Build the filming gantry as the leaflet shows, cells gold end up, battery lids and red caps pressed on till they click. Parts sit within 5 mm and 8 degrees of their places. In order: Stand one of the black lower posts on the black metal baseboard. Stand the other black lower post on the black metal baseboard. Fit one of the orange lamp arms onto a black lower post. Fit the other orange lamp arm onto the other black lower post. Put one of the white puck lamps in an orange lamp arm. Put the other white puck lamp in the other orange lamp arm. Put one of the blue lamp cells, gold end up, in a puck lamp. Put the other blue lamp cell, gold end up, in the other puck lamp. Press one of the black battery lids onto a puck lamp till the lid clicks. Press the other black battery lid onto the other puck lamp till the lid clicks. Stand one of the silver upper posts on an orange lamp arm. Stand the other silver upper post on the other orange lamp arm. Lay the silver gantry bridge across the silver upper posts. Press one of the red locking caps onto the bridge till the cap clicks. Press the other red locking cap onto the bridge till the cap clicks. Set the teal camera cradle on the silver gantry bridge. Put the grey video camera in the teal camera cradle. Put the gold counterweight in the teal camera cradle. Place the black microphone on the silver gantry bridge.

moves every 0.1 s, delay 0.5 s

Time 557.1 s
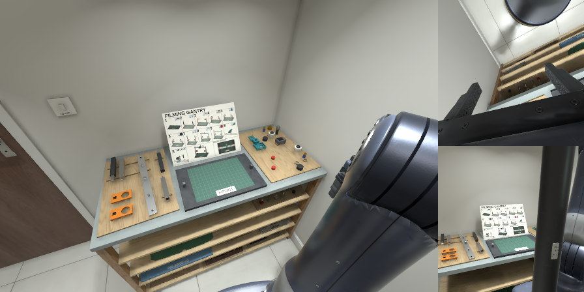C539 R604618341499600501401500485110e548531282

hold
B503504500
B510514500
B518527500
B525538501
B528543501
B528542501
B524536500
B517525500
B508513500
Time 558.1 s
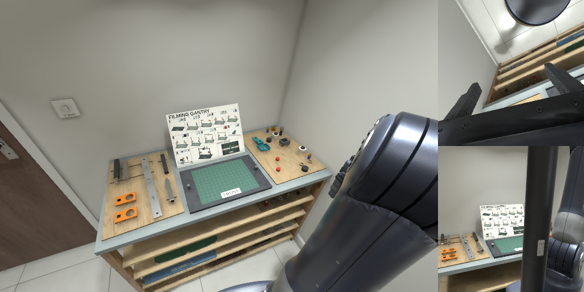C539 R604618341499600501401499485110e548531282

hold
hold
hold
hold
hold
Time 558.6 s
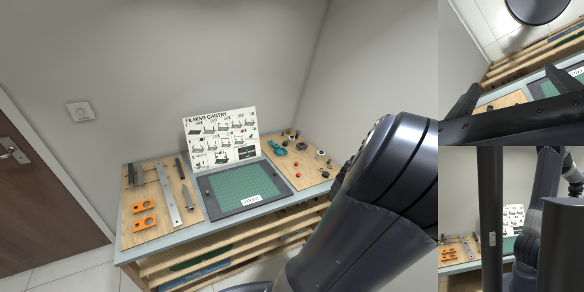C539 R604618340500600500401500485110e549531282

hold
R489503502499496500460
R476506505498492500460
R462508509496486498460
R453511511495479497460
R448513513495474495460
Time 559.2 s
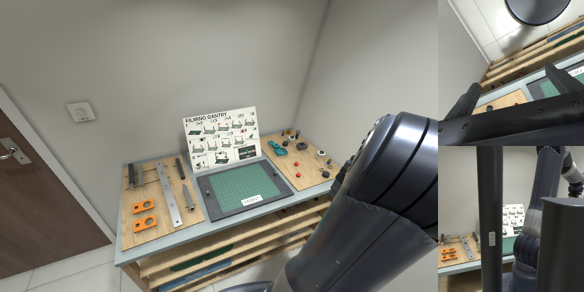C539 R604618341499600501401500485110e548531282

R447513513496472494460
R447512513496471493460
R449512514497470493500
R451512515498470493500
R453511514498470493500
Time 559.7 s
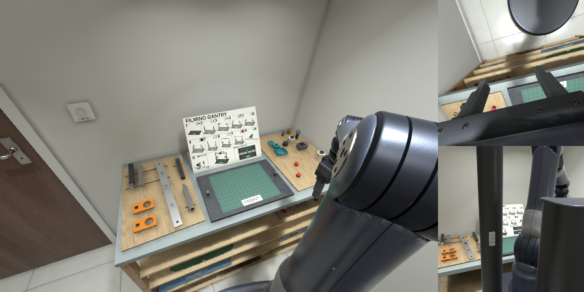C539 R583623346505600494411502455070e542530282

R454511514498470493500
R455511514499471493500
R454511515500470493500
R453510516501470493500
R453511516501471493500
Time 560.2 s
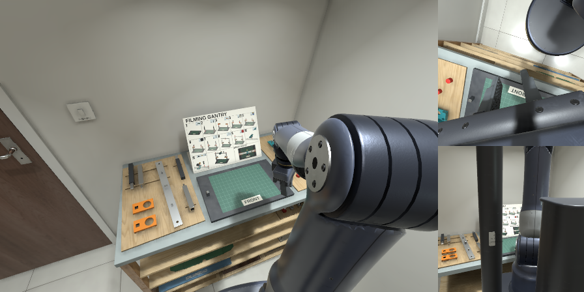C539 R555630354523597496450508414030e535530283

R451511516502470493500
R450511517502470493500
R449511517503470493500
R447511518503470493500
R444512519504470493500
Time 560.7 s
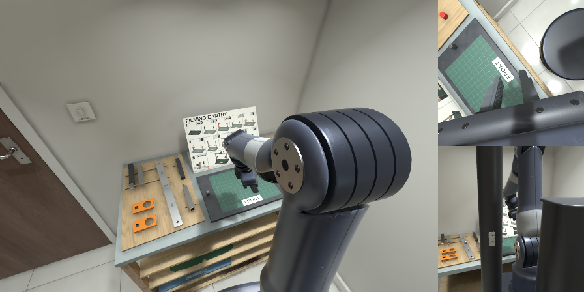C539 R532635361535593510500511401030e529531287

R442512519504471494500
R441512519504472494500
R440512519505473495500
R440512519506473495500
R441511518506474496500
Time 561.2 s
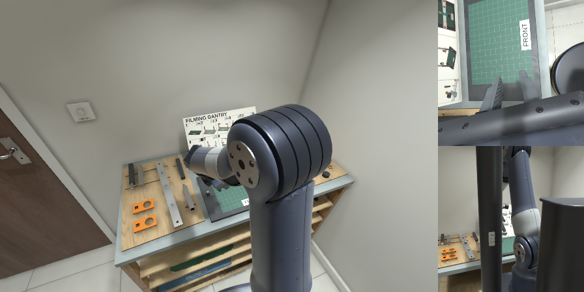C539 R500642372535586538560511421030e514535296

R440511518506476497500
R440512518507477497500
R440512518507478497500
R439511518507479498500
R441510518507480498500
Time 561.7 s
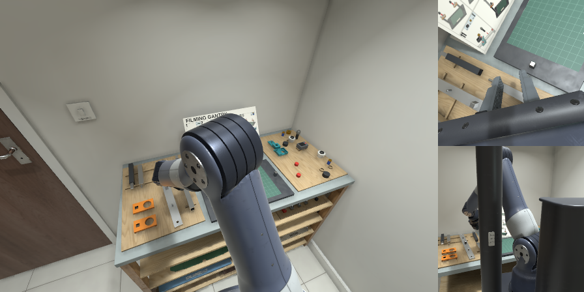C539 R467650381519578559592507462030e498543303

R440511517508481499500
R440511517509483500500
R440511517509484501500
R441510517509485501500
R446509517508487502500
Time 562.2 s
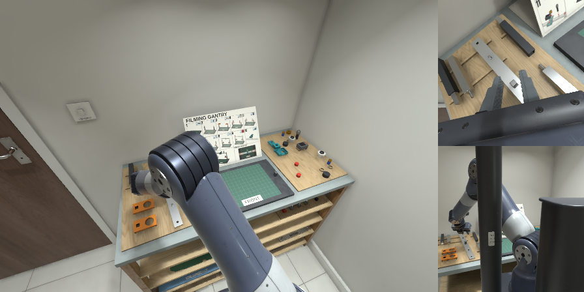C539 R434657391496570571600503502030e483556309

R453509516508490503500
R469510513506493502500
R486511510503497501500
R496506508
hold
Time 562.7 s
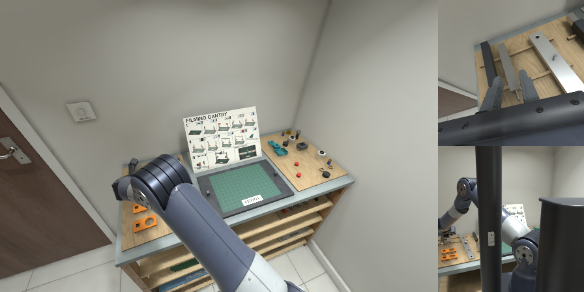C539 R404663398476560577596500529030e472571313

hold
hold
hold
hold
R502498499
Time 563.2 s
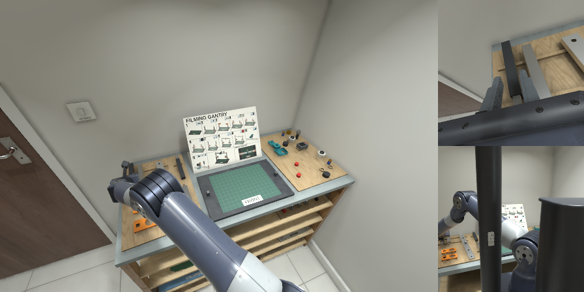C539 R392668404469554578593500537030e465586316

hold
R502498499
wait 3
R499503504
R496508509
R494512513499499500500
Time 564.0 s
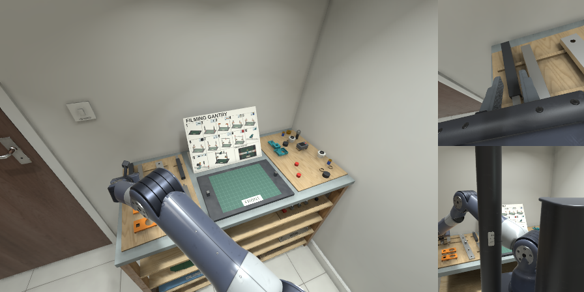C539 R392668404469554578593500537030e466585316

R493512516
R494512517
R495510515
R496506510
R498503506
hold
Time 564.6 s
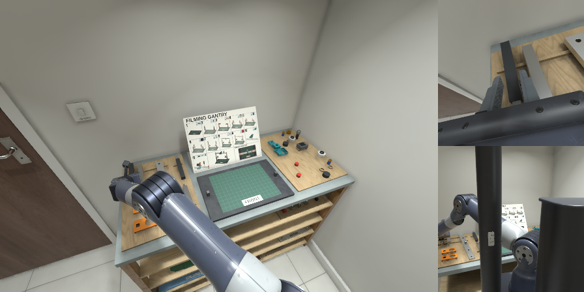C539 R390672408468555578593500538030e464594320

hold
hold
R500499500500501500482
hold
R501499499
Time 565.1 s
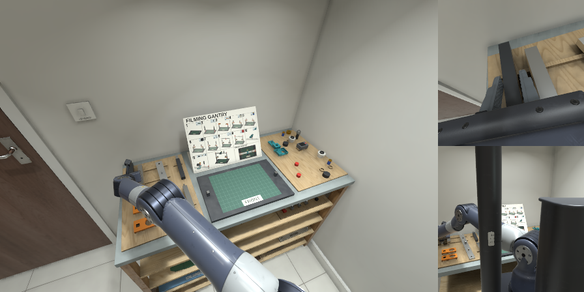C539 R387677414468554578593500538030e464602322

hold
hold
hold
R501488499
R504475499499500501500
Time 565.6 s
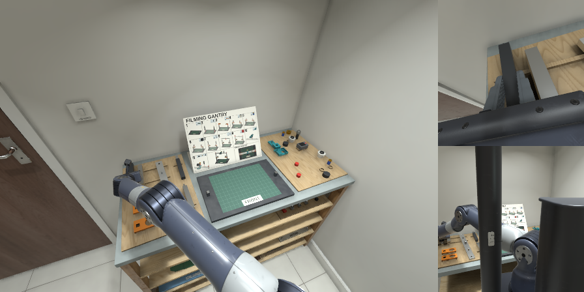C539 R387677415469555578593500537022e463603322

R514462499497505506500
R528458499494511510500
R542463500491516514500
R550470501489519517500
R551475501488521518500
R549477500489523518500
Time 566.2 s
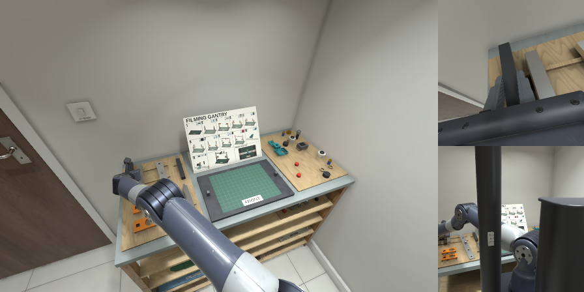C539 R388673414469555577593501537022e465599321

R548480500490524518500
R546482500490524518500
R546484500491524518500
R543487500492524517500
R543489500492525517500
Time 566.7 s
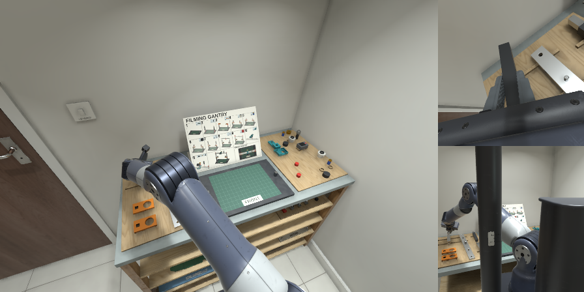C539 R411655415478562575594533501022e478571320

R543491500493526517500
R543492499494526517500
R542494499494526516500
R541496499495526515500
R540497499496526515500
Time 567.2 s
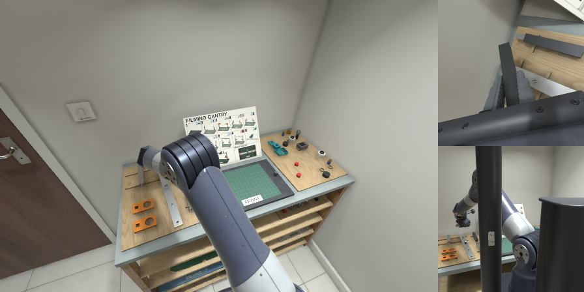C539 R435647415489569571569557455022e489559318

R540497499497527514500
R540497499498527514500
R540499499498527514500
R539498499499527513500
R540498499499528512500
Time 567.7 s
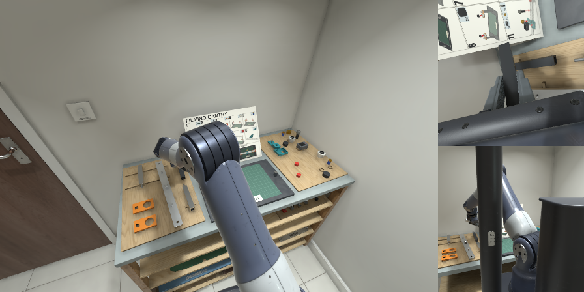C539 R456645415500575566524564427022e497554318

R539498499500528513500
R539498499501528512500
R539498499502528511500
R540498498502529511500
R540498498503529510500
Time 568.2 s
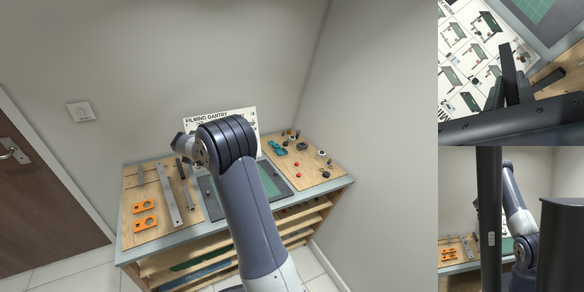C539 R479645415513580558463558428022e506550318

R540498499504528509500
R541498499504529509500
R542498499505529509500
R541497499506529508500
R542497499506529507500
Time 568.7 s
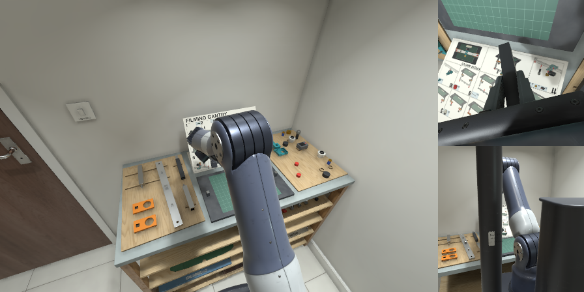C539 R498645415523583550423547457022e511549319

R544498499507529506500
R544498498508529506500
R545498498508529505500
R547497499508528504500
R550497499509528504500
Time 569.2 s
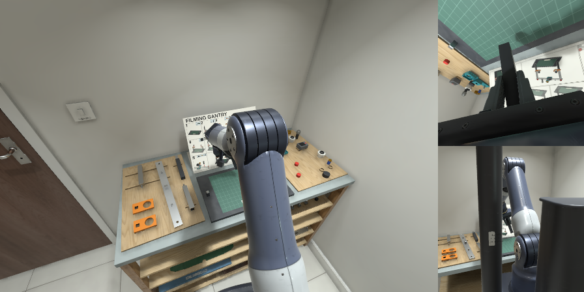C539 R522645414535585540406532514022e520549322

R552497499510529503500
R554498499510528502500
R552501499510525502500
R546503499509521501500
R528509499505513500500
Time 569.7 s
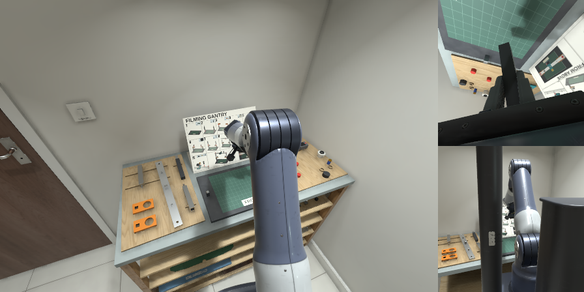C539 R545646414545584530423519561022e527550325

R511513499503506500500
R501509499
hold
hold
hold
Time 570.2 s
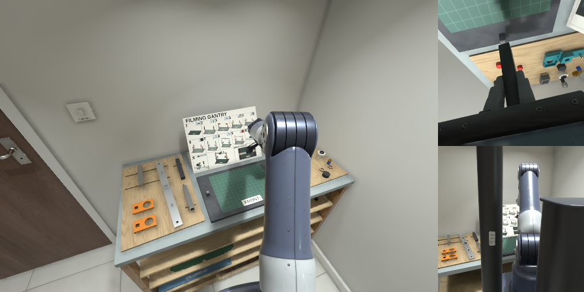C539 R575647414553582519464501593022e538555330

hold
R499498499
R498498499500500499500
hold
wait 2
R499499498
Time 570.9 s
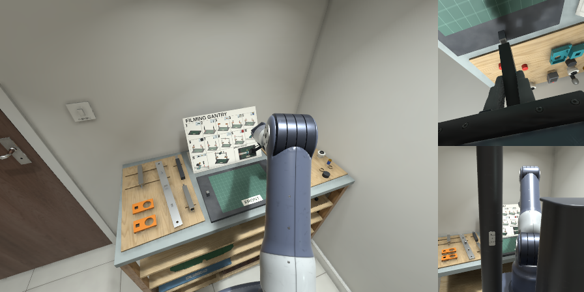C539 R576651414554582519467500594022e538556331

R499501498
R499502498500499500500
R499503498
R500503499
R500503499
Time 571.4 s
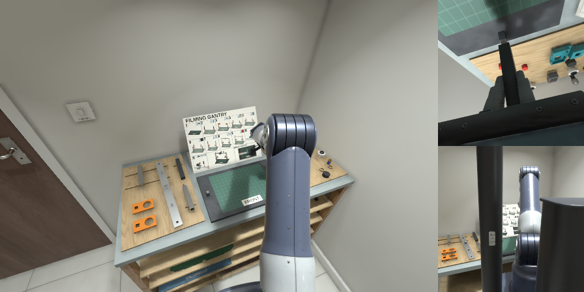C539 R575651414554582519467500594022e538556331

R500503499
R500503499
R500503499
R500503499
R500503499
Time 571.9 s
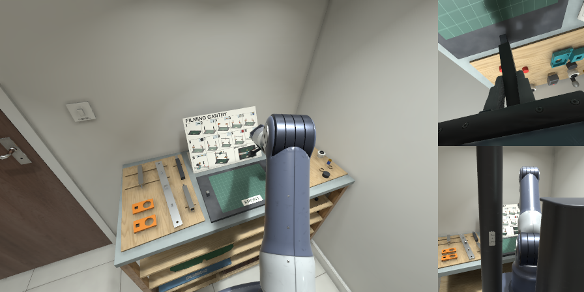C539 R575654413554582519466500594022e538557332

R500503499
R500503499
R500503499
R500503499
R500503499
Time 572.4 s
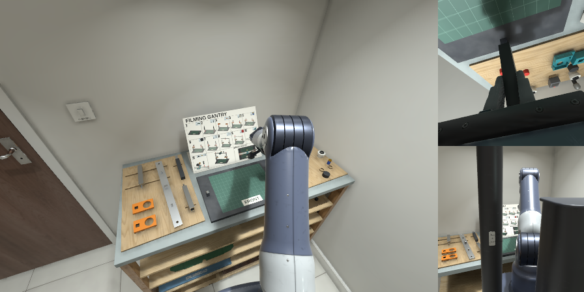C539 R575657413554582519466500594022e538558333

R500503499
R500504499
R500502499
hold
hold
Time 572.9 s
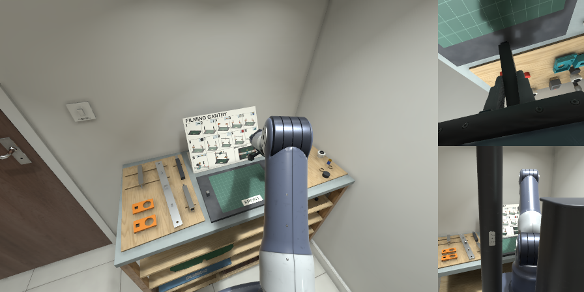C539 R575660413554582519466500594022e538559334

R500500499500500501510
R500500499500500501508
hold
hold
R500499499
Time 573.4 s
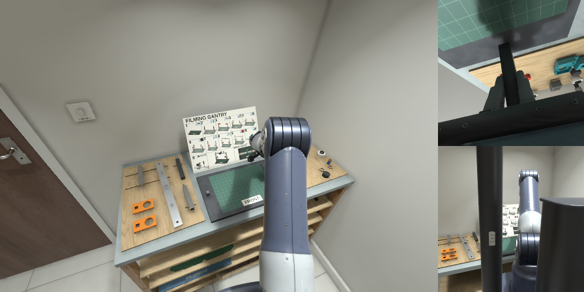C539 R575661413554582519466500594022e538560335

hold
R500498499
hold
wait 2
R498491498
R495481497
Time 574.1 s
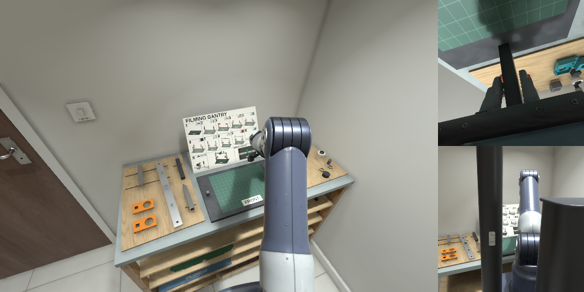C539 R575661413553582519466500594030e538560335

R490472495
R485471493
R476479490
R469491488
R472497490500500499500
R481499493
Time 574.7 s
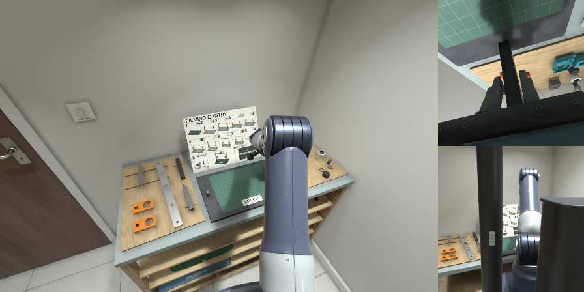C539 R573656413553582519466500594030e537556332

R491500496
hold
hold
hold
hold
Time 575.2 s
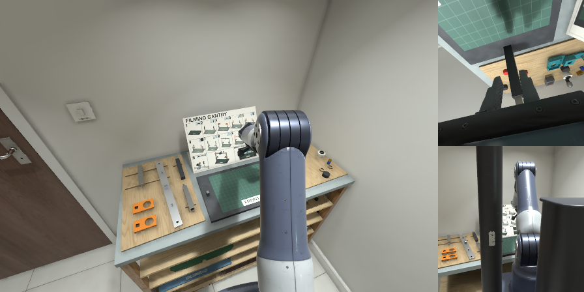C539 R560648408554582519466500594030e531551327

hold
R501500499
hold
R501499499
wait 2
R500497499
R500492499e500492500
R500484499e500484501
R501477499e500478500
R501473499e500477498
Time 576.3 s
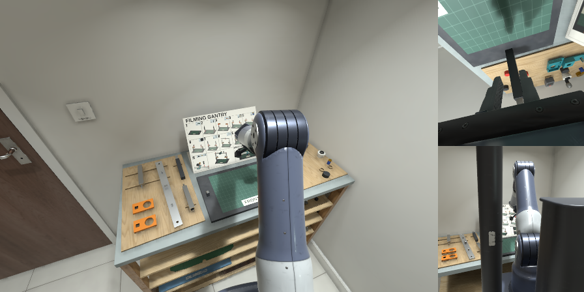C539 R559649408554582519466500594030e530551326

R501475499e500478498
R500478499e500479499
R500479499e500480500
R500479499e500480500
R501480499e500480501
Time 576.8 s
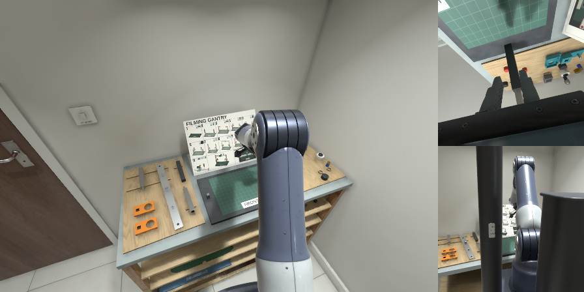C539 R559648408554582519466500594030e530549326

R501484499e500481503
R500492499e500488503
R500498499
hold
hold
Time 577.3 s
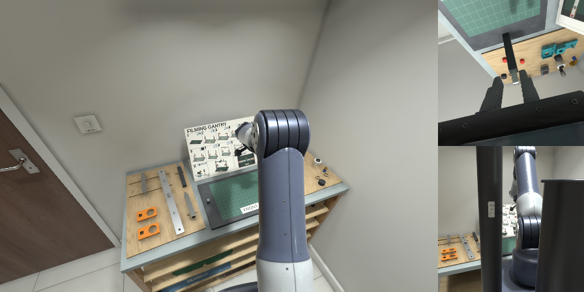C539 R559647408554582519466500594030e530550326

hold
R489503501500499501504
R476508503499497501500
R461513505496492502500
R451516506494486503500
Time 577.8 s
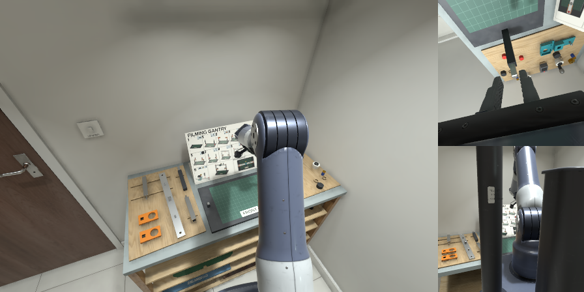C539 R559649408554582519466500594030e530551326

R445518506493480504500
R441519507492477505500
R441520508492475506500
R439520508492472506500
R440519507493470506500
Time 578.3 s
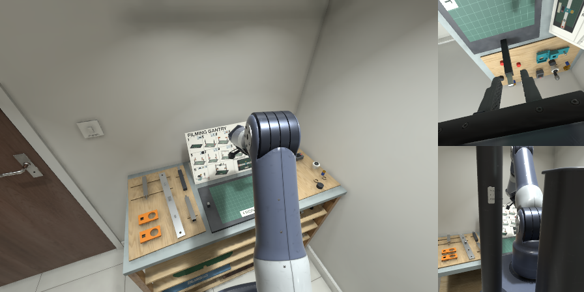C539 R549652409551584520460502592034e526553328

R440519507494469505500
R441518508496469505500
R440519508497469505500
R440518507499470505500
R439518507500470504500
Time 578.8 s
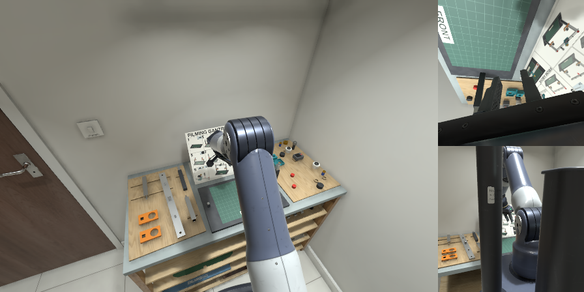C539 R517663414533591526425509565034e515559332

R440518508502472504500
R442518508503474504500
R445517507503478503500
R452516506503482502500
R469516505502488502500
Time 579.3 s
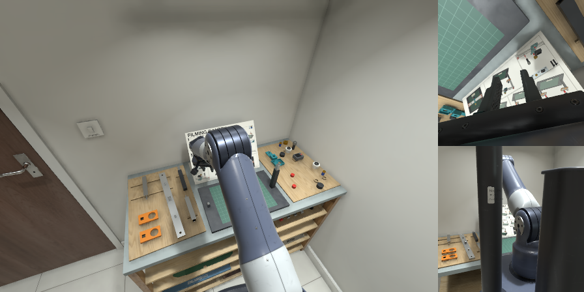C539 R480675419506594532400504507034e502570336

R486514504501494501500
R497508502501498501500
R500502500
hold
hold
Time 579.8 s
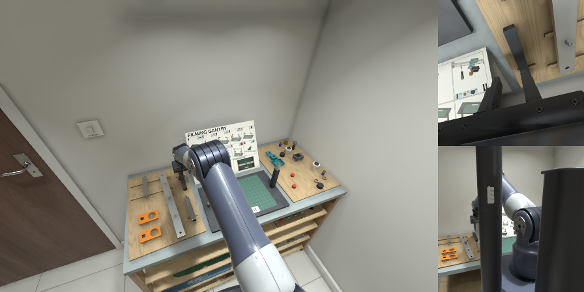C539 R453684422489593535405501468034e494582339

hold
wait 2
R502498500
hold
hold
R501499499
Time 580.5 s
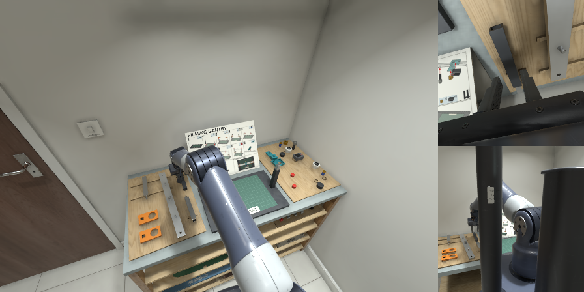C539 R449688424486593535407500463034e492587340

hold
R500504500
R499512503499500500500
R498519506
R497524508
R497522507
R498516505
R500508503
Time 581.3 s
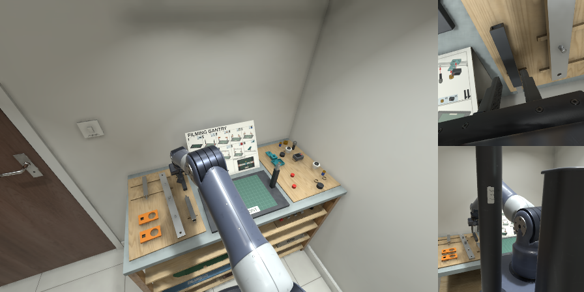C539 R449690424486593535407500463034e492589341

hold
R501499500
R501499499500500500478
hold
hold
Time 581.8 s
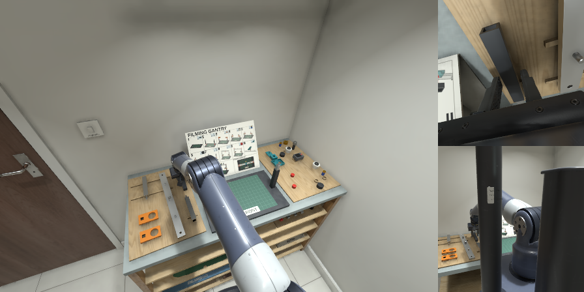C539 R448701428486593534407500463034e490601344

hold
hold
hold
hold
hold
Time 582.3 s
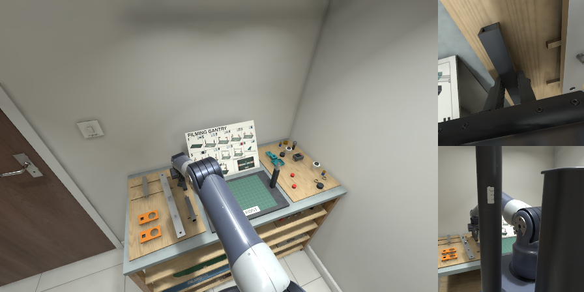C539 R448701428486593534407500463022e490601344

R501487499
R501474499
R501457500
R504447499
R508440500
R511438499500502500500
R515438498500504500500
R519439499500505500500
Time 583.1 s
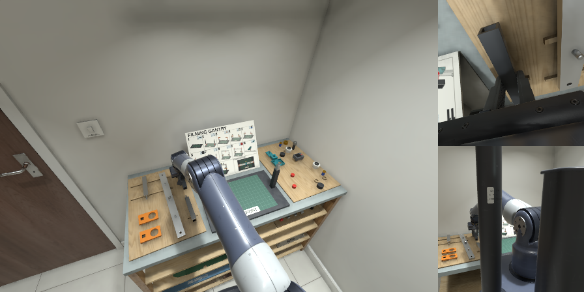C539 R448694428487593534407500463022e491594342

R523441499499505501500
R527442499499505501500
R534445498499506500500
R541450498499506500500
R548459498499506500500
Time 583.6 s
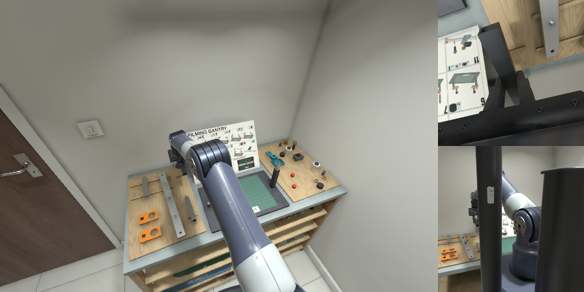C539 R453663428488593534406500467022e497574336

R554467499499507500500
R558478498499507500500
R561486498500507500500
R563492498500507500500
R562495498499507500500
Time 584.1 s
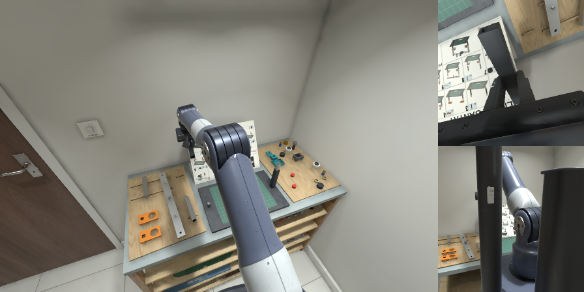C539 R468637427490594533403499475022e506562331

R562498498499507500500
R562498498499507499500
R563498497499508499500
R562497498500508500500
R561498498500508500500
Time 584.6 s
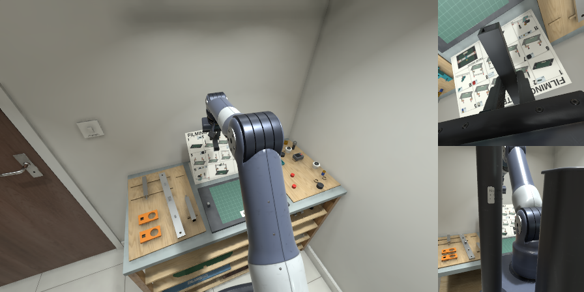C539 R502627427495594533401498489022e523551325

R562498498499508500500
R561498498499507500500
R562497498500507499500
R561498497500507499500
R561498497500508499500
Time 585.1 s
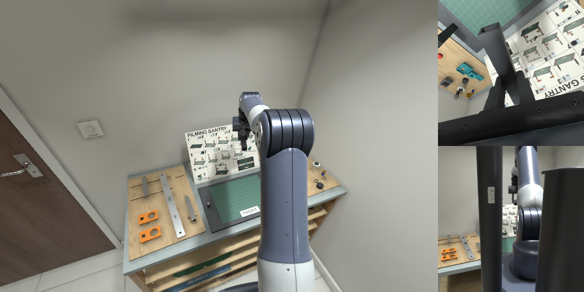C539 R536627426500595532400498504022e536550325

R561498498500507500500
R561499498500507500500
R561501498500507499500
R561503498500507499500
R560509498501506499500
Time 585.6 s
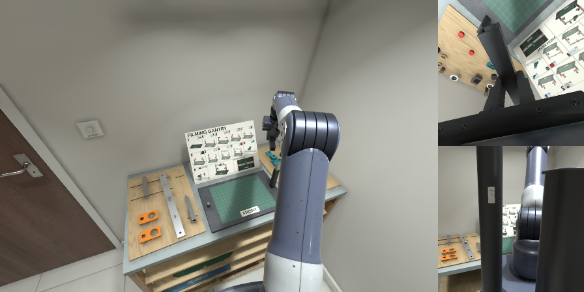C539 R570627425504595530402499517022e549553327

R556515499501506499500
R547529498500506500500
R536543499500505500500
R523553499501505499500
R512556499501504499500
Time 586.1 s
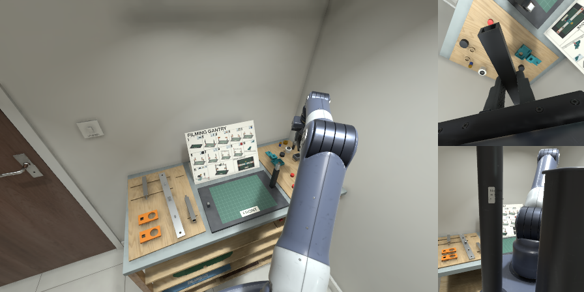C539 R604629424508596528405499530022e564564331

R505558498500503499500
R501559499
R499559500
R498558500501500500500
R498553499
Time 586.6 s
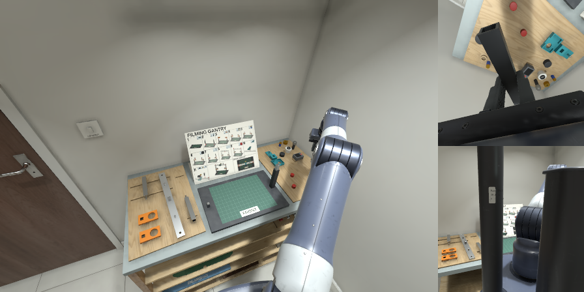C539 R623648424511595528408499539022e574577335

R498546499
R498534500
R498521500
R498508499
hold
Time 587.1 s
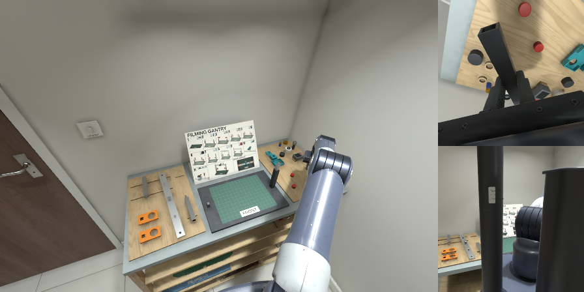C539 R625682424513595527409500542022e577592341

R499497499
hold
hold
R500499498
R500502498501500500500
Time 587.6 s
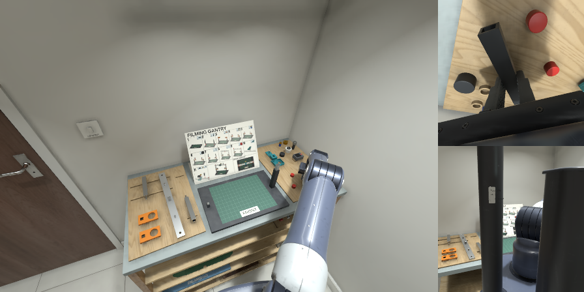C539 R625699424513595528409500542022e579603343

R499503498
R499502499
R499501499
R500501499
R500500499
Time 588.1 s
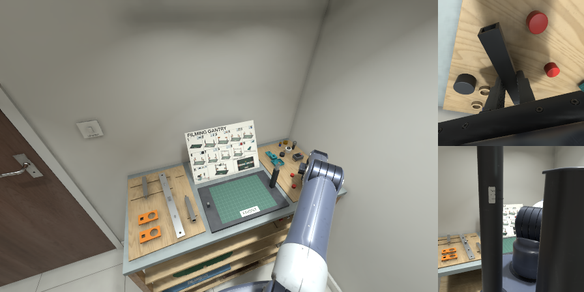C539 R625700424512595528409500542022e579603343

R499500499
R499501499
R499502499
R499497499
hold
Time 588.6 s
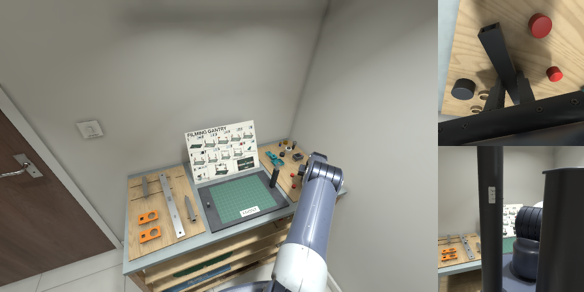C539 R625703423512595528409499542022e579605343

hold
hold
hold
hold
R500499499500500500511
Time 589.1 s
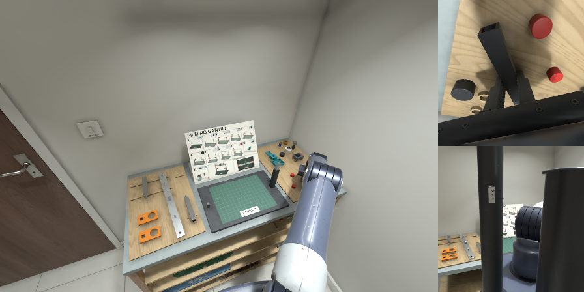C539 R625703423512595528409500542022e579605343

hold
hold
hold
R499499499
hold
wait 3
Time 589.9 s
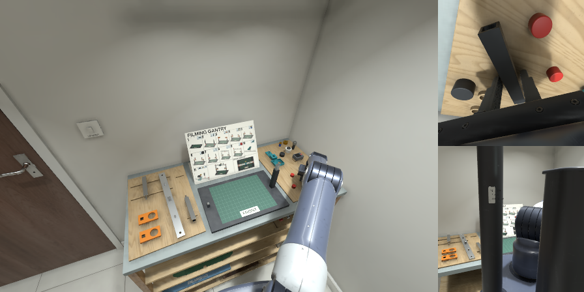C539 R625702424512595528409500542033e579605343

R500499499501500500500
R499499498
R498499498
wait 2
R499489497
R497478495
R488469493
R477466490
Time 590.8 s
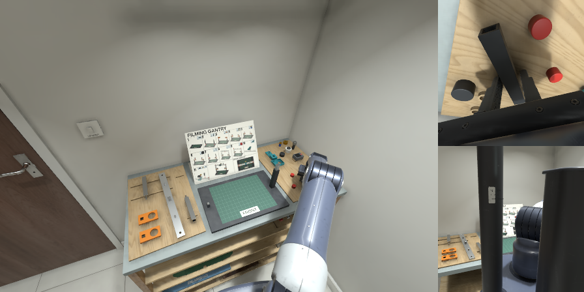C539 R625703423512595529409499542033e579604343

R470469489
R469474489
R475482492
R483488494
R491494496
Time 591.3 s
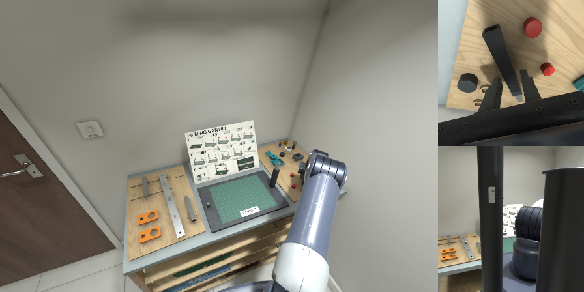C539 R622695422512595529409499542033e577595342

hold
hold
hold
hold
B500499500
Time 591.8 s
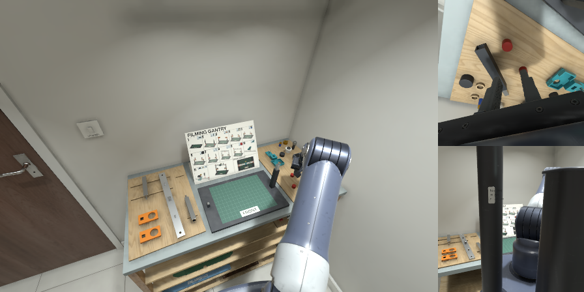C539 R608683418513595529409499542033e569577338

B503492501
B509480502
B514467503
B519456504
B522449505
B523447505
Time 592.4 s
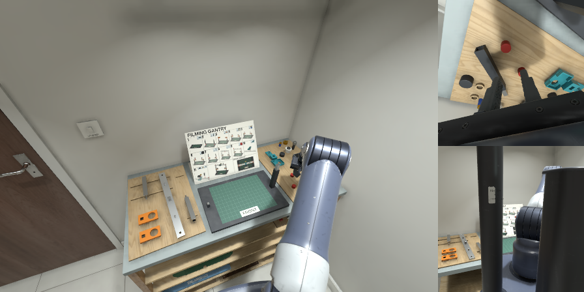C539 R609682418513595529409499542033e570577339

B521449505
R499499499 B519455505
B515466504
B509480502
hold
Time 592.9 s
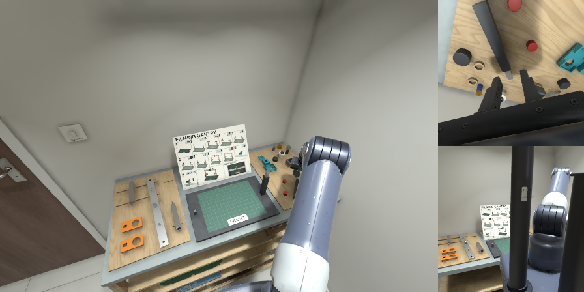C539 R608682417512595529409499542033e567577337

hold
hold
hold
hold
hold
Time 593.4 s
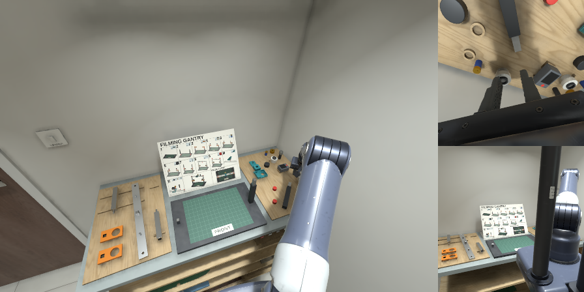C539 R608683417512595529409499542033e568577338

hold
R495502493495500502500
R490505487489500505500
R486507482484501508500
R483508479479501510500
R482508477476501511500
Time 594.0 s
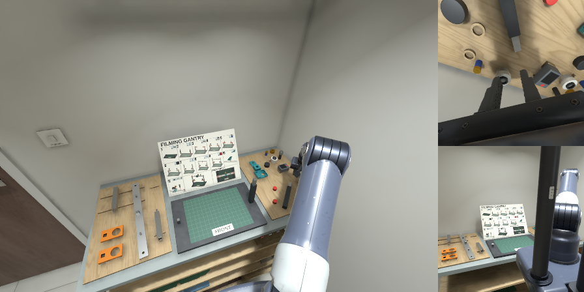C539 R608683418512595529409499542033e569577339

R482507477475501511500
R482507477475501511500
R483506479478501510500
R486505483484501507500
R490503488490501505500
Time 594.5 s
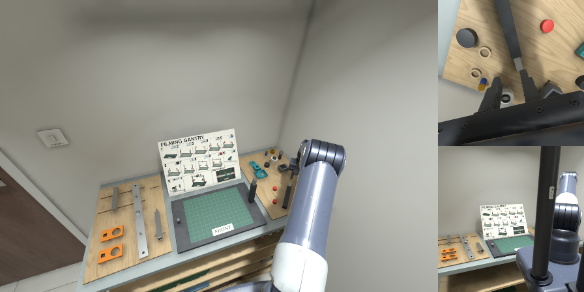C539 R602686410499600502410499543033e570586343

R494501493495500503500
R498500497498500501500
hold
hold
R498508496
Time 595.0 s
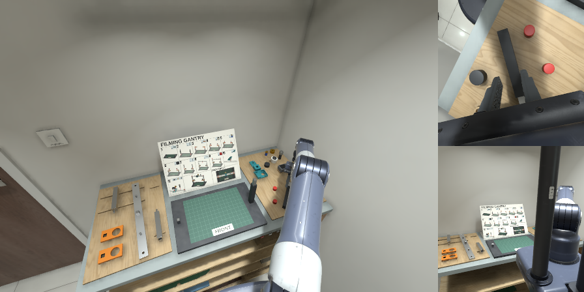C539 R593690399483592465410500544033e570605348

R496517492501499501500
R495522490
R495523490
R496519491
R497511494
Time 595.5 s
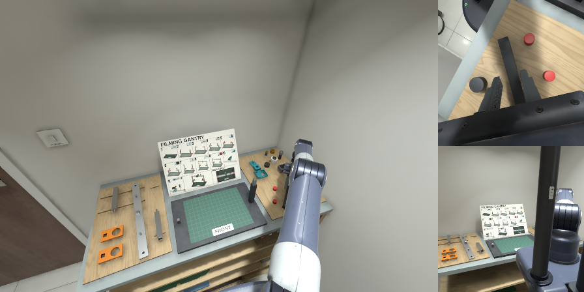C539 R592690398481591462410500545033e570606348

R499505496
R499501498500500501500
hold
R500499499500500500479
hold
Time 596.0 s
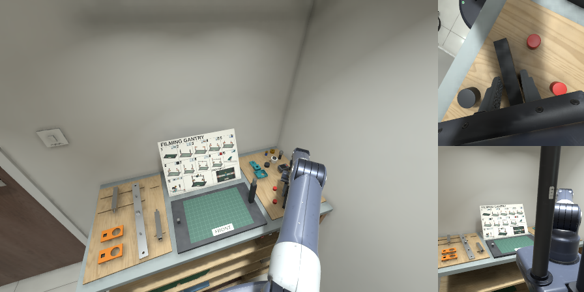C539 R590702394480591463410498544033e570606348

hold
hold
hold
hold
R500488499
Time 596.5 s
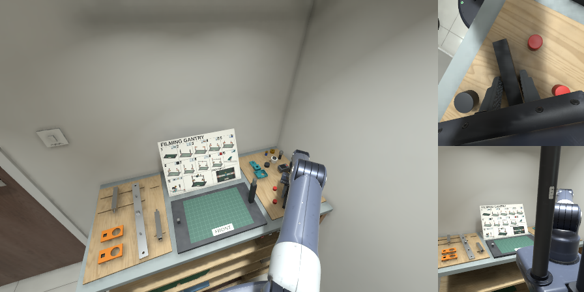C539 R590703393480590462410498544023e570607348

R498477497
R490467489502496503500
R479465478502492507500
R468471467503487511500
R461481459504484515500
R457485455506482517500
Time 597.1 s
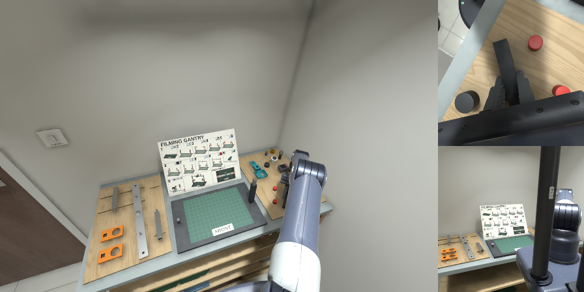C539 R589700393480590462410498544022e570603347

R457485455507481518500
R458484456508480519500
R458485457509479520500
R458485458510479520500
R459486461511480521500
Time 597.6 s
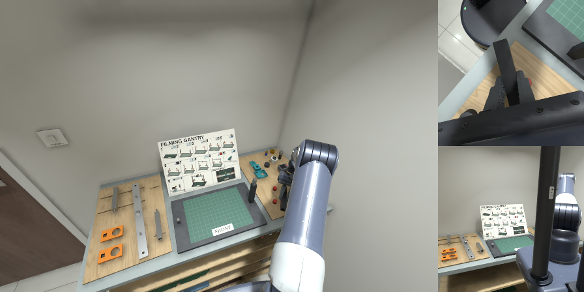C539 R574687377471588463405478523022e565576340

R457487466512480521500
R454488471513480521500
R450489477514481521500
R448491485515482520500
R446492493516483520500
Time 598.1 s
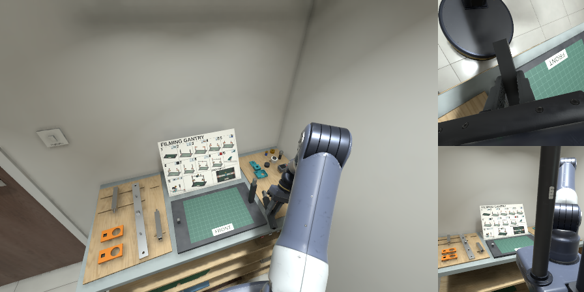C539 R551680355455581463418446481022e559560331

R445493500517484521500
R445494507518484521500
R445496512519484520500
R444496516519486520500
R443496517520487520500
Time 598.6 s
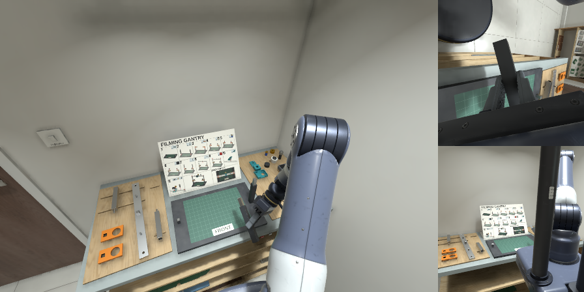C539 R525675343440572465455433441022e549555329

R441496518521487520500
R441497518520488519500
R440497519520490517500
R442497518519492516500
R446499516516493514500
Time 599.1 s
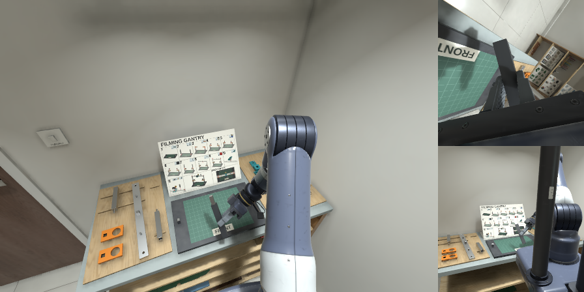C539 R498673347427561467494447415022e538558334

R456503514512495511500
R472509509508497507500
R489513504504499504500
R498509501
hold
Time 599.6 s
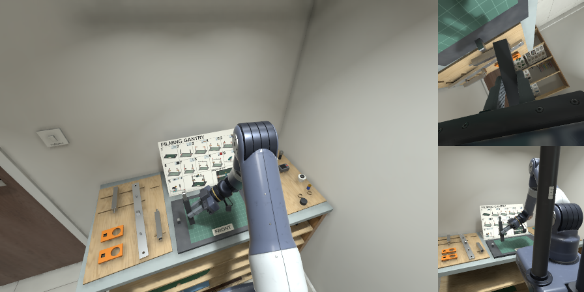C539 R463672358416547471526488404022e517568340

hold
hold
hold
hold
R502498500
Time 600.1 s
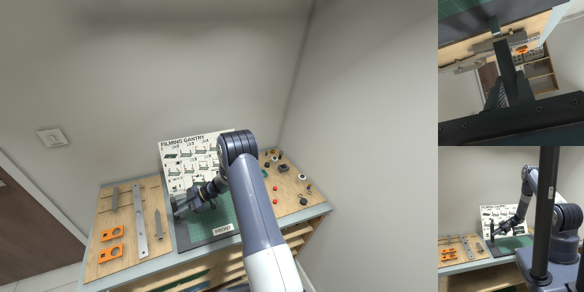C539 R453677361414542473530500405022e513575343

hold
R502498500
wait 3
R501500500
R501502500
R501503500500501500500
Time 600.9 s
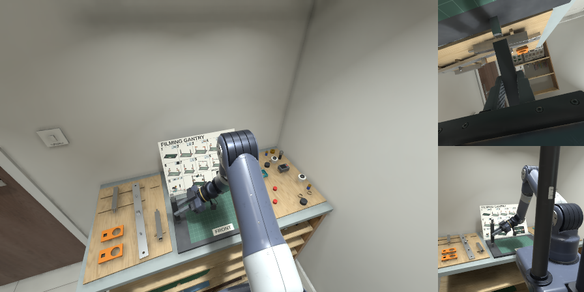C539 R453677361414542472530500405022e513575343

R501503500
R501503499
R501503499
R501503499
R502503500
R501504500
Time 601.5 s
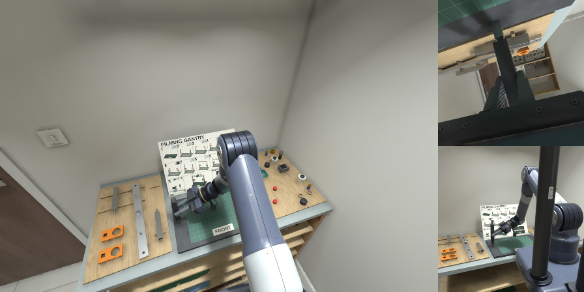C539 R453679362414543473530500404022e513576343

R501503499
R501503499
R501503499
R501503500
R501503500
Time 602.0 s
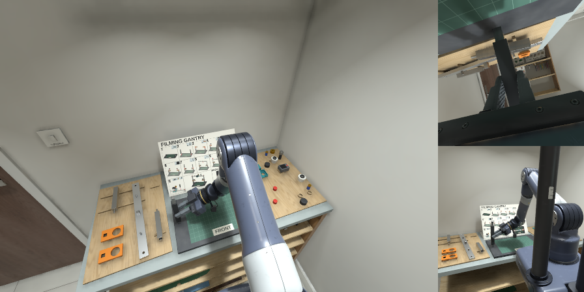C539 R453682362414543473530500405022e512578344

R501503500
R501503500
R501503499
R501503499
hold
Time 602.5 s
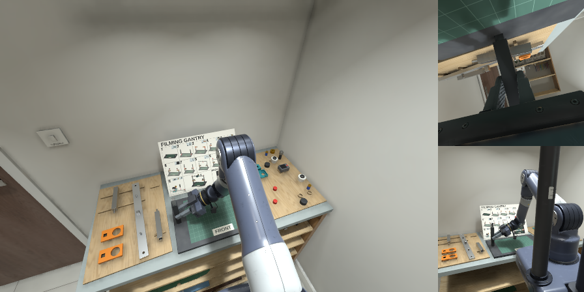C539 R453685362414543473530500405022e512581346

hold
R500500500500500500510
R500500500500500500508
hold
hold
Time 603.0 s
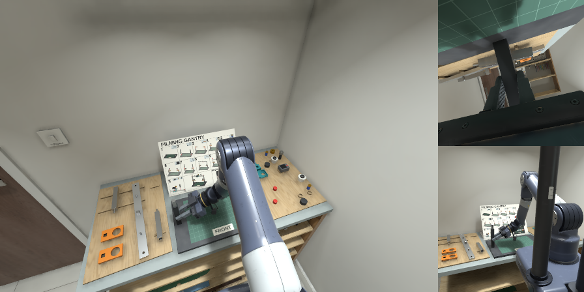C539 R453687362414543473530500405022e512582347

hold
hold
R501498499
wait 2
R501499499
hold
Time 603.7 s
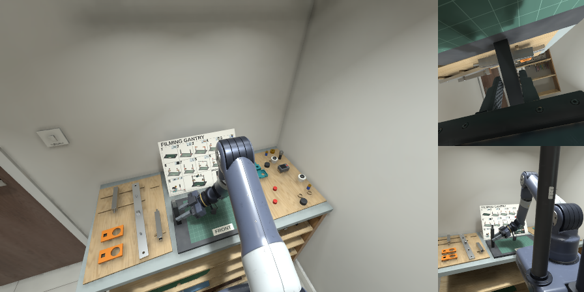C539 R453687362414543473530500405030e512583347

R502498499
R506491501
R511481502500500500532
R516471504
R518463504500499499500
R515453504501499497500
R507446502502499495500
R493447498503499494500
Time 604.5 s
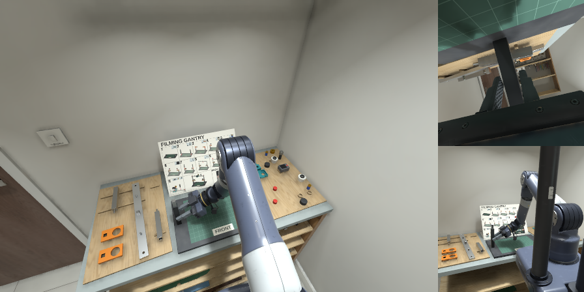C539 R455684362414543473530500404030e514579346

R480452495503499492500
R465462492503500491500
R454473490503500491500
R447484488504499490500
R446492488504499489500
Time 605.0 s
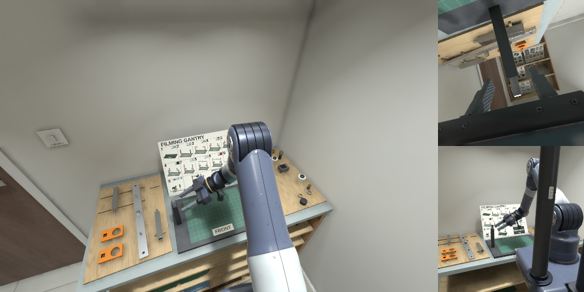C539 R460661365416548474530500405062e518559332

R446497489504500489500
R445500489505500489500
R445503489505500489500
R446506489504500488500
R448513490504500489500
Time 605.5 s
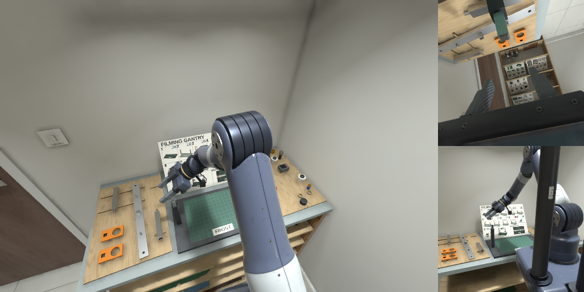C539 R438645360427564476532500405062e506549317

R451520491504500489500
R459531492504500490500
R467542493504500490500
R476551495504500491500
R483554497503500492500
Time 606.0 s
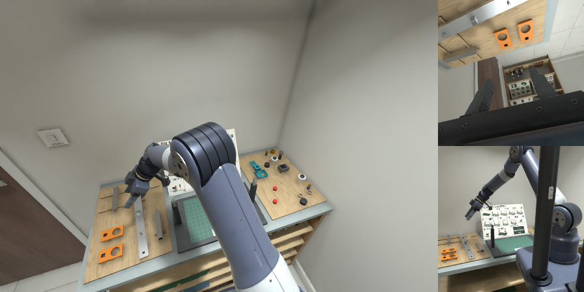C539 R410647355442579480533500405062e492553313

R489552497503500493500
R492546498503500494500
R495533498502500496500
R498522499
R500509499
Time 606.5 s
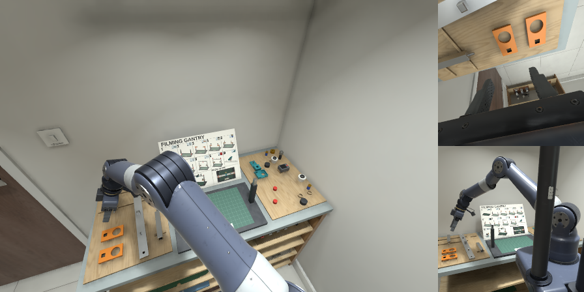C539 R388666351459590486534500406062e472572314

R501502499
hold
R501499499
R500500499
R498507497
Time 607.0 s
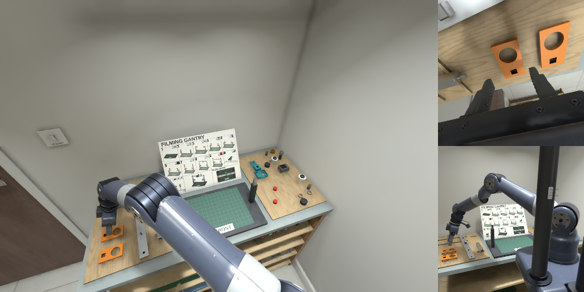C539 R384688350468594488534500406062e463589315

R496515496
R493522495
R492524496
R494520497
R497512498500500501500
R499505498
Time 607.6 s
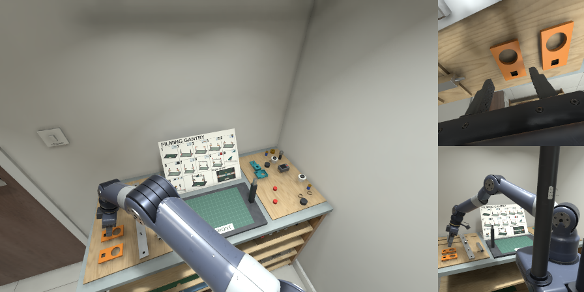C539 R383691350468594489534500406062e462590315

hold
hold
R501499500500500500477
hold
hold
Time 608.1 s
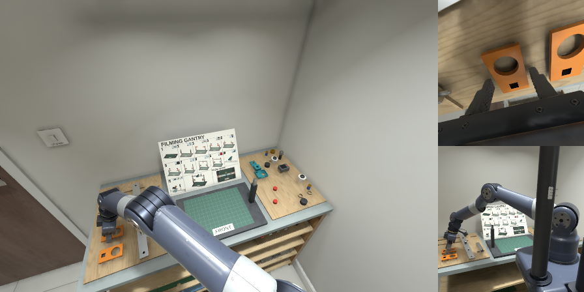C539 R380702348467594488534500406062e459601315

hold
hold
hold
R501488499
R503477499
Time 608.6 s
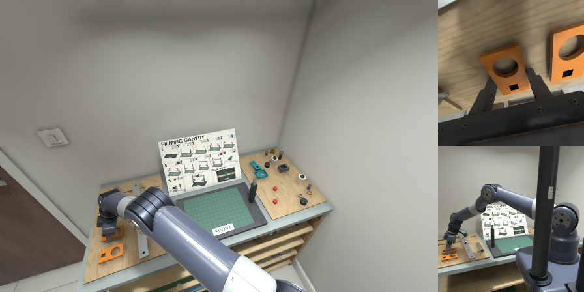C539 R380702348467594488534500406050e459601315

R510466501
R520461503
R533461506
R544465508
R549466508
R549467508500501499500
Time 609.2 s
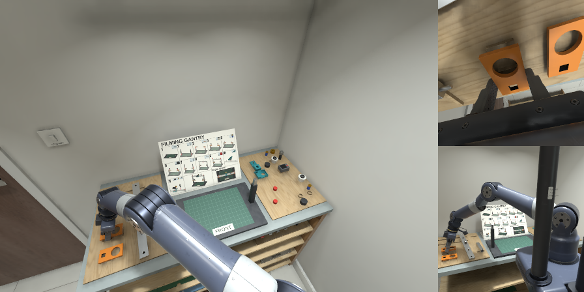C539 R380696348467594488534500406049e461593314

R548468508
R549467509
R549467509499501499500
R549469509
R550471509
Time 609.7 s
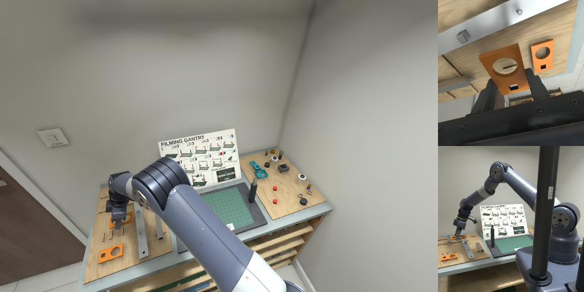C539 R400676352467594489533501406049e475569314

R552472509
R553477509500501500500
R554484510
R550495509
R542504507500500499500
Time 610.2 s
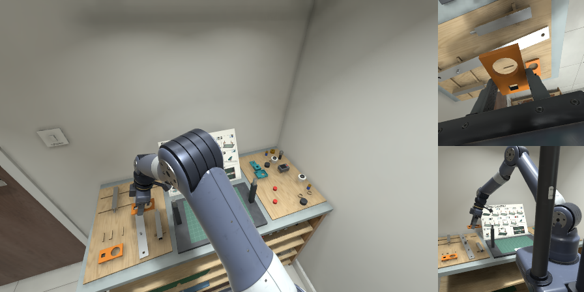C539 R426659357467594489532500405049e494551312

R526512504
R511515502
R503510501
hold
R500499499
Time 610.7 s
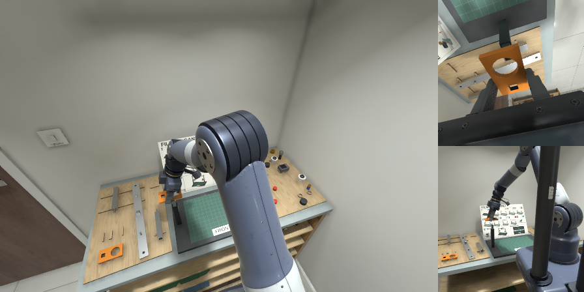C539 R451650362466594490531500405049e506544310

hold
hold
hold
R501500500
R500502500500501500500
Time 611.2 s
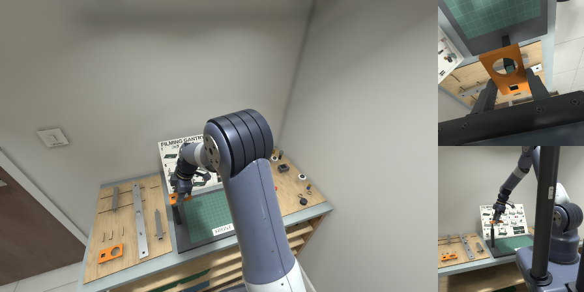C539 R458656363467594490531500405049e508545312

R500504501
R500504500
R501504500
R501505499
R501505499
R501504499
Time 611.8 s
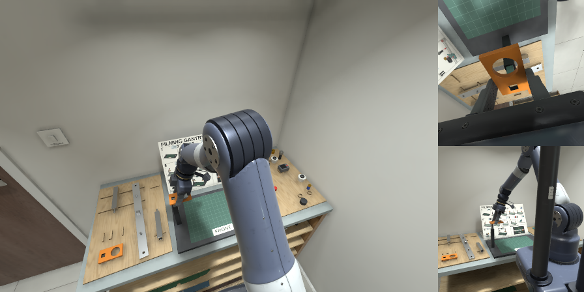C539 R457657363468594490530500405049e508545313

R501504499
R501504499
R501504500
R501504500
R501504499
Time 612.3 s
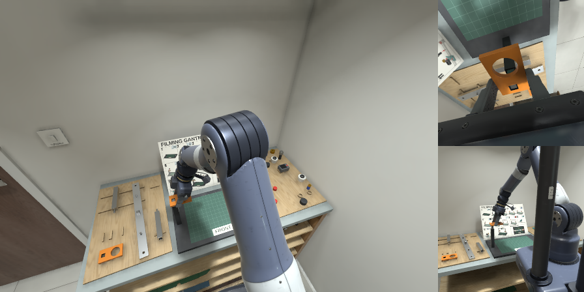C539 R457659363468594490530500405049e507546314

R501505499
R501505499
R501504499
R501504500
R501504500
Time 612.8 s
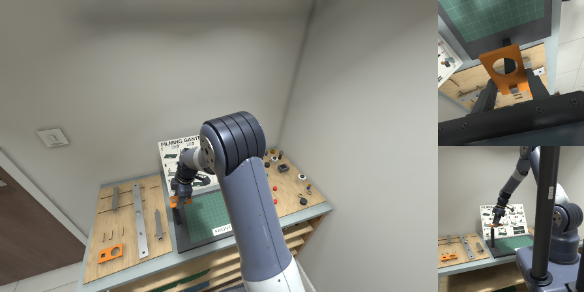C539 R457662363468594490530500404049e506547315

R501504499
R501505499
hold
R501501499
hold
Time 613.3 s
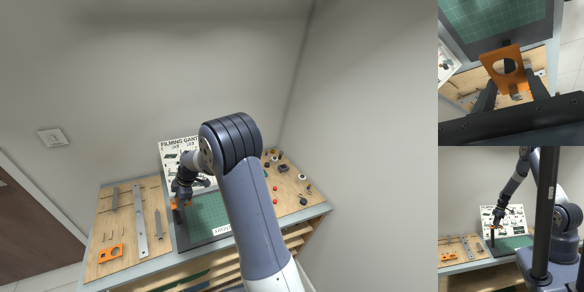C539 R457665363468594490530500405049e505549317

hold
R501500499500500500510
R501500499500500500509
hold
hold
hold
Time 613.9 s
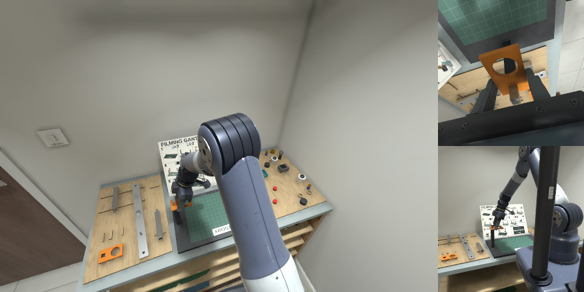C539 R457667363467594490530500404049e505549317

R501498500
hold
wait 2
R502487499
R500476498500500500504
R483477489
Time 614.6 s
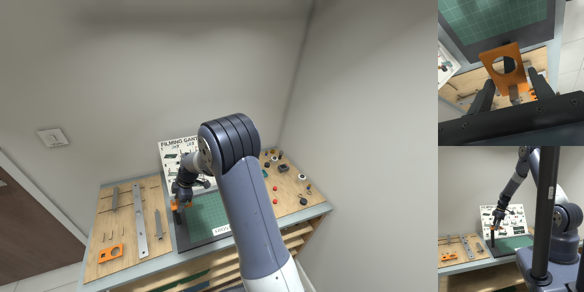C539 R457667363467594490530500404058e505549317

R463487479500499500500
R451500474
R448512473
R448520472500499501500
R448524472500498501500
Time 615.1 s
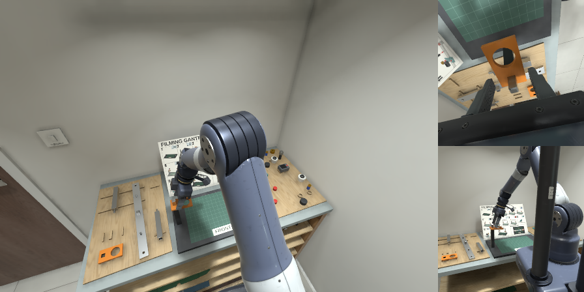C539 R454660361467594490529500404062e505546313

R450525473
R451526474
R451526474500499501500
R451526475
R454525477500499500500
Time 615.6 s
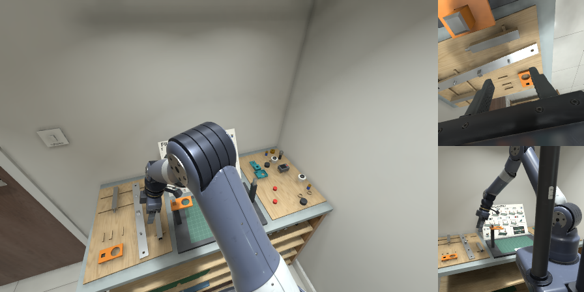C539 R426666347468594489532500405062e489552310

R459524479
R473521486
R488517493
R497510498
R499503499
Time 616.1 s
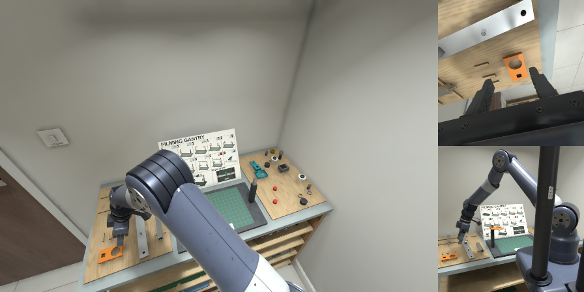C539 R399681333468594488533500406062e471567306

hold
hold
R499508499500500501500
R496517497
R493523496
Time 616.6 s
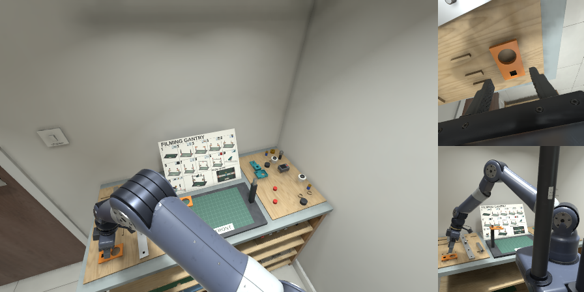C539 R391689329468594488533500406062e464575305

R492523496
R494519497
R497512498
R499506499
hold
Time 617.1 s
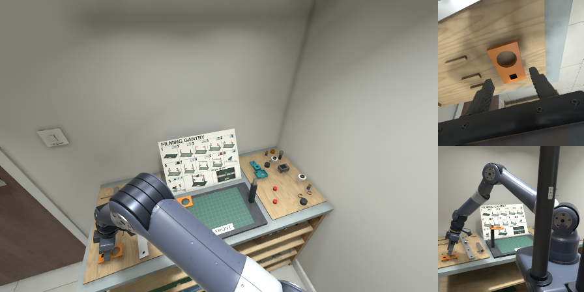C539 R389695328468594488534500406062e462580306

R501499500
R501499500500500500477
hold
hold
hold
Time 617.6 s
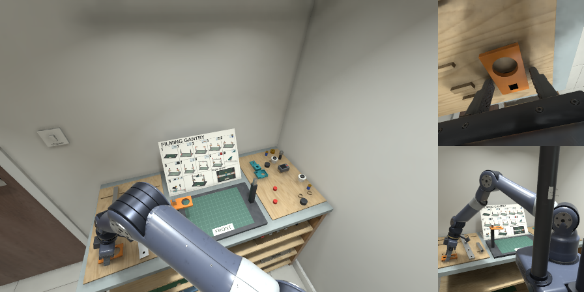C539 R387702327468594488533500406062e459585306

hold
hold
R501488500
R504476500
R517468501499505498500
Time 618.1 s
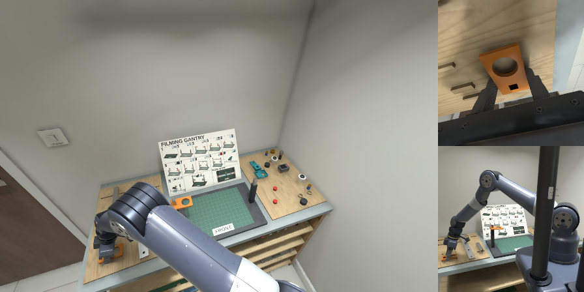C539 R387702328468594488533500406049e459585306

R532468503497512496500
R546473505495519494500
R557481506495523492500
R561485506495526491500
R560486506495528491500
R558487506495529491500
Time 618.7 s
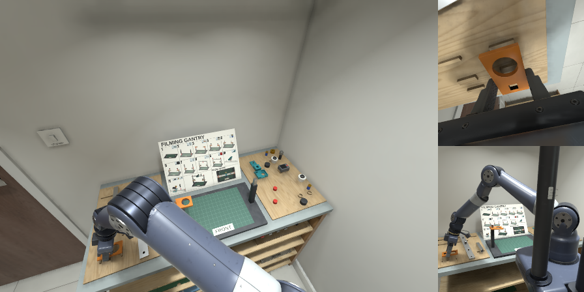C539 R392692328469594489528498404049e465574305

R556487506496529491500
R554487506497530491500
R552488506498530491500
R551489507498530491500
R550488508499530492500
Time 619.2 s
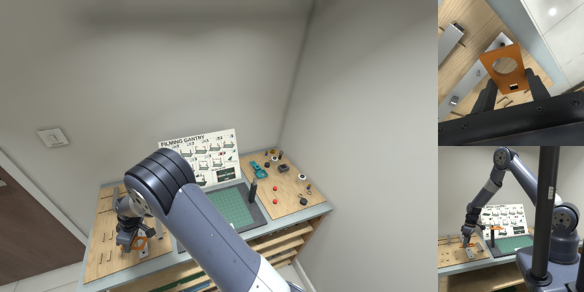C539 R421682332478597492481488403049e480557305

R548488510500530492500
R547488512500530492500
R545489515501530493500
R545489517502530493500
R544488520503530493500
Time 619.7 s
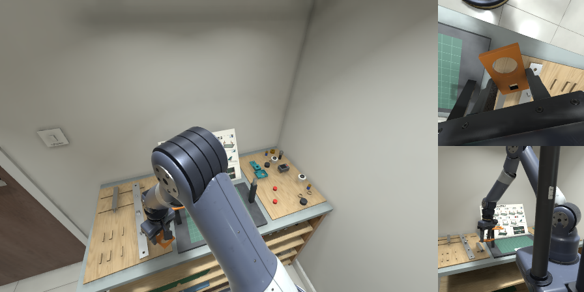C539 R447676335488599496435489425049e491548304

R543488522504530493500
R542488524505530494500
R541488526505530494500
R541487529506530494500
R541488530507530494500
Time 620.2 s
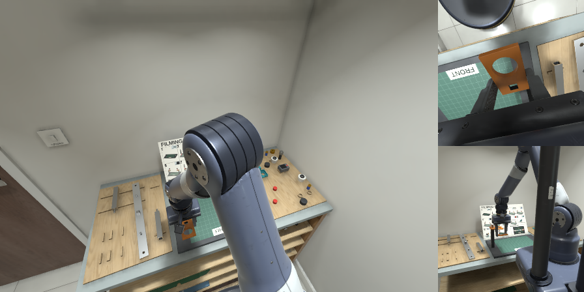C539 R472670342500600500404500472049e503542303

R541487531507530495500
R542487532508530495500
R545486534509529495500
R547486536509529495500
R549485537510528496500
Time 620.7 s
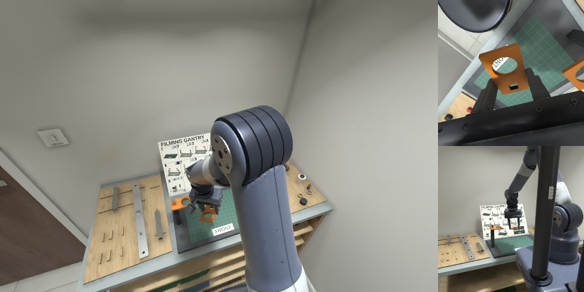C539 R496663356514599504407512534049e514539305

R548485537510526496500
R545488534509522497500
R539494530508518497500
R524504518505511498500
R510513508502505499500
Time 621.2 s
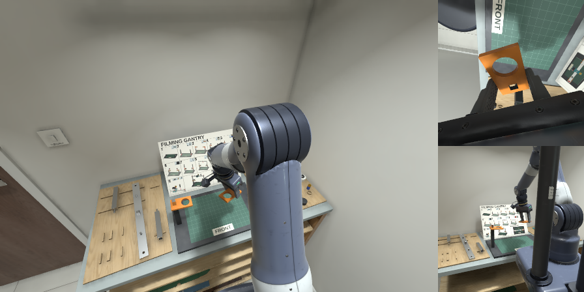C539 R520656374525596507440510580049e522540311

R503510503
R501503500501500500500
R500499499
hold
hold
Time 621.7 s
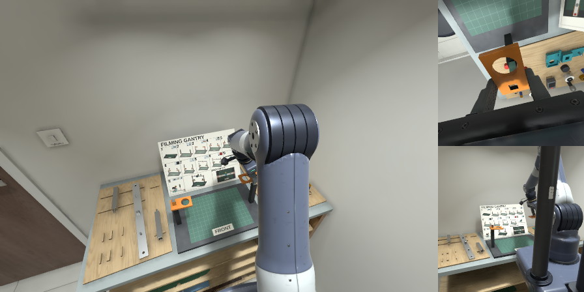C539 R539654388532594510469501595049e527544318

hold
R500501499
R501503500500500501500
R501504500
R501504500
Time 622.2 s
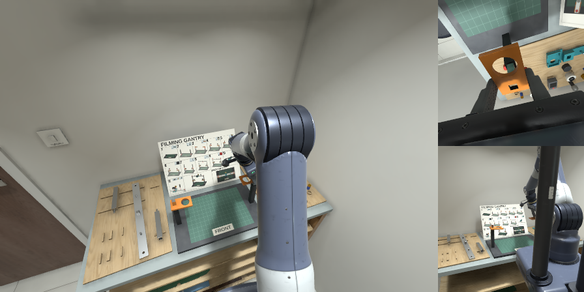C539 R539656389533594510470500595049e527545318

R500504499
R500505499
R501505499
R501505500
R501504500
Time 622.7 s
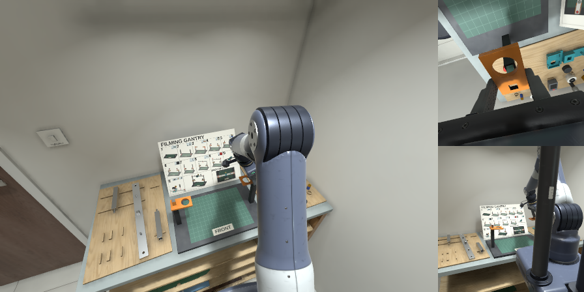C539 R539657389532594510470500595049e527545319

R501504500
R500505499
R500505499
R500505499
R501505499
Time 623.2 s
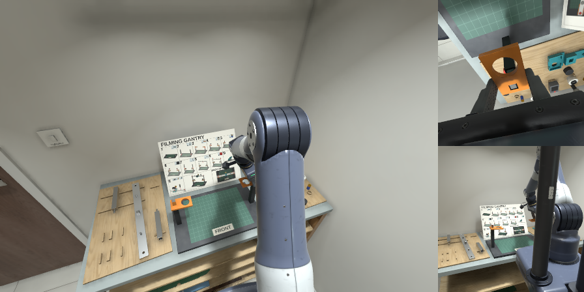C539 R539660389532594510470500595049e527546321

R501504499
R501504499
R500505500
R500505500
R501504499
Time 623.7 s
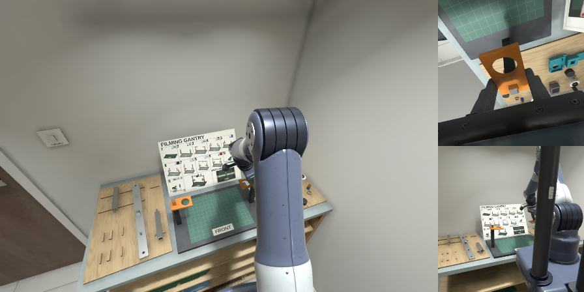C539 R539663389532594510470500595049e527548322

R501505499
hold
R500501499
hold
hold
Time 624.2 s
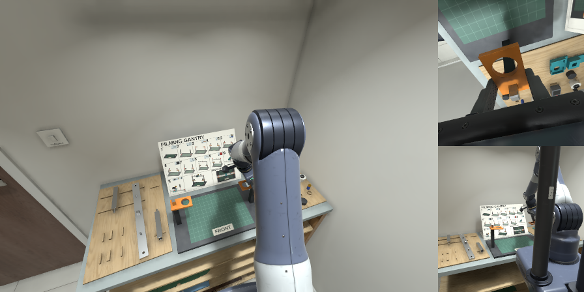C539 R539666389532594510470500595049e527549324

hold
R501501500500500501510
R501501500500500501509
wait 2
R501498499
hold
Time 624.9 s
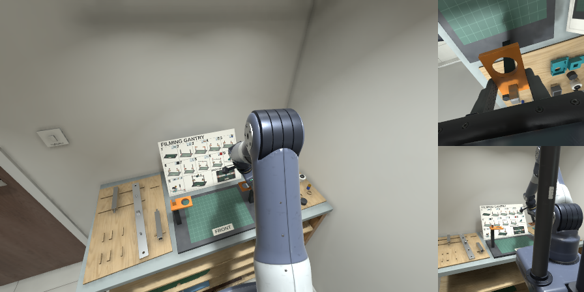C539 R539667389532594510470500595049e527549324

R500498499
hold
hold
hold
R499490499
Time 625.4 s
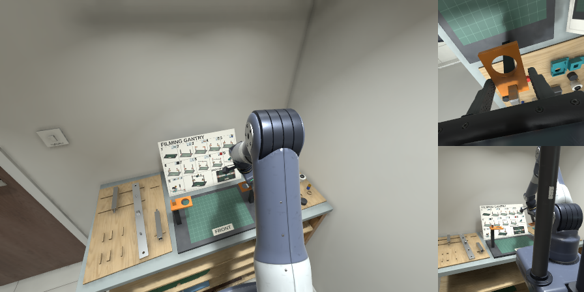C539 R539667389531594510470500595058e527549324

R501481499
R512478502
R525479507
R533483510
R533487510
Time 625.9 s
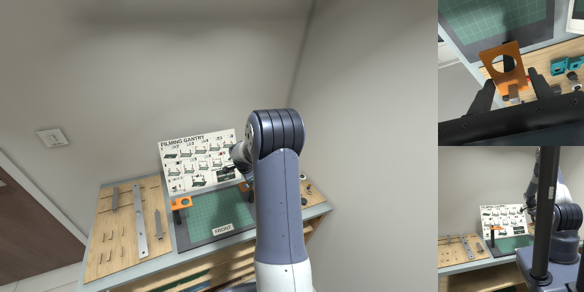C539 R539665389531594510470500595058e527549323

R526492507500500499500
R517495504
R508497502
hold
hold
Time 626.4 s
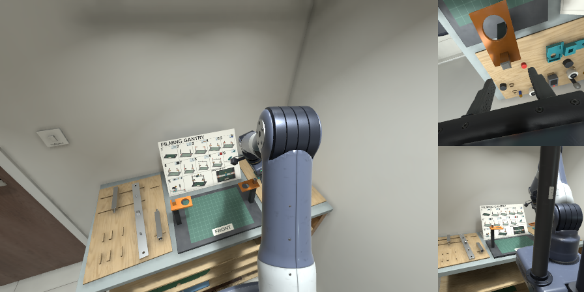C539 R551656393531595510470499595058e533546320

hold
hold
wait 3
B501497500
B505487500
B510474500
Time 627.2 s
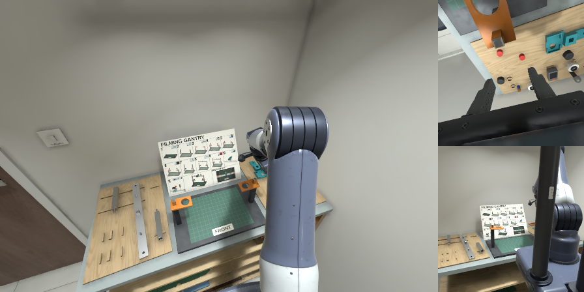C539 R556654394532594510470500595058e535546321

B515461500
B518452500
B520447500
B521446500
B520448500
B518455500
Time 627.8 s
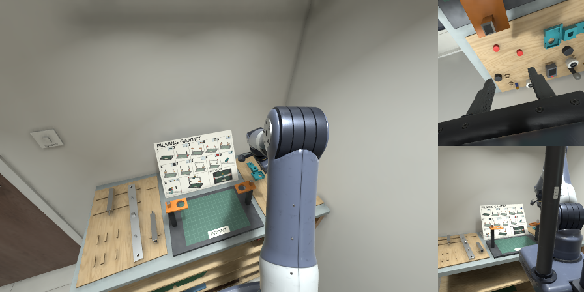C539 R556654395532594510470500595058e536546321

B514464500
B509477500
B503490500
hold
hold
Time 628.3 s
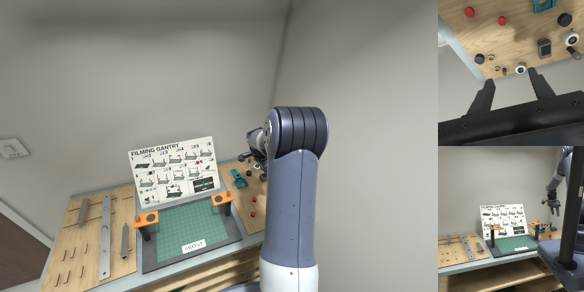C539 R556655394532594510470500595058e532546319

hold
hold
hold
hold
R506507501500500500496
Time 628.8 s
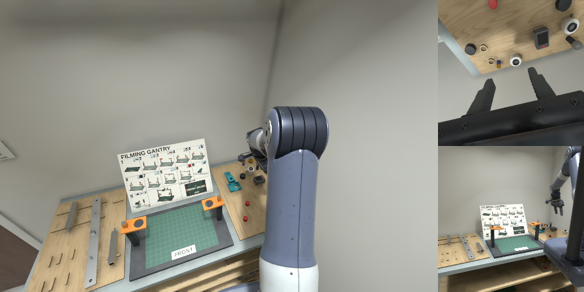C539 R556654394532594510470500595058e535546321

R513516504500499501500
R521525507498495503500
R527531509497492505500
R531536510497489506500
R532538511497487507500
R529536510497488507500
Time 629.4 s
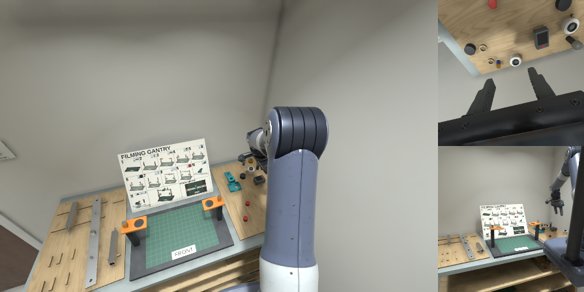C539 R558657395532594510470500595054e536548323

R523531508498491506500
R515524505499494503500
R507517501500497501500
R502508500
hold
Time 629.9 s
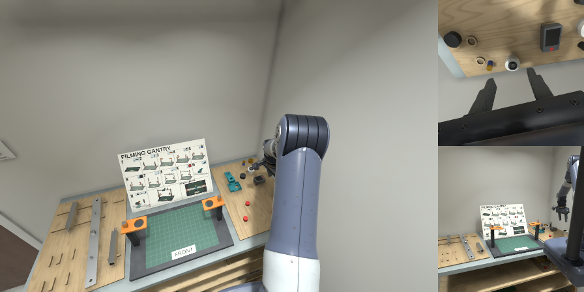C539 R573675400520598509453501588054e549561334

R500499499
hold
R500500499
R501508500
R502517501500500501500
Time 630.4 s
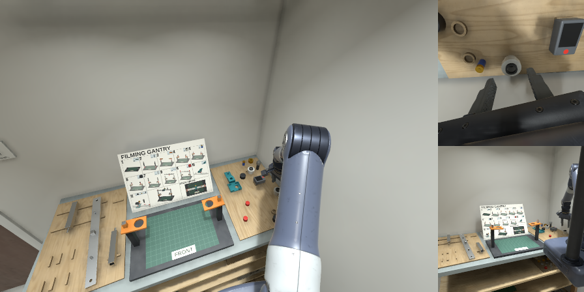C539 R578685402515599509446500584054e553567338

R504524502
R504526502
R503521501
R502513500
R501506500
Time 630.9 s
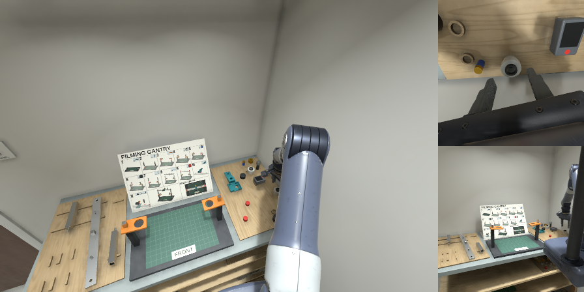C539 R579689403514599509446500584054e554570340

hold
R500499499
R500499499501499500480
hold
R500499499500500500500
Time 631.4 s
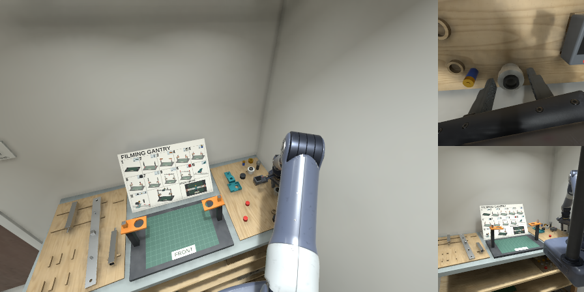C539 R580699403514599509446500584054e556576343

hold
hold
hold
R500488499
R498476498
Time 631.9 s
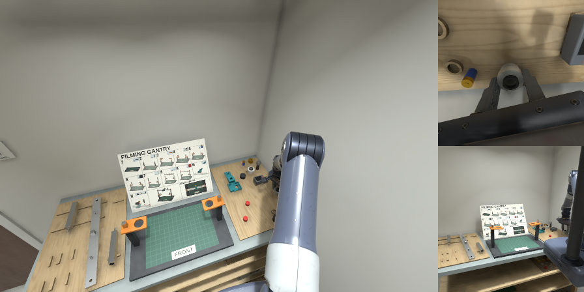C539 R580699404514599510446499584039e556577343

R489466494500498500500
R477462489499495501500
R464462484499493501500
R455467481499491501500
R451469480499490501500
R451470479499489501500
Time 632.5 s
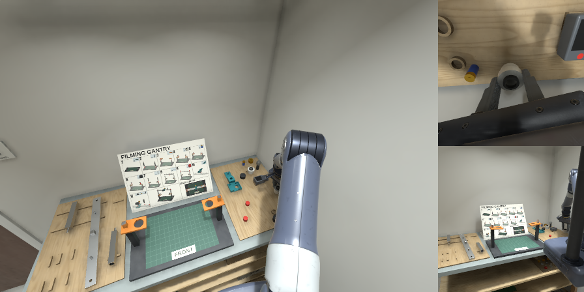C539 R579692403514599510446499584038e554570340

R452470479498488501500
R451469479498487502500
R451470479499487502500
R450470479499486502500
R450469479499485502500
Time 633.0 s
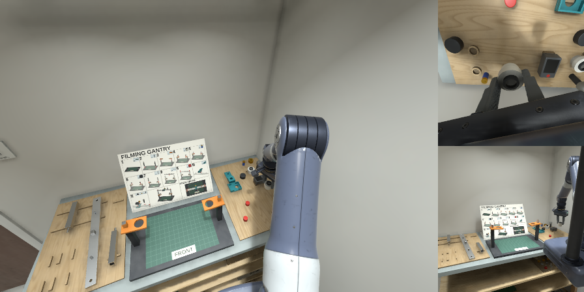C539 R557673395511599511433499574038e541552328

R451470480500485502500
R450474479500485502500
R447477478500485502500
R446482478500485502500
R445486478500485502500
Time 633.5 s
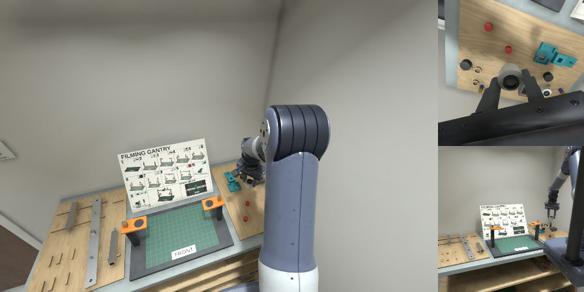C539 R533658385507599511418499557038e531542315

R444492478500485502500
R444497478500485502500
R444502477501485502500
R443506477501485502500
R443508478501486501500
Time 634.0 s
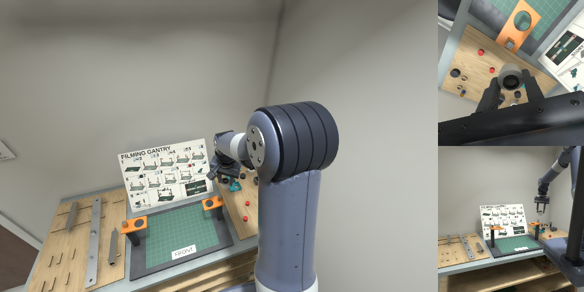C539 R501644373500599513404496529038e522535299

R444508479501487501500
R444508478501487502500
R443509477501487502500
R443509478502488502500
R444509478502490502500
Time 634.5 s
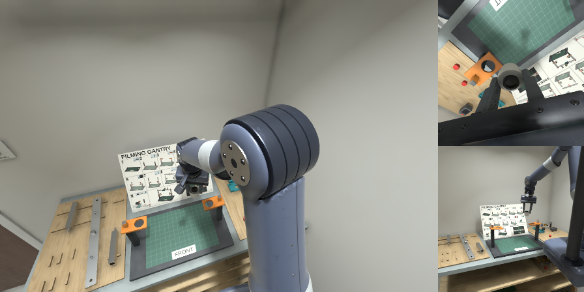C539 R470645360494599513400494502038e511536296

R450510480501491501500
R458513483501493501500
R475516491500496501500
R490517496500498501500
R499511500
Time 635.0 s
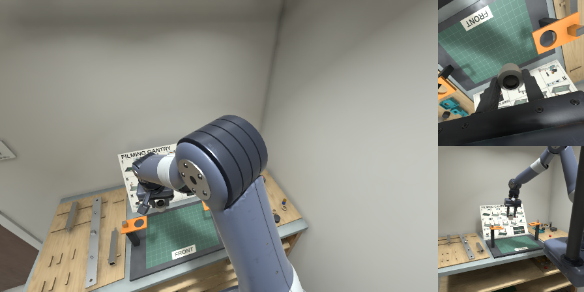C539 R440649348490598514403493479038e497541296

R501503500
hold
hold
hold
hold
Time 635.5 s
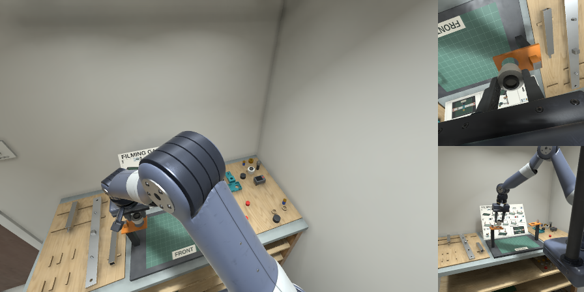C539 R424657342488598514405492470038e488547297

R502499500
hold
R502499500
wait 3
R500500500
R499502499500500501500
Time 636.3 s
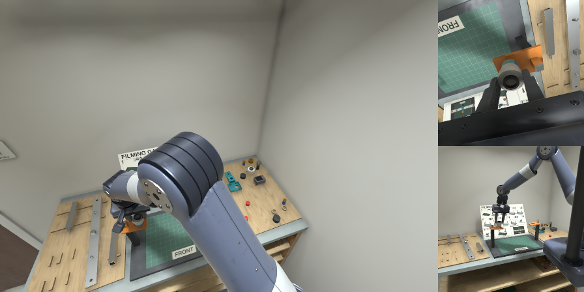C539 R425658343488598514405492470038e488547297

R499503499
R500504499
R500504500
R501504500
R501504499
R501504499
R501503500
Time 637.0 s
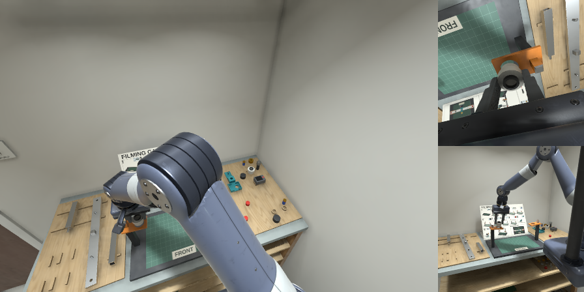C539 R424659343487598514405492470038e487547297

R501503500
R500504499
R500504499
R501504500
R501504500
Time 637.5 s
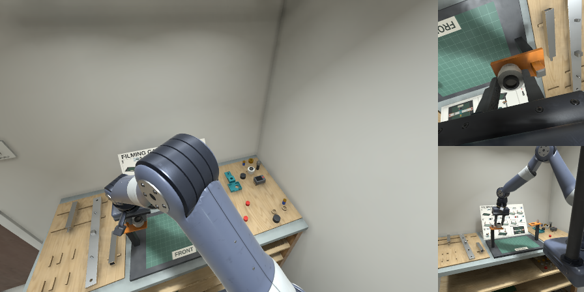C539 R424662343487598514405492470038e486548298

R501503500
hold
hold
R501500499500500500512
hold
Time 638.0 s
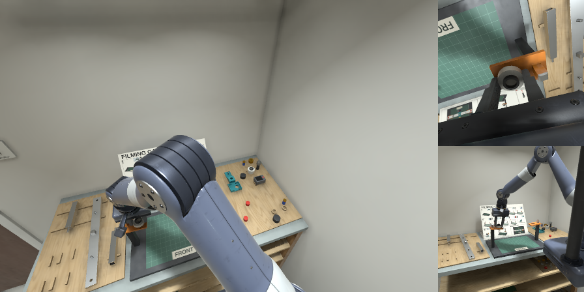C539 R424664343487598514405492470038e485550299

hold
hold
R500499500
hold
R501498500
hold
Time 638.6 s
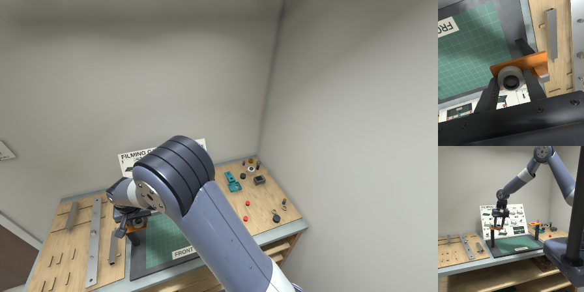C539 R424665342487598514405492470050e484550299

hold
hold
hold
hold
hold
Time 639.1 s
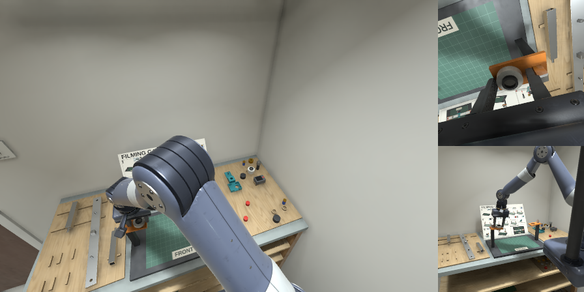C539 R424664343487598514405492470050e485550299

hold
R502487499
R506476500500500500504
R520474510500501500500
R534480523500503500500
R543489533500504499500
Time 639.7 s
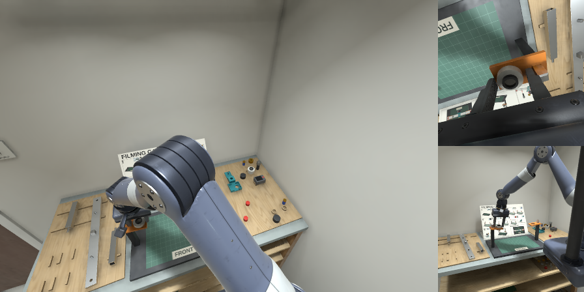C539 R424664343487598514405492470050e485550299

R548498537500504499500
R549502538500505499500
R551504539500506499500
R550506539500506498500
R550508538500506498500
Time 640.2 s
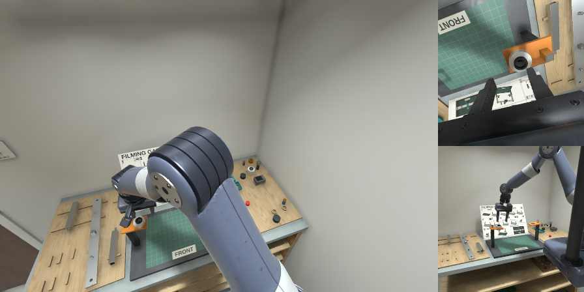C539 R434654349487598515404492473054e495544299

R549510538500507499500
R549511539500507499500
R549512538501507498500
R549513538501507498500
R549513537500507498500
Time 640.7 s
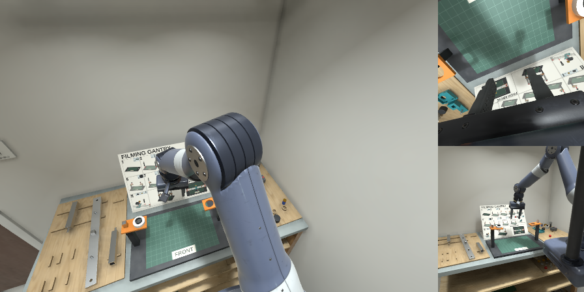C539 R458656368490598515402493481054e503544307

R549513538500507499500
R549513539501507499500
R548513538501506498500
R549513537501506498500
R549513538501507499500
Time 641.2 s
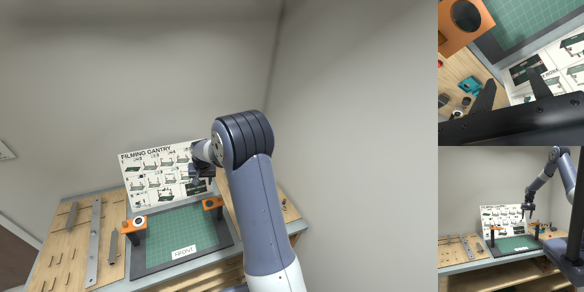C539 R485663389495599516400495494054e512549320

R549512538501507499500
R548513538501506499500
R547513537501505499500
R547512537501505499500
R545512535501505499500
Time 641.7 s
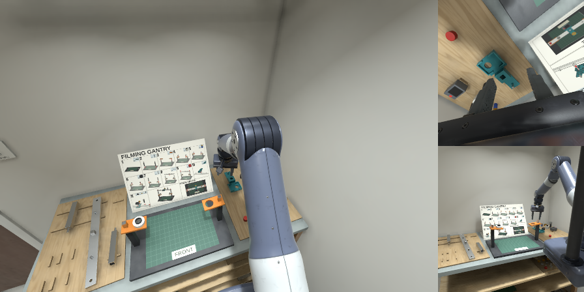C539 R514671412499599516400498508054e525562337

R539512530501504499500
R525514520
R512514511
R503509504
R501502500500501500500
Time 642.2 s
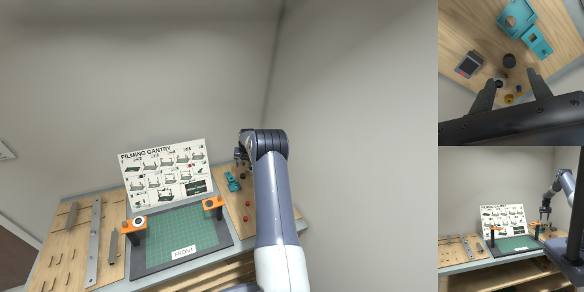C539 R540678433502599517402499518054e537582349

hold
R500499499
R500501499
R500508501
R501517502
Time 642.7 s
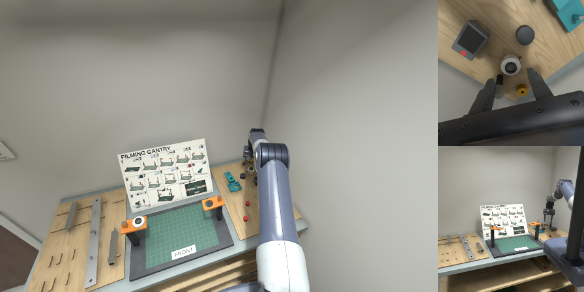C539 R549685440503599517402500521054e540592353

R501524503
R501526504
R501522503
R501514502
hold
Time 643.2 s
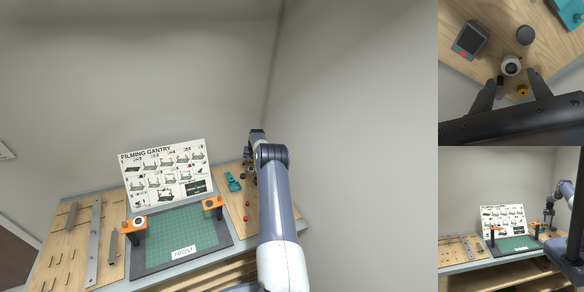C539 R550688441503599517402500522054e541596354

R500501499
R500500499501500500480
hold
hold
hold
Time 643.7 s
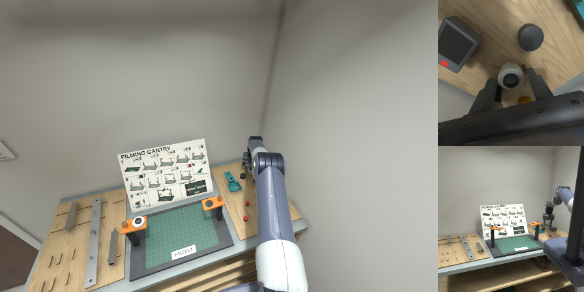C539 R550698443503599517402500522054e541605356

hold
hold
hold
hold
R499498498
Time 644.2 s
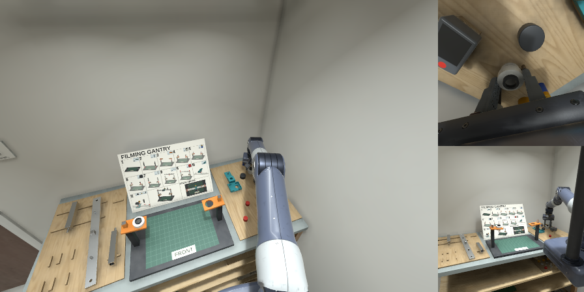C539 R550699443503598517402499522040e541605356

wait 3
R500488499
R499475498
R493464489500498500500
R485460478499496500500
R477459468500495499500
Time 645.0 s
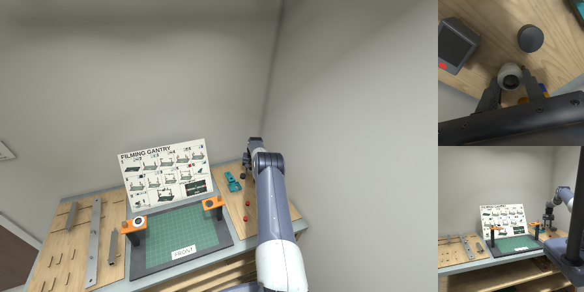C539 R550699442503598517402499522040e541604356

R471464460499494499500
R468465456499492499500
R469466456499491499500
R470467457500491499500
R470467457500491498500
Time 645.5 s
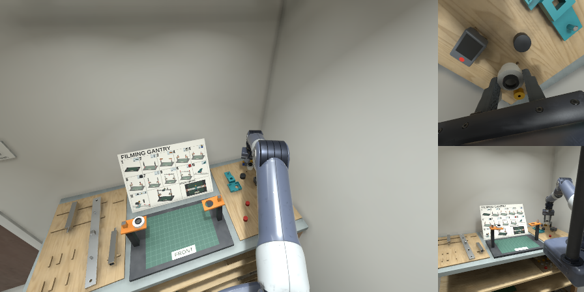C539 R544681435503598518401500517040e537582349

R469466457499491498500
R468466457499491499500
R469468457499490499500
R468470455500490499500
R467476454500491499500
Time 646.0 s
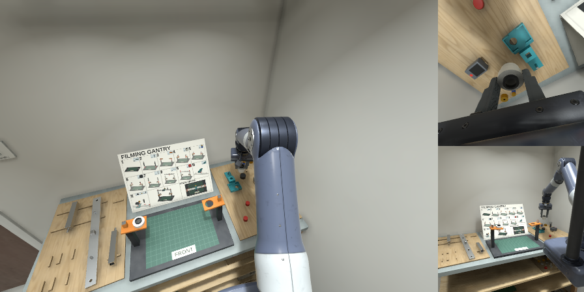C539 R527663412503598519400503501040e529555331

R465483452499491498500
R464497452499492499500
R466510454499493499500
R470519458500493499500
R475524467500494500500
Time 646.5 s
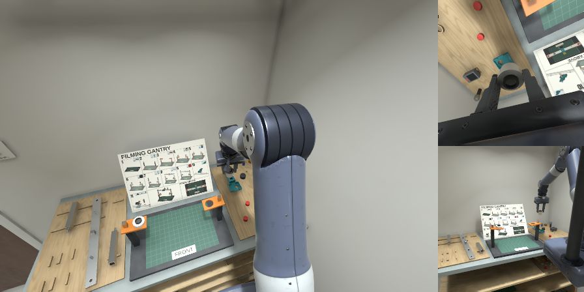C539 R509646388502598519401505484040e523539309

R485524480
R495520492
R500511498
R501503500
hold
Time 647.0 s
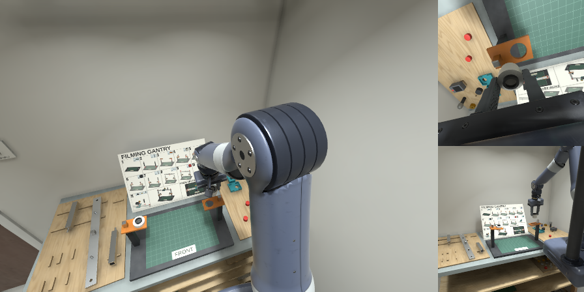C539 R491652365502598519405508471040e517535298

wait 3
R501500500
hold
hold
R501499500
hold
hold
R501501501
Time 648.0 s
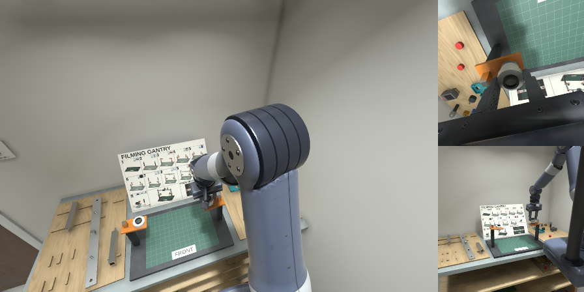C539 R490658363502598519405507470040e515537301

R501503502
R501504501
R501505500
R501505500
R501505500
R501505499
R501505499
R501504500
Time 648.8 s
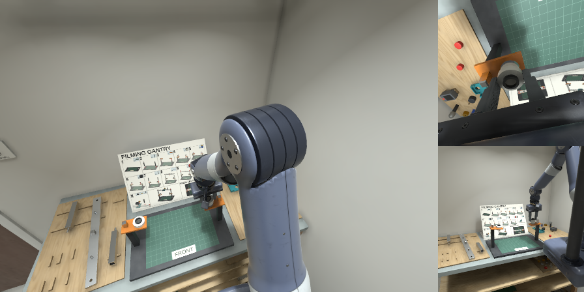C539 R490659364502598519405507470040e515538302

R501504500
R501505499
R501505499
hold
hold
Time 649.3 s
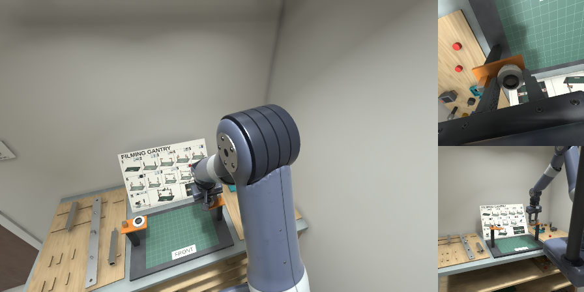C539 R490662364502598519405507470040e514539304

hold
R501500500500500501510
hold
hold
hold
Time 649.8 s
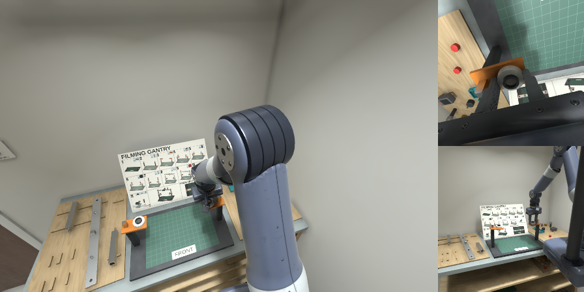C539 R490665364502598519405507470040e513540306

R501499499
hold
R501498499
hold
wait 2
R501488499
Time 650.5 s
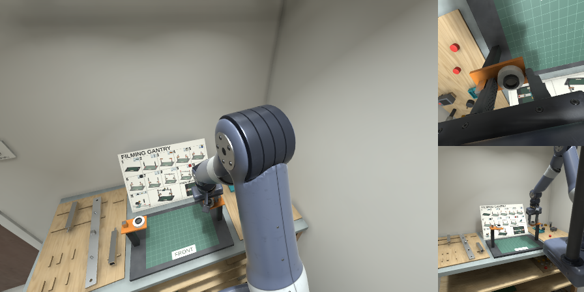C539 R490664364501598519405507470050e513540306

R504475498500501500478
R517466501500504500500
R533464505500508500500
R547471510500512501500
R555481513500515501500
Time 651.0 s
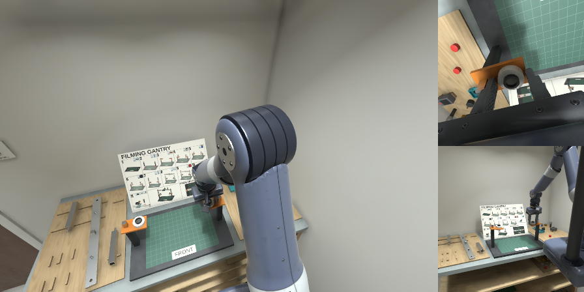C539 R490662364501598519405507470050e514539304

R559495515499518501500
R559508515499519501500
R558519515500520501500
R558525514500521501500
R555527514500520501500
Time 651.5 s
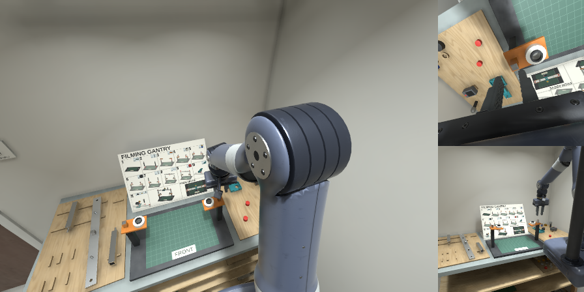C539 R509647368503598518401505487028e525533295

R555529514501521501500
R555531514501521500500
R555531514501520500500
R554530514501519500500
R553529514501517500500
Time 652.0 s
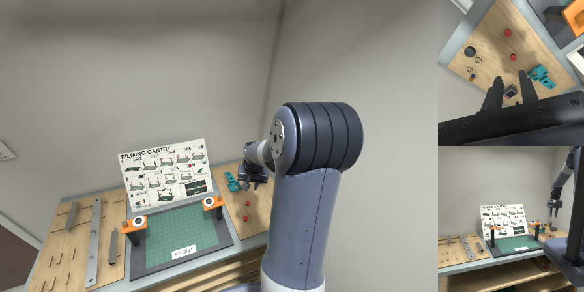C539 R540656375506599515403502524028e535537306

R550528513501515500500
R544526511501512500500
R528523508501508500500
R514519504
R504511501
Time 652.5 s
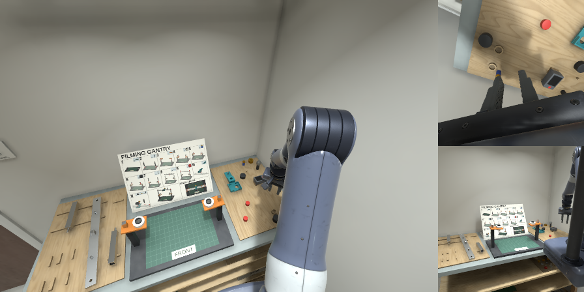C539 R570672383510599513418501557028e549549322

R501503500501501499500
hold
R500500499500500500500
hold
hold
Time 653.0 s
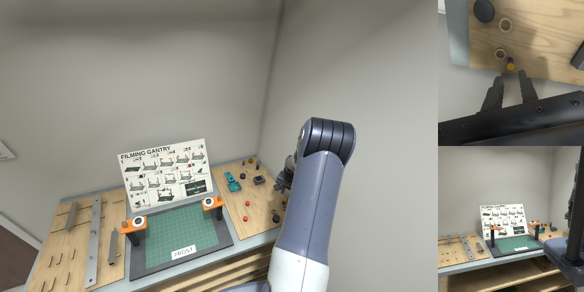C539 R583683386511599513426500567028e557558329

hold
hold
R499499499
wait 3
R501508501
R503518503
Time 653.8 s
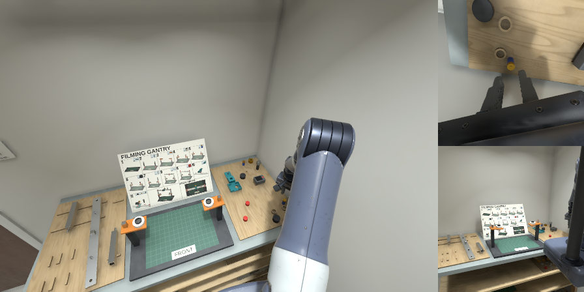C539 R583684386511598513426500567028e557559330

R504525503
R504526503
R503521503
R501514501
R500506500
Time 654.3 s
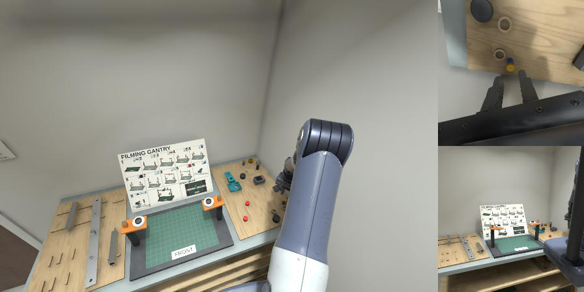C539 R584688387511599513426500567028e558561332

hold
hold
R500499499500500500484
hold
hold
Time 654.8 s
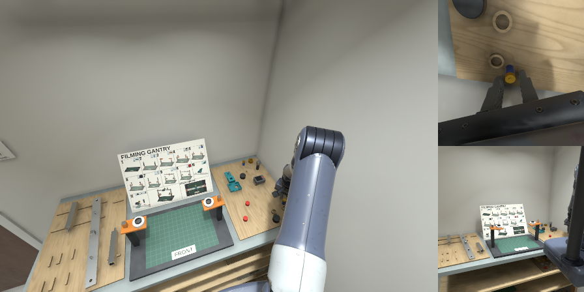C539 R585698388511599513426500567028e560568336

hold
hold
hold
R500487499
R497475498
R485469490500497501500
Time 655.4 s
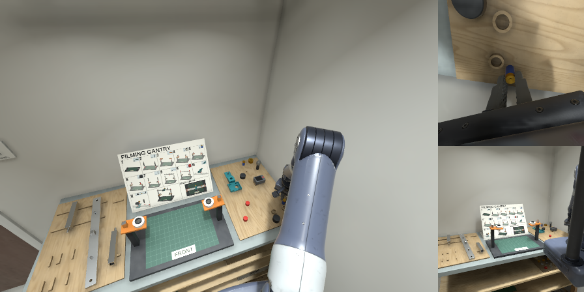C539 R585698388511599513426500567016e561568337

R471470481499493501500
R458475473499490500500
R450481468498488501500
R447485467498486501500
R446486466498484502500
R447486467498484502500
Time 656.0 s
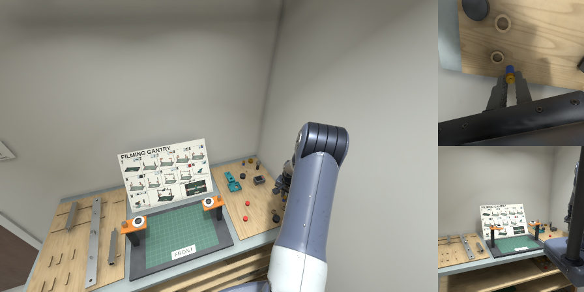C539 R581687386510599513424499565016e556558330

R446485466498483502500
R445486466499482502500
R446486468499481502500
R446486470499481502500
R444485473499481503500
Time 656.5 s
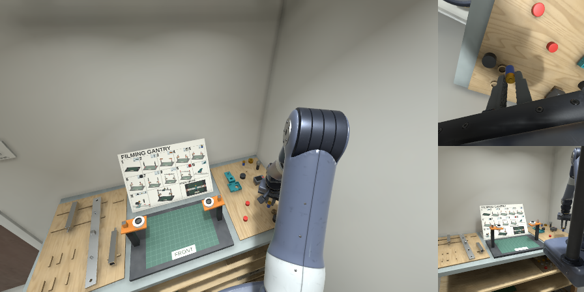C539 R553677369506599513410500544016e541545318

R442485477499480503500
R440485481500480502500
R440486485500481502500
R438485489500480503500
R437485494501480503500
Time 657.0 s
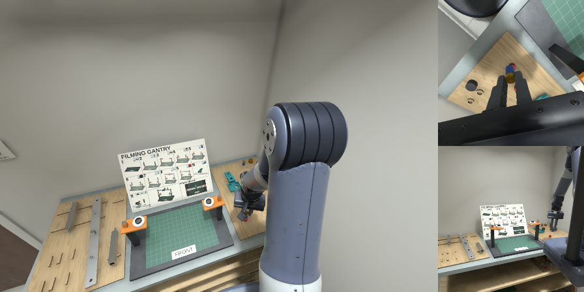C539 R524669352500599512401498511016e528536303

R436485498501481503500
R436485499501482503500
R437485499502482503500
R438485500502483503500
R436484500502484503500
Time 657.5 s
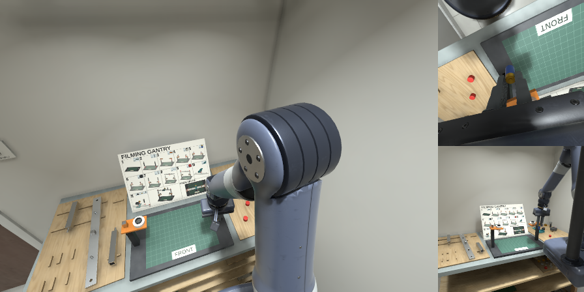C539 R491661344492599511404495474016e518534294

R437485500502485502500
R438486499502486502500
R442488499501488502500
R450492499501490502500
R470504500501494502500
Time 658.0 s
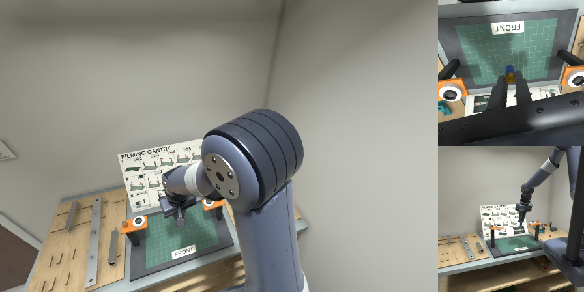C539 R456654343485598510417493444016e506537293

R488513500501498501500
R498510500
R500503500
hold
hold
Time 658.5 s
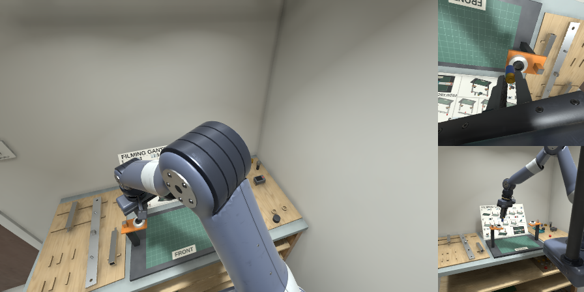C539 R426648343480598509432493427016e494543296

hold
R502499500
R503499500
hold
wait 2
R500501500
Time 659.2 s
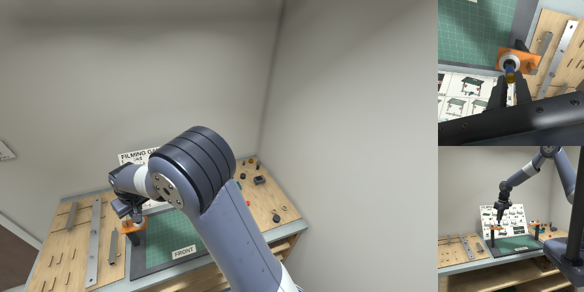C539 R424652343480597510433494426016e492544296

R499502499
hold
R501500500500500501500
hold
R501499500
hold
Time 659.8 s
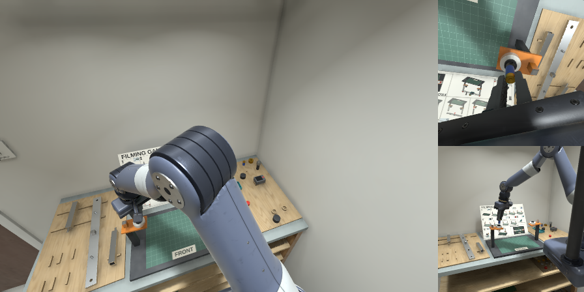C539 R424653343480597510433494426016e492544297

hold
R501500499
R501501499
R501503499
R500504500
R500504500
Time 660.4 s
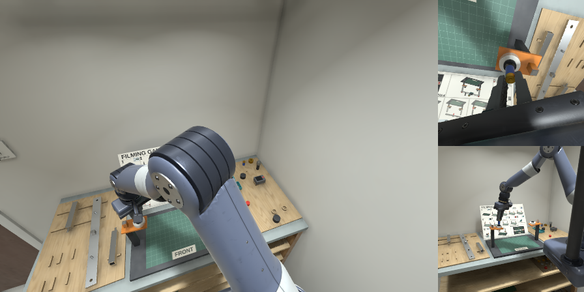C539 R424653343479597510433493426016e492544297

R501504499
R501505499
R501505500
R501504500
R501504499
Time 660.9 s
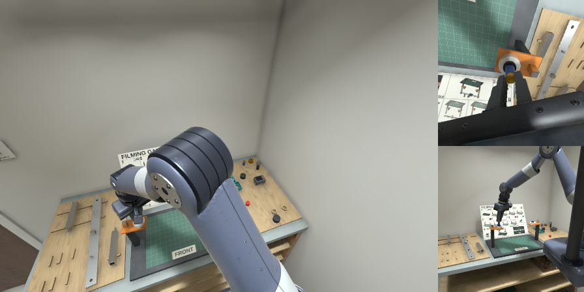C539 R424655343479597510433493426016e491545297

R500505499
R500505499
R501504500
R501504500
R501503500
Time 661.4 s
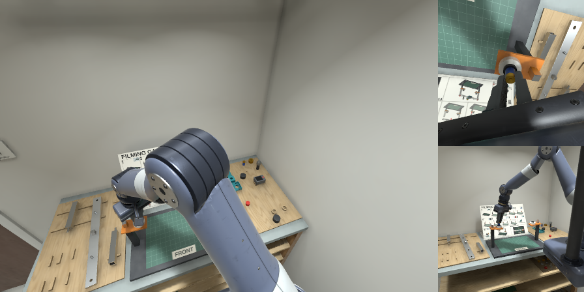C539 R424658343479597510433493426016e490546298

hold
R501500499
hold
hold
hold
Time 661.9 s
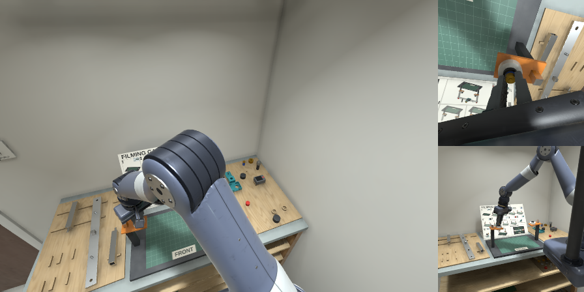C539 R424660343479597510433493426016e488547299

hold
hold
hold
hold
hold
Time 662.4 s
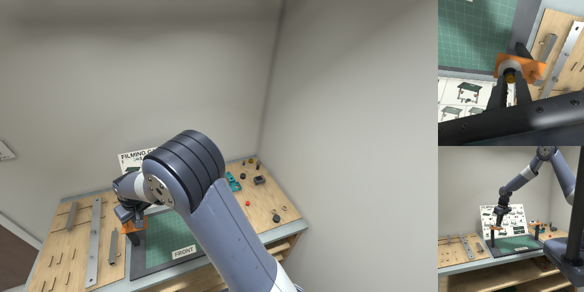C539 R424660343479597510433493426016e488547299

hold
hold
hold
hold
R501500500500500500510
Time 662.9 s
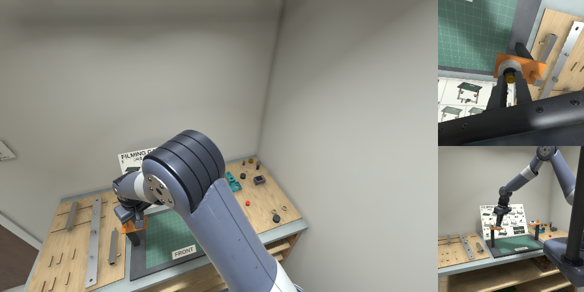C539 R424660343479597510433493426016e488547299

R501500500500500500508
hold
hold
hold
R501499500
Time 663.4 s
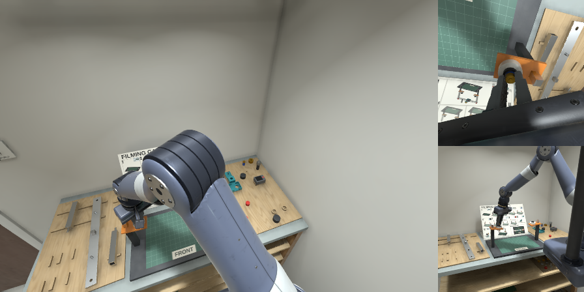C539 R424660343479597510433493426016e488547299

hold
hold
R501499499
hold
hold
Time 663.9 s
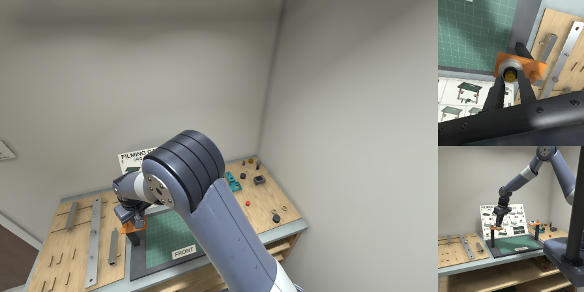C539 R424660343479597510433493426024e488547299

R501499500
hold
hold
hold
hold
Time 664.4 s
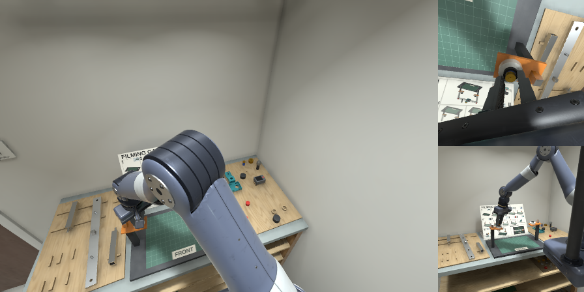C539 R424660343479597510433493426024e488547299

R503488500
R508477502500500500504
R521478515501503499500
R533485529501506499500
R542492538501508499500
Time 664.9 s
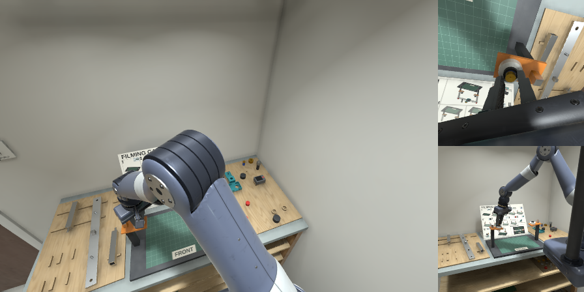C539 R424660343479597510433493426024e488547299

R545498541502509498500
R545502543503511498500
R545505543503512499500
R546507543503512499500
R546509543503512498500
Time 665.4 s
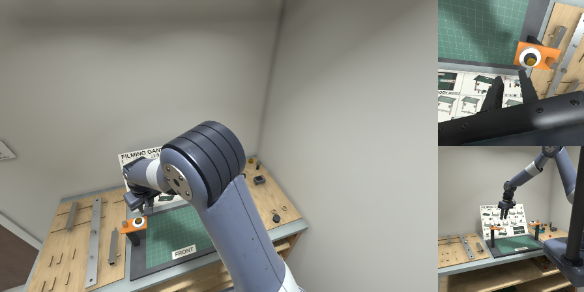C539 R437652354481597512427495432028e497543300

R545511543504513498500
R544512543504514499500
R545513543504514499500
R545514542505514499500
R544514541505514500500
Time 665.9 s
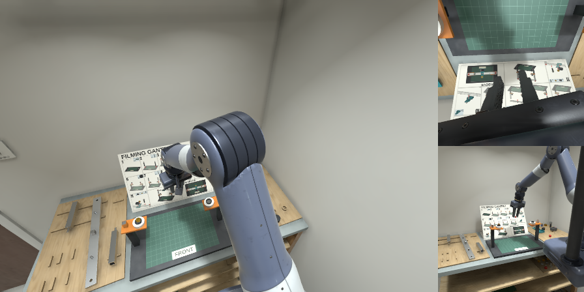C539 R459654375487597519415499447028e504544307

R545514543505514500500
R544514543505513500500
R543513542505513500500
R544513542506513501500
R544513543506513501500
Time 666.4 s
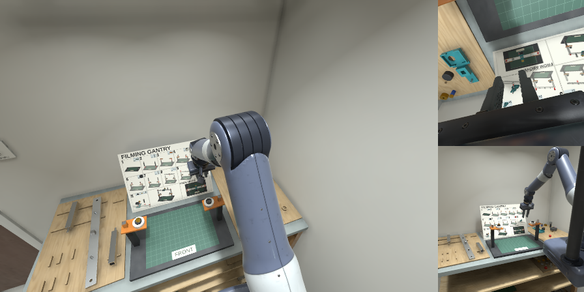C539 R486663401495596529404503473028e512551323

R544513542505512501500
R544514542505511501500
R544514542505511501500
R543513541505510501500
R539512538505508501500
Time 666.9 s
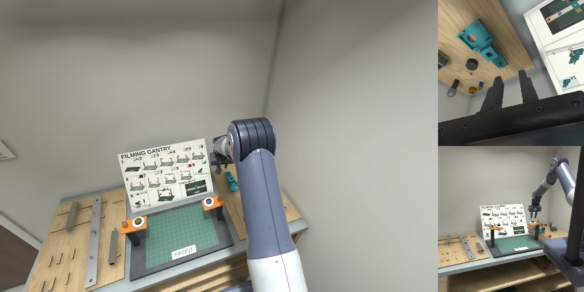C539 R510670424502593538400504498028e520563336

R534513534504507501500
R523514524503504500500
R510514513502502500500
R502508505
R500502501
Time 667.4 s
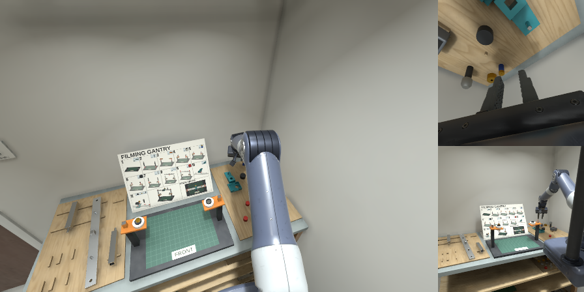C539 R533678446508589544401501517028e530580348

hold
hold
hold
hold
R499499498
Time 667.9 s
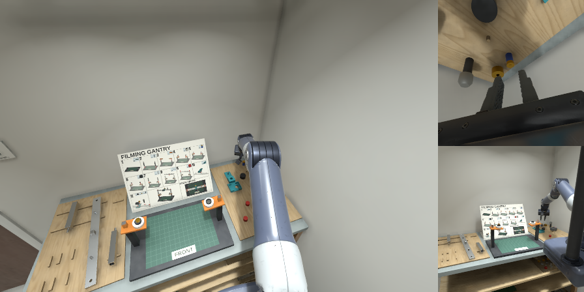C539 R540684454510588546402500521028e533590352

hold
R499499499
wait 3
R502504501
R503510504
R503517507
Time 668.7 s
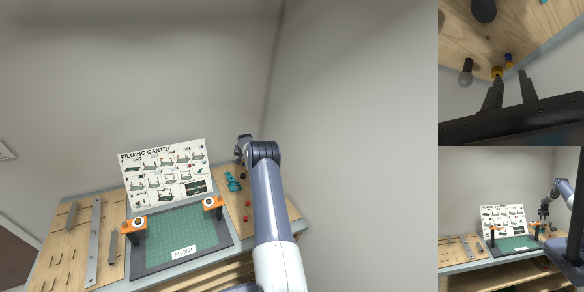C539 R539684453510588546402500521028e533590352

R503519509500500501500
R503519509
R502516508
R501511506
R501506504
R501503501
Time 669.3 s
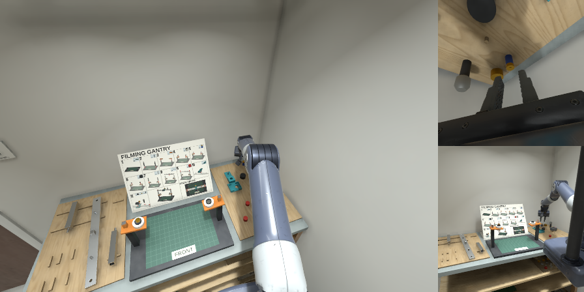C539 R540690456510588546402500521028e534598355

hold
hold
R500499499500500500484
hold
hold
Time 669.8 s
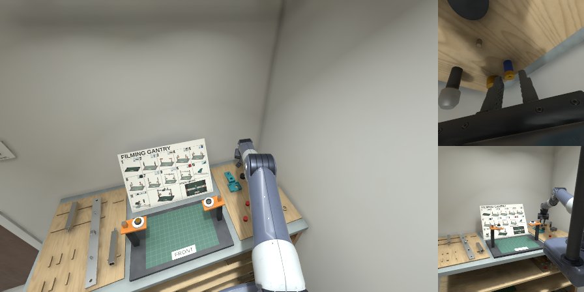C539 R541697460509589546402499521028e534607356

hold
hold
hold
R500487499
R499475497
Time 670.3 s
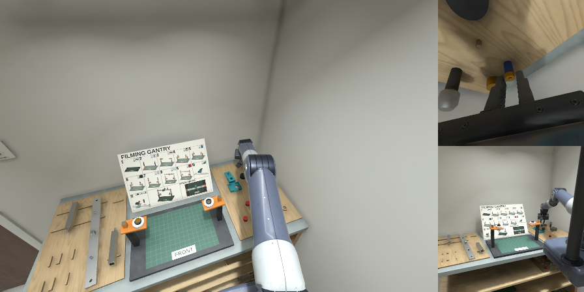C539 R541697460509589546402499521016e534607356

R494466486
R486465472500500499500
R479468459
R475475451500500499500
R473478448500500499500
R472478446500500498500
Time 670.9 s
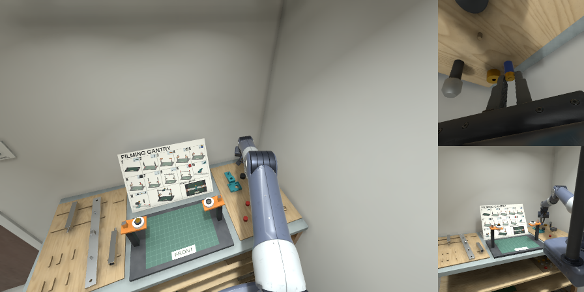C539 R540688457509588546402499521016e534597354

R472479447
R472479447500501499500
R473479448500501499500
R473478447500500498500
R473478447
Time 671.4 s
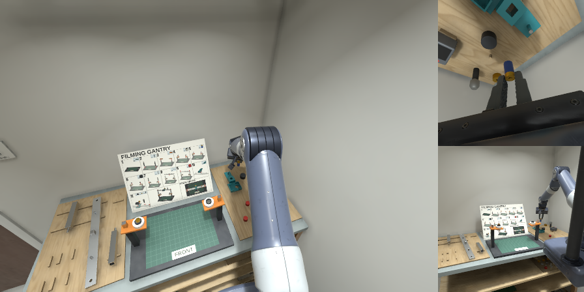C539 R526674432512588547402502521016e526567340

R473479448500500499500
R474479448500500499500
R474479448500500499500
R473479448500500499500
R473479448500500499500
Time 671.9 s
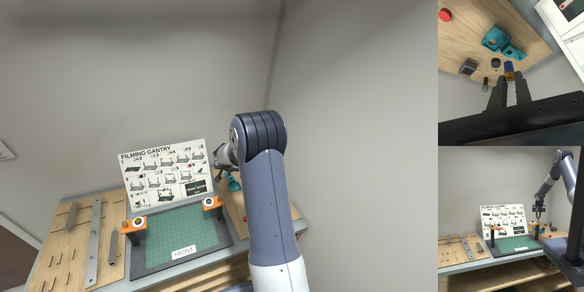C539 R511662404514587547402504521016e518548320

R476482453500501499500
R479488459
R486501474
R493512489
R498512498
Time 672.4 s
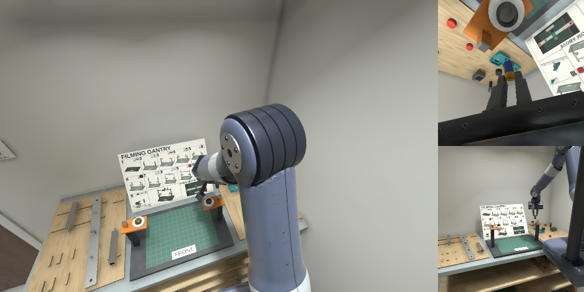C539 R496650376516586548402506521016e515536298

hold
hold
hold
hold
hold
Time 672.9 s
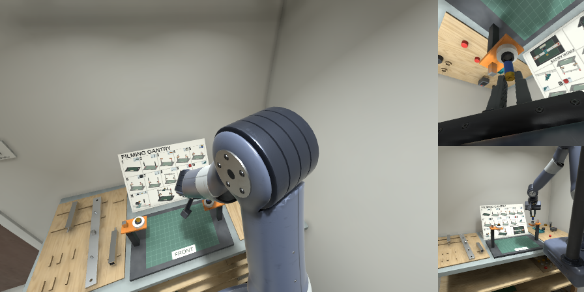C539 R489651364517586548403507522016e513535293

R502500501
hold
hold
R501499500
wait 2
R501501499
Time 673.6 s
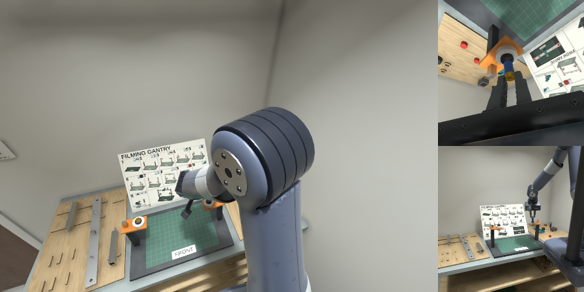C539 R489651364517586548403507522016e513535293

R501502499
R501502500
hold
hold
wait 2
R501501500
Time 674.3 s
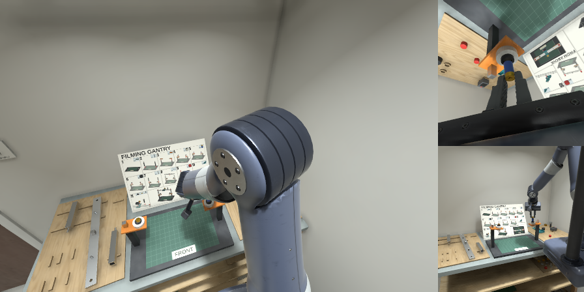C539 R490652364517586548403507522016e512535294

R501502500
R501504500
R501504499
R501505499
R501505500
R501505500
R502504500
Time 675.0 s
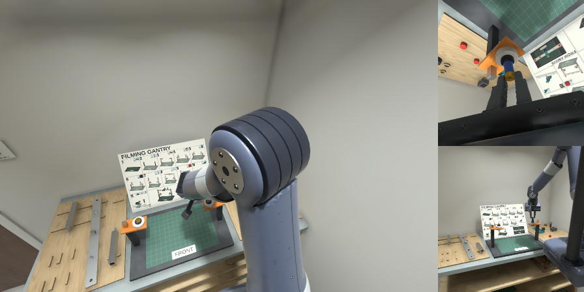C539 R490653364517586548403507522016e512535294

R502504500
R501505500
R501505499
R501505499
R501505500
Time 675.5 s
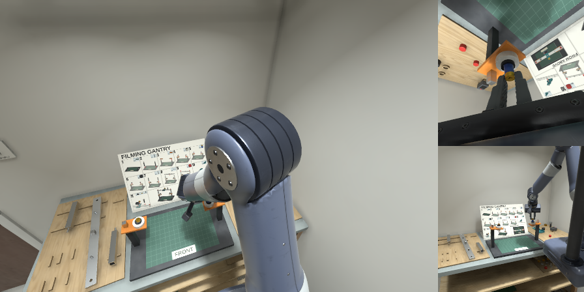C539 R490656364517586548403507522016e511536296

R501503500
R501501500
hold
hold
R501499499500500500510
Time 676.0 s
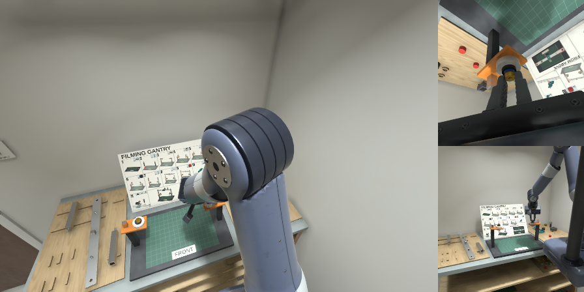C539 R490659364517586548403507522016e509538298

R501499499500500500509
hold
R501500500
hold
R501499500
hold
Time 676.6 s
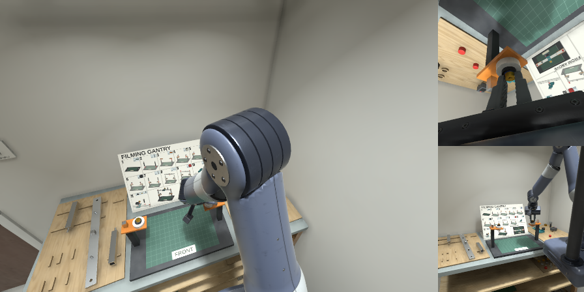C539 R490659364517586548403507522022e509538298

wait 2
R501488497
R503477499499500500521
R513478514498500501500
R524489532497500502500
R530501544495500502500
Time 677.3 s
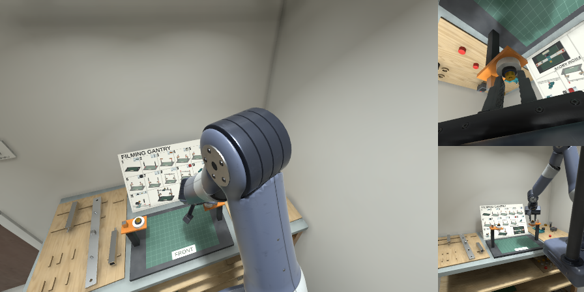C539 R490659364517586548403507522025e509538298

R532511547494500502500
R532519547494500502500
R532523545494500503500
R531526544493500503500
R530527543493500503500
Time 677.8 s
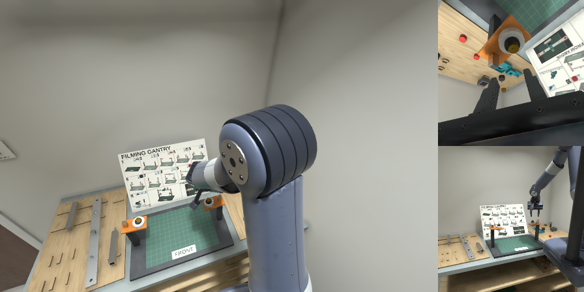C539 R499652376515589543403506522046e516536300

R530528543493500503500
R531528543493500503500
R530528543494500502500
R529527542495500502500
R528526540495500502500
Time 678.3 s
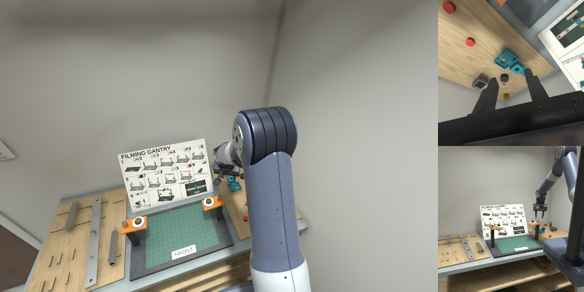C539 R514664399510594532402503521046e520546318

R524524534496501502500
R516521522
R507517511499500500500
R502509503
hold
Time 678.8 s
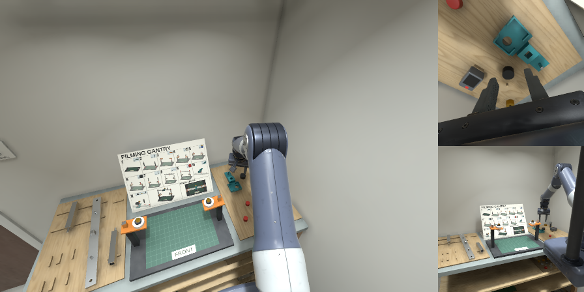C539 R532681424505598519402500521046e531572344

R500499499501500500500
hold
R500501499
R501508501
R501517503500500501500
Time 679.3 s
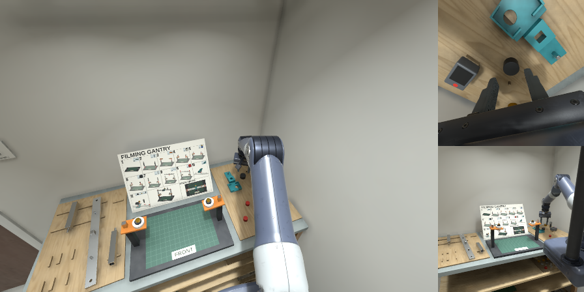C539 R536689431504599516402500522046e533583350

R501524504
R502526504
R501521503
R501514502
hold
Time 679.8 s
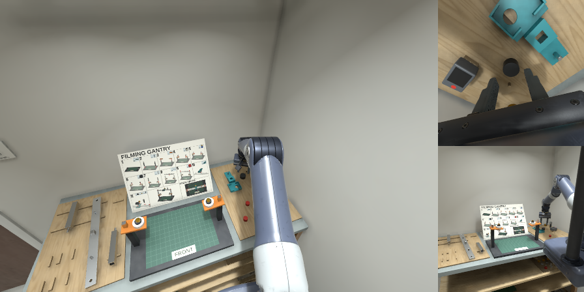C539 R536693431503599517402500522046e534586351

R500501499
R500499499
R500499499500500500477
hold
hold
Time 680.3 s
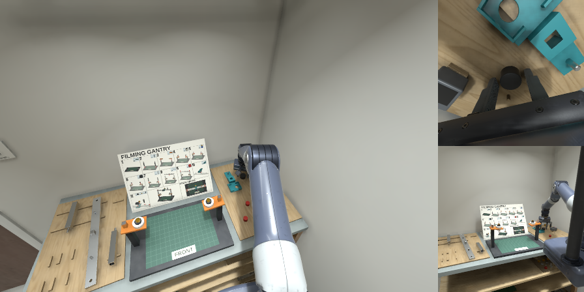C539 R537703433503599517402499522046e534595354

hold
hold
hold
hold
hold
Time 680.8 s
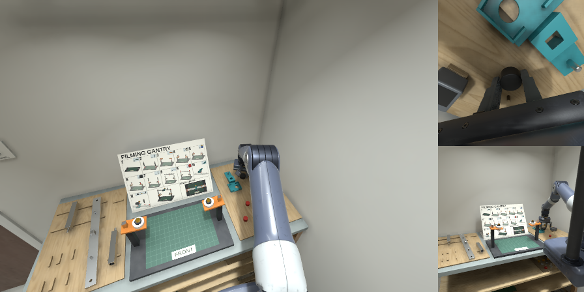C539 R537703433503599517402499522033e534595354

hold
hold
hold
R500499498
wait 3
R500489499
R499476497
R494465490500497500500
R488460481500494499500
R481461470500491499500
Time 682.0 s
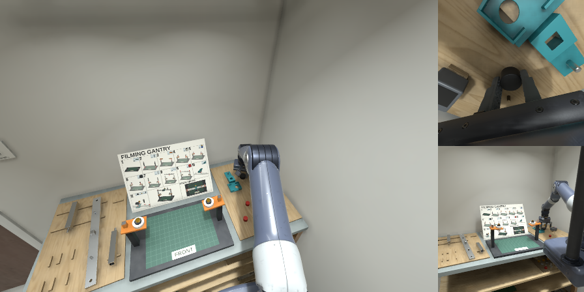C539 R537702433503599517402499522033e534594354

R475465461499489499500
R473466457499487499500
R472466456499485498500
R472467457499485498500
R472467458499484498500
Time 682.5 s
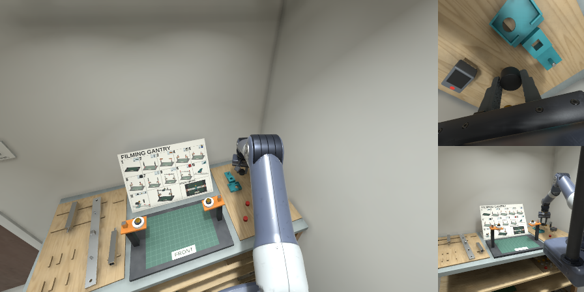C539 R533687427503598518401500516033e532581349

R472466457499483499500
R473467456499484499500
R472469455499484498500
R471472454499484498500
R469477453499485499500
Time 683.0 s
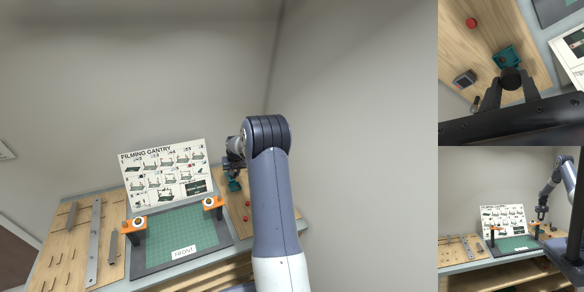C539 R516667403501598518401504486033e524553328

R469484453500487499500
R471494456500489499500
R475503462500491500500
R485512477499495500500
R494515491
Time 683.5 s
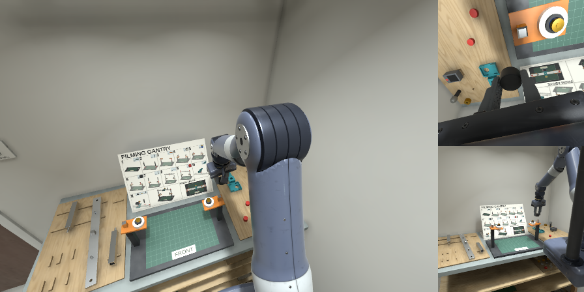C539 R502652381500598517409507460033e521541310

R499511498
hold
hold
R501499500
hold
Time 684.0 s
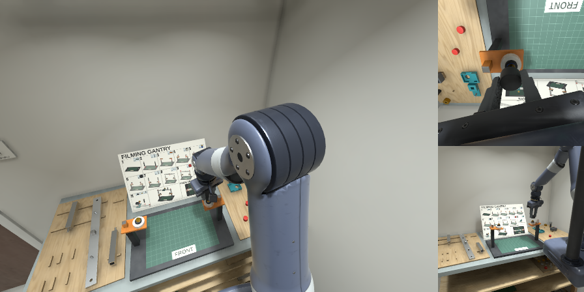C539 R489654363498599517416508446033e517536299

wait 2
R501500500
hold
R501499500
R501499500
hold
R501501500
R500502501
R500502501500500501500
R501501501
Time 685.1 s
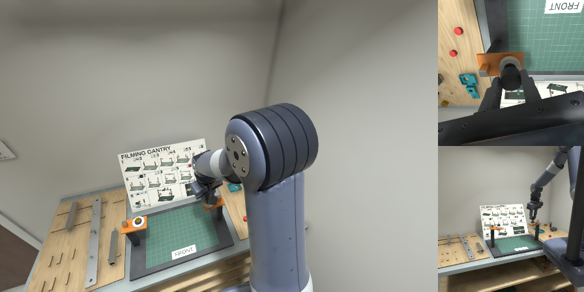C539 R489655363498599517416508446033e517536299

hold
hold
hold
R501501499502500501500
R501502498504499502500
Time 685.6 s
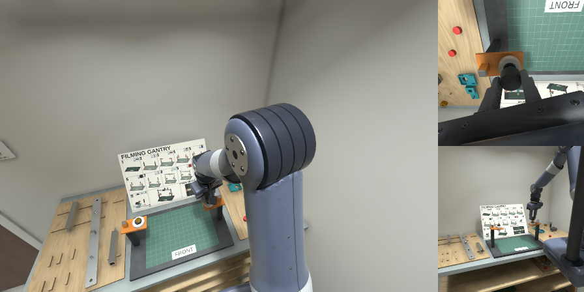C539 R489656364498599517416507447033e517536300

R501503498506499504500
R502504498507500505500
R502504498507500504500
R502504499504499503500
R501504500
R500503501
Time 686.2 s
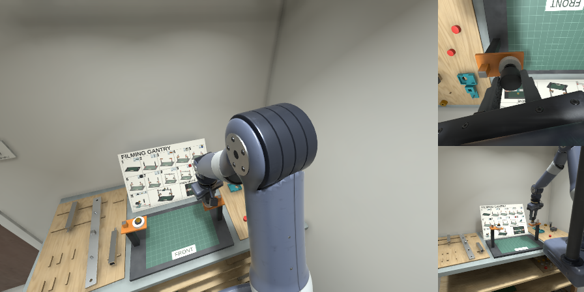C539 R489656364496598520416507446033e517536300

R499501501
R500501501498501498500
R501502501494501496500
R501502500492501495500
R501502500493501495500
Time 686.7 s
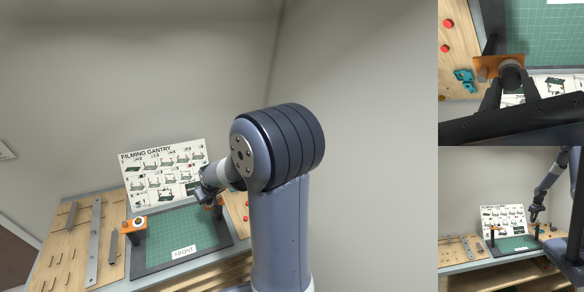C539 R490659363490595528416507446033e518536299

R501502500496500497500
R501502500498500499500
hold
R501501499
hold
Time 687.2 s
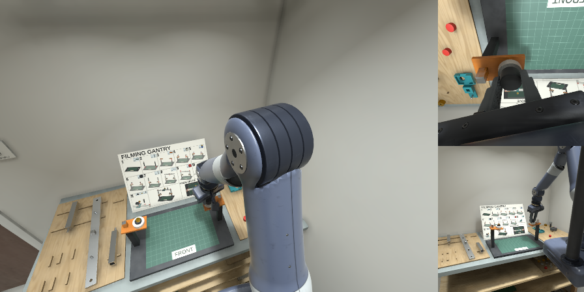C539 R490660364496598520416507447033e516538303

hold
hold
R501502500501500499500
R501504500501500497500
R501505500501500496500
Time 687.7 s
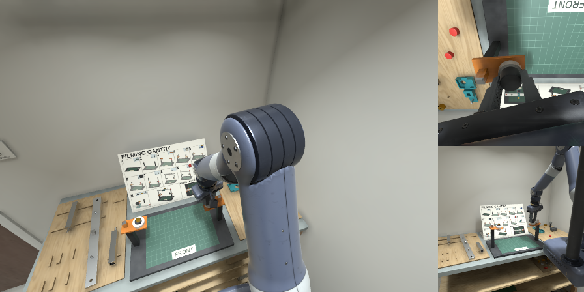C539 R490661364498599517416507447033e515538304

R501506500501500496500
R502507500501500497500
R502507500501500497500
R502507499
R502508499500500498500
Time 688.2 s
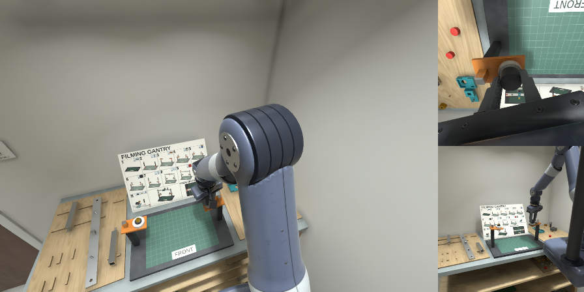C539 R489661364501598518416510447033e514539304

hold
hold
R502502499498500503500
R503498498497500505500
R502496499497500506500
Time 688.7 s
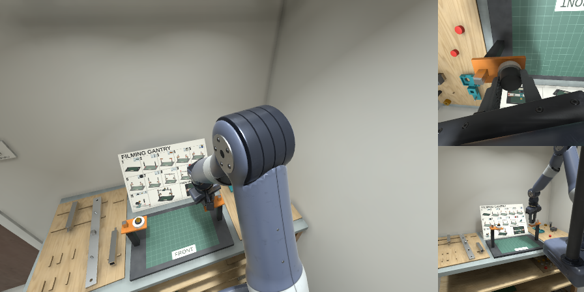C539 R489662364506598520417516447033e512539305

R501494499498500506500
R501495500
hold
hold
R501499500500500500510
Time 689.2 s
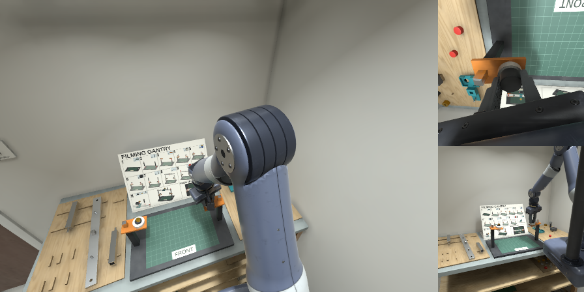C539 R490662364503598519417513447033e513539304

hold
hold
hold
hold
hold
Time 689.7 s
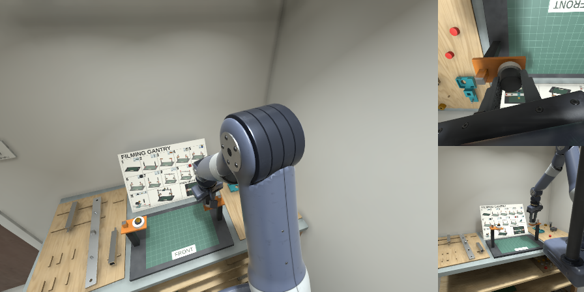C539 R490661364498598517416508446035e515538304

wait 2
R501488498
R504477497500500501503
R520475497499501501500
R538480499498503500500
R551494500497504500500
R556509501497504500500
R557519502497505500500
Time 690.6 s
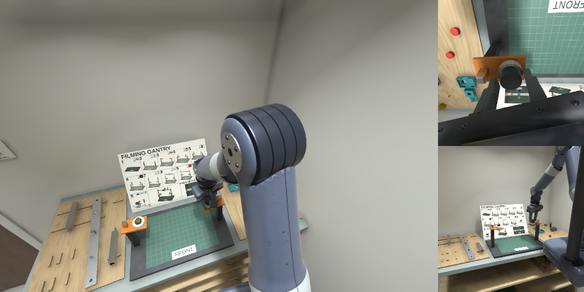C539 R490659364498598517416508446043e516537302

R556524502496506500500
R556528502496506499500
R554530502496506499500
R554531501496506499500
R553531502496506499500
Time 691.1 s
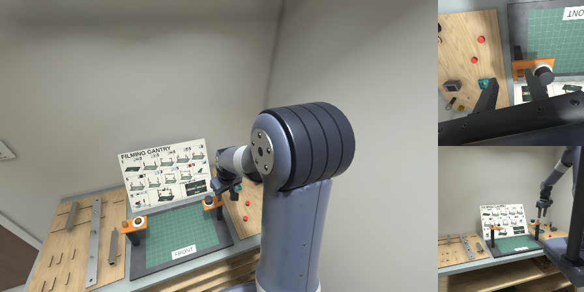C539 R513654364498599513413504451046e527534299

R553531502496506499500
R553531502497505499500
R548528501498504499500
R540526501498504499500
R527523501
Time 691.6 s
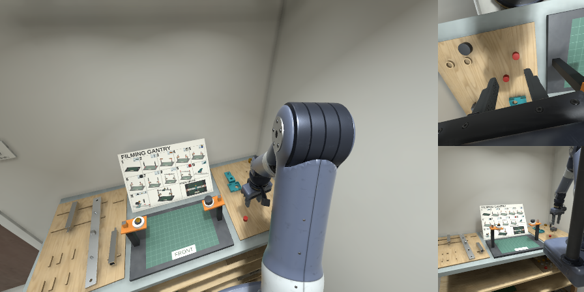C539 R542669364499600506408501461046e539542314

R513519501499501499500
R504510500
R500503500
hold
hold
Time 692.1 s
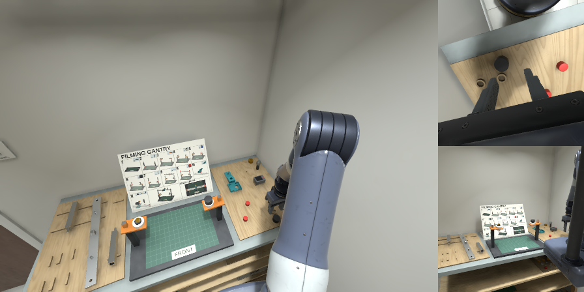C539 R567685365499600500405499469046e554553325

hold
hold
hold
R499500499
hold
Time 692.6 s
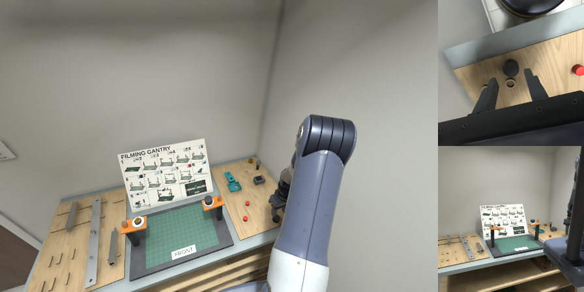C539 R569689365500600500405500470046e555555327

R500499499
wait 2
R500509500
R501518500500500501500
R501525500
R501526500
R500521500
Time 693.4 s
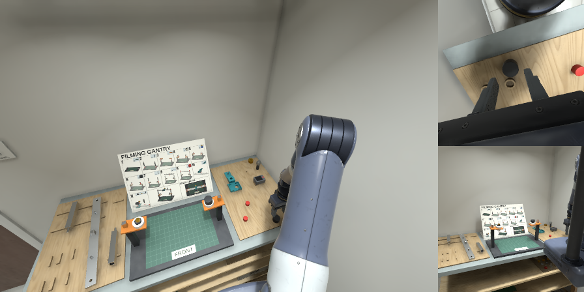C539 R569689365500600500405500470046e555555327

R500514499
R500506499
hold
R500500500
R499500500500500500477
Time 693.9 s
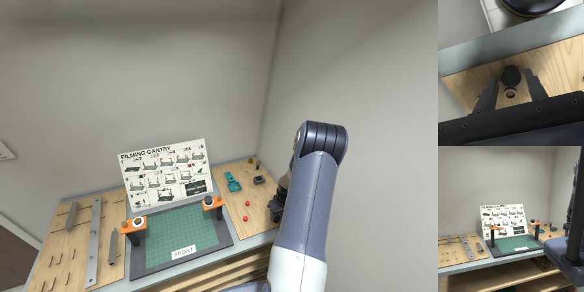C539 R569701365499600499405499470046e558564334

hold
R500499499
hold
hold
hold
hold
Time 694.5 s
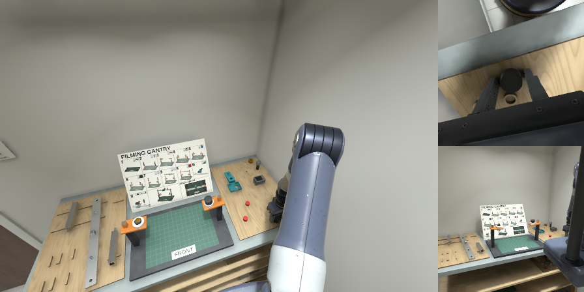C539 R569703365499600500405499470040e558565335

hold
R500488499
R498476499
R487465497501499500500
R474461494500498500500
R460462492500497500500
R450467491500495501500
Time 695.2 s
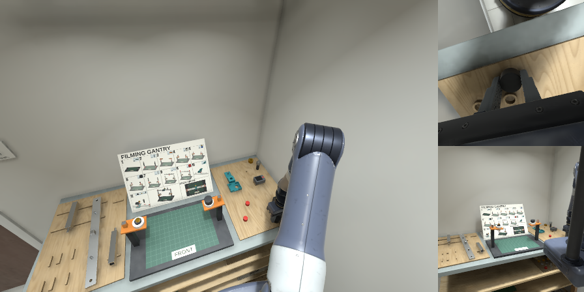C539 R569701365499600500405499470033e558564334

R446469490500494501500
R446469489499494501500
R446469490499494502500
R447469490500494502500
R446469490500494502500
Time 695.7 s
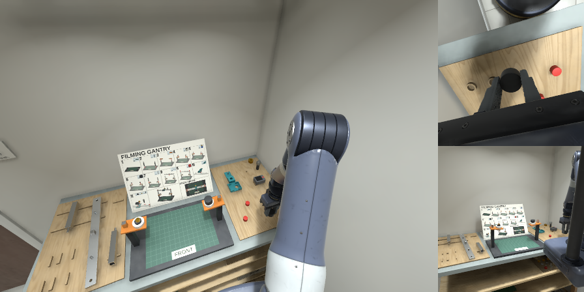C539 R553682363499600500406500465033e545548322

R446470490500493502500
R446472491500493502500
R444475490500493502500
R443479490499493502500
R441482491499493502500
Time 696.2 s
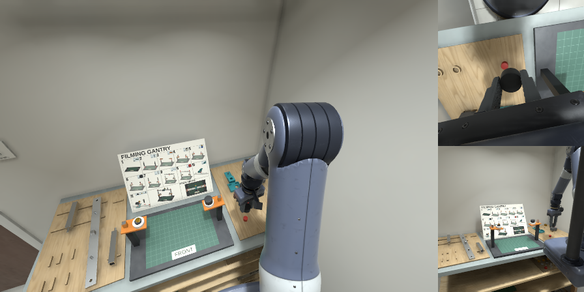C539 R526666358498600500410498456033e532539310

R441487491500493502500
R440491490500493502500
R439495490500493502500
R438498491500493502500
R438499490500493502500
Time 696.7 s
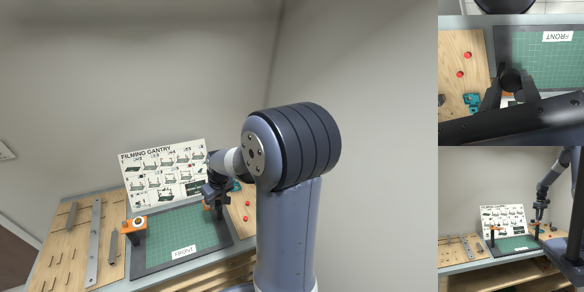C539 R496653353496600499417496444033e522534297

R438499490500494502500
R438500490500495502500
R440501491500495502500
R444502491500495501500
R452505493500497501500
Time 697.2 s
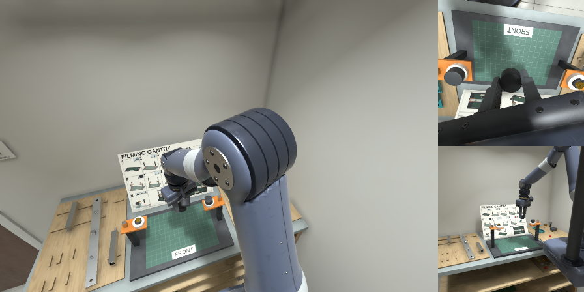C539 R459649347494600499426495433033e507538297

R470512496500498501500
R489516498
R499511499
hold
hold
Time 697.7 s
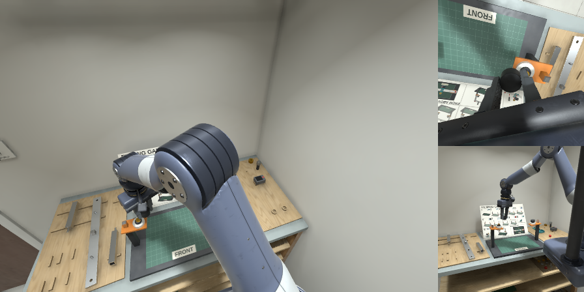C539 R428650342493600498432494427033e490546299

hold
R501499500
hold
R502499500
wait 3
R500501500
R499502499
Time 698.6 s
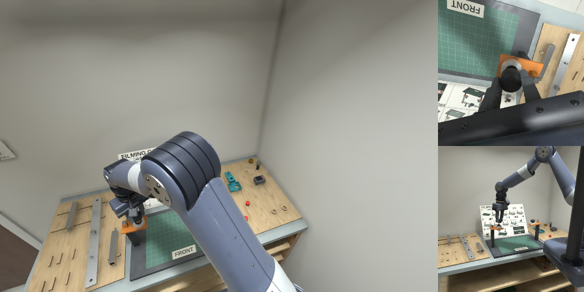C539 R425655342492600498433493426033e487549301

R499502499
hold
hold
hold
R501500499500500502500
R502501499502500503500
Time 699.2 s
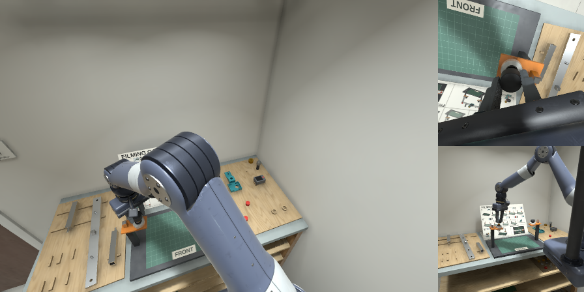C539 R424656342492600498433493426033e486550301

R502503499504500504500
R501503499504500505500
R501503499504500505500
R502503499504501505500
R502504498503501504500
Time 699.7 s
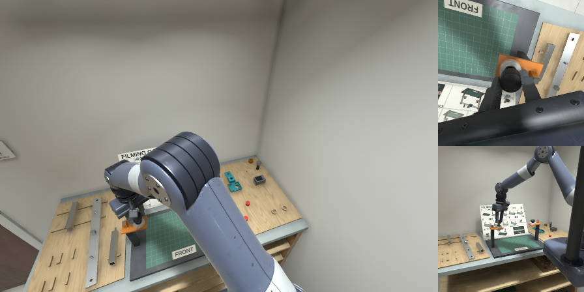C539 R425656342490599499433493426033e487549300

R501504499
R499503500
R499502501
R499501502499500498500
R500501501496499495500
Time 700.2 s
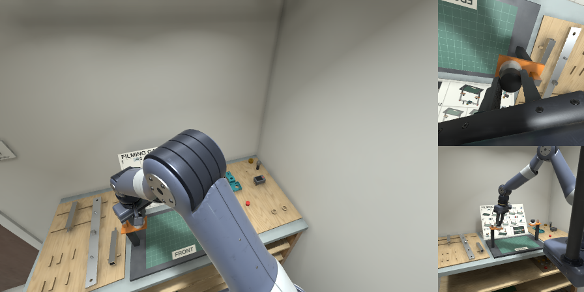C539 R425659341482598506433492426033e489547299

R501501500494499494500
R501502500494500494500
R501502499496500495500
R501502499
R501501499
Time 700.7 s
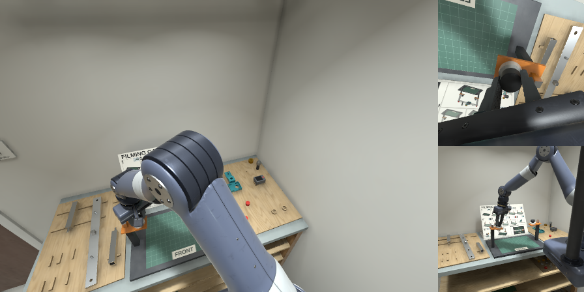C539 R424660342484599505433493426033e488548299

hold
hold
hold
hold
R501502499499500501500
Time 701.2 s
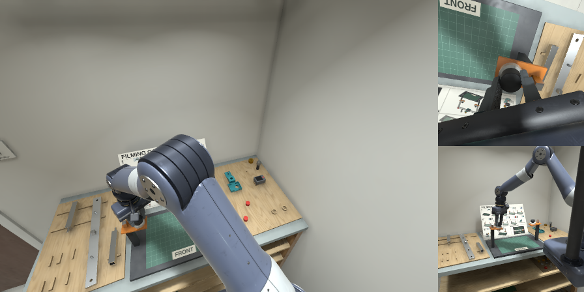C539 R424661342492600498433493426033e484552302

R501504499499500503500
R501505499499500504500
R500506499499500504500
R501507499499500503500
R500507499499500503500
R500508499499500503500
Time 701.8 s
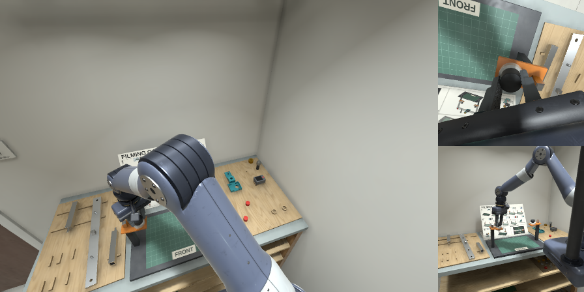C539 R424662342490599497433491426033e484552303

R500508498499500502500
hold
hold
R500503499500500497500
R500500499502500495500
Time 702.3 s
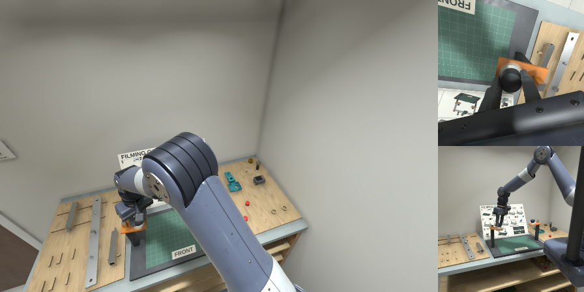C539 R424663342483599495434485426033e485551304

R500497499502500494500
R501495499502500494500
R501496500
hold
hold
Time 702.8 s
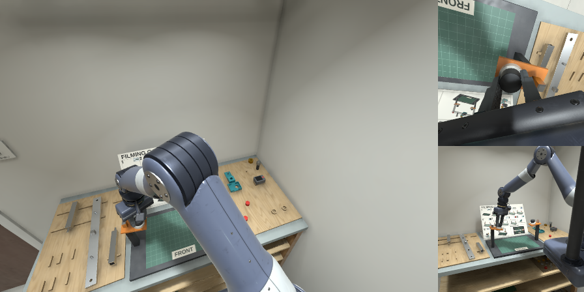C539 R424663342485599495434486426033e485551304

hold
R501499499500500500510
hold
hold
R501499500
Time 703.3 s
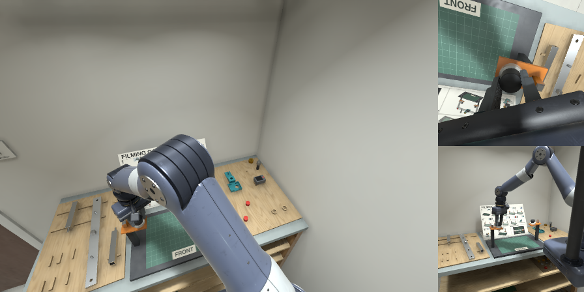C539 R424662342492600497433492426033e484552302

hold
hold
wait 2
R502490499
R501480501
R498475511
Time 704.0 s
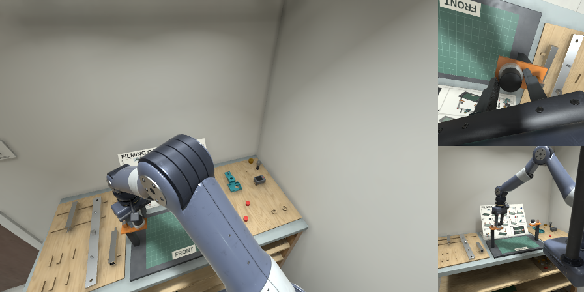C539 R424661342492600497433492426043e484552302

R495477521
R492482529
R490489532
R492494526
R495496518501501500500
R498497508
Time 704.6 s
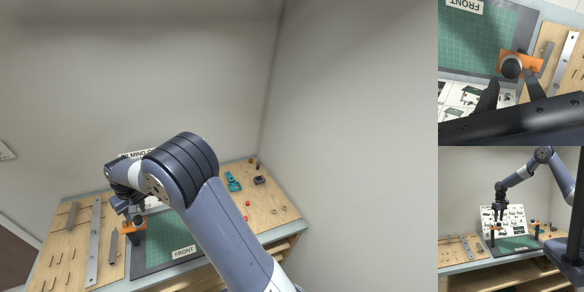C539 R423652346492600497433492426043e486551303

hold
R501499499
hold
hold
B498505500
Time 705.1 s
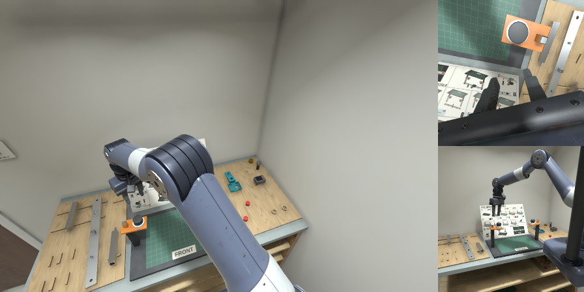C539 R419649358492600498433493426043e483556309

B494515500
B490526499
B486536499
B483544499
B480551499
B478556499
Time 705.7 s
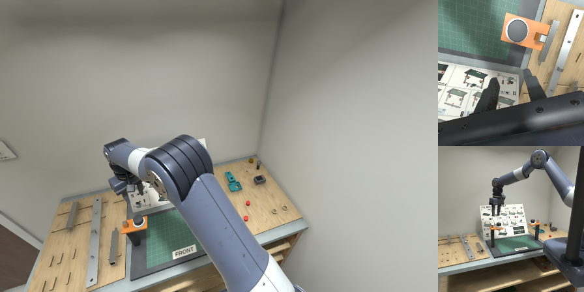C539 R418649358492600498433493426043e483556309

B477559499
B477561498
B477561498
B478557499
B479553499
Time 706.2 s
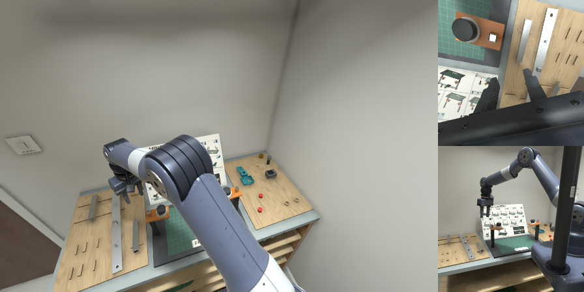C539 R419649358492600498433493426043e483556308

B481547499
B485539499
B489530499
B492520500
B496509500
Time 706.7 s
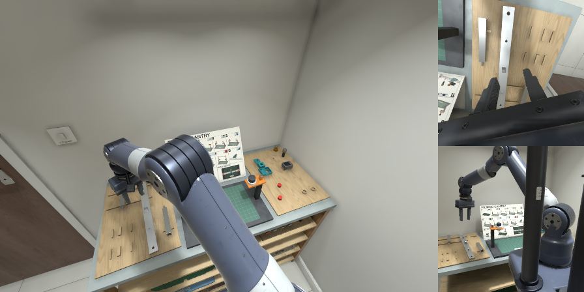C539 R419649358492600498433493426043e486556310

hold
hold
hold
hold
hold
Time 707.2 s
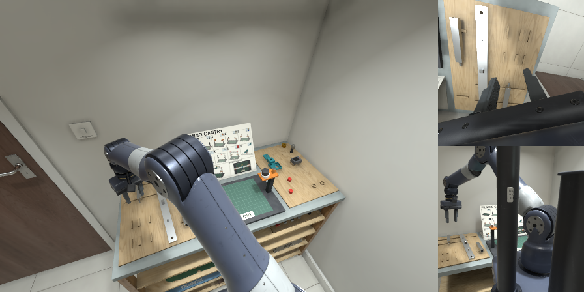C539 R419649359492600498433493426043e484556309

hold
R508507504499501500491
R517516509498502499500
R527525514494505496500
R533532516490509493500
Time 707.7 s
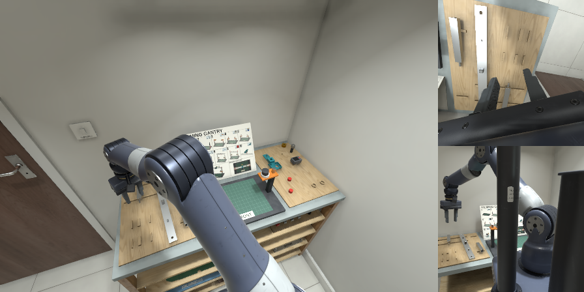C539 R419649358492600498433493426043e483556309

R538537520486513490500
R540537520485515488500
R542538521484516486500
R541536520485515486500
R538534518488512487500
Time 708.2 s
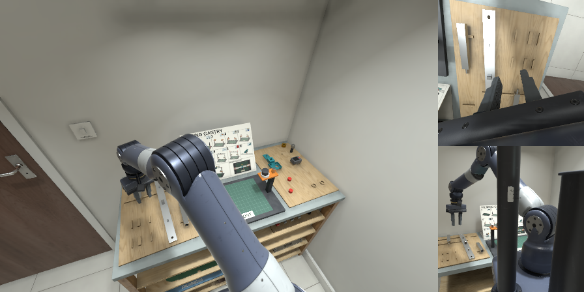C539 R429660364497599489427491433034e484561316

R531530515491509489500
R521525508494506492500
R511519501497503496500
R505510498
hold
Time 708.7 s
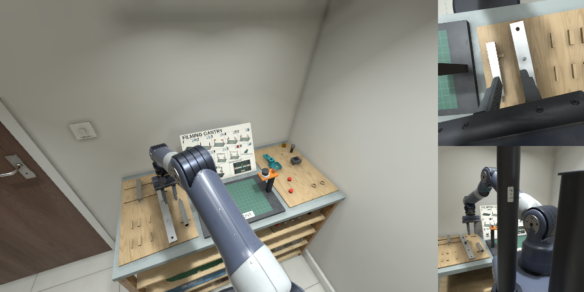C539 R450680375513591461410495457034e485586335

hold
hold
hold
hold
R500499499
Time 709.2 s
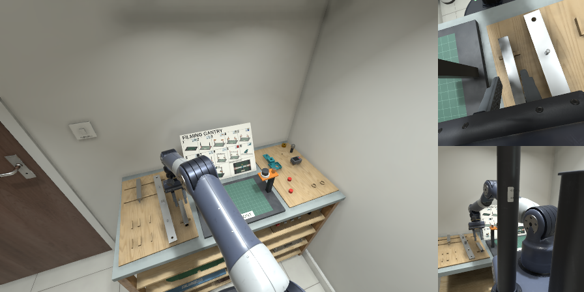C539 R456689377518587454407500463034e486596340

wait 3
R502504496
R504510493
R505515490
R505518489
R504518489
R504516491
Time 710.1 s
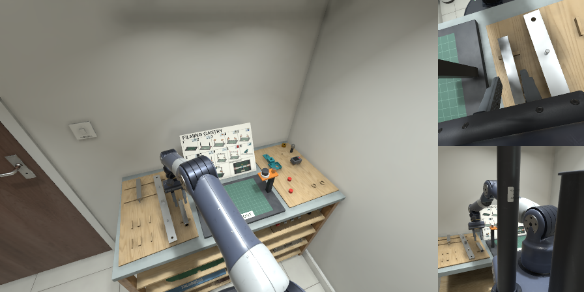C539 R456689376518587454407500463034e486596340

R504511493
R503507495
R501503498
hold
R501499499
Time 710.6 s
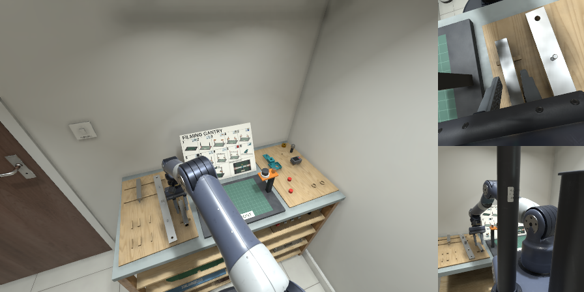C539 R458698371518587454407500463034e485597340

R501498499500500501478
hold
hold
hold
hold
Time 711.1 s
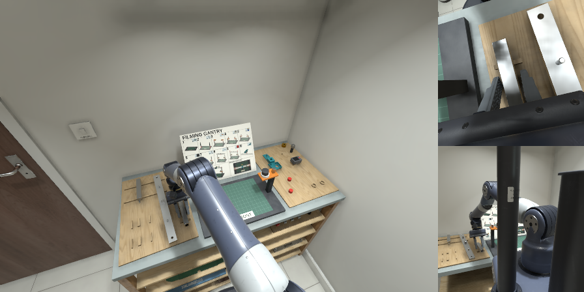C539 R459701370518587454407500463034e485597340

hold
R501489499
R502476499
R501460499
R501450500
R503442500
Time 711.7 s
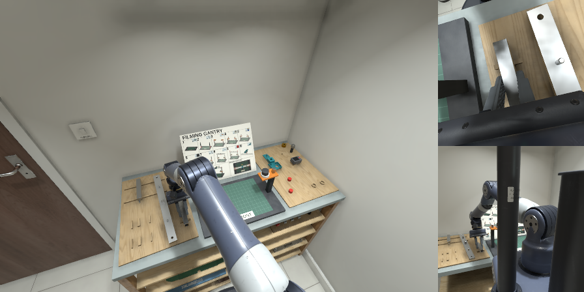C539 R459701370517587454407499463022e485597340

R507440501500501499500
R515440504502503496500
R524444506504505492500
R535451510508509487500
R544458513512513482500
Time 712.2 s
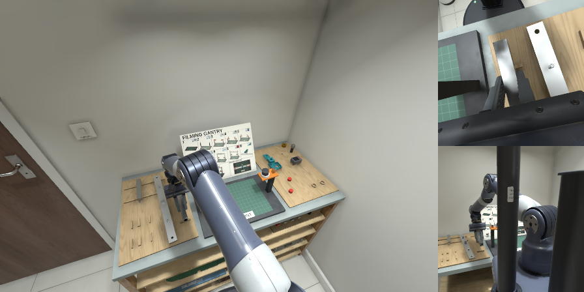C539 R459683370517587454407499463022e488583336

R549469514515514480500
R550478515517515479500
R550484516518515480500
R549488516519514482500
R548489515520514482500
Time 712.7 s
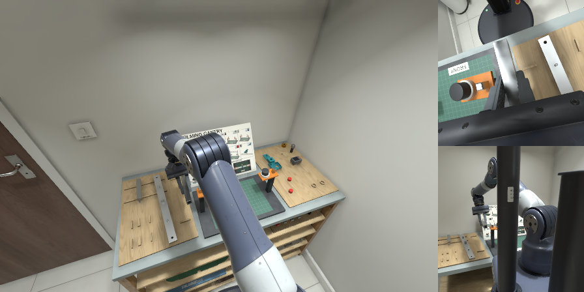C539 R469657373524588459405512471022e495568331

R546490514521514483500
R546490515523514484500
R545490515524513485500
R545489515525512486500
R545490515525511487500
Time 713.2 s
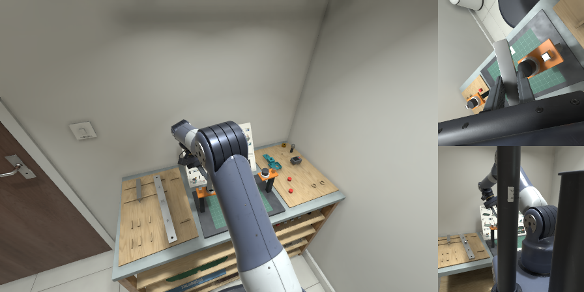C539 R498645382549584477415552511022e504557326

R546490515526511489500
R546490515527510490500
R547490516528509490500
R549491517529508491500
R553493518529507492500
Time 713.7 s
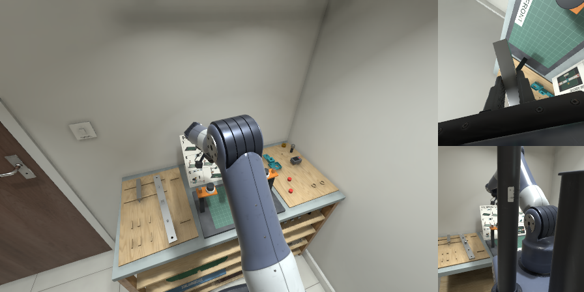C539 R522640390568573496440558555022e510553324

R555494517529506493500
R551498516525504495500
R543503514520502496500
R526510508512501498500
R510514503506500499500
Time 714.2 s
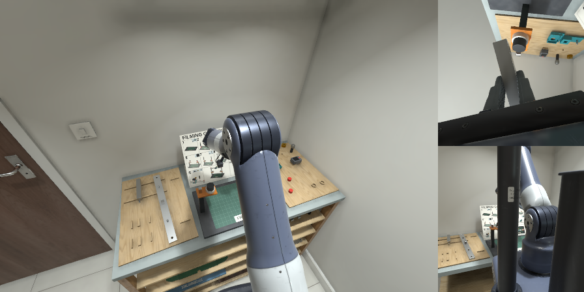C539 R545636398580559514460535585022e517550323

R501510500
hold
hold
hold
R501499500
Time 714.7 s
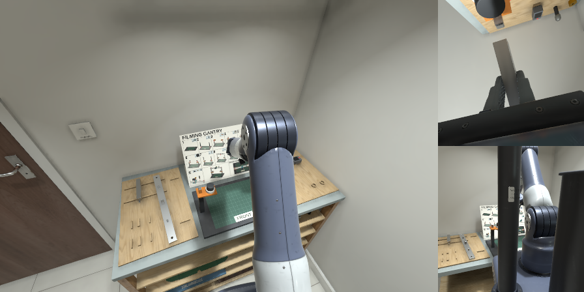C539 R569638405586543528469500595022e526553328

R501500500
R500502500500501499500
R500503500
R500504499
R500503499
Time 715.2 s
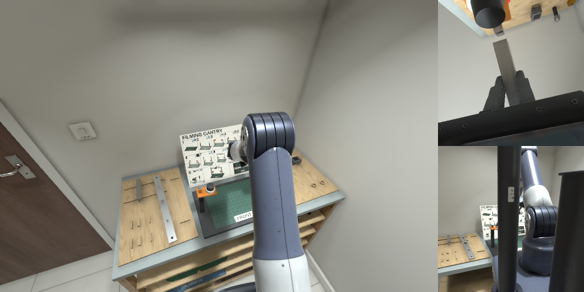C539 R569640406586543529469500595022e526554329

R500503499
R500504499
R500504499
R500504499
R501503499
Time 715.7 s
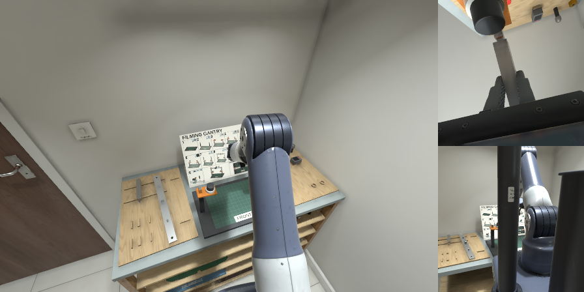C539 R569643406586542528469500595022e525556331

R501503499
R500504499
R500504499
R500503499
R500504499
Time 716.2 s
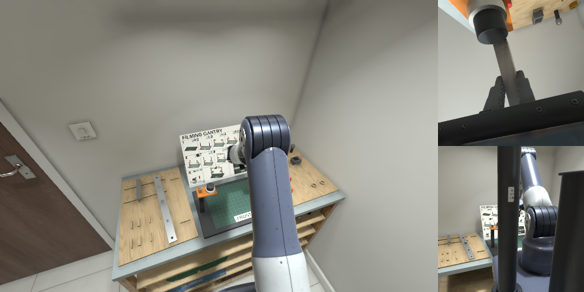C539 R569645406586542528469500595022e525557332

R501504499
R501504499
R500503499
R500501499
hold
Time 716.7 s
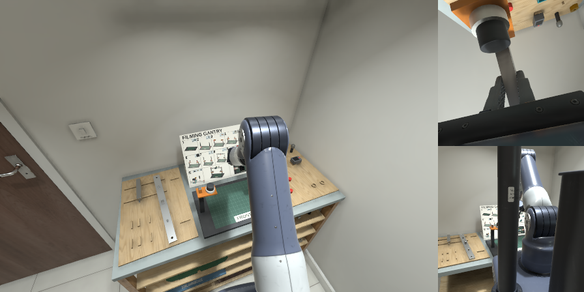C539 R569648406586542528469500595022e525559334

hold
R501500499500500500510
R501500499500500500508
hold
hold
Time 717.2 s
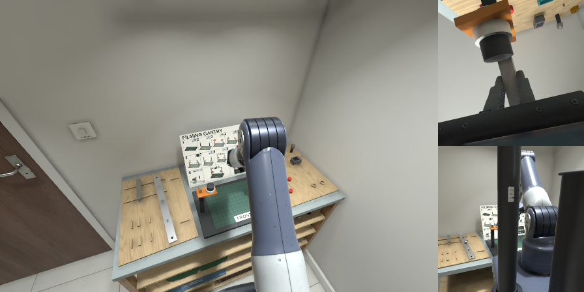C539 R569650406586542528469500595022e525560335

hold
R500498499
hold
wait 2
R496490497
R489481495500499500504
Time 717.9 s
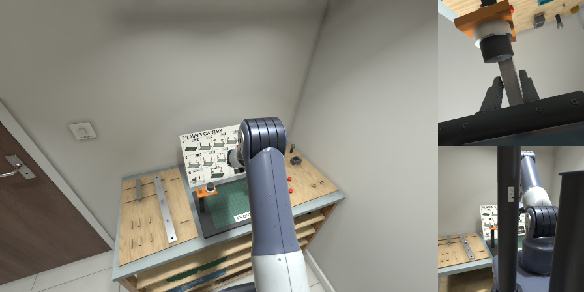C539 R569650406586542528469500595030e525560335

R479473493497497500500
R470471492493494499500
R458480493487488498500
R449491496481483497500
R447498497478480496500
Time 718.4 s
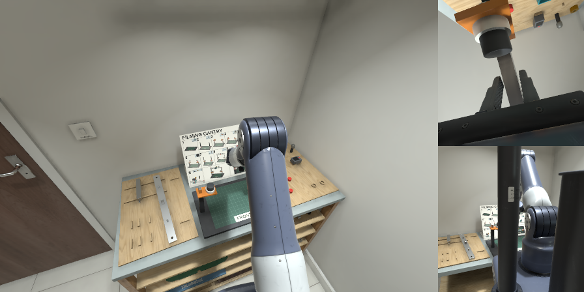C539 R567646405586542528469500595034e524557332

R449501497478479495500
R454503498479479494500
R456505499480478494500
R458507499481478493500
R459509498481477492500
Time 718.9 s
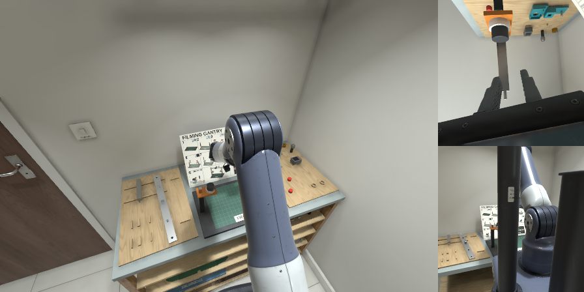C539 R543638403580548537447527580034e515550323

R460510498481476492500
R462511498482476491500
R463512499484476490500
R464512499485476490500
R465513499485476489500
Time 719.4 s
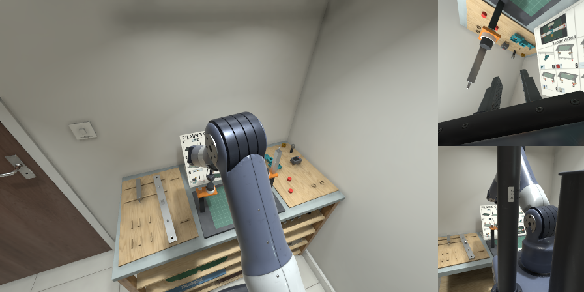C539 R518641403568554549427558536034e506550319

R465514498486475489500
R465514498487475488500
R466513499488475488500
R466513499489474487500
R467513498490474487500
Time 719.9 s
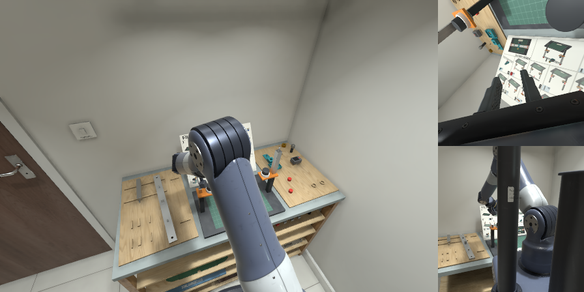C539 R497648402554560559436575482034e499552317

R466513498491474486500
R466513499492474486500
R465514498493473486500
R466513498494474486500
R466512498495474485500
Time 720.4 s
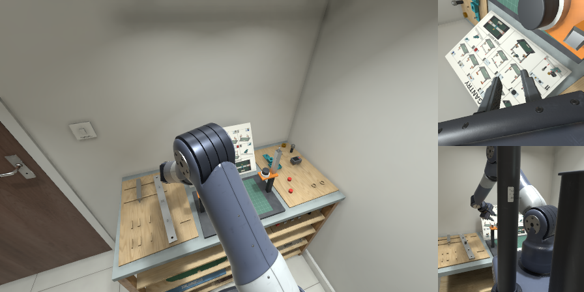C539 R478656402537563568474577442034e492556317

R466513498496474484500
R465513497497474484500
R463513498498474484500
R463513498499474484500
R464514497500474484500
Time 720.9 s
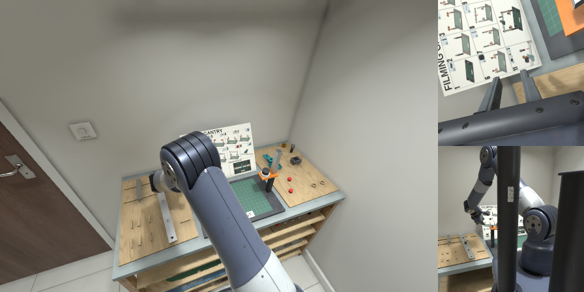C539 R459664401520565574528568433034e485561317

R462514497502474485500
R461514497503474484500
R458515497504474483500
R457515497504475484500
R455517496505475484500
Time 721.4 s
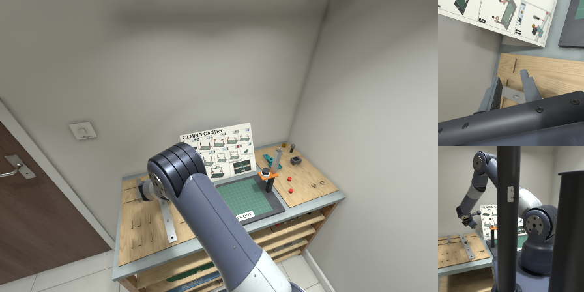C539 R438672400502564577576549457034e478569317

R453517496507475484500
R453518497507477485500
R458517498507480487500
R470517501505486491500
R485514503503492496500
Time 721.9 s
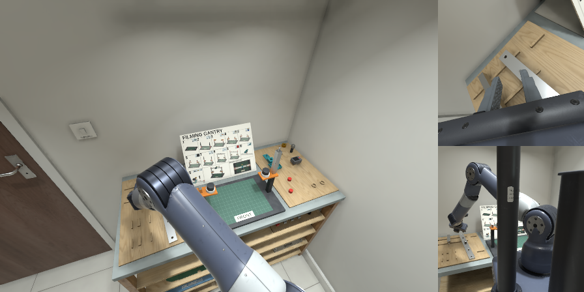C539 R415681399484561578597523502034e469581318

R495507503
R500501501501499500500
hold
hold
R500505506
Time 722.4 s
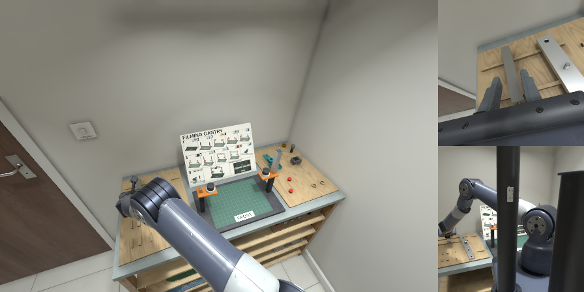C539 R396691399472558577594500534034e462597318

R498511513499500500500
R496516518
R494515520
R495512516
R497506510
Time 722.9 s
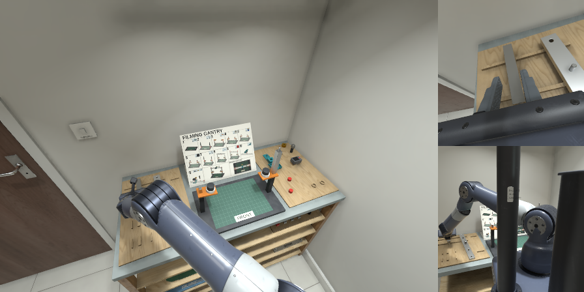C539 R395692401471557577594500535034e462599319

R499502504
hold
hold
R500498499500499500478
hold
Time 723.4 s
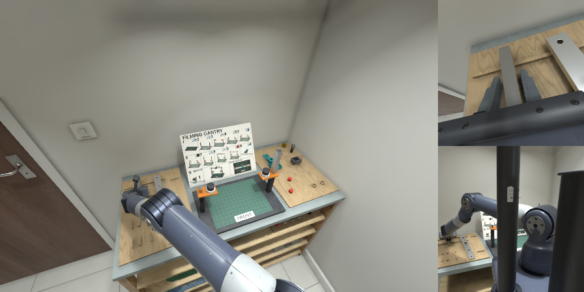C539 R393700409471558576594500535034e462613322

hold
hold
hold
hold
R502488500
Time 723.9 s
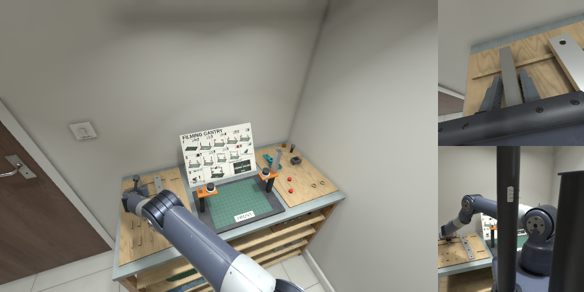C539 R392700410471558576593500536027e462614323

R504476499500501501500
R513463496497505501500
R527458491493510501500
R541459487488516501500
R551466484485520502500
R555469483483523503500
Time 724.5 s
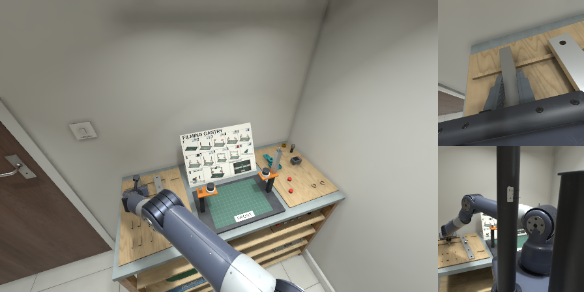C539 R393697410471558576593500536022e463609322

R554471482481524504500
R550473482480523506500
R547474483480523507500
R544474483480523508500
R542475483479522510500
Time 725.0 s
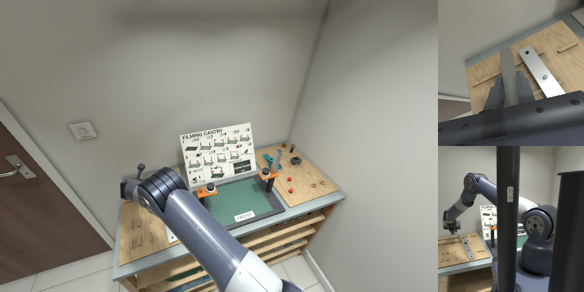C539 R411678404488571569599508510022e471581320

R540476483479520511500
R538476483479519512500
R537475482479519513500
R537475483479518515500
R538474483480518516500
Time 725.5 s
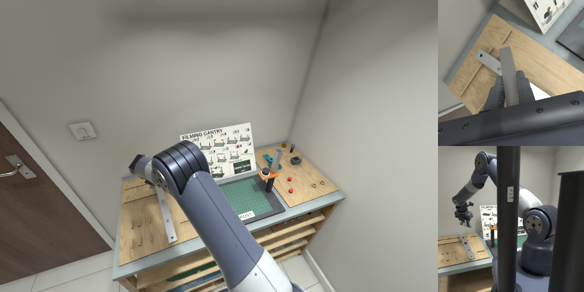C539 R434666396501590544593515468022e483565319

R537473484481518517500
R538470484481518518500
R540469484482517519500
R540472485485517518500
R536477487487515516500
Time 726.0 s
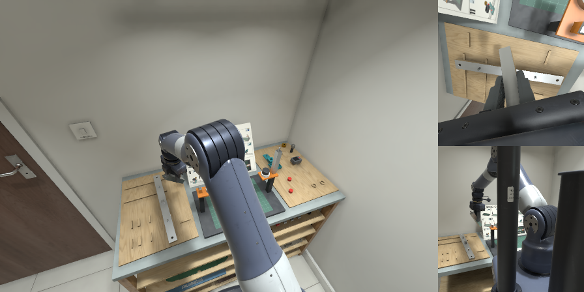C539 R456653386484599505568514428022e504551319

R523493491490509509500
R510508495493504503500
R502509498
R501502499
R501498499500500501500
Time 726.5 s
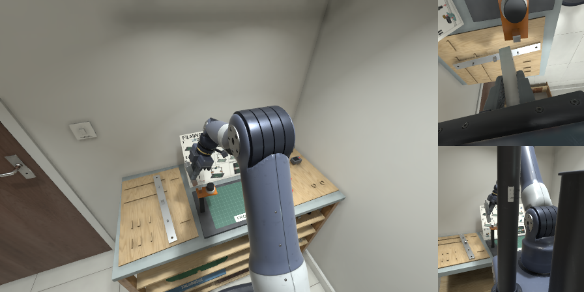C539 R476638378451586486537506407022e523543315

hold
hold
hold
R501497500
R500498501500501501500
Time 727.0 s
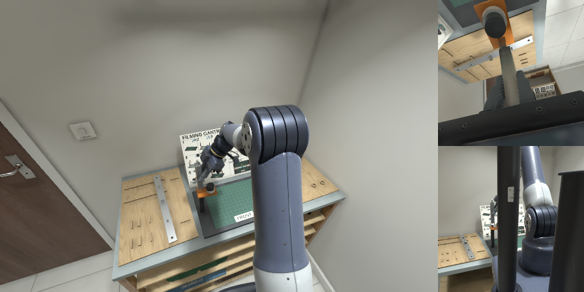C539 R480640377446582482532500405022e524544317

R500500501
R501502500
R501503499
R501504499
R501504499
R501503499
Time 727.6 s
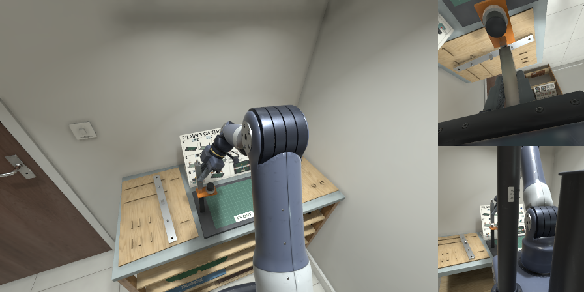C539 R480640377445582482531500405022e524545317

R501503499
R501503499
R501503499
R501503499
R501503499
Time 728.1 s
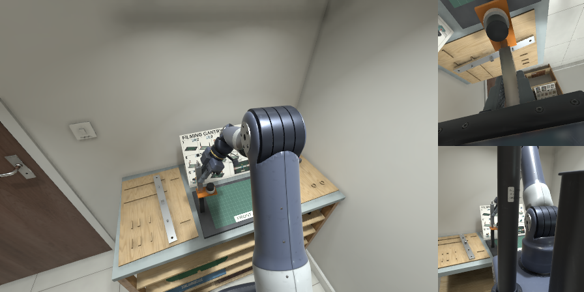C539 R480643377445582482531500405022e524546319

R501504499
R501504499
R501503499
R501503499
R501503499
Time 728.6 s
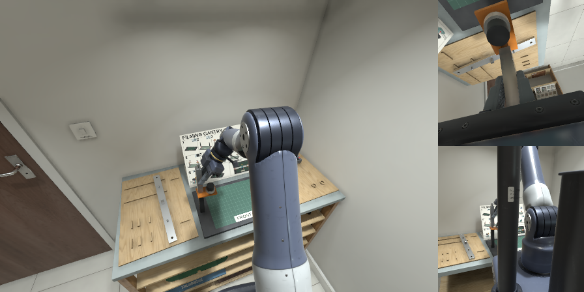C539 R480646377445582482531500405022e524547320

hold
hold
hold
R501500499500500500510
R501500499500500500508
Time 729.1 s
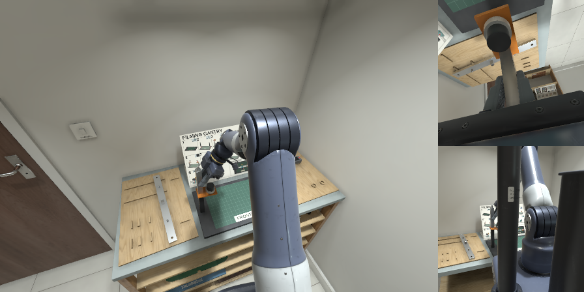C539 R480649377445581482531500405022e524548322

hold
hold
hold
R500498499
hold
hold
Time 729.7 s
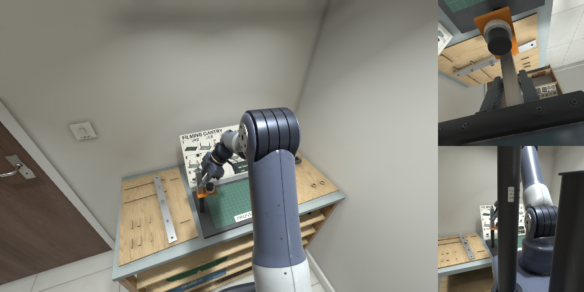C539 R480650377445581482531500405030e524548322

hold
R507491501
R513481503500500500518
R519471505
R520464506500501499500
R515454507498506496500
R503450506495511492500
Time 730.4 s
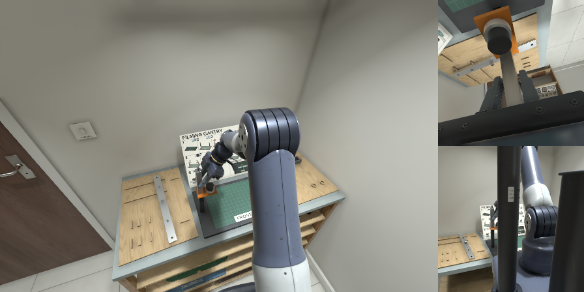C539 R480649377445581482531500405030e524548322

R481460504493516489500
R461473502492519488500
R451485502493521487500
R451493502494522487500
R451498502494523488500
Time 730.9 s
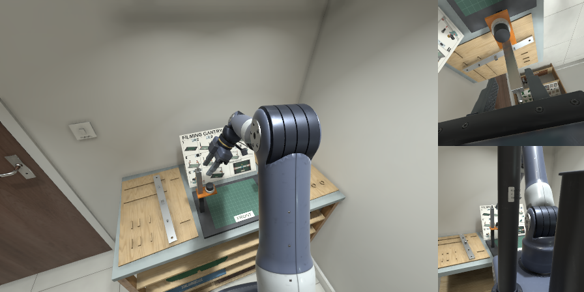C539 R488629381447583484525497403048e528543315

R452499503495524488500
R453501503496525488500
R452503502497526488500
R451509503499527489500
R453516503500527489500
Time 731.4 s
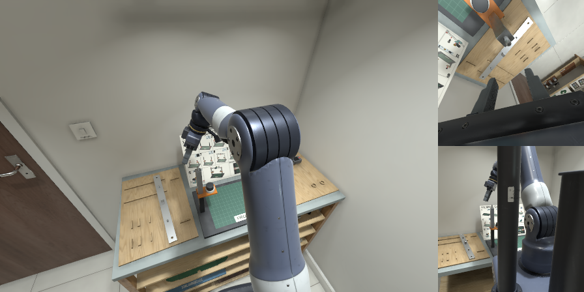C539 R466619383463592489485482403048e518542312

R465532502500527489500
R480547502501526490500
R492556502502523492500
R498557501502520494500
R500558500502513496500
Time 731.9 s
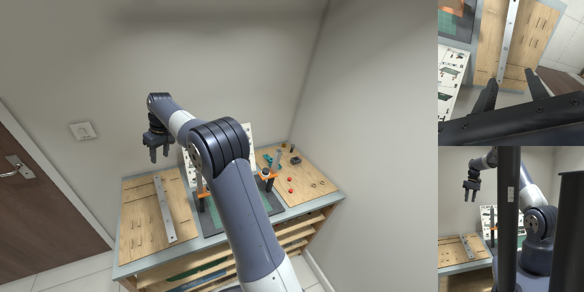C539 R437623385483599497434487426048e496555318

R501558500501506498500
R501557499
R501557499
R500553499501500500500
R500545500
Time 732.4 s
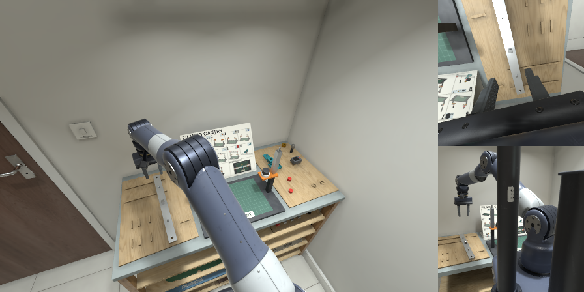C539 R431653386498600502410499457048e484568323

R501533499
R501521499
R501510499
hold
hold
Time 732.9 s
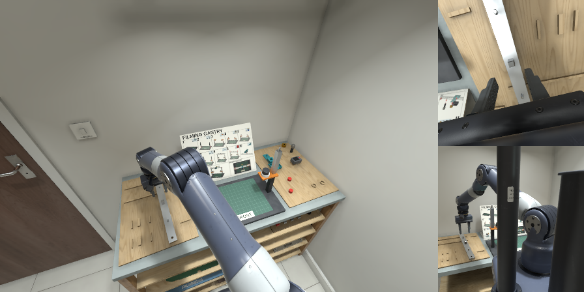C539 R431683386500600503409501459048e479581328

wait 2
R501508500500500501500
R500518499
R500525499
R500526500
R501521500
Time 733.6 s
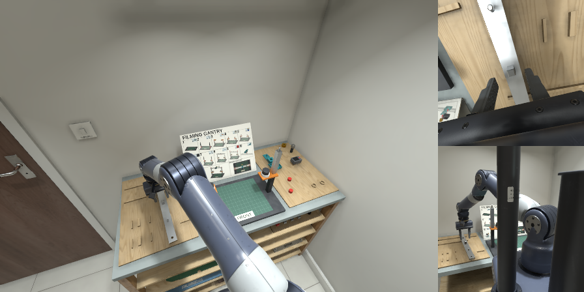C539 R431689386499600503409501459048e478584329

R501513500
R501505500
hold
hold
R501499499500500501477
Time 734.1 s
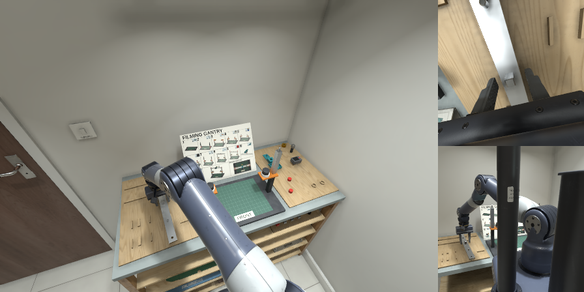C539 R430701386499600502409500459048e476593332

hold
hold
hold
hold
hold
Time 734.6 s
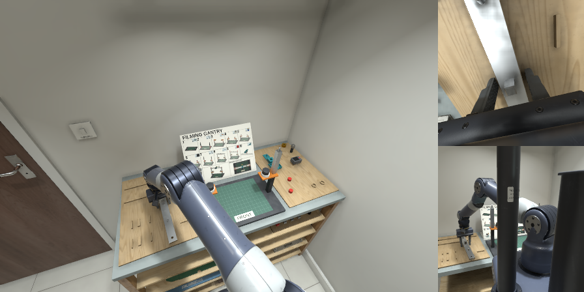C539 R430703386498600503409500459048e476594332

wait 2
R501488499
R501476499
R502460500500500500500
R505449500
R510441500500504500500
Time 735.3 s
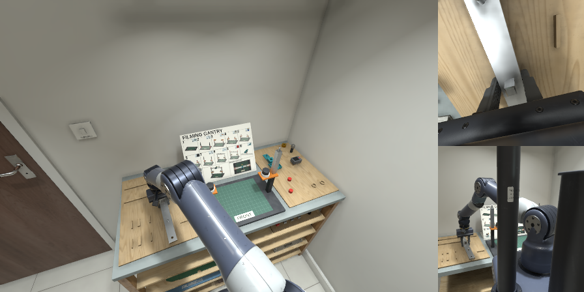C539 R430703386498600503409499459036e476593332

R516439500500508500500
R522442501500513500500
R527444502500518500500
R533446501500521500500
R536449501499523500500
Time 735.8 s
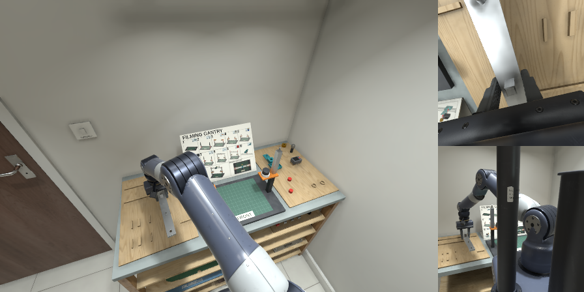C539 R432682386498600502408499461036e481579328

R538450502499524500500
R540452502500525500500
R541453501500527500500
R542454501499528500500
R544457502499527500500
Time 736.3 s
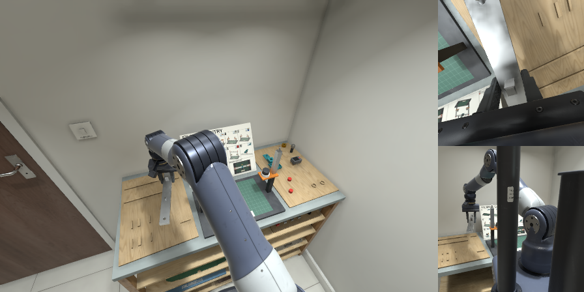C539 R447653387499600502400499494036e493560322

R548461502500527500500
R552467502500527500500
R555472503500527500500
R557481503500525500500
R559488502500524500500
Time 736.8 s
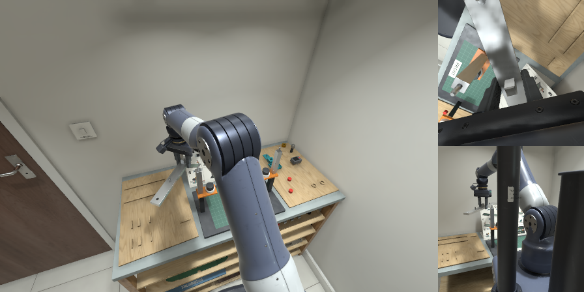C539 R469629388499600501410499544036e508547315

R560494502499522500500
R560497503499521499500
R555501503500518499500
R545505502500513500500
R528510500500508500500
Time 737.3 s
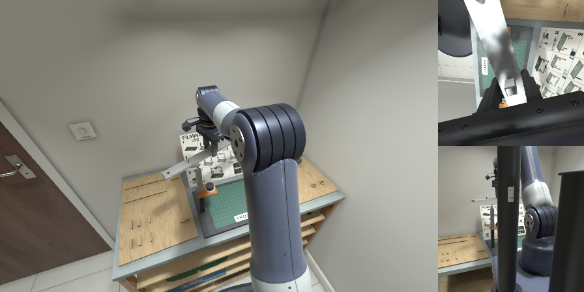C539 R498617390499600501442499581036e521540309

R510514500
R501509499
R500502499
hold
hold
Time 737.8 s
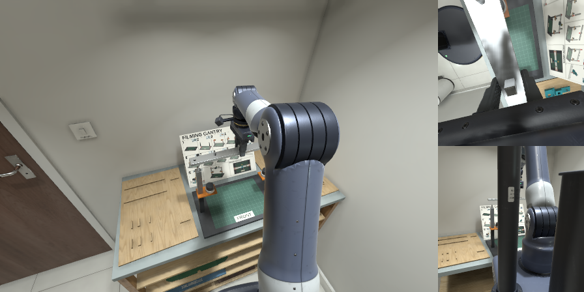C539 R524620391499600500468500595036e530539309

R501499500
R501500501
R500502501
R500502499
R500502498
R501501498
R501501499
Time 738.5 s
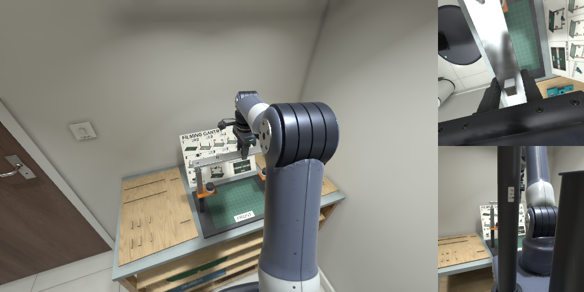C539 R524623392500600500468500595036e530540310

R502500500
R501500500
R500500500
R499500499
R499499498
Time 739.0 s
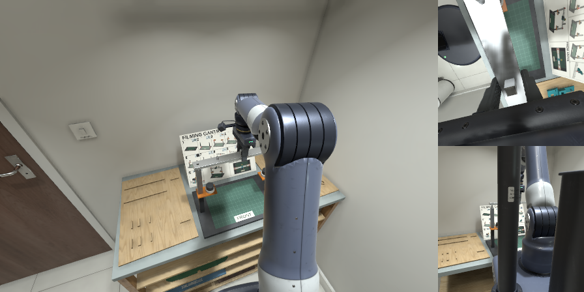C539 R524625392500600500468500595036e530540311

R500500497
R501501498
R502502499
R501503499
R501503499
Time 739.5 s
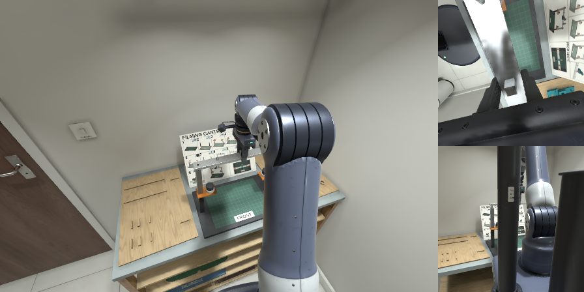C539 R524626392500600500469500595036e530540311

R500502499
R501502499
R501502499
R501501499
R500500499
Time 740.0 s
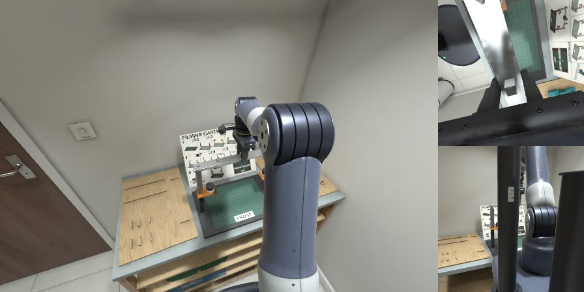C539 R524629392500600500469500595036e530540312

hold
hold
R501500499500500500510
R501500499500500500508
hold
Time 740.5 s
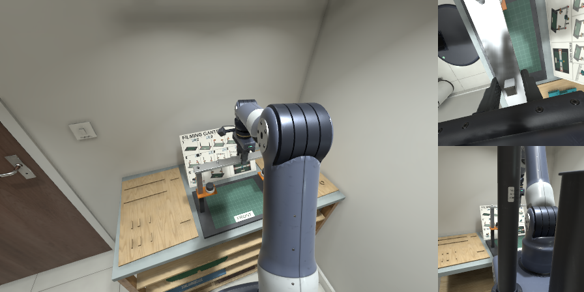C539 R525630392500600500468500595036e530541312

hold
hold
R500499499
R500498499
hold
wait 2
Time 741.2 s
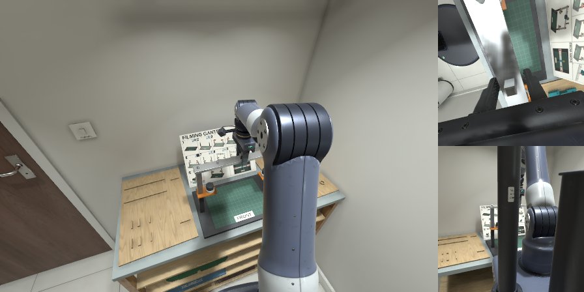C539 R524631392500600500469500595044e530541312

R501489499
R501476499
R501465498
R500460498
R500465499
R500475499
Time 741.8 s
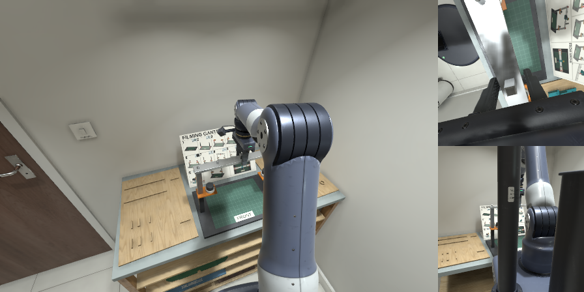C539 R524629392500600500468500595044e530540312

R501488499
hold
hold
hold
hold
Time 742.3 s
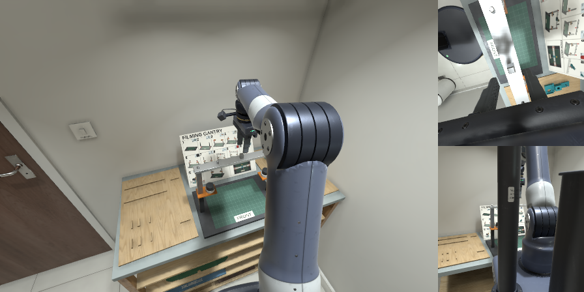C539 R524611392500600500468500595044e530538308

hold
B501498500
B503491500
R501499500 B506482500
B510472500
R503500500500501500500 B513463500
R502500500 B515455500
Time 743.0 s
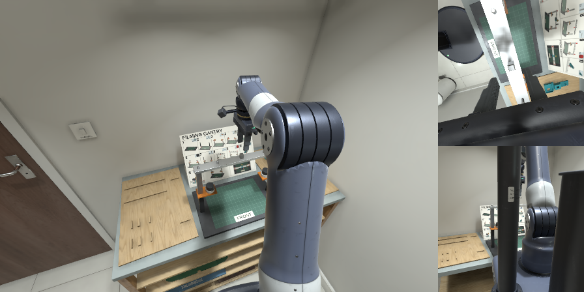C539 R524610392500600500468500595044e531538308

B517449500
B520443500
B522440500
B522437501
B522436501
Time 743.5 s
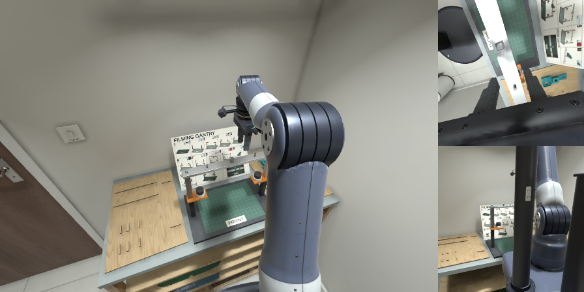C539 R525610392500600500469500595044e531538308

B522436500
B521439500
B520443500
B518449500
B516454500
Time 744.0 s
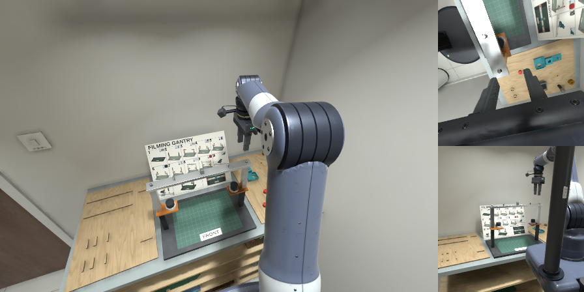C539 R524610392500600500469500595044e530538308

B513461500
B510469500
B507479500
B504489500
hold
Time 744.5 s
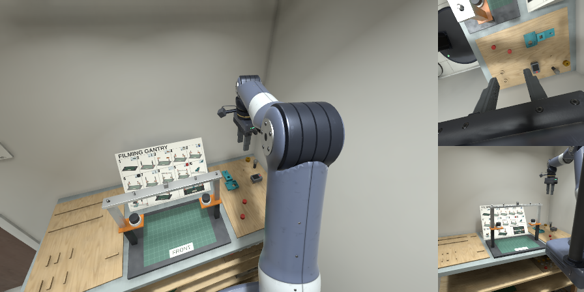C539 R524610392500600500469500595044e530538307

hold
hold
hold
hold
R500510498500500500490
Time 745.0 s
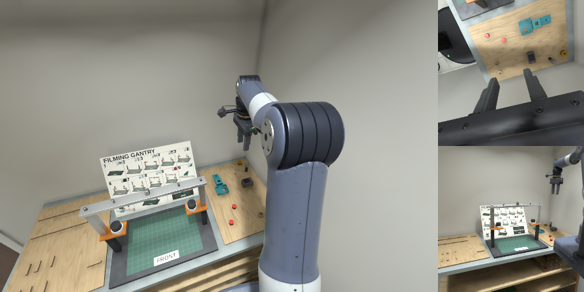C539 R524610392500600500469500595044e530538307

R499522496500499500500
R497534494501498499500
R497544493502496498500
R497551492502495497500
R496553491502494497500
R496554491502494497500
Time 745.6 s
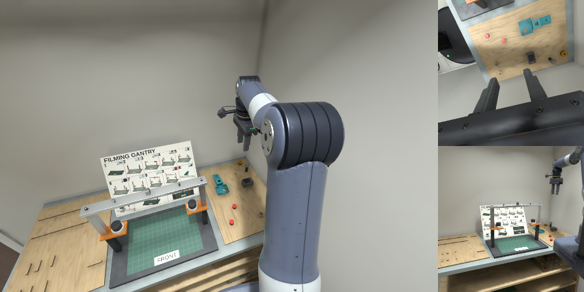C539 R524612392500600500469500595043e530538308

R496555492502493496500
R496555492502493496500
R496554492503494496500
R497554491502494496500
R496554491502493497500
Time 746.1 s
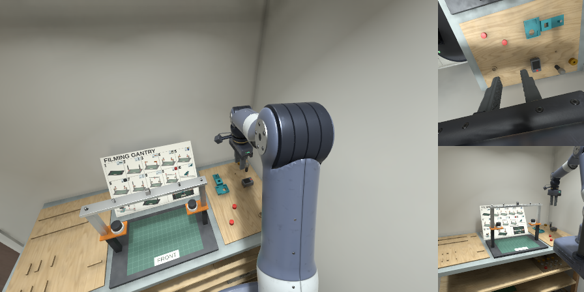C539 R522637388504600502462499593034e528540311

R497549493502495497500
R498541494501496498500
R499530497501497499500
R500520499
R501509499
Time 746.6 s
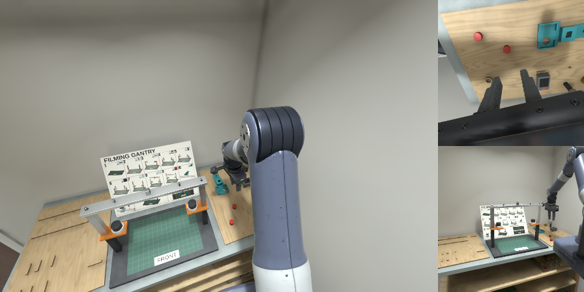C539 R520671383512599507450500587034e522550324

R501502499
hold
hold
R502508501
R503518502
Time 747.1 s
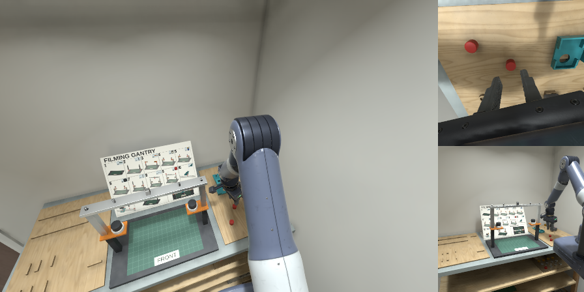C539 R519689381514599509445500584034e519558332

R504524502
R504525502
R503521501
R502513501
R502506500
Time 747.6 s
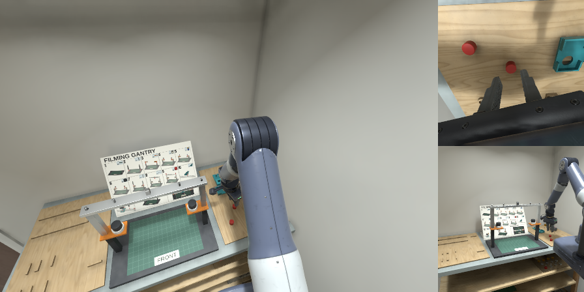C539 R519692382514599509445500584034e519559333

hold
hold
R500499499500500500478
hold
hold
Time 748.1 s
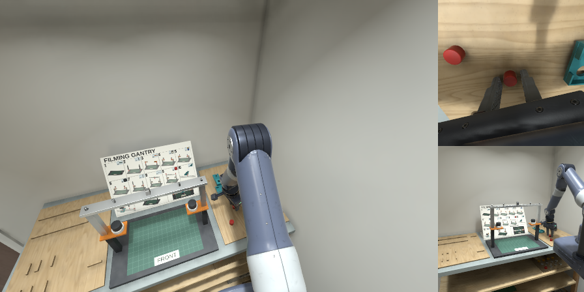C539 R521702383514599509445500584034e519567340

hold
hold
hold
R501488499
R501475499
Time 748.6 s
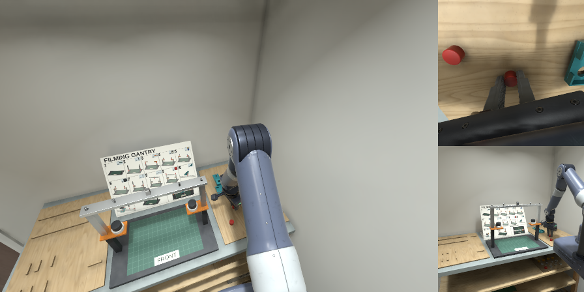C539 R521702383514599509445500584021e519568340

R501461499
R501451499
R501443498
R501440498
R501439499
R500439499
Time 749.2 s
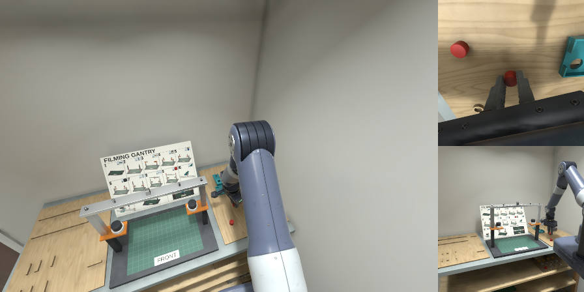C539 R521695382514599510445500584021e520564337

R498439498
R494440496500498499500
R489440495500496499500
R482443492499494500500
R472449488499493501500
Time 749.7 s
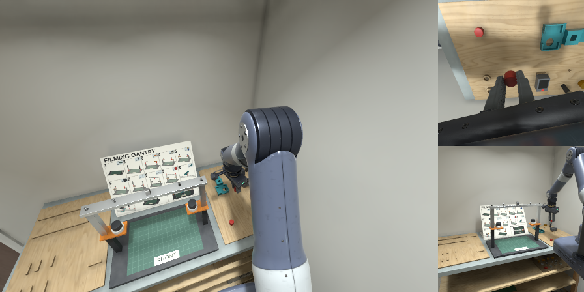C539 R521664383514599510445499584021e523546320

R463457484499492501500
R455467481499491500500
R450475479500490500500
R446482478500490501500
R446487477499490501500
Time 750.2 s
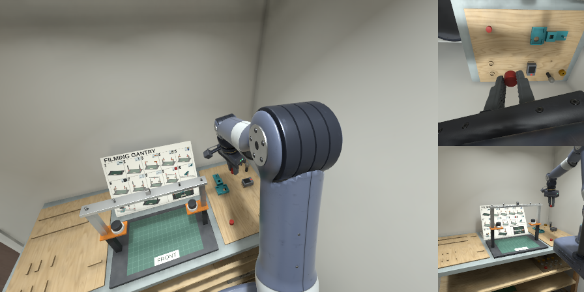C539 R512629379513599511438500579021e524534298

R444491477499489501500
R444495478500489501500
R444497478500489501500
R444499477500489500500
R445500477500489500500
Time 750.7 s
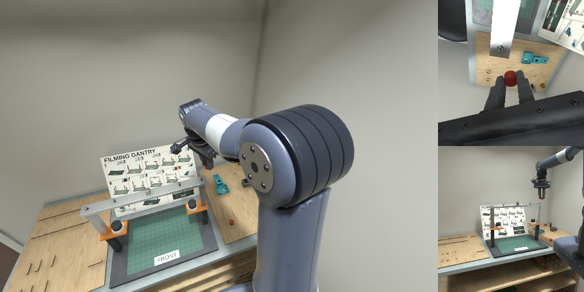C539 R484616368511599512425500566021e519533290

R444500477500490501500
R444500477500490501500
R444500477500490501500
R444499477500490500500
R444499477500490500500
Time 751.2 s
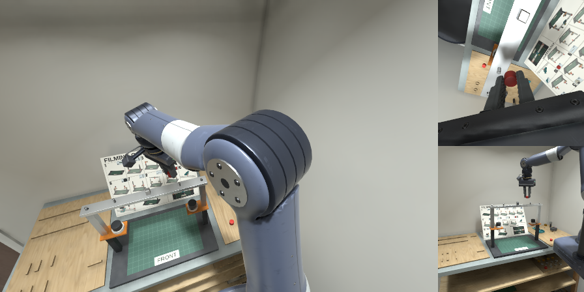C539 R453614356509599514413500549021e508535290

R444499477500491501500
R445500478501492501500
R451502480501494501500
R458506482500495500500
R475511489500497500500
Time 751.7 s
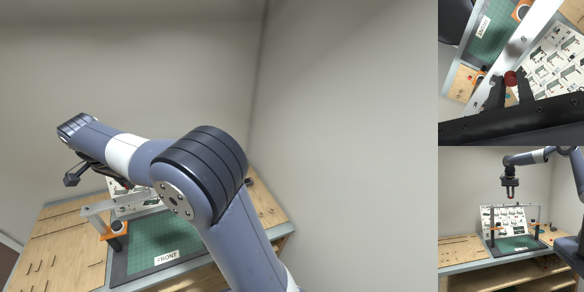C539 R422614343506599516405501532021e491543291

R490515495500498501500
R500510499
R502503500
hold
hold
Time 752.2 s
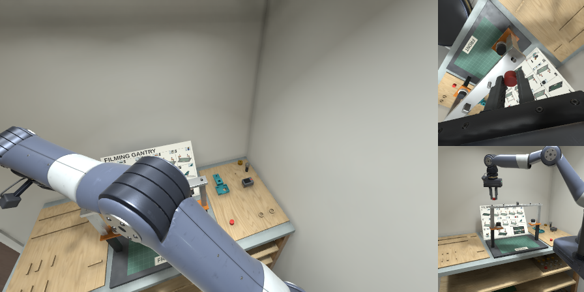C539 R398617333504598517402501521021e474555291

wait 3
R502500500
hold
hold
R501499500
hold
R500501499
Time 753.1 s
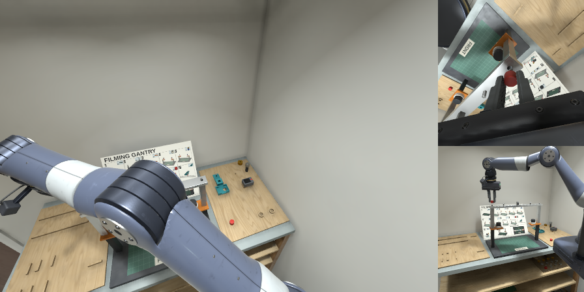C539 R397620333503598517402500520021e474555291

R499503498499500500500
hold
hold
hold
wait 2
R501501500
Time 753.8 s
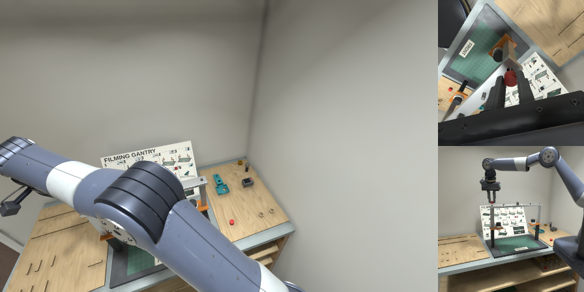C539 R397622333503599516402500520021e473556291

R501503500
R501504499
R501504499
R501504499
R502504500
R502504500
R501503500
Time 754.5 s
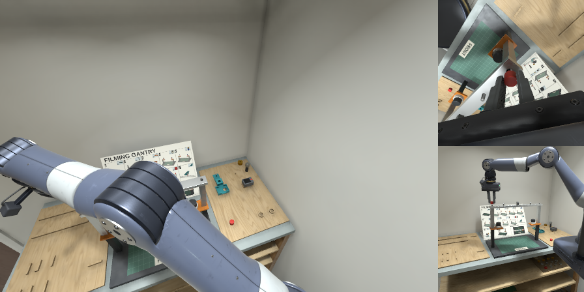C539 R396622333503599516402500520021e473556291

R501503500
R501503499
R501503499
hold
hold
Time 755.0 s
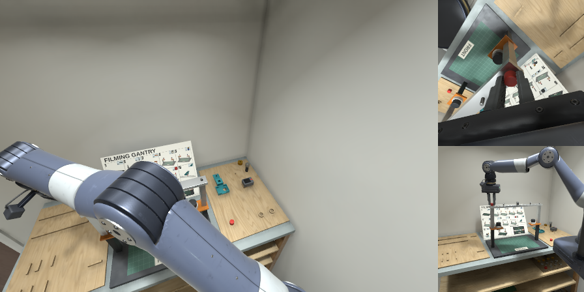C539 R397625333503599516402500520021e473556291

R501501500500500500510
R501500500500500500509
hold
R502497500
hold
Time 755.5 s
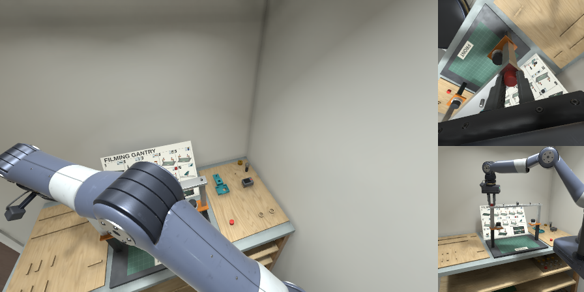C539 R396626333503599516402500520021e473556291

hold
R501499499
hold
hold
hold
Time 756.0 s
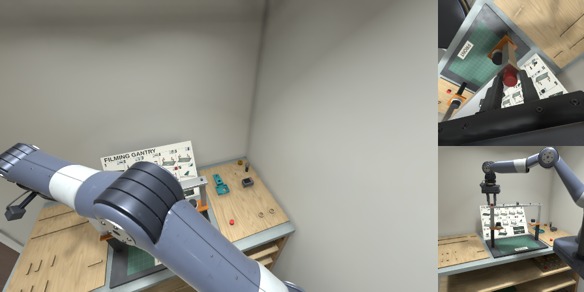C539 R396625333503599516402500520030e473556291

R502488498
R506477496500500500504
R522477491
R540484485499500500500
R552490482
R557497481499500500500
R559500480498500500500
R560500480
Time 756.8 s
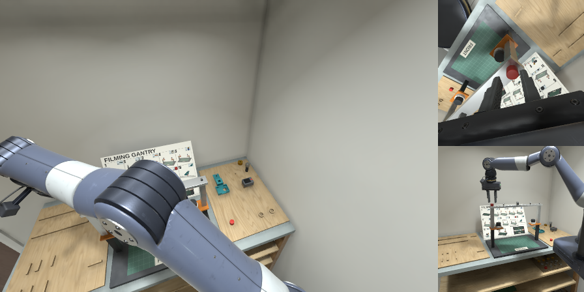C539 R401619331503599516402500520034e478551289

R559500480498500500500
R559501480498500500500
R560503483498500500500
R560507488498500500500
R558514495498500499500
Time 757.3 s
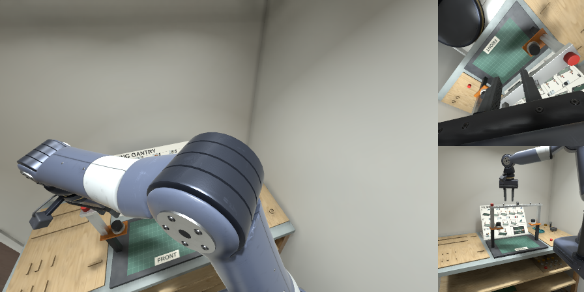C539 R430616321502599514402499520034e504534279

R556521503497500499500
R549529513497500500500
R543534521498500500500
R537538527498500500500
R532541531498500500500
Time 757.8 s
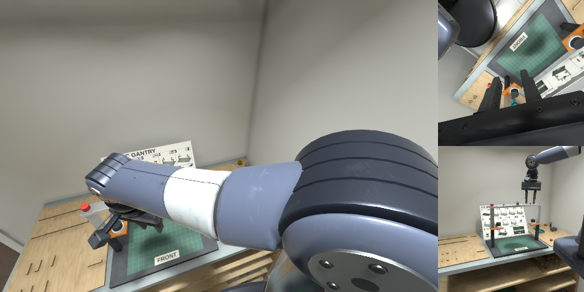C539 R462620313502599511402499520034e530528269

R529542534498500500500
R527541534498500500500
R528542535
R528542535499500500500
R528542535499500500500
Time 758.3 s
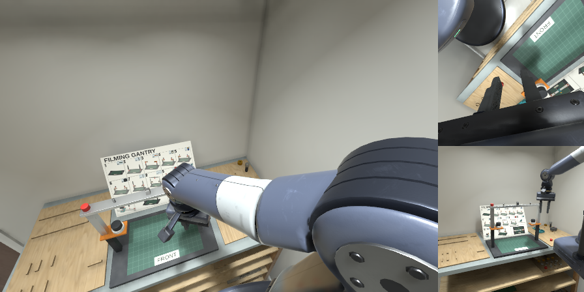C539 R484639325501600506402499520034e530528271

R528542535499500500500
R528542536499499500500
R527541535499499500500
R525539532499500500500
R522536528
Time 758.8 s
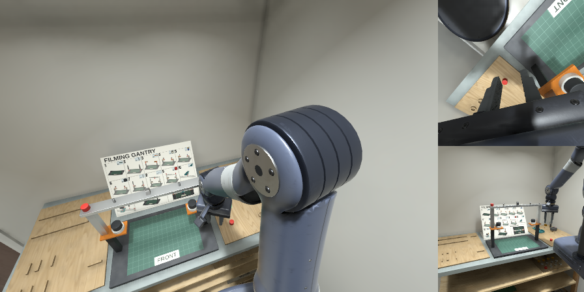C539 R500662342500600503402499521034e520534295

R514529518
R506520508
R502511503
hold
R500500500500500500500
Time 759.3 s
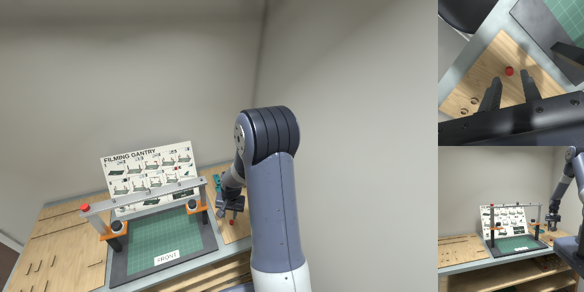C539 R513682358499600500402499520034e521545318

hold
R500501499
R501508500
R501517500
R501524500
R500526500
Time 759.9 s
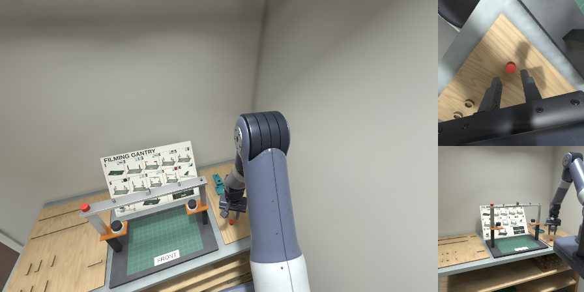C539 R516689362500600500402500520034e522553327

R500521500
R501514499
R501506499
hold
hold
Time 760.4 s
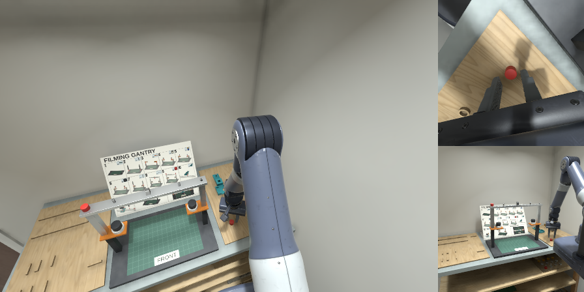C539 R516699362500600500402500520034e521560334

R500499499500501500478
hold
hold
hold
hold
hold
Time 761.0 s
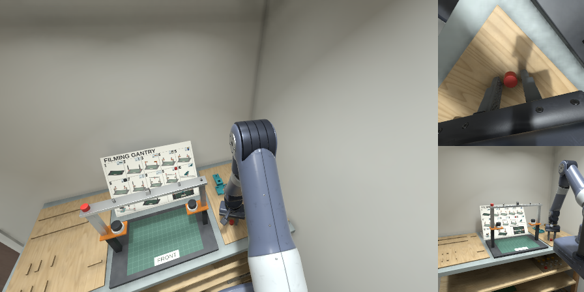C539 R516703362500600500402500521034e520563336

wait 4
R500500499
hold
hold
hold
R501490499
R501478499
R500464499
R499455499500499500500
R498448499500498500500
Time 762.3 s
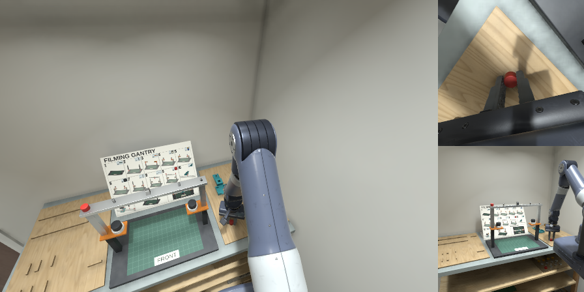C539 R516703362500600500402500521021e520563336

R496445499500497500500
R493443499499494500500
R492444499499491500500
R490443499500489500500
R488444499500488500500
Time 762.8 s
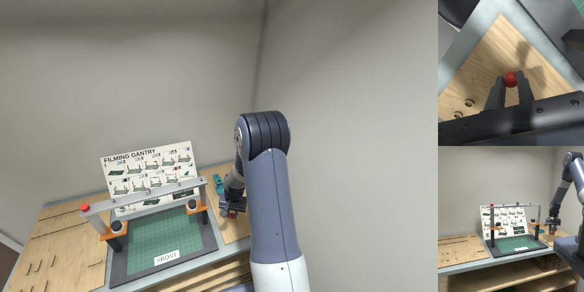C539 R515683362500600500402500520021e522548322

R486444500500488500500
R485445500499487500500
R484446500499487499500
R481447500500488500500
R475450500500488500500
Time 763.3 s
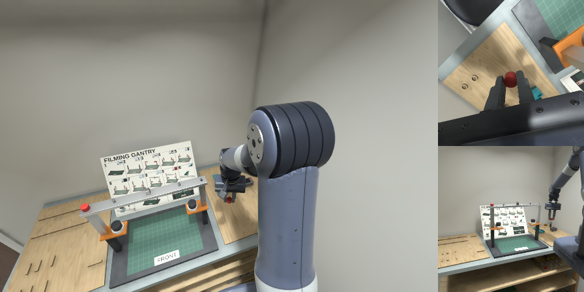C539 R509651362500600501400499502021e525535300

R469457500500489500500
R463478500499491500500
R462498500499493500500
R476512501
R491515501501499501500
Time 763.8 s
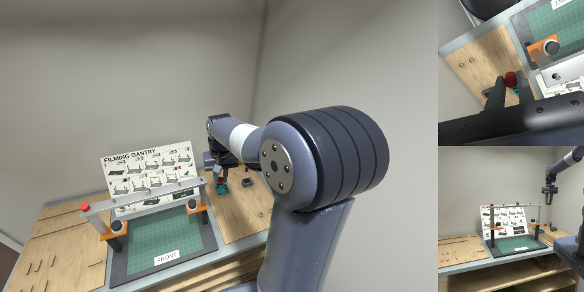C539 R499622362500600501402500479021e526531287

R500510499
hold
hold
hold
R500501501
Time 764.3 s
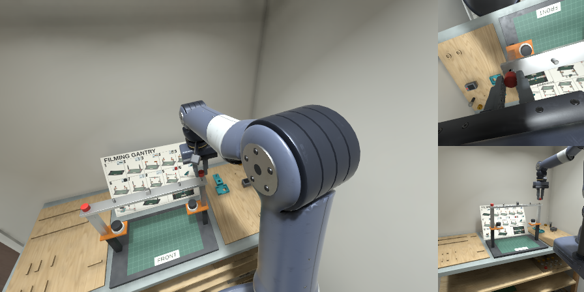C539 R484619362501600500405500469021e521532290

R500502501499500500500
R500504501499500501500
R501505500
R501505500
R501504500
R501504499
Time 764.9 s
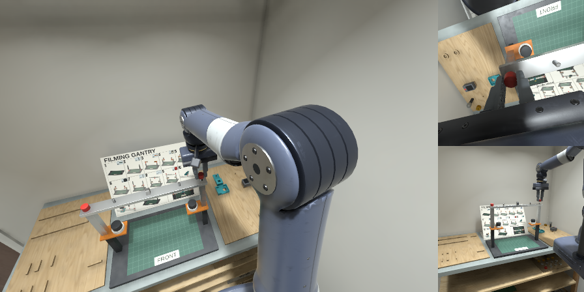C539 R484621362500600500405500469021e521532291

R501504499
R500505500
R500505500
R501504499
R501503499
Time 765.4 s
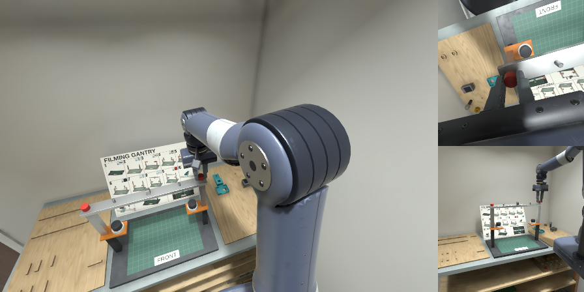C539 R484624362499600499405499469021e520533292

hold
hold
R501502499500500500510
R501501499500500500509
R500500500
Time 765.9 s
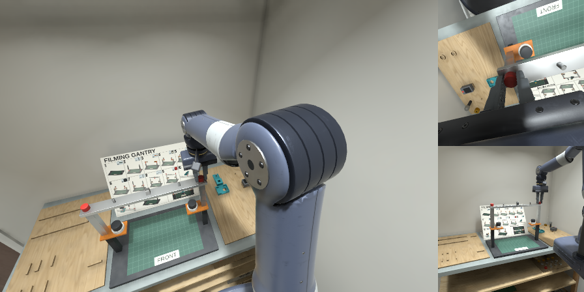C539 R484626362499600500405499469021e520533293

R500498500
R501498499
hold
hold
hold
R501487501
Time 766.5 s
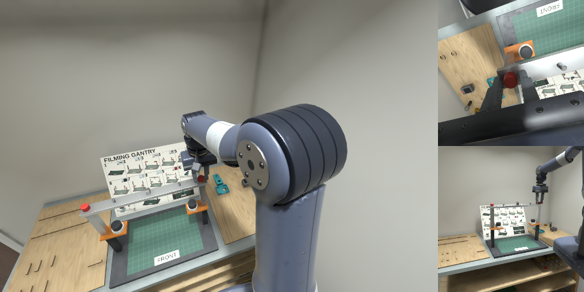C539 R484626362499600500405499469030e520533292

R502476504500500500518
R507478521
R512490539
R514513546
R514534544500499500500
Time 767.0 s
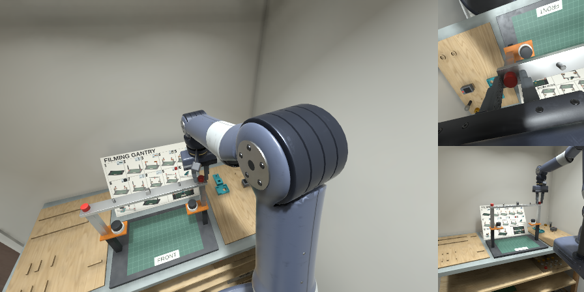C539 R484623362499600500405499469030e520533292

R512546540
R511551538
R511552535
R511553534501500499500
R510553533501499499500
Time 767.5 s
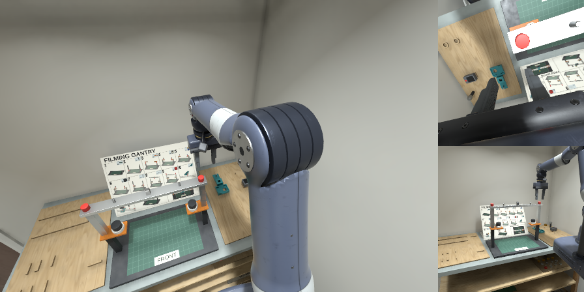C539 R489625381499600499405499468048e519538305

R510552533
R510552533
R510552533
R509549531
R508545527
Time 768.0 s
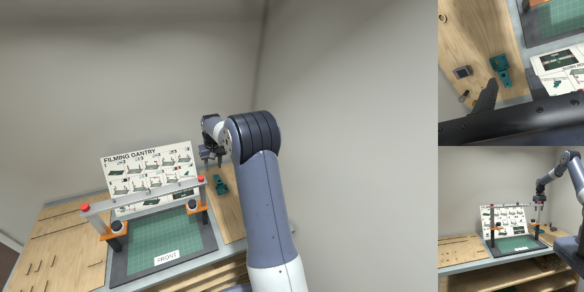C539 R495653400500600499405500468048e516555328

R506534517
R503523507
R500511501
R500504500
R500500499
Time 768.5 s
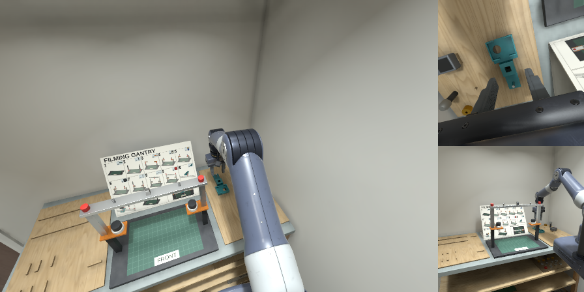C539 R500680417500600499405500468048e516579346

hold
hold
hold
R501508499500500501500
R502518499
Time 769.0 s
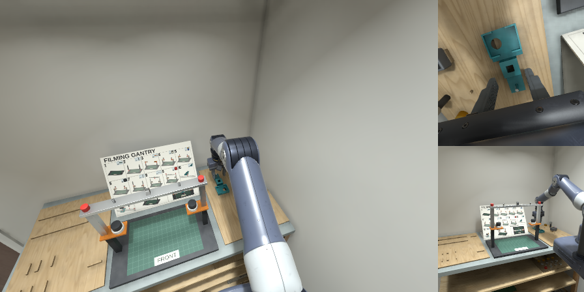C539 R501687419500600500405500468048e516584348

R502525499
R501527499
R500521499
R500514499
R501506499
hold
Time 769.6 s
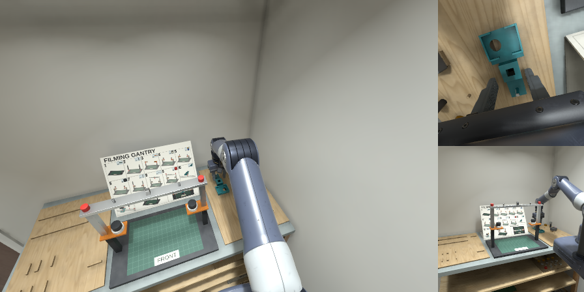C539 R501694419499600500405499467048e516588350

hold
R500499500500500500477
hold
hold
hold
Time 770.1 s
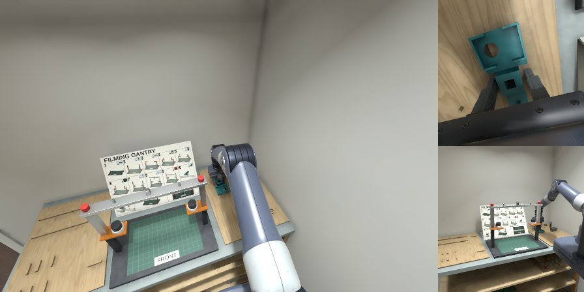C539 R501701419499600500405499468048e515592351

hold
hold
hold
hold
R501488499
R501475498
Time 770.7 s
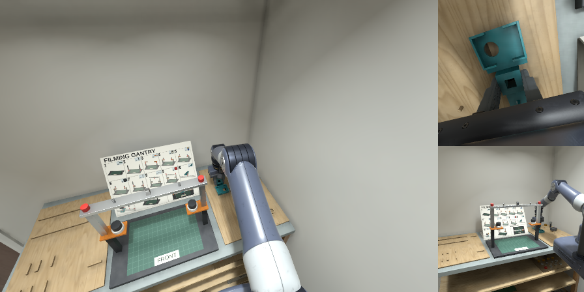C539 R501701419500600500405499468035e515593351

R500461497
R498452496
R494444493
R491442488
R488443483
R485445479
R481447475
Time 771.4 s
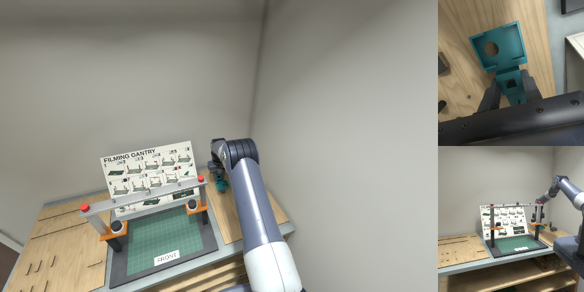C539 R501689419499600500405499468035e516586349

R479450472
R477451471500500500500
R477452470
R476453469
R476454469
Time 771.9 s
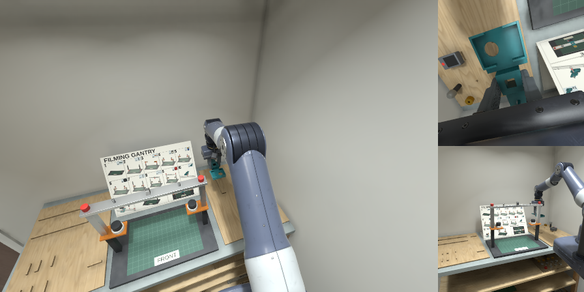C539 R493656410499600500405500467035e514562334

R474456466
R472461463500501500500
R470468461
R468474459
R466481456
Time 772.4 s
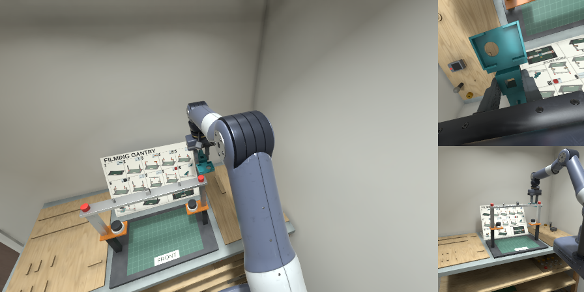C539 R479630394500600500406500467035e512547318

R464488454
R463494454
R463498454
R466502457
R472506464
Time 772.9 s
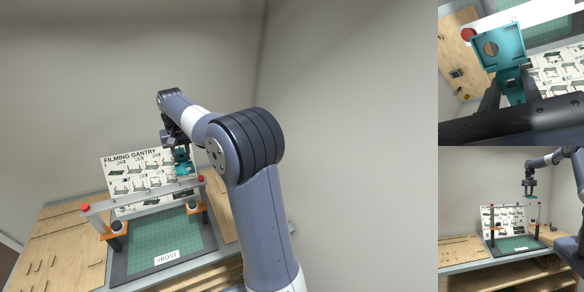C539 R464614375500600501405500468035e510540305

R484512479
R495515492
R500510499
R501502500
hold
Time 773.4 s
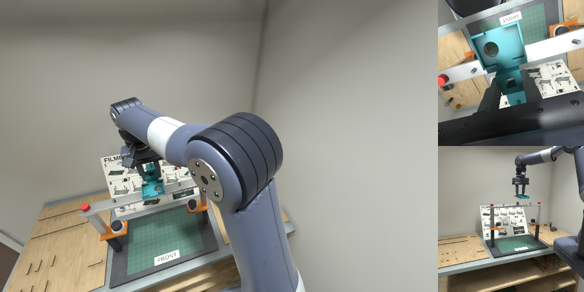C539 R442614349500600500405500468035e504537293

hold
hold
hold
R502499500
hold
R502499500
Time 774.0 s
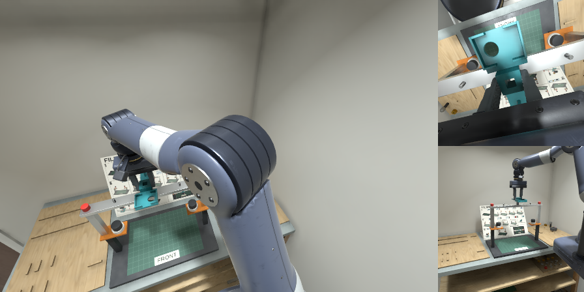C539 R441618347500600500405500468035e503538293

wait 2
R501499500
R500499500499501500500
R500501500
R501503501499500500500
R501504500
R501504499
R501504499
R501504500
R502504500
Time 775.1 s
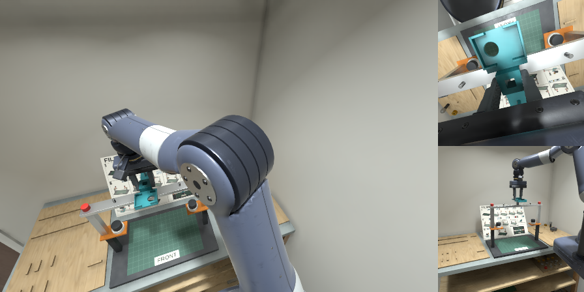C539 R440619348500600499405500469035e503538294

R502504499
R501504499
R501505500
R502505500
R502504500
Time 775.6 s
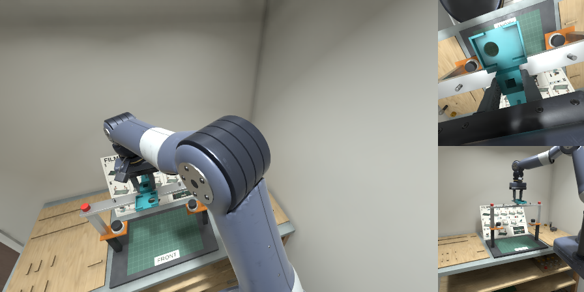C539 R440621348500600499405500469035e502538294

R501504499
R501504499
R501503500
hold
hold
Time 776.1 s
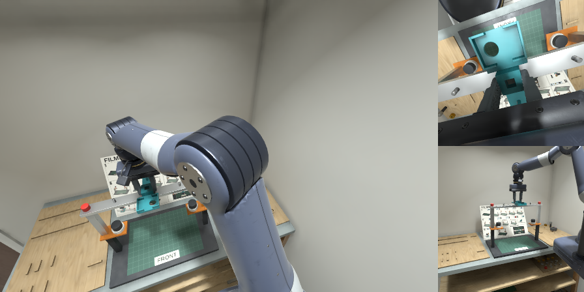C539 R440624348500600499405500469035e501539295

R502500499500500500510
R502500499500500500509
hold
hold
hold
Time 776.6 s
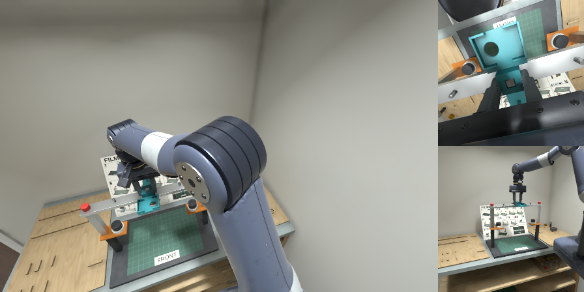C539 R440626348500600499405499469035e501539295

R501499500
R501498500
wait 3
R502488499
R504476501500500500526
R514470509
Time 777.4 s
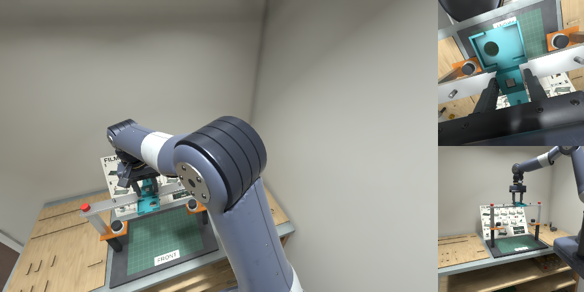C539 R440626348500600499405500469044e501539295

R526472518
R539484526
R547498532
R551510534
R550517535
R548524533
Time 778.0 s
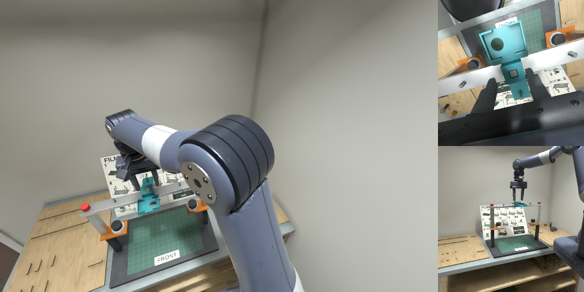C539 R444616351500600499405500469058e506537294

R546529531
R543532529
R543534530501499500500
R542536529
R541536529
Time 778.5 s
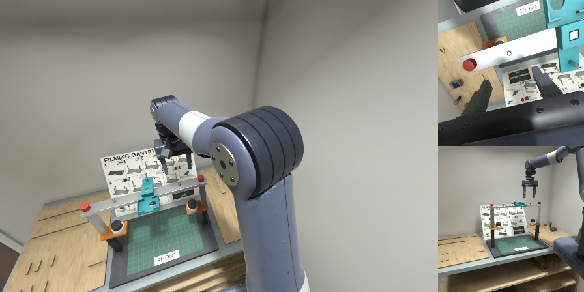C539 R469619368499600499405499469070e514537300

R541536529501500499500
R542536529
R541536528
R541536528
R541536529
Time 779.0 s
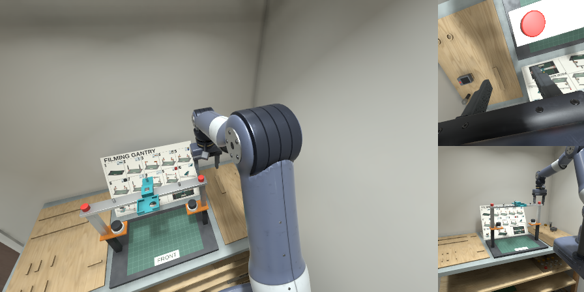C539 R493637384499600499405499468070e518543313

R541535529
R541535529501499500500
R540535528
R537533526
R532530523
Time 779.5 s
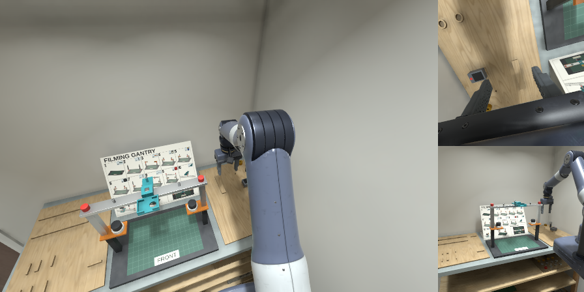C539 R516658400500600499405500468070e526555331

R521525514
R509519506
R502510502
R501503500
hold
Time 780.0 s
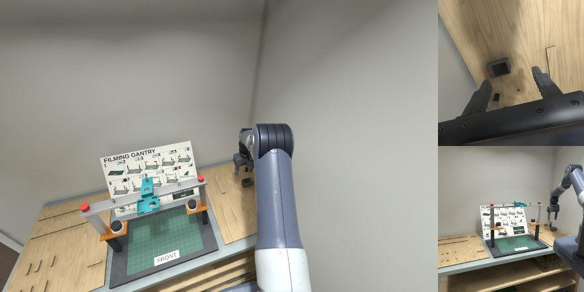C539 R537677415500600499406500467070e536574345

hold
hold
hold
R499499499
hold
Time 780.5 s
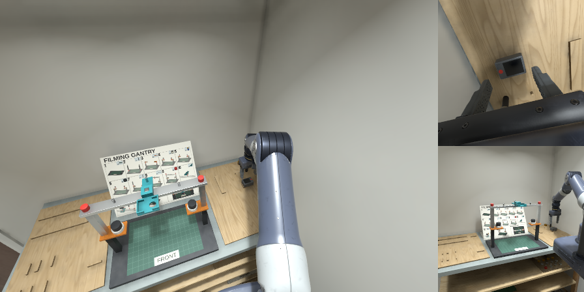C539 R541684418500600500406500467070e537578347

R499499498
hold
R500499499
hold
R501504499
R501513499
R501521499
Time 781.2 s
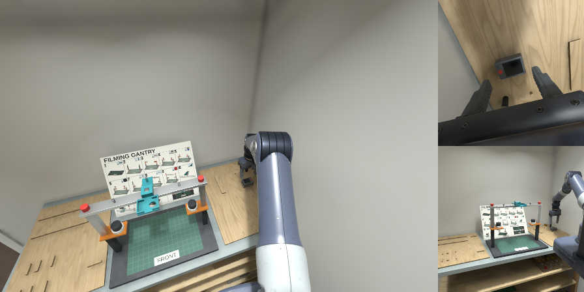C539 R541684418500600500406500467070e537578347

R501527499
R501525499
R500518499
R500509500
hold
hold
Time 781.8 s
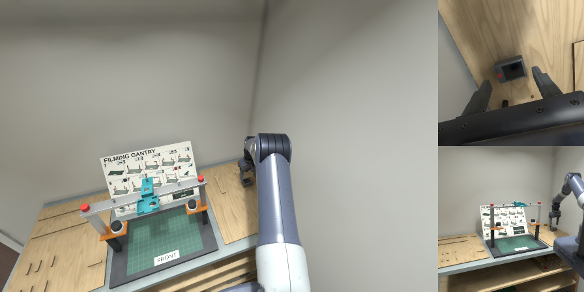C539 R541691418500600500406500467070e537583350

R500499499500500501477
hold
hold
hold
hold
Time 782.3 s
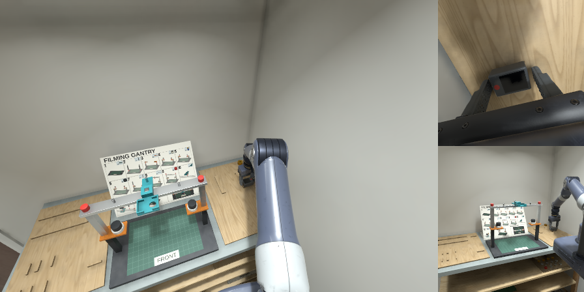C539 R541698418500600500406500467070e537586351

hold
hold
hold
R501488499
R500476498
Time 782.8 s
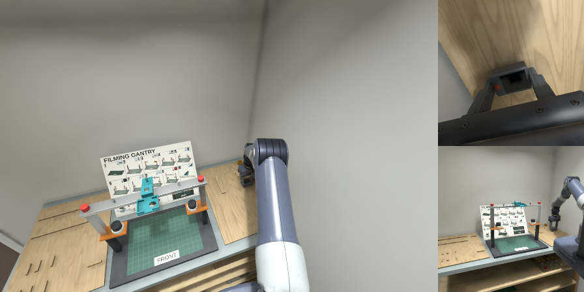C539 R541698418499600500406499467057e538586351

R495464494
R488456489
R480452482
R474453476
R472453474
R471453474
R471453473
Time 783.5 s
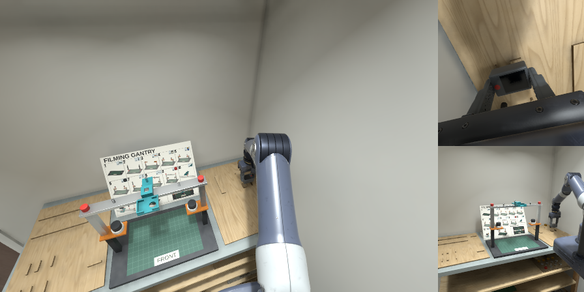C539 R539684416499600500406499467057e536576346

R471453473
R472453474500500499500
R472453474
R472453474
R471453473
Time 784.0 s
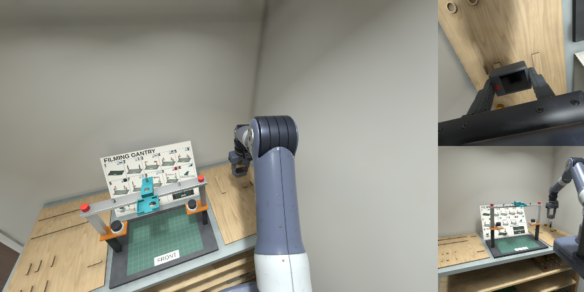C539 R524659403499600500406500467057e529555330

R471455473499501501500
R470457472
R467462470
R464467467500500500500
R461473465
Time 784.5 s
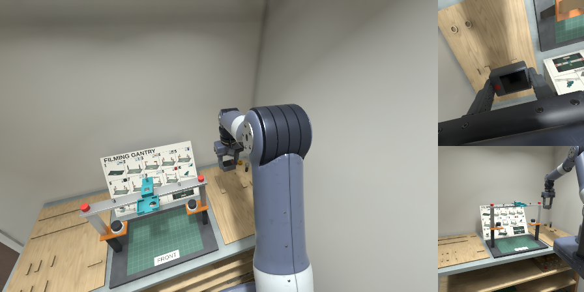C539 R509636391500600501406501467057e524543315

R459479463
R458486462
R457491461
R456495461
R456498461
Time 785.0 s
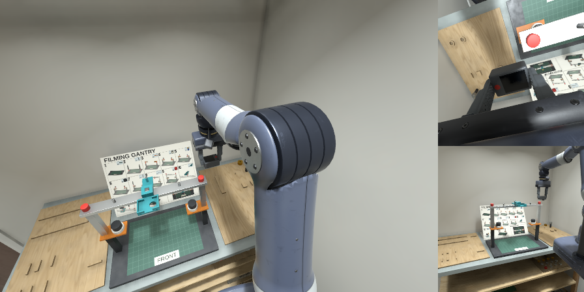C539 R488614373500600500405500468057e521534296

R456500462
R456500462
R461502465500501501500
R468506471
R481512483
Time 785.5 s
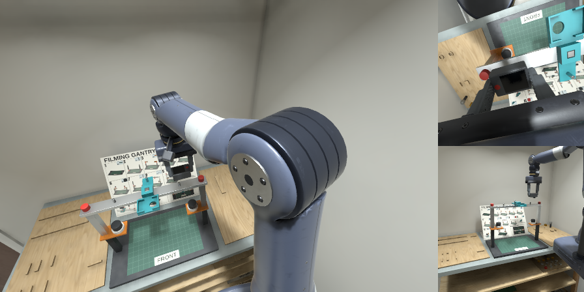C539 R464610352500600500405500468057e517532287

R492515494
R499510499
hold
hold
hold
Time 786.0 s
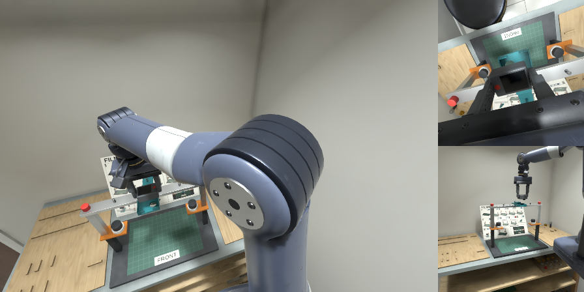C539 R445613335500600500405500469057e511533284

hold
hold
R503500501
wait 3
R500501500
R500503500499500500500
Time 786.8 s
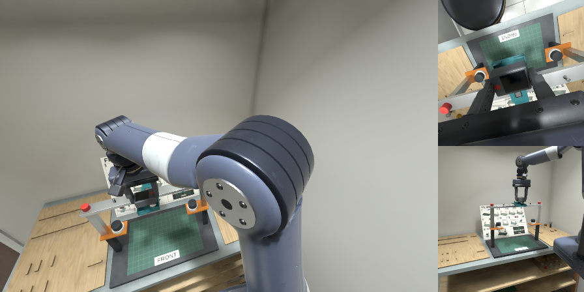C539 R444616335500600500405500469057e510533285

R500502500
hold
hold
hold
R501500499497500501500
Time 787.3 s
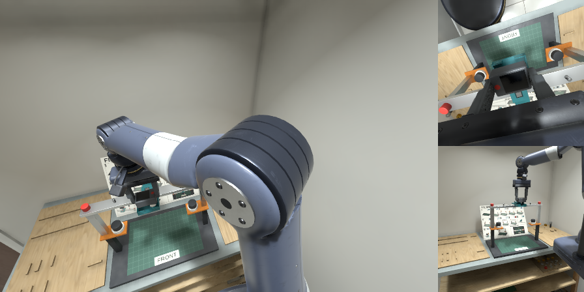C539 R444617335500600499405500469057e509533285

R501501499495500502500
R501502500494500502500
R501502499494500502500
R501503499496500501500
R502504500
R502503501
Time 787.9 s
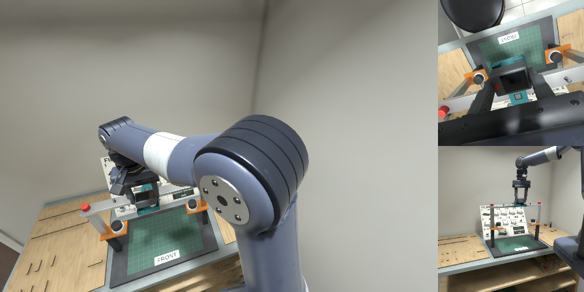C539 R444617335499600495405497469057e509534286

R503501502
R502500502503500500500
R502501500506500499500
R501502498507500498500
R500503498506500498500
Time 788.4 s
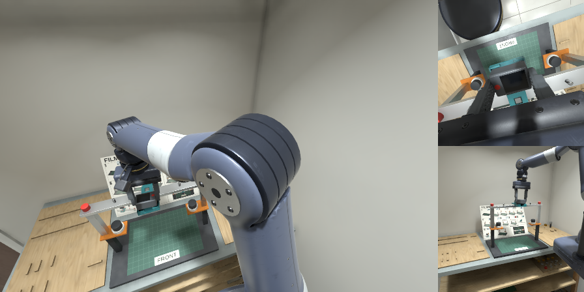C539 R444619335497599489405494469057e508535288

R501503499
R501502499501500500500
R501502500
R501502500
hold
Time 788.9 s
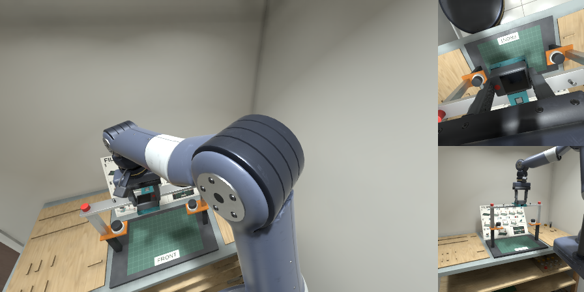C539 R444621335499600498405499469057e508534286

hold
R501500500500500500510
R501500500500500500509
hold
hold
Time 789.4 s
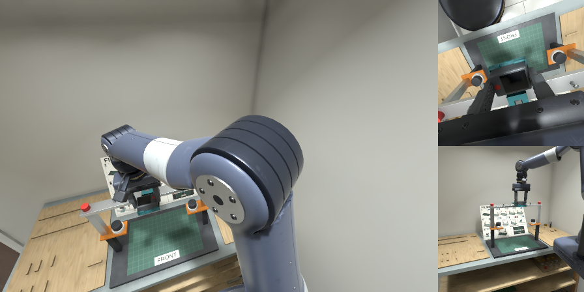C539 R444622335499600499405499469057e508534286

hold
R502499499
R502498499
hold
R501499500
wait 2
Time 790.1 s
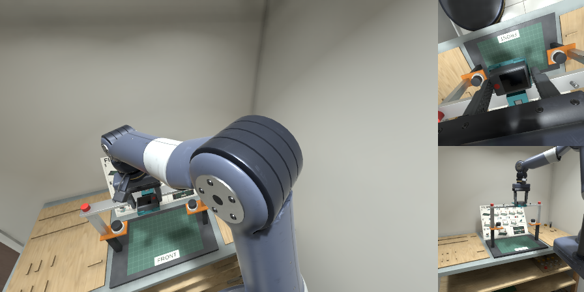C539 R444622335500600499405499469066e508534286

R502488500
R504476503501500500478
R513474515502502499500
R523480529502504499500
R531489542503505498500
R536498548505506498500
R537506549506507498500
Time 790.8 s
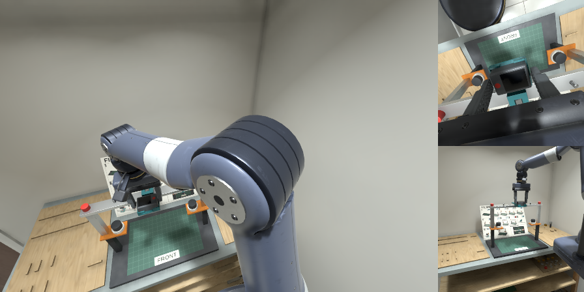C539 R445618335500600499405499469066e510533285

R537512549506507498500
R535518547506508497500
R534523546507508497500
R534527546508508498500
R533529543508509498500
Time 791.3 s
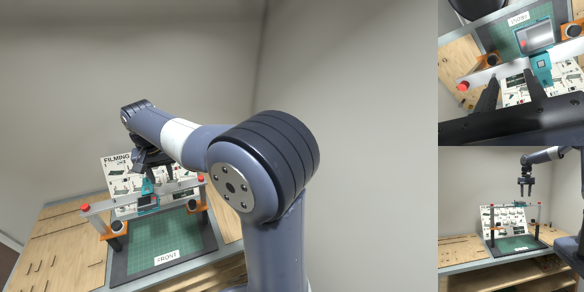C539 R457612352502600504403503476044e513534289

R532530542508509498500
R531532543508509499500
R531532543509509499500
R531532543509509499500
R531532542509509500500
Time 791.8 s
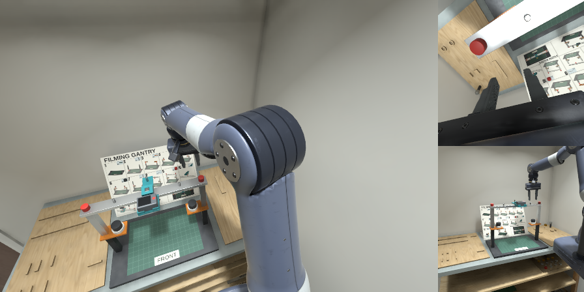C539 R476623378508599515401509491044e513537300

R531532542509509500500
R531531542509509500500
R530532543509508500500
R530532543509508500500
R530531542509508500500
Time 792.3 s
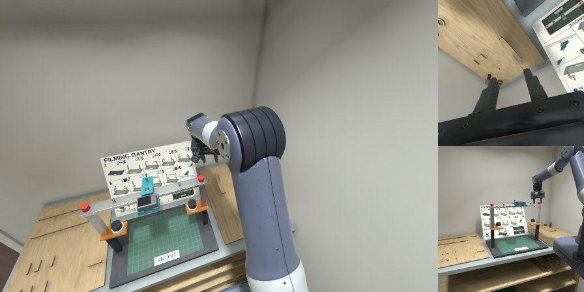C539 R493640402514595527401512510044e514545315

R530531542509507501500
R530532542509507501500
R530534542508506501500
R527534539507505501500
R523536532507505501500
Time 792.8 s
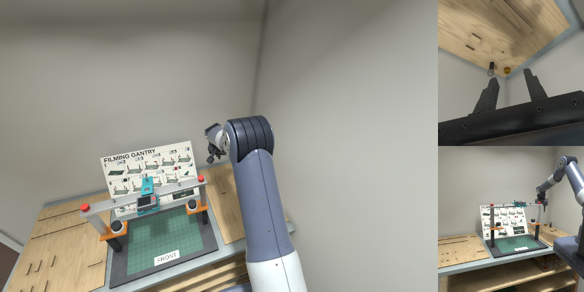C539 R512659427520590539405509530044e517562335

R516537525506504501500
R508530515504502500500
R504522508502501500500
R501510503
hold
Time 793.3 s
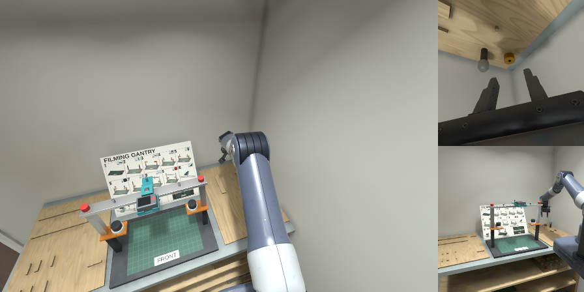C539 R528678449524584548409503542044e523585350

R499499499501500500500
hold
hold
hold
hold
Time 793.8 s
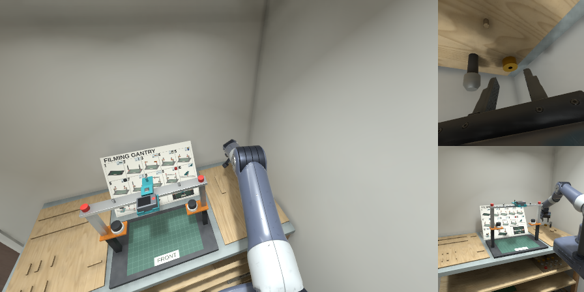C539 R532690455526582551411500545044e524596354

hold
R500499499
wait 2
R502504501
R505510504
R507516507
R507517510500500501500
R506517510
R505514509500500500500
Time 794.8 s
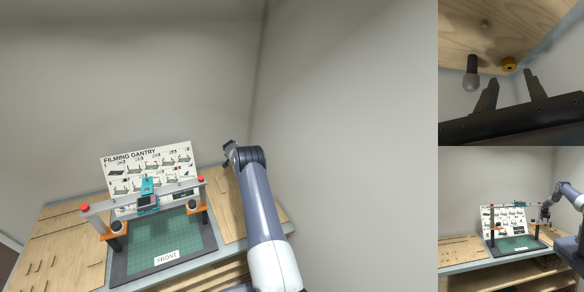C539 R532690456526582551411500545044e524597354

R504510506
R503507503
hold
R501500500
R500499500500500500477
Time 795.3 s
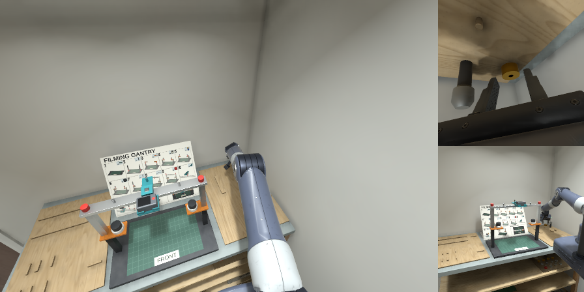C539 R535699460525582551411499545044e526610356

hold
R500499499
hold
hold
hold
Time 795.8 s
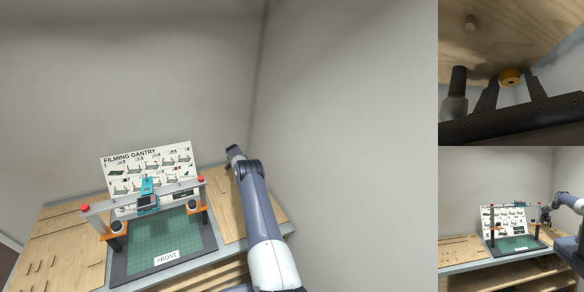C539 R536702462525582551411500545044e526614357

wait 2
R501488499
R499475497
R493463491500498500500
R485458483499495500500
R475457474498492500500
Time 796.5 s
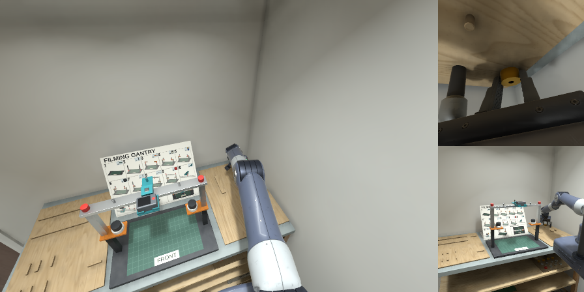C539 R536702462525582551411500545031e526614357

R469460466497490500500
R466462463497489501500
R465461463497487501500
R465461463497486500500
R465462462497485500500
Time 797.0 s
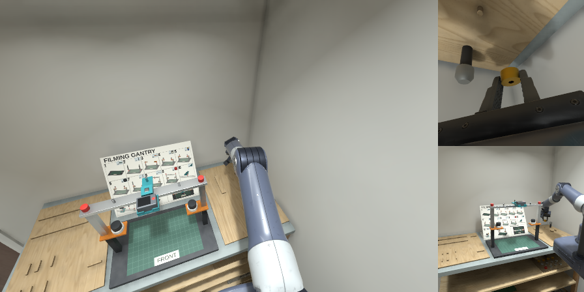C539 R529683455522583552408500538031e524591352

R465462462497485501500
R465462463498485501500
R466462464498484501500
R466462463498483501500
R465462463499483501500
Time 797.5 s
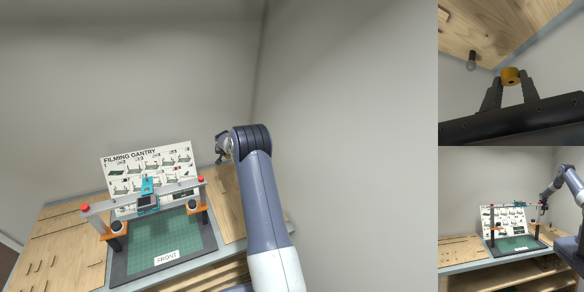C539 R510663436509585552401501515031e519564337

R465462463500483501500
R466461463500483501500
R465461462501483501500
R465462462501483501500
R465463462501484501500
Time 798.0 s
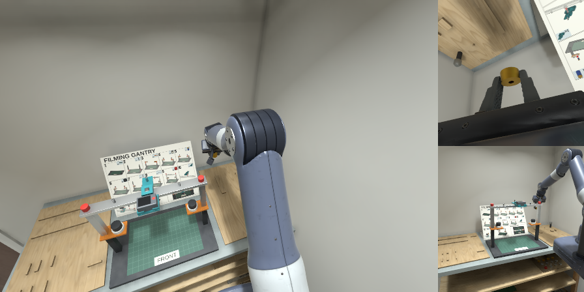C539 R491642417492586550401500485031e517546318

R464465461502484502500
R462468460502484502500
R461473458502485501500
R459478456503486501500
R458486455503487502500
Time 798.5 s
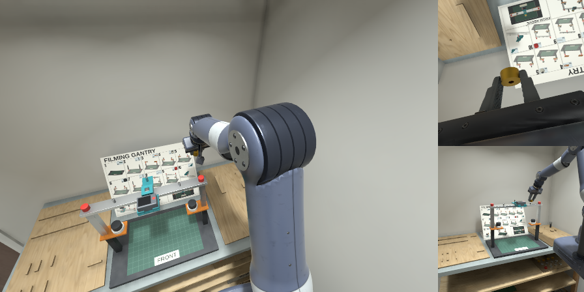C539 R472622397477585547410500456031e518536299

R459493455502489502500
R461499459502490502500
R467505465502492501500
R480511478501495501500
R493515491
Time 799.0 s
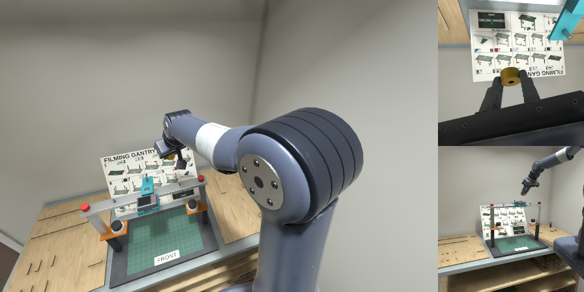C539 R453609377464582544424501436031e520531286

R499510498500499501500
hold
hold
hold
hold
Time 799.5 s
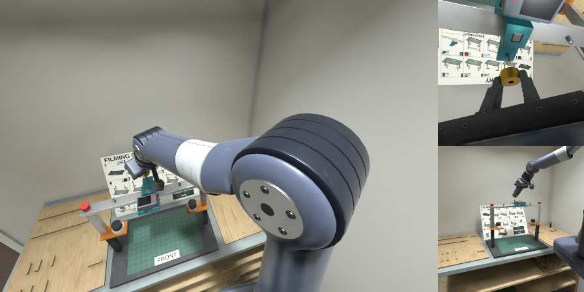C539 R436612359457580541433502426031e519531281

hold
R502500501
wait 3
R501500500
R501501501
R500503501
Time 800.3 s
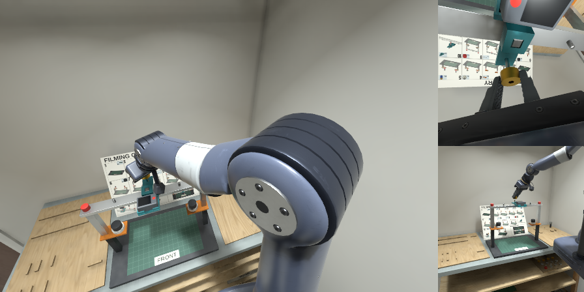C539 R436614359456580541433501425031e518531282

R500504500
R501504500
R502504500
R502504500
R501504500
R501504500
R501504499
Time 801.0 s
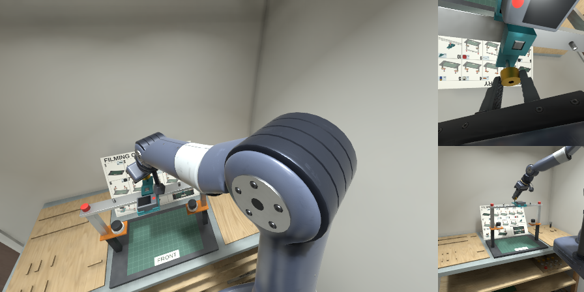C539 R436616360456580541433502425031e517531283

R501504499
R501504500
R501505500
R501505500
R501503500
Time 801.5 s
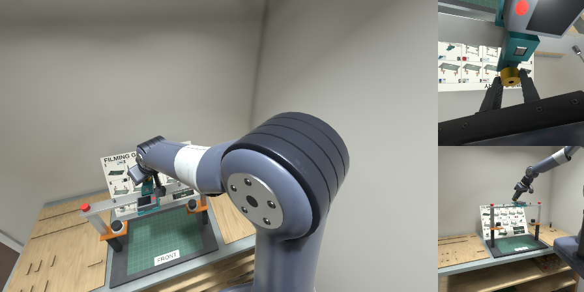C539 R436619360456580541433502425031e516532283

hold
hold
hold
R501499500500500500510
hold
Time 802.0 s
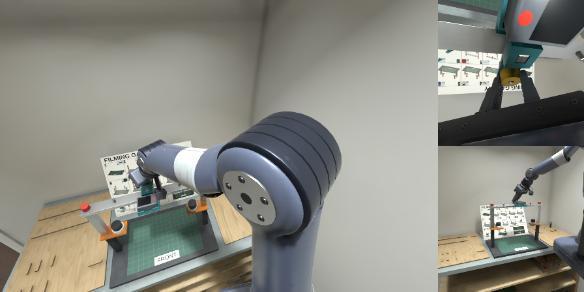C539 R436622360456580541433502425031e515532284

hold
hold
hold
R502498499
hold
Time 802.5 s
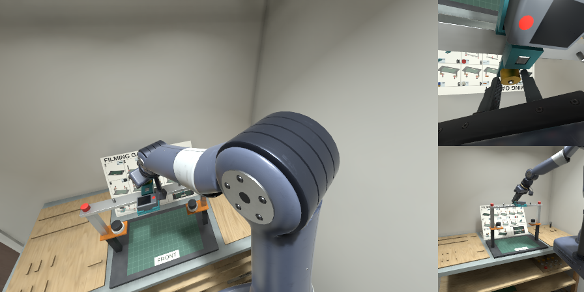C539 R436622360456580541433502425041e515532285

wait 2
R505488498
R511478499500500500497
R525479510499502500500
R539487524498505500500
R547496534497507499500
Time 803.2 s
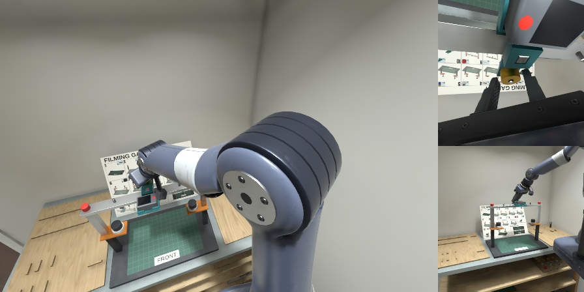C539 R436621360456580541433502425041e515532284

R549503538496507499500
R549512538495508498500
R548518538495509498500
R546523536496510498500
R546528535496510498500
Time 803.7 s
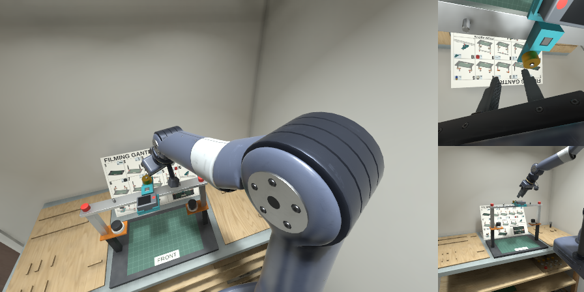C539 R451614369459582541429500430038e522530282

R544530534496511498500
R544533534496511498500
R543533534496511497500
R544533534496512497500
R543533533497512498500
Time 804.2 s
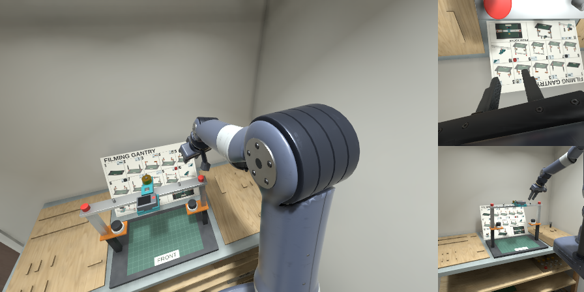C539 R477624389468586539418496442038e522534295

R544533533497511498500
R543532533497511498500
R542532533498511498500
R542532533498511497500
R543533534498510497500
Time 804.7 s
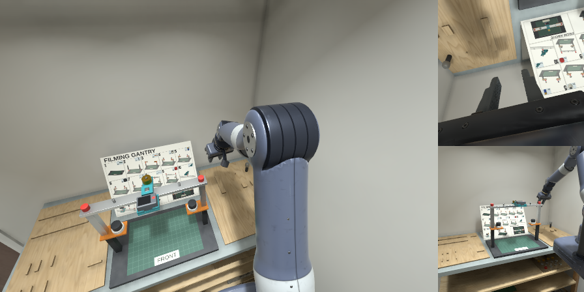C539 R499641406479590538409495459038e524540311

R543532534499510498500
R542532533499509498500
R538530530499508498500
R534528527500507498500
R521522518500504499500
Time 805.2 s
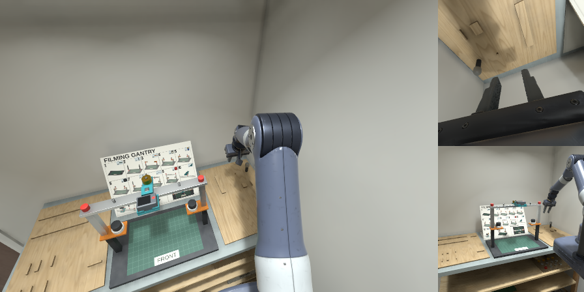C539 R524661426490593535402497480038e532559334

R510518509
R502509503501501500500
hold
hold
hold
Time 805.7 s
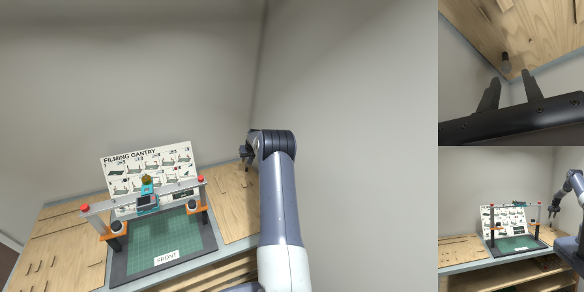C539 R543677440497594534400500493038e538575346

hold
hold
R499499499
hold
hold
hold
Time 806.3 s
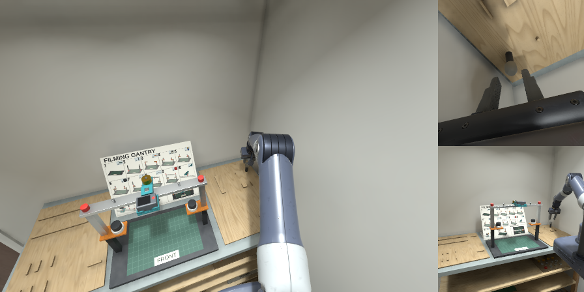C539 R544680441498594534400499495038e539581348

R500505501
R500511503
R501517505
R501520506
R500520506
R500517506
R500512504
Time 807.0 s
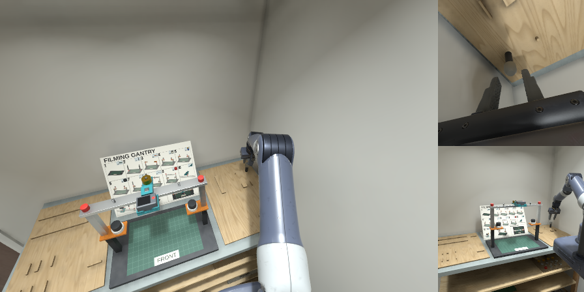C539 R544682442498594534400499495038e539583349

R500507502
R500502501
hold
hold
R500499499500500500477
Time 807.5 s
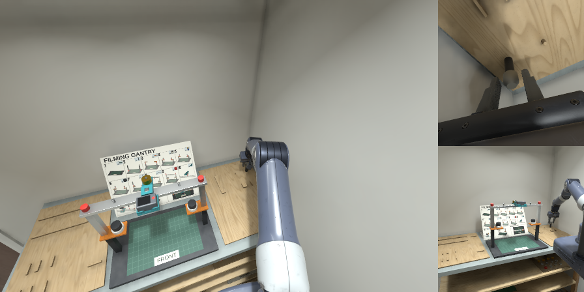C539 R544691445498594534400499495038e539591353

hold
hold
hold
hold
hold
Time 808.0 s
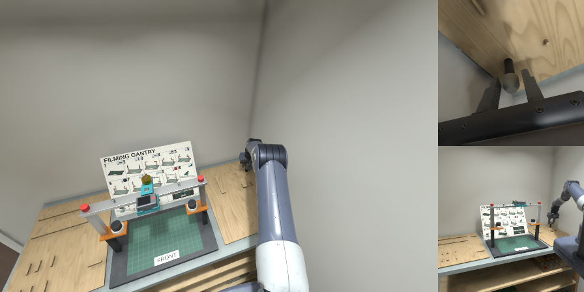C539 R544694446498594534400499495037e539593353

R500488499
R499475497
R493461489500499500500
R485455480500497500500
R476454472499496500500
R471457465499495500500
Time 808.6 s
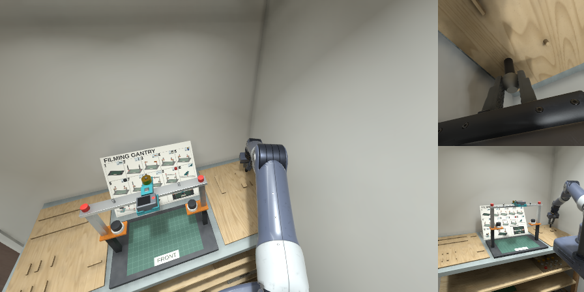C539 R544693446498594534400499495025e539592353

R468457462499494500500
R468457462499493500500
R468457462499493500500
R468457461499493500500
R468457461499492500500
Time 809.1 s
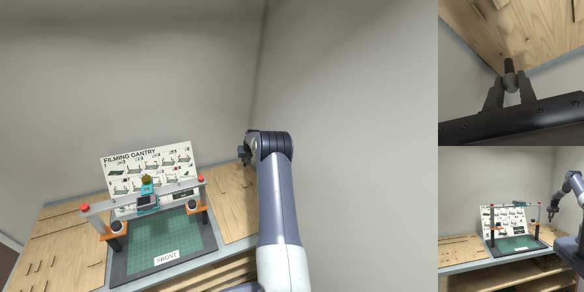C539 R536672437496594534400500490025e534569342

R468457461499492500500
R469458462500492500500
R469458462500492500500
R469458462499492500500
R469458462499492500500
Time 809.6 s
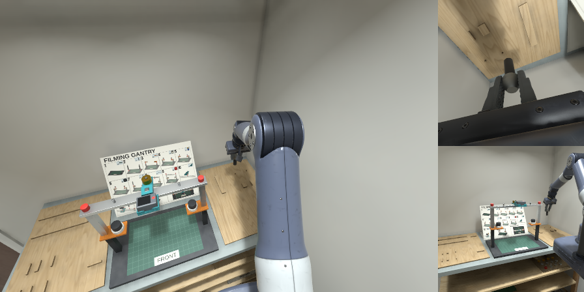C539 R518648417492594533403500477025e528547322

R468458462500493500500
R468460461500493501500
R466465459500493501500
R464469456500493500500
R462478455500493500500
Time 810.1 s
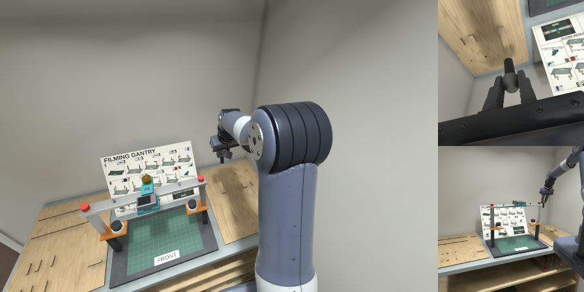C539 R501626397488594531407500463025e525535300

R462487454500494501500
R463496456500495501500
R468503462499496500500
R480511476499497500500
R491516490
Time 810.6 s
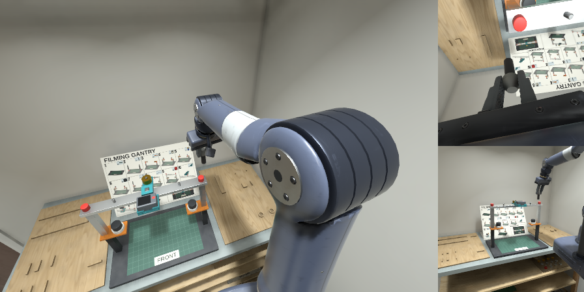C539 R481607375484594530412501452025e526530280

R498512498
hold
hold
hold
hold
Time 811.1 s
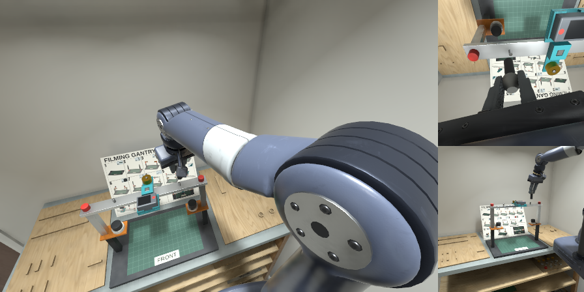C539 R466607356482594529416501446025e527529275

hold
R502500501
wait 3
R501500500
R500502501500500501500
R500503501
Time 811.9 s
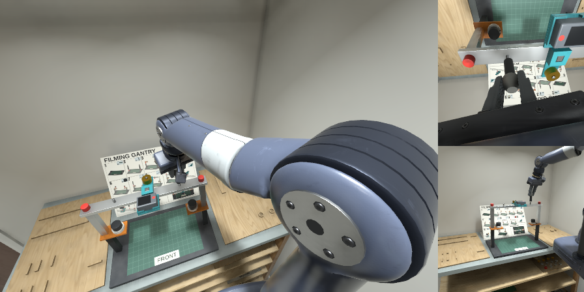C539 R465610356481594528416500445025e526529275

R500504500
R501504500
R501504500
R501504500
R501504499
R501504499
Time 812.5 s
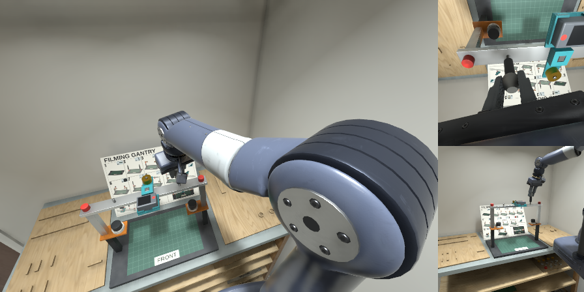C539 R465612356481594528416499445025e526529276

R501504500
R501504500
R501504500
hold
R501501500
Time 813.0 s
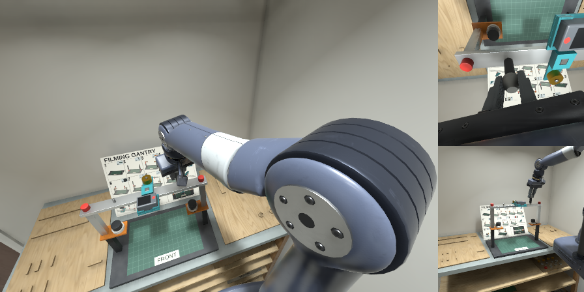C539 R465614356481594528416499445025e526529276

hold
hold
R501501499500500500510
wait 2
R501499500
hold
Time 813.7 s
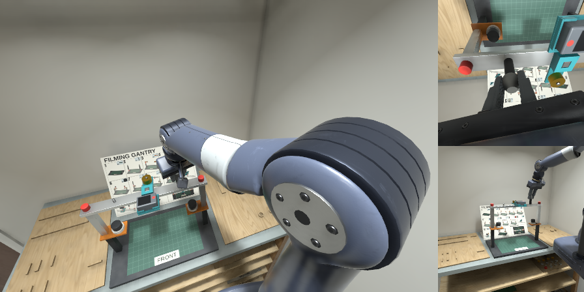C539 R465616357481594529416499445025e525529277

R501498500
hold
hold
hold
R502490498
R503479496500500500535
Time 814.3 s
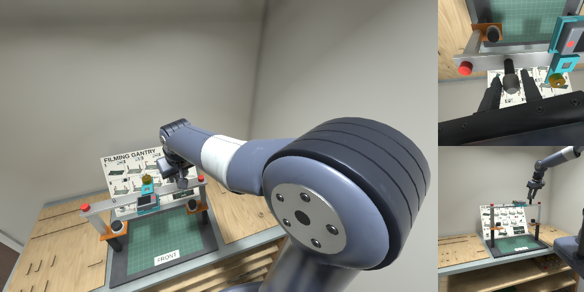C539 R465616356481594528416499445035e525529277

R506469488
R509465479
R512465468
R514469460
R514473460
R513477466
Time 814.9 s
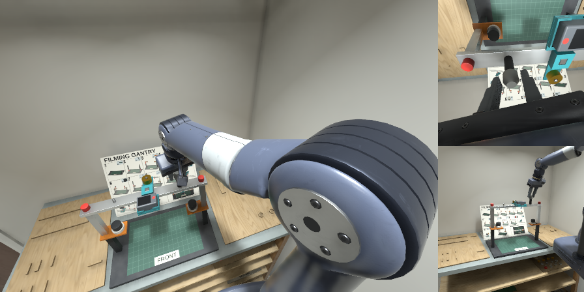C539 R466610355481594528416499445042e528529273

R509483475
R506489483
R503495492
R502498498
hold
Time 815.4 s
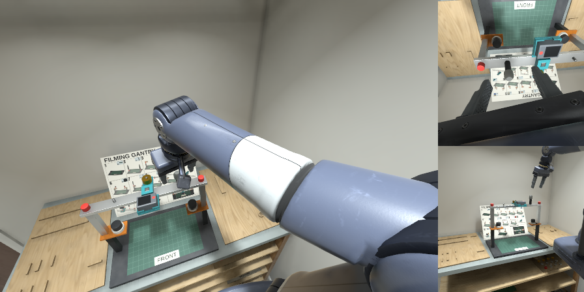C539 R472593337480594529416500445070e543529257

hold
hold
hold
hold
hold
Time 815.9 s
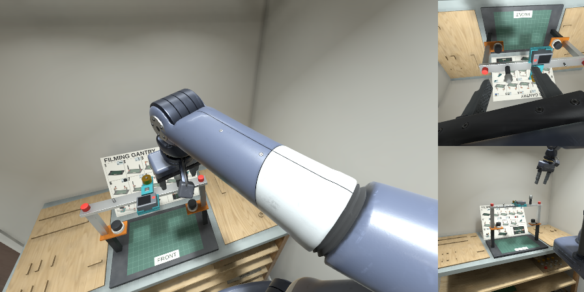C539 R474588330481594528416499445070e546530254

hold
hold
hold
hold
hold
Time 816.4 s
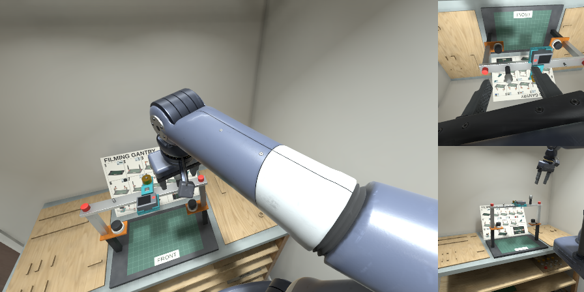C539 R474588330481594528416499445070e546530254

hold
hold
hold
hold
hold
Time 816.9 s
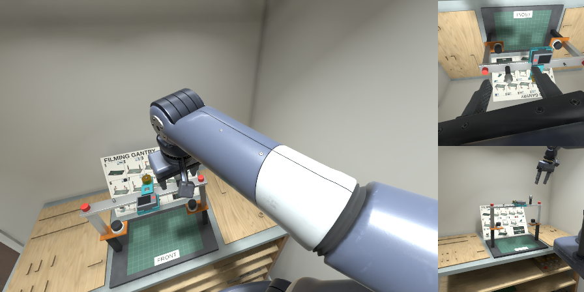C539 R474588330481594528416499445070e546530254

done
